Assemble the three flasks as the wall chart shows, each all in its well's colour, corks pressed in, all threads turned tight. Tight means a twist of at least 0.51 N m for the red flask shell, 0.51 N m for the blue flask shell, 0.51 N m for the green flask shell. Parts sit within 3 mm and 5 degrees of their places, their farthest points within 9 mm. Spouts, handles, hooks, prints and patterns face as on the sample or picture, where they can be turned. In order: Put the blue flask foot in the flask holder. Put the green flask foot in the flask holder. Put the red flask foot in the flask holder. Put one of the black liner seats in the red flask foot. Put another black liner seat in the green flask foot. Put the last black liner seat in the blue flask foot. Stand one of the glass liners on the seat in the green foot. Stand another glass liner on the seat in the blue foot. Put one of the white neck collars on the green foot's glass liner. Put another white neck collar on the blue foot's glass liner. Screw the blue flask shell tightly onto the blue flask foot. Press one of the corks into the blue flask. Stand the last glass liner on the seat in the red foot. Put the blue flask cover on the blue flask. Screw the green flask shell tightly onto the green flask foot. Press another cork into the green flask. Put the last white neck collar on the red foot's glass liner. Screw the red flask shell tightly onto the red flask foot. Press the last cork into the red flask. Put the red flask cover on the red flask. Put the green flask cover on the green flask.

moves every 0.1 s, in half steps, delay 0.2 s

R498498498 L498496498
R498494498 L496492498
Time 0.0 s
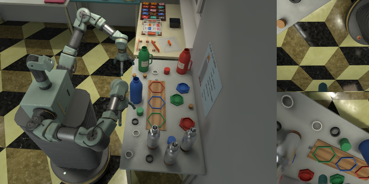C551 R476746410500600500507500600142t500418647i571541647m429541647e453700345 L472753517500600500493500400142t500582647i571459647m429459647e411665541

R498482498e502486502 L498482498e506486499
R496464498e502468502 L496464498e506468499
R496446498e500450502 L498446498e506450497
R496434498e500440502 L496434498e504444497
R496434498e500442502 L496434498e504444497
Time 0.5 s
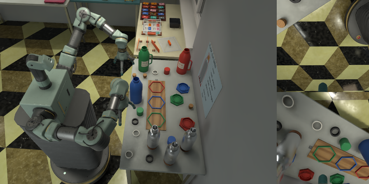C551 R476744410500600500507500600142t500418647i571541647m429541647e453698345 L472750517500600500493500400142t500582647i571459647m429459647e411663541

R498436498e499444504 L498436498e504446497
R498448500e502450502 L498446500e508450497
R498450498e502452502 L498448500e508450499
R496448498e502450502 L496446499e508448499
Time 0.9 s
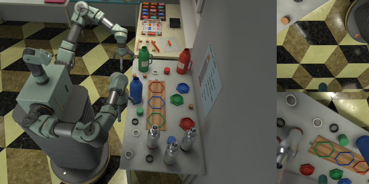C551 R476732410500600500507500600142t500418647i571541647m429541647e453685345 L471738517500600500493500400142t500582647i571459647m429459647e410651540

R496442498e502446502 L496442498e506446499
R496446498e502450500 L496446498e508448499
R496458498e504458501 L496458498e512454500
hold
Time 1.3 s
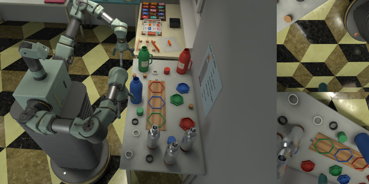C551 R476724410500600500507500600142t500418647i571541647m429541647e453678345 L472730517500600500493500400142t500582647i571459647m429459647e410644541

hold
L498498498
hold
hold
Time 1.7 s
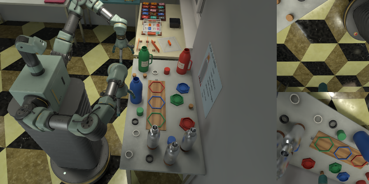C551 R475720410500600500507500600142t500418647i571541647m429541647e453673345 L471726517500600500493500400142t500582647i571459647m429459647e411638541

hold
hold
B501505494
B503513483
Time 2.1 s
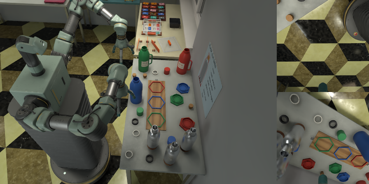C551 R475719410500600500507500600142t500418647i571541647m429541647e453673345 L472726517500600500493500400142t500582647i571459647m429459647e411638541

B506524470
R501498506 B509533458
B511542447
B514550437
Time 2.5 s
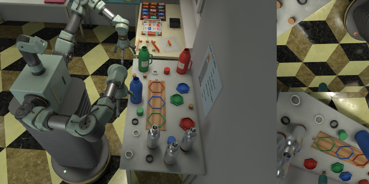C551 R475719409500600500511500599142t500418647i571541647m429541647e451673345 L476725516500600500489500401142t500582647i571459647m429459647e417638543

B516556430
B518560424
B518562420
B519563418
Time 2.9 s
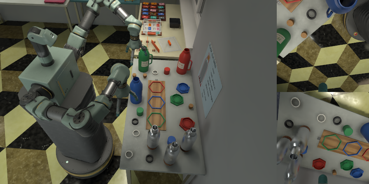C551 R479719410500600500527500596142t500418647i571541647m429541647e444673350 L496725515500600500473500404142t500582647i571459647m429459647e442638551

B519562419
B518560423
B516557428
B514552434
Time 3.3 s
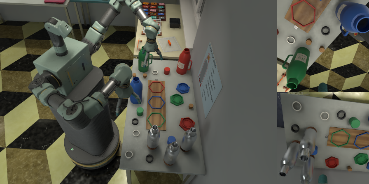C551 R482719409500600500548500588142t500418647i571541647m429541647e434673358 L523726508500600500452500412142t500582647i571459647m429459647e478638554

B513545442
B510537453
B507528465
B504518477
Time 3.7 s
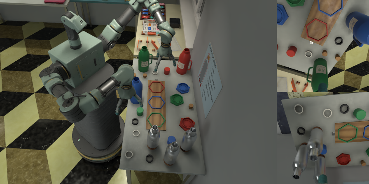C551 R485719408500600500564500577142t500418647i571541647m429541647e428673367 L544726497499600500436500423142t500582647i571459647m429459647e507638551

hold
hold
hold
hold
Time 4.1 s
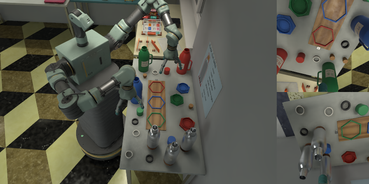C551 R486719407500600500569500572142t500418647i571541647m429541647e426673370 L551726492499600500431500428142t500582647i571459647m429459647e519638548

hold
hold
hold
hold
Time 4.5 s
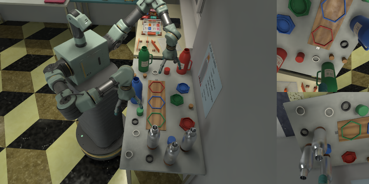C551 R485719406500600500569500573142t500418647i571541647m429541647e426673370 L550725491500600500431500427142t500582647i571459647m429459647e518638549

hold
hold
L496496499
L499496504500498500500
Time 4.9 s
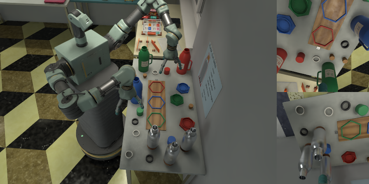C551 R486719407500600500569500573142t500418647i571541647m429541647e426673370 L551726492500600500431500427142t500582647i571459647m429459647e519638549

L503496510500496500500
L504492517498494500500
L505488523498490500500
L506484529496488499500
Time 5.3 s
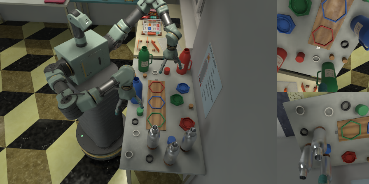C551 R486719407500600500569500573142t500418647i571541647m429541647e427673370 L551725493499600500432500427142t500582647i571459647m429459647e518638550

L507482537496484499500
L508482543494482499500
L509480552494478499500
L509482556494476501500e487520553
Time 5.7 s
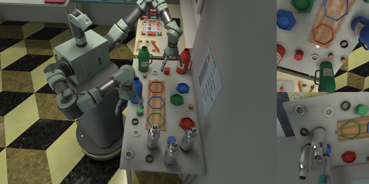C551 R486719407500600500569500573142t500418647i571541647m429541647e426673370 L552724497500600498437498423142t500582647i571459647m429459647e517639554

L508484560492474503500
L506488563491472505500
L504490565489472505500e482532562
L502496565489472507500e484540562
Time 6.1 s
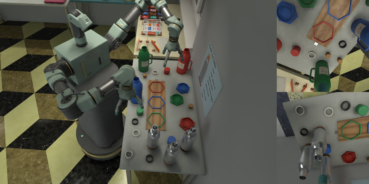C551 R486719407500600500569500573142t500418647i571541647m429541647e426673370 L555721506499600494448494415142t500582647i571459647m429459647e514642564

L498502562487472508500e486550565
L494508560486470512500e488556563
L491514555486470514500e488562561
L488520549484472516500e493568556
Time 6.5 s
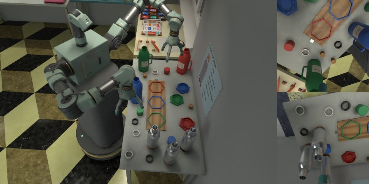C551 R485719407500600500569500573142t500418647i571541647m429541647e426673370 L556721516497599486463486408142t500582647i571459647m429459647e510648576

L485526538484474518500e498574550
L484530528483478520500e502580545
L484534518483480522500e509586538
L481538506483484524500e515590528
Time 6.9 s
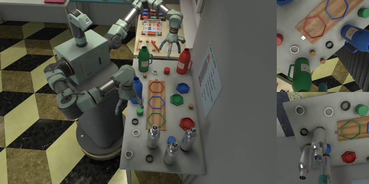C551 R486719407500600500569500573142t500418647i571541647m429541647e426673370 L555724525491597476481474405142t500582647i571459647m429459647e508659587

L481538493484486526500e522594519
L480538481484490526500e527596510
L482534469486494526500e534594498
L481530459487498524500e540586487
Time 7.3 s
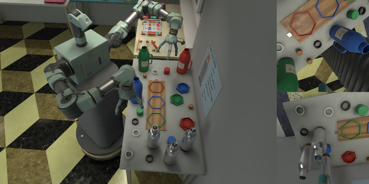C551 R486719407500600500569500573142t500418647i571541647m429541647e426673370 L552731527481591464496463407142t500582647i571459647m429459647e509674593

L480524449491502525500e546578476
L481518441493504523500e551572468
L482512435495508524500
L483502431497510520500
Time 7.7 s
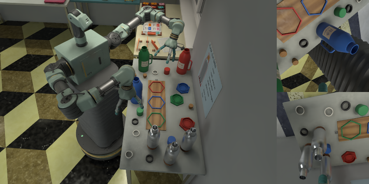C551 R486719407500600500569500573142t500418647i571541647m429541647e426673370 L549736520468584457505456410142t500582647i571459647m429459647e514688592

Re502500502 L483494429500512518500e558542441
L483486427502512514500e559530437
Re504500502 L485478427504514513500e557514431
L483472429509514509500e558502429
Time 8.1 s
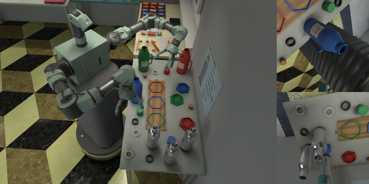C551 R486719407500600500569500573142t500418647i571541647m429541647e426673370 L546738509455579458506455411142t500582647i571459647m429459647e523698584

L484466435511514506500e552492428
Re504500502 L486458440514512502500e546480427
L487454444514512500500e542470427
L488454450516512498500e538462428
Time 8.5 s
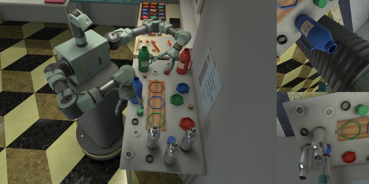C551 R486719407500600500569500573142t500418647i571541647m429541647e426673370 L543734497447577465501460408142t500582647i571459647m429459647e532699573

L491452459517510494500e531458435
L496454467518508488500e524450443
L503460476516506482500e516448452
L512468487517506476500e509446463
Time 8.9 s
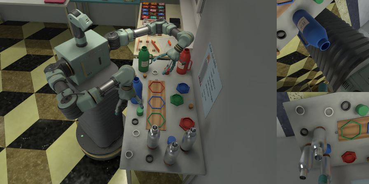C551 R486719407500600500569500573142t500418647i571541647m429541647e426673370 L542727489445580477494469405142t500582647i571459647m429459647e538694562

L526478501514508470500e503452474
L544490516513508461500e498456488
L559502530512510455500
L566510539510512455500
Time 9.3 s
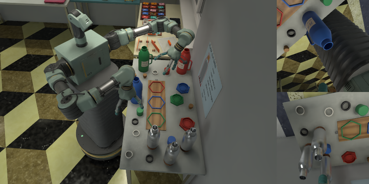C551 R486719407500600500569500573142t500418647i571541647m429541647e426673370 L544721486456589487487479403142t500582647i571459647m429459647e539685556

L563512542509514459500
L557510542509512465500
L550508537508510469500
L540506531508510473500
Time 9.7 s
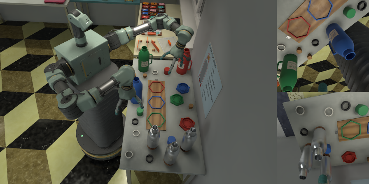C551 R486719407500600500569500573142t500418647i571541647m429541647e426673370 L556723492479598494477489403142t500582647i571459647m429459647e538681557

L531504524505508478500
L522502519504508484500
L514500514503504490500
hold
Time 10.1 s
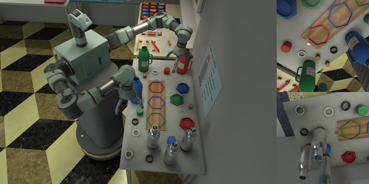C551 R486719407500600500569500573142t500418647i571541647m429541647e426673370 L565725498496600499469498405142t500582647i571459647m429459647e536681561

L500496502501500496500
L498496500
hold
hold
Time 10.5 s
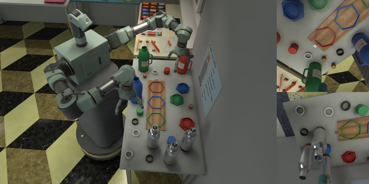C551 R486719407500600500569500573142t500418647i571541647m429541647e426673370 L567725499500600500468500405142t500582647i571459647m429459647e536681561

hold
hold
hold
L492494501
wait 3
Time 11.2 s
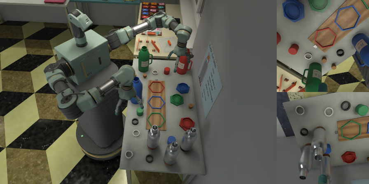C551 R486719407500600500569500573142t500418647i571541647m429541647e426673370 L567725499500600500468500405142t500582647i571459647m429459647e536681561

hold
L503512504500504500500t500493500i494503500m506503500
L511530511500506500500t500488500i489506500m511506500
L523560521500512500500t500489500i490506500m510506500
L534582531500516500500t500491500i491506500m509506500
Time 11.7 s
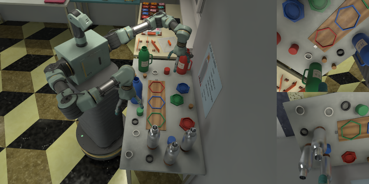C551 R486719407500600500569500573142t500418647i571541647m429541647e426673370 L567726500500600500467500406140t500578647i568461647m432461647e536681562

R498498502 L542600536500520500500t500494500i497502500m503502500
L545608538500520500500t500495500i496502500m504502500
L547612540500522500500t500501500i496502500m504502500
L547614540500522498500t500491501i479512500m521512500
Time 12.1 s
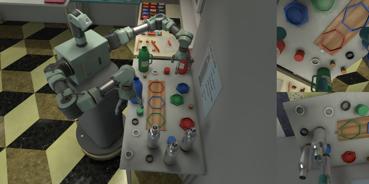C551 R486719407500600500569500573142t500418647i571541647m429541647e426673370 L574740504500600500458500409117t500566647i558467647m442467647e536686564

L547614540500522498500t500498500i499501500m501501500
L547612540500522498500t500489500i488507500m512507500
L547612540500522500500t500503499i509495499m491495499
L547612538500522500500
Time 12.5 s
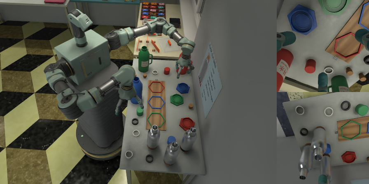C551 R486719407500600500569500573142t500418647i571541647m429541647e426673370 L583761511499600500447500415098t500561647i548473648m452473648e536693564

L547612538500522498500
L547610538500522498500e520540452
L542602536498520498500
L534592531498518498500
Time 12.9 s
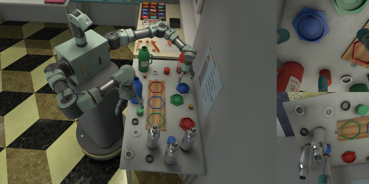C551 R486719407500600500569500573142t500418647i571541647m429541647e426673370 L593783518499600501435500424110t500563647i554469647m446469647e539702559

L521586521500516498500
L509584509500516498500
L500572502500512498500
L496554499500508498500
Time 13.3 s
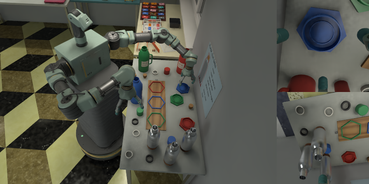C551 R486719407500600500569500573142t500418647i571541647m429541647e426673370 L598798522499600500428500430110t500563647i555469646m445469646e541707553

L496528499
hold
hold
hold
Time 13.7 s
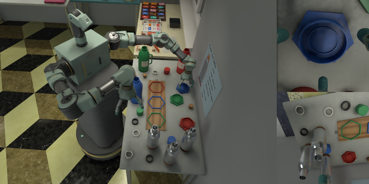C551 R486719407500600500569500573142t500418647i571541647m429541647e426673370 L598807522500600501425500434111t500564647i555469646m445469646e541714549

hold
L496496499
L496504499t500492500i495503500m505503500
L494518497
L495530495
L495532495498500500500t500499500i495503500m505503500
L496524498i495503500m505503500
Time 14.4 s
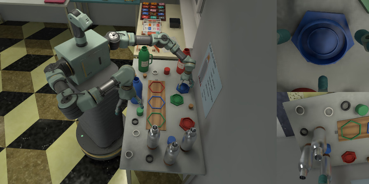C551 R486719407500600500569500573142t500418647i571541647m429541647e426673370 L598809522500600501425500434102t500558647i551470646m449470646e541715548

Lt500499500i495503500m505503500
Lt500498500i495503500m505503500
Lt500496500i495503500m505503500
Li499500500m501500500
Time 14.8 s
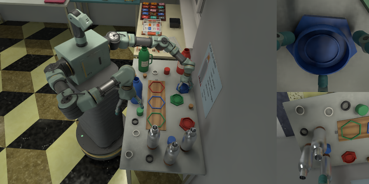C551 R486719407500600500569500573142t500418647i571541647m429541647e426673370 L598814522500600500425500434093t500556647i546473646m454473646e541718546

Lt500497500i500499500
Lt500496500i500499500m500499500
R496498499 Lt500495500
Lt500495500
Lt500498500i497502500m503502500
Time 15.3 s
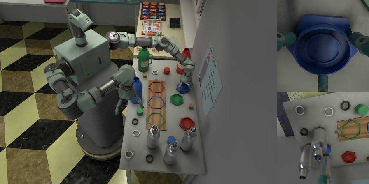C551 R486719407500600500569500573142t500418647i571541647m429541647e426673370 L598814522500600500425500434088t500551647i545474646m455474646e541718546

Lt500494499i489506499m511506499
Lt500489499i483510498m518510498
Lt500486498i481511497m519511497
hold
L496494499
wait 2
L496478499
L492460497500502500500
L474444484500504500500
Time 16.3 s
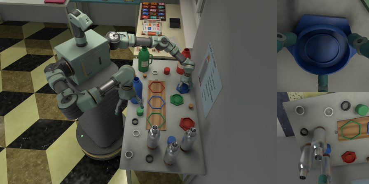C551 R486719407500600500569500573142t500418647i571541647m429541647e426673370 L598814522500600500425500434083t500548647i544475646m457475646e541718546

L450440469500506500500
L422444452500506500500
L403450439500508500500
L392462430500508502500
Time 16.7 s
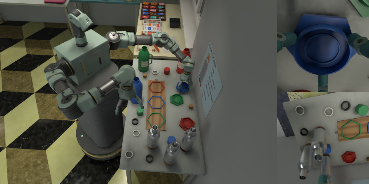C551 R486719407500600500569500573142t500418647i571541647m429541647e426673370 L595807520500600500424500435083t500548647i544475646m457475646e541712551

L389470425500510502500
L387480423500510502500
L387484425500510500500
L387490425500508500500
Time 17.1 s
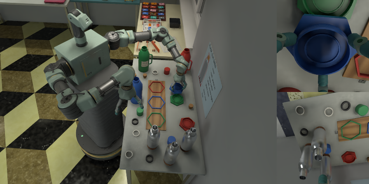C551 R485719407500600500569500573142t500418647i571541647m429541647e426673370 L578800509500600500421500439083t500548647i544475646m457475646e539707558

L387494425500508500500e515498466
L387502425500508502500e518504452
L389508425500510502500
L398522432500508502500
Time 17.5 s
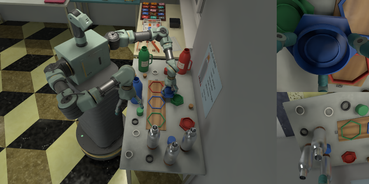C551 R486719407500600500569500573142t500418647i571541647m429541647e426673370 L559798497500600500418500443083t500548647i544475646m457475646e540706556

L411532442500508500500
L438540462
L464538479
L487526494
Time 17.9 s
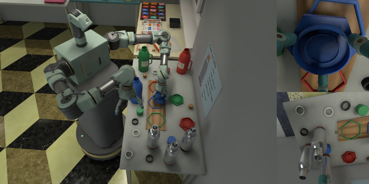C551 R486719407500600500569500573142t500418647i571541647m429541647e426673370 L541802485500600500415500448083t500548647i544475646m457475646e543709547

Li481509497
hold
hold
hold
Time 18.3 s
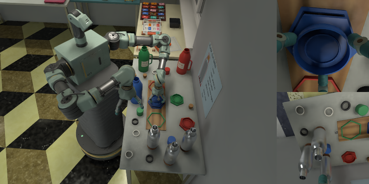C551 R486719407500600500569500573142t500418647i571541647m429541647e427673370 L537807482500600500414500449083t500548647i544475646m457475646e543713543

hold
hold
L500498500
hold
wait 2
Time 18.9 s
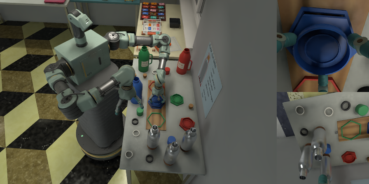C551 R486719407500600500569500573142t500418647i571541647m429541647e426673370 L537807482500600500414500449083t500548647i543475646m456475646e543713543

hold
L498498502500502500500
L498502502m519509497
L498506502
L498510502
L498510502
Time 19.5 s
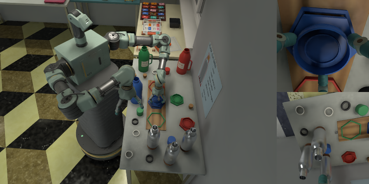C551 R486719407500600500569500573142t500418647i571541647m429541647e426673370 L537808483500600500414500449083t500548647i544475646m457475646e543713543

L498510502
L498510500
L498510500
L498508500
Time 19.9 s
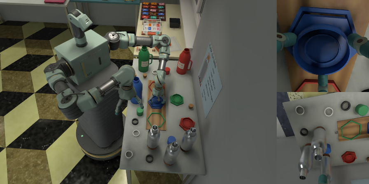C551 R486719407500600500569500573142t500418647i571541647m429541647e426673370 L537810483500600500414500449083t500548647i544475646m457475646e543714543

hold
L496498499
hold
hold
hold
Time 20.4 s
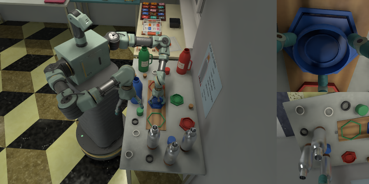C551 R486719407500600500569500573142t500418647i571541647m429541647e426673370 L537812483500600500414500449083t500548647i544475646m457475646e543715542

Lt500490499i486507498m514507498
Lt500497500i495502500m505502500
L498496500t500501500i501500500m499500500
L498492500t500502500i502499500m498499500
L498480500t500503500i503499500m497499500
L500468502t500504500i503498500m497498500
L514458504500498500500t500512500i509494500m490494500
L535458509500494500500t500512500i509495500
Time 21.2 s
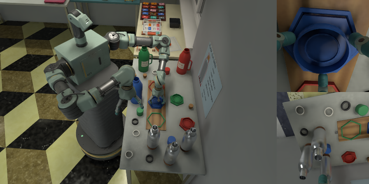C551 R486719407500600500569500573142t500418647i571541647m429541647e426673370 L537810483500600500414500449089t500551647i546474647m454474647e543714542

L567462513500490500500i507496500
L592472520500486500500
L608480522500484500500
L614486525500484500500
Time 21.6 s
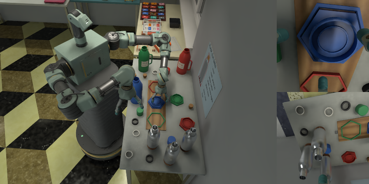C551 R486719407500600500569500573142t500418647i571541647m429541647e426673370 L547803484499600500416499445111t500563647i555468647m445468647e543710546

L616492523500484498500
L616498523500484498500
L604508522500486498500
L588516520500488498500
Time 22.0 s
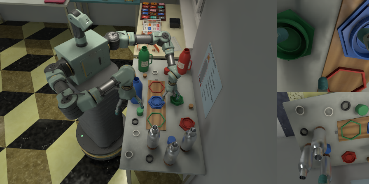C551 R486719407500600500569500573142t500418647i571541647m429541647e426673370 L565802488499600500421499438112t500564647i555468647m445468647e543709546

L559522514500492498500
L533524508500494498500
L510518503
hold
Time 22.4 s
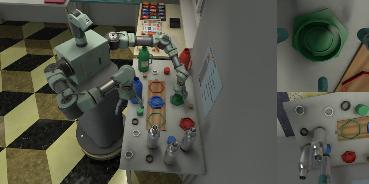C551 R486719407500600500569500573142t500418647i571541647m429541647e426673370 L579806490499600500426499433112t500564647i555468647m445468647e543711542

L496500499
hold
hold
L498510500t500493500i496502500m504502500
L498524500
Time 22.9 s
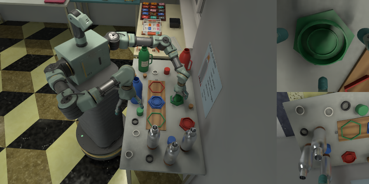C551 R486719407500600500569500573142t500418647i571541647m429541647e426673370 L580808491500600500426500432112t500564647i555468647m445468647e543713540

L496532499i496502500m504503500
L496528499t500499500i496502500m504503500
L496516499i496503500m504503500
Lt500499500i496503500m505502500
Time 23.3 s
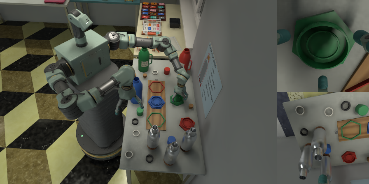C551 R486719407500600500569500573142t500418647i571541647m429541647e426673370 L581812491500600500426500432102t500557647i552470647m448470647e543716538

Lt500498500i496503500m505502500
Lt500497500i496502500m505502500
Lt500497500i495502500m504503500
Lt500497500i495502500m504503500
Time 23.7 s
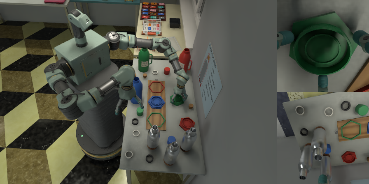C551 R486719407500600500569500573142t500418647i571541647m429541647e426673370 L580814491500600500426500432095t500557647i548473647m453473646e543717538

Lt500497500i496502500m504503500
Lt500497500i500499500m501500500
Lt500501500i501500500m500499500
Lt500496500i493504500m507503500
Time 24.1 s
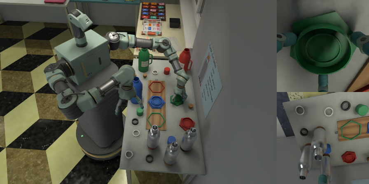C551 R486719407500600500569500573142t500418647i571541647m429541647e426673370 L580814491500600500426500432087t500553647i544475647m456475647e543717538

Lt500490499i485508498m514508498
L496494499t500486498i480511496m519511496
L495480495500498500500i482510497
L487462488500494500500m518510497
L466446465500486500500t500487499
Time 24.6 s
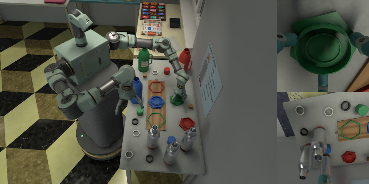C551 R486719407500600500569500573142t500418647i571541647m429541647e426673370 L580814491500600500426500432084t500552646i543476646m458476646e543717538

L443440442500480500500
L424444420500476500500
L415454408500474500500e509480459
L408466401500472500500e509490445
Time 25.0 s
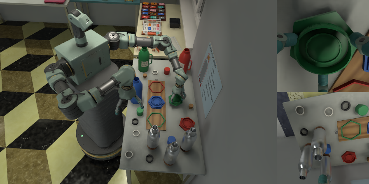C551 R486719407500600500569500573142t500418647i571541647m429541647e426673370 L575806484500600500432500427084t500552646i543476646m458476646e544713539

L406474399500472500500e508494435
L406480399500470500500
L406486399500470502500
L404494399500470502500
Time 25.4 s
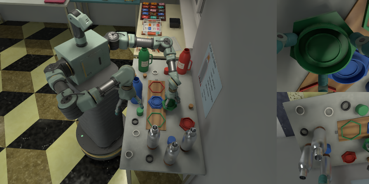C551 R486719407500600500569500573142t500418647i571541647m429541647e426673370 L559800468500600500445500417084t500552646i543476646m458476646e545710532

L406502401500472500500
L411516408500474500500
L425528422500476500500
L448538447500482500500
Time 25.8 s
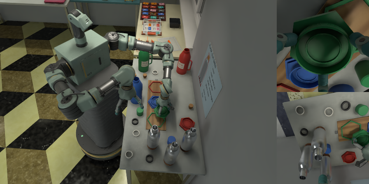C551 R486719407500600500569500573142t500418647i571541647m429541647e426673370 L543800451500600500460500408084t500552646i543476646m458476646e545712518

L471538472500488500500
L489526491
hold
hold
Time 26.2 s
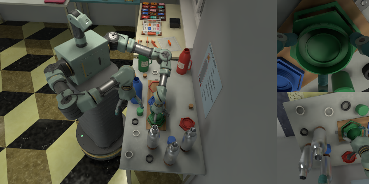C551 R486719407500600500569500573142t500418647i571541647m429541647e427673370 L535806442500600501470500405084t500552646i543476646m458476646e542718506

hold
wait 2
L498500500
L498502498
L498506498
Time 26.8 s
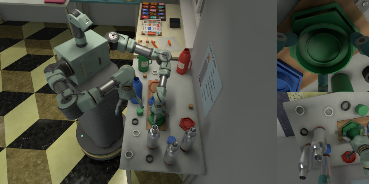C551 R486719407500600500569500573142t500418647i571541647m429541647e427673370 L535807442500600500470500405084t500552646i543476646m458476646e542719506

L498508500
L498510500
L498512502
L498512500
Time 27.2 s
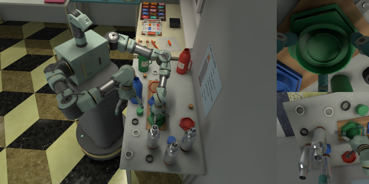C551 R486719407500600500569500573142t500418647i571541647m429541647e427673370 L535809442500600500470500405084t500552646i543476646m458476646e542720506

L498510502
L498506500
hold
hold
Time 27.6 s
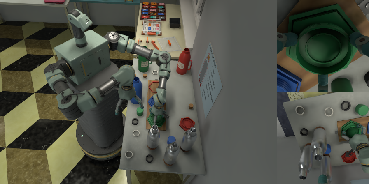C551 R486719407500600500569500573142t500418647i571541647m429541647e427673370 L535811442500600500470500405084t500552646i543476646m458476646e541722505

hold
Lt500490499i487507498m513508498
L496496501t500497500i495503500m504503500
Lt500501500i501500500m499500500
L496492501t500502500i502499500m498499500
L498480502t500503500i503498500m498498500
L497464506t500504500i503498500m497498500
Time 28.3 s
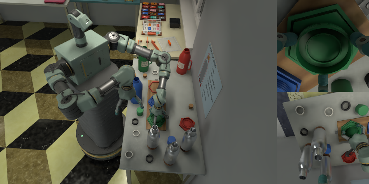C551 R486719407500600500569500573142t500418647i571541647m429541647e427673370 L535812442500600500470500405086t500553647i543476647m457476647e541722505

L497454526t500511500i510494500m489493500
L493454556t500509500i510494500
L490460591
L489466616
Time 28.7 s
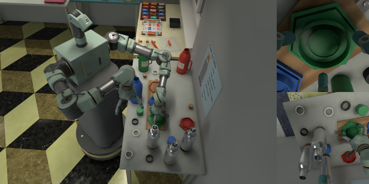C551 R486719407500600500569500573142t500418647i571541647m429541647e427673370 L535807443500600500470500405096t500558647i548473647m452473647e542719507

L487472629
L486478635
L486480635
L487482633
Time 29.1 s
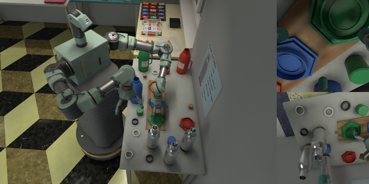C551 R486719407500600500569500573142t500418647i571541647m429541647e426673370 L534801460500600500470500405112t500564647i555469647m445468647e545714524

L486484627
L487486617
L488488593
L491492567
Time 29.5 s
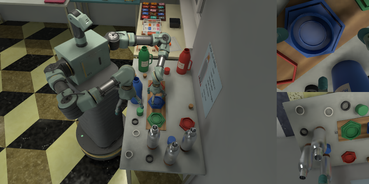C551 R486719407500600500569500573142t500418647i571541647m429541647e426673370 L532799483500600500470500405112t500564647i556468647m445468647e542711547

L493494535
L496496516
hold
hold
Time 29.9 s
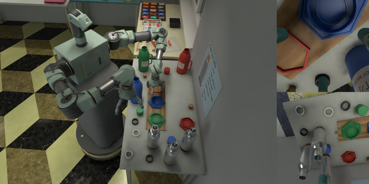C551 R486719407500600500569500573142t500418647i571541647m429541647e426673370 L531798497500600500470500405112t500564647i556468647m445468647e538708560

hold
B501499499
B506494494
B516484483
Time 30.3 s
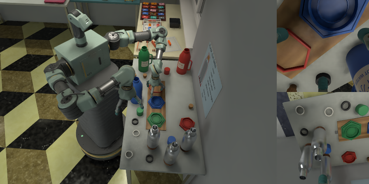C551 R486719407500600500569500573142t500418647i571541647m429541647e426673370 L531798497499600500470500405112t500564647i556468647m445468647e538708560

B527473471
B536463461
B541457456
B543454454
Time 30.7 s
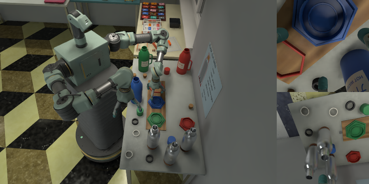C551 R482719399500600499572501570142t500418647i571541647m429541647e421673362 L532798486499600499466499406112t500564647i556468647m445468647e541708547

B540458456
B533465463
B524475473
B513487486
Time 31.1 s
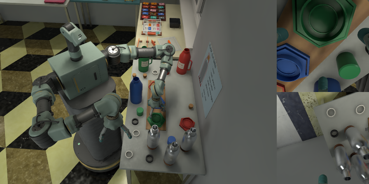C551 R469720362500600501580500560142t500418647i571541647m429541647e405673337 L529797444500600501455501411112t500564647i556468647m445468647e546708507

L503498510498500500500
hold
hold
hold
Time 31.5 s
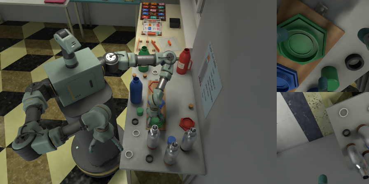C551 R462719351500600500583499556142t500418647i571541647m429541647e398672329 L526797430500600501450500413112t500564647i556468647m445468647e547708492

hold
hold
hold
hold
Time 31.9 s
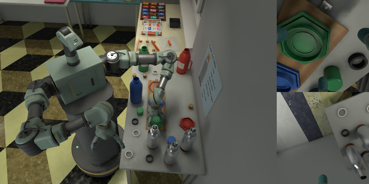C551 R464719352500600500583500556142t500418647i571541647m429541647e398673329 L527797431500600500450500413112t500564647i556468647m445468647e547708491

L497498506
hold
hold
L512496500
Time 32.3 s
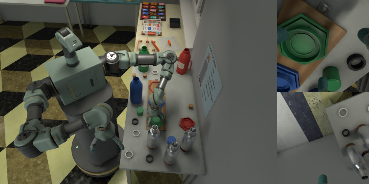C551 R463719352500600500583500556142t500418647i571541647m429541647e398673329 L527797430500600500450500413112t500564647i556468647m445468647e547708491

L532494500500498500500
L566494505
L590494508500496500500
L610496510500496500500
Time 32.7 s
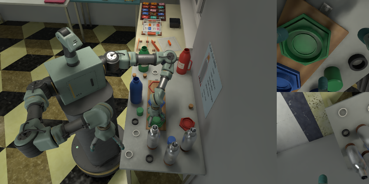C551 R463719352500600500583500556142t500418647i571541647m429541647e398673329 L530797431500600500451500413112t500564647i556468647m445468647e547708493

L618496509500494498500
L624498508500494498500
L624498508500494498500
L624502508500494498500
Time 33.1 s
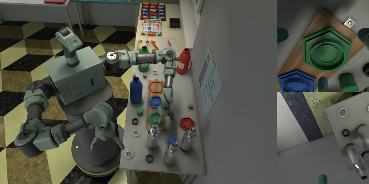C551 R464719352500600500583500556142t500418647i571541647m429541647e398673329 L547797432499600500453500412112t500564647i556468647m445468647e546706495

L624504510500494498500
L624510510500494498500
L622516508
L610526508500496498500
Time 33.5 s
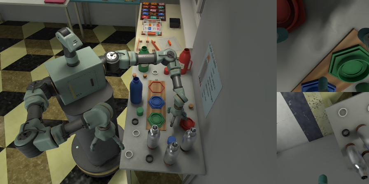C551 R463719352500600500583500556142t500418647i571541647m429541647e398673329 L571798433500600500456500410112t500564647i556468647m445468647e547707490

L594534506500496498500
L564538506500496498500
L534536504
L510522503
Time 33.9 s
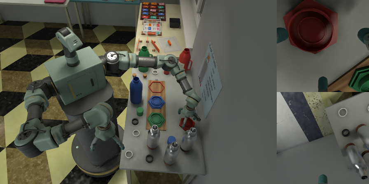C551 R464719352500600500583500556142t500418647i571541647m429541647e398673329 L588802433499600500458500409112t500564647i556468647m445468647e548711482

L500510502
hold
hold
hold
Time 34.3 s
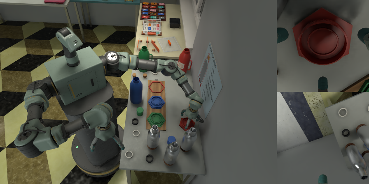C551 R463719352500600500583500556142t500418647i571541647m429541647e398673329 L593808434500600500459500409112t500564647i556468647m445468647e548715477

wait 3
L496494499
hold
hold
L496496501
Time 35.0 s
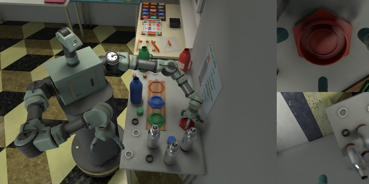C551 R463719352500600500583500556142t500418647i571541647m429541647e398673329 L593808433500600501459501409112t500564647i556468647m445468647e548715477

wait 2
L496510501t500492500i496502500m505502500
L496524501
L496534501t500494500i496502500m505503500
L496530499498500500500t500499500i495502500m504503500
L496518501i496502500m504503500
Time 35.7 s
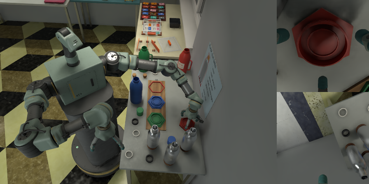C551 R463719352500600500583500556142t500418647i571541647m429541647e398673329 L593809434500600501459501409104t500559647i553470647m448470647e548716476

Lt500499500i496502500m504503500
Lt500498500i496503500m505503500
Lt500497500i496503500m505502500
Lt500497500i496503500m505502500
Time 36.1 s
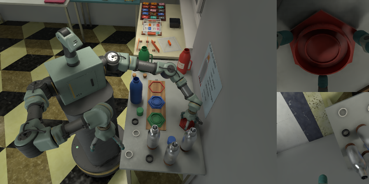C551 R464719352500600500583500556142t500418647i571541647m429541647e398673329 L593814434500600500459500409096t500557647i549472647m452473646e547719475

Lt500497500i495502500m505502500
Lt500497500i499500500m500501500
Lt500496500i500499500m499500500
Lt500495500m500499500
Lt500499500i499500500m501500500
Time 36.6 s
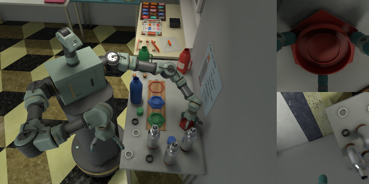C551 R463719352500600500583500556142t500418647i571541647m429541647e398673329 L593814434500600500459500409087t500553647i545475647m457475647e547719475

Lt500496500i492505500m508505500
Lt500491499i485509498m515509498
Lt500486499i480512497m520512497
Lt500486498i481510497m519510496
hold
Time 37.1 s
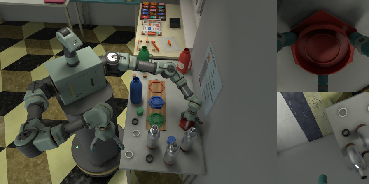C551 R463719352500600500583500556142t500418647i571541647m429541647e398673329 L593814434500600500459500409084t500551647i544475647m457476647e547719475

hold
L496476499
L496454499
L496416499
L494390499e509436527
L483370490
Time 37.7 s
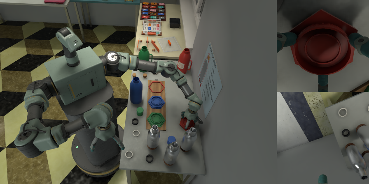C551 R464719352500600500583500556142t500418647i571541647m429541647e398673329 L593808433500600500459500409083t500550647i544475647m458476647e548715478

L470366480
L454370466
L443378454
L433386443
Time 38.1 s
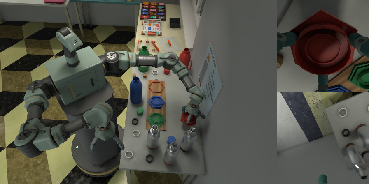C551 R463719352500600500583500556142t500418647i571541647m429541647e398673329 L590789431500600499459500409083t500550647i544475647m458476647e549706483

L426396436
L418404431
L413410428
L409416426
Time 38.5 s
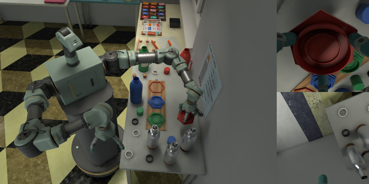C551 R463719352500600500583500556142t500418647i571541647m429541647e398673329 L579771422500600500459500409083t500550647i544475647m458476647e549697485

L407420421
L406426419
L406430419
L405436421
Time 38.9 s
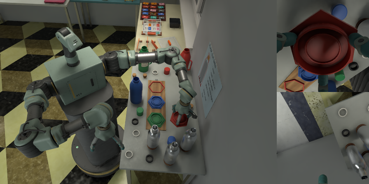C551 R463719352500600500583500556142t500418647i571541647m429541647e398673329 L564757409501600500459500409083t500550647i544475647m458476647e549691480

L411444426e494464425
L427456442
L447468459
L471482478
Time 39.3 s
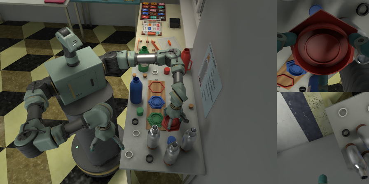C551 R463719352500600500583500556142t500418647i571541647m429541647e398673329 L548747396500600500459500409083t500550647i544475647m458476647e548686468

hold
L496496499
hold
hold
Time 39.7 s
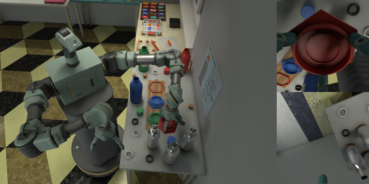C551 R463719352500600500583500556142t500418647i571541647m429541647e398673329 L543744392500600500459500409083t500550647i544475647m458476647e547683463

B500500501
B499501508
B497504522
B494507539
B491510554
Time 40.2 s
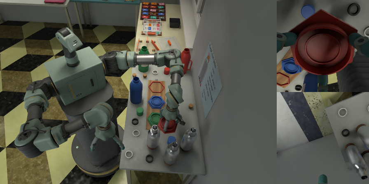C551 R464719352500600500582500557142t500418647i571541647m429541647e399673329 L544744393500600500460500408083t500550647i544475647m458476647e547683464

B489512565
B488513573
B488513577
R496498499 B488513577
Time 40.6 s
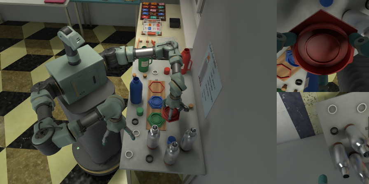C551 R477719365500600500574500567142t500418647i571541647m429541647e416673334 L551744416500600500473500404083t500550647i544475647m458476647e545683487

B489512572
Li481509497 B490511562
B492509550
B494507535
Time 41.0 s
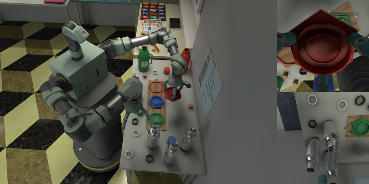C551 R495719389500600500558500581142t500418647i571541647m429541647e442673345 L557744454500600500493500400083t500550647i544475647m458476647e536683522

B497503519
B499502511
B500504517
B498508533
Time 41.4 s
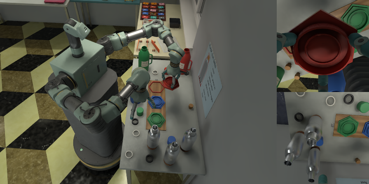C551 R502719403500600500549500587142t500418647i571541647m429541647e453673353 L556744474500600499504499400083t500550646i544475647m458476647e529683539

B497511549
B496514563
B496516572
B495518577
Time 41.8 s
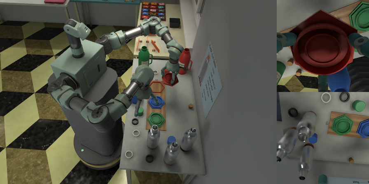C551 R508720411500600501542499591142t500418647i571541647m429541647e463673359 L556744486500600501512501401083t500550646i544475647m458476647e523683551

B494518577
B495517573
B496514565
B497512554
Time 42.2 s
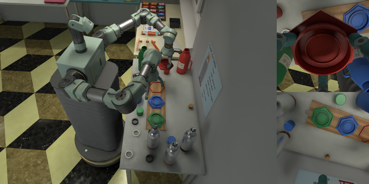C551 R518719442500600500522500597142t500418647i571541647m429541647e485673380 L550744525500600500532500405083t500550646i544475647m458476647e504683580

B497509540
Li481509497m519509496 B498505524
hold
hold
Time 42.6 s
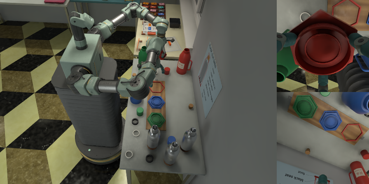C551 R521719464500600500507500600142t500418647i571541647m429541647e499673398 L540744551500600500547500411083t500550646i544475647m458476647e487683598

hold
hold
hold
hold
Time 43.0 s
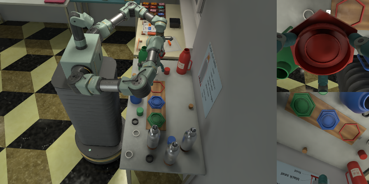C551 R522719465500600500505500600142t500418647i571541647m429541647e500673399 L538744553500600500548500412083t500549646i544475647m458476646e485683600

hold
hold
hold
L498512488
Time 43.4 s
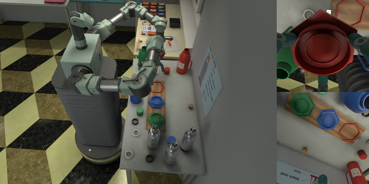C551 R521719466500600500505500600142t500418647i571541647m429541647e500673400 L538744554500600500548500412083t500549646i544475647m458476646e484683600

L499532478
L499564460500502500500
L503586446500504500500
L503604434500506500500
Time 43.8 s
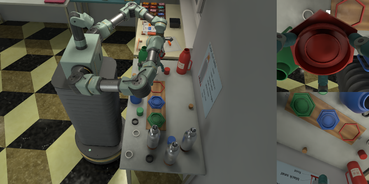C551 R521719466500600500505500600142t500418647i571541647m429541647e500673400 L538746552500600500548500412083t500549646i544475647m458476646e485684599

L503610430500506498500
L503614428500506498500
L501614428
L503616430500504500500
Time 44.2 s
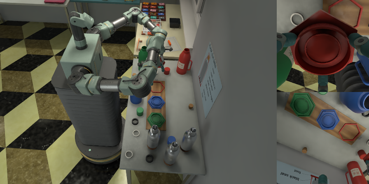C551 R522719466500600500505500600142t500418647i571541647m429541647e500673400 L539763543500600500546500411083t500549646i544475647m458476646e492693594

L501614430500506500500
L502604436
L501594446500504498500
L500588466500504498500
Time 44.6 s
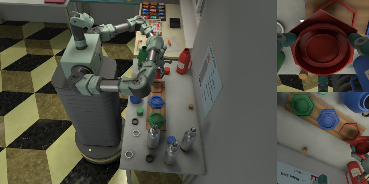C551 R521719466500600500505500600142t500418647i571541647m429541647e500673400 L540783531500600500543500410083t500549646i544475647m458476646e499705585

L498588484
L497576496
L496558499
L498532500
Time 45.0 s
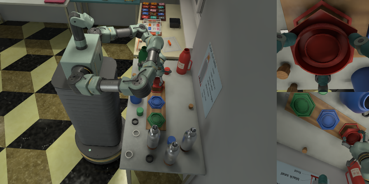C551 R522719466500600500505500600142t500418647i571541647m429541647e500673400 L540800524500600501541501409083t500549646i544475647m458476646e502715577

hold
hold
hold
hold
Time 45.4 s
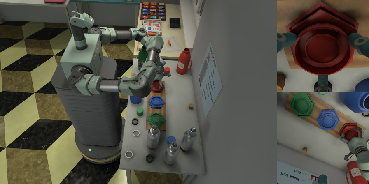C551 R521719466500600500505500600142t500418647i571541647m429541647e500673400 L540808524500600501540500409083t500549646i544475647m458476646e501720576

hold
hold
L498496502500502500500m520508497
hold
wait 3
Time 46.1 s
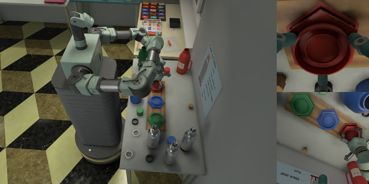C551 R522719466500600500505500600142t500418647i571541647m429541647e500673400 L540808524500600500540500408083t500549646i544475647m458475647e501720576

L498500498
L498504498
L496508498
L496510499
L498510500
L498510500
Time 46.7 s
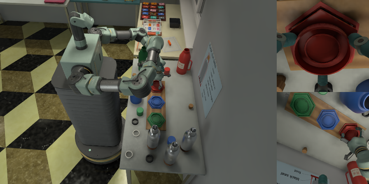C551 R521719466500600500505500600142t500418647i571541647m429541647e500673400 L540809524500600500540500408083t500549646i544475647m458475647e501721575

L498510500
L496510499
hold
hold
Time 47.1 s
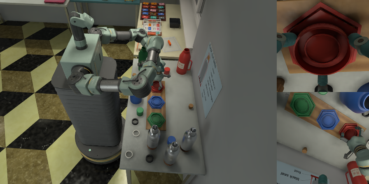C551 R521719466500600500505500600142t500418647i571541647m429541647e500673400 L540811524500600500540500408083t500549646i544475647m458475647e501722575

L498498498
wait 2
L498498500t500494500i490504499m510505499
Lt500501500i499500500m500501500
Lt500502500i501499500m499499500
L498494500t500503500i502499500m498499500
L498480500t500503500i503498500m497498500
L494464499t500507500i506497500m494496500
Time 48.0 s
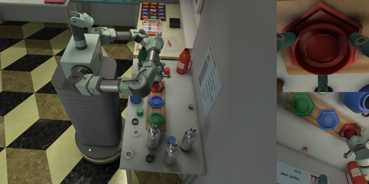C551 R521719466500600500505500600142t500418647i571541647m429541647e500673400 L540812524500600500540500408087t500551646i545474647m456475647e501723575

L476456501i505497500
L451458502t500504500i502499500m496498500
L417468505
L392478508
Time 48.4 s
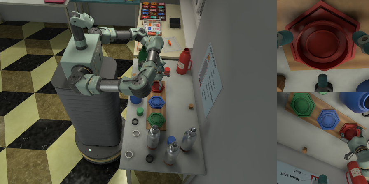C551 R522719466500600500505500600142t500418647i571541647m429541647e500673400 L538807524500600500540500408099t500558646i550471647m451471647e500719578

L374492510
L372502510
L378514508
L392522506
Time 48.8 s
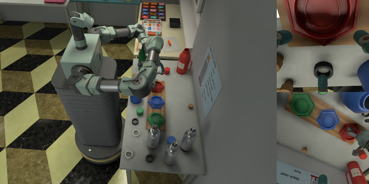C551 R521719466500600500505500600142t500418647i571541647m429541647e500673400 L523804526501600500540500408100t500558646i550471647m450471647e496718585

L423528504
L453530502500500502500
L480522499
hold
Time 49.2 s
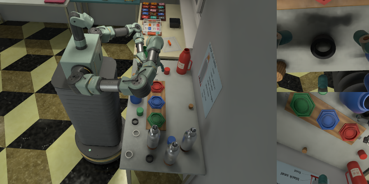C551 R521719466500600500505500600142t500418647i571541647m429541647e500673400 L505807528501600500540500408100t500558646i550471647m450471647e491722591

hold
hold
L500502500t500494500i496502500m503502500
L500508500t500493500m504503500
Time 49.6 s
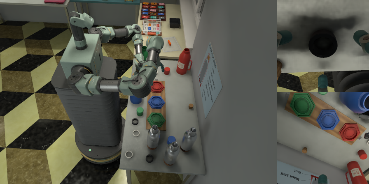C551 R522719466500600500505500600142t500418647i571541647m429541647e500673400 L502810528500600500540500408100t500558646i550471647m450471647e490724591

L500512500i496503500
L498514498t500498500i496503500m504503500
L498512498i496503500m504502500
L498510498t500498500i495502500m504502500
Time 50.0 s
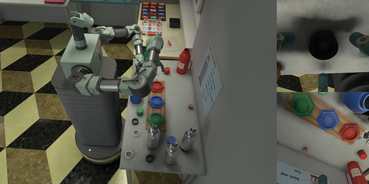C551 R521719466500600500505500600142t500418647i571541647m429541647e500673400 L503813528500600500540500408089t500552646i546474647m454474647e490725591

L498508498t500496500i495502500m504502500
L498508500t500495500i496502500m504502500
L498506500t500495500i496503500m504502500
L498504500t500495500i496503500m504502500
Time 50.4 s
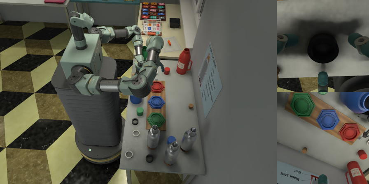C551 R521719466500600500505500600142t500418647i571541647m429541647e500673400 L503814528500600500540500408081t500549647i541476647m458476647e490726590

L498502498t500495500i496503500m504502500
Lt500495500i496502500m504503500
Lt500495500i496502500m504503500
Lt500495500i496502500m504503500
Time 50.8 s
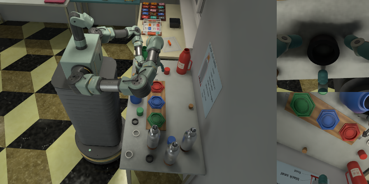C551 R521719466500600500505500600142t500418647i571541647m429541647e500673400 L503816528500600500540500408070t500543647i537479647m462478647e490727590

Lt500495500i496502500m505502500
Lt500495500i496502500m505502500
Lt500495500i496502500m505502500
Lt500495500i496503500m505503500
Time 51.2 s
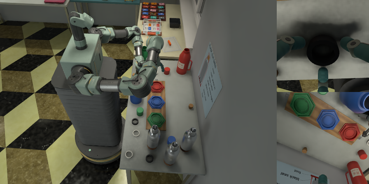C551 R521719466500600500505500600142t500418647i571541647m429541647e500673400 L503816528500600500540500408059t500537647i533481647m467481647e490727590

Lt500495500i496503500m504503500
Lt500495500i496503500m504503500
Lt500495500i495502500m505503500
Lt500498499i498501499m503502499
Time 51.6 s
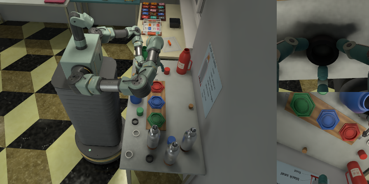C551 R521719466500600500505500600142t500418647i571541647m429541647e500673400 L503816528500600500540500408048t500531647i528484647m472484647e490727590

Lt500495498i493504497m507504497
Lt500492497i489506496m511507496
Lt500491497i488507496m512507496
Li489506496
L498498498
Lm511506496
hold
L498498500
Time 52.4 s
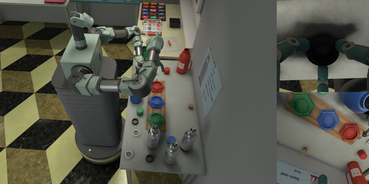C551 R521719466500600500505500600142t500418647i571541647m429541647e500673400 L503816528500600500540500408045t500530646i527485646m473485647e490727590

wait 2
L500482498
L508466497
L533444494
L559436494
L590438491
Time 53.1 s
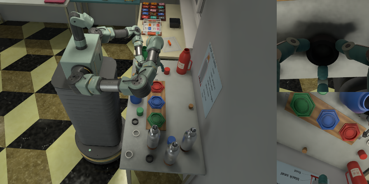C551 R521719466500600500505500600142t500418647i571541647m429541647e500673400 L503814528500600500540500408045t500530646i527485646m473485646e490726590

L606448490
L618462489
L620474489
L612490490
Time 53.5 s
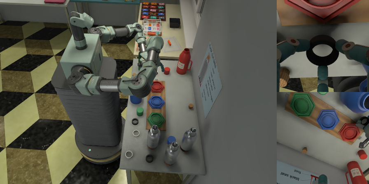C551 R521719466500600500505500600142t500418647i571541647m429541647e500673400 L516804526500600500540500408045t500530646i527485646m473485646e494719588

L596504492
L561518494
L531524496
L508520497
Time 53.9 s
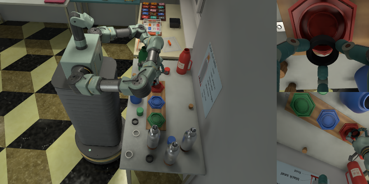C551 R522719466500600500505500600142t500418647i571541647m429541647e500673400 L536802524499600500540500408045t500530646i527485646m473485646e500717579

hold
L498500500
hold
hold
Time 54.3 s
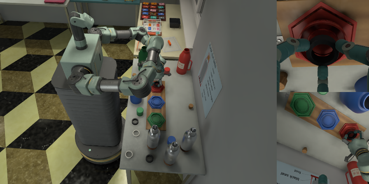C551 R521719466500600500505500600142t500418647i571541647m429541647e500673400 L540806524500600500540500408045t500530646i527485646m473485646e501719576

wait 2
L498500498
L498504498498500502500
L498508498
L496510498
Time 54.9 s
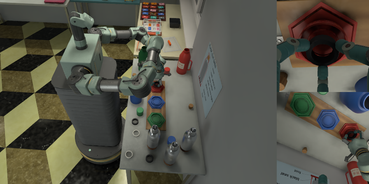C551 R522719466500600500505500600142t500418647i571541647m429541647e500673400 L540806524500600500540500408045t500530646i527485646m473485646e501719576

L496510499
L496508499
L498508500
L498508498
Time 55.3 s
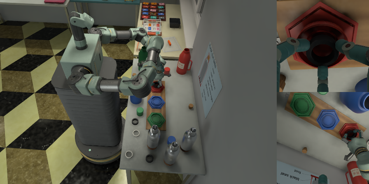C551 R522719466500600500505500600142t500418647i571541647m429541647e500673400 L540808524499600499540500408045t500530646i527485646m473485646e501721576

L498510498
L498510498
L498506500
hold
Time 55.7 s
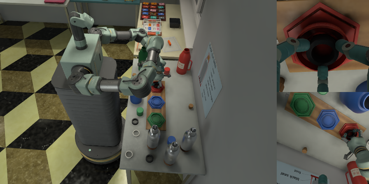C551 R521719466500600500505500600142t500418647i571541647m429541647e500673400 L540810524499600499540500408045t500530646i527485646m473485646e501722575

hold
L498498500t500496499i495503499m506504498
L498496498t500499500i499500500m501500500
L498494498t500502500i501499500m499499500
L498490498t500503500i502499500m498499500
L498484500t500504500i503498500m497498500
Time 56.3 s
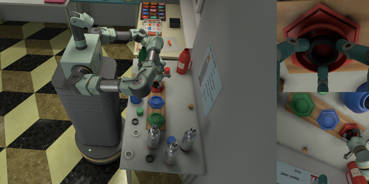C551 R521719466500600500505500600142t500418647i571541647m429541647e500673400 L540811524499600499540500408047t500531647i528484646m472484647e501723575

L498478500t500504500i503498500m497498500
L496480499
Lt500502500m498499500
hold
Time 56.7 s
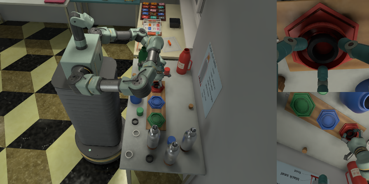C551 R522719466500600500505500600142t500418647i571541647m429541647e500673400 L540808524499600499540500408054t500535647i530483646m470482647e501721575

hold
Li501500500
R499498496t500504500i497498500m503498500 L498494498
R499502480t500512500i490494500m510494500 L498480500
R501506458500498500500i490494500m510494500 L494460501
R508514426t500510499i491495499m509495499 L484430512
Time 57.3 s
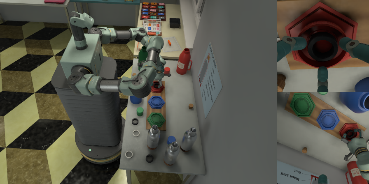C551 R522719466500600500505500600142t500419647i570540647m430540647e500673400 L540808524499600499540500408057t500536647i532482647m468481647e501721576

R511520401500496500500t500507500i491495500m509495500 L469408522
R513526381500496500500t500505500i490495500m510495500 L457392537
R513530373500494500500t500505500i490494500m510494500 L446388545
R513532371500494500500t500506500i490494500m510494500 L439388551
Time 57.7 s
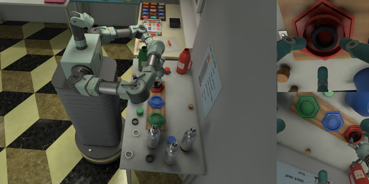C551 R523722456500600500504500600117t500433647i558533647m442533647e497674391 L539798525499600499540499408057t500536647i532482647m468481647e500715580

R511534370500494500500t500507500i490494500m510494500 L436390554
R511536372t500508500i491495500m509495500 L436394556
R509540372500496500500t500508500i496498500m504498500 L436394558502500500500
R509542372500494500500t500509500i497498500m503498500 L434396558
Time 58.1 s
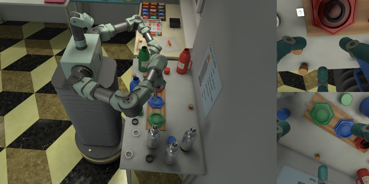C551 R525727434500600500501500600094t500440647i546526647m454526647e489678374 L529780534500600499540499408057t500536647i532482647m468481647e493703593

R506544374t500509500 L432396558
R504548375500494498500t500501500i493496499m507496499 L432398560
R502552377498496498500t500512498i480489495m520489495 L432398560
R498556379498494498500t500504499i496498499m504498499 L431398562
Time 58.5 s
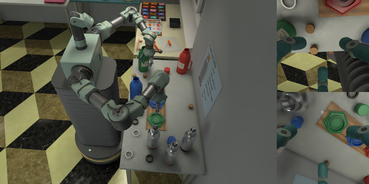C551 R526735412500600501498499600079t500451647i541523647m459523647e478683361 L519762544500600500540500408057t500536647i532482647m468481647e482693604

R493560382t500502500i506503501m494503501 L432398560
R491568386500494500500 L434404558
R486576391i507504501m493504501 L438412555
R481586401500494500500 L450430544
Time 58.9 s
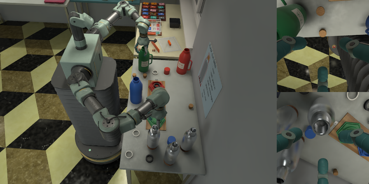C551 R526746389500600500494500600067t500456646i535520646m465520646e465690349 L506742556500600500540499408057t500536647i532482647m468481647e464686615

R477594412t500499500 L464448530
R475606430498494500500 L480472516
R474616448
R480624469498494500500 L498496502
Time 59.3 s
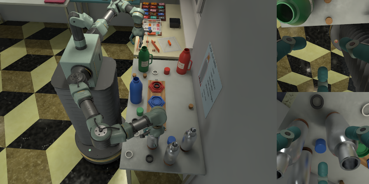C551 R523759373500600501491499600075t500455646i539523646m461523646e458696345 L498732563500600499540499408057t500536647i532482647m468481647e456685618

R488628484
R494630497500494498500
R498630502e522554517 L498498502500500498500
R498626502500494500500 Le500494498
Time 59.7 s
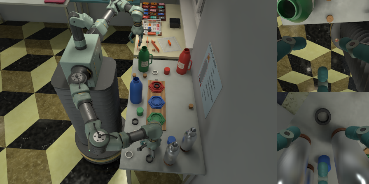C551 R520780366499600500488500599075t500454646i539523646m461523646e455704344 L498730564500600500540500408057t500536647i532482647m468481647e455684619

R498616500
R498590500500496500500
R498564502500498498500 L498498500
R498532502
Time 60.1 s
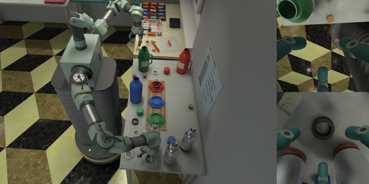C551 R520802366499600500485500599075t500454646i539523646m461523646e459714347 L498730564500600500540500408057t500536647i532482647m468481647e455684619

hold
hold
hold
hold
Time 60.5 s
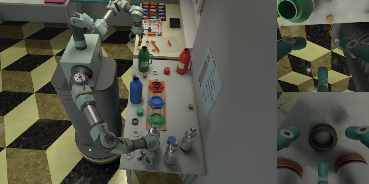C551 R520811366500600500484500599075t500454646i539523646m461523646e460718348 L498730564500600500540500408057t500536647i532482647m468481647e455684619

hold
R498496500
R498494500 L498498502
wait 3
R498508502t500504500i496498500m504498500
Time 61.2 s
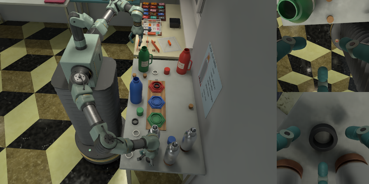C551 R520811366500600500484500599075t500454646i539523646m461523646e460718348 L498730564500600500540500408057t500536647i532482647m468481647e455684619

R498520502t500505500
R498528502t500505500i496498500m504498500
R500524500t500505500i496497500m504497500
R500514502t500505500i496497500m504497500
Rt500505500i496497500m504497500
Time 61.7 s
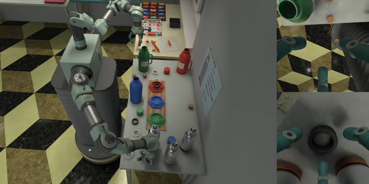C551 R520813367500600500485500599068t500458646i536521647m464521647e461719349 L498730564500600500540500408057t500536647i532482647m468481647e455684619

Rt500505500i496498500m504498500
Rt500505500i496498500m504498500
Rt500505500i496498500m504498500
Rt500505500i496498500m504498500
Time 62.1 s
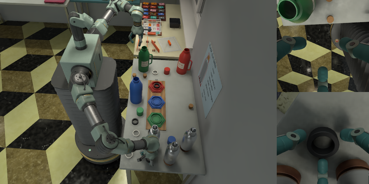C551 R520816367500600500485500599057t500464646i532518647m468518647e461721350 L498730564500600500540500408057t500536647i532482647m468481647e455684619

Rt500505500i496498500m504498500
Rt500505500i496498500m504497500
Rt500501499i498499499m502499499
R498498500t500504498i494496498m506496498
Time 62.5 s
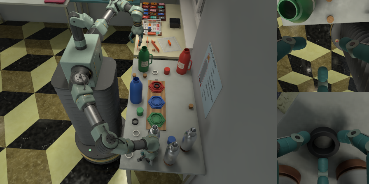C551 R520815367500600500484500599047t500470647i528516647m472516647e461721350 L498730564500600500540500408057t500536647i532482647m468481647e455684619

Rt500508497i490494496m510494496
Rt500509497i489493496m512493496
Ri489494496
R498486500
R496468499
R496436498
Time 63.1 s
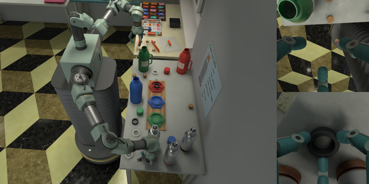C551 R520816367500600500484500599045t500471646i527515646m473516646e461721350 L498730564500600500540500408057t500536647i532482647m468481647e455684619

R496404499
R498378500
R498362502
R496358501
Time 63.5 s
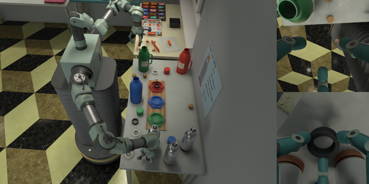C551 R520802366500600500484500599045t500471646i527515646m473516646e458714346 L498730564500600500540500408057t500536647i532482647m468481647e455684619

R491358505502498502500
R476364513502494502500
R452374526500490502500
R430392545500482500500e458454480 Le504500499
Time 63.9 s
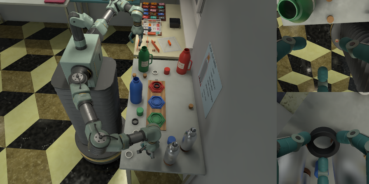C551 R519781367500600500484500599045t500471646i527515646m473516646e455706344 L498730564500600500540500408057t500536647i532482647m468481647e455684619

R415410564500476500500
R418432586500470500500
R432452606500468502500
R460474624500466502500
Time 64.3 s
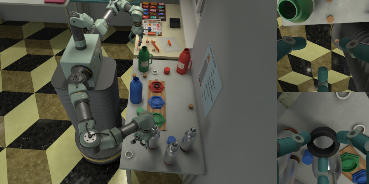C551 R508763375500600500474500596045t500471646i527515646m473516646e447698340 L498730564500600500540500408057t500536647i532482647m468481647e455684619

R489492634502466502500
R517508635502466500500
R538522630502470500500
R554532624500472500500e623512580
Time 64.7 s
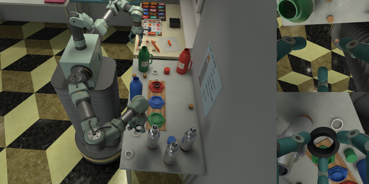C551 R502759396500600500455500589045t500471646i527515646m473516646e453696343 L498730564500600500540500408057t500536647i532482647m468481647e455684619

R566542615500476500500e617516590
R571550608500478500500
R574558600502482500500m510493496
R576566595502484498500
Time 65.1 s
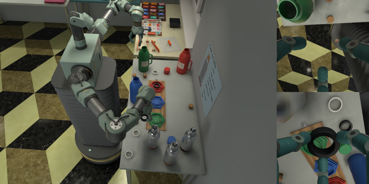C551 R512764417499600500441500581045t500471646i527515646m473516646e474697355 L498730564500600500540500408057t500536647i532482647m468481647e455683619

R575574586500486498500
R571586576500486498500
R562598565500488498500
R548610549500490498500
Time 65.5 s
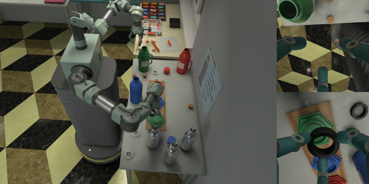C551 R526777433499600500433500575045t500471646i527515646m473516646e489704371 L498731564500600500540500408057t500536647i532482647m468481647e455684619

R530616530
R515606512
R504584501
R498552498
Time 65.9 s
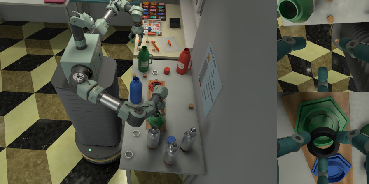C551 R534796441499600499429500571045t500471646i527515646m473516646e496715385 L498731565500600500540500408057t500536647i532482647m468481647e455684619

R496524498
R498506500
hold
hold
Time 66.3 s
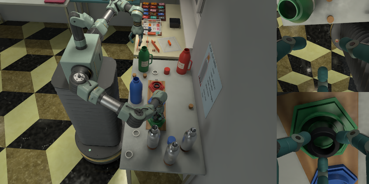C551 R535805441500600500429500571045t500471646i527515646m473516646e496723387 L498730564500600500540500408057t500536647i532482647m468481647e455684619

hold
hold
hold
R497498496
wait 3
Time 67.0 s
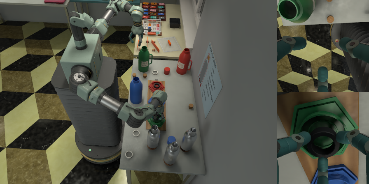C551 R535805441500600500429500571045t500471646i527515646m473516646e496723387 L498731564500600500540500408057t500536647i532482647m468481647e455684619

hold
R498500498
R498502498
R498506498
R496508499
R496512499
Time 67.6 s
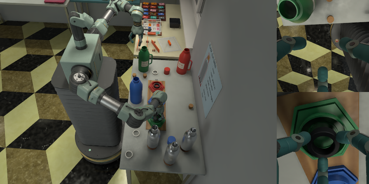C551 R535806441500600500429500571045t500471646i527515646m473516646e495723387 L498731564500600500540500408057t500536647i532482647m468481647e455684619

R496512499
R498512498
R498510498
R498510498
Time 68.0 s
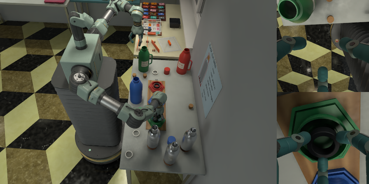C551 R535808441500600500429500571045t500471646i527515646m473516646e495725388 L498731564500600500540500408057t500536647i532482647m468481647e455684619

R498510500
hold
hold
R498498498
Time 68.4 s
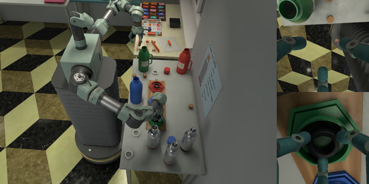C551 R535810441500600500429500571045t500471646i527515646m473516646e495726388 L498731564500600500540500408057t500536647i532482647m468481647e455684619

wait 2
R496496498t500504499i495497499m505496499
R496494498t500499500i499500500m501500500
R496492498t500498500i501501500m499501500
R496490498t500497500i502501500m498501500
R496484499t500497500i503502500m497502500
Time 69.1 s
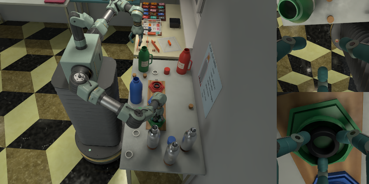C551 R535810441500600500429500571047t500469646i527516646m472516647e495726388 L498731564500600500540500408057t500536647i532482647m468481647e455684619

R498478500t500497500i503502500m497502500
R498480500t500497500
Rt500497500
hold
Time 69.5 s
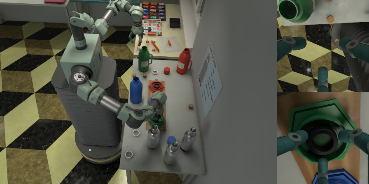C551 R534808441500600500430500571054t500466646i530518647m469518647e495725388 L498731564500600500540500408057t500536647i532482647m468481647e455684619

hold
Ri501500500
R496496498t500496500i504502500m496502500
R490482497500496500500t500491500i508505500m492505500
R478466495500490500500
R450452494500480500500m495503500
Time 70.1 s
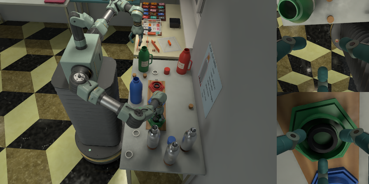C551 R534807441500600500429500571058t500463646i532518647m468519647e495724387 L498731564500600500540500408057t500536647i532482647m468481647e455684619

R419452489500472500500
R389458486500464500500
R373472482500460500500
R367492483502458500500i501500500e472490452
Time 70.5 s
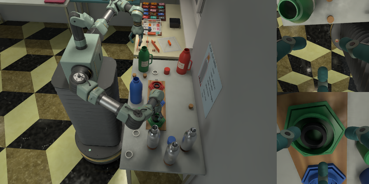C551 R528801441500600500423500564074t500455646i539523647m461523647e494720382 L498731564500600500540500408057t500536647i532482647m468481647e455684619

R371514483502460502500e473504460
R391542488502462502500e479522479
R417562489500466502500
R450566494500474500500
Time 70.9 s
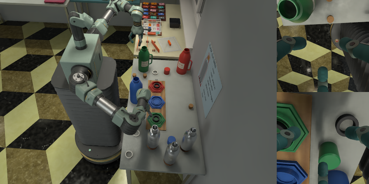C551 R506798438501600500410501544075t500455646i539523646m461523647e489717374 L498730564500600500540500408057t500536647i532482647m468481647e455684619

R474556497500482500500
R492532499
R496514499500496500500
hold
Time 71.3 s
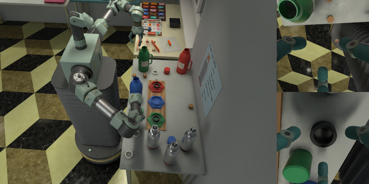C551 R495809437500600500404500528075t500455646i540523646m461523647e486724373 L498731564500600500540500408057t500536647i532482647m468481647e455684619

hold
R498498498
R498500498t500504500i496498500m504498500
R498508498t500505500m504497500
R498518500t500505500i496498500m504497500
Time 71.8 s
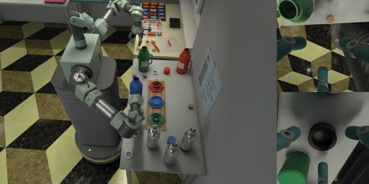C551 R495811437500600500403500526075t500455646i540523646m461523647e486725373 L498731564500600500540500408057t500536647i532482647m468481647e455684619

R498524500t500505500i496498500m504497500
R498522500t500505500i496498500m505498500
R498514498t500505500i496498500m505498500
Rt500505500i496498500m505498500
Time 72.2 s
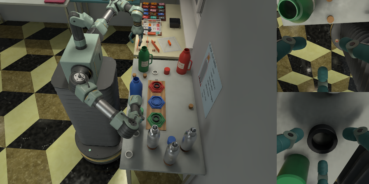C551 R495814438500600500403500526065t500460647i536520647m465520647e486727374 L498731564500600500540500408057t500536647i532482647m468481647e455684619

Rt500505500i496497500m505497500
Rt500505500i496497500m505497500
Rt500505500i496497500m505497500
Rt500502500i496498500m505497500
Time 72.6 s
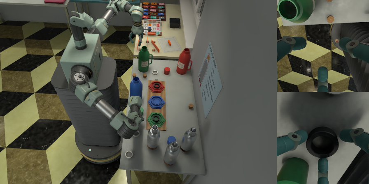C551 R495816437500600500403500526051t500467647i530517647m471517647e485728374 L498731564500600500540500408057t500536647i532482647m468481647e455684619

Rt500499500i496498500m500499500
Rt500503499i497499499m503497498
Rt500507498i494497498m507495497
Rt500511497i490495496m512493495
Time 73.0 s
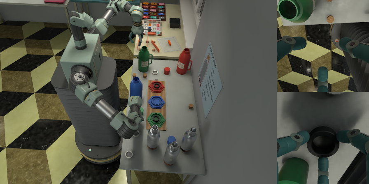C551 R495816437500600500403500526047t500468647i528516647m473516647e485728374 L498731564500600500540500408057t500536647i532482647m468481647e455684619

Ri490494496m513493496
R498496500
R498480498
R498462500m511492496
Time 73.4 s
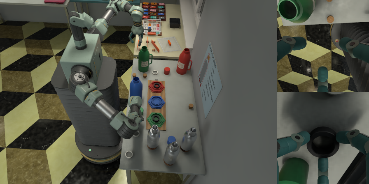C551 R495816437500600500403500526045t500470647i527515646m474516646e485728374 L498731564500600500540500408057t500536647i532482647m468481647e455684619

R504434502
R508418513
R530412534
R549420557e548450551
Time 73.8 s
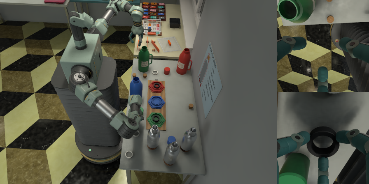C551 R495811438500600500403500526045t500470647i527515646m474516647e486725373 L498731564500600500540500408057t500536647i532482647m468481647e455684619

R569438575e555460572
R577454587e555470586
R581472591
R582482595
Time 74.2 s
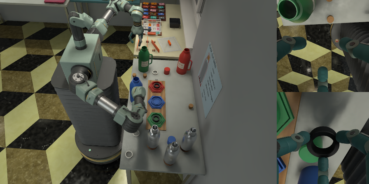C551 R503797445500600500403500526045t500470647i527515646m474516647e493716379 L498731564500600500540500408057t500536647i532482647m468481647e455684619

R585494594
R585500594
R583512591
R581520591
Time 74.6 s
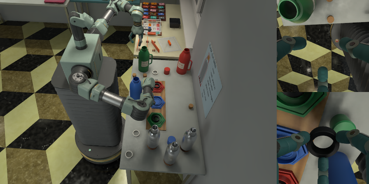C551 R518794461500600500403500526045t500470647i527515646m474516647e501714396 L498731564500600500540500408057t500536647i532482647m468481647e455684619

R572534582
R561544570
R539548543
R519542521
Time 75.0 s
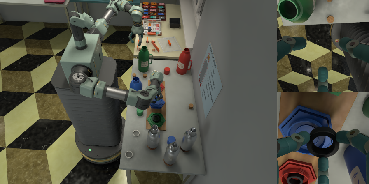C551 R532797477499600500403499526045t500470647i527515646m474516647e505717415 L498731564500600500540500408057t500536647i532482647m468481647e455684619

R506526503
hold
hold
hold
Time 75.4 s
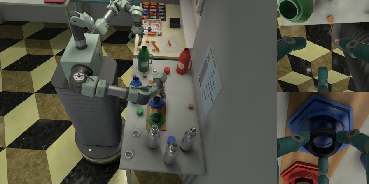C551 R538805483499600500403500526045t500470647i527515646m474516647e505723424 L498731565500600500540500408057t500536647i532482647m468481647e455684619

hold
R496498499
R496502499500500498500
R496504501
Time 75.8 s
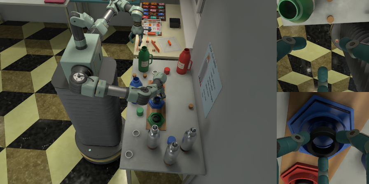C551 R538805483500600500403500526045t500470647i527515646m474516647e505723424 L498731564500600500540500408057t500536647i532482647m468481647e455684619

R498508500
R498510500
R498512498
R498510498
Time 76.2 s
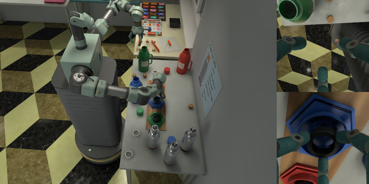C551 R538806483501600500403501526045t500470647i527515646m474516647e505724425 L498731564500600500540500408057t500536647i532482647m468481647e455684619

R498510498
R496510498
R496510499
R496508499
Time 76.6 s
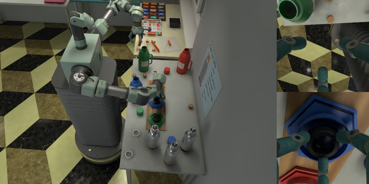C551 R538809483501600500403501526045t500470647i527515646m474516647e504725425 L498731564500600500540500408057t500536647i532482647m468481647e455684619

hold
R498500498
hold
hold
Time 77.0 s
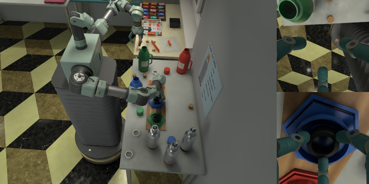C551 R538811483501600500403501526045t500470647i527515646m474516647e504727426 L498731564500600500540500408057t500536647i532482647m468481647e455684619

hold
R496496498t500507498i492496498m508493497
Rt500502499i497499499m503498499
R496492499t500499500i501500500m499500500
R498490500t500498500i502501500m498501500
R498482500t500497500i503502500m497502500
R496478498t500496500i504502500m497502500
R496480498t500496500i503502500m496502500
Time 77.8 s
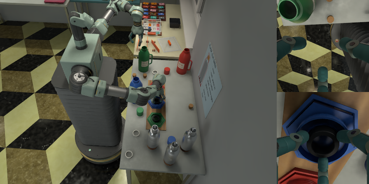C551 R538810483501600500403501526049t500468647i529516646m472517647e504726426 L498731564500600500540500408057t500536647i532482647m468481647e455684619

hold
hold
hold
hold
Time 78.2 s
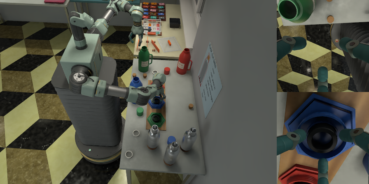C551 R537807483501600500403501526057t500463647i532518646m468519647e504724425 L498731564500600500540500408057t500536647i532482647m468481647e455684619

R497480496t500495500i505503500m496502500
R495462491
R495434473i504503500
R492416455t500498500
R491404430
R487406416
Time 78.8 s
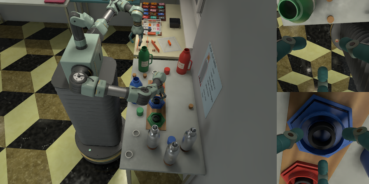C551 R537803482501600500403501526066t500459647i536520646m465520647e505721422 L498731564500600500540500408057t500536647i532482647m468481647e455684619

R487410401
R487416397
R486420393
R486424393
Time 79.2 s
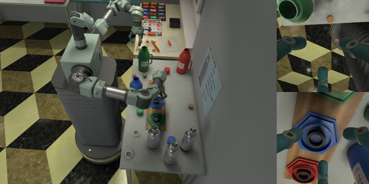C551 R535787469501600500403501526067t500458647i536521646m464521647e505710407 L498731564500600500540500408057t500536647i532482647m468481647e455684619

R484426389500500502500
R486428389
R487432385
R485434385
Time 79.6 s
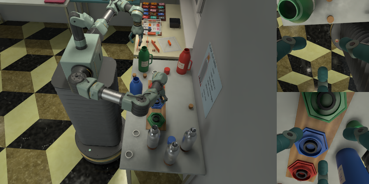C551 R533774451501600500403501526067t500458647i536521646m464521647e500700390 L498731564500600500540500408057t500536647i532482647m468481647e455684619

R485438383
R485438383
R485442381
R485444379
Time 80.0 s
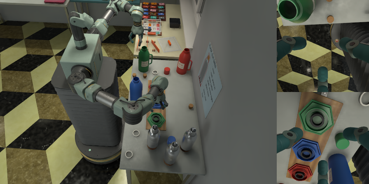C551 R531763432501600500403501526067t500458647i536521646m464521647e491692374 L498731564500600500540500408057t500536647i532482647m468481647e455684619

R483450379
R483456379
R486470387
R487486401
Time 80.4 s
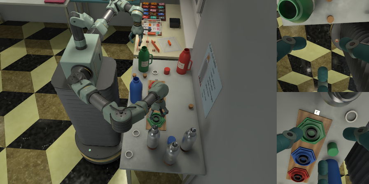C551 R528753411500600500403500526067t500458647i536521646m464521647e479686360 L498731564500600500540500408057t500536647i532482647m468481647e455684619

R490504434
R495516463
R498516488
R499510496
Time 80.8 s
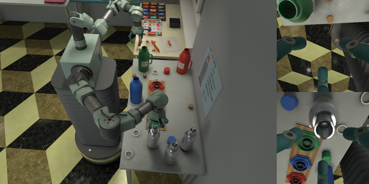C551 R526750394500600500403500526067t500458647i536521646m464521647e468685352 L498730564500600500540500408057t500536647i532482647m468481647e455684619

R498502500500500500500
hold
hold
hold
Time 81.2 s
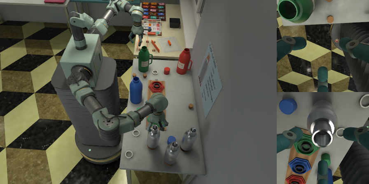C551 R526752392500600500403500526067t500458647i536521646m464521647e468687351 L498731564500600500540500408057t500536647i532482647m468481647e455684619

hold
hold
R498498502
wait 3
R498510500t500504500i497498500m504498500
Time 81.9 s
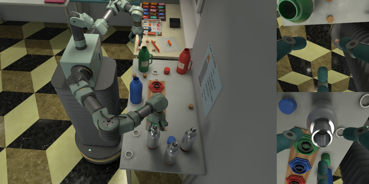C551 R525753392500600500403500526067t500458647i536521646m464521647e468687352 L498730564500600500540500408057t500536647i532482647m468481647e455684619

R500522498t500505500i496498500m505497500
R500536498t500505500i496498500
R500540498t500505500i496498500m505497500
R498538500t500505500i496498500m505497500
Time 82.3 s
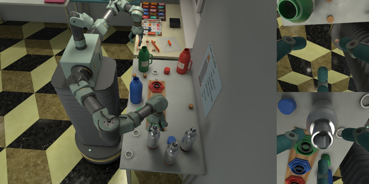C551 R526755392500600500403500526060t500462647i534520646m468519647e468687352 L498730564500600500540500408057t500536647i532482647m468481647e455684619

R498530500t500505500i496497500m505497500
R498518500t500505500i496497500m505497500
Rt500505500i496498500m505497500
Rt500505500i496498500m505497500
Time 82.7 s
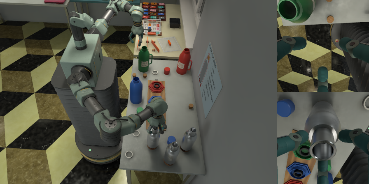C551 R526762392500600500403500526049t500468647i530517646m473516647e469691352 L498730564500600500540500408057t500536647i532482647m468481647e455684619

Rt500505500i496498500m505497500
Rt500505500i496498500m505497500
Rt500505500i496498500m505497500
Rt500500499i496498500m501500499
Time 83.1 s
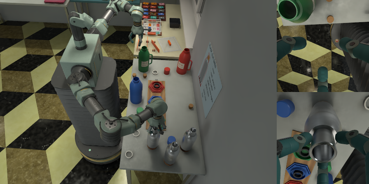C551 R526762392500600500403500526036t500474647i525514646m479512647e469692352 L498730564500600500540500408057t500536647i532482647m468481647e455684619

Rt500500499i499499500
Rt500506498i494497498m508495497
Rt500512496i489494495m514491494
Rm514491494
R498494500i489494495
R498480500
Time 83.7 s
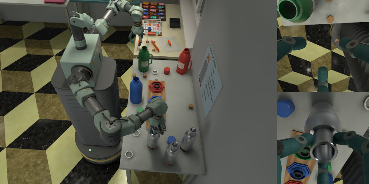C551 R526762392500600500403500526032t500476646i522513646m480512647e469692352 L498730564500600500540500408057t500536647i532482647m468481647e455684619

R500462500
R507442505
R516430516
R533432545t500511496i488493495m514491493
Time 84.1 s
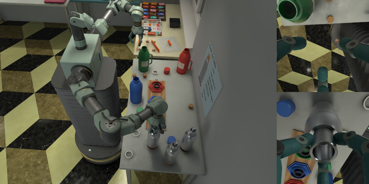C551 R526759392500600500403500526032t500476646i522513646m481512647e469691352 L498730564500600500540500408057t500536647i532482647m468481647e455684619

R545440574t500513495i486492494m516490492
R543456604t500514495i484491493m517489491
R532468623e574474580
R515480633m517488491
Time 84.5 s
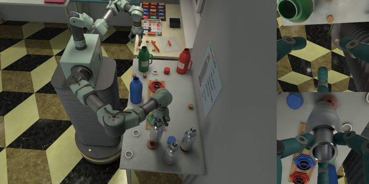C551 R532748400500600500403500526032t500476646i522513646m481512647e474685356 L498730564500600500540500408057t500536647i532482647m468481647e455684619

R505486634
R493492632
R487498627
R486508607
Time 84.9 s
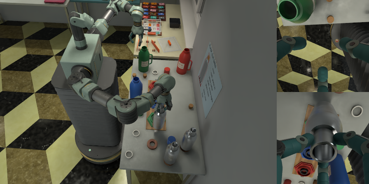C551 R536745422500600500403500526032t500476647i522513646m481512647e486681369 L498731564500600500540500408057t500536647i532482647m468481647e455684619

R489518581
R492528545
R496532518
R496524501
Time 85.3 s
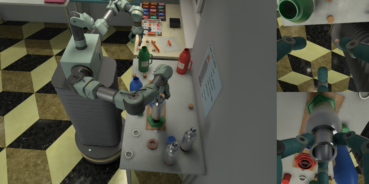C551 R535747440500600500403500526032t500476647i522513646m481512647e494682381 L498731565500600500540500408057t500536647i532482647m468481647e455684619

hold
hold
hold
hold
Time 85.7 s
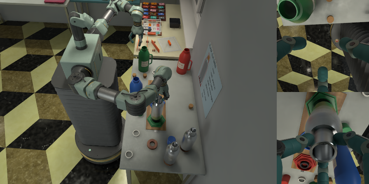C551 R535752442500600500403500526032t500476647i522513646m481512647e496685383 L498730564500600500540500408057t500536647i532482647m468481647e455684619

R498498498
R498502498500500498500
R499506496501500496500
R496508498
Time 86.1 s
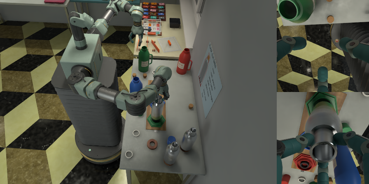C551 R535752442500600500403500526032t500476647i522513646m481512647e496685383 L498731564500600500540500408057t500536647i532482647m468481647e455684619

R496510498
R496510499
R498510498
R498510498
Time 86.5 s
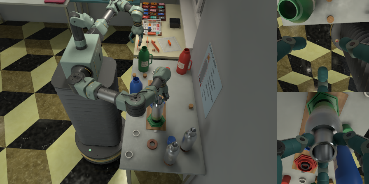C551 R535754442502600500403502526032t500476647i522513646m481512647e496686382 L498731564500600500540500408057t500536647i532482647m468481647e455684619

R498510498
R496512498
R496508498
hold
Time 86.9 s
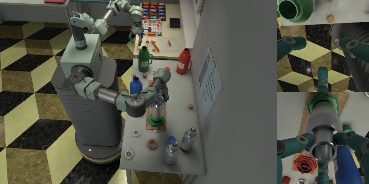C551 R535756442502600500403502526032t500476647i522513646m481512647e496688382 L498731564500600500540500408057t500536647i532482647m468481647e455684619

hold
R498498500t500511496i488493495m512491494
Rt500504499i496498499m504497499
Rt500499500i501500500m499500500
R496494498t500498500i502501500m498501500
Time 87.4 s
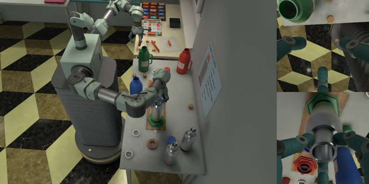C551 R535757442502600500403502526032t500476647i522513646m480512647e496689382 L498731564500600500540500408057t500536647i532482647m468481647e455684619

R496480498t500497500i503502500m498502500
R497462496t500496500i503502500m497502500
R499442490t500488499i510506500m489506499
R503434478t500485499i512507500m486508499
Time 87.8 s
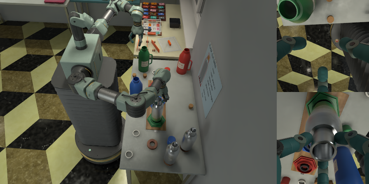C551 R535756442502600500403502526038t500473647i525514646m478513647e496688382 L498731564500600500540500408057t500536647i532482647m468481647e455684619

R511436447i509505500
R519448416t500494500
R527462387m497501500
R528474375
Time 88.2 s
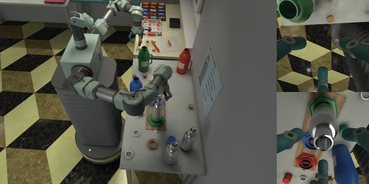C551 R536745437502600500403502526066t500459646i535521647m465520646e494682380 L498731565500600500540500408057t500536647i532482647m468481647e455684619

R531484369500500502500
R531490369
R531496371
R531498371
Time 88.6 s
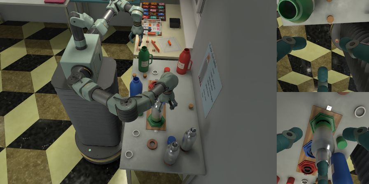C551 R541741413501600501403501526068t500458646i536521647m464521646e485679369 L498730564500600500540500408057t500536647i532482647m468481647e455684619

R531504371
R531508369
R531514371
R531520373500500500500
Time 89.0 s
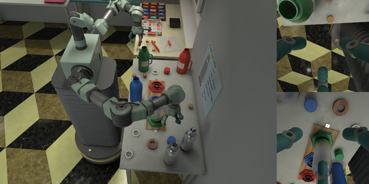C551 R546742394501600501403500526068t500458646i536521647m464521646e481680365 L498731564500600500540500408057t500536647i532482647m468481647e455684619

R529530383
R525540398
R515544429498500500500
R507540461
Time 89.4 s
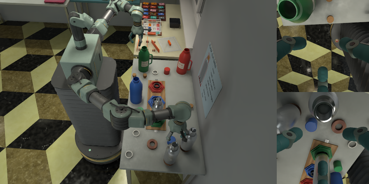C551 R551746372500600501403500526068t500458646i536521647m464521646e480683363 L498730564500600500540500408057t500536647i532482647m468481647e455684619

R502526486
hold
hold
hold
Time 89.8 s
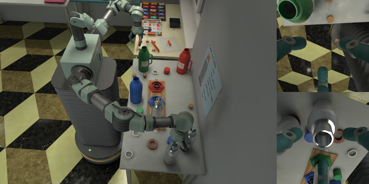C551 R553753365500600500403500526068t500458646i536521647m464521646e482687364 L498730564500600500540500408057t500536647i532482647m468481647e455684619

hold
R496508499t500504500i497498500m504498500
R496520499t500505500i496497500
R494536499t500505500m504498500
R494542501t500505500i496498500m504498500
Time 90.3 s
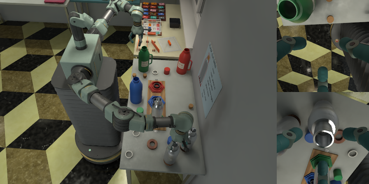C551 R553753365500600500403500526067t500458647i536521647m464521646e482688364 L498730564500600500540500408057t500536647i532482647m468481647e455684619

R496538501t500505500i496498500m504498500
R496530501t500505500i496498500m504498500
R498516500t500505500i496498500m504498500
Rt500505500i496498500m504498500
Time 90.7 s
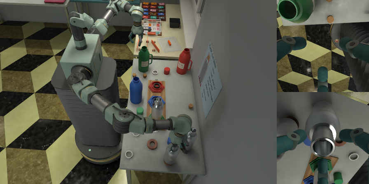C551 R553760365500600500403500526055t500465647i531518647m469518646e482692363 L498730564500600500540500408057t500536647i532482647m468481647e455684619

Rt500505500i496498500m504498500
Rt500505500i496498500m504498500
Rt500505500i496498500m504498500
Rt500505500i496498500m504497500
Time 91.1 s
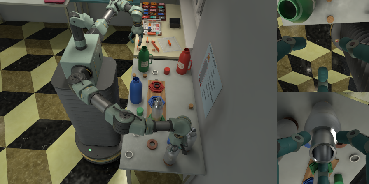C551 R553762365500600500403500526044t500471647i526515647m473516646e482693363 L498730564500600500540500408057t500536647i532482647m468481647e455684619

Rt500505500i496497500m504497500
Rt500501500i496497500m504497500
Rt500503499i497498499m503498499
Rt500508497i491495496m509495496
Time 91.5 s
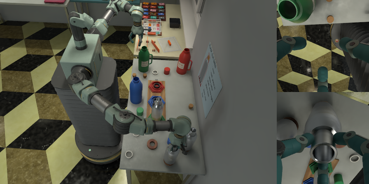C551 R553762365500600500403500526034t500476647i522513647m477513647e482693363 L498730564500600500540500408057t500536647i532482647m468481647e455684619

Rt500513495i485492493m515492493
R496494501t500514494i484491492m516491492
R496478499
R494458503m515490492
R482440516
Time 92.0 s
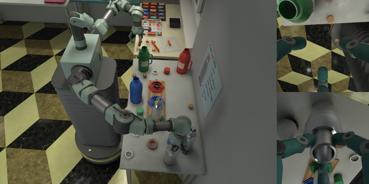C551 R553762365500600500403500526032t500477647i521512646m479513646e482693363 L498730564500600500540500408057t500536647i532482647m468481647e455684619

R463434538
R439438563
R421444582
R409454595
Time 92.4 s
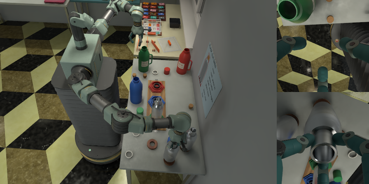C551 R550753368500600500403500526032t500478646i521512646m479513646e478686360 L498730564500600500540500408057t500536647i532482647m468481647e455684619

R408460603
R409468607
R411470609502500502500
R413474612
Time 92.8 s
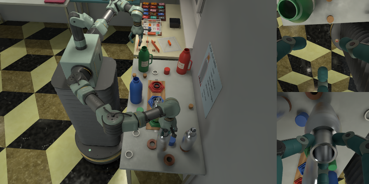C551 R537746382501600500403501526032t500478646i521512646m479513646e471683355 L498730564500600500540500408057t500536647i532482647m468481647e455684619

R417474614
R420476617
R424478619
R432480622e548482549
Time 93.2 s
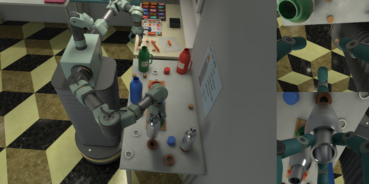C551 R523742402500600500403500526032t500478646i521512646m479513646e470681355 L498730564500600500540500408057t500536647i532482647m468481647e455684619

R437482627
R449484630
R456486634
R472488636
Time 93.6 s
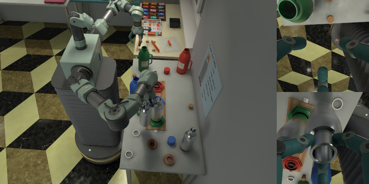C551 R512739423500600500403500526032t500478646i521512646m479513646e477678361 L498730564500600500540500408057t500536647i532482647m468481647e455684619

R488490638
R511494636
R531498633
R557506622
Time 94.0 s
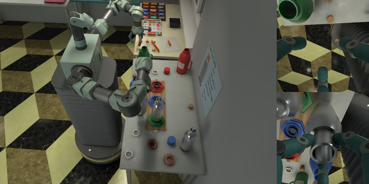C551 R507737446500600500403500526032t500478646i521512646m479513646e491676378 L498731564500600500540500408057t500536647i532482647m468481647e455684619

R576510611
R593518595
R600526582
R600540565
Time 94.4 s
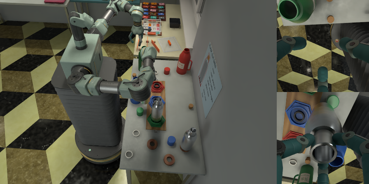C551 R516738469499600500403499526032t500478646i521512646m479513646e501676399 L498731565500600500540500408057t500536647i532482647m468481647e455684619

R593552548
R565554529
R535548511
R510530499
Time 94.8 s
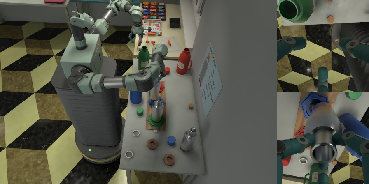C551 R533744481499600500403499526032t500478646i521512646m479513646e506681416 L498731564500600500540500408057t500536647i532482647m468481647e455684619

hold
R497500496500500498500
R496498498
hold
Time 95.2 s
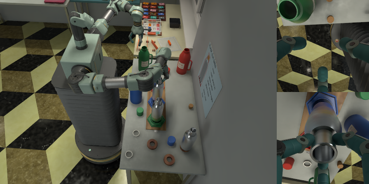C551 R538751483500600501403499526032t500478646i521512646m479513646e507685419 L498731564500600500540500408057t500536647i532482647m468481647e455684619

hold
R498500498
R500502498498500500500
R498506498
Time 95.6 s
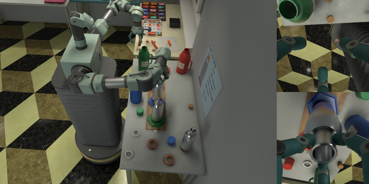C551 R538751483500600500403500526032t500478646i521512646m479513646e507685419 L498731564500600500540500408057t500536647i532482647m468481647e455684619

R498508498m514490493
R496510498
R498510498
R498510498
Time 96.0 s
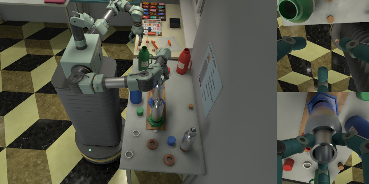C551 R538753483500600499403500526032t500478646i521512646m479513646e507686420 L498731564500600500540500408057t500536647i532482647m468481647e455684619

R498510498
R496512498
R496510498
R496506498
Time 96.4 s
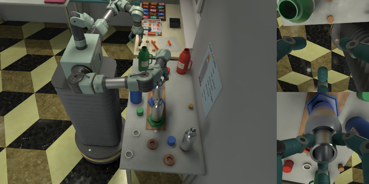C551 R538755483500600499403500526032t500477646i521512646m479513646e507688420 L498731564500600500540500408057t500536647i532482647m468481647e455684619

hold
hold
hold
hold
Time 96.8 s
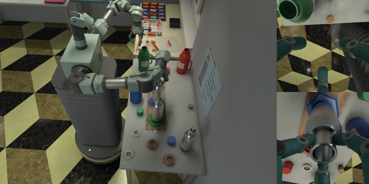C551 R538757483500600499403500526032t500477646i521512646m479513646e507689420 L498731564500600500540500408057t500536647i532482647m468481647e455684619

hold
R496498498
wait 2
Rt500507497i492496496m507495497
Rt500499500i499500500m501500500
Rt500498500i501501500m499501500
R496494498t500497500i502501500m498501500
R496478498t500497500i503502500m497502500
R497460496t500492500i507504500m493504500
R491446491t500484500i514507500m486508500
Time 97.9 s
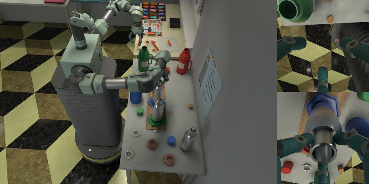C551 R538757483500600499403500526037t500474647i523514646m476514646e507689420 L498731564500600500540500408057t500536647i532482647m468481647e455684619

R480448481t500482500i515508500m486508500
R459466460
R438490437
R418512417
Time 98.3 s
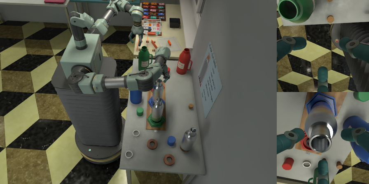C551 R536749481500600499403500526068t500458647i536521647m464521647e506684418 L498731564500600500540500408057t500536647i532482647m468481647e455684619

R411526406
R410534400
R414540398
R419544395
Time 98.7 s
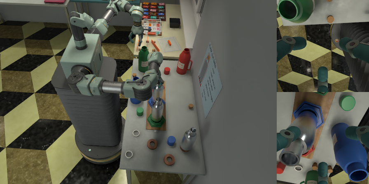C551 R523751468501600500403501526075t500454647i539523646m461523646e504684403 L498730564500600500540500408057t500536647i532482647m468481647e455684619

R423548393
R428550390
R434552389
R438554387
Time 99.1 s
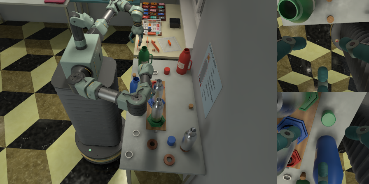C551 R509759451501600500403501526075t500454647i539523646m461523646e497688385 L498731564500600500540500408057t500536647i532482647m468481647e455684619

R442556386
R448556384
R453558383
R459560382
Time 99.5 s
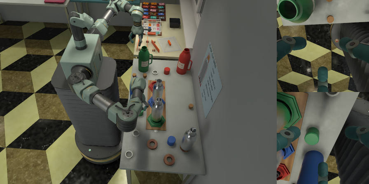C551 R499769432500600500403500526075t500454647i539523646m461523646e486694367 L498731564500600500540500408057t500536647i532482647m468481647e455684619

R461562382
R467564383500500500500
R471566383e395520438
R477568382e400518449
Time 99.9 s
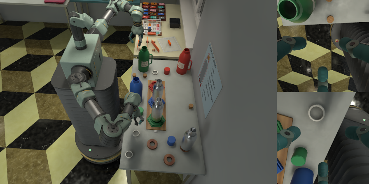C551 R491779412500600500403500526075t500454647i539523646m461523646e468700351 L498730564500600500540500408057t500536647i532482647m468481647e455684619

R481570383e410514460
R485574385e421518470
R488578390e438514478
R493582402
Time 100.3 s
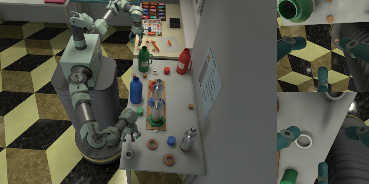C551 R487793389500600500403500526075t500454647i539523646m461523646e446704340 L498731564500600500540500408057t500536647i532482647m468481647e455684619

R495584417
R497574445
R498556469
R499532490
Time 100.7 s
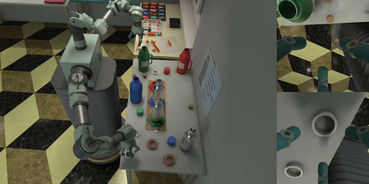C551 R486806375500600500403500526075t500454647i539523646m461523646e441707339 L498730564500600500540500408057t500536647i532482647m468481647e455684619

hold
hold
hold
hold
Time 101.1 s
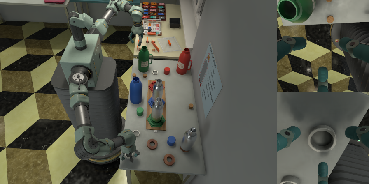C551 R486812373500600500403500526075t500454647i539523646m461523646e442709339 L498730564500600500540500408057t500536647i532482647m468481647e455684619

hold
R500498502
R499498504
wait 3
R500510502t500504500i496498500m503498500
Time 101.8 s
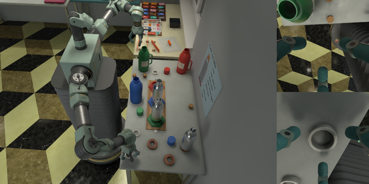C551 R486812373500600500403500526075t500454647i539523646m461523646e442709339 L498730564500600500540500408057t500536647i532482647m468481647e455684619

R500522502t500505500m504497500
R500528502t500505500i496498500
R498524500t500505500i496498500m504498500
R498514502t500505500i496498500m504498500
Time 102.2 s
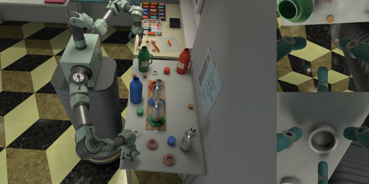C551 R486815373500600500403500526068t500458647i537521647m463521646e443710340 L498730564500600500540500408057t500536647i532482647m468481647e455684619

Rt500505500i496498500m504498500
Rt500505500i496497500m504498500
Rt500505500i496497500m504498500
Rt500505500i496497500m504498500
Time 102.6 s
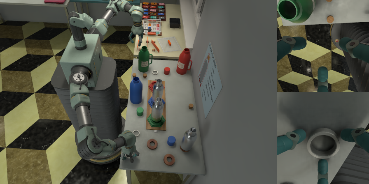C551 R486817374500600500403500526057t500464647i532519647m468519646e444712340 L498730564500600500540500408057t500536647i532482647m468481647e455684619

Rt500505500i496498500m504498500
Rt500505500i496498500m504498500
Rt500505500i496498500m504498500
Rt500502499i497498499m502498499
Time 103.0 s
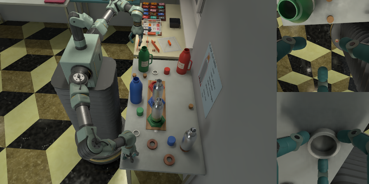C551 R486817374500600500403500526048t500469647i529516647m471517647e444712340 L498730564500600500540500408057t500536647i532482647m468481647e455684619

Rt500506497i492495497m508495497
R498498500t500510496i487492495m513492495
R498496500t500512496i486491495m514492495
R501480504
R505460511
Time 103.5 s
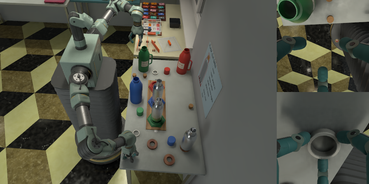C551 R486817374500600500403500526045t500471646i527516646m473516646e444712340 L498730564500600500540500408057t500536647i532482647m468481647e455684619

R517432526
R527412544
R539398559e533466508
R546394568e547464514
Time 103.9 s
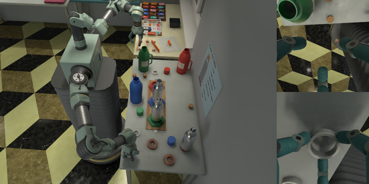C551 R487812375500600500403500526044t500471646i527516646m473516646e444710340 L498730564500600500540500408057t500536647i532482647m468481647e455684619

R551394573e562460522
R553396575
R552398577
R552400579
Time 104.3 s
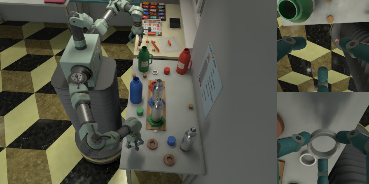C551 R495795386500600500403500526044t500471646i527516646m473516646e450704341 L498730564500600500540500408057t500536647i532482647m468481647e455684619

R554402582
R554404582
R556404584
R556406584
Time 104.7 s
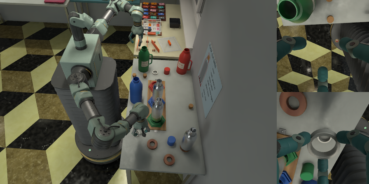C551 R504778399500600500403500526044t500471646i527516646m473516646e462697347 L498730564500600500540500408057t500536647i532482647m468481647e455684619

R557408586
R557410586
R559412588
R559416588
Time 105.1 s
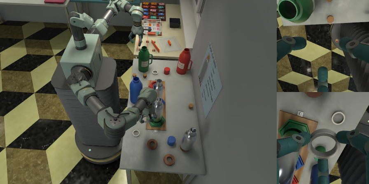C551 R515762413500600500403500526044t500471646i527516646m473516646e475689357 L498731564500600500540500408057t500536647i532482647m468481647e455684619

R561424591
R561434591
R554458582
R544484566
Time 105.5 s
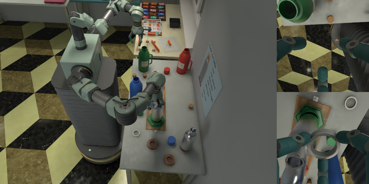C551 R527746430500600500403500526044t500471646i527516646m473516646e489679374 L498731564500600500540500408057t500536647i532482647m468481647e455684619

R527514540
R514528518e517514524
R502526502
hold
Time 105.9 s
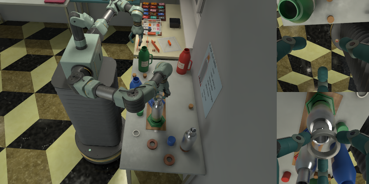C551 R534744441500600499403500526044t500471646i527516646m473516646e494678383 L498731565500600500540500408057t500536647i532482647m468481647e455684619

hold
hold
hold
hold
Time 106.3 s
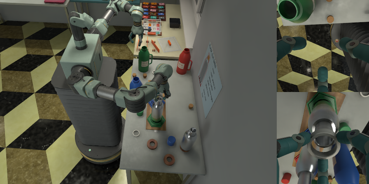C551 R535747441500600500403500526044t500471646i527516646m473516646e495680384 L498730564500600500540500408057t500536647i532482647m468481647e455684619

hold
R497498496
Rt500510497i487491495m514493495
hold
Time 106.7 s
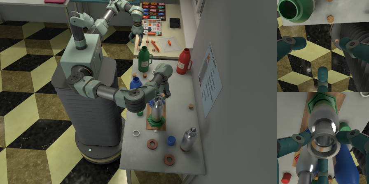C551 R535747441500600500403500526044t500471646i527516646m473516646e495680384 L498731564500600500540500408057t500536647i532482647m468481647e455684619

hold
hold
R498500498
R496502499498500502500
R496508499
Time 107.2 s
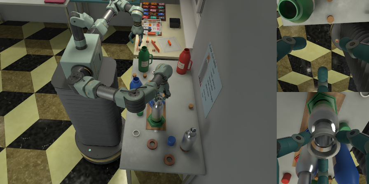C551 R535747441500600500403500526045t500471646i527515646m473516646e495680383 L498731564500600500540500408057t500536647i532482647m468481647e455684619

R496510499
R498512498
R498510498
R498510498
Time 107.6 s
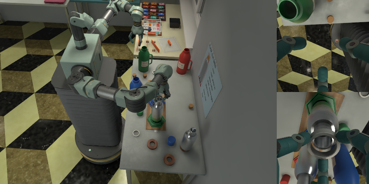C551 R535749441499600499403499526045t500471646i527515646m473516646e495680384 L498731564500600500540500408057t500536647i532482647m468481647e455684619

R496510498
R496512498
R496512498
R498512498
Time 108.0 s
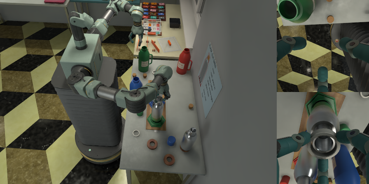C551 R535751441499600499403500526045t500471646i527515646m473516646e496682384 L498731564500600500540500408057t500536647i532482647m468481647e455684619

R498512498
R498512500
R496512499
R496510499
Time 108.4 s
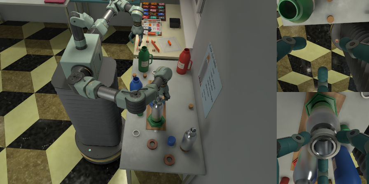C551 R535753441499600499403499526045t500471646i527515646m473516646e496683384 L498731564500600500540500408057t500536647i532482647m468481647e455684619

R496510498
R498510498
R498512498
R498512498
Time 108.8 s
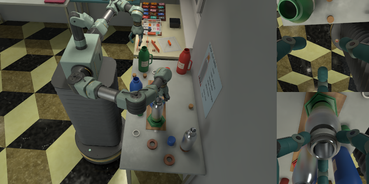C551 R535756441499600499403500526045t500471646i527515646m473516646e496685384 L498731564500600500540500408057t500536647i532482647m468481647e455684619

R498512498
R498512498
R496510498
R496506498
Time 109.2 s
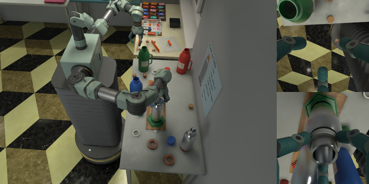C551 R535758441499600499403499526045t500471646i527515646m473516646e497686384 L498731564500600500540500408057t500536647i532482647m468481647e455684619

Ri486493494m513492495
hold
hold
Rt500505498i493496498m507496498
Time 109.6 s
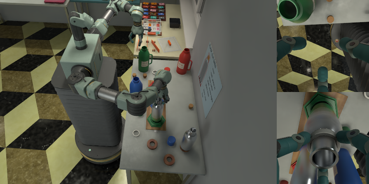C551 R535759441499600499403500526044t500471646i527515646m473516646e497687384 L498731564500600500540500408057t500536647i532482647m468481647e455684619

Rt500501500i500500501m501500500
Rt500499500i502500500m499501500
R498494498t500497500i503501500m498502500
R498478498t500496500i503501500m497502500
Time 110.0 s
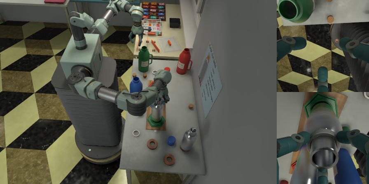C551 R535759441499600499403500526047t500470647i528516647m472516646e497687384 L498731564500600500540500408057t500536647i532482647m468481647e455684619

R496460498t500491500i506504500m493504500
R494440497t500487500i510506500m490506500
R489434493t500489500
R471448478
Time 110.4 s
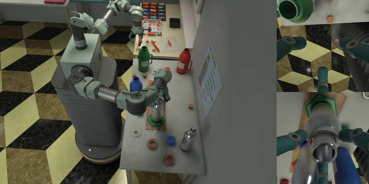C551 R535756441499600499403500526058t500463647i532518647m467519647e496686384 L498731564500600500540500408057t500536647i532482647m468481647e455684619

R449470459
R425500438
R411522426
R403544423502500500500
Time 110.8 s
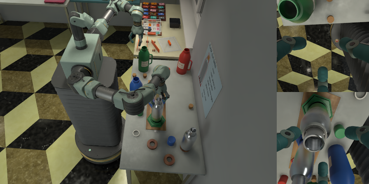C551 R530748437499600499403500526074t500455647i539522646m461523646e493680380 L498731565500600500540500408057t500536647i532482647m468481647e455684619

R405560425
R412576432
R421588437
R430600447
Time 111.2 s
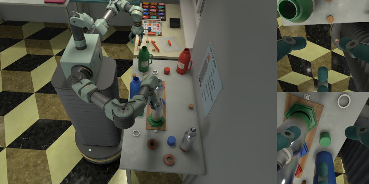C551 R514756425500600500403500526075t500455647i539522646m461523646e483684365 L498730564500600500540500408057t500536647i532482647m468481647e455684619

R439610454500500500500
R452616464
R461622471e482570486
R473626478e492568497
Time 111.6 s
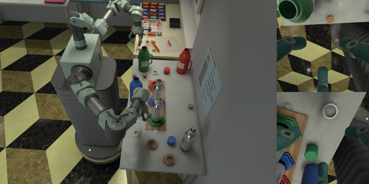C551 R502773416500600500403500526075t500455647i539522646m461523646e474695355 L498730564500600500540500408057t500536647i532482647m468481647e455684619

R482628486e499568504
R491624493e504574513
R494616497e508568517
R496592499
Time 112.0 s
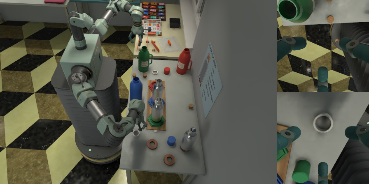C551 R498795413499600500403499526075t500455647i539522646m461523646e472706354 L498730564500600500540500408057t500536647i532482647m468481647e455684619

R498564500500500498500
R498534500
hold
hold
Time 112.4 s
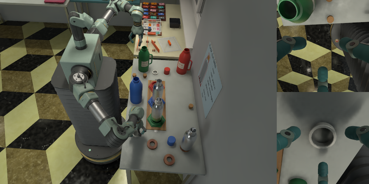C551 R497811413500600500403500526075t500455647i539522646m461523646e473717357 L498730564500600500540500408057t500536647i532482647m468481647e455684619

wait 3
R500496500
hold
hold
R498510502t500505500i496498500m504497500
R498522502
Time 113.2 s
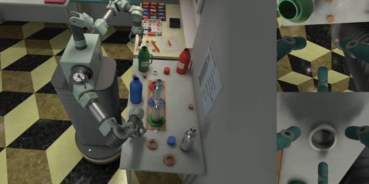C551 R498812413500600500403500526075t500455647i539522646m461523646e473718357 L498731564500600500540500408057t500536647i532482647m468481647e455684619

R498530502t500505500i496498500
R498526500t500505500i496498500m504498500
R498516500t500505500i496498500m504498500
Rt500505500i496498500m504498500
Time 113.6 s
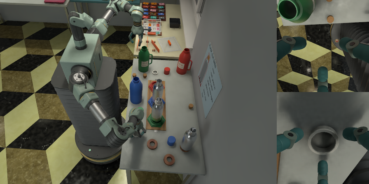C551 R498816413500600500403500526066t500460647i536521646m464520646e473720358 L498731564500600500540500408057t500536647i532482647m468481647e455684619

Rt500506500i496498500m504498500
Rt500506500i496498500m504498500
Rt500505500i496497500m504498500
Rt500505500i496497500m504498500
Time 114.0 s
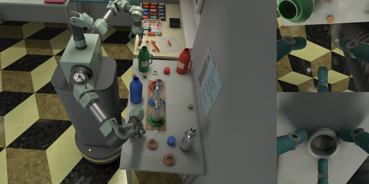C551 R498817413500600500403500526055t500466647i531518647m469518646e473721358 L498730564500600500540500408057t500536647i532482647m468481647e455684619

Rt500505500i496497500m504498500
Rt500502500i499499500m501499500
Rt500505498i493496498m506496498
Rt500509496i488493495m512493495
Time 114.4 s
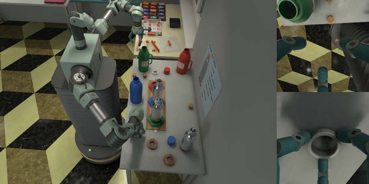C551 R498817413500600500403500526048t500471647i529517647m472517647e473721358 L498730564500600500540500408057t500536647i532482647m468481647e455684619

Rt500511495i485492494m514491494
R498494500t500511496
R498478500
R500456502
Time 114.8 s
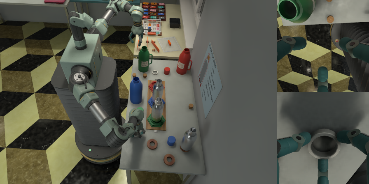C551 R498817413500600500403500526045t500472646i528516646m473516646e473721358 L498731564500600500540500408057t500536647i532482647m468481647e455684619

R499422508
R498394518e511438493
R496376534
R498370546
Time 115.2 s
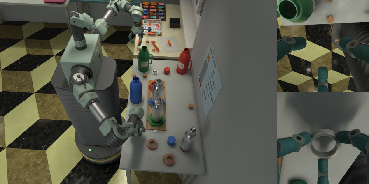C551 R498809414500600500403500526045t500472646i528516646m473516646e473718357 L498730564500600500540500408057t500536647i532482647m468481647e455684619

R504372559
R513376568
R520382575
R528388580
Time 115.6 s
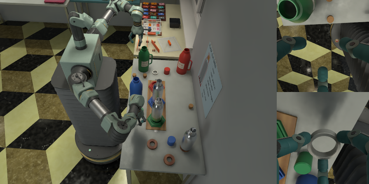C551 R498787422501600500403501526045t500472646i528516646m473516646e477706358 L498730564500600500540500408057t500536647i532482647m468481647e455684619

R535394585e559438572
R543400590e558436578
R550406593
R556412596
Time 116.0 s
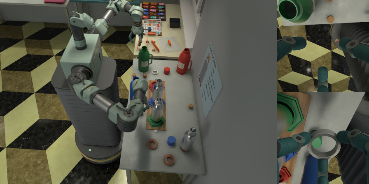C551 R504769436500600500403500526045t500472646i528516646m473516646e486696367 L498731564500600500540500408057t500536647i532482647m468481647e455684619

R560420597
R564426599
R568432600
R572436600
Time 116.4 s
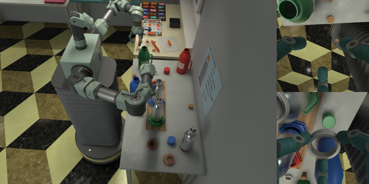C551 R514754452500600499403500526045t500472646i528516646m473516646e496686383 L498731564500600500540500408057t500536647i532482647m468481647e455684619

R575446603
R575456603
R571478594
R561498576502500498500m513493495
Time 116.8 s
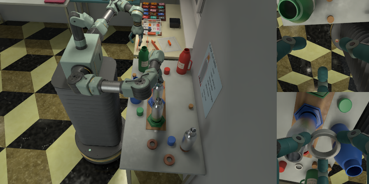C551 R527744470499600499403500526045t500472646i528516646m473516646e502679401 L498731564500600500540500408057t500536647i532482647m468481647e455684619

R540520550
R521530525
R505526507
R500514498
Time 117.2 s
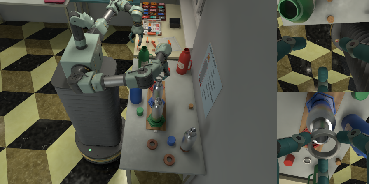C551 R538744483499600500403499526045t500472646i528516646m473516646e506679418 L498731565500600500540500408057t500536647i532482647m468481647e455684619

hold
hold
hold
hold
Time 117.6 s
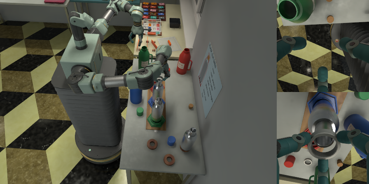C551 R538747483500600500403500526045t500472646i528516646m473516646e506682420 L498730564500600500540500408057t500536647i532482647m468481647e455684619

hold
R495498495
hold
hold
hold
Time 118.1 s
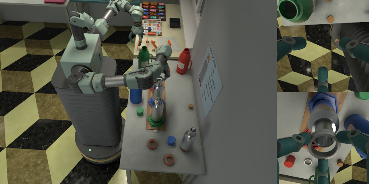C551 R538747483500600500403500526045t500472646i528516646m473516646e506682420 L498731564500600500540500408057t500536647i532482647m468481647e455684619

hold
R498500498498500500500
R498502500494500499500
R498506500
R498508500
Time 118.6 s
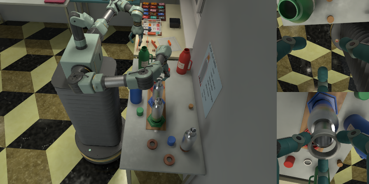C551 R538747483500600500403500526045t500472646i528516646m473516646e506682419 L498731564500600500540500408057t500536647i532482647m468481647e455684619

R498510498
R498510498
R499512496
R496512498
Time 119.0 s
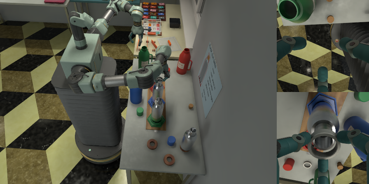C551 R538749483500600498403501526045t500472646i528516646m473516646e506682421 L498731565500600500540500408057t500536647i532482647m468481647e455684619

R496512498
R496510498
R498510498
R498510498
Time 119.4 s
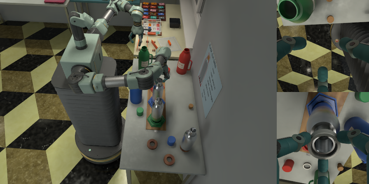C551 R538752483500600498403501526045t500472646i528516646m473516646e507684421 L498731564500600500540500408057t500536647i532482647m468481647e455684619

R498512498
R496512498
R496512498
R496510498
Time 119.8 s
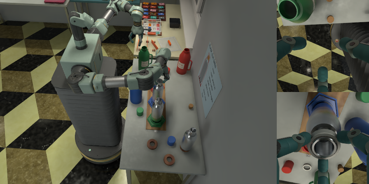C551 R538754483500600498403501526045t500472646i528516646m473516646e507686421 L498731564500600500540500408057t500536647i532482647m468481647e455684619

R498510498
R498510498
R498512498
R498512498
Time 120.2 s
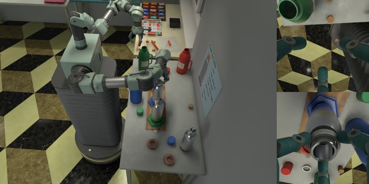C551 R538756483500600498403501526045t500472646i528516646m473516646e507687421 L498731564500600500540500408057t500536647i532482647m468481647e455684619

R496512498
R496510498
hold
hold
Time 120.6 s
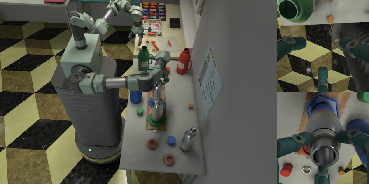C551 R538759483500600498403501526045t500472646i528516646m473516646e507688421 L498731564500600500540500408057t500536647i532482647m468481647e455684619

hold
Rt500507498i489494497m510494497 L498500486500494500500t500504500i503498500m497498500
Rt500503499i496498499m503498499 L498502471500486500500t500508500i506496500m494497500
R498496498t500499500i501500500m499500500 L497506447500474500500
R498492498t500498500i502501500m498501500 L497506427500464500500
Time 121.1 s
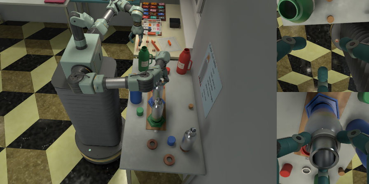C551 R538759483500600498403501526045t500472646i528516646m473516646e507689421 L498731564500600500540500408059t500537647i532482647m468481647e455684619

R498478498t500497500i503502500m498502500 L497510413500456500500
R496458498t500496500i503502500m497502500 L496510407500452500500
R495438493t500492500i505503500m495503500 L496512405498452500500
R492426487i503502500m496502500 L496512405498452500500
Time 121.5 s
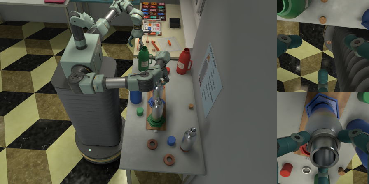C551 R538758483500600498403501526050t500469646i530517646m471517646e507688421 L498732554500600500556500417071t500544647i537478646m463479647e464682614

R479428461t500495500 L496514405498452500500
R464436433 L496514403500450500500e588498429
R450450403 L496516403500450500500e584500424
R442458388502500500500 L497516401500450500500
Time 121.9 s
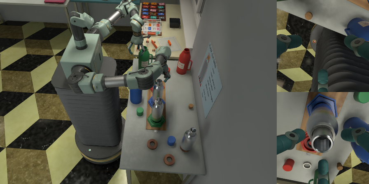C551 R537748481500600498403501526062t500461646i534520647m466520646e506681419 L497735538500600500577500436071t500544647i538478646m462478647e478681605

R437466379 L496518403500452500500
R435470379 L496518405498452500500
R435474379 L498520409498452500500
R435476381 L498524409498450500500
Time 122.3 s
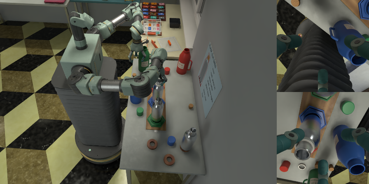C551 R528740464501600499403501526062t500461646i534520647m466520646e501675399 L497738521500600500592500461071t500544647i538478646m462478647e492681591

R435478379 L497528411500450500500
R435480379502500502500 L497532411500450500500
R437482377 L496538419500454500500
R437484379 L497542429500458500500
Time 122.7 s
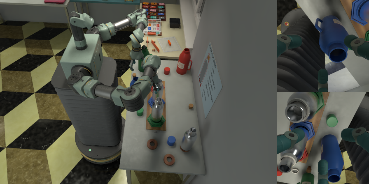C551 R517736443501600499403501526062t500461646i534520647m466520646e490673379 L496742506500600500599500489071t500544647i538478646m462478647e503685575

R437484381 L496542453500468500500
R435484383 L497536475500478500500
R435484383 L497524494498488498500
R437486383500500500500
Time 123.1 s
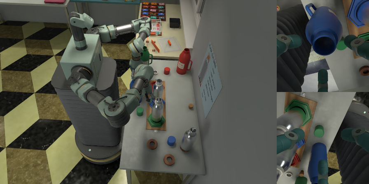C551 R506734422500600500403500526062t500461646i534520647m466520646e474674360 L496749493500600501599500515071t500544647i538478646m462478647e510692561

R438486387
R443488394
R455490415
R467494441
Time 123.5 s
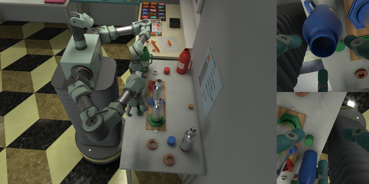C551 R495732402501600500403500526062t500461646i534520647m466520646e453678345 L496753492500600500598500520071t500544647i538478646m462478647e510695560

R482496471
R491496491
L499498504
hold
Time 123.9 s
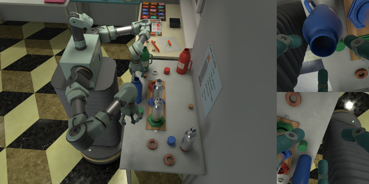C551 R488731389501600501403500526062t500461646i534520647m466520646e440682340 L496753492501600500598500520071t500544647i538478646m462478647e510695560

hold
hold
hold
R499496504
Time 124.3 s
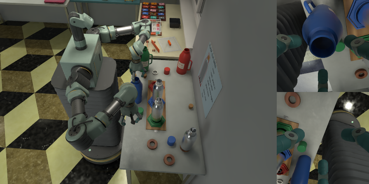C551 R488731389500600500403500526062t500461646i534520647m466520646e439682339 L496753492500600500598500520071t500544647i538478646m462478647e510695560

R499496506
hold
hold
hold
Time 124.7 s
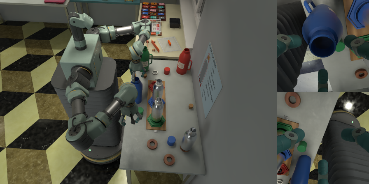C551 R488731389500600500403500526062t500461646i534520647m466520646e440682340 L496753492500600500598500520071t500544647i538478646m462478647e510695560

hold
L498514502t500495500i496502500m505503500
L498530502
L498540504t500495500i496502500
L498536504t500495500i496502500m505503500
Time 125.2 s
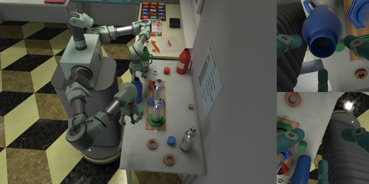C551 R488731389500600500403500526062t500461646i534520647m466520646e440682340 L496755492500600500598500520065t500541647i535480647m465480647e510696560

L498522504500500500500t500495500i496503500m505503500
Lt500495500i496503500m505503500
Lt500495500i496503500m505503500
Lt500495500i496502500m505503500
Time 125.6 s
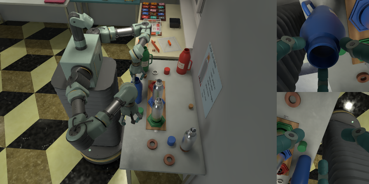C551 R489731390500600500403500526062t500461646i534520647m466520646e440682340 L496760492500600500598500520055t500536647i532482647m470483647e510699560

Lt500495500i496502500m505503500
Lt500495500i496502500m505503500
L498498502t500501500i496502500m500500499
Lt500498500i499501500m503502499
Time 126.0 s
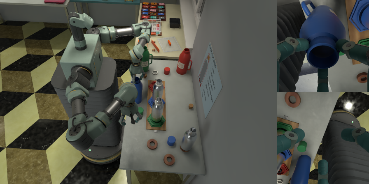C551 R488731389500600500403500526062t500461646i534520647m466520646e440682340 L496760492500600500598500520045t500530647i527485647m474485647e510700560

Lt500486495i484509493m518511492
Lt500473488i470517483m532519481
Lt500466482i462522473m540523471
hold
Lt500468483
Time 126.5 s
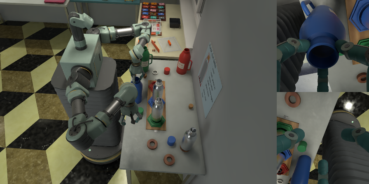C551 R488731389500600500403500526062t500461646i534520647m466520646e440682340 L496760492500600500598500520041t500528646i525485646m476486646e510700560

Lm538523472
hold
hold
L498496504
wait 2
L498480502
L498460502500498500500
L498428500500488500500
L496402501500476500500
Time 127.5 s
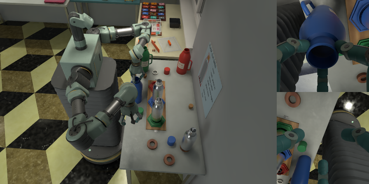C551 R488731390500600500403500526062t500461646i534520647m466520646e440682340 L496760492500600500598500520040t500528646i525485646m477486646e510700561

L498382502500464500500
L498372502500458500500
L500368500500456500500
L504368497500456500500
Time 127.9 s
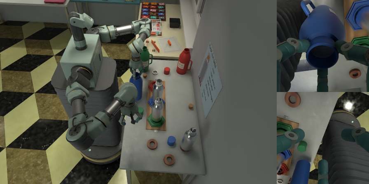C551 R489731389500600500403500526062t500461646i534520647m466520646e440682340 L496745492500600500595500531040t500528646i525485646m477486646e510691560

L511370489500456500500
L518372484500456500500
L529376478500456500500
L542380473500456500500
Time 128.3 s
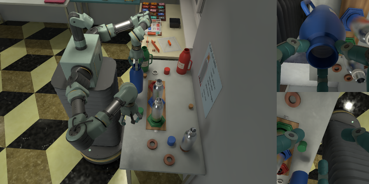C551 R488731390500600500403500526062t500461646i534520647m466520646e440682340 L497723491500600500584500554040t500528646i525485646m477486646e508677559

L554388469500456500500
L567396468500456500500
L581408470500456500500
L594418476500456498500
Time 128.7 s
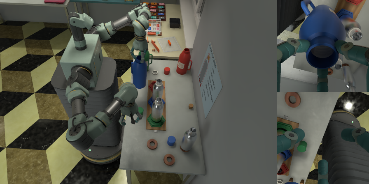C551 R488731389500600500403500526062t500461646i534520647m466520646e440682340 L504703486500600500567500574040t500528646i525485646m477486646e504662554

L606436488500456498500
L613452501500456498500
L607474514498460498500
L592492520498464498500
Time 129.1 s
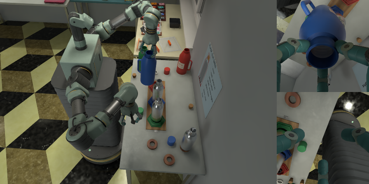C551 R488731389500600500403500526062t500461646i534520647m466520646e440682340 L519689481500600501545499589040t500528646i525485646m477486646e500651545

L562512520498474498500
L533524512
L509520507500494498500
hold
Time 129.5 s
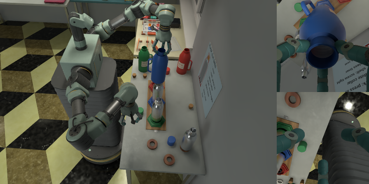C551 R489731389500600500403500526062t500461646i534520647m466520646e440682340 L536686483500600500525500597040t500528646i525485646m477486646e499650539

hold
hold
hold
hold
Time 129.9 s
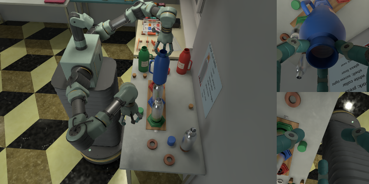C551 R488731389500600500403500526062t500461646i534520647m466520646e440682340 L538689483500600500522500598040t500528646i525485646m477486646e501652540

hold
L498498504i463523474m537523473
hold
L496498503
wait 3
L498508504500494500500
L498522504500490500500
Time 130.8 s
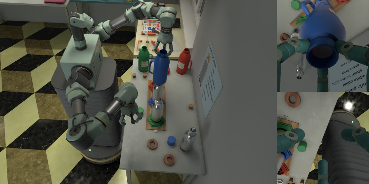C551 R488731389500600500403500526062t500461646i534520647m466520646e440682340 L538690483500600500522500598040t500528646i525485646m477486646e501652540

L498534504500484500500
L498542504498480500500
L498556504498474500500
L498570504498468500500
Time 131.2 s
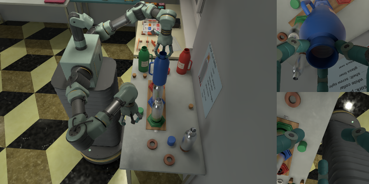C551 R488731389500600500403500526062t500461646i534520647m466520646e440682340 L538694483500600500516499599040t500528646i525485646m477486646e502654541

L496584503500464502500e530574516
L498590502500460502500
L498592504500458500500
L498592502500458500500
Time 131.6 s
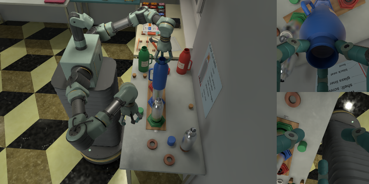C551 R488730390500600500403500526062t500461646i534520647m466520646e440682340 L538706483500600500497500600040t500528646i525485646m477486646e506663545

L496592503498458500500
L496592503498458500500
L496594503498458500500
R498496504 L498592504500458500500
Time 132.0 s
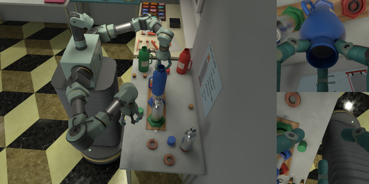C551 R489731389500600500403500526062t500461646i534520647m466520646e440682340 L538723483500600500472500596040t500528646i525485646m477486646e510677547

L498588502500460500500
L498580502500464500500
L496564501500472500500
L496544501500480500500
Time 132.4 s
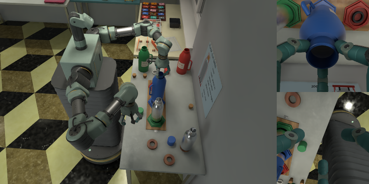C551 R489730390500600500403500526062t500461646i534520647m466520646e440682340 L538739484500600500450500586040t500528646i525485646m477486646e512690549

L498522504
hold
hold
hold
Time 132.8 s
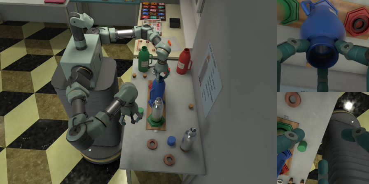C551 R489730390500600500403500526062t500461646i534520647m466520646e440682340 L538747484500600500440500580040t500528646i525485646m477486646e513698549

Li463524473
hold
L498496502
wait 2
L498496500
L498500500
L498504500
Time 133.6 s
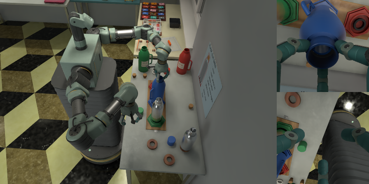C551 R488730390500600500403500526062t500461646i534520647m466520646e440682340 L538747484500600500440500580040t500528646i525486646m477486646e513698549

L498508502
L498508502
L498508502
L498508502
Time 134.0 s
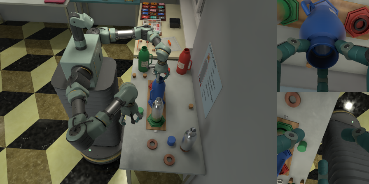C551 R488730390500600500403500526062t500461646i534520647m466520646e440682340 L538749483500600500440500580040t500528646i525486646m477486646e513698549

L498510502
L498510502
L498510502
L496508501
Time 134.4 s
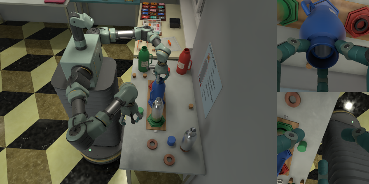C551 R488730390500600500403500526062t500461646i534520647m466520646e440682340 L538751483500600500440500580040t500528646i525486646m477486646e513700549

L496508501
L496506503
L498502504
hold
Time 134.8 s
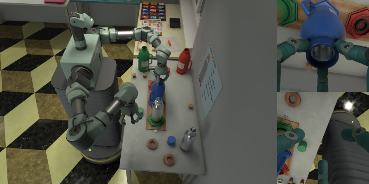C551 R489730390500600500403500526062t500461646i534520647m466520646e440682340 L538753483500600500440500580040t500528646i525486646m477486646e513701549

hold
L498500502500520500500
L498500502500554498500
L498500502500586498500
L498500502500604498500
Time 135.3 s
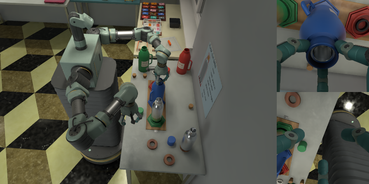C551 R488730390500600500403500526062t500461646i534520647m466520646e440682340 L538753483500600500445500583040t500528646i525485646m477486646e513702549

L498500502500610500500
L500498502500612500500
L499500504500612500500
L498500502500612500500
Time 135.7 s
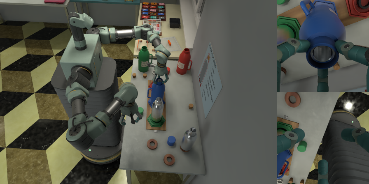C551 R488730390500600500403500526062t500461646i534520647m466520646e440682340 L538753483501600500501500600040t500528646i525485646m477487646e513698549

L498500504500610498500
L498498502500610498500
L498498504500610498500
L498500502500612500500
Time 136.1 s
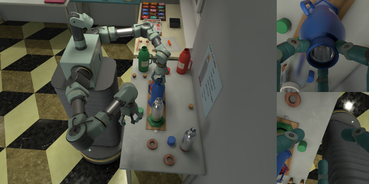C551 R488730390500600500403500526062t500461646i534520647m466520646e440682340 L538753483500600500562500579040t500528646i525485646m477487646e513693549

L498498502500612500500
L498500502500612500500
L498498504500610498500
L498498504500610498500
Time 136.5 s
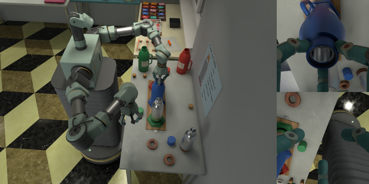C551 R488730390500600500403500526062t500461646i534520647m466520646e440682340 L538753483500600500597500525040t500528646i525485646m476487646e512690549

L498500504500610498500
L498500502500612500500
L498500502500612500500
L498498502500612500500
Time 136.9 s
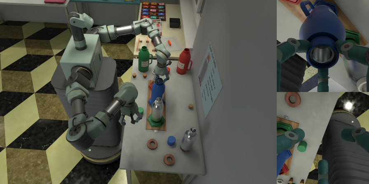C551 R488730390500600500403500526062t500461646i534520647m466520646e440682340 L538753483501600499592499461040t500528646i525485646m476487646e512686549

L498498504500612498500
L498500504500612498500
L498500504500610498500
L498498504500610498500i465525473m538522474
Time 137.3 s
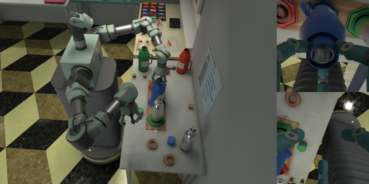C551 R488730390500600500403500526062t500461646i534520647m466520646e440682340 L538753483500600500542499409040t500528646i525485646m476487646e511683548

L498498504500610498500
L498498504500612500500
L498500504500612500500
L498500504500612498500
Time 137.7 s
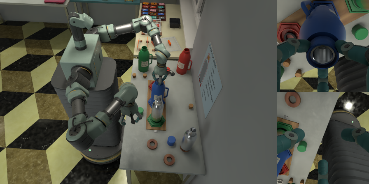C551 R488730390500600500403500526062t500461646i534520647m466520646e440682340 L537753483500600499486500401040t500528646i525486646m477487646e511681548

L498500504500610498500
L498498504500610498500
L499498504500610500500
L500500502500612500500
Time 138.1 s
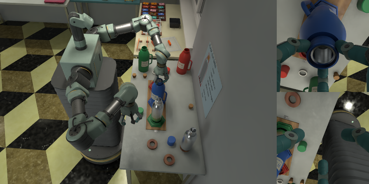C551 R488730390500600500403500526062t500461646i534520647m466520646e440682340 L537754483500600500423500436040t500528646i525486646m477487646e511678547

L500500502500612498500
L498500502500612498500
L498500504500612498500
L500500502500612500500
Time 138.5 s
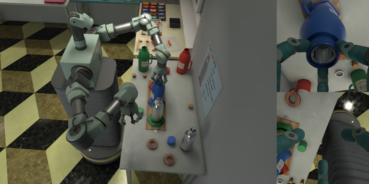C551 R488730390500600500403500526062t500461646i534520647m466520646e440682340 L538754483500600500401500488040t500528646i525486646m477487646e510677547

L499500504500592500500
L498500502500556500500
hold
hold
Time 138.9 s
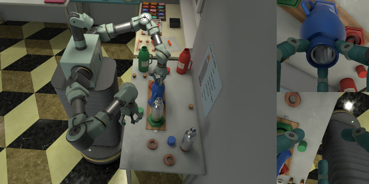C551 R488730390500600500403500526062t500461646i534520647m466520646e440682340 L538754483500600500411500546040t500528646i525486646m477487646e510676546

L498498504
hold
Lt500483493i480514490m520512490
Lt500499500i499500500m501500500
Lt500501500i501499500m499499500
Lt500503500i502499500m498499500
Lt500503500i502499500m497499500
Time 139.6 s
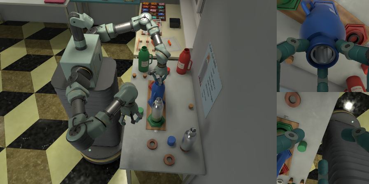C551 R488730390500600500403500526062t500461646i534520647m466520646e440682340 L538754483500600500414500551043t500529646i527485646m476485647e510675546

Lt500507500i505497500m492496500
Li506497500
L498498502i504497500
Li501499500m498499500
hold
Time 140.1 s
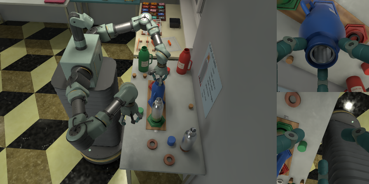C551 R489730390500600500403500526062t500461646i534520647m466520646e440682340 L538754483500600500414500551056t500536646i532482646m470482647e510676546

L498498502500494500500
L498496502500480500500
L496496499500452500500
L496494499500414500500
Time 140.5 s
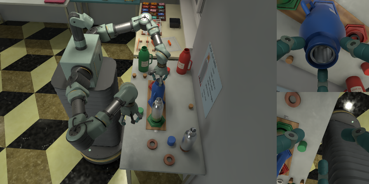C551 R488730390500600500403500526062t500461646i534520647m466520646e440682340 L538754483500600500412500548059t500537646i533481646m468481647e510676546

L496496501500382500500
L498498504500366500500
L498498504500362500500
L498498502498360500500
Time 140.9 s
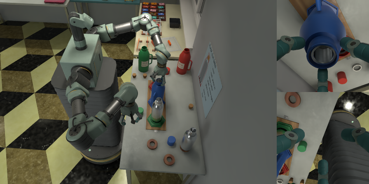C551 R488730390500600500403500526062t500461646i534520647m466520646e440682340 L538754483500600500400500501059t500537646i533481646m468481647e510676546

L498496502498360500500
L498498502500360500500
L498498504500362500500
L498498502500360500500
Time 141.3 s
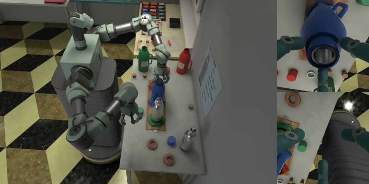C551 R488730390500600500403500526062t500461646i534520647m466520646e440682340 L538754483500600500431500427059t500537646i533481646m468481647e511678547

L498498504500360500500
L498496502500360500500
L498496502500362500500
L498498502500362500500
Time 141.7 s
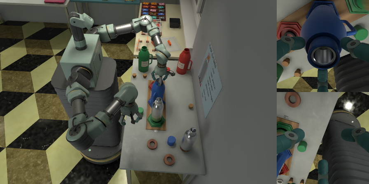C551 R488730390500600500403500526062t500461646i534520647m466520646e440682340 L538754483500600500507500400059t500537646i533481646m468481647e511680547

L498498504500360500500
L498498504498360500500
L498498504500360498500
L496498501500362500500e504528501
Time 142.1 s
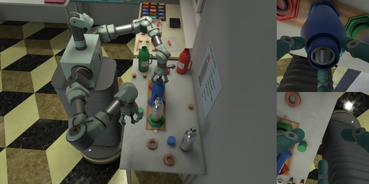C551 R488730390500600500403500526062t500461646i534520647m466520646e440682340 L538754483500600500578500437059t500537646i533481646m468481647e511682548

L498498502500362500500
L498496500498360500500
L498498502500360500500
L498498502500360500500
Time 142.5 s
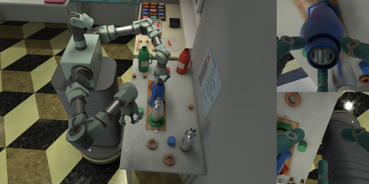C551 R488731390500600500403500526062t500461646i534520647m466520646e440682340 L538754483500600500599500514059t500537646i533481646m468481647e512686549

L498498504500362500500
L498498502498362500500
L498498502498360500500
L498498502498360500500
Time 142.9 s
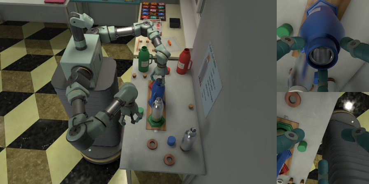C551 R488730390500600500403500526062t500461646i534520647m466520646e440682340 L538754483500600500557500582059t500537646i533481646m468481647e512690549

L498498504500360500500
L498498504500362500500
L498498502500386500500
L498498502500430500500
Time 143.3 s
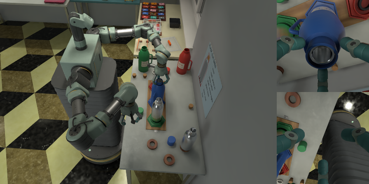C551 R488730390500600500403500526062t500461646i534520647m466520646e440682340 L538754483501600500469500595059t500537646i533481646m468481647e513696549

L498496502500470500500
hold
hold
hold
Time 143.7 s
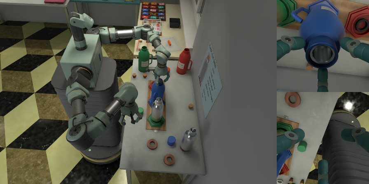C551 R488730390500600500403500526062t500461646i534520647m466520646e440682340 L538754483500600500441500581059t500537646i533481646m468481647e513698549

Lt500496500i496502500m504503500
hold
Lt500496500m504503500
Lt500496500i496502500m504503500
Lt500496500i497502500m505502500
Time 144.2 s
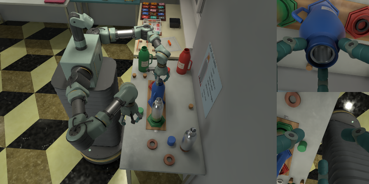C551 R488730390500600500403500526062t500461646i534520647m466520646e440682340 L538754483500600500441500581052t500534646i530483646m471483647e513698549

L498498502498502500500t500496500i497502500m505502500
L498498502498522500500t500496500i501500500m505502500
L498500504500556500500t500499500i499501500m501501500
L498500504500588500500t500488496i484510494m516509493
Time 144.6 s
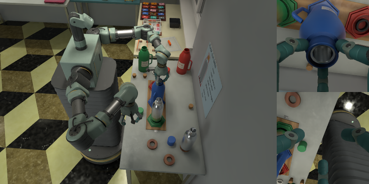C551 R488730390500600500403500526062t500461646i534520647m466520646e440682340 L538754483500600500442500581045t500530646i528484646m475485647e513698549

L498502502500606500500t500476489i469519483m531516482
L496502501500610500500t500469483i461524473m540519472
L496502501500612500500t500470484
L496502501500612498500
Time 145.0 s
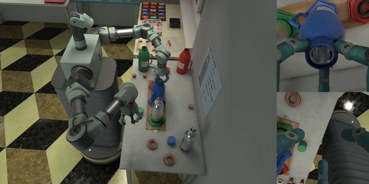C551 R489730390500600500403500526062t500461646i534520647m466520646e440682340 L538754483500600500487500599041t500527646i526484646m475489646e513696549

L498502502500612498500t500472485i463524475m540517473
L496502503500612500500
L496502503502612500500
L496500503502612500500
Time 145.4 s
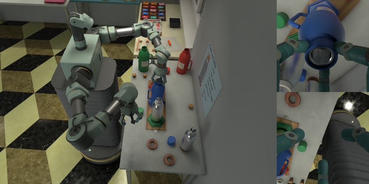C551 R488730390500600500403500526062t500461646i534520647m466520646e440682340 L538754483501600499557500582040t500526645i525484646m475489646e512691549

L498502504502612498500
L498502504500612500500m541516473
L498502504500612500500
L498500504500612500500
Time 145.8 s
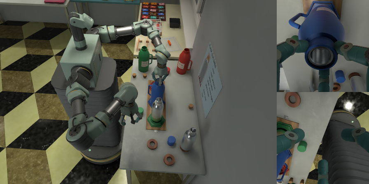C551 R488730389500600500403500526062t500461646i534520647m466520646e440682340 L538754483501600500593500537040t500526645i525484646m475488646e512688549

L498502504500612498500
L498502504500612498500
L498502504502612498500m541515473
L498502504502612498500
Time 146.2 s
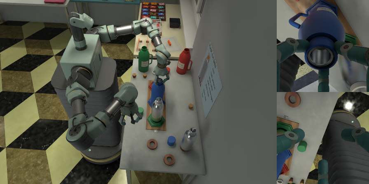C551 R488730390500600500403500526062t500461646i534520647m466520646e440682340 L538754483500600499596500473040t500526645i526484646m476488646e512685548

L498500504500612498500
L498502504500612500500
L499502504500612500500
L499502504500612500500
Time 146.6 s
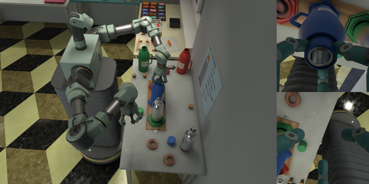C551 R488730390500600500403500526062t500461646i534520647m466520646e440682340 L538755483500600500559500419040t500526645i527485646m477487646e511682548

L499500504500612498500
L499502504500612498500
L500502502500614498500
L499502504500612500500
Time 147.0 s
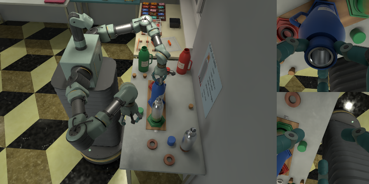C551 R488730390500600500403500526062t500461646i534520647m466520646e440682340 L538755483500600500489500401040t500526645i527485646m477487646e511680547

L498500504500612500500
L498500504500612500500
L498502502500612500500
L498502502500612500500t500473487i461522474m539516474
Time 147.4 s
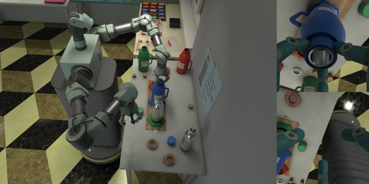C551 R488730390500600500403500526062t500461646i534520647m466520646e440682340 L538755483500600500437500423040t500526645i527485646m477486645e511678547

L500500500500612500500
L500500502500614500500
L500502502500614500500
L498502502500612500500
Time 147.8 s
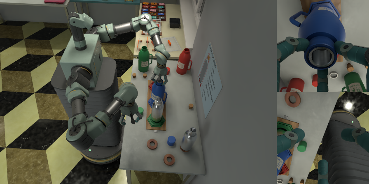C551 R488730390500600500403500526062t500461646i534520647m466520646e440682340 L538755483500600500403500478040t500526645i527485646m477486646e510677546

L498500502500612498500
L498500502500592498500
L498500502500558500500i460521474
hold
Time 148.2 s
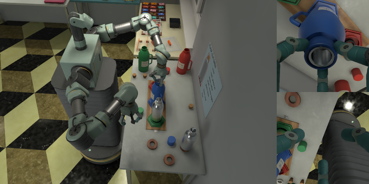C551 R488730390500600500403500526062t500461646i534520647m466520646e440682340 L538755483501600499412501548040t500526645i527485646m477486646e510676546

L498500500502506500500
hold
hold
hold
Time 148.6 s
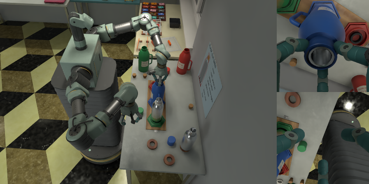C551 R488730390500600500403500526062t500461646i534520647m466520646e440682340 L538755483500600500418500557040t500526645i527485646m477486646e510675545

L498498502500500500500t500486495i478512490m522509490
Lt500500499i499500500m501500500
L498500502t500501500i501499500m499499500
Lt500502500i502499500m498498500
Lt500503500i502499500m498498500
Lt500506500i505497500m494496500
Lt500508501i503498500m493496500
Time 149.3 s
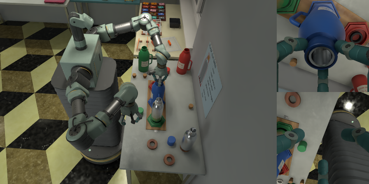C551 R488730390500600500403500526062t500461646i534520647m466520646e440682340 L538755483500600500418500558046t500529645i530483646m475485646e510675545

hold
hold
hold
L498496504500492500500
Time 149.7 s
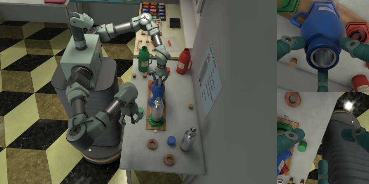C551 R488730390500600500403500526062t500461646i534520647m466520646e440682340 L538755483500600500418500558059t500537646i533481646m468481646e510675545

L499494504500480500500
L500492502500452500500
L498494502500418500500
L498496502500392500500
L498498502500378500500
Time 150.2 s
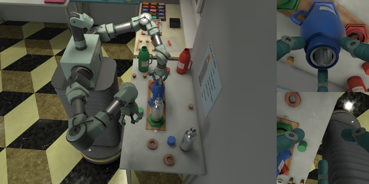C551 R488730390500600500403500526062t500461646i534520647m466520646e440682340 L538755483500600500413500549059t500537646i533481646m467481646e510675545

L498498502500374500500
L498498502500374500500
L498498504500374500500
L498498504500374498500
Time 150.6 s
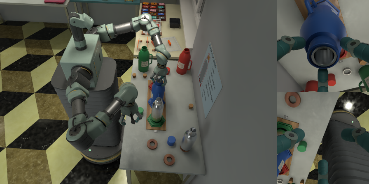C551 R488730390500600500403500526062t500461646i534520647m466520646e440682340 L538755483500600500401500484059t500537646i533481646m467481646e510676545

L498498502500372498500
L498496502500374498500
L496496501498374500500
L498498502498374500500
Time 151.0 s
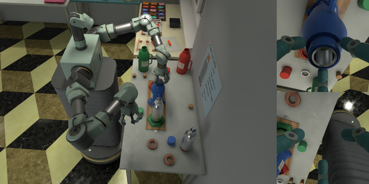C551 R488730390500600500403500526062t500461646i534520647m466520646e440682340 L538755483500600501446501416059t500537646i533481646m467481646e511678546

L498500502498372500500
L498498502500372500500
L498496504500372500500
L498496504500374500500
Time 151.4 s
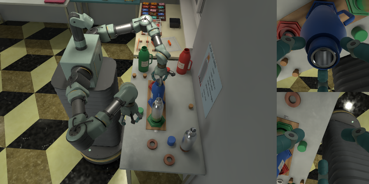C551 R488730390500600500403500526062t500461646i534520647m466520646e440682340 L538755483500600500509500400059t500537646i533481646m467481646e511680547

L498498502500374500500
L496498501500374500500
L498498502500374500500
L498498502500374500500
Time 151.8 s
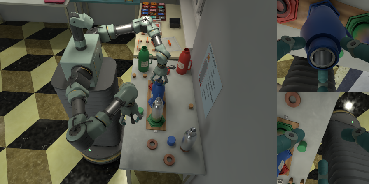C551 R488730390500600500403500526062t500461646i534520647m466520646e440682340 L538755483500600500574500433059t500537646i533481646m467481646e511682547

L498498504500396500500
L498498502500434500500
hold
hold
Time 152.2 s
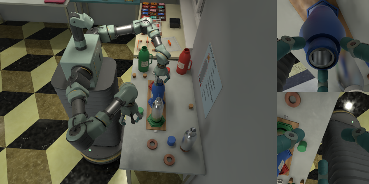C551 R488730390500600500403500526062t500461646i534520647m466520646e440682340 L538755483500600500600500499059t500537646i533481646m467481646e512684548

hold
hold
Lt500496500i496502500m504502500
hold
Lt500496500i496502500
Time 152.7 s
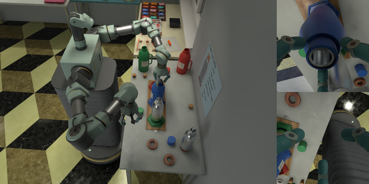C551 R488730390500600500403500526062t500461646i534520647m466520646e440682340 L538755483500600500599500512059t500537646i533481646m467481646e512685548

Lt500496500i496502500m503502500
L498498504500502500500t500496500i496502500m503502500
Lt500496500i496502500m503502500
L498498504500520500500t500496500i496502500m503502500
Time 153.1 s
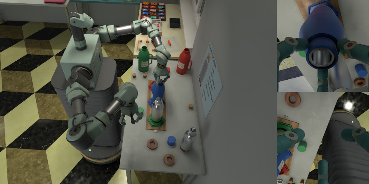C551 R488730390500600500403500526062t500461646i534520647m466520646e440682340 L538755483500600500599500511047t500531646i527484646m472484646e512685548

L498498502500554500500t500496500i501500500m499499500
L498498502500588500500t500494498i492505497m508504497
L496500501500606500500t500482492i477515488m525513489
L496502501500610500500t500472485i464522476m538520477
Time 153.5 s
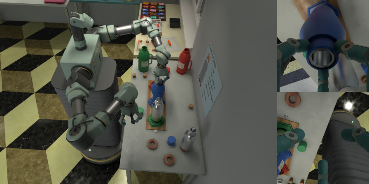C551 R488730390500600500403500526062t500461646i534520647m466520646e440682340 L538755483500600500600500494045t500529647i526484647m471484646e512684548

L496502501500610500500t500470483i463523473m540520474
L496502503500610500500t500471484i464522474
L496502503500612500500m539518475
L498502504498612500500
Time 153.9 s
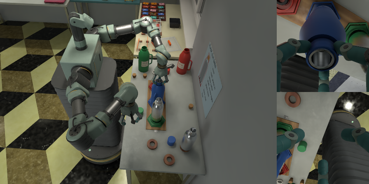C551 R488730390500600500403500526062t500461646i534520647m466520646e440682340 L538755483500600501576500435040t500526645i524486645m473487645e511682547

L498502504500612500500t500472485m540518475
L498498504500496500500
Li468526476m543513475
Li470527477m545511475
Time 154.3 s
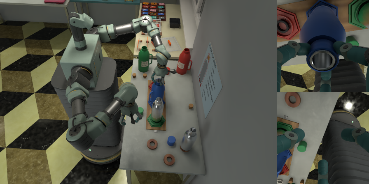C551 R488730390500600500403500526062t500461646i534520647m466520646e440682340 L538755483500600500522500403040t500526645i520482645m470491645e511680547

Li467524475m543515473
L498498502i463522474m540518474
hold
L498500502500510500500
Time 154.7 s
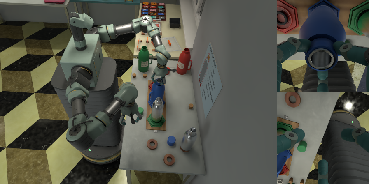C551 R488730390500600500403500526062t500461646i534520647m466520646e440682340 L538755483500600501546501411040t500526645i525487646m475485645e511680546

L498500502500520500500
L498502502498530500500
L498502504498534500500
L498502504498534500500
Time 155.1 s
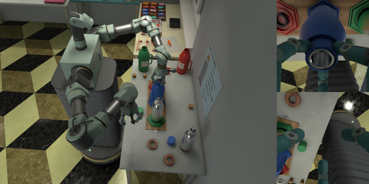C551 R488730390500600500403500526062t500461646i534520647m466520646e440682340 L538755483500600501540501408040t500526645i525486646m474486645e511680546

L496502503500536500500m541515475
L496502503500536500500
L496502503500536500500i468526475m544511474
L496502503500532500500
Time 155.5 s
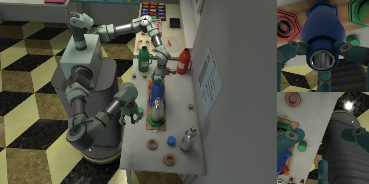C551 R488730390500600500403500526062t500461646i534520647m466520646e440682340 L538755483500600500523500403040t500526645i521483645m471489645e511680546

L496502503500526500500i470528476m546509474
L496502503500520500500
L496502503500516500500t499473486i471530476m547508474
L496500503500516500500
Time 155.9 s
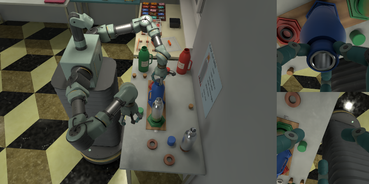C551 R488730389500600500403500526062t500461646i534520647m466520646e440682340 L538755483500600500506500400040t500525645i520482645m470490645e511679546

L496502503500516500500t499473486i471530475m547507473
L496502503500516500500
L496502503500516500500
L498498502500498500500t499473486i471531475m548506473
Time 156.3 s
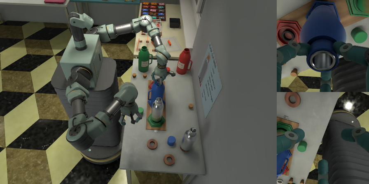C551 R488730390500600500403500526062t500461646i534520647m466520646e440682340 L538755483500600500501500400040t500525645i520483645m470489645e511679546

hold
Lt499473486i471533474m549505472
hold
hold
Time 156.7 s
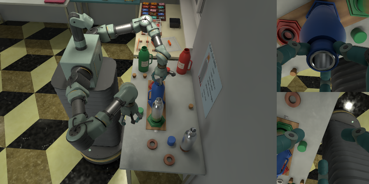C551 R488730390500600500403500526062t500461646i534520647m466520646e440682340 L538755483500600500504500400040t500525645i521483645m471488646e511679546

Lt499480491i478524484m539508480
Lt500494498i493508497m511503497
Lt500501500i501500500m499500500
L498498504t500502500i502499500m499498500
Lt500503500i503499500m499497500
L498494504t500504500i505498500m498496500
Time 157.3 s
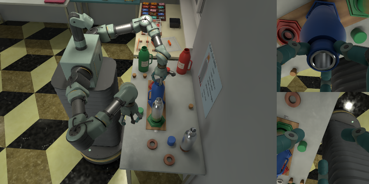C551 R488730390500600500403500526062t500461646i534520647m466520646e440682340 L538755483500600500503500400043t500527645i521483645m469489646e511679546

L498478504t500508501i508498501m497493501
L495458505t500508501i507499501m499495501
L488442515t500505501i506500501
L478438529m501499500
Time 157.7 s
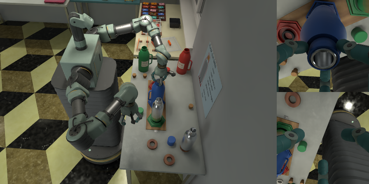C551 R489730390500600500403500526062t500461646i534520647m466520646e440682340 L538755483500600501501501400052t500533646i526481646m467485646e511679546

L462458558i502501500
L447484586
L434516606
L429532614
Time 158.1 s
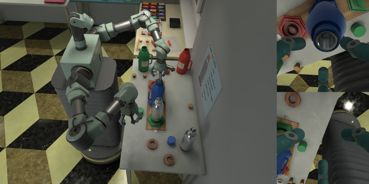C551 R488730389500600500403500526062t500461646i534520647m466520646e440682340 L535745487500600500501500400059t500538647i532481647m467482647e508672551

L427546612
L427554610500500500500
L430562606
L432566606
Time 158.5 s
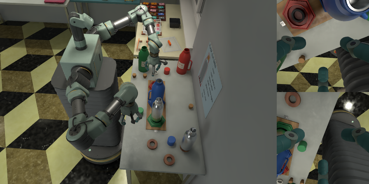C551 R488730390500600500403500526062t500461646i534520647m466520646e440682340 L525750505500600500501500400059t500538647i532481647m467482647e503674570

L432570604
L434574602
L437576601
L437580599
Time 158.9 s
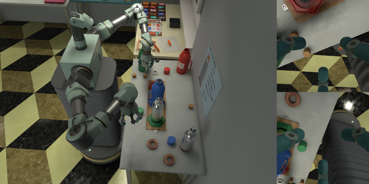C551 R488730390500600500403500526062t500461646i534520647m466520646e440682340 L513761523500600500501500400059t500538647i532481647m467482647e494681588

L437584595
L440588591
L445596584e428568561
L450600578
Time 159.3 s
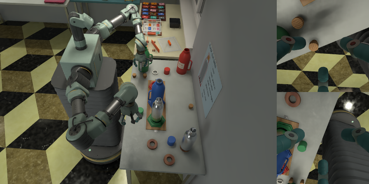C551 R488730390500600500403500526062t500461646i534520647m466520646e440682340 L503775541500600500501500400059t500538647i532481647m467482647e483690603

L460608561
L472606543
L485592522e494558499
L493568509e501546496
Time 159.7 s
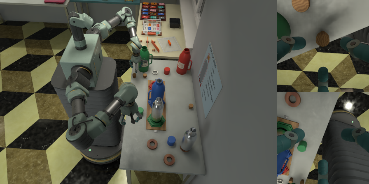C551 R488730390500600500403500526062t500461646i534520647m466520646e440682340 L495792554500600500501500400059t500538647i532481647m467482647e471701612

L498536502
hold
hold
hold
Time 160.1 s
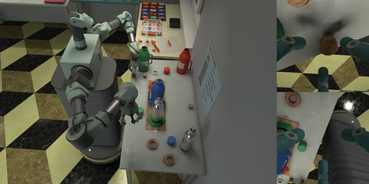C551 R489730390500600500403500526062t500461646i534520647m466520646e440682340 L493806557500600500501500400059t500538647i532481647m467482647e470709612

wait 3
L498498498
hold
hold
L500498498
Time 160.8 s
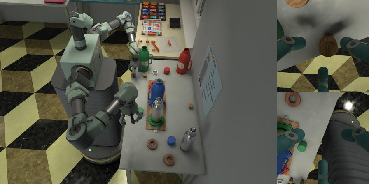C551 R489730390500600500403500526062t500461646i534520647m466520646e440682340 L493806557500600500501500400059t500538647i532481647m467482647e470709612

hold
hold
hold
L490506497t500495500i496502500m505502500
L485512494
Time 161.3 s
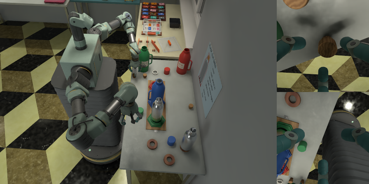C551 R488730390500600500403500526062t500461646i534520647m466520646e440682340 L493806557500600500501500400059t500538647i532481647m467482647e471710612

L485520492t500499500i499501500m502500500
L489524494t500493498i491505497m509505497
L494522497t500499500i499500500m501500500
L496518499t500494498i493504498m507504498
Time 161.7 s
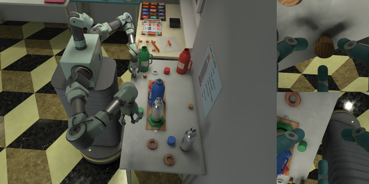C551 R488730390500600500403500526062t500461646i534520647m466520646e440682340 L492809556500600500501500400052t500534647i530483646m471483647e471711611

L498510500t500502501i503498502m497499502
Li502499501m497499501
Lm496498501
hold
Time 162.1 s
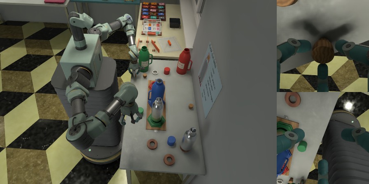C551 R489730390500600500403500526062t500461646i534520647m466520646e440682340 L491812555500600500501500400044t500530646i526485646m475485646e472713610

hold
Lt500496500i497502500m504502500
Lt500495500i496502500
Lt500495500i496502500m504502500
Lt500495500i496502500m504502500
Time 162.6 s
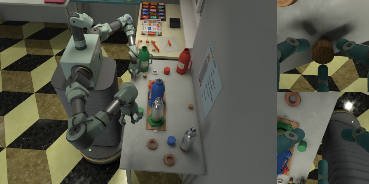C551 R488730390500600500403500526062t500461646i534520647m466520646e440682340 L491812555500600500501500400045t500530647i526485646m473485646e472713610

Lt500495500i496502500m504502500
Lt500495500i496503500m504502500
Lt500495500i496503500m504502500
Lt500499500i500501500m501501500
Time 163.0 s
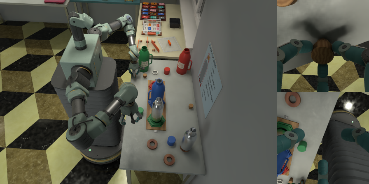C551 R488730390500600500403500526062t500461646i534520647m466520646e440682340 L491812555500600500501500400034t500524647i522487647m478487647e472713610

Lt500488495i485508493m515509493
Lt500477487i471516481m529517481
Lt500469480i462521470m537522470
Lt500470481i464521471m536521471
Li464521472
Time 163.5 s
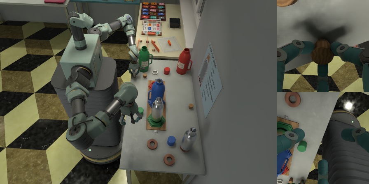C551 R488730390500600500403500526062t500461646i534520647m466520646e440682340 L491812555500600500501500400029t500521646i520489646m480489646e472713610

Lt500472483
Lm536521472
hold
L500494500
L501480496
L505460491
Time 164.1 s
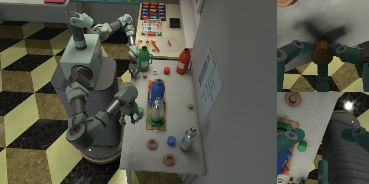C551 R488730390500600500403500526062t500461646i534520647m466520646e440682340 L491812555500600500501500400027t500519645i519488646m480488646e472713610

L516432474
L528410455
L540398439
L545394429
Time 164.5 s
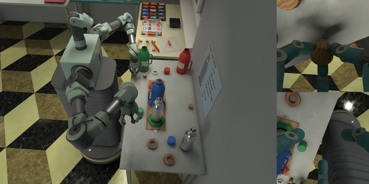C551 R488730390500600500403500526062t500461646i534520647m466520646e440682340 L493805553500600500501500400027t500519645i519488646m480488646e472711610

L548396424e569446450
Re502500500 L551396420e570442445
L551398418m537520472e568440440
L553400418
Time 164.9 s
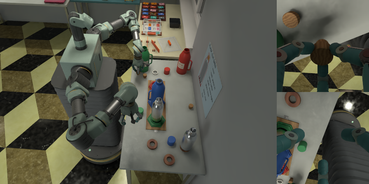C551 R489730390500600500403500526062t500461646i534520647m466520646e440682340 L501788541500600500501500400027t500519645i519488646m480488646e481703605

L553402416
L555404416
L555404414498500500500
L556406412
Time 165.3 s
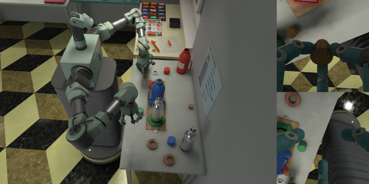C551 R488730390500600500403500526062t500461646i534520647m466520646e440682340 L510771526500600500501500400027t500519645i519488646m480488646e492693593

L556408412
L556412410
L558414411
L560416407
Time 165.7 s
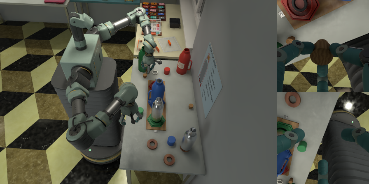C551 R489730390500600500403500526062t500461646i534520647m466520646e440682340 L521753509500600500501500400027t500519645i519488646m480488646e502681576

L562422407
L561432405
L555458416
L543484431
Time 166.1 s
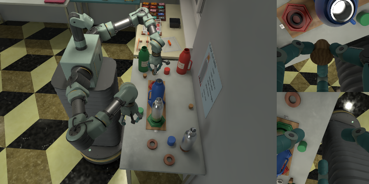C551 R488730390500600500403500526062t500461646i534520647m466520646e440682340 L530741495500600500501500400027t500519645i519488646m480488646e506675563

L528514457
L513528479
L504526497
hold
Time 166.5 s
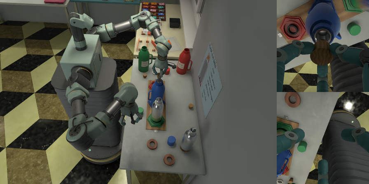C551 R489731389500600500403500526062t500461646i534520647m466520646e440682340 L537739483500600500501500400027t500519645i519488646m480488646e509673548

hold
hold
hold
hold
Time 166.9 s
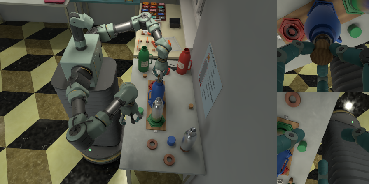C551 R488730390500600500403500526062t500461646i534520647m466520646e440682340 L538742482500600500501500400027t500519645i519488646m480488646e510675547

L496498503
L495498505
hold
hold
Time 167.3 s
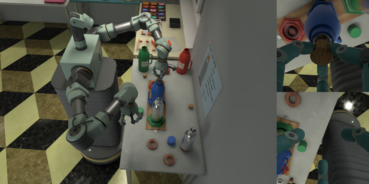C551 R488730390500600500403500526062t500461646i534520647m466520646e440682340 L538742482500600500501500400027t500519645i519488646m480488646e510675547

Lt500473484i463521471m537520471
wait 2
L498504502502500500500
L498512502504500502500
L498524502
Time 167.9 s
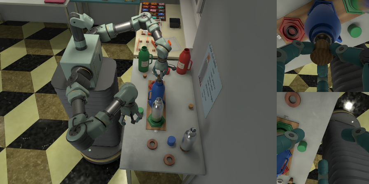C551 R488730390500600500403500526062t500461646i534520647m466520646e440682340 L537742483500600500501500400027t500519645i519488646m480488646e510675548

L498534502504500502500
L498540502
L498540502
L498536502
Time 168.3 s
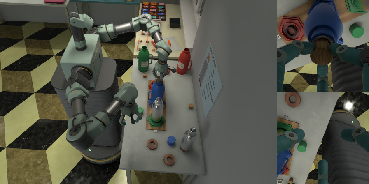C551 R488730390500600500403500526062t500461646i534520647m466520646e440682340 L537746483499600502501502400027t500519645i519488646m480488646e510677546

L498528502
L498530504i463520472
Lt500472483i464521473m535521473
L498530504
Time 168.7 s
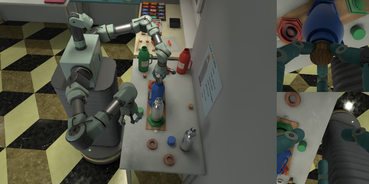C551 R488730390501600500403501526062t500461646i534520647m466520646e440682340 L537750482500600502501502400027t500519645i519488645m481488645e511680546

L498532504
hold
L497532506
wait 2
L499514504500500502500t500485493i480512490m520512490
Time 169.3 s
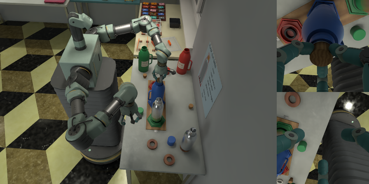C551 R488730390500600500403500526062t500461646i534520647m466520646e440682340 L538750482500600502501502400027t500519644i519488645m480488645e511680545

L497528506t500500501i499500500m501500500
L497532506t500502500i501500500m499500500
Lt500503500i502499500m499499500
Lt500504500i503499500m498499500
L495520505t500508502i505498502m495498502
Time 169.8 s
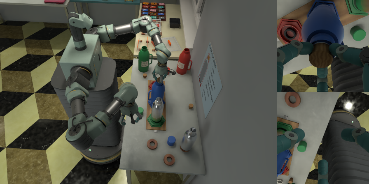C551 R488730390500600500403500526062t500461646i534520647m466520646e440682340 L538751482500600501501501400030t500519644i520487645m479486645e511680546

L495504505t500511503i507497503m493497503
L495484507t500514504i509496504m491496504
L487466523500498502500t500515504i509495504m490495504
L476448543500494500500t500503501i510495504m497499501
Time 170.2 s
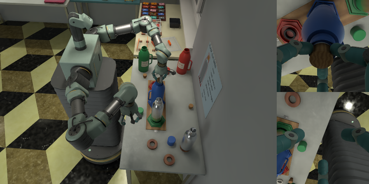C551 R488730390500600500403500526062t500461646i534520647m466520646e440682340 L538751482500600501501501400033t500522643i521487644m478487644e511681546

L458442575500490500500t500498500i501499500m502501500
L443448599500488500500i498501499
L436460617498486500500
L434470622498486500500
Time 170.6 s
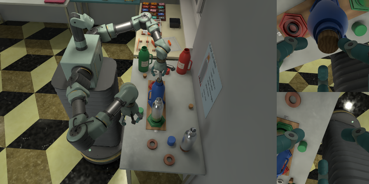C551 R489731389500600500403500526062t500461646i534520647m466520646e440682340 L535745488499600502504502400052t500533647i530483648m471483647e509676553

L435478625500486500500
L436480623500486502500
L434482622500486502500
L432482622500486502500
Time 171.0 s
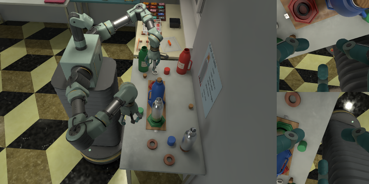C551 R488730390500600500403500526062t500461646i534520647m466520646e440682340 L525739509500600501512501401047t500531647i528484647m473484647e500672574

L431486624500486500500
L431488626500486500500
L433490626500486500500
L433490624500488502500
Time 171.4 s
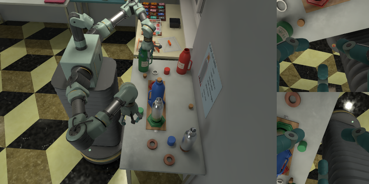C551 R488730390500600500403500526062t500461646i534520647m466520646e440682340 L514736530499600500520500402047t500531647i528484647m473484647e487673594

L436492619502488502500
L439492609502488502500
L450494586502490500500
L466496562500492500500
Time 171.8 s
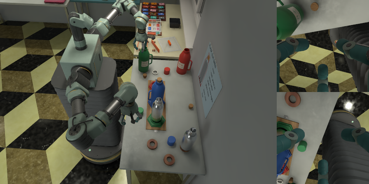C551 R488730390500600500403500526062t500461646i534520647m466520646e440682340 L503735551499600499528500404047t500531647i528484647m473484647e467677612

L479498534
hold
hold
hold
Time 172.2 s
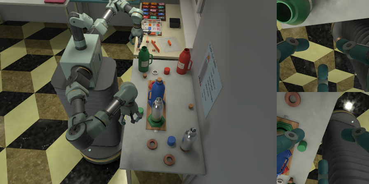C551 R488730390500600500403500526062t500461646i534520647m466520646e440682340 L497734564499600499533500406047t500531647i528484647m473484647e453683619

hold
hold
hold
L498496500
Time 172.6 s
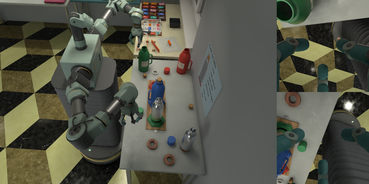C551 R489730390500600500403500526062t500461646i534520647m466520646e440682340 L497734564499600500533500406047t500531647i528484647m473484647e454683619

L498496498
hold
hold
hold
hold
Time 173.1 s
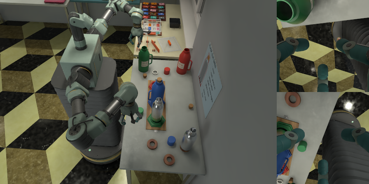C551 R489730390500600500403500526062t500461646i534520647m466520646e440682340 L497734564499600500533500406047t500531647i528484647m473484647e454683619

B500499504
B500498514
B500495530
L498498500 B499492547
B499489560
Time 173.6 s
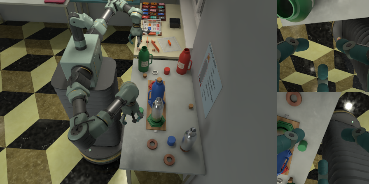C551 R491730391500600500403500524062t500461646i534520647m466520646e442682340 L495734565499600500535500406047t500531647i528484647m473484647e452683619

B499488570
B500487576
B500487578
B500487575
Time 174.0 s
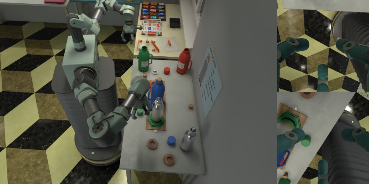C551 R504730402500600500400500507062t500461646i534520647m466520646e463682343 L479734574499600499551500414047t500531647i528484647m473484647e430683620

B500489569
B500490560
B500493546
B499495530
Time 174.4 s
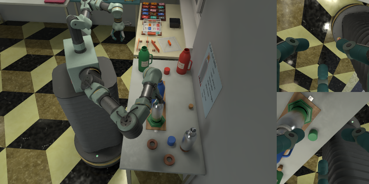C551 R518730418500600500401500487062t500461646i534520647m466520646e490682352 L459734582499600499567500426047t500531647i528484647m473484647e401683617

B500498513
hold
hold
hold
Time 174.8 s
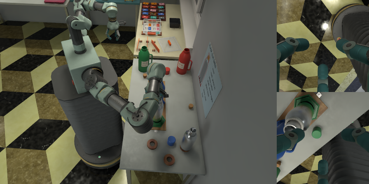C551 R522730424500600500402500479062t500461646i534520647m466520646e502682358 L451734583499600499572500431047t500531647i528484647m473484647e387683613

hold
hold
R513500490t500497500i503501500m497501500
R533502478
R563508462i502501500
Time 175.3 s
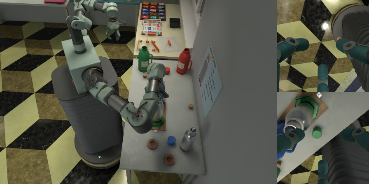C551 R522730424500600500402500479062t500461646i534520647m466520646e502682358 L451734583499600499572500431047t500531647i528484647m473484647e388683613

R585514449
R603518439
R612520432
R614522430
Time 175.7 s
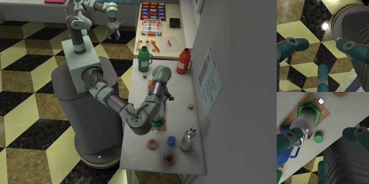C551 R531732419500600500402500479067t500458646i536521646m464521646e501684356 L451734583499600499572500431047t500531647i528484647m473484647e388683613

R616522430
R613526434
R613528434
R613532434
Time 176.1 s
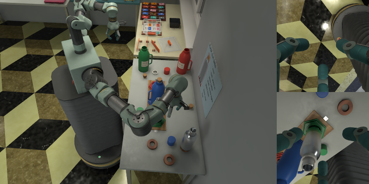C551 R553736406499600500402499479067t500458646i536521646m464521646e503685358 L451734583499600499572500431047t500531647i528484647m473484647e388683613

R611538436
R602546441
R589552449
R563552464
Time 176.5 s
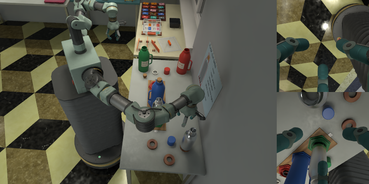C551 R570742395499600500402499480068t500458646i536521646m464521646e508685363 L451734583499600499572500431047t500531647i528484647m473484647e388683613

R535544480e526512532
R511528493
hold
hold
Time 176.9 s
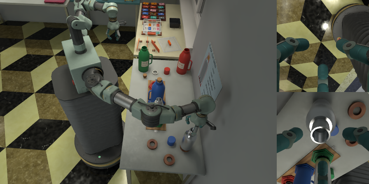C551 R583751388499600500402499479068t500458646i536521646m463521646e514688370 L451734583499600499572500431047t500531647i528484647m473484647e388683613

hold
hold
R499508504t500504500i496498500m503498500
R497520506t500505500m504498500
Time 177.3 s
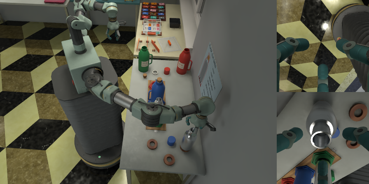C551 R583753388500600500402500479068t500458646i536521646m463521646e514688370 L451734583499600499572500431047t500531647i528484647m473484647e388683613

R497534506i496498500
R498538504t500505500i496498500m504498500
R496538501t500505500i496498500m504498500
R498530500t500505500i496498500m504498500
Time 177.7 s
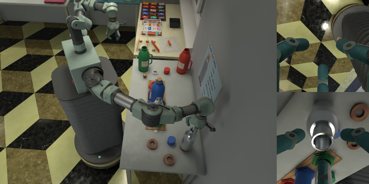C551 R583757388500600500402500479059t500463646i532519647m467519646e515691370 L451734583499600499572500431047t500531647i528484647m473484647e388683613

Rt500505500i496498500m504498500
R498506500t500505500i496497500m504498500
Rt500505500i496497500m504498500
Rt500505500i496497500m503498500
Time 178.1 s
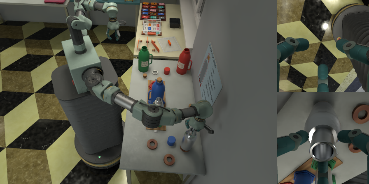C551 R583762388500600500402500479050t500468646i528517646m471517646e515692370 L451734583499600499572500431047t500531647i528484647m473484647e388683613

Rt500505500i496498500m503498500
Rt500505500i496498500m503498500
Rt500505500i496498500m503498500
Rt500499500i496498500m503498500
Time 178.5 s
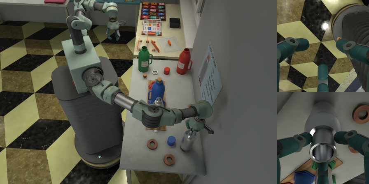C551 R583762388500600500402500479039t500474646i524513647m475515646e515693370 L451734583499600499572500431047t500531647i528484647m473484647e388683613

Rt500499500i501500500m504498500
Rt500505498i494496497m505497498
Rt500512496i488493495m510495496
R496494499i487493495
R498478500m510494496
R498458504
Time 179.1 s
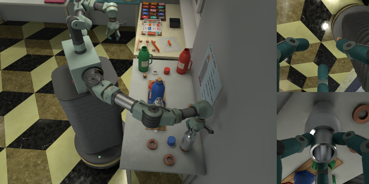C551 R583762388500600500402500479033t500477646i522512646m478513646e515693370 L451734583499600499572500431047t500531647i528484647m473484647e388683613

R497440524t500510496i488492494m510493495
R492434549i489493495m510494496
R487438585t500511496i487492494m511493495
R486446611t500512495i486491493m513492494
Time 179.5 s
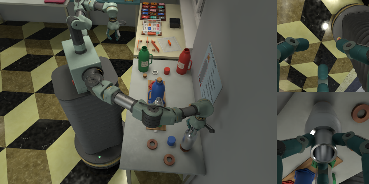C551 R583757389500600500402500480032t500478646i521512647m478513646e515690370 L451734583499600499572500431047t500531647i528484647m473484647e388683613

R483458629t500513494i484490492m515491493
R481466635
R478472636
R478474636i485489492
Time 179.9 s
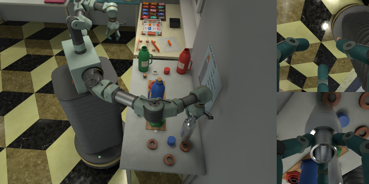C551 R582748406500600500402500479032t500478646i521512646m478513646e518686375 L451734583499600499572500431047t500531647i528484647m473484647e388683613

R476478636
R474480636
R472482638
R472482636
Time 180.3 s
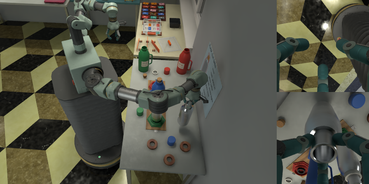C551 R579744429500600500402500479032t500478646i521512646m478513646e523683386 L451734583499600499572500431047t500531647i528484647m473484647e388683613

R470484635
R469486633
R466488635
R462488634
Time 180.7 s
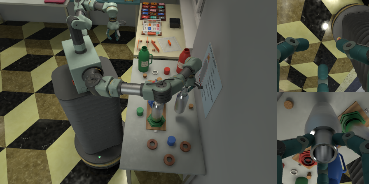C551 R575742453500600500402500479032t500478646i521512646m478513646e528681400 L451734583499600499572500431047t500531647i528484647m473484647e388683613

R461490632
R457492632
R453494629
R447496626
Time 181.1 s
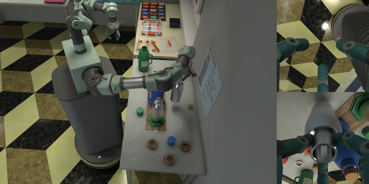C551 R570741477500600500402500479032t500478646i521512646m478513646e531680417 L451734584499600499572500431047t500531647i528484647m473484647e387683613

R440498623
R434502619
R425506613
R418512604
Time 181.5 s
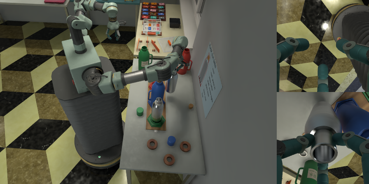C551 R562741499500600500402500479032t500478646i521512646m478513646e530680436 L451734584499600499572500431047t500531647i528484647m473484647e387683613

R410526585
R413538563
R437544536
R464540515
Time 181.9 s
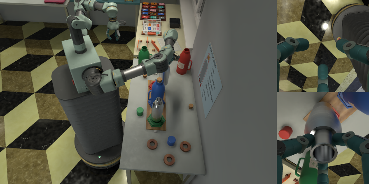C551 R549743519500600500402500479032t500478646i521512646m478513646e527682451 L451734584499600499572500431047t500531647i528484647m473484647e387683613

R488526502
R496512498
hold
hold
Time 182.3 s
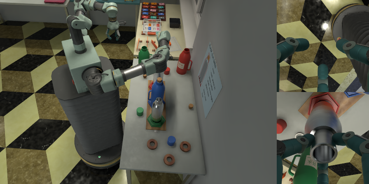C551 R541750524500600500402500479032t500478646i521512646m478513646e527686454 L451734584499600499572500431047t500531647i528484647m473484647e388683613

hold
hold
hold
R499496494
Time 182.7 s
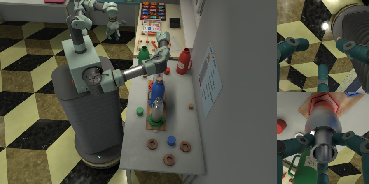C551 R541751524500600500402500479032t500478646i521512646m478513646e527687454 L451734584499600499572500431047t500531647i528484647m473484647e388683613

R499496492
hold
hold
hold
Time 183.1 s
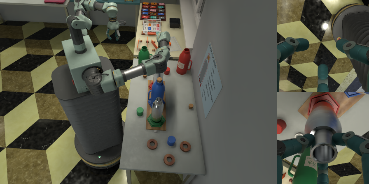C551 R541751524500600500402500479032t500478646i521512646m478513646e527687454 L451734584499600499572500431047t500531647i528484647m473484647e388683613

hold
R499498496
R498500498
R498504498
R498508498
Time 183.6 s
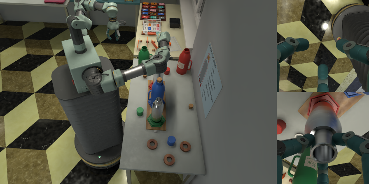C551 R541751523500600500402500479032t500478646i521512646m478513646e527687454 L451734584499600499572500431047t500531647i528484647m473484647e388683613

R499510496
R499510496
R499510496
R497512496
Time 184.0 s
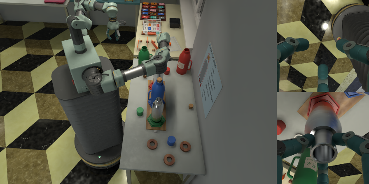C551 R541753523500600500402500479032t500478646i521512646m478513646e527688454 L451734584499600499572500431047t500531647i528484647m473484647e388683613

R499516496
R499496496
hold
hold
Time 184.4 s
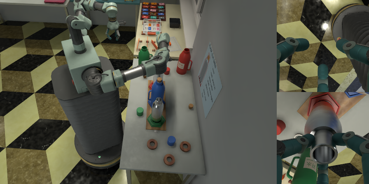C551 R541754524501600501402501479031t500478646i521512646m478513646e528689454 L450734584499600499572500431047t500531647i528484647m473484647e388683613

hold
hold
hold
R498492498
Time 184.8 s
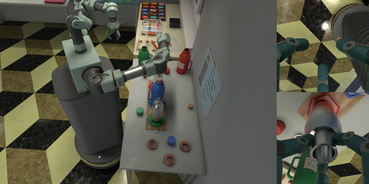C551 R541753523500600500402500479031t500478646i521512646m478513646e527688454 L451734584499600499572500431047t500531647i528484647m473484647e388683613

R498488498500500502500
R498486498
hold
hold
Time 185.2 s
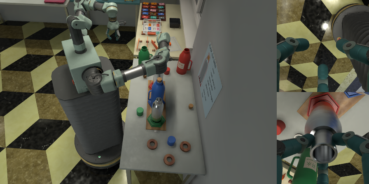C551 R541753523500600500402500479031t500478646i521512646m478513646e527688454 L451734584499600499572500431047t500531647i528484647m473484647e388683613

hold
hold
R499498496
R496502498
R496504498
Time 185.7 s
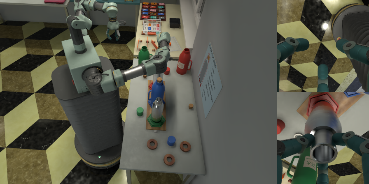C551 R541752523499600500402499479031t500478646i521512646m478513646e527687454 L451734584499600499572500431047t500531647i528484647m473484647e388683613

R496506498
R496508498
R498510498
R498510498
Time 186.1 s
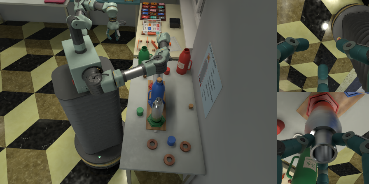C551 R541753524499600500402499479031t500478646i521512646m478513646e527688454 L451734584499600499572500431047t500531647i528484647m473484647e388683613

R499508496
R499508496
R499508496t500512495m515490492
hold
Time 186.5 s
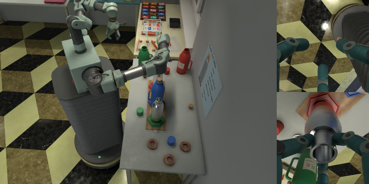C551 R541756524499600500402499479031t500478646i521512646m478513646e527689454 L451734584499600499572500431047t500531647i528484647m473484647e388683613

hold
R496498498
hold
hold
hold
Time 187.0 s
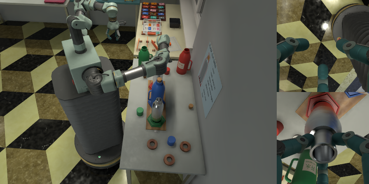C551 R541757524499600500402499479031t500477646i521512646m478512646e528690454 L451734584499600499572500431047t500531647i528484647m473484647e388683613

Rt500506498i492494497m508495497
Rt500501500i499500500m501500500
Rt500499500i501501500m499501500
R499494496t500497500i502501500m498501500
R499478496t500496500i503501500m497501500
R499458496t500491500i507504500m493504500
R504438488t500484500i513508500m486508500
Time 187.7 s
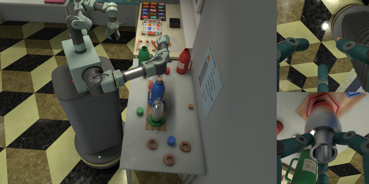C551 R541757524499600500402499479036t500475647i523513647m477513646e528690454 L451734584499600499572500431047t500531647i528484647m473484647e388683613

R511434475t500479500i518511500m482511500
R529446445m487508500
R545466415500498500500
R557490390
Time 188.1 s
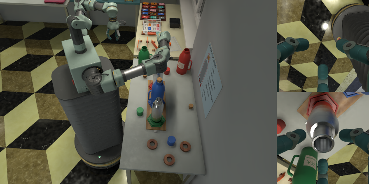C551 R541749522499600500402499479064t500460647i534520647m465520646e527685453 L451734584499600499572500431047t500531647i528484647m473484647e388683613

R560508377500496500500
R559520373
R553528370500496500500
R547534371
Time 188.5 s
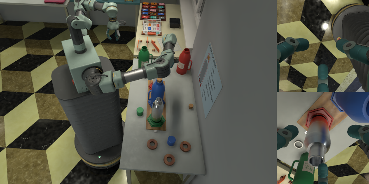C551 R550745507499600500402499478082t500451647i543525647m458524646e530682438 L451734584499600499572500431047t500531647i528484647m473484647e388683613

R541538370
R537542370500498500500
R533544369
R527548368500496500500
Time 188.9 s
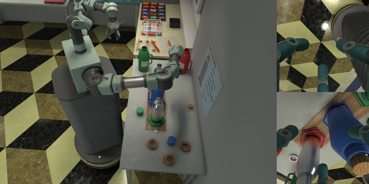C551 R558751485499600500403500476082t500451647i543525647m458524646e532685419 L451734584499600499572500431047t500531647i528484647m473484647e387683613

R523548368
R517552369500496500500
R513552369
R507556370
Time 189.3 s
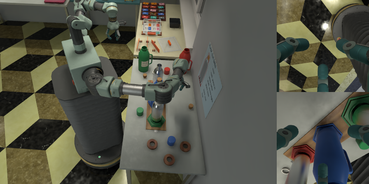C551 R563759462499600500403499475082t500451647i543525647m458524646e529690401 L451734584499600499572500431047t500531647i528484647m473484647e387683613

R503558371498498498500
R498560373498496498500
R494562374
R490564376500496500500
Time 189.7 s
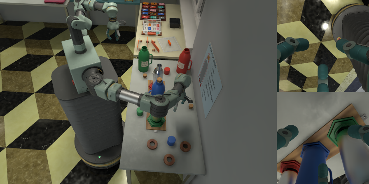C551 R565769440499600500404500474082t500451647i543525647m458524646e524695384 L451734583499600499572500431047t500531647i528484647m473484647e387683613

R486568377
R483572381
R480576387500498500500
R479580396
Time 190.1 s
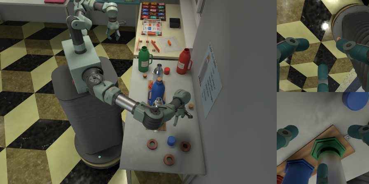C551 R563781419500600500404500471082t500451647i543525647m458524646e516700371 L451734583499600499572500431047t500531647i528484647m473484647e388683613

R479582413500496500500
R486572440
R490556468
R496532487
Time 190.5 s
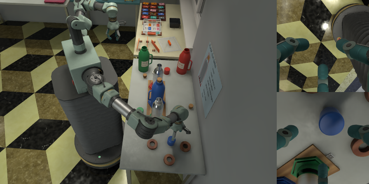C551 R560795400500600500405500470082t500451647i543525647m458524646e508706362 L451734583499600499572500431047t500531647i528484647m473484647e388683613

hold
hold
hold
hold
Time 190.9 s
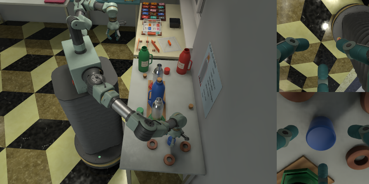C551 R559803396499600500405500469082t500451647i543525647m458524646e508709362 L451734583499600499572500431047t500531647i528484647m473484647e388683613

hold
R498498502
R499498504
hold
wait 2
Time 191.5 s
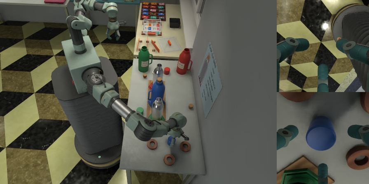C551 R559803396500600500405500469082t500451647i543525647m458524646e508709362 L451734583499600499572500431047t500531647i528484647m473484647e388683613

R498506502t500504500i496498500m504498500
R498516502500500498500t500505500
R498530502t500505500i496498500m504497500
R500534502t500505500i496497500m504497500
R498534500t500505500i496497500m504498500
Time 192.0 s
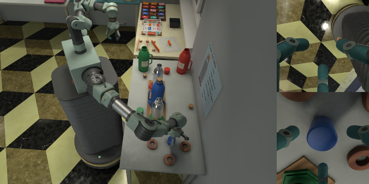C551 R559804397500600500405500469077t500454647i541524647m460523646e508709362 L451734583499600499572500431047t500531647i528484647m473484647e388683613

R498526500t500505500i496497500m504498500
R498516500t500505500i495498500m504498500
Rt500505500i495498500m504498500
R498498500t500505500i495498500m504498500
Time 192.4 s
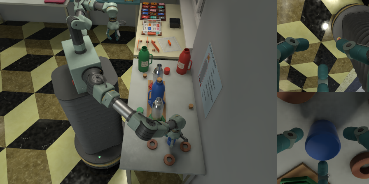C551 R559810397500600500405500469066t500460647i536521647m464521646e509712364 L451734583499600499572500431047t500531647i528484647m473484647e388683613

Rt500505500i496497500m504498500
Rt500505500i496497500m504498500
Rt500505500i496497500m504498500
Rt500505500i495497500m504498500
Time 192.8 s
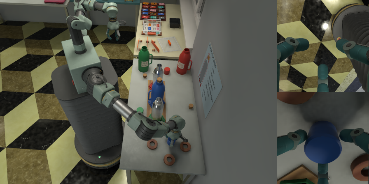C551 R559811397500600500405500469055t500466647i531518647m468518646e509712364 L451734583499600499572500431047t500531647i528484647m473484647e388683613

Rt500503499i496498499m503498499
Rt500508497i489494496m510494497
Rt500514494i482489492m517490493
Rt500516494i480488491m520489492
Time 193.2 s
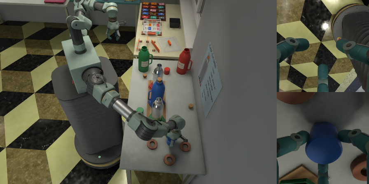C551 R559811397500600500405500469050t500469647i529517647m471517647e509712364 L451734583499600499572500431047t500531647i528484647m473484647e388683613

R498494500
R498478500
R496456499
R496424501
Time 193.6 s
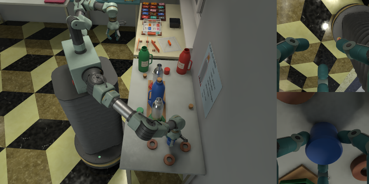C551 R559811397500600500405500469047t500470646i528516646m471517646e509712364 L451734583499600499572500431047t500531647i528484647m473484647e388683613

R495396505e487454478
R498378518e490448483
R498372534
R497378556
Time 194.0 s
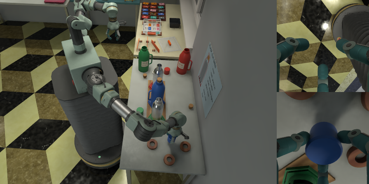C551 R559798397501600500405501469047t500470646i528516646m471517646e507708361 L451734583499600499572500431047t500531647i528484647m473484647e388683613

R497384572
R495392586
R492398592
R489402599
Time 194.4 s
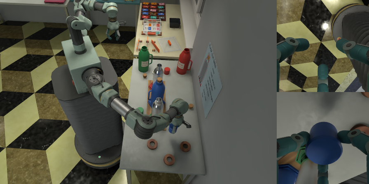C551 R559777407501600500405501469047t500470646i528516646m471517646e507700360 L451734583499600499572500431047t500531647i528484647m473484647e388683613

R487408603
R482412607
R478416608
R474422610
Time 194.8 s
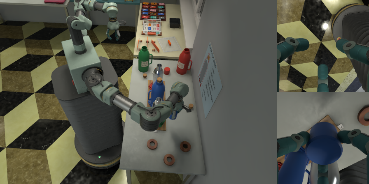C551 R558761424501600500405501469047t500470646i528516646m471517646e513694367 L451734583499600499572500431047t500531647i528484647m473484647e388683613

R471424611
R467428613
R463430612e533454587
R459436614
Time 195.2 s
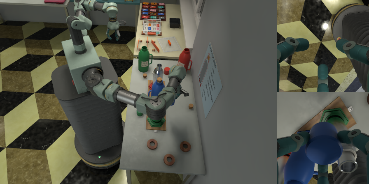C551 R553746445501600500405501470047t500470646i528516646m471517646e521686382 L451734583499600499572500431047t500531647i528484647m473484647e388683613

R455440613
R449446614
R445454612
R446470602
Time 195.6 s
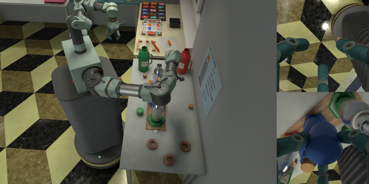C551 R548737463501600500405501469047t500470646i528516646m471517646e525680393 L451734583499600499572500431047t500531647i528484647m473484647e388683613

R453486585
R466508556
R482520528
R493522507
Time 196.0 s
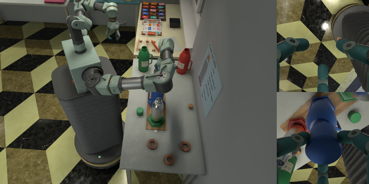C551 R539733481501600500405500469047t500470646i528516646m471517646e529676409 L451734584499600499572500431047t500531647i528484647m473484647e388683613

hold
hold
hold
hold
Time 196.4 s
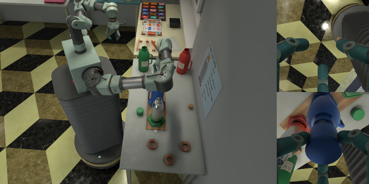C551 R538736483500600500405500470047t500470646i528516646m471517646e530678413 L451734583499600499572500431047t500531647i528484647m473484647e388683613

hold
hold
R499498494
hold
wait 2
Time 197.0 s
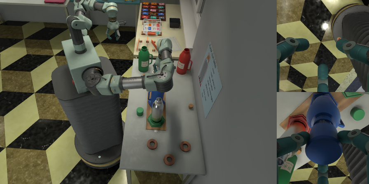C551 R538736483500600500405500469047t500470646i528516646m471517646e530678413 L451734584499600499572500431047t500531647i528484647m473484647e387683613

hold
R498500498
R498504500500500502500
R498508500
R500510500
R500510498
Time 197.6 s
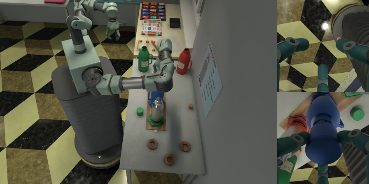C551 R538737483500600500405500469047t500470646i528516646m471517646e530678412 L451734584499600499572500431047t500531647i528484647m473484647e387683613

R501510496t500514495m520490492
R499512496
R499512496
R498512498
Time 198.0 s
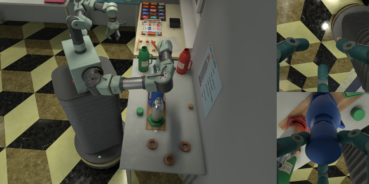C551 R538739483499600500405499469047t500470646i528516646m472517646e530679413 L451734584499600499572500431047t500531647i528484647m473484647e388683613

R498512498
R498512498
R498512498
R499512496
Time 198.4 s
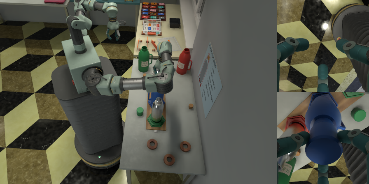C551 R538741483499600500405499470047t500470646i528516646m472517646e530681413 L451734584499600499572500431047t500531647i528484647m473484647e387683613

R499512496
R499512496
R498512498
R498512498
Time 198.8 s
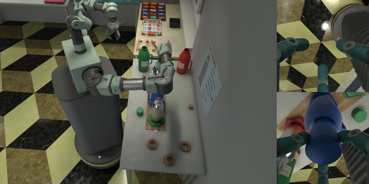C551 R538744483500600500405500469047t500470646i528516646m472517646e531682413 L451734584499600499572500431047t500531647i528484647m473484647e387683613

R498514498
R498514498
R498514498
R498512498
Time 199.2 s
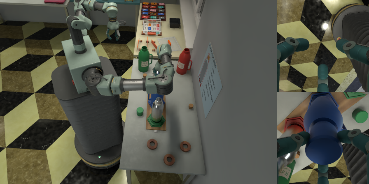C551 R538746483500600500405500470047t500470646i528516646m472517646e531684413 L451734584499600499572500431047t500531647i528484647m473484647e388683613

R498512498
R498512498i480490492
R499514496
R499510496
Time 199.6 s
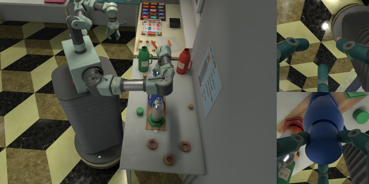C551 R538748483500600500405500469047t500470646i528516646m472517646e531685413 L451734584499600499572500431047t500531647i528484647m473484647e388683613

R499508496
hold
hold
R500498498500500500500
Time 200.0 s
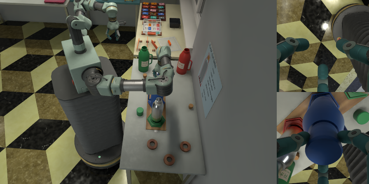C551 R538749483500600500405500469047t500470646i528516646m472517646e531686413 L451734584499600499572500431047t500531647i528484647m473484647e388683613

hold
hold
hold
R498498498
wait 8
R498504498t500508497i488494496m512494496 L510498497500494500500t500506500i505497500m495497500
R499508496t500501500i498499500m502499500 L526500499500486500500t500513500i510494500m489494500
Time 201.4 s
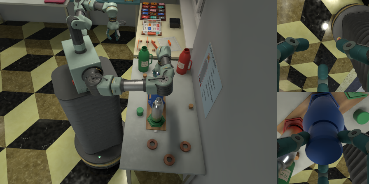C551 R538749483500600500405500469047t500470646i528517646m472517646e531686413 L451734584499600499572500431047t500531647i528484647m473484647e388683613

Rt500499500i501500500m499501500 L553502499500474500500
Rt500498500i502501500m498501500 L577506500502466500500
Rt500497500i503502500m497502500 L593508498502458500500
R498498498t500493500i505503500m495503500 L601510499502454498500
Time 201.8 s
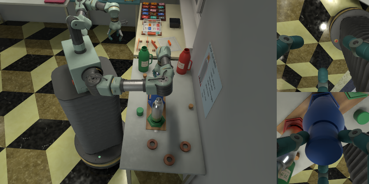C551 R538750483500600500405500469051t500468646i530517646m471518646e531686413 L456735584499600499578500438068t500543647i536479647m464479647e391682613

R498480498t500492500m494503500 L601510497500452498500
R495460495m497501500 L599512499500452498500
R494446485500500500500 L599512499500454498500
R490446470 L599514499502454498500
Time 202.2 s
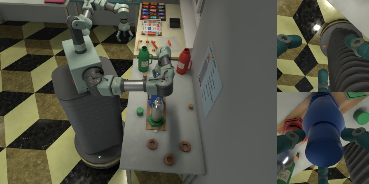C551 R538749483500600500405500469063t500461646i534520646m465521646e531686413 L474737584499600499592501461072t500544647i538478647m462478647e407679612

R484450439 L599518499502454498500
R476458408 L599520497502454498500
R471464383 L599526499500452498500
R468470373 L595530498500454498500
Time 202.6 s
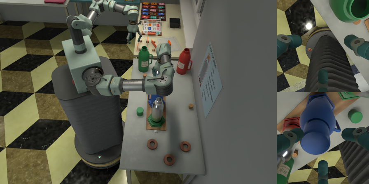C551 R536740477500600500405500469065t500459646i535520646m465520646e530681409 L491740584499600500599501488072t500544647i538478647m462478647e423679609

R466474371 L587538499500454498500
R464476370 L575544500502458498500
R464480370 L550544500502468498500
R464480370 L524538501502480498500
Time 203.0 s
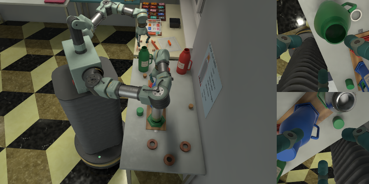C551 R531736456500600500405500470065t500459646i535520646m465520646e523679389 L507746583500600500599500516072t500544647i538478647m462478647e438683604

R466482377 L506524501500490498500
R466482387
R473488412
R482490437
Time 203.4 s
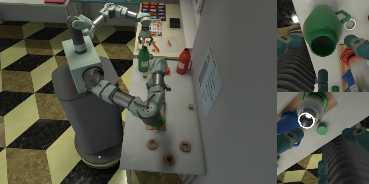C551 R525733434500600501405500470065t500459646i535520646m465520646e511681368 L512752583500600500596500528072t500544647i538478647m462478647e444687602

R490494466
hold
hold
hold
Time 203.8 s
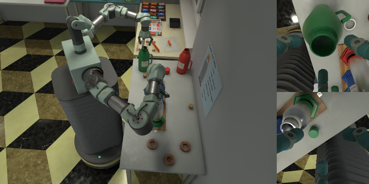C551 R522731423500600500405500470065t500459646i535520646m465520646e502685357 L512752583500600500596500528072t500544647i538478647m462478647e444688602

hold
hold
hold
hold
R498496502 L498498500
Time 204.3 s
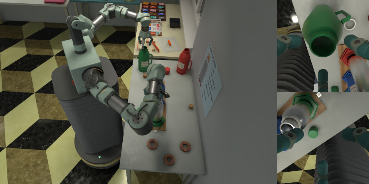C551 R522731423500600500405500470065t500459646i535520646m465520646e502685357 L512752583500600500596500528072t500544647i538478647m462478647e444688602

hold
hold
R496498501
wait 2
L496514499t500495500i496503500m505503500
L496530501
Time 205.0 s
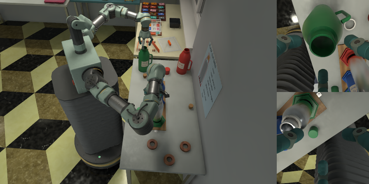C551 R522731424500600500405500470065t500459646i535520646m465520646e502685357 L513752583500600500596500528072t500544647i538478647m462478647e444688602

L496542501t500495500i496503500
L496536501t500495500i495502500m505503500
L498522500t500495500i495502500m505503500
Lt500495500i495502500m505503500
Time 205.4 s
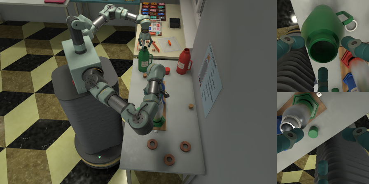C551 R522731424500600500405500470065t500459646i535520646m465520646e502685357 L512758583500600500596500528062t500539647i534481647m466481647e444690602

Lt500495500i495503500m505503500
L496498499t500495500i495503500m506503500
Lt500495500i495503500m506503500
Lt500495500i495503500m506503500
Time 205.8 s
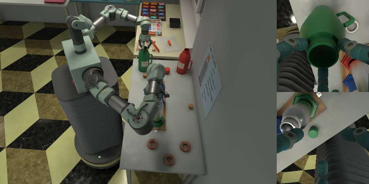C551 R522731424500600500405500470065t500459646i535520646m465520646e502685357 L512760583500600500596500528049t500533647i528484647m472484647e444692602

Lt500494498i492505497m509505497
L498498502500500502500t500481492i477513488m524514487
Lt500470485i464521476m536521475
Lt500467483i462522473m539522471
Lt500468483
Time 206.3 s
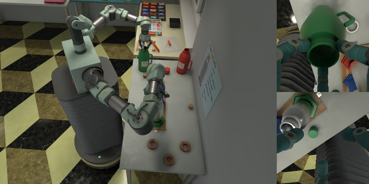C551 R522731424500600500405500470065t500459646i535520646m465520646e502685357 L512760583500600500596500528041t500529646i525486646m476486647e445692602

Lm538523472
hold
L496494499t500469484m537524472
L498480500
L496460499500498500500
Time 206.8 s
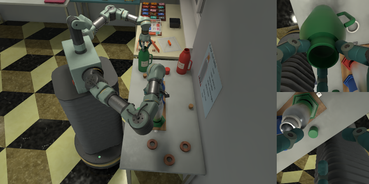C551 R522731424500600500405500470065t500459646i535520646m465520646e502685357 L512760583499600500596500528040t500528646i525486646m477485647e445692602

L486432502500488500500
L471410504500476500500
L455394508500464500500
R496496499 L440390510500458500500
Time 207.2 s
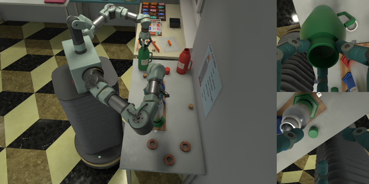C551 R522731424500600500405500470065t500459646i535520646m465520646e502685357 L512753584499600500595501531040t500528646i525486646m477486647e444689602

L432390511500456500500
L428392513500456500500
L426394513500456500500
L424394512500456500500
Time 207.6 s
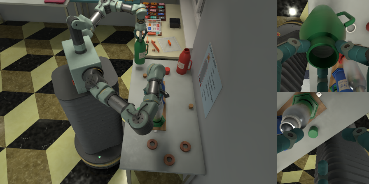C551 R522731424500600500405500470065t500459646i535520646m465520646e502685357 L501733586500600500583500556040t500528646i524486646m476486647e433678605

L424396512500456500500
L422396512500456502500
L422398514500456502500
L420398514500456502500
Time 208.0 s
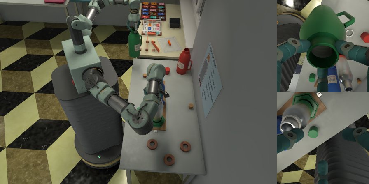C551 R522731424500600500405500470065t500459646i535520646m465520646e502685357 L490717588500600500568500573040t500528646i524486646m476486647e424672607

L420398514500456500500
L420400514500456500500
L420400514500456500500
L420400512500456500500
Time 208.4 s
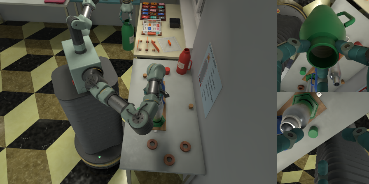C551 R522731424500600500405500470065t500459646i535520646m465520646e502685357 L476700591500600500547500589040t500528646i524486646m476486647e412664607

L424404512500458500500i462521474m537525472
L430412511500462500500
L444432509500470502500
L459450505502480502500
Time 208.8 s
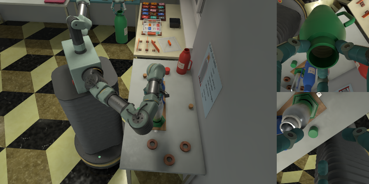C551 R522731424500600500405500470065t500459646i535520646m465520646e502685357 L463684594501600500522500597040t500528646i524485646m476486647e401657604

L478472501502490502500
L490486501
L496496499500498500500
hold
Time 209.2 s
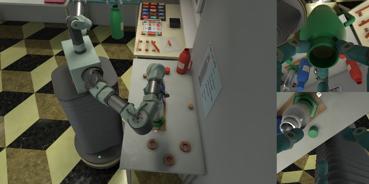C551 R522731424500600500405500470065t500459646i535520646m465520646e502685357 L457676595500600500510500599040t500528646i524485646m476487647e395651601

hold
hold
B500500497
L498496498 B500501491
B499502483
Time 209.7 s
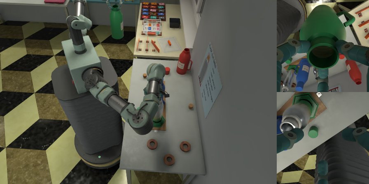C551 R522731424500600500405500470065t500459646i535520646m465520646e502685357 L457676595500600500510500600040t500528646i524485646m476487647e395651601

B499503475
B499503468
B499504461
B499504455
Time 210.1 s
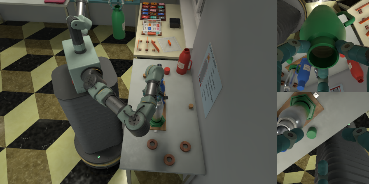C551 R519731419500600500403500475065t500459646i535520646m465520646e494685353 L463676593500600500515500599040t500528646i524485646m476487647e403651602

Li464522474m538523471 B498505448
B498505442
B498506436
B498507432
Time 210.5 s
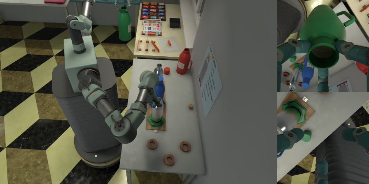C551 R511731409500600500401500485065t500459646i535520646m465520646e481685346 L475676588500600500526500597040t500528646i524485646m476486647e415651604

B498508427
B498508422
B498508418
B498508415
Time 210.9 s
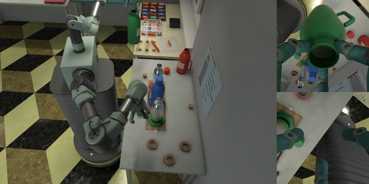C551 R496731393500600500400500504065t500459646i535520646m465520646e455685337 L494676576500600500543500590040t500528646i524486646m476486647e438651603

B498508413
B498509410
B497509409
B497509408
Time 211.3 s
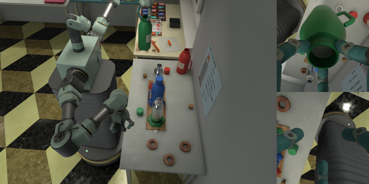C551 R474731378500600500404500527065t500459646i535520646m465520646e421685333 L514676556500600500563500578040t500528646i524486646m476486647e466651595

B497509408
B498509407
B498509408
B498509410
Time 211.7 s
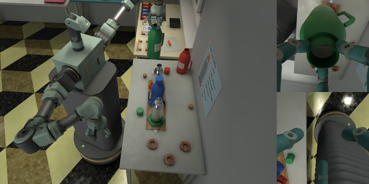C551 R447731368500600500414500550065t500459646i535520646m465520646e384685338 L530676530500600500581500559040t500528646i524486646m476486647e493651580

B497509413
B498508415
B498508418
B498508421
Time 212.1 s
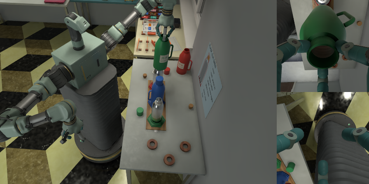C551 R418731365500600500429500570065t500459646i535520646m465520646e350685351 L540676501500600500593500537040t500528646i524486646m476486647e516651559

B497507426
B498506431
B498506436
B498506442
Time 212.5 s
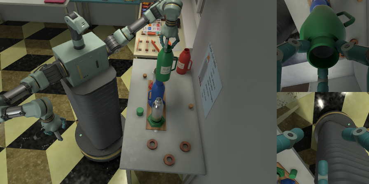C551 R390731369500600500448500586065t500459646i535520646m465520646e318685375 L541676472500600500599500514040t500528646i524486646m476486647e534651531

B498505448
B499505454
B499504460
B499503467
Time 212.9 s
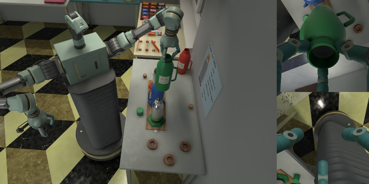C551 R374731375500600500461500592065t500459646i535520646m465520646e306685388 L539676455500600500600500499040t500528646i524486646m476486647e539651517

B499502475
B500502482
B500501490
hold
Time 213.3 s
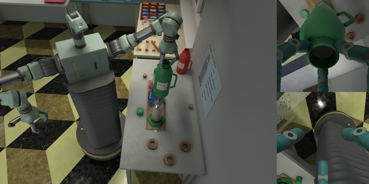C551 R365731380500600500470500595065t500459646i535520646m465520646e298685399 L536676444500600500599500490040t500528646i524486646m476486647e542651506

hold
hold
hold
L498500502500494500500
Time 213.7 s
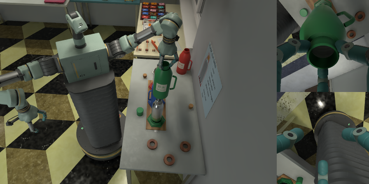C551 R363731380500600500472500596065t500459646i535520646m465520646e297685401 L535676442500600500599500488040t500528646i524486646m476486647e542651503

L498502502500488500500
L498508502500476500500
L498512502500468500500
L498516502500460500500e508514497
L498518502500456500500e508514497
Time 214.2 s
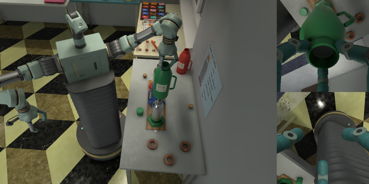C551 R363731380500600500472500596065t500459646i535520646m465520646e297685401 L535677442500600500600500494040t500528646i524486646m476486647e543651503

L498516502498456500500e508514497
L496516501500456500500e508514497
L496516501500456500500e506512499
L496518501500456500500e506512497
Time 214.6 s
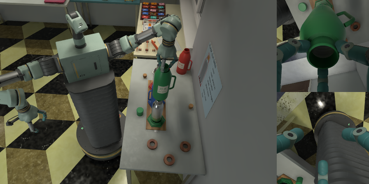C551 R363731380500600500472500596065t500459646i535520646m465520646e297685401 L535680442500600500598500519040t500528646i524486646m476486647e545654503

L498518502500456500500
L498518502500456500500
L498516502500458500500e506510499
L498516502498462498500m538525471e504508501
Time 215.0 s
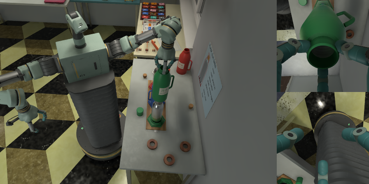C551 R363731380500600500472500596065t500459646i535520646m465520646e297685401 L534684441500600500590500544040t500528646i524486646m476486647e546657503

L498516502498472498500
L498518504500482500500
hold
hold
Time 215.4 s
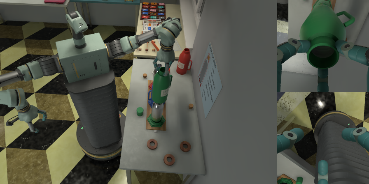C551 R363731380500600500472500596065t500459646i535520646m465520646e297685401 L534687441501600500578500563040t500528646i524486646m476486647e547659504

L500498502
hold
hold
L498508504500496500500
L498520504500490500500
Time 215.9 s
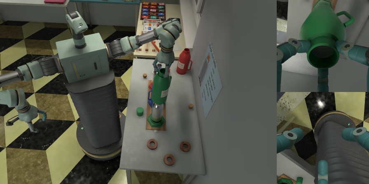C551 R363731380500600500472500596065t500459646i535520646m465520646e297685401 L534689441500600500575500566040t500528646i524486646m476486647e548660504

L498534504500486500500
L500542502498484500500
L500556502498478498500
L500568502498472498500
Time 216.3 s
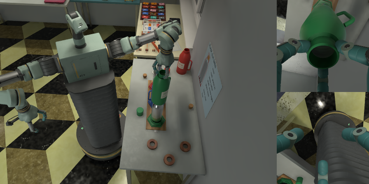C551 R363731380500600500472500596065t500459646i535520646m465520646e297685401 L534693442500600500572500570040t500528646i524486646m476486647e549662504

L500582502500468500500
L500590502500466500500
L500594502500464500500
L500594502500462500500
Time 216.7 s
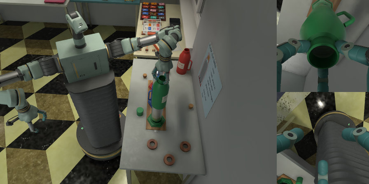C551 R363731380500600500472500596065t500459646i535520646m465520646e297685401 L534708441501600500557500582040t500528646i524486646m476486647e553673505

L500592502500462500500
L498592502500464500500
L498592502498464500500
L498592504498464500500
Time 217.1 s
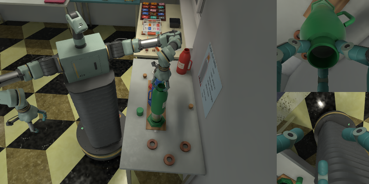C551 R363731380500600500472500596065t500459646i535520646m465520646e297685401 L535723441501600500540499591040t500528646i524486646m476486647e555681506

L499588504498464500500
L500580502500468500500
L500564502500474500500
L498546502500482500500
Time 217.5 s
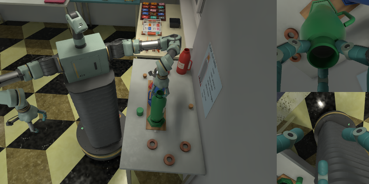C551 R363731381500600500472500596065t500459646i535520646m465520646e297685401 L534739441501600500520500598040t500528646i524486646m476486647e556689508

L498524502498490500500
hold
hold
hold
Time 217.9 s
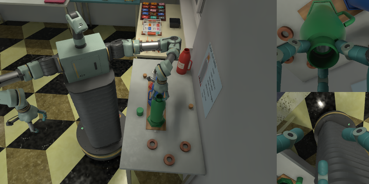C551 R363731380500600500472500596065t500459646i535520646m465520646e297685401 L534747441501600500510500600040t500528646i524486646m476486647e556693508

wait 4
L498496500e499490492
hold
hold
hold
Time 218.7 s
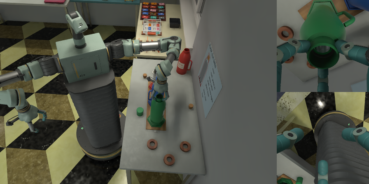C551 R363731380500600500472500596065t500459646i535520646m465520646e297685401 L534747441501600500510500600040t500528646i524486646m476486647e556693508

hold
L499498504
L499500504
L499504504
L498506502
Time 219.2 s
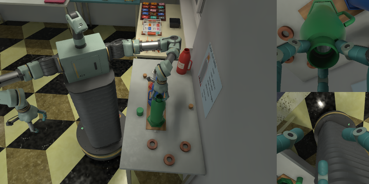C551 R363731380500600500472500596065t500459646i535520646m465520646e297685401 L534747441501600500510500600040t500528646i524486646m476486647e556692508

L498508502
L498508502i464523475m538524470
L500508502
L500508502
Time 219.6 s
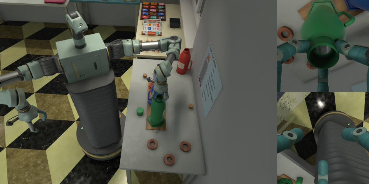C551 R363731381500600500472500596065t500459646i535520646m465520646e297685401 L534749441501600500510500600040t500528646i524486646m476486647e556692508

L500508502
L500508502
L498508502
L498510502
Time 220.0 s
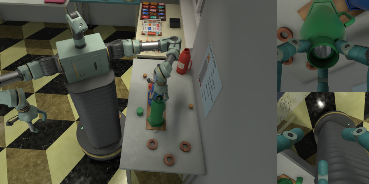C551 R363731380500600500472500596065t500459646i535520646m465520646e297685401 L535751441501600500510500600040t500529646i524486646m476486646e556693508

hold
hold
L500498502
hold
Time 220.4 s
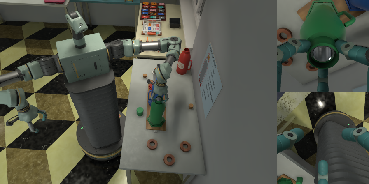C551 R363731381500600500472500596065t500459646i535520646m465520646e297685401 L535753441501600500510500600040t500529646i524486646m476486646e556694508

hold
L498498502
L498498502500506500500
L498498502500536500500
L498500502502572500500
L498500502502600500500
L498498502502610498500
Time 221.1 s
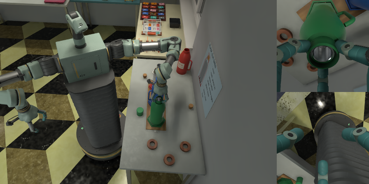C551 R363731380500600500472500596065t500459646i535520646m465520646e297685401 L535753441501600500520500598040t500529646i524486646m476487646e556694508

L498498504500610500500
L498500504500612500500
L498500504500612500500
L499500504502612498500
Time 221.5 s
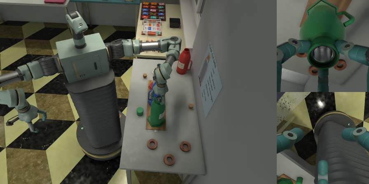C551 R363731380500600500472500596065t500459646i535520646m465520646e297685401 L534753441501600500568499573040t500529646i524486646m476487646e556693508

L499498504502612498500
L500498502502612500500
L500500502502612500500
L499500504502610500500
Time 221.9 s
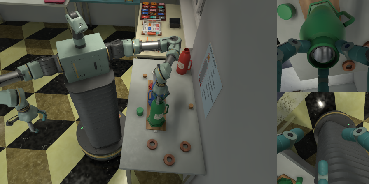C551 R363731381500600500472500596065t500459646i535520646m465520646e297685401 L534753441501600500599499516040t500529646i524486646m476487646e556693508

L499500504500610500500
L499498504500612500500
L500498502502612500500
L500500502502612498500
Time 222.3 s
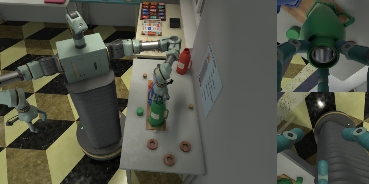C551 R363731380500600500472500596065t500459646i535520646m465520646e297685401 L535753441501600500588499453040t500529646i524486646m476487646e556692508

L500500502502612498500
L500500502500612500500
L500498502502612500500
L500500502502612500500
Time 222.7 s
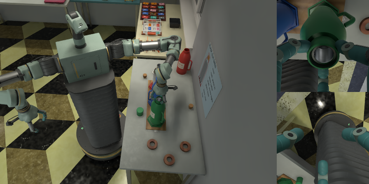C551 R363731380500600500472500596065t500459646i535520646m465520646e297685401 L535753441501600500541500409040t500529646i524486646m476487646e556692508

L500500502502612500500
L500500502500612500500
L500500502500612500500
L500498500500612498500
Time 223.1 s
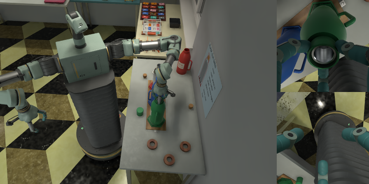C551 R363731381500600500472500596065t500459646i535520646m465520646e297685401 L535753441501600500476501403040t500529646i524486646m476487646e556691508

L500500500502612498500
L500498500502612498500
L500500500502612500500
L498500500502612500500
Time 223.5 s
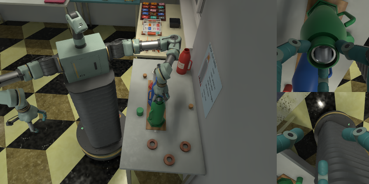C551 R363731381500600500472500596065t500459646i535520646m465520646e297685401 L535753441501600500422501438040t500529646i524486646m476487646e556691508

L498498500502612500500t499469484i465523475
L498498500500612500500
L498498502500612500500
L498498502500612500500
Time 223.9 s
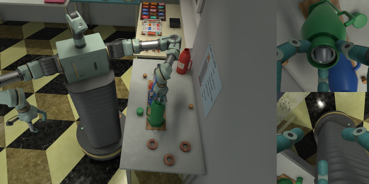C551 R363731381500600500472500596065t500459646i535520646m465520646e297685401 L535753441501600500400501499040t500529646i524486646m476487646e556690508

L498500502502612498500
L498500502502612498500
L498500502502612498500
L498498502500606500500
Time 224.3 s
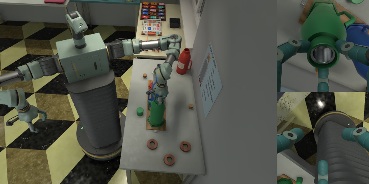C551 R363731381500600500472500596065t500459646i535520646m465520646e297685401 L535754441501600500425501567040t500529646i524486646m476487646e556689508

L498498502500574500500
L498498502500540500500
hold
hold
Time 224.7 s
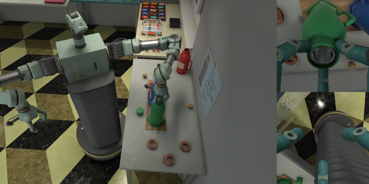C551 R363731380500600500472500596065t500459646i535520646m465520646e297685401 L535754441501600500469500595040t500529646i524486646m476487646e556689508

hold
Lt499476489i473518484m531519480
Lt500491497i490507496m512507495
Lt500501500i501500500m499500500
Lt500502500i502499500m499499500
Lt500503500i503499500m498499500
Lt500503500i503498500m498498500
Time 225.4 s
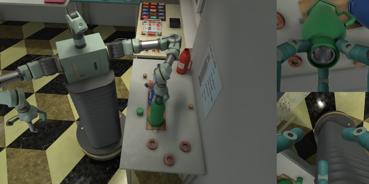C551 R363731381500600500472500596065t500459646i535520646m465520646e297685401 L535754441501600500474500597044t500531646i525485646m474486647e556688508

Lt500507500i506497500m493496499
Lt500504500i505497500m493495499
L500498502m496497500
hold
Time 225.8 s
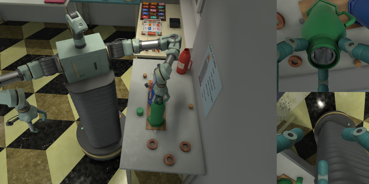C551 R363731380500600500472500596065t500459646i535520646m465520646e297685401 L534754441501600500474500597054t500536646i530483646m469483647e556688508

L500498502500498500500m501500500
L500498502500486502500
L500496502500468502500
L500496502498432502500
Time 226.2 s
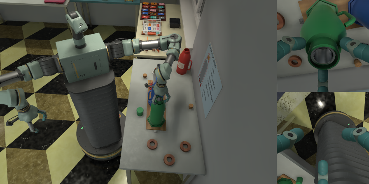C551 R363731381500600500472500596065t500459646i535520646m465520646e297685401 L535754441501600500474500597059t500537646i532481646m467481647e556688508

L500496502498400500500
L500498502498376500500
L500498502500368500500
L498498502500366500500
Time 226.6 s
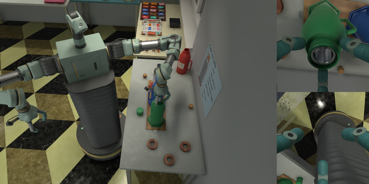C551 R363731380500600500472500596065t500459646i535520646m465520646e297685401 L535754441500600500437500578059t500537646i532481646m467481646e556689508

L498496502500366500500
L498498502498368500500e500502498
L499498504498366500500
L499498504498366500500
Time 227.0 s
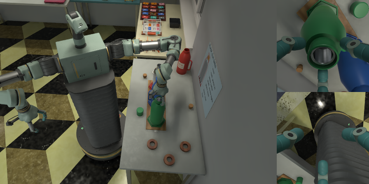C551 R363731380500600500472500596065t500459646i535520646m465520646e297685401 L535754441500600500401500510059t500537646i532481646m467481646e556691508

L499498504500366500500
L500498502500366500500
L500498502500366500500
L498496500498366500500
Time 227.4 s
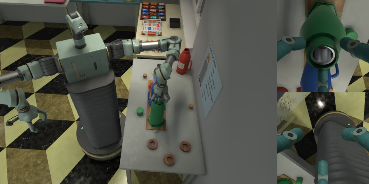C551 R363731381500600500472500596065t500459646i535520646m465520646e297685401 L535754441500600500423500437059t500537646i532481646m467481646e556692508

L498496502498366500500
L498496502498366500500e500500498
L500498502500366500500
L500498502500366500500
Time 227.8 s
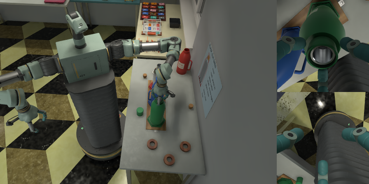C551 R363731380500600500472500596065t500459646i535520646m465520646e297685401 L535754441500600500491500400059t500537646i532481646m467481646e556694508

L500498502500366500500
L498498502498366500500
L498498502498366500500
L498498502500366500500
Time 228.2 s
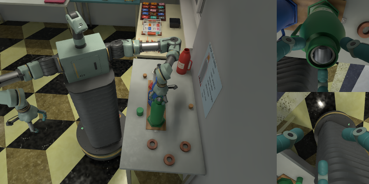C551 R363731380500600500472500596065t500459646i535520646m465520646e297685401 L535754441500600500572500430059t500537646i532481646m467481646e556695508

L500498502500366500500
L500498502500366500500
L498498502498368500500e500504498
L498498502498368500500
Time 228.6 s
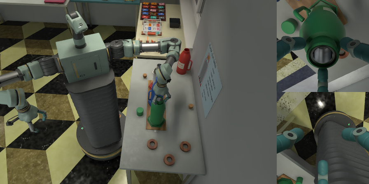C551 R363731381500600500472500596065t500459646i535520646m465520646e297685401 L535754441501600500600499492059t500537646i532481646m467481646e556696508

L498496502498366500500
L500498502500366502500
L500498502500366502500
L500498502500366500500
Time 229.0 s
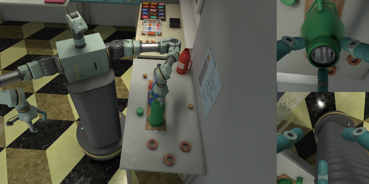C551 R363731380500600500472500596065t500459646i535520646m465520646e297685401 L535754441501600500576500565059t500537646i532481646m467481646e556697508

L500496502500374500500
L498498502500410500500
hold
hold
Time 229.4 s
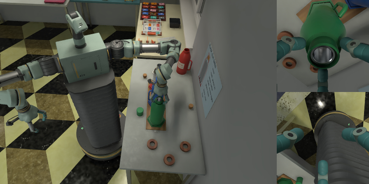C551 R363731380500600500472500596065t500459646i535520646m465520646e297685401 L535754441500600500503500600059t500537646i532481646m467481646e556700508

L500498502498498500500
hold
hold
L498496502500500500500t500497500i497502500m503502500
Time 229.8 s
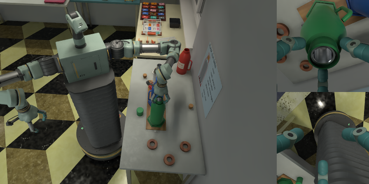C551 R363731380500600500472500596065t500459646i535520646m465520646e297685401 L535754441500600500497500600059t500537646i532481646m467481646e556700508

Lt500496500i496502500m504502500
Lt500496500i496502500m504502500
Lt500496500i496502500m504502500
L500498502t500496500i496502500m504502500
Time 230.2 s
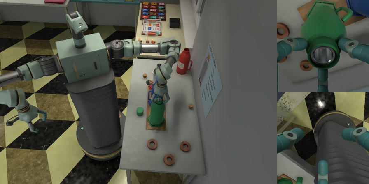C551 R363731381500600500472500596065t500459646i535520646m465520646e297685401 L535754441500600500497500600053t500534646i529483646m470483646e556700508

Lt500496500i496502500m504502500
L500498502500508500500t500501500i496502500m504502500
L500498502500538500500t500499500i500501500m500501500
L500500502500574500500t500487496i485509494m515509494
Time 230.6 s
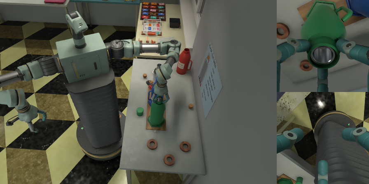C551 R363731381500600500472500596065t500459646i535520646m465520646e297685401 L535754441500600500497500600045t500531646i526485646m473484646e556700508

L498502502500600500500t500475489i471517483m529517483
L498502502500610500500t500467483i463522473m539521473
L498502502500612498500
L500502502500614498500t500469484i466522475m538520474
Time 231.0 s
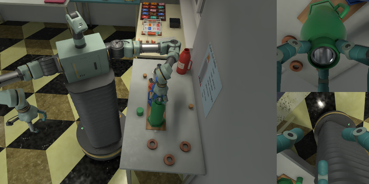C551 R363731381500600500472500596065t500459646i535520646m465520646e297685401 L535754441500600500538500593041t500529646i523485645m474487646e556700508

L500500502500614500500
L500500500500614500500
L500500500500612500500
L498502502500612500500
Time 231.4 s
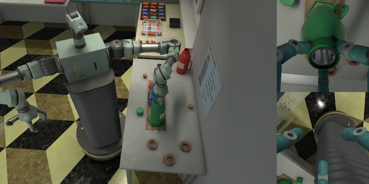C551 R363731381500600500472500596065t500459646i535520646m465520646e297685401 L535754441500600500587500549040t500528645i522485645m475486646e556699508

L498502502500614500500
L498500502500614500500
L500500502500614500500
L500500502500612500500
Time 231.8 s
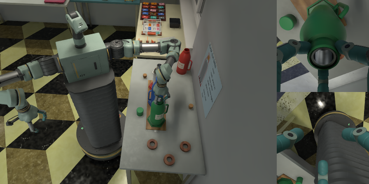C551 R363731381500600500472500596065t500459646i535520646m465520646e297685401 L535754441500600500599500485040t500528645i522485645m475486645e556698508

L500502500500612498500
L498502502500614498500
L498500502500614498500i467523476m539519474
L498500502500614500500
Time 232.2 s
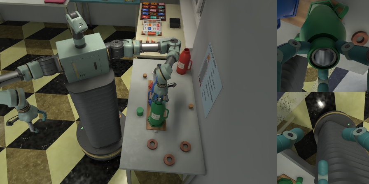C551 R363731381500600500472500596065t500459646i535520646m465520646e297685401 L535754441500600500569500428040t500528645i522485645m475486645e556698509

L498500502500612500500
L498500502500612500500
L498500502500614500500
L498500502500614500500
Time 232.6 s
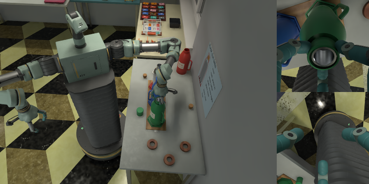C551 R363731381500600500472500596065t500459646i535520646m465520646e297685401 L535754441500600500509500400040t500528645i523486645m475485645e556697508

L498500502500614500500
L498502502500612498500
L498500502500612498500
L498500502500614500500
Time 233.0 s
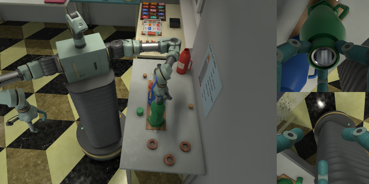C551 R363731381500600500472500596065t500459646i535520646m465520646e297685401 L535755441500600500446500416040t500528645i523486645m475485645e556696508

L500500502500614500500
L500502502500614500500
L500500502500612500500
L498500502500612500500
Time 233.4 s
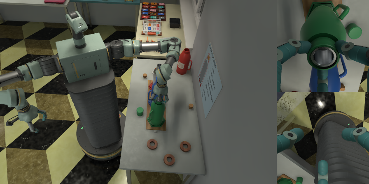C551 R363731380500600500472500596065t500459646i535520646m465520646e297685401 L535755441500600500405500468040t500528645i523486645m475485645e556696508

L498500502500614500500
L498500502500614500500
L498500502500614500500
L498500502500612500500
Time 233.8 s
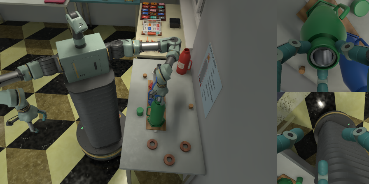C551 R363731381500600500472500596065t500459646i535520646m465520646e297685401 L535755441500600500406500533040t500528645i523486645m475485645e556695508

L498500502500612500500
L498502502500606500500
L498500502500576500500
L500500502500542500500
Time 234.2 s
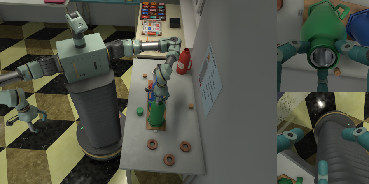C551 R363731381500600500472500596065t500459646i535520646m465520646e297685401 L535755441500600500446500584040t500528645i523486645m475485645e556694508

Li465522476m538521475
hold
hold
L500498502t500477489i473517484m530516483
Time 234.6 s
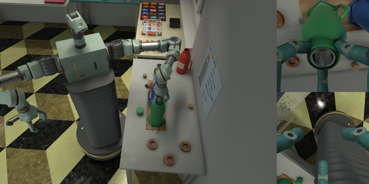C551 R363731381500600500472500596065t500459646i535520646m465520646e297685401 L535755441500600500470500595040t500528645i523486645m475485645e556694508

Lt500492497i490506496m511506496
L498500502t500501500i501500500m499500500
Lt500502500i501499500m499499500
Lt500503500i502499500m498498500
Lt500503500i503498500m498498500
Lt500506501i507497501m495497501
Lt500504501
Lt500503501
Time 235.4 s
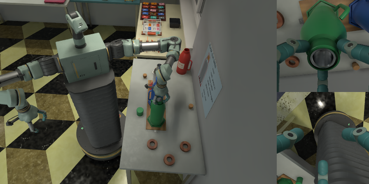C551 R363731380500600500472500596065t500459646i535520646m465520646e297685401 L535755441500600500469500595049t500533646i526483646m472483646e556694508

hold
L500498502500496500500t500501500
L500496500500486500500i501500500
L500494500500470500500
L500494500500440500500
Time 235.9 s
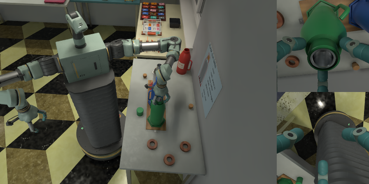C551 R363731381500600500472500596065t500459646i535520646m465520646e297685401 L535755441500600500469500595058t500537647i531481646m468481647e556694508

L500496502500410500500
L499498504500390500500
L499498504500384500500
L498498502500382500500
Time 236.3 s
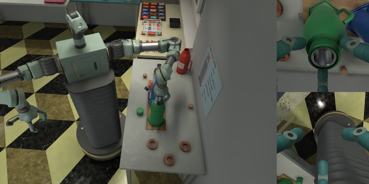C551 R363731380500600500472500596065t500459646i535520646m465520646e297685401 L535755441500600500443500582058t500537646i532481646m468481647e556694508

L498496502498382500500
L498496502498382500500
L500496502500382500500
L500498502500382500500
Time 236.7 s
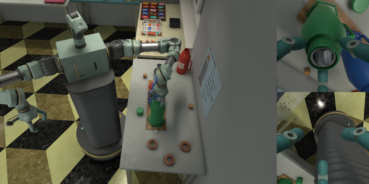C551 R363731381500600500472500596065t500459646i535520646m465520646e297685401 L535755441500600500404500526058t500537646i532481646m468481647e556696508

L500498502500382500500
L498498502500382500500e500502498
L498498502500388500500
L498498502500420500500
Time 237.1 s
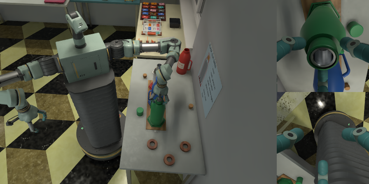C551 R363731381500600500472500596065t500459646i535520646m465520646e297685401 L535755441500600500409500458058t500537646i532481646m468481647e556697508

hold
hold
hold
hold
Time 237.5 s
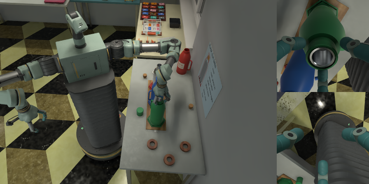C551 R363731380500600500472500596065t500459646i535520646m465520646e297685401 L535755441500600500442500419058t500537646i532481646m468481647e556698508

Lt500495500i496502500m504503500
hold
Lt500495500i496502500m504503500
Lt500495500i496503500m505503500
Lt500495500i496503500m505502500
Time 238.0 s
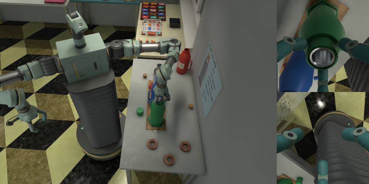C551 R363731380500600500472500596065t500459646i535520646m465520646e297685401 L535755441500600500442500418051t500533646i529483646m471483647e556698508

Lt500495500i496503500m505502500
L500498502500520500500t500495500i501500500m500500499
L500498502500554500500t500489496i485509494m516509493
L500500502500586500500t500477489i470517483m530517483
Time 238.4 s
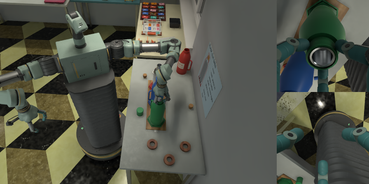C551 R363731381500600500472500596065t500459646i535520646m465520646e297685401 L535755441500600500442500418045t500529647i527484647m473485647e556698508

L500502502500604500500t500469482i460523472m541522471
L500502502500608500500t500470483i462522473m541521472
L500502502500610500500t500471484i464523474m542520472
L500502502500602500500m542519472
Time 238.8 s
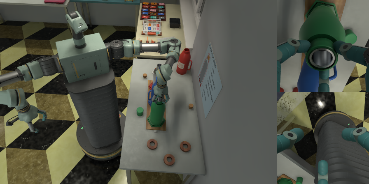C551 R363731380500600500472500596065t500459646i535520646m465520646e297685401 L535755441500600500415500447040t500526646i524485646m473487646e556697508

L500502502500580500500
L500502502500556500500m542518473
L500502502498540500500i466525475m543516473
L500502502498534500500i468526476m545514473
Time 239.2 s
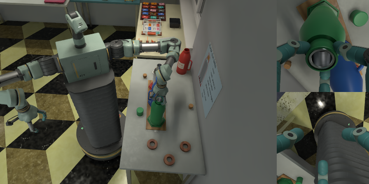C551 R363731381500600500472500596065t500459646i535520646m465520646e297685401 L535755441500600500400500504040t500525645i522483645m472489646e556697508

L502502502498528500500
L502500502500520500500i470528476m546512473
L502502502500516500500
L502502502500514500500i470529476m547511473
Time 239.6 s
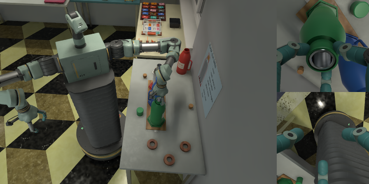C551 R363731380500600500472500596065t500459646i535520646m465520646e297685401 L534755441500600500403500524040t500525645i521482645m470490646e556696508

L502502502500514500500
L502502502498514500500i471530476m548509472
L500502502498514500500
L500502502498514500500
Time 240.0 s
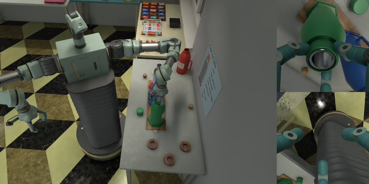C551 R363731380500600500472500596065t500459646i535520646m465520646e297685401 L534755441500600500405500532040t500525645i521482645m471490646e556696508

L500502500500514500500
L502500500500516500500t499472485i470530476m548509472
L502502500500516500500
L502502502498516500500t499472484i471531475m549508471
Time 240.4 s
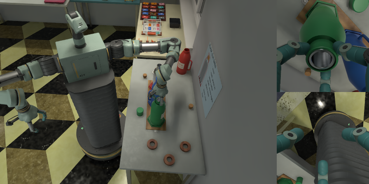C551 R363731381500600500472500596065t500459646i535520646m465520646e297685401 L534755441500600500407500537040t500525645i522483645m471489646e556696508

L500498502500500500500
Lt499472485i471532475m550506471
Lt499472485i471533475
Lt499472485
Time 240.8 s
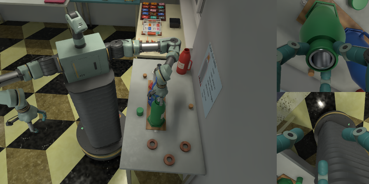C551 R363731380500600500472500596065t500459646i535520646m465520646e297685401 L534755441500600500409500541040t500525645i521482645m471489646e556696508

Lt499472485m549506471
Lt499476488i469527477m546510473
Lt499490496i487512494m521506493
Lt500501500i500500501m500500501
L500498502500504500500t500502500i502500500m499499500
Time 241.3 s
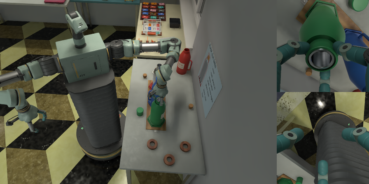C551 R363731381500600500472500596065t500459646i535520646m465520646e297685401 L534755441500600501407500538040t500525645i522483646m472488646e556696508

Lt500502500i503499500m499497500
Lt500503500i504499500m498496500
L500498502t500508500i507498500m496493500
L500484502t500510500i507499500m497494499
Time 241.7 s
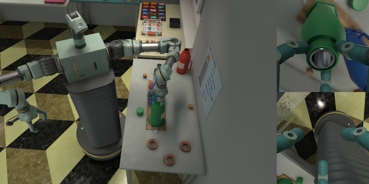C551 R363731380500600500472500596065t500459646i535520646m465520646e297685401 L535755441500600501408500539046t500529646i524482646m469488647e556696508

L499466504t500507501m499496500
L505448507500498500500i503501500m501498500
L512442514500496500500
L532458530500492500500t500499500
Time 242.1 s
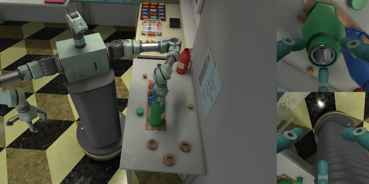C551 R363731380500600500472500596065t500459646i535520646m465520646e297685401 L535752441500600501408500540060t500538646i531480646m466482646e556696508

L554482547498490500500
L577516560500488500500
L588538566500486500500
L594556565500486500500
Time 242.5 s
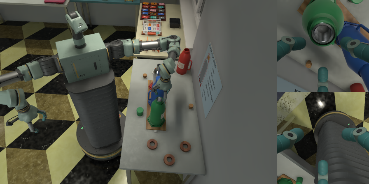C551 R363731380500600500472500596065t500459646i535520646m465520646e297685401 L541746446500600500407500536059t500538647i532481646m467481646e556694513

L595564563500484500500
L595570557500484498500
L594572551500484498500
L593576546500486498500
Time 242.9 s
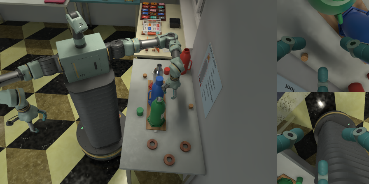C551 R363731381500600500472500596065t500459646i535520646m465520646e297685401 L557756456499600500404499527059t500538647i532481646m467481646e554698526

L593578542498486500500
L594580538498486500500
L594580534498484498500
L591582528500484498500
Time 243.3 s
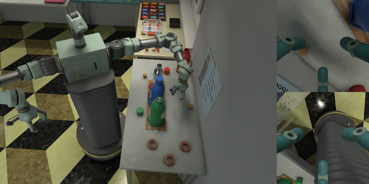C551 R363731381500600500472500596065t500459646i535520646m465520646e297685401 L574770464499600500402499519059t500538647i532481646m467481646e552700530

L591584526500484498500
L590586520500486498500
L588588520498486498500e518522424
L581588515498486498500e513534417
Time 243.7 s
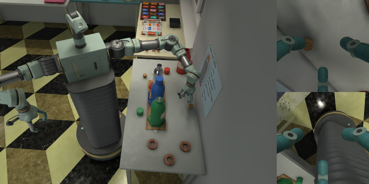C551 R363731381500600500472500596065t500459646i535520646m465520646e297685401 L590785468499600500400499509059t500538647i532481646m467481646e554702525

L571586513498486498500e509544412
L549574508500488498500
L528558506
L512532504
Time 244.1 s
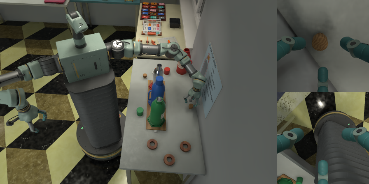C551 R363731381500600500472500596065t500459646i535520646m465520646e297685401 L605802470499600500400499500059t500538647i532481646m467481646e556710508

L502512502
hold
hold
hold
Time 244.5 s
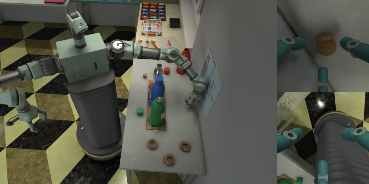C551 R363731381500600500472500596065t500459646i535520646m465520646e297685401 L607807471500600500400500499059t500538647i532481646m467481646e555713505

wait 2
L494504503t500495500i496502500m504502500
L491510507
L489518507t500495500m504502500
L491522505t500496500i497502500m504502500
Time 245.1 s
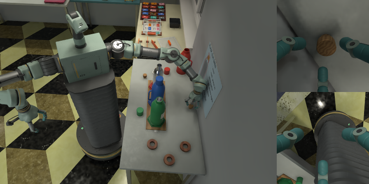C551 R363731381500600500472500596065t500459646i535520646m465520646e297685401 L607807471500600500400500499055t500535647i531482646m469482646e555713505

L494522501t500496499i496503499m505503499
L496518501t500488496i486508495m514509495
Lt500497499i497502499m503502499
Lt500493498i491505497m509505497
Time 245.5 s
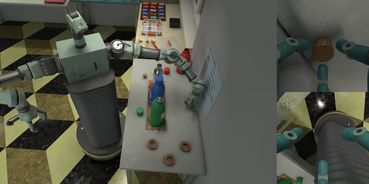C551 R363731381500600500472500596065t500459646i535520646m465520646e297685401 L606811471500600500400500499044t500530646i526485646m474485646e555715505

L498498502t500506502i506496503m494496503
Lt500507502m493496503
Lt500508503i507496503m492495503
Lt500498501i499501501m502501501
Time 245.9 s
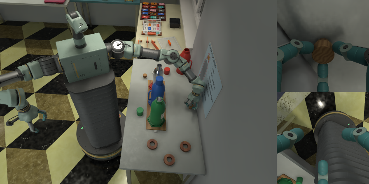C551 R363731381500600500472500596065t500459646i535520646m465520646e297685401 L606812471500600500400500499040t500529646i524486646m476486646e555716504

Lt500495500i496502500m505503500
Lt500493499i495503499
Lt500494500i495503500m506503500
Lt500495500i496503500m505503500
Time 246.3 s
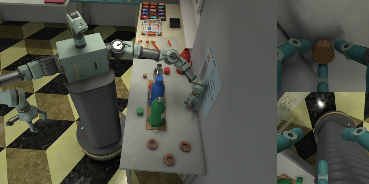C551 R363731381500600500472500596065t500459646i535520646m465520646e297685401 L606812471500600500400500499038t500527647i523486647m477486647e555716504

Lt500495500i496502500m505503499
Lt500494497i492505496m509505495
Lt500481491i477513487m524514486
Lt500471483i465520474m535521473
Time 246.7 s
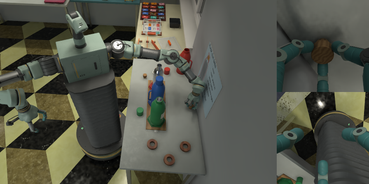C551 R363731381500600500472500596065t500459646i535520646m465520646e297685401 L606812471500600500400500499031t500523647i521488647m480488648e555716504

Lt500469481i463521471m537522470
hold
hold
hold
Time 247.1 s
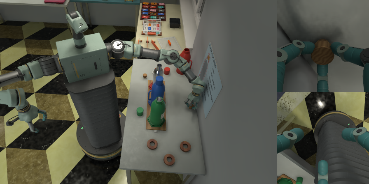C551 R363731381500600500472500596065t500459646i535520646m465520646e297685401 L606812471500600500400500499028t500521646i519489646m481488646e555716504

L494480499500498500500
L488460496500496500500
L473432490500492500500
L458412482500490500500
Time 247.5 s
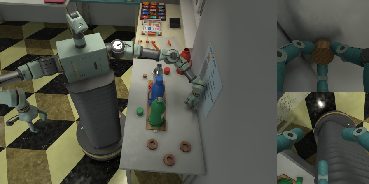C551 R363731381500600500472500596065t500459646i535520646m465520646e297685401 L605811471500600500400500499028t500521646i519489646m481488646e555716504

L439398474500488500500
L429394471500486500500
L423394468500486500500
L420394465500486500500
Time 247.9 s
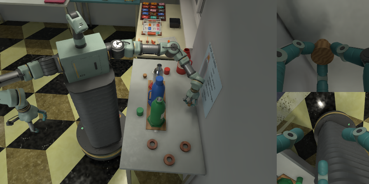C551 R363731381500600500472500596065t500459646i535520646m465520646e297685401 L598797468500600500400500493028t500521646i519489646m481488646e556707513

L418396463500486500500
L416398463500486500500
L416402465500486502500
L414402465500486502500
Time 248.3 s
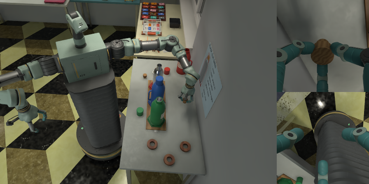C551 R363731381500600500472500596065t500459646i535520646m465520646e297685401 L583777461501600500401501483028t500521646i519489646m481488646e554701524

L412404462500486502500
L410406460500486500500
L410408460500486500500
L408410460500486500500
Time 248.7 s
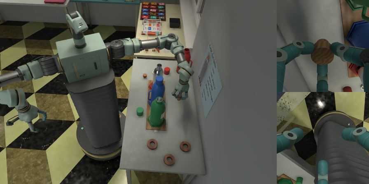C551 R363731381500600500472500596065t500459646i535520646m465520646e297685401 L570763456500600499403500476028t500521646i519489646m481488646e554699525

L406412460500486502500
L404414459500486502500e509470449
L402422459500486502500m536524470e508464439
L404432459500486500500
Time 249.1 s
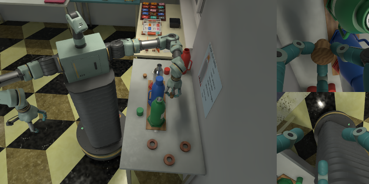C551 R363731381500600500472500596065t500459646i535520646m465520646e297685401 L554748449501600499405500468028t500521646i519489646m481488646e555697521

L414460465502488500500
L431486471502490502500
L456514482500494502500
L479528493500496502500
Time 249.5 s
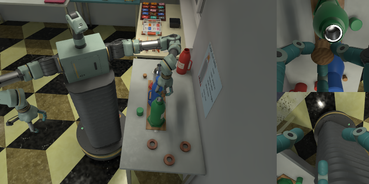C551 R363731380500600500472500596065t500459646i535520646m465520646e297685401 L539738443501600500408501460028t500521646i519489646m481489646e556691511

L494526501
hold
L500502502
hold
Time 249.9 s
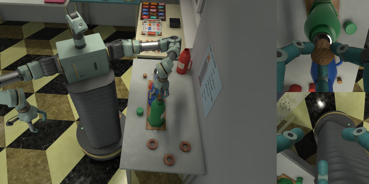C551 R363731381500600500472500596065t500459646i535520646m465520646e297685401 L535742441500600500409500458028t500521646i519489646m481489646e556692508

hold
L498502502
L498512502500500498500
L498524502
L498534502
L498540502
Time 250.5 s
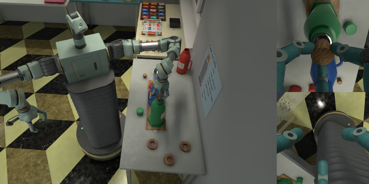C551 R363731380500600500472500596065t500459646i535520646m465520646e297685401 L534743441500600500409500458028t500521646i519489646m481489646e556692507

L500540502
L500536502
L500528502
L500526502m537522471
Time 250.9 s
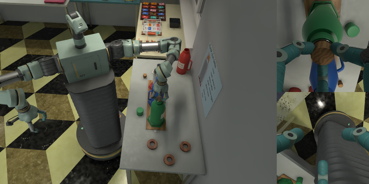C551 R363731381500600500472500596065t500459646i535520646m465520646e297685401 L534749441501600500409501458027t500521645i518488645m481488646e556694507

L500526502502500500500
hold
L502526502
hold
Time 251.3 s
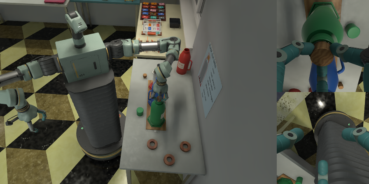C551 R362731381500600500472500596065t500459646i535520646m465520646e297685401 L534750441501600499409501458027t500520645i518488645m481487646e556695507

L502528502
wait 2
L502514502500500500500t500479489i472518482m530519481
L501524504t500492497i489507496m511507496
L501528504t500501500i500500501m500500501
L501528504502500502500t500502500i501499500m499499500
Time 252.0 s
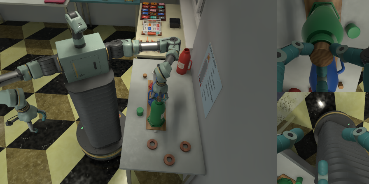C551 R362731381500600500472500596065t500459646i535520646m465520646e297685401 L534750441502600500409502458028t500520644i518487645m481487646e556695507

Lt500503500i503499500m498499500
L499518504t500504500i504498501m497498501
L499504504t500515501i514493503m487494503
L499488504500500502500t500527501i525488503m477489503
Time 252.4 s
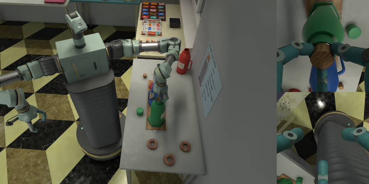C551 R362731381500600500472500596065t500459646i535520646m465520646e297685401 L534751440502600500409502458031t500522645i519487644m480486644e556695507

L501474504500494502500t500521501i529486503m473487503
L499460504500486502500t500510501i515493501m473487502
L498448504500476502500i502499500m492496500
L494444503500468502500i496502500m503502500
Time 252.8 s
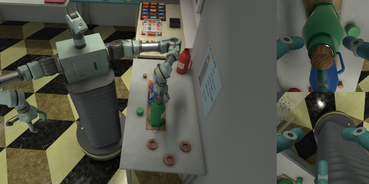C551 R363731380500600500472500596065t500459646i535520646m465520646e297685401 L534750440501600501410501457072t500545646i539477647m463478646e556695507

L492448503500466502500i496502500m507504500
L490456501500468502500m506503500
L490466501500476502500
L492474501500482500500
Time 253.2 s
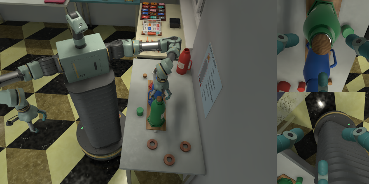C551 R363731381500600500472500596065t500459646i535520646m465520646e297685401 L534741441500600500419500441079t500546647i541476647m458476646e556692507

L496484501500490500500
hold
hold
hold
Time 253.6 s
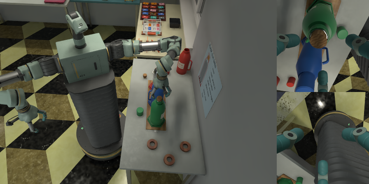C551 R363731380500600500472500596065t500459646i535520646m465520646e297685401 L533737441500600500426500433077t500546647i540477647m460477646e556691506

hold
hold
hold
L499500504
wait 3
B499500501
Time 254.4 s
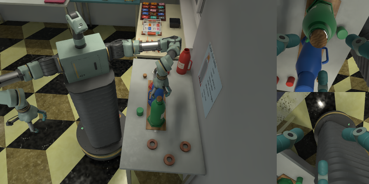C551 R363731380500600500472500596065t500459646i535520646m465520646e297685401 L533737441499600500426500433077t500546647i540477647m460477646e556691506

B496503510
B488508526
B480514545
B472518559
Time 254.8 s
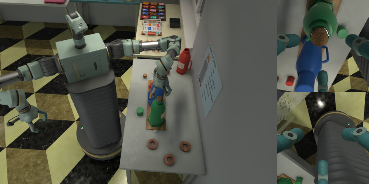C551 R364732380500600501470499595065t500459646i535520646m465520646e297685401 L533737443500600501427500432077t500546647i540477647m460477646e556691508

B468521567
B467522569
B470520564
B476516552
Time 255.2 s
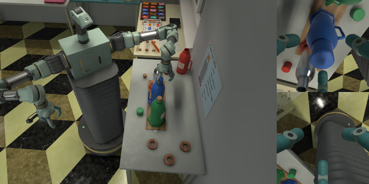C551 R385731388500600500455500589065t500459646i535520646m465520646e314685397 L542737478499600500439500421077t500546647i540477647m460477646e554691541

B484510536
B492505518
B495505514
B492511524
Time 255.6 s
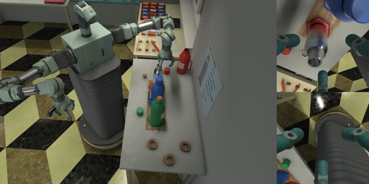C551 R401731397500600500443500582065t500459646i535520646m465520646e332685395 L544737507499600500450499413077t500546647i540477647m460477646e546691574

B486519543
B480526558
B476530567
B475531570
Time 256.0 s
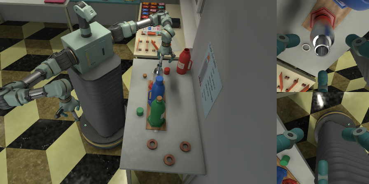C551 R415732401500600501435499576065t500459646i535520646m465520646e346685395 L546737525499600501459501409077t500546647i540477647m460477646e541691597

B477528565
B481523553
B487515537
B494507518
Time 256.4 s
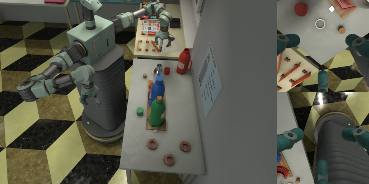C551 R436730420500600499424500565065t500459646i535520646m465520646e366685399 L545737564499600499475499403077t500546647i540477647m460477646e530691626

hold
hold
hold
hold
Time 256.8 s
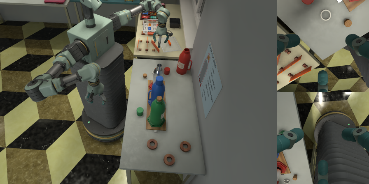C551 R441731422500600500421500561065t500459646i535520646m465520646e375685401 L543737571499600500479500402077t500546647i540477647m460477646e524691637

hold
hold
hold
hold
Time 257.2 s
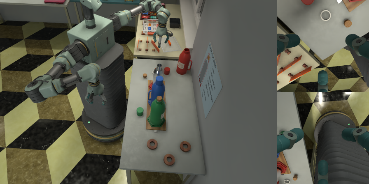C551 R441731423500600500421500561065t500459646i535520646m465520646e375685401 L543737571499600500479500402077t500546647i540477647m460477646e523691638

hold
L496516499500498500500
L494536499
L492570499500494500500
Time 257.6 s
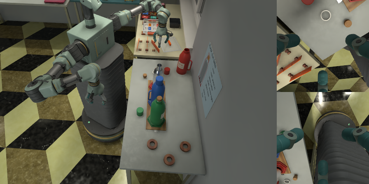C551 R441731423500600500421500561065t500459646i535520646m465520646e375685401 L543737571499600500479500402077t500546647i540477647m460477646e524691638

L492596497500492500500
L490618497500490500500
L489628494500490498500
L489630494500490498500
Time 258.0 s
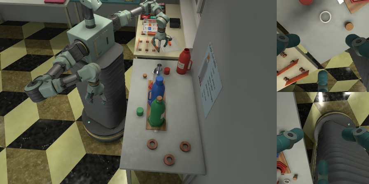C551 R441731423500600500421500561065t500459646i535520646m465520646e375685401 L542749571499600500483500402077t500546647i540477647m460477646e524694638

L489632494498490498500
L488630496498488500500
L490632497498488500500
L490632497500488500500
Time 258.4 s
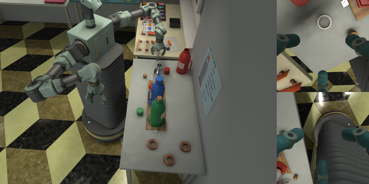C551 R441731423500600500421500561065t500459646i535520646m465520646e375685401 L541775570500600500490500401077t500546647i540477647m460477646e524705637

L494630497500490498500e514550474
L496626499500490498500e514548470
L498614502500492498500e509548475
L498592502500492500500e507542479
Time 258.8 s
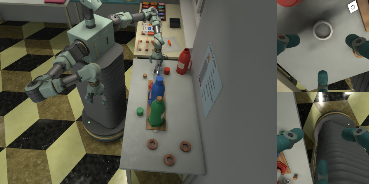C551 R441731423500600500421500561065t500459646i535520646m465520646e375685401 L540798569500600500496500400077t500546647i540477647m460477646e526713633

L498564502
L498532500
L498512500
L498500500498500498500
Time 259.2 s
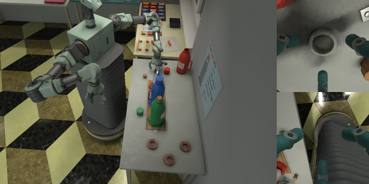C551 R441731423500600500421500561065t500459646i535520646m465520646e375685401 L540811569499600501500501400077t500546647i540477647m460477646e527719630

hold
hold
L500510502t500496500i496502500m503502500
L500522502t500495500i496503500m504503500
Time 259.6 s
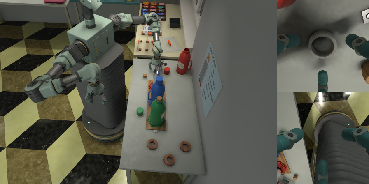C551 R441731423500600500421500561065t500459646i535520646m465520646e375685401 L539812569500600500500500400077t500546647i540477647m460477646e527720630

L498530502t500495500i496503500
L498526500t500495500i496503500m504503500
L498516500t500495500i495503500m504502500
Lt500495500m504502500
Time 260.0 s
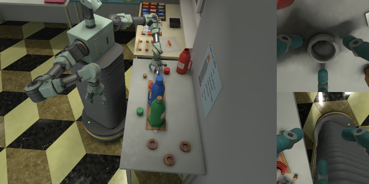C551 R441731423500600500421500561065t500459646i535520646m465520646e375685401 L540816569500600500500500400068t500541647i536479647m463479646e527721629

Lt500495500i495502500m504502500
Lt500495500i495503500m504502500
Lt500495500i495503500m504502500
Lt500495500i495503500m504502500
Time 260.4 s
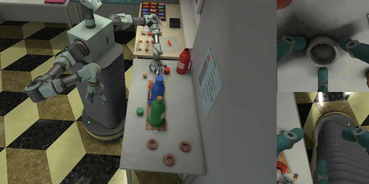C551 R441731423500600500421500561065t500459646i535520646m465520646e375685401 L540817569500600500500500400057t500535647i531482647m468481647e527722629

Lt500495500i495503500m504502500
Lt500495500i495503500m504502500
Lt500498499i497502499m502501499
Lt500494498i492505497m507504498
Lt500490496i487508494m513508495
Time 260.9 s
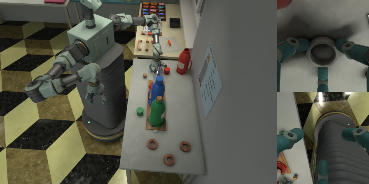C551 R441731423500600500421500561065t500459646i535520646m465520646e375685401 L540817569500600500500500400047t500530647i527484647m471483647e527722629

L498494502t500488496i485509494m514508495
L498480500
L498460500
L500430500
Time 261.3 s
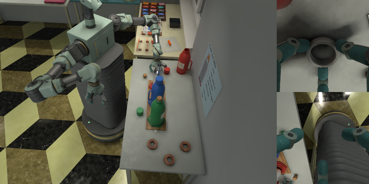C551 R441731423500600500421500561065t500459646i535520646m465520646e375685401 L540817569500600500500500400045t500529647i526485647m472484646e527722629

L500404500
L500382500
L498372498
L501368494
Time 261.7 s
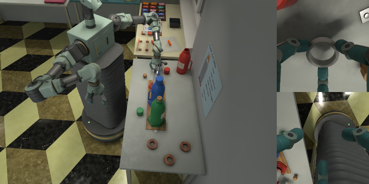C551 R441731423500600500421500561065t500459646i535520646m465520646e375685401 L540808569500600500500500400045t500529647i526485647m472484646e527718631

L506370489
L511372477
L516374468
L520380454e531452460
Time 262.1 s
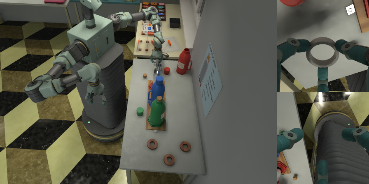C551 R441731423500600500421500561065t500459646i535520646m465520646e375685401 L540786568500600500500500400045t500529647i526485647m472484646e526709635

L521386444
L521392430
L519400418
L512412405
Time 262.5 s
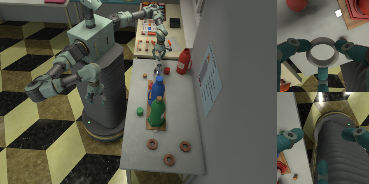C551 R441731423500600500421500561065t500459646i535520646m465520646e375685401 L543765561500600500500500400045t500529647i526485647m472484646e529701630

L505424396
L494438388
L482452387
L473472394
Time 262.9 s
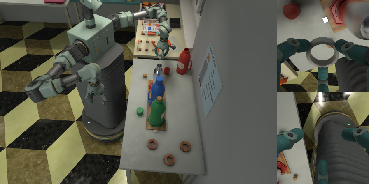C551 R441731423500600500421500561065t500459646i535520646m465520646e375685401 L546750546500600500500500400045t500529647i526485647m472484646e537694615

L469492411
L475510440
L484522470
L493518491
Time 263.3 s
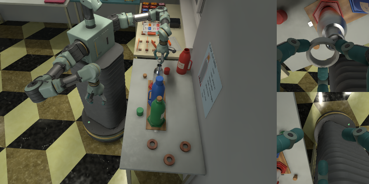C551 R441731422500600500421500561065t500459646i535520646m465520646e375685401 L542744527500600500500500400045t500529647i526485647m472484646e542690597

hold
hold
hold
hold
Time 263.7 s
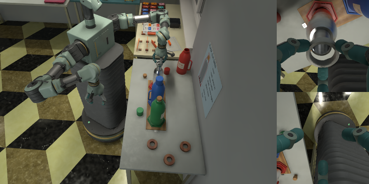C551 R441731423500600500421500561065t500459646i535520646m465520646e375685401 L540747523500600500500500400045t500529647i526485647m472484646e543692593

L499500504498500500500
L501502506496500499500
L501506506
L501508504
L499510504
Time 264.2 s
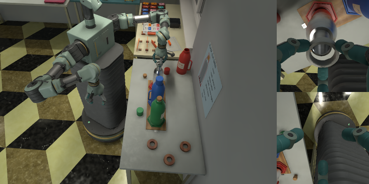C551 R441731422500600500421500561065t500459646i535520646m465520646e375685401 L540747523500600499500499400045t500529647i526485647m472484646e542693594

L500512502i487509494
L500512502
L500512502
L498512504
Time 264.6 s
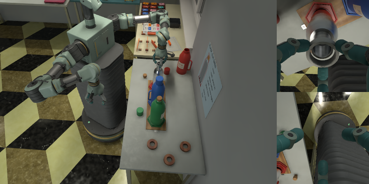C551 R441731423500600500421500561065t500459646i535520646m465520646e375685401 L541750523500600498500498400045t500529647i526485646m472484646e542694594

L499516504
L500496502
hold
hold
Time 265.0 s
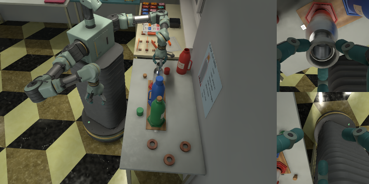C551 R440731423500600500421500561065t500459646i535520646m465520646e375685401 L540750523500600498500498400044t500530647i526486646m473485645e542695594

hold
L498498504
hold
L498496504
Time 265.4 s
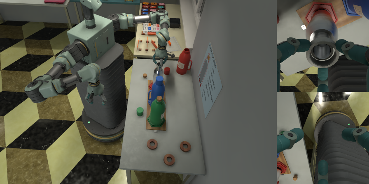C551 R441731422500600500421500561065t500459646i535520646m465520646e375685401 L541750523500600499500499400045t500530647i526486646m473484646e542694594

L499490504
L500486502
L500486502i487507496
hold
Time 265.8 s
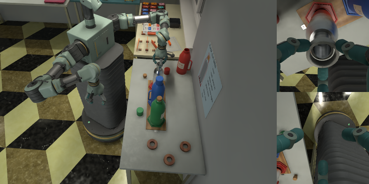C551 R440731423500600500421500561065t500459646i535520646m465520646e375685401 L541750523500600499500499400045t500530647i526486646m473484646e542694594

hold
hold
hold
L498500504496500498500
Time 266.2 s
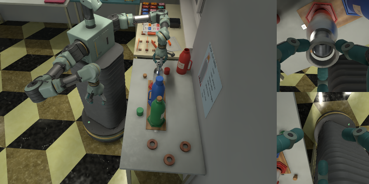C551 R441731423500600500421500561065t500459646i535520646m465520646e375685401 L541748523500600498500498400045t500529647i526485646m473484646e542693594

L497504506492500497500
L497508506492500497500
L497510506
L498512504
L498512502
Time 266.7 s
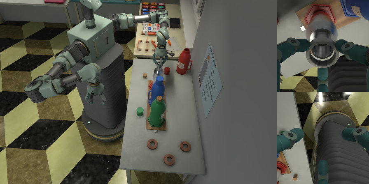C551 R441731423500600500421500561065t500459646i535520646m465520646e375685401 L541749523502600495500495400045t500529647i526485646m473484646e542695597

L498512500
L498512502
L498512502
L498512504
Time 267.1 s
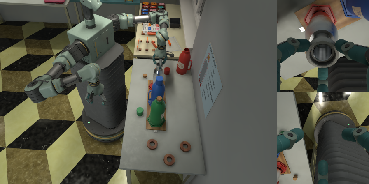C551 R441731422500600500421500561065t500459646i535520646m465520646e375685401 L540752523502600495500495400045t500529647i526485646m473484646e542696597

L500510502
L500510502
L500510502t500488495m512508496
L498512502
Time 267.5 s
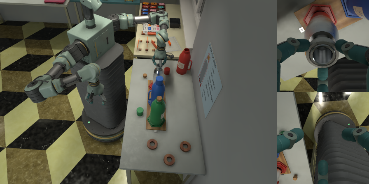C551 R441731423500600500421500561065t500459646i535520646m465520646e375685401 L540754523502600495500495400045t500529647i526485646m473484646e542698597

L498512502
L498512502
L498512502
L498512502
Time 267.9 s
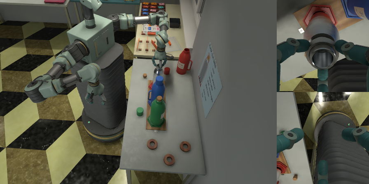C551 R441731423500600500421500561065t500459646i535520646m465520646e375685401 L540757523502600495500495400045t500529646i526485646m472484646e542699597

L500512502
L500510502
L500506502
hold
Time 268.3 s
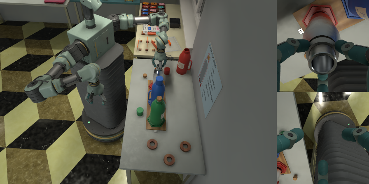C551 R441731423500600500421500561065t500459646i535520646m465520646e375685401 L540759523502600495500495400045t500529646i526485646m472484646e542700597

L498500504
hold
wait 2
Lt500493498i492506498m508505498
L498498502t500499500i499501500m501501500
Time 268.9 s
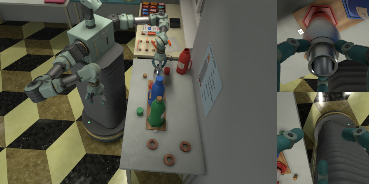C551 R441731423500600500421500561065t500459646i535520646m465520646e375685401 L540760523502600495500495400045t500529646i526485646m472484646e542701597

Lt500501500i501499500m499499500
L498494502t500502500i502499500m498499500
L498480502t500503500i503498500m497498500
L498460502498498500500t500507500i506497500m494497500
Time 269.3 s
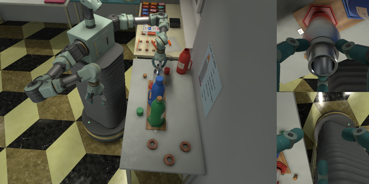C551 R441731422500600500421500561065t500459646i535520646m465520646e375685401 L540760523502600495500495400048t500530646i527484647m471483646e542701597

L501438504498496500500t500512500i510495500m491495500
L507426511500492500500m493497500
L525428527500480500500m496498500
L543440544500470502500
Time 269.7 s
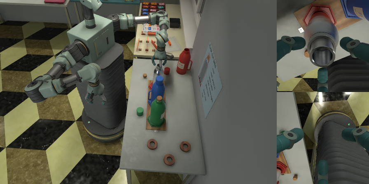C551 R441731423500600500421500561065t500459646i535520646m465520646e375685401 L541751524502600494502494400067t500541647i536479647m464479646e542696598

L563458561500460502500t500501500
L574472570502456502500
L579482577502454502500
L581486577502454502500
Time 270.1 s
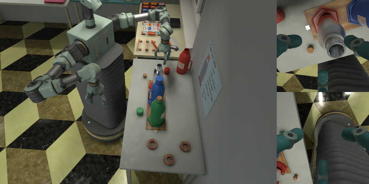C551 R440731422500600500421500561065t500459646i535520646m465520646e375685401 L548743530502600495519494402071t500543646i538478647m462478646e541692602

L579490577502456502500
L579494577502456502500
L579496577502456502500
L581498577502454500500
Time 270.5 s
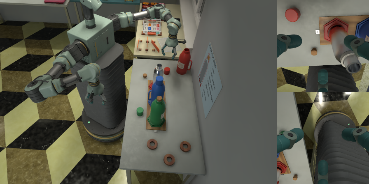C551 R441731423500600500421500561065t500459646i535520646m465520646e375685401 L564741545501600496547496412071t500544646i538478647m462478646e538691612

L579500577502454500500
L579504577502454500500
L579508577502454500500
L579512577502454500500
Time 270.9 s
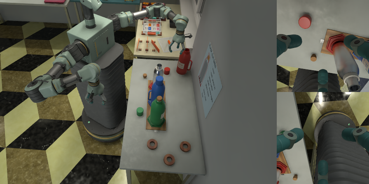C551 R441731423500600500421500561065t500459646i535520646m465520646e375685401 L577742556501600497567497426071t500544646i538478647m462478646e537691615

L579516575502454500500
L575520574502456500500
L570530568502456500500
L561538560502460500500
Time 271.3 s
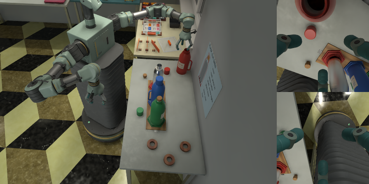C551 R441731423500600500421500561065t500459646i535520646m465520646e375685401 L591744568500600498585499447071t500544646i538478647m462478646e537692615

L543540542502470500500
L523534523502480498500
L507522509
L500510502500496498500
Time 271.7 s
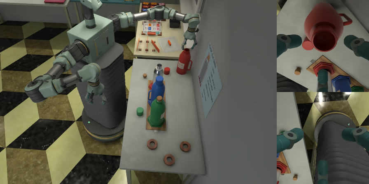C551 R441731423500600500421500561065t500459646i535520646m465520646e375685401 L602751578500600499595500468071t500544646i538478647m462478646e539695610

hold
hold
L496496499
hold
hold
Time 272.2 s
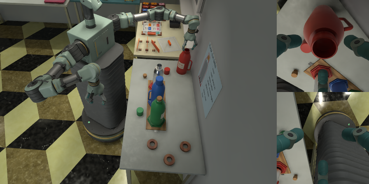C551 R441731423500600500421500561065t500459646i535520646m465520646e375685401 L602753578500600500595500469071t500544646i538478647m462478646e539696611

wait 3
L496496501
hold
hold
L498496500
hold
hold
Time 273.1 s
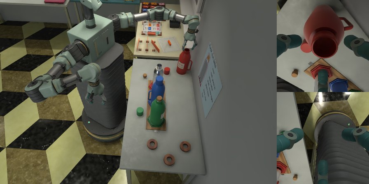C551 R441731423500600500421500561065t500459646i535520646m465520646e375685401 L602753578500600500595499469071t500544646i538478647m462478646e539696611

L498514500t500495500i495502500m504502500
L498528500
L498538498t500495500i495502500m504502500
L498534498t500495500i496503500m504502500
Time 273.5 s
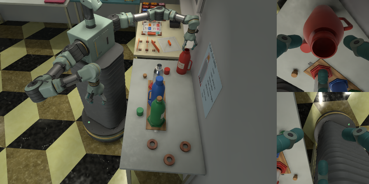C551 R441731423500600500421500561065t500459646i535520646m465520646e375685401 L602754578500600500595499469068t500541646i536479647m464479646e539696611

L498522500t500495500i496503500m504502500
Lt500495500i496503500m504502500
Lt500495500i495503500m504502500
Lt500495500i495503500m504503500
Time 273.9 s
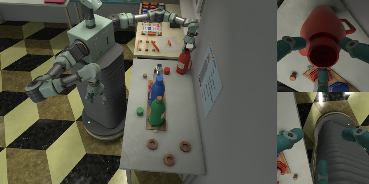C551 R441731423500600500421500561065t500459646i535520646m465520646e375685401 L602760578500600500595500469056t500535646i531482647m468481646e539700610

Lt500495500i495503500m504503500
Lt500498500i495503500m504502500
Lt500501500i495503500m501501500
Lt500488496i485509494m514508495
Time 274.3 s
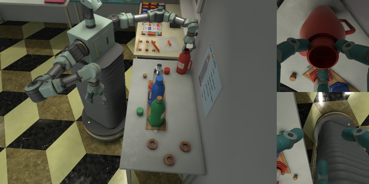C551 R441731423500600500421500561065t500459646i535520646m465520646e375685401 L602760578500600500595499469045t500530647i526485647m473484647e539700610

Lt500475489i471516483m529517484
Lt500466482i462521472m539522473
Lt500468483
L496496499i464521474m538522474
hold
L496492499t500470484
L496478501
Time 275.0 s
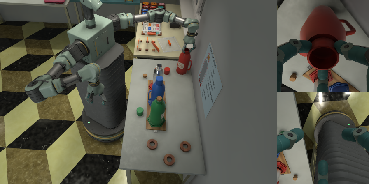C551 R441731423500600500421500561065t500459646i535520646m465520646e375685401 L602760578500600500595500469040t500527645i523486646m474485646e539700611

L498458502500498500500
L498426504500486500500
L496398501500474500500
L491378495498462500500
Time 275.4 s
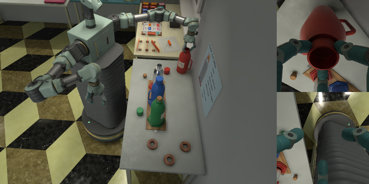C551 R441731423500600500421500561065t500459646i535520646m465520646e375685401 L602756578500600500595500470040t500527645i523487646m474485646e539699611

L481370488500456500500
L469374476500454500500
L456378464500454500500
L444388452500454500500m537524474
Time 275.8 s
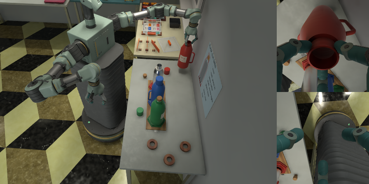C551 R441731423500600500421500561065t500459646i535520646m465520646e375685401 L601737577500600499600499491040t500527645i523487646m474485646e538689610

L437396445500454500500
L429404438500454500500
L426410434500454502500
L420414431500456502500
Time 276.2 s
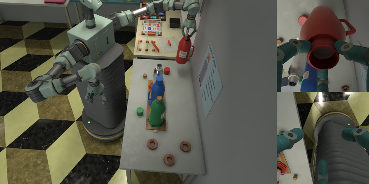C551 R441731423500600500421500561065t500459646i535520646m465520646e375685401 L592718569501600500598499519040t500527645i523486646m474485646e537680610

L418420429500456502500e493450473
L416424429500456500500e491450473
L415430426500454500500e490448468
L413432424500454500500e491450462
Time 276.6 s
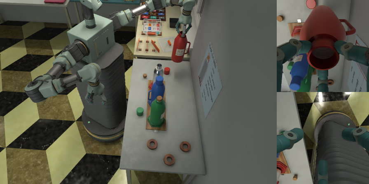C551 R441731423500600500421500561065t500459646i535520646m465520646e375685401 L577703556501600500588499547040t500527645i523486646m474485646e535670607

L411436424500454502500e492452457
L409440422500454502500e492454453
L407446421498454502500e492456451
L408452419498454500500e491458446
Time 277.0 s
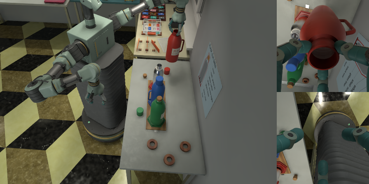C551 R441731423500600500421500561065t500459646i535520646m465520646e375685401 L564693545501600500575499567040t500527645i523486646m474485646e533663603

L407460421498454500500e493466443
L415476426500458500500e497478443
L427492438500464502500e505494448
L451512459500474502500e511510465
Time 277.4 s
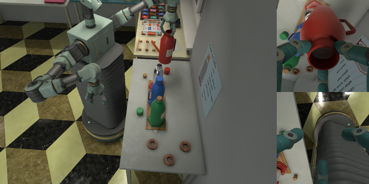C551 R441731423500600500421500561065t500459646i535520646m465520646e375685401 L548686531501600500554499584040t500527645i523486646m474485646e531656595

L472524480500484502500
L490522497498492500500
hold
hold
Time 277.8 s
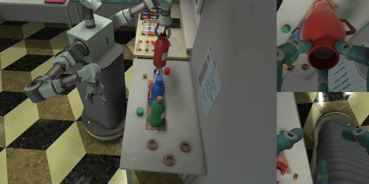C551 R441731422500600500421500561065t500459646i535520646m465520646e375685401 L540689524501600501541499591040t500527645i523486646m474485646e533657588

hold
hold
hold
hold
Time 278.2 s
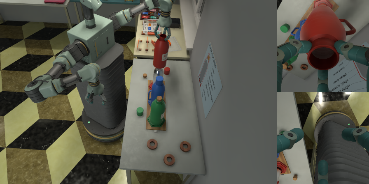C551 R441731423500600500421500561065t500459646i535520646m465520646e375685401 L540689524501600500540500592040t500527645i523486646m474485646e533658589

L501498504
hold
hold
hold
hold
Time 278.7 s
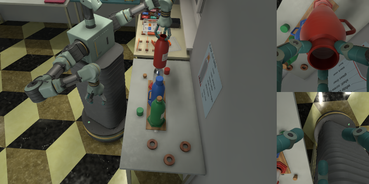C551 R441731422500600500421500561065t500459646i535520646m465520646e375685401 L540689524501600500540500592040t500527645i523486646m474485646e533658589

L498508504500496500500
L498520504500490500500
L498534502500486498500
L498542502500484498500
L498556502500478498500
L498570502500472500500
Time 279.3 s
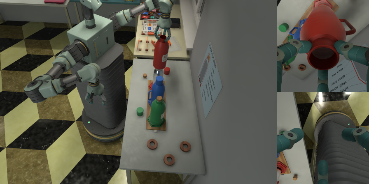C551 R440731422500600500421500561065t500459646i535520646m465520646e375685401 L540692524501600500536500593040t500527645i523486646m474485646e534660589

L498582502500468500500
L498590502500466502500
L498592502500464500500
L498594502500464500500
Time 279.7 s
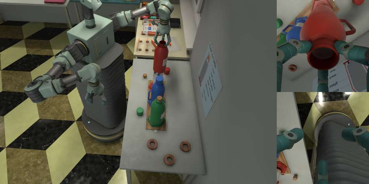C551 R441731422500600500421500561065t500459646i535520646m465520646e375685401 L540706524502600501520499598040t500527645i523486646m474485646e539672590

L498592502498464500500
L498594504500464500500
L500594502500464500500t499470485i465522475m537524473
L498594502500464500500
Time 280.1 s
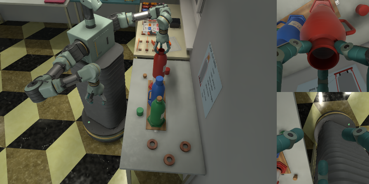C551 R441731422500600500421500561065t500459646i535520646m465520646e375685401 L540721524501600501501499600040t500527645i523486646m474485646e541682591

L500588502500466500500
L498580502500468500500
L499562504500474500500
L498544504500482500500
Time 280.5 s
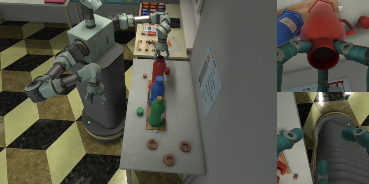C551 R441731422500600500421500561065t500459646i535520646m465520646e375685401 L540739524501600501477499597040t500528646i523487646m474485646e543698591

L498522502
L498508502
hold
hold
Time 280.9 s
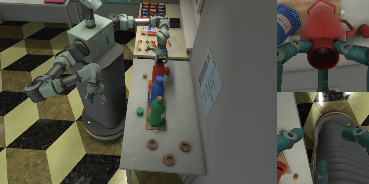C551 R441731423500600500421500561065t500459646i535520646m465520646e375685401 L540747524501600501468499595040t500528646i523487646m474485646e543702592

hold
L498500502
L498502502
L498506502
L498508502
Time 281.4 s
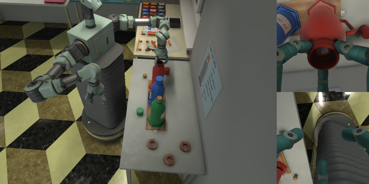C551 R441731422500600500421500561065t500459646i535520646m465520646e375685401 L540747524501600501468499595040t500528646i523487646m474485646e543703592

L498508504
L498508504
L498508504
L498508502
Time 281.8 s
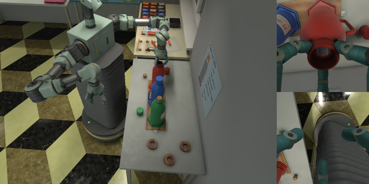C551 R441731422500600500421500561065t500459646i535520646m465520646e375685401 L540749524501600501468499595040t500528646i523487646m474485646e543704592

L498508502
L498508502
L498508502
L498508502t499469484i466521475m538524472
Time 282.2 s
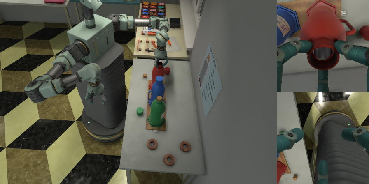C551 R441731423500600500421500561065t500459646i535520646m465520646e375685401 L540751524501600501468499595040t500528646i523487646m474485646e543705592

hold
hold
Lt499470485i466521476
hold
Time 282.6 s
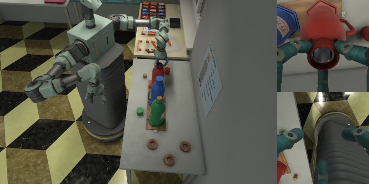C551 R441731423500600500421500561065t500459646i535520646m465520646e375685401 L540753524501600501468499595040t500528646i523487646m474485646e543706592

hold
L500500502500518500500
L499500504500554500500
L499500504500586500500t499469484
L498498504500606500500t499470484
L499498504502610500500
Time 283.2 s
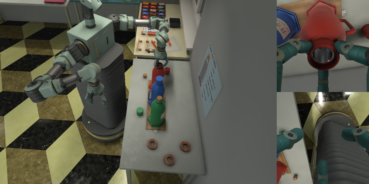C551 R441731423500600500421500561065t500459646i535520646m465520646e375685401 L540753524501600501477499597040t500528646i523487646m474486646e543706592

L499500504502612500500
L499500504502612502500
L500498502502612502500
L500498502502612502500
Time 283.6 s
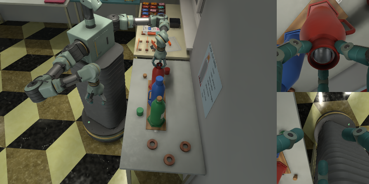C551 R441731423500600500421500561065t500459646i535520646m465520646e375685401 L540753524501600501539498592040t500528646i523487646m474486646e543701593

L500500502502612500500
L500500502500612500500
L500498502500610502500
L500498502502610502500
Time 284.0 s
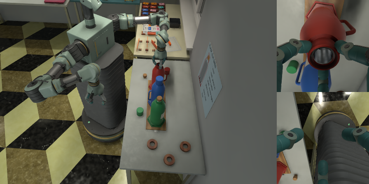C551 R441731423500600500421500561065t500459646i535520646m465520646e375685401 L540753524501600501587498549040t500528646i523487646m474486645e543697594

L500500502502610502500
L500500502502612500500
L500500502502612500500
L500498502502612500500t499470485i467521477m537523474
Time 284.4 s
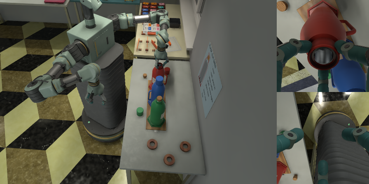C551 R441731423500600500421500561065t500459646i535520646m465520646e375685401 L540753524501600501599499486040t500528646i523487646m474486645e542693594

L498498500502612502500
L498500500502612502500
L498500500502612502500t499470485m538523473
L500500500502612500500
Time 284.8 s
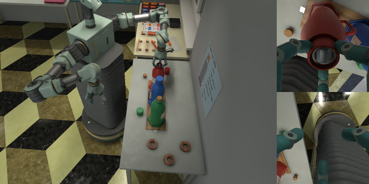C551 R441731423500600500421500561065t500459646i535520646m465520646e375685401 L541753524501600501570500428040t500528646i523487646m474486645e542689594

L498498500502612500500
L498500500502612500500
L498500502502612502500t499469484
L498500502502610502500
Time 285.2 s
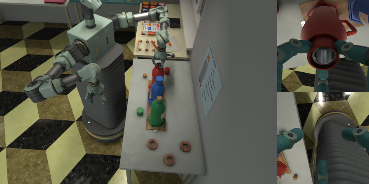C551 R441731423500600500421500561065t500459646i535520646m465520646e375685401 L541753524501600501511501401040t500528646i523487646m474486645e542686593

L498498502502610500500
L498498502502612500500t499470485
L498500502502612500500
L498500502502612500500
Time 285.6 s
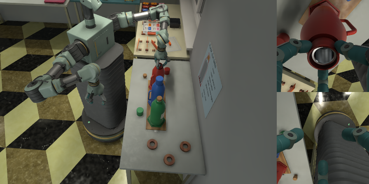C551 R441731422500600500421500561065t500459646i535520646m465520646e375685401 L540753523501600501448501414040t500528646i523487646m474485645e541683593

L496498501502612500500t499470485i468521477
L496498501502612500500t499470485
L496500501502612500500t499469484
L498500502502612500500
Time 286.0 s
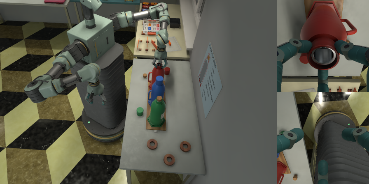C551 R441731422500600500421500561065t500459646i535520646m465520646e375685401 L540754523501600501407502464040t500528646i523487646m474485645e541680592

L498500504502612500500t499470485
L498498504502612500500
L498498504502610502500
L498498504502592500500t499469484
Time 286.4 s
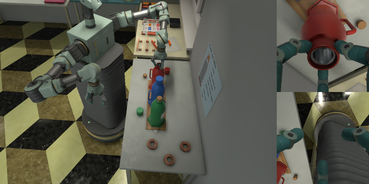C551 R441731423500600500421500561065t500459646i535520646m465520646e375685401 L540754523501600501404501529040t500528646i523487646m474485645e540678591

L498498502500556500500
Lt499470484m538524472
Lt499470485
hold
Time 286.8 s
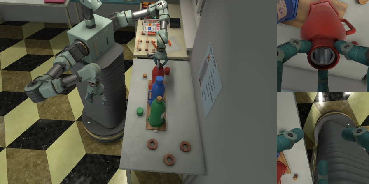C551 R441731422500600500421500561065t500459646i535520646m465520646e375685401 L540754524501600501433500575040t500528646i523487646m474485645e540676591

hold
Lt499484494i482512491m521514490
Lt500500499i499500500m501500500
Lt500501500i501499500m499499500
L498500502t500502500i502499500m498499500
Lt500503500i503499500m498499500
Lt500506500i508496500m496497500
Lt500506500m495496500
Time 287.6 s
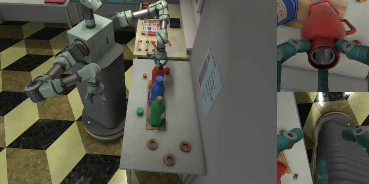C551 R441731423500600500421500561065t500459646i535520646m465520646e375685401 L540754523501600501435500576045t500530646i525486646m472484646e540676591

L499498504m497498500
Li502498500
hold
L499498504500494500500
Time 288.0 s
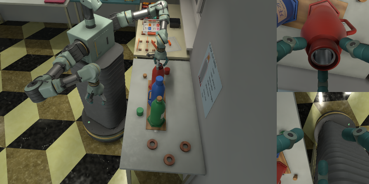C551 R441731422500600500421500561065t500459646i535520646m465520646e375685401 L540754523501600501435500576058t500537646i532482646m467481646e540676591

L501498504498482502500
L503496504498452502500
L503496504498414502500
L501498504498384500500
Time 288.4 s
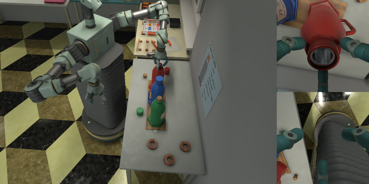C551 R441731422500600500421500561065t500459646i535520646m465520646e375685401 L540754524501600501433500574059t500537646i532481646m467481646e540676591

L499498504498368500500
L498498502498364500500
L498498502500362500500
L498500502500362500500
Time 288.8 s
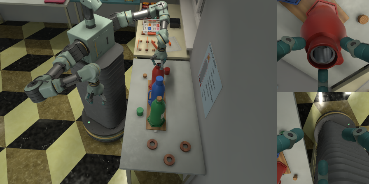C551 R441731423500600500421500561065t500459646i535520646m465520646e375685401 L540754524500600500403500524059t500537646i532481646m467481646e540679593

L500498502500362500500
L499498504500364500500
L500498502500364500500
L498498504500364500500
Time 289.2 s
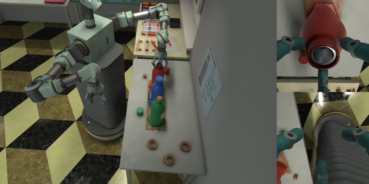C551 R441731422500600500421500561065t500459646i535520646m465520646e375685401 L540754524500600500416500446059t500537646i532481646m467481646e541682593

L498498502500362498500
L498496502500362498500
L498498502500362500500
L498498502498364500500
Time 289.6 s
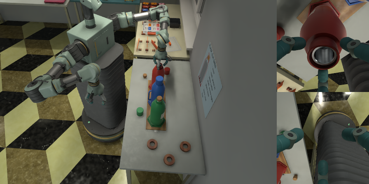C551 R441731423500600500421500561065t500459646i535520646m465520646e375685401 L540754524500600500480500402059t500537646i532481646m467481646e542686594

L499498504498364500500
L500498502500364498500
L500498502500362500500
L498498502500362500500
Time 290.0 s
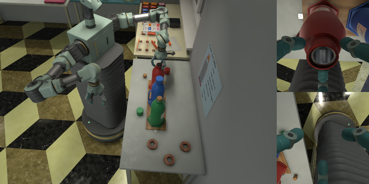C551 R441731422500600500421500561065t500459646i535520646m465520646e375685401 L540754524500600500557500418059t500537646i532481646m467481646e542690594

L498498502500362500500
L498498504500364500500
L498498502500364500500
L500498502498364500500
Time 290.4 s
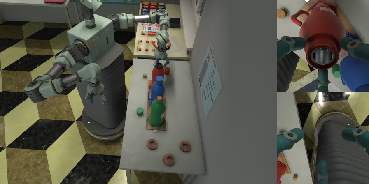C551 R441731422500600500421500561065t500459646i535520646m465520646e375685401 L540754524500600500599500486059t500537646i532481646m467481646e542694594

L500498502500364500500
L500498502500362500500
L498498502500362500500
L498498502500362500500e501524496
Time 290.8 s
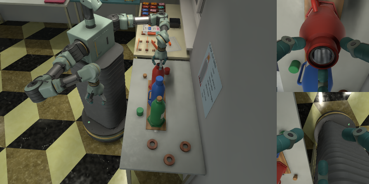C551 R441731423500600500421500561065t500459646i535520646m465520646e375685401 L540754524500600500579500561059t500537646i532481646m467481646e543700594

L498498504500364500500
L498498504500388500500
L500496502500430498500
hold
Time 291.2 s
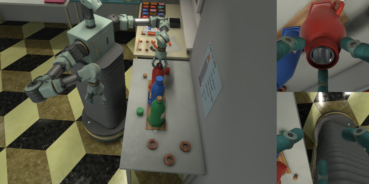C551 R440731422500600500421500561065t500459646i535520646m465520646e375685401 L540754524500600500510500600059t500537646i532481646m467481646e543704594

L500498502
hold
hold
Lt500496500i496502500m504502500
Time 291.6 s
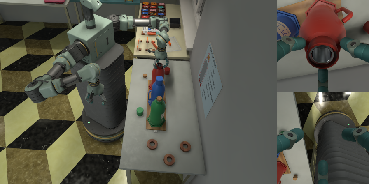C551 R441731422500600500421500561065t500459646i535520646m465520646e375685401 L540754524501600500479500598059t500537646i532481646m467481646e543706593

hold
Li496502500
Lt500497500i496502500m504502500
Lt500497501i496502501
Lt500497501i497502501m504502501
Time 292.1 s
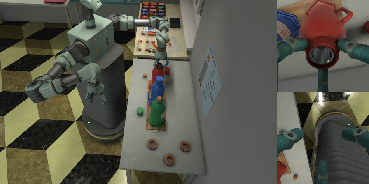C551 R441731423500600500421500561065t500459646i535520646m465520646e375685401 L540754524501600501479500598051t500533646i528483646m471483646e543706593

L498498502500520500500t500496500i501500500m504502500
L498498502500556500500t500495500m504502500
L500500502500588500500t500499500i498502499m501500500
L500500502500604500500t500487495i480512492m517509493
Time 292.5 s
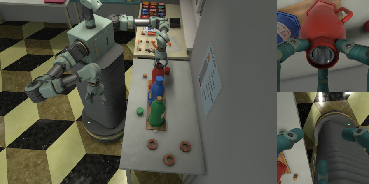C551 R440731422500600500421500561065t500459646i535520646m465520646e375685401 L540754524501600501484500599045t500530647i527484647m474485647e543706593

L498502502500608500500t500476489i466520481m532516482
L498502502500608500500t500468483i460525472m540520472
L498502502500610500500i462525473
L500504502500610500500t500469483i463525473
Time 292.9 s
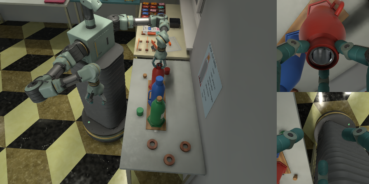C551 R441731422500600500421500561065t500459646i535520646m465520646e375685401 L540754524501600500550499587040t500528646i524484646m475488646e543701594

L500502502500610500500m539518473
L499502504500610500500
L498502504500610500500
L498502504500610500500t500470484i464526473m540517474
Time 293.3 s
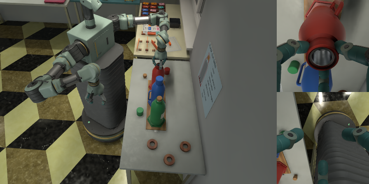C551 R440731423500600500421500561065t500459646i535520646m465520646e375685401 L540755524501600500592500539040t500527646i524483646m475488646e543697594

L498500502500610500500
L498502504502608500500
L499502504502608500500
L499500504500610500500
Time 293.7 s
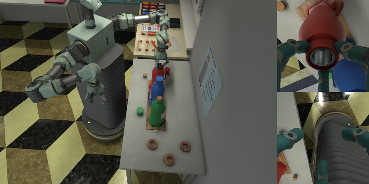C551 R441731422500600500421500561065t500459646i535520646m465520646e375685401 L540755524500600500599500484040t500527646i524484646m475487646e542694595

L499500504500610500500
L499502504500610500500
L499502504500610500500i464527473m540517473
L499502504500610500500
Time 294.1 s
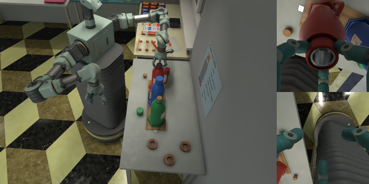C551 R440731422500600500421500561065t500459646i535520646m465520646e375685401 L540755524500600500563500422040t500527646i524484646m475487646e542690594

L499500504500610500500
L499500504500608500500
L499502504500610500500
L500502502500610500500
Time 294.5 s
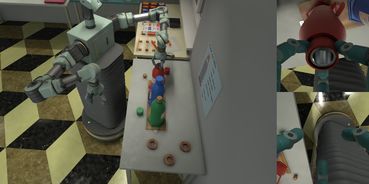C551 R440731422500600500421500561065t500459646i535520646m465520646e375685401 L540755524500600500504500400040t500527646i524484646m476487646e542687594

L500502502500610500500i464527473m540516474
L500500502500610500500
L502500502500610500500
L502500502500610500500
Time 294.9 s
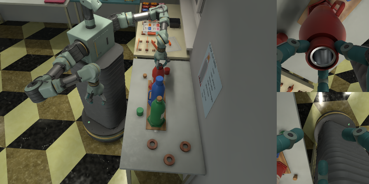C551 R440731422500600500421500561065t500459646i535520646m465520646e375685401 L540755524500600500443500418040t500527646i525485646m476486646e541684593

L500502502500610500500
L500502502500610500500
L500502502500610500500
L500500502500610500500
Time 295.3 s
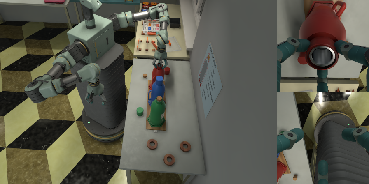C551 R440731423500600500421500561065t500459646i535520646m465520646e375685401 L540755524500600500405500469040t500527646i526485646m477486646e541682593

L500500502500608500500
L500500500500610500500
L498500500500610500500
L500500500500610500500i461525473m538518474
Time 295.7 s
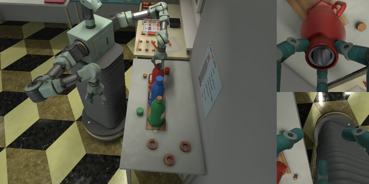C551 R441731423500600500421500561065t500459646i535520646m465520646e375685401 L540755524500600500403500524040t500527646i526486646m478486646e541680593

L500500502500590498500
L498500502500556500500
hold
L498500500
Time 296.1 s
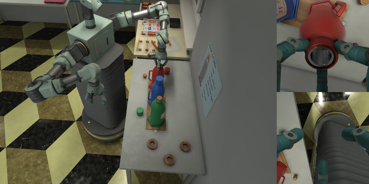C551 R441731423500600500421500561065t500459646i535520646m465520646e375685401 L540755524500600500436500577040t500527646i526485646m478486646e540678592

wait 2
L498498502t500475488i467521480m531515481
Lt500490497i486509495m513506495
L498500502t500501500i500500501m500500501
L498500500500500498500t500502500i501499500m499499500
Lt500503500i502499500m498498500
Lt500503499i503498499m498498499
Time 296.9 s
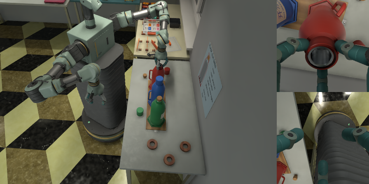C551 R441731423500600500421500561065t500459646i535520646m465520646e375685401 L540755524500600500438500578043t500529646i527485647m476485646e540678592

Lt500507500i505497500m493496500
L498498502t500508500m493497500
Lt500504501
Li501499500
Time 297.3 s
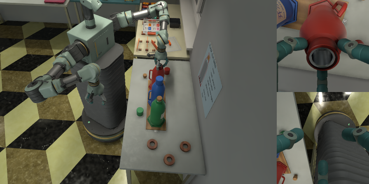C551 R441731422500600500421500561065t500459646i535520646m465520646e375685401 L540756524500600500438500578053t500535646i531482647m472482646e540678592

L499498504500498500500
L498496502500488500500
L498494500500472500500
L498494500500434500500
L498494502500398500500
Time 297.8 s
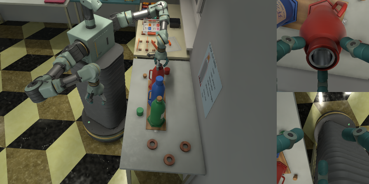C551 R440731423500600500421500561065t500459646i535520646m465520646e375685401 L540756524500600500437500577059t500537647i533481647m468481646e540678592

L498496504500372500500
L500498502500364498500
L500498502500360498500
L500498502498360500500
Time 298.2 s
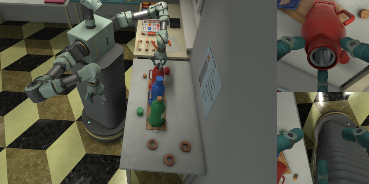C551 R441731422500600500421500561065t500459646i535520646m465520646e375685401 L540755524500600500407500538059t500537647i533481647m468481646e540679592

L498498502498360500500
L498498504498360500500
L498498504500360498500
L499498504498364498500
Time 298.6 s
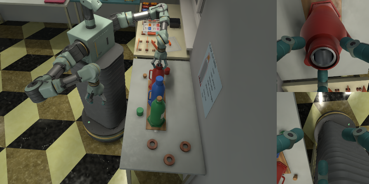C551 R441731422500600500421500561065t500459646i535520646m465520646e375685401 L540755524500600500409500458059t500537647i533481647m468481646e541682593

L500498502498400498500
L498498502498446500500
L498498502
hold
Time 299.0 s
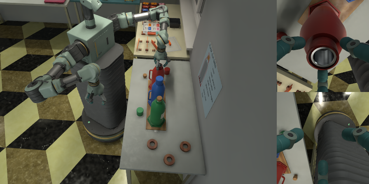C551 R441731422500600500421500561065t500459646i535520646m465520646e375685401 L540755524501600500466501406059t500537647i533481647m468481646e542686594

hold
Lt500497500i497502500m502502501
Lt500495500i495503500m503502501
Lt500495500m504502500
Lt500495500i495503500m505503500
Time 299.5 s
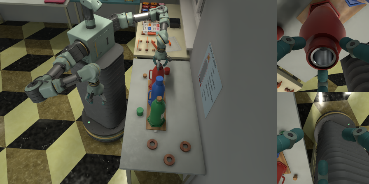C551 R441731422500600500421500561065t500459646i535520646m465520646e375685401 L540755524501600500472500404055t500535647i531482647m469482647e542686594

Lt500495500i495503500m505503500
Lt500495500i495503500m504503500
L498498502500504500500t500495500i499500500m502501500
L498500502500534500500t500490496i486508494m514508494
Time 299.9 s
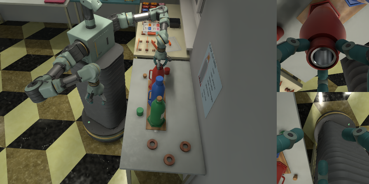C551 R441731423500600500421500561065t500459646i535520646m465520646e375685401 L540755524501600500472500404045t500530647i526485647m473484647e542686594

L498502502502570500500t500478490i471517484m529517484
L499502504502598500500t500469482i461524471m540523472
L499502504502610500500i462523472m540521472
L499502504500612500500t500470484i463523473m540520473
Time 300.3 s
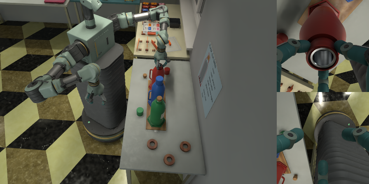C551 R441731422500600500421500561065t500459646i535520646m465520646e375685401 L540755524501600501451501413041t500527646i524485646m474486646e542686593

L500502502500610500500t500471484
L499500504500588500500
L499500504500564500500
L499502504500544500500
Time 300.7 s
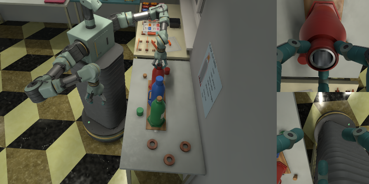C551 R440731422500600500421500561065t500459646i535520646m465520646e375685401 L540755524501600501408501461040t500526645i523485646m474486646e541683593

L500502502500536502500
L500502502500534500500
L500502502500534500500i465525474m541518473
L499502504500534500500
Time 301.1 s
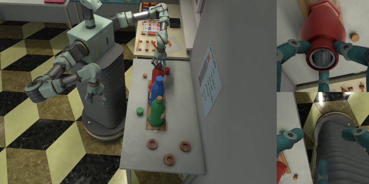C551 R440731422500600500421500561065t500459646i535520646m465520646e375685401 L540756524501600500401501487040t500526645i523484646m473487646e541682592

L499500504500534500500
L501502504500534500500i466526474m542516473
L501502504500534500500
L501502504500530500500
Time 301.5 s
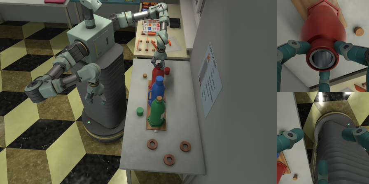C551 R440731422500600500421500561065t500459646i535520646m465520646e375685401 L540756524501600501400501507040t500526645i522484646m473488646e541681592

L500502502500522500500i467527475m544514473
L500502502500516500500
L500502502500514500500i468529475m545513473
L501500504500516500500
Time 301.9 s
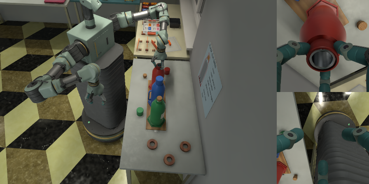C551 R440731422500600500421500561065t500459646i535520646m465520646e375685401 L540756524501600501402501521040t500526645i521483645m472488646e541680592

L501502504500516500500
L502502502500516500500i469530475m545512473
L500502502500514500500m546511472
L500502502498514500500
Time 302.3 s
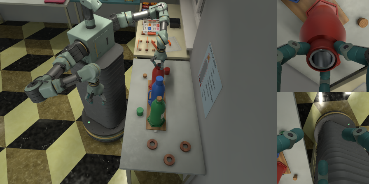C551 R440731422500600500421500561065t500459646i535520646m465520646e375685401 L540756524501600501404500528040t500526645i521483645m472488646e541680592

L499502504498514500500
L502502502500516500500t499471485i469530474m546511472
L500502502500516500500
L500502502500516500500
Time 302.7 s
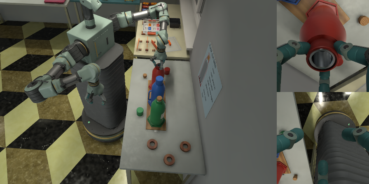C551 R440731422500600500421500561065t500459646i535520646m465520646e375685401 L540756524501600500406501533040t500526645i522484646m472488646e541680592

L500498502500498500500t499471485i470532475m547509472
hold
hold
hold
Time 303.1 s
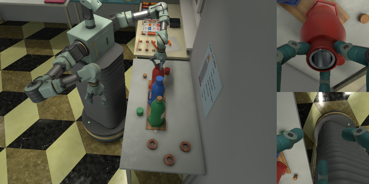C551 R440731422500600500421500561065t500459646i535520646m465520646e375685401 L540756524501600501406500535040t500526645i522483646m472488646e541680592

Lt499471485i470532474m547509471
Lt499480491i476522484m535507483
Lt500495498i494506498m509502498
Lt500501500i501500500m499500500
Lt500502500i502499500m499499500
Lt500503500i503499500m499497500
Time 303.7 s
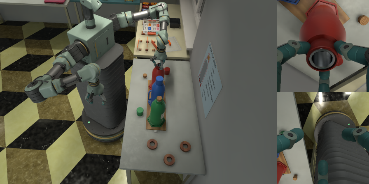C551 R440731423500600500421500561065t500459646i535520646m465520646e375685401 L540755524501600501406500533041t500527645i522484646m472487646e541680592

L499498504t500505500i506498500m498496500
L499492504t500507500i508498500m496494500
L499474504t500507501m498496500
L499456506498498500500t500504501
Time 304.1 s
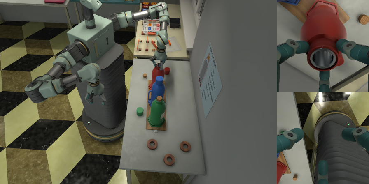C551 R441731422500600500421500561065t500459646i535520646m465520646e375685401 L540756523501600501406500535049t500532646i525482646m469485647e541680592

L506444515498492500500i502500501
L515446528498482500500
L525462544500470500500
L525482556500460500500
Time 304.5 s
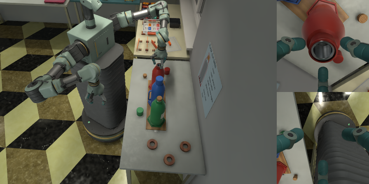C551 R441731422500600500421500561065t500459646i535520646m465520646e375685401 L541750524501600500406501534059t500538647i532480646m467481647e540677593

L520500561500454500500
L510512562500454500500
L498522560500452500500
L485532556500452500500
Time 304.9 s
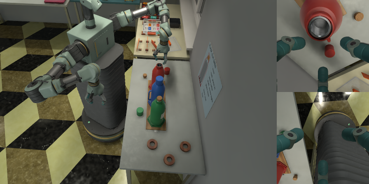C551 R440731422500600500421500561065t500459646i535520646m465520646e375685401 L545746532501600500401501514060t500538647i532481647m467481647e538676602

L471542553500452500500
L457550551498454500500
L445560547498454500500
L434570546498452500500
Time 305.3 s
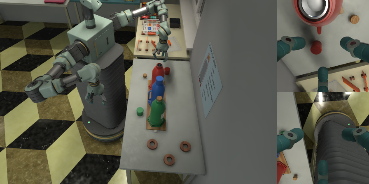C551 R441731423500600500421500561065t500459646i535520646m465520646e375685401 L543752543501600500402501482060t500538647i532481647m467481647e536682613

L424584541500454500500
L416596538500456502500
L417606530500462502500
L424612524500468502500
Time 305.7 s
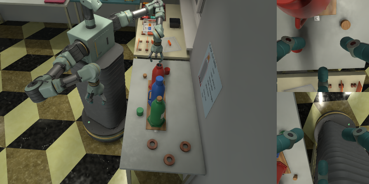C551 R441731423500600500421500561065t500459646i535520646m465520646e375685401 L534763550501600500409501459060t500538647i532481647m467481647e535688619

L437618518500474500500
L450624514498480500500e506576483
L466624510e505574476
L481616506498494500500
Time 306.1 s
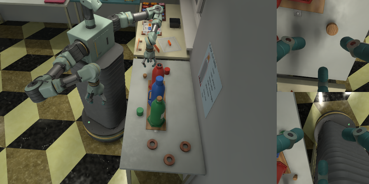C551 R441731423500600500421500561065t500459646i535520646m465520646e375685401 L521782554500600500419500441060t500538647i532481647m467481647e535701619

L492592503
L496562501500498500500
L498530502
hold
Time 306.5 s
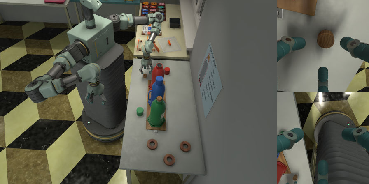C551 R441731423500600500421500561065t500459646i535520646m465520646e375685401 L517802555500600500423500436060t500538647i532481647m467481647e536713616

hold
hold
Re502490498 L496512499t500495500i495503500m505502500
L492524497
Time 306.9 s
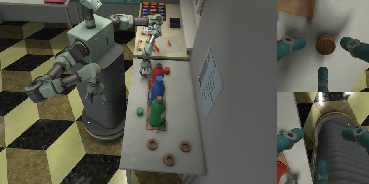C551 R441731423500600500421500561065t500459646i535520646m465520646e375685401 L516806555500600500423500436060t500538647i532481647m467481647e536715615

L492530497t500495500i495503500m504502500
L494528499t500495500i495503500m504503500
L496518501t500495500i495503500m504503500
Lt500495500i495503500m504503500
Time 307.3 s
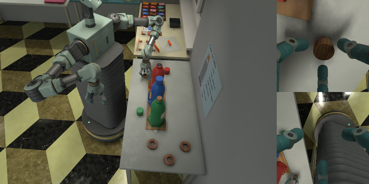C551 R441731423500600500421500561065t500459646i535520646m465520646e375684401 L516810555500600500423500436049t500532647i528484647m472483647e536716613

Lt500495500i495503500m504502500
Lt500495500i495503500m504502500
Lt500495500i495503500m504502500
Lt500495500i495503500m504502500
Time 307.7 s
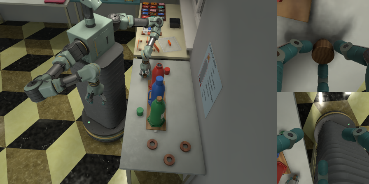C551 R441731423500600500421500561065t500459646i535520646m465520646e375684401 L515812555500600500423500436037t500526647i522487647m476486647e536718613

Lt500499500i499501500m501500500
Lt500488494i484510491m516509492
Lt500476487i471518479m529517481
Lt500468480i462522468m538522470
Lt500470482i464521470
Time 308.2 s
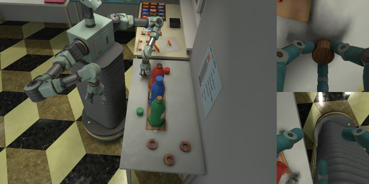C551 R441731423500600500421500561065t500459646i535520646m465520646e375684401 L515812555500600500423500436030t500523647i519489647m479488647e536718613

Lm536521472
Lm536522472
L498496502
L500482502
L500462500
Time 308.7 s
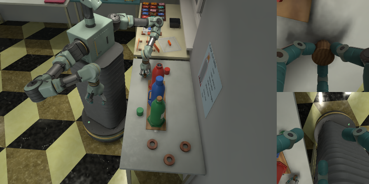C551 R441731423500600500421500561065t500459646i535520646m465520646e375684401 L515812555500600500423500436027t500521645i517489646m480488646e536718613

L500430500
L498404502
L500386502
L504380502
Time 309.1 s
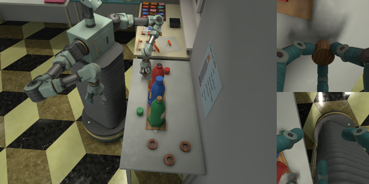C551 R441731423500600500421500561065t500459646i535520646m465520646e375684401 L515805555500600499423500436027t500521645i517489646m480488646e536715614

L516378502
L528376502
L539378497
L544378488
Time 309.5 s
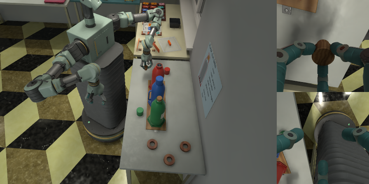C551 R441731423500600500421500561065t500459646i535520646m465520646e375684401 L517785555500600499423500436027t500521645i517489646m480488646e536704618

L546382476e501428494
L545384465
L544388455
L545392445
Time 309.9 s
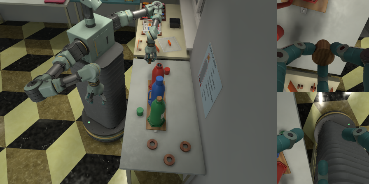C551 R441731423500600500421500561065t500459646i535520646m465520646e375684401 L525764552500600499423500436027t500521645i517489646m480488646e534692621

L545400433
L544408423
L543422415
L540436410
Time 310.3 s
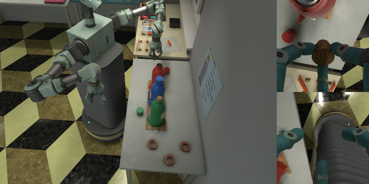C551 R441731423500600500421500561065t500459646i535520646m465520646e375684401 L532746542500600499423500436027t500521645i517489646m480488646e536681614

L533468420
L524498437
L515524464
L506532485
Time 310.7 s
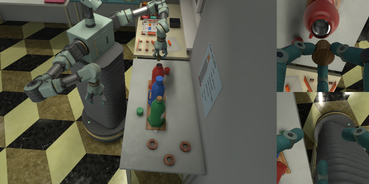C551 R441731422500600500421500561065t500459646i535520646m465520646e375684401 L539737527500600500423500436027t500521645i517489646m480488646e538674599

L502524498
hold
hold
L498498502
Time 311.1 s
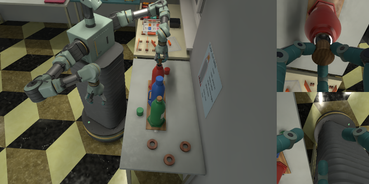C551 R441731423500600500421500561065t500459646i535520646m465520646e375684401 L540742524500600500423500436027t500521645i517489646m480488646e540676594

hold
L498500500
L498508500
L498518498502500500500
L498530500
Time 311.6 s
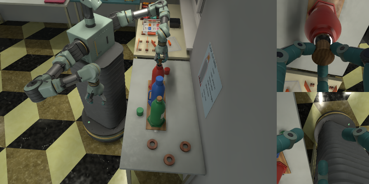C551 R441731422500600500421500561065t500459646i535520646m465520646e375684401 L540742523500600500423500436027t500521645i517489646m480488646e540677594

L500538500
L500540502i465521472m536523471
L499538504
L498532504
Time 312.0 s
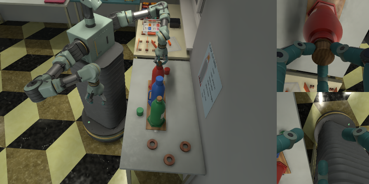C551 R441731422500600500421500561065t500459646i535520646m465520646e375684401 L540748523500600501423500436027t500521645i517489646m480488646e541679593

L498530504
Li465522471m536521473
hold
L499528504
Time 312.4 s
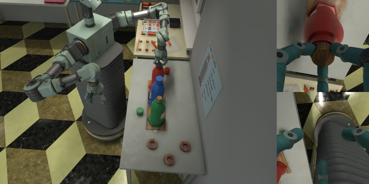C551 R440731423500600500421500561065t500459646i535520646m465520646e375684401 L540750523501600500423501436027t500520645i517488645m480488645e541681593

L499530504
hold
hold
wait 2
L502514502t500480490i474517483m528517484
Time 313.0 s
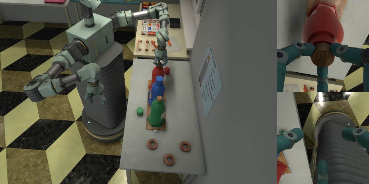C551 R440731423500600500421500561065t500459646i535520646m465520646e375684401 L540750523501600500423501436027t500520644i516488645m479487645e541681592

L499526504t500494498i491506497m509505497
L499530504t500501500i500500501m500500501
Lt500502500i502499500m499499500
Lt500503500i504498501m499499500
L497518506t500504500i506497502m498498501
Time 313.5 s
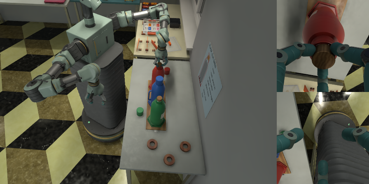C551 R440731422500600500421500561065t500459646i535520646m465520646e375684401 L541751522501600500423501436030t500522645i516488644m477487645e541681592

L497502506t500516501i518491503m487493503
L497484508t500528501i531485503m476486503
L493476519i537482502m469483502
L489476539500496502500t500513500i518491500m470484500
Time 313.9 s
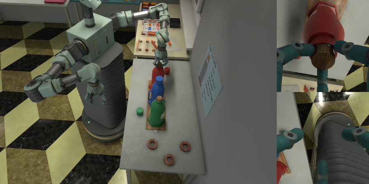C551 R440731422500600500421500561065t500459646i535520646m465520646e375684401 L540751523501600501423501436043t500532646i522485645m476485644e541681592

L483496568500494502500t500503501i503499500m494497500
L482526592500492500500i495503501m506504501
L488556609500492500500
L497574613500492500500i497501500m506504500
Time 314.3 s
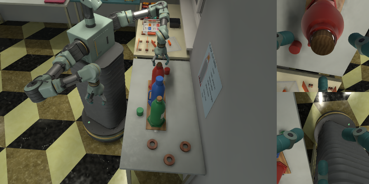C551 R441731422500600500421500561065t500459646i535520646m465520646e375684401 L539749529500600501424500435093t500550646i547473646m448470646e540680597

L510584606500490502500m503502500
L523590600500490500500
L535596591500490500500m501500500
L545598585500490500500
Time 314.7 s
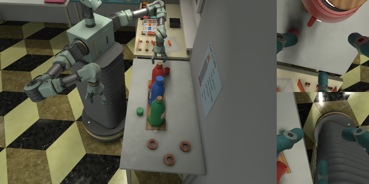C551 R441731423500600500421500561065t500459646i535520646m465520646e375684401 L539761548499600500428500431084t500550647i543475647m456475647e537687615

L557600574500492500500
L566600565500492500500
L573600558500492500500
L576600550500490500500
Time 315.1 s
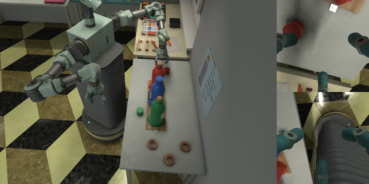C551 R441731423500600500421500561065t500459646i535520646m465520646e375684401 L548779562499600500432499427084t500550647i543475647m457475647e532696626

L573598540500490498500
L567594531500492498500
L546578520500494498500
L525558511
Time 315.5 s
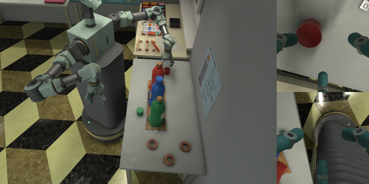C551 R441731423500600500421500561065t500459646i535520646m465520646e375684401 L561796570498600500436499423084t500550647i543475647m457475647e532704625

L507532505500498498500
hold
hold
L498498500
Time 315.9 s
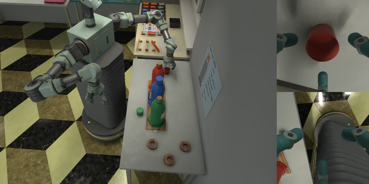C551 R441731423500600500421500561065t500459646i535520646m465520646e375684401 L566806572499600501438500422084t500550647i543475647m457475647e534710621

hold
L500500500t500496500i497502500m504502500
L501508496t500495500i496503500
L501516494498500498500i496503500m504503500
L501522494t500495500i496503500m504503500
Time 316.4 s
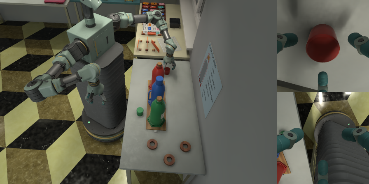C551 R441731423500600500421500561065t500459646i535520646m465520646e375684401 L566807572499600501438500422083t500549647i542475647m457475647e534710621

L500520498t500495500i496502500m504503500
Lt500495500i496502500m504502500
L498504500t500494500i496502500m505502500
Lt500494500i496503500m505502500
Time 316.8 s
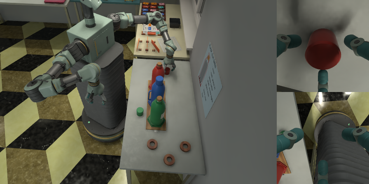C551 R441731423500600500421500561065t500459646i535520646m465520646e375684401 L567811571500600500438500422069t500542647i537479647m463479647e534712619

L498498500t500494500i496503500m505503500
Lt500494500i496503500m504503500
Lt500494500i495502500m505503500
Lt500494500i495502500m505503500
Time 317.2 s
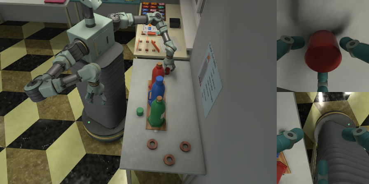C551 R441731423500600500421500561065t500459646i535520646m465520646e375684401 L567811570500600500438500422059t500536647i533481647m468481647e534712619

Lt500499499i495502500m501500500
Lt500497499i499500500m501501499
Lt500492497i493505497m509506497
Lt500485496i486509495m517511494
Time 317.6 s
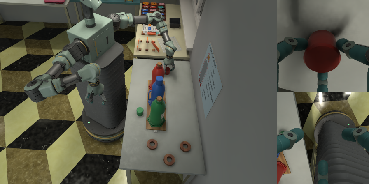C551 R441731423500600500421500561065t500459646i535520646m465520646e375684401 L567811570500600500438500422051t500532647i529483647m470482647e534712619

Lt500482493i480512491m522514491
Lt500483494i481511492
hold
hold
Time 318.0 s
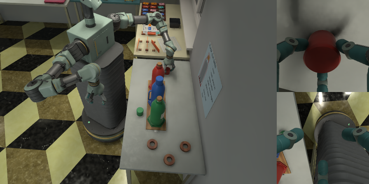C551 R441731423500600500421500561065t500459646i535520646m465520646e375684401 L567811570500600500438500422048t500530647i528484646m471482647e534712619

L498496500
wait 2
L498478500
L498456500e501472506
L498422500
L498396500
L495374495
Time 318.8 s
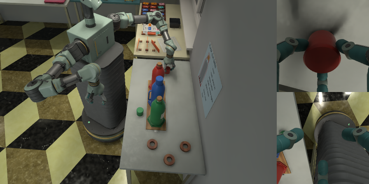C551 R441731423500600500421500561065t500459646i535520646m465520646e375684401 L567807570500600500438500422048t500530647i528484646m471482647e534711620

L491364489
L487364478
L482366469
L477370459
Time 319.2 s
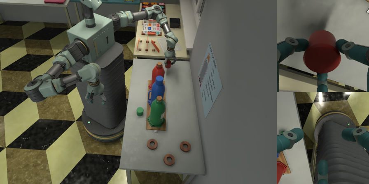C551 R441731423500600500421500561065t500459646i535520646m465520646e375684401 L566786569500600500438500422048t500530647i528484646m471482647e533701625

L472372450
L467378441
L462384433
L457392426
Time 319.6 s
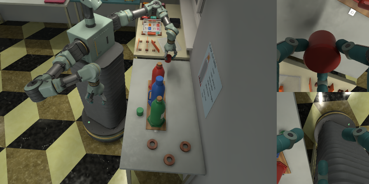C551 R441731423500600500421500561065t500459646i535520646m465520646e375684401 L562764562500600500438500422048t500530647i528484646m471482647e532692625

L454396419e520442438
L451404413e519440430
L448412406i481510492m520514491
L444424400
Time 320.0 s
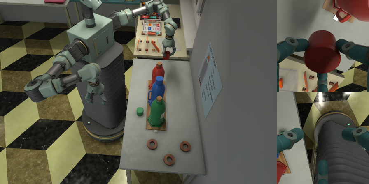C551 R441731423500600500421500561065t500459646i535520646m465520646e375684401 L555746549500600500438500422048t500530647i528484646m471482647e534683618

L443436396
L446458402
L452484417
L468512448
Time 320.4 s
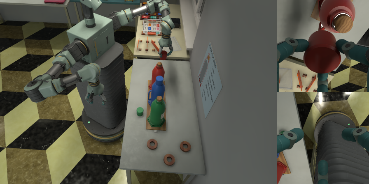C551 R441731423500600500421500561065t500459646i535520646m465520646e375684401 L546733532500600500438500422048t500530647i527484646m471483647e537674604

L483526474
L495524493
L498512502
hold
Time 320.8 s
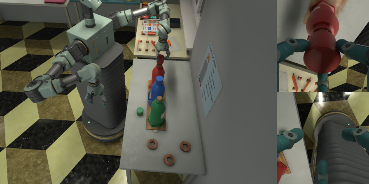C551 R440731422500600500421500561065t500459646i535520646m465520646e375684401 L540735522500600501438500422048t500530647i527484646m471483647e539673593

hold
hold
hold
L499500504500500502500
L499504506
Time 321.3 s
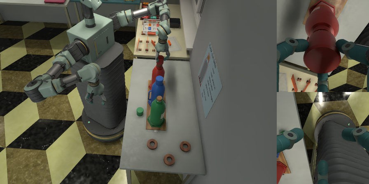C551 R440731423500600500421500561065t500459646i535520646m465520646e375684401 L540736522500600500438500422048t500530647i527484646m471483647e539674593

L499508508502500502500
L499510506
L498512504
L498512502
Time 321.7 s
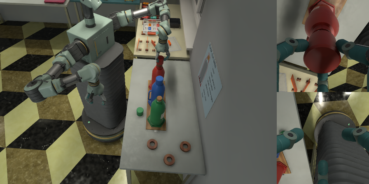C551 R441731422500600500421500561065t500459646i535520646m465520646e375684401 L540737523499600501438500422048t500530647i527484646m471483647e540674593

L498514502
L500512502
L500512502
L499512504
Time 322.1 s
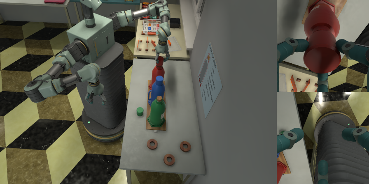C551 R441731422500600500421500561065t500459646i535520646m465520646e375684401 L540740523499600501438500422048t500530647i527484646m471483647e540676593

L498512504
L498512504
L498512502
L500512502
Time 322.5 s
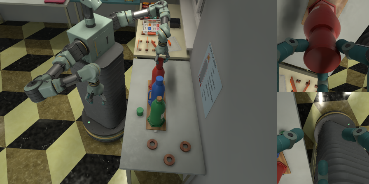C551 R441731423500600500421500561065t500459646i535520646m465520646e375684401 L540742523499600501438500422048t500530647i527484646m471483647e540677593

L500512502
L500512502i482511493
L498514502
L498514502
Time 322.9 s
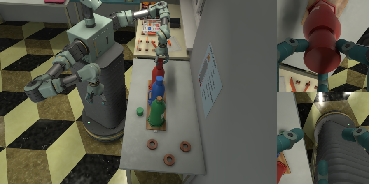C551 R441731422500600500421500561065t500459646i535520646m465520646e375684401 L540744523499600501438500422048t500530647i527484646m471483647e541678593

L498514502
L500512502
L500512502
L500512502
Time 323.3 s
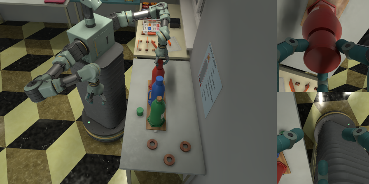C551 R441731423500600500421500561065t500459646i535520646m465520646e375684401 L540747523499600501438500422048t500530647i527484646m471483647e541680593

L498514502
L498512502
L498508502
hold
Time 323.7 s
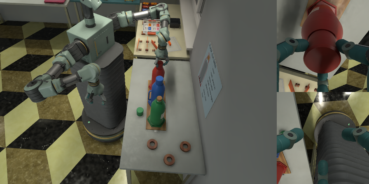C551 R441731423500600500421500561065t500459646i535520646m465520646e375684401 L540749523499600501438500422048t500530647i527484646m471483646e541681592

hold
hold
L500498502500500500500
hold
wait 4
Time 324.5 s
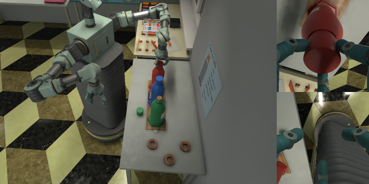C551 R441731423500600500421500561065t500459646i535520646m465520646e375684401 L540749523499600501438500422048t500530646i527484646m471483646e541681592

hold
L500498502
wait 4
R511510507500502500500t500498500i502501500m498501500 L498502502t499486495i484510494m519513492
R526526516500504500500t500491500i508505500m492505500 L498506504t500493498i493505498m509506497
R551548529500506500500 L498508504t500501500i501500500m499500500
R569564541500510500500 Lt500502500i501499500m499499500
R586578550500512500500 L500506502500498502500t500503500i502499500m498499500
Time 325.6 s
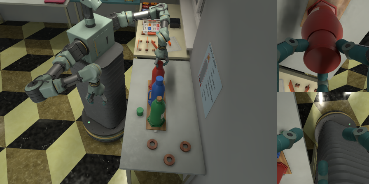C551 R442733423500600500421500562069t500457646i537521646m463521646e377684400 L540749523499600501438500422048t500530646i527484646m471483646e541682593

R592584554500512500500 L500500502t500504500i503498500m497498500
R592586556500512498500 L498480502t500509500i507496500m494497500
R590586556500512498500 L497460506t500507500i505497500m494497500
R588588556500512498500 L494446515500496500500m497499500
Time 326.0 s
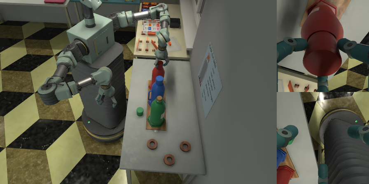C551 R456746430499600500425499566082t500451646i542525646m457525646e393686398 L540751523499600501438500421054t500533647i530482646m468481647e541682593

R590588554498512498500 L492442529500490498500m500501500
R590590554498512498500 L486446559500480500500i501500500m501501500
R590590554498512498500 L480452588500470500500
R588592554500512500500 L475462614500464500500
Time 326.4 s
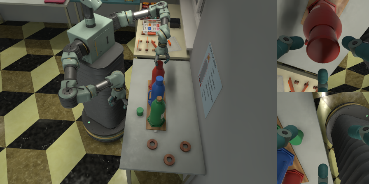C551 R472761439499600500430499572083t500451646i543525646m457525646e414694399 L540743525499600501440500420066t500540647i535479646m464479647e540678595

R586594553500512500500e599564547 L474468626500462498500
R584596551500514498500e592564552 L473472630500460498500
R580598549500514498500e585568557 L471474629500460500500
R573598542500512498500 L472478623500462500500
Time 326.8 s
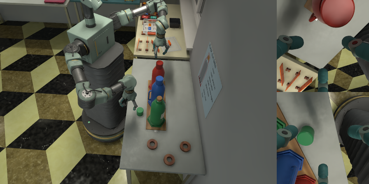C551 R488777448499600500435499576083t500451646i543525646m457525646e433705406 L537736542499600500456500410066t500540647i535479646m464479647e535677612

R564594537500510498500 L473480612500466500500
R543580524498508498500 L480484588502472500500
R524560515 L484488562502480500500
R505534505 L490492533
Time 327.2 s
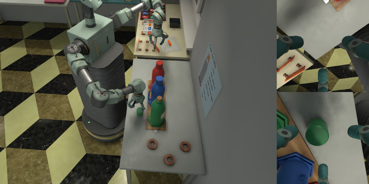C551 R501795455499600501441499581083t500451646i543525646m457525646e446716415 L533733563500600499478499403066t500540647i535479646m464479647e525680633

hold
hold
hold
hold
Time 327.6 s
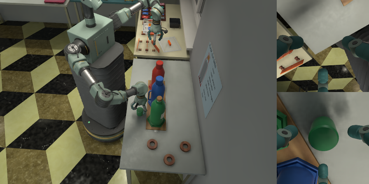C551 R505803457500600500443500582083t500451646i543525646m457525646e449722419 L532732572500600500487500401066t500540647i535479646m464480647e520683640

hold
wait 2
R496498498
hold
R498498498
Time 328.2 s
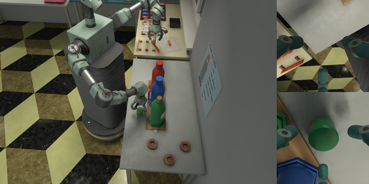C551 R505803457500600500443500582083t500451646i543525646m457525646e449722419 L532732572500600500486500401066t500540647i535479646m464480647e520683640

hold
L496498499
hold
R496502499t500505500i496497500m504497500
R496512501
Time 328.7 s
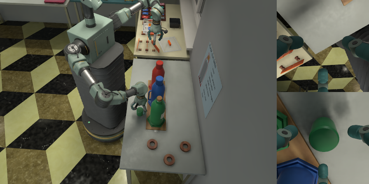C551 R505803457500600500443500582083t500451646i543525646m457525646e449722419 L532732572500600500486500401066t500540647i535479646m464480647e520683640

R496524501t500505500i496497500
R498532502t500505500i496498500m504498500
R498534502t500505500i496498500m504498500
R498530500t500505500i496498500
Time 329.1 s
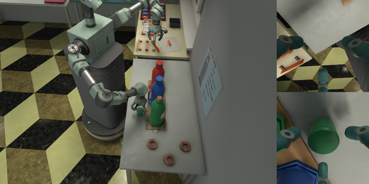C551 R504805457500600500443500582073t500456646i539522646m461523646e449723419 L532732572500600500486500401066t500540647i535479646m464480647e520683640

R496520499t500505500i496498500m504498500
Rt500504500i496498500m504498500
Rt500504500i496498500
Rt500504500i496497500m504498500
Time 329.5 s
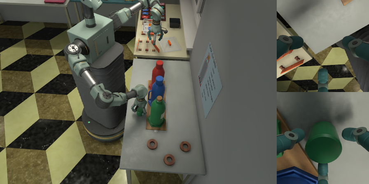C551 R504811457500600500443500582063t500462646i535520647m465520646e449727421 L532732572500600500486500401066t500540647i535479646m464480647e520683640

Rt500504500i496497500m503498500
Rt500504500i496497500m503498500
Rt500504500i496498500m503498500
Rt500504500i496498500m503498500
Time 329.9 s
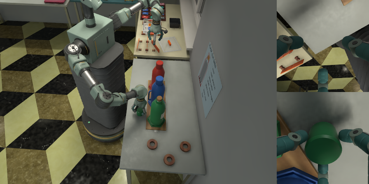C551 R504811457500600500443500582053t500467646i530517647m469518646e449727421 L532732572500600500486500401066t500540647i535479646m464480647e520683640

Rt500502500i496498499
Rt500508497i489493496m511494497
Rt500514495i482489492m518489493
Rt500515494i481489491m519489492
R498488500t500514495i481489492
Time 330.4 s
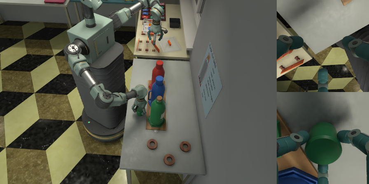C551 R504811457500600500443500582049t500469646i528516646m470517646e449727421 L532732572500600500486500401066t500540647i535479646m464480647e520683640

R498472498
R498444498i482490493
R496414498m518489493
R496390499
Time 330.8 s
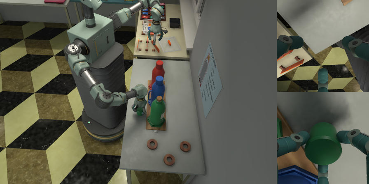C551 R505808457500600500443500582048t500469646i527515646m471517646e449726420 L532732572500600500486500401066t500540647i535479646m464480647e520683640

R498374500
R502368500
R506366501
R514368502
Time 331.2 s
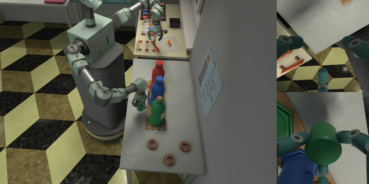C551 R504790457500600500443500582048t500469646i527515646m471517646e449716417 L532732572500600500486500401066t500540647i535479646m464480647e520683640

R522370503
R534370502
R542374501
R553378497
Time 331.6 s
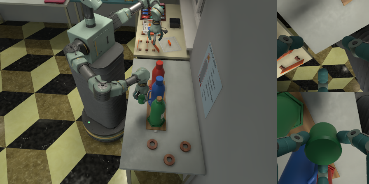C551 R508765457500600500443500582048t500469646i527515646m471517646e451698416 L532732572500600500486500401066t500540647i535479646m464480647e520683640

R560384492
R567390480
R573396469
R575410453
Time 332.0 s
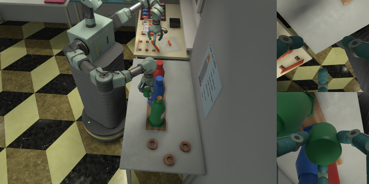C551 R517748456500600500443500582048t500469646i527515646m471517646e455688420 L532732572500600500486500401066t500540647i535479646m464480647e520683640

R573424437
R561450431
R544480437
R526508455500500498500
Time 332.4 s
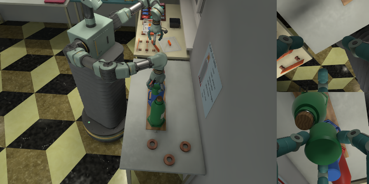C551 R530733448499600500443500582048t500469646i527515646m471517646e461677428 L532732572500600500486500401066t500540647i535479646m464480647e520683640

R511528475
R501528490
R496520498
hold
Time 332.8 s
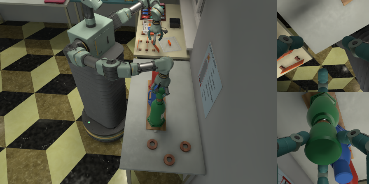C551 R535734441500600500443499582048t500469646i527515646m471517646e464677432 L532732571500600500486500401066t500540647i535479646m464480647e520683640

R496500501
hold
hold
hold
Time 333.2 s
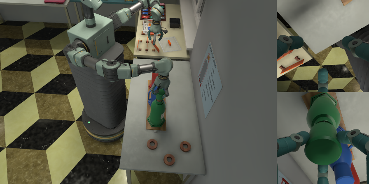C551 R535736440500600500443500582048t500469646i527515646m471517646e464679432 L532732572500600500486500401066t500540647i535479646m464480647e520683640

hold
R494498499
hold
R494498499
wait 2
R496500499
R496502501500500498500
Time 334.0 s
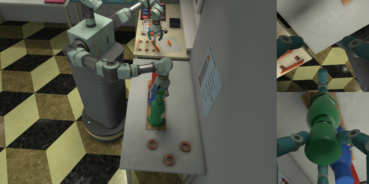C551 R535736440500600500443500582048t500469646i527515646m471517646e464679432 L532732572500600500486500401066t500540647i535479646m464480647e520683640

R496506501501500496500
R496510501
R494512499
R494512499
R496512499
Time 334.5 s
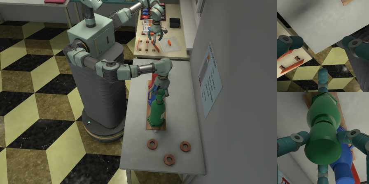C551 R535737441501600500443501582048t500469646i527515646m471517646e464680431 L532732572500600500486500401066t500540647i535479646m464480647e520683640

R496512499
R496512499
R496512499
R496512499
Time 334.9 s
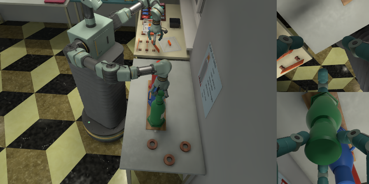C551 R535740441502600500443501582048t500469646i527515646m471517646e464682430 L532732572500600500486500401066t500540647i535479646m464480647e520683640

R496512499
R496510499
R496510499
R496510499
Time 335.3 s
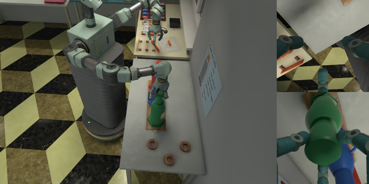C551 R535742441502600500443501582048t500469646i527515646m471517646e464683430 L532732572500600500486500401066t500540647i535479646m464480647e520683640

R496514499
R496518499
R496520499
R496524501i483491494m517490494
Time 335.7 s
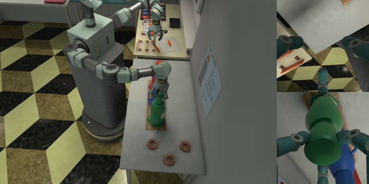C551 R535744441502600500443501582047t500469646i528515646m472516645e464684429 L532732572500600500486500401066t500540647i535479646m464480647e520683640

R496520499
R496514499
R496512499
R496512499
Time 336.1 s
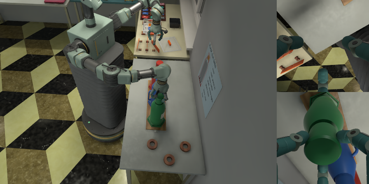C551 R535747441501600501443500582048t500469646i528515646m471516645e464686429 L532732572500600500486500401066t500540647i535479646m464480647e520683640

R496512498
R496510498
hold
hold
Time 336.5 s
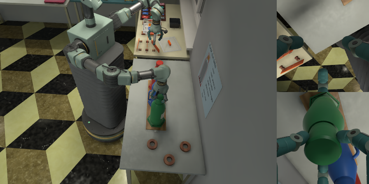C551 R535749441502600500443501582048t500469646i528515646m471517646e464688429 L532732572500600500486500401066t500540647i535479646m464480647e520683640

R496498498
Rt500515495m517488493
hold
hold
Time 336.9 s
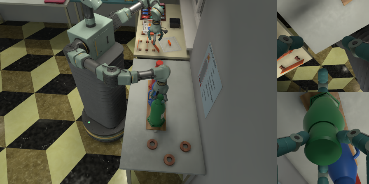C551 R535749441502600500443501582048t500469646i527515646m471517646e464688429 L532732572500600500486500401066t500540647i535479646m464480647e520683640

R496500499
R496498499
hold
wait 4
R496498499
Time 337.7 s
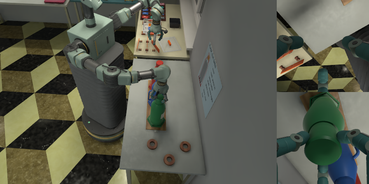C551 R535749441502600500443501582048t500469646i527515646m471517646e464687429 L532732572500600500486500401066t500540647i535479646m464480647e520683640

hold
Rt500513495i485492495m515490494
R496502499t500505498i494497498m507496498
R496508499t500499500i501500500m499500500
Rt500498500i502501500m499501500
Rt500497500i503501500m498501500
Rt500496500i503502500m497502500
Rt500493500i505503500m495503500
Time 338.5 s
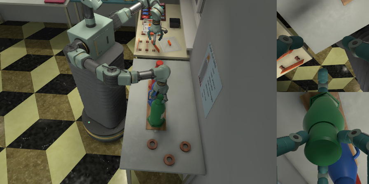C551 R535750441502600500443501582051t500468646i529516646m469518646e464688429 L532732572500600500486500401066t500540647i535479646m464480647e520683640

R496486499m495503501
R494470499t500496501i504502501m498501501
R490448499
R482436496
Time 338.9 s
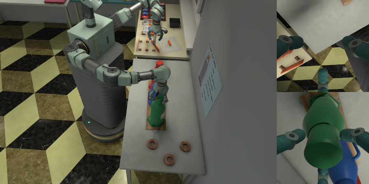C551 R535750441502600500443501582063t500460646i534519646m464521646e464687429 L532732571500600500486500401066t500540647i535479646m464480647e520683640

R463428491i500501500
R439426486
R417426483500500502500
R404428479
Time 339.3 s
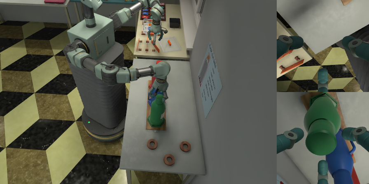C551 R533741440502600500443501582065t500459647i535520647m465520647e462682428 L532732572500600500486500401066t500540647i535479646m464480647e520683640

R404436479
R410444480502500502500
R427458487
R447470491
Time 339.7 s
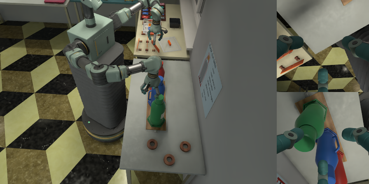C551 R518729437501600500443501582065t500459647i535520647m465520647e449674419 L532732571500600500486500401066t500540647i535479646m464480647e520683640

R469482494
R484490496500500502500
R494496499
hold
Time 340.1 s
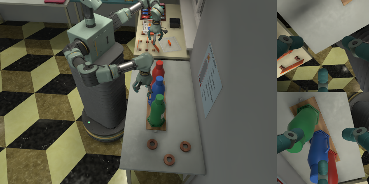C551 R508723435501600500443500582065t500459647i535520647m465520647e440670414 L532732572500600500486500401066t500540647i535479646m464480647e520683640

hold
hold
hold
hold
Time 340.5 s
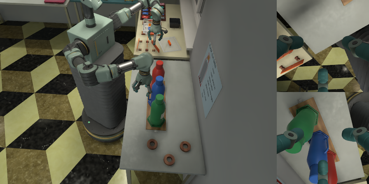C551 R508723435500600500443500582065t500459647i535520647m465520647e440670414 L532732572500600500486500401066t500540647i535479646m464480647e520683640

hold
hold
hold
hold
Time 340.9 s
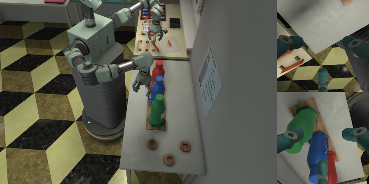C551 R508723435500600500443500582065t500459647i535520647m465520647e440670414 L532732572500600500486500401066t500540647i535479646m464480647e520683640

hold
hold
hold
hold
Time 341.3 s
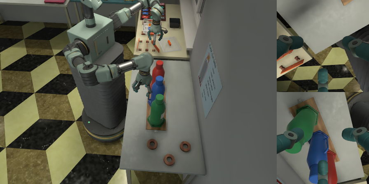C551 R508723435500600500443500582065t500459647i535520647m465520647e440670414 L532732572500600500486500401066t500540647i535479646m464480647e520683640

done
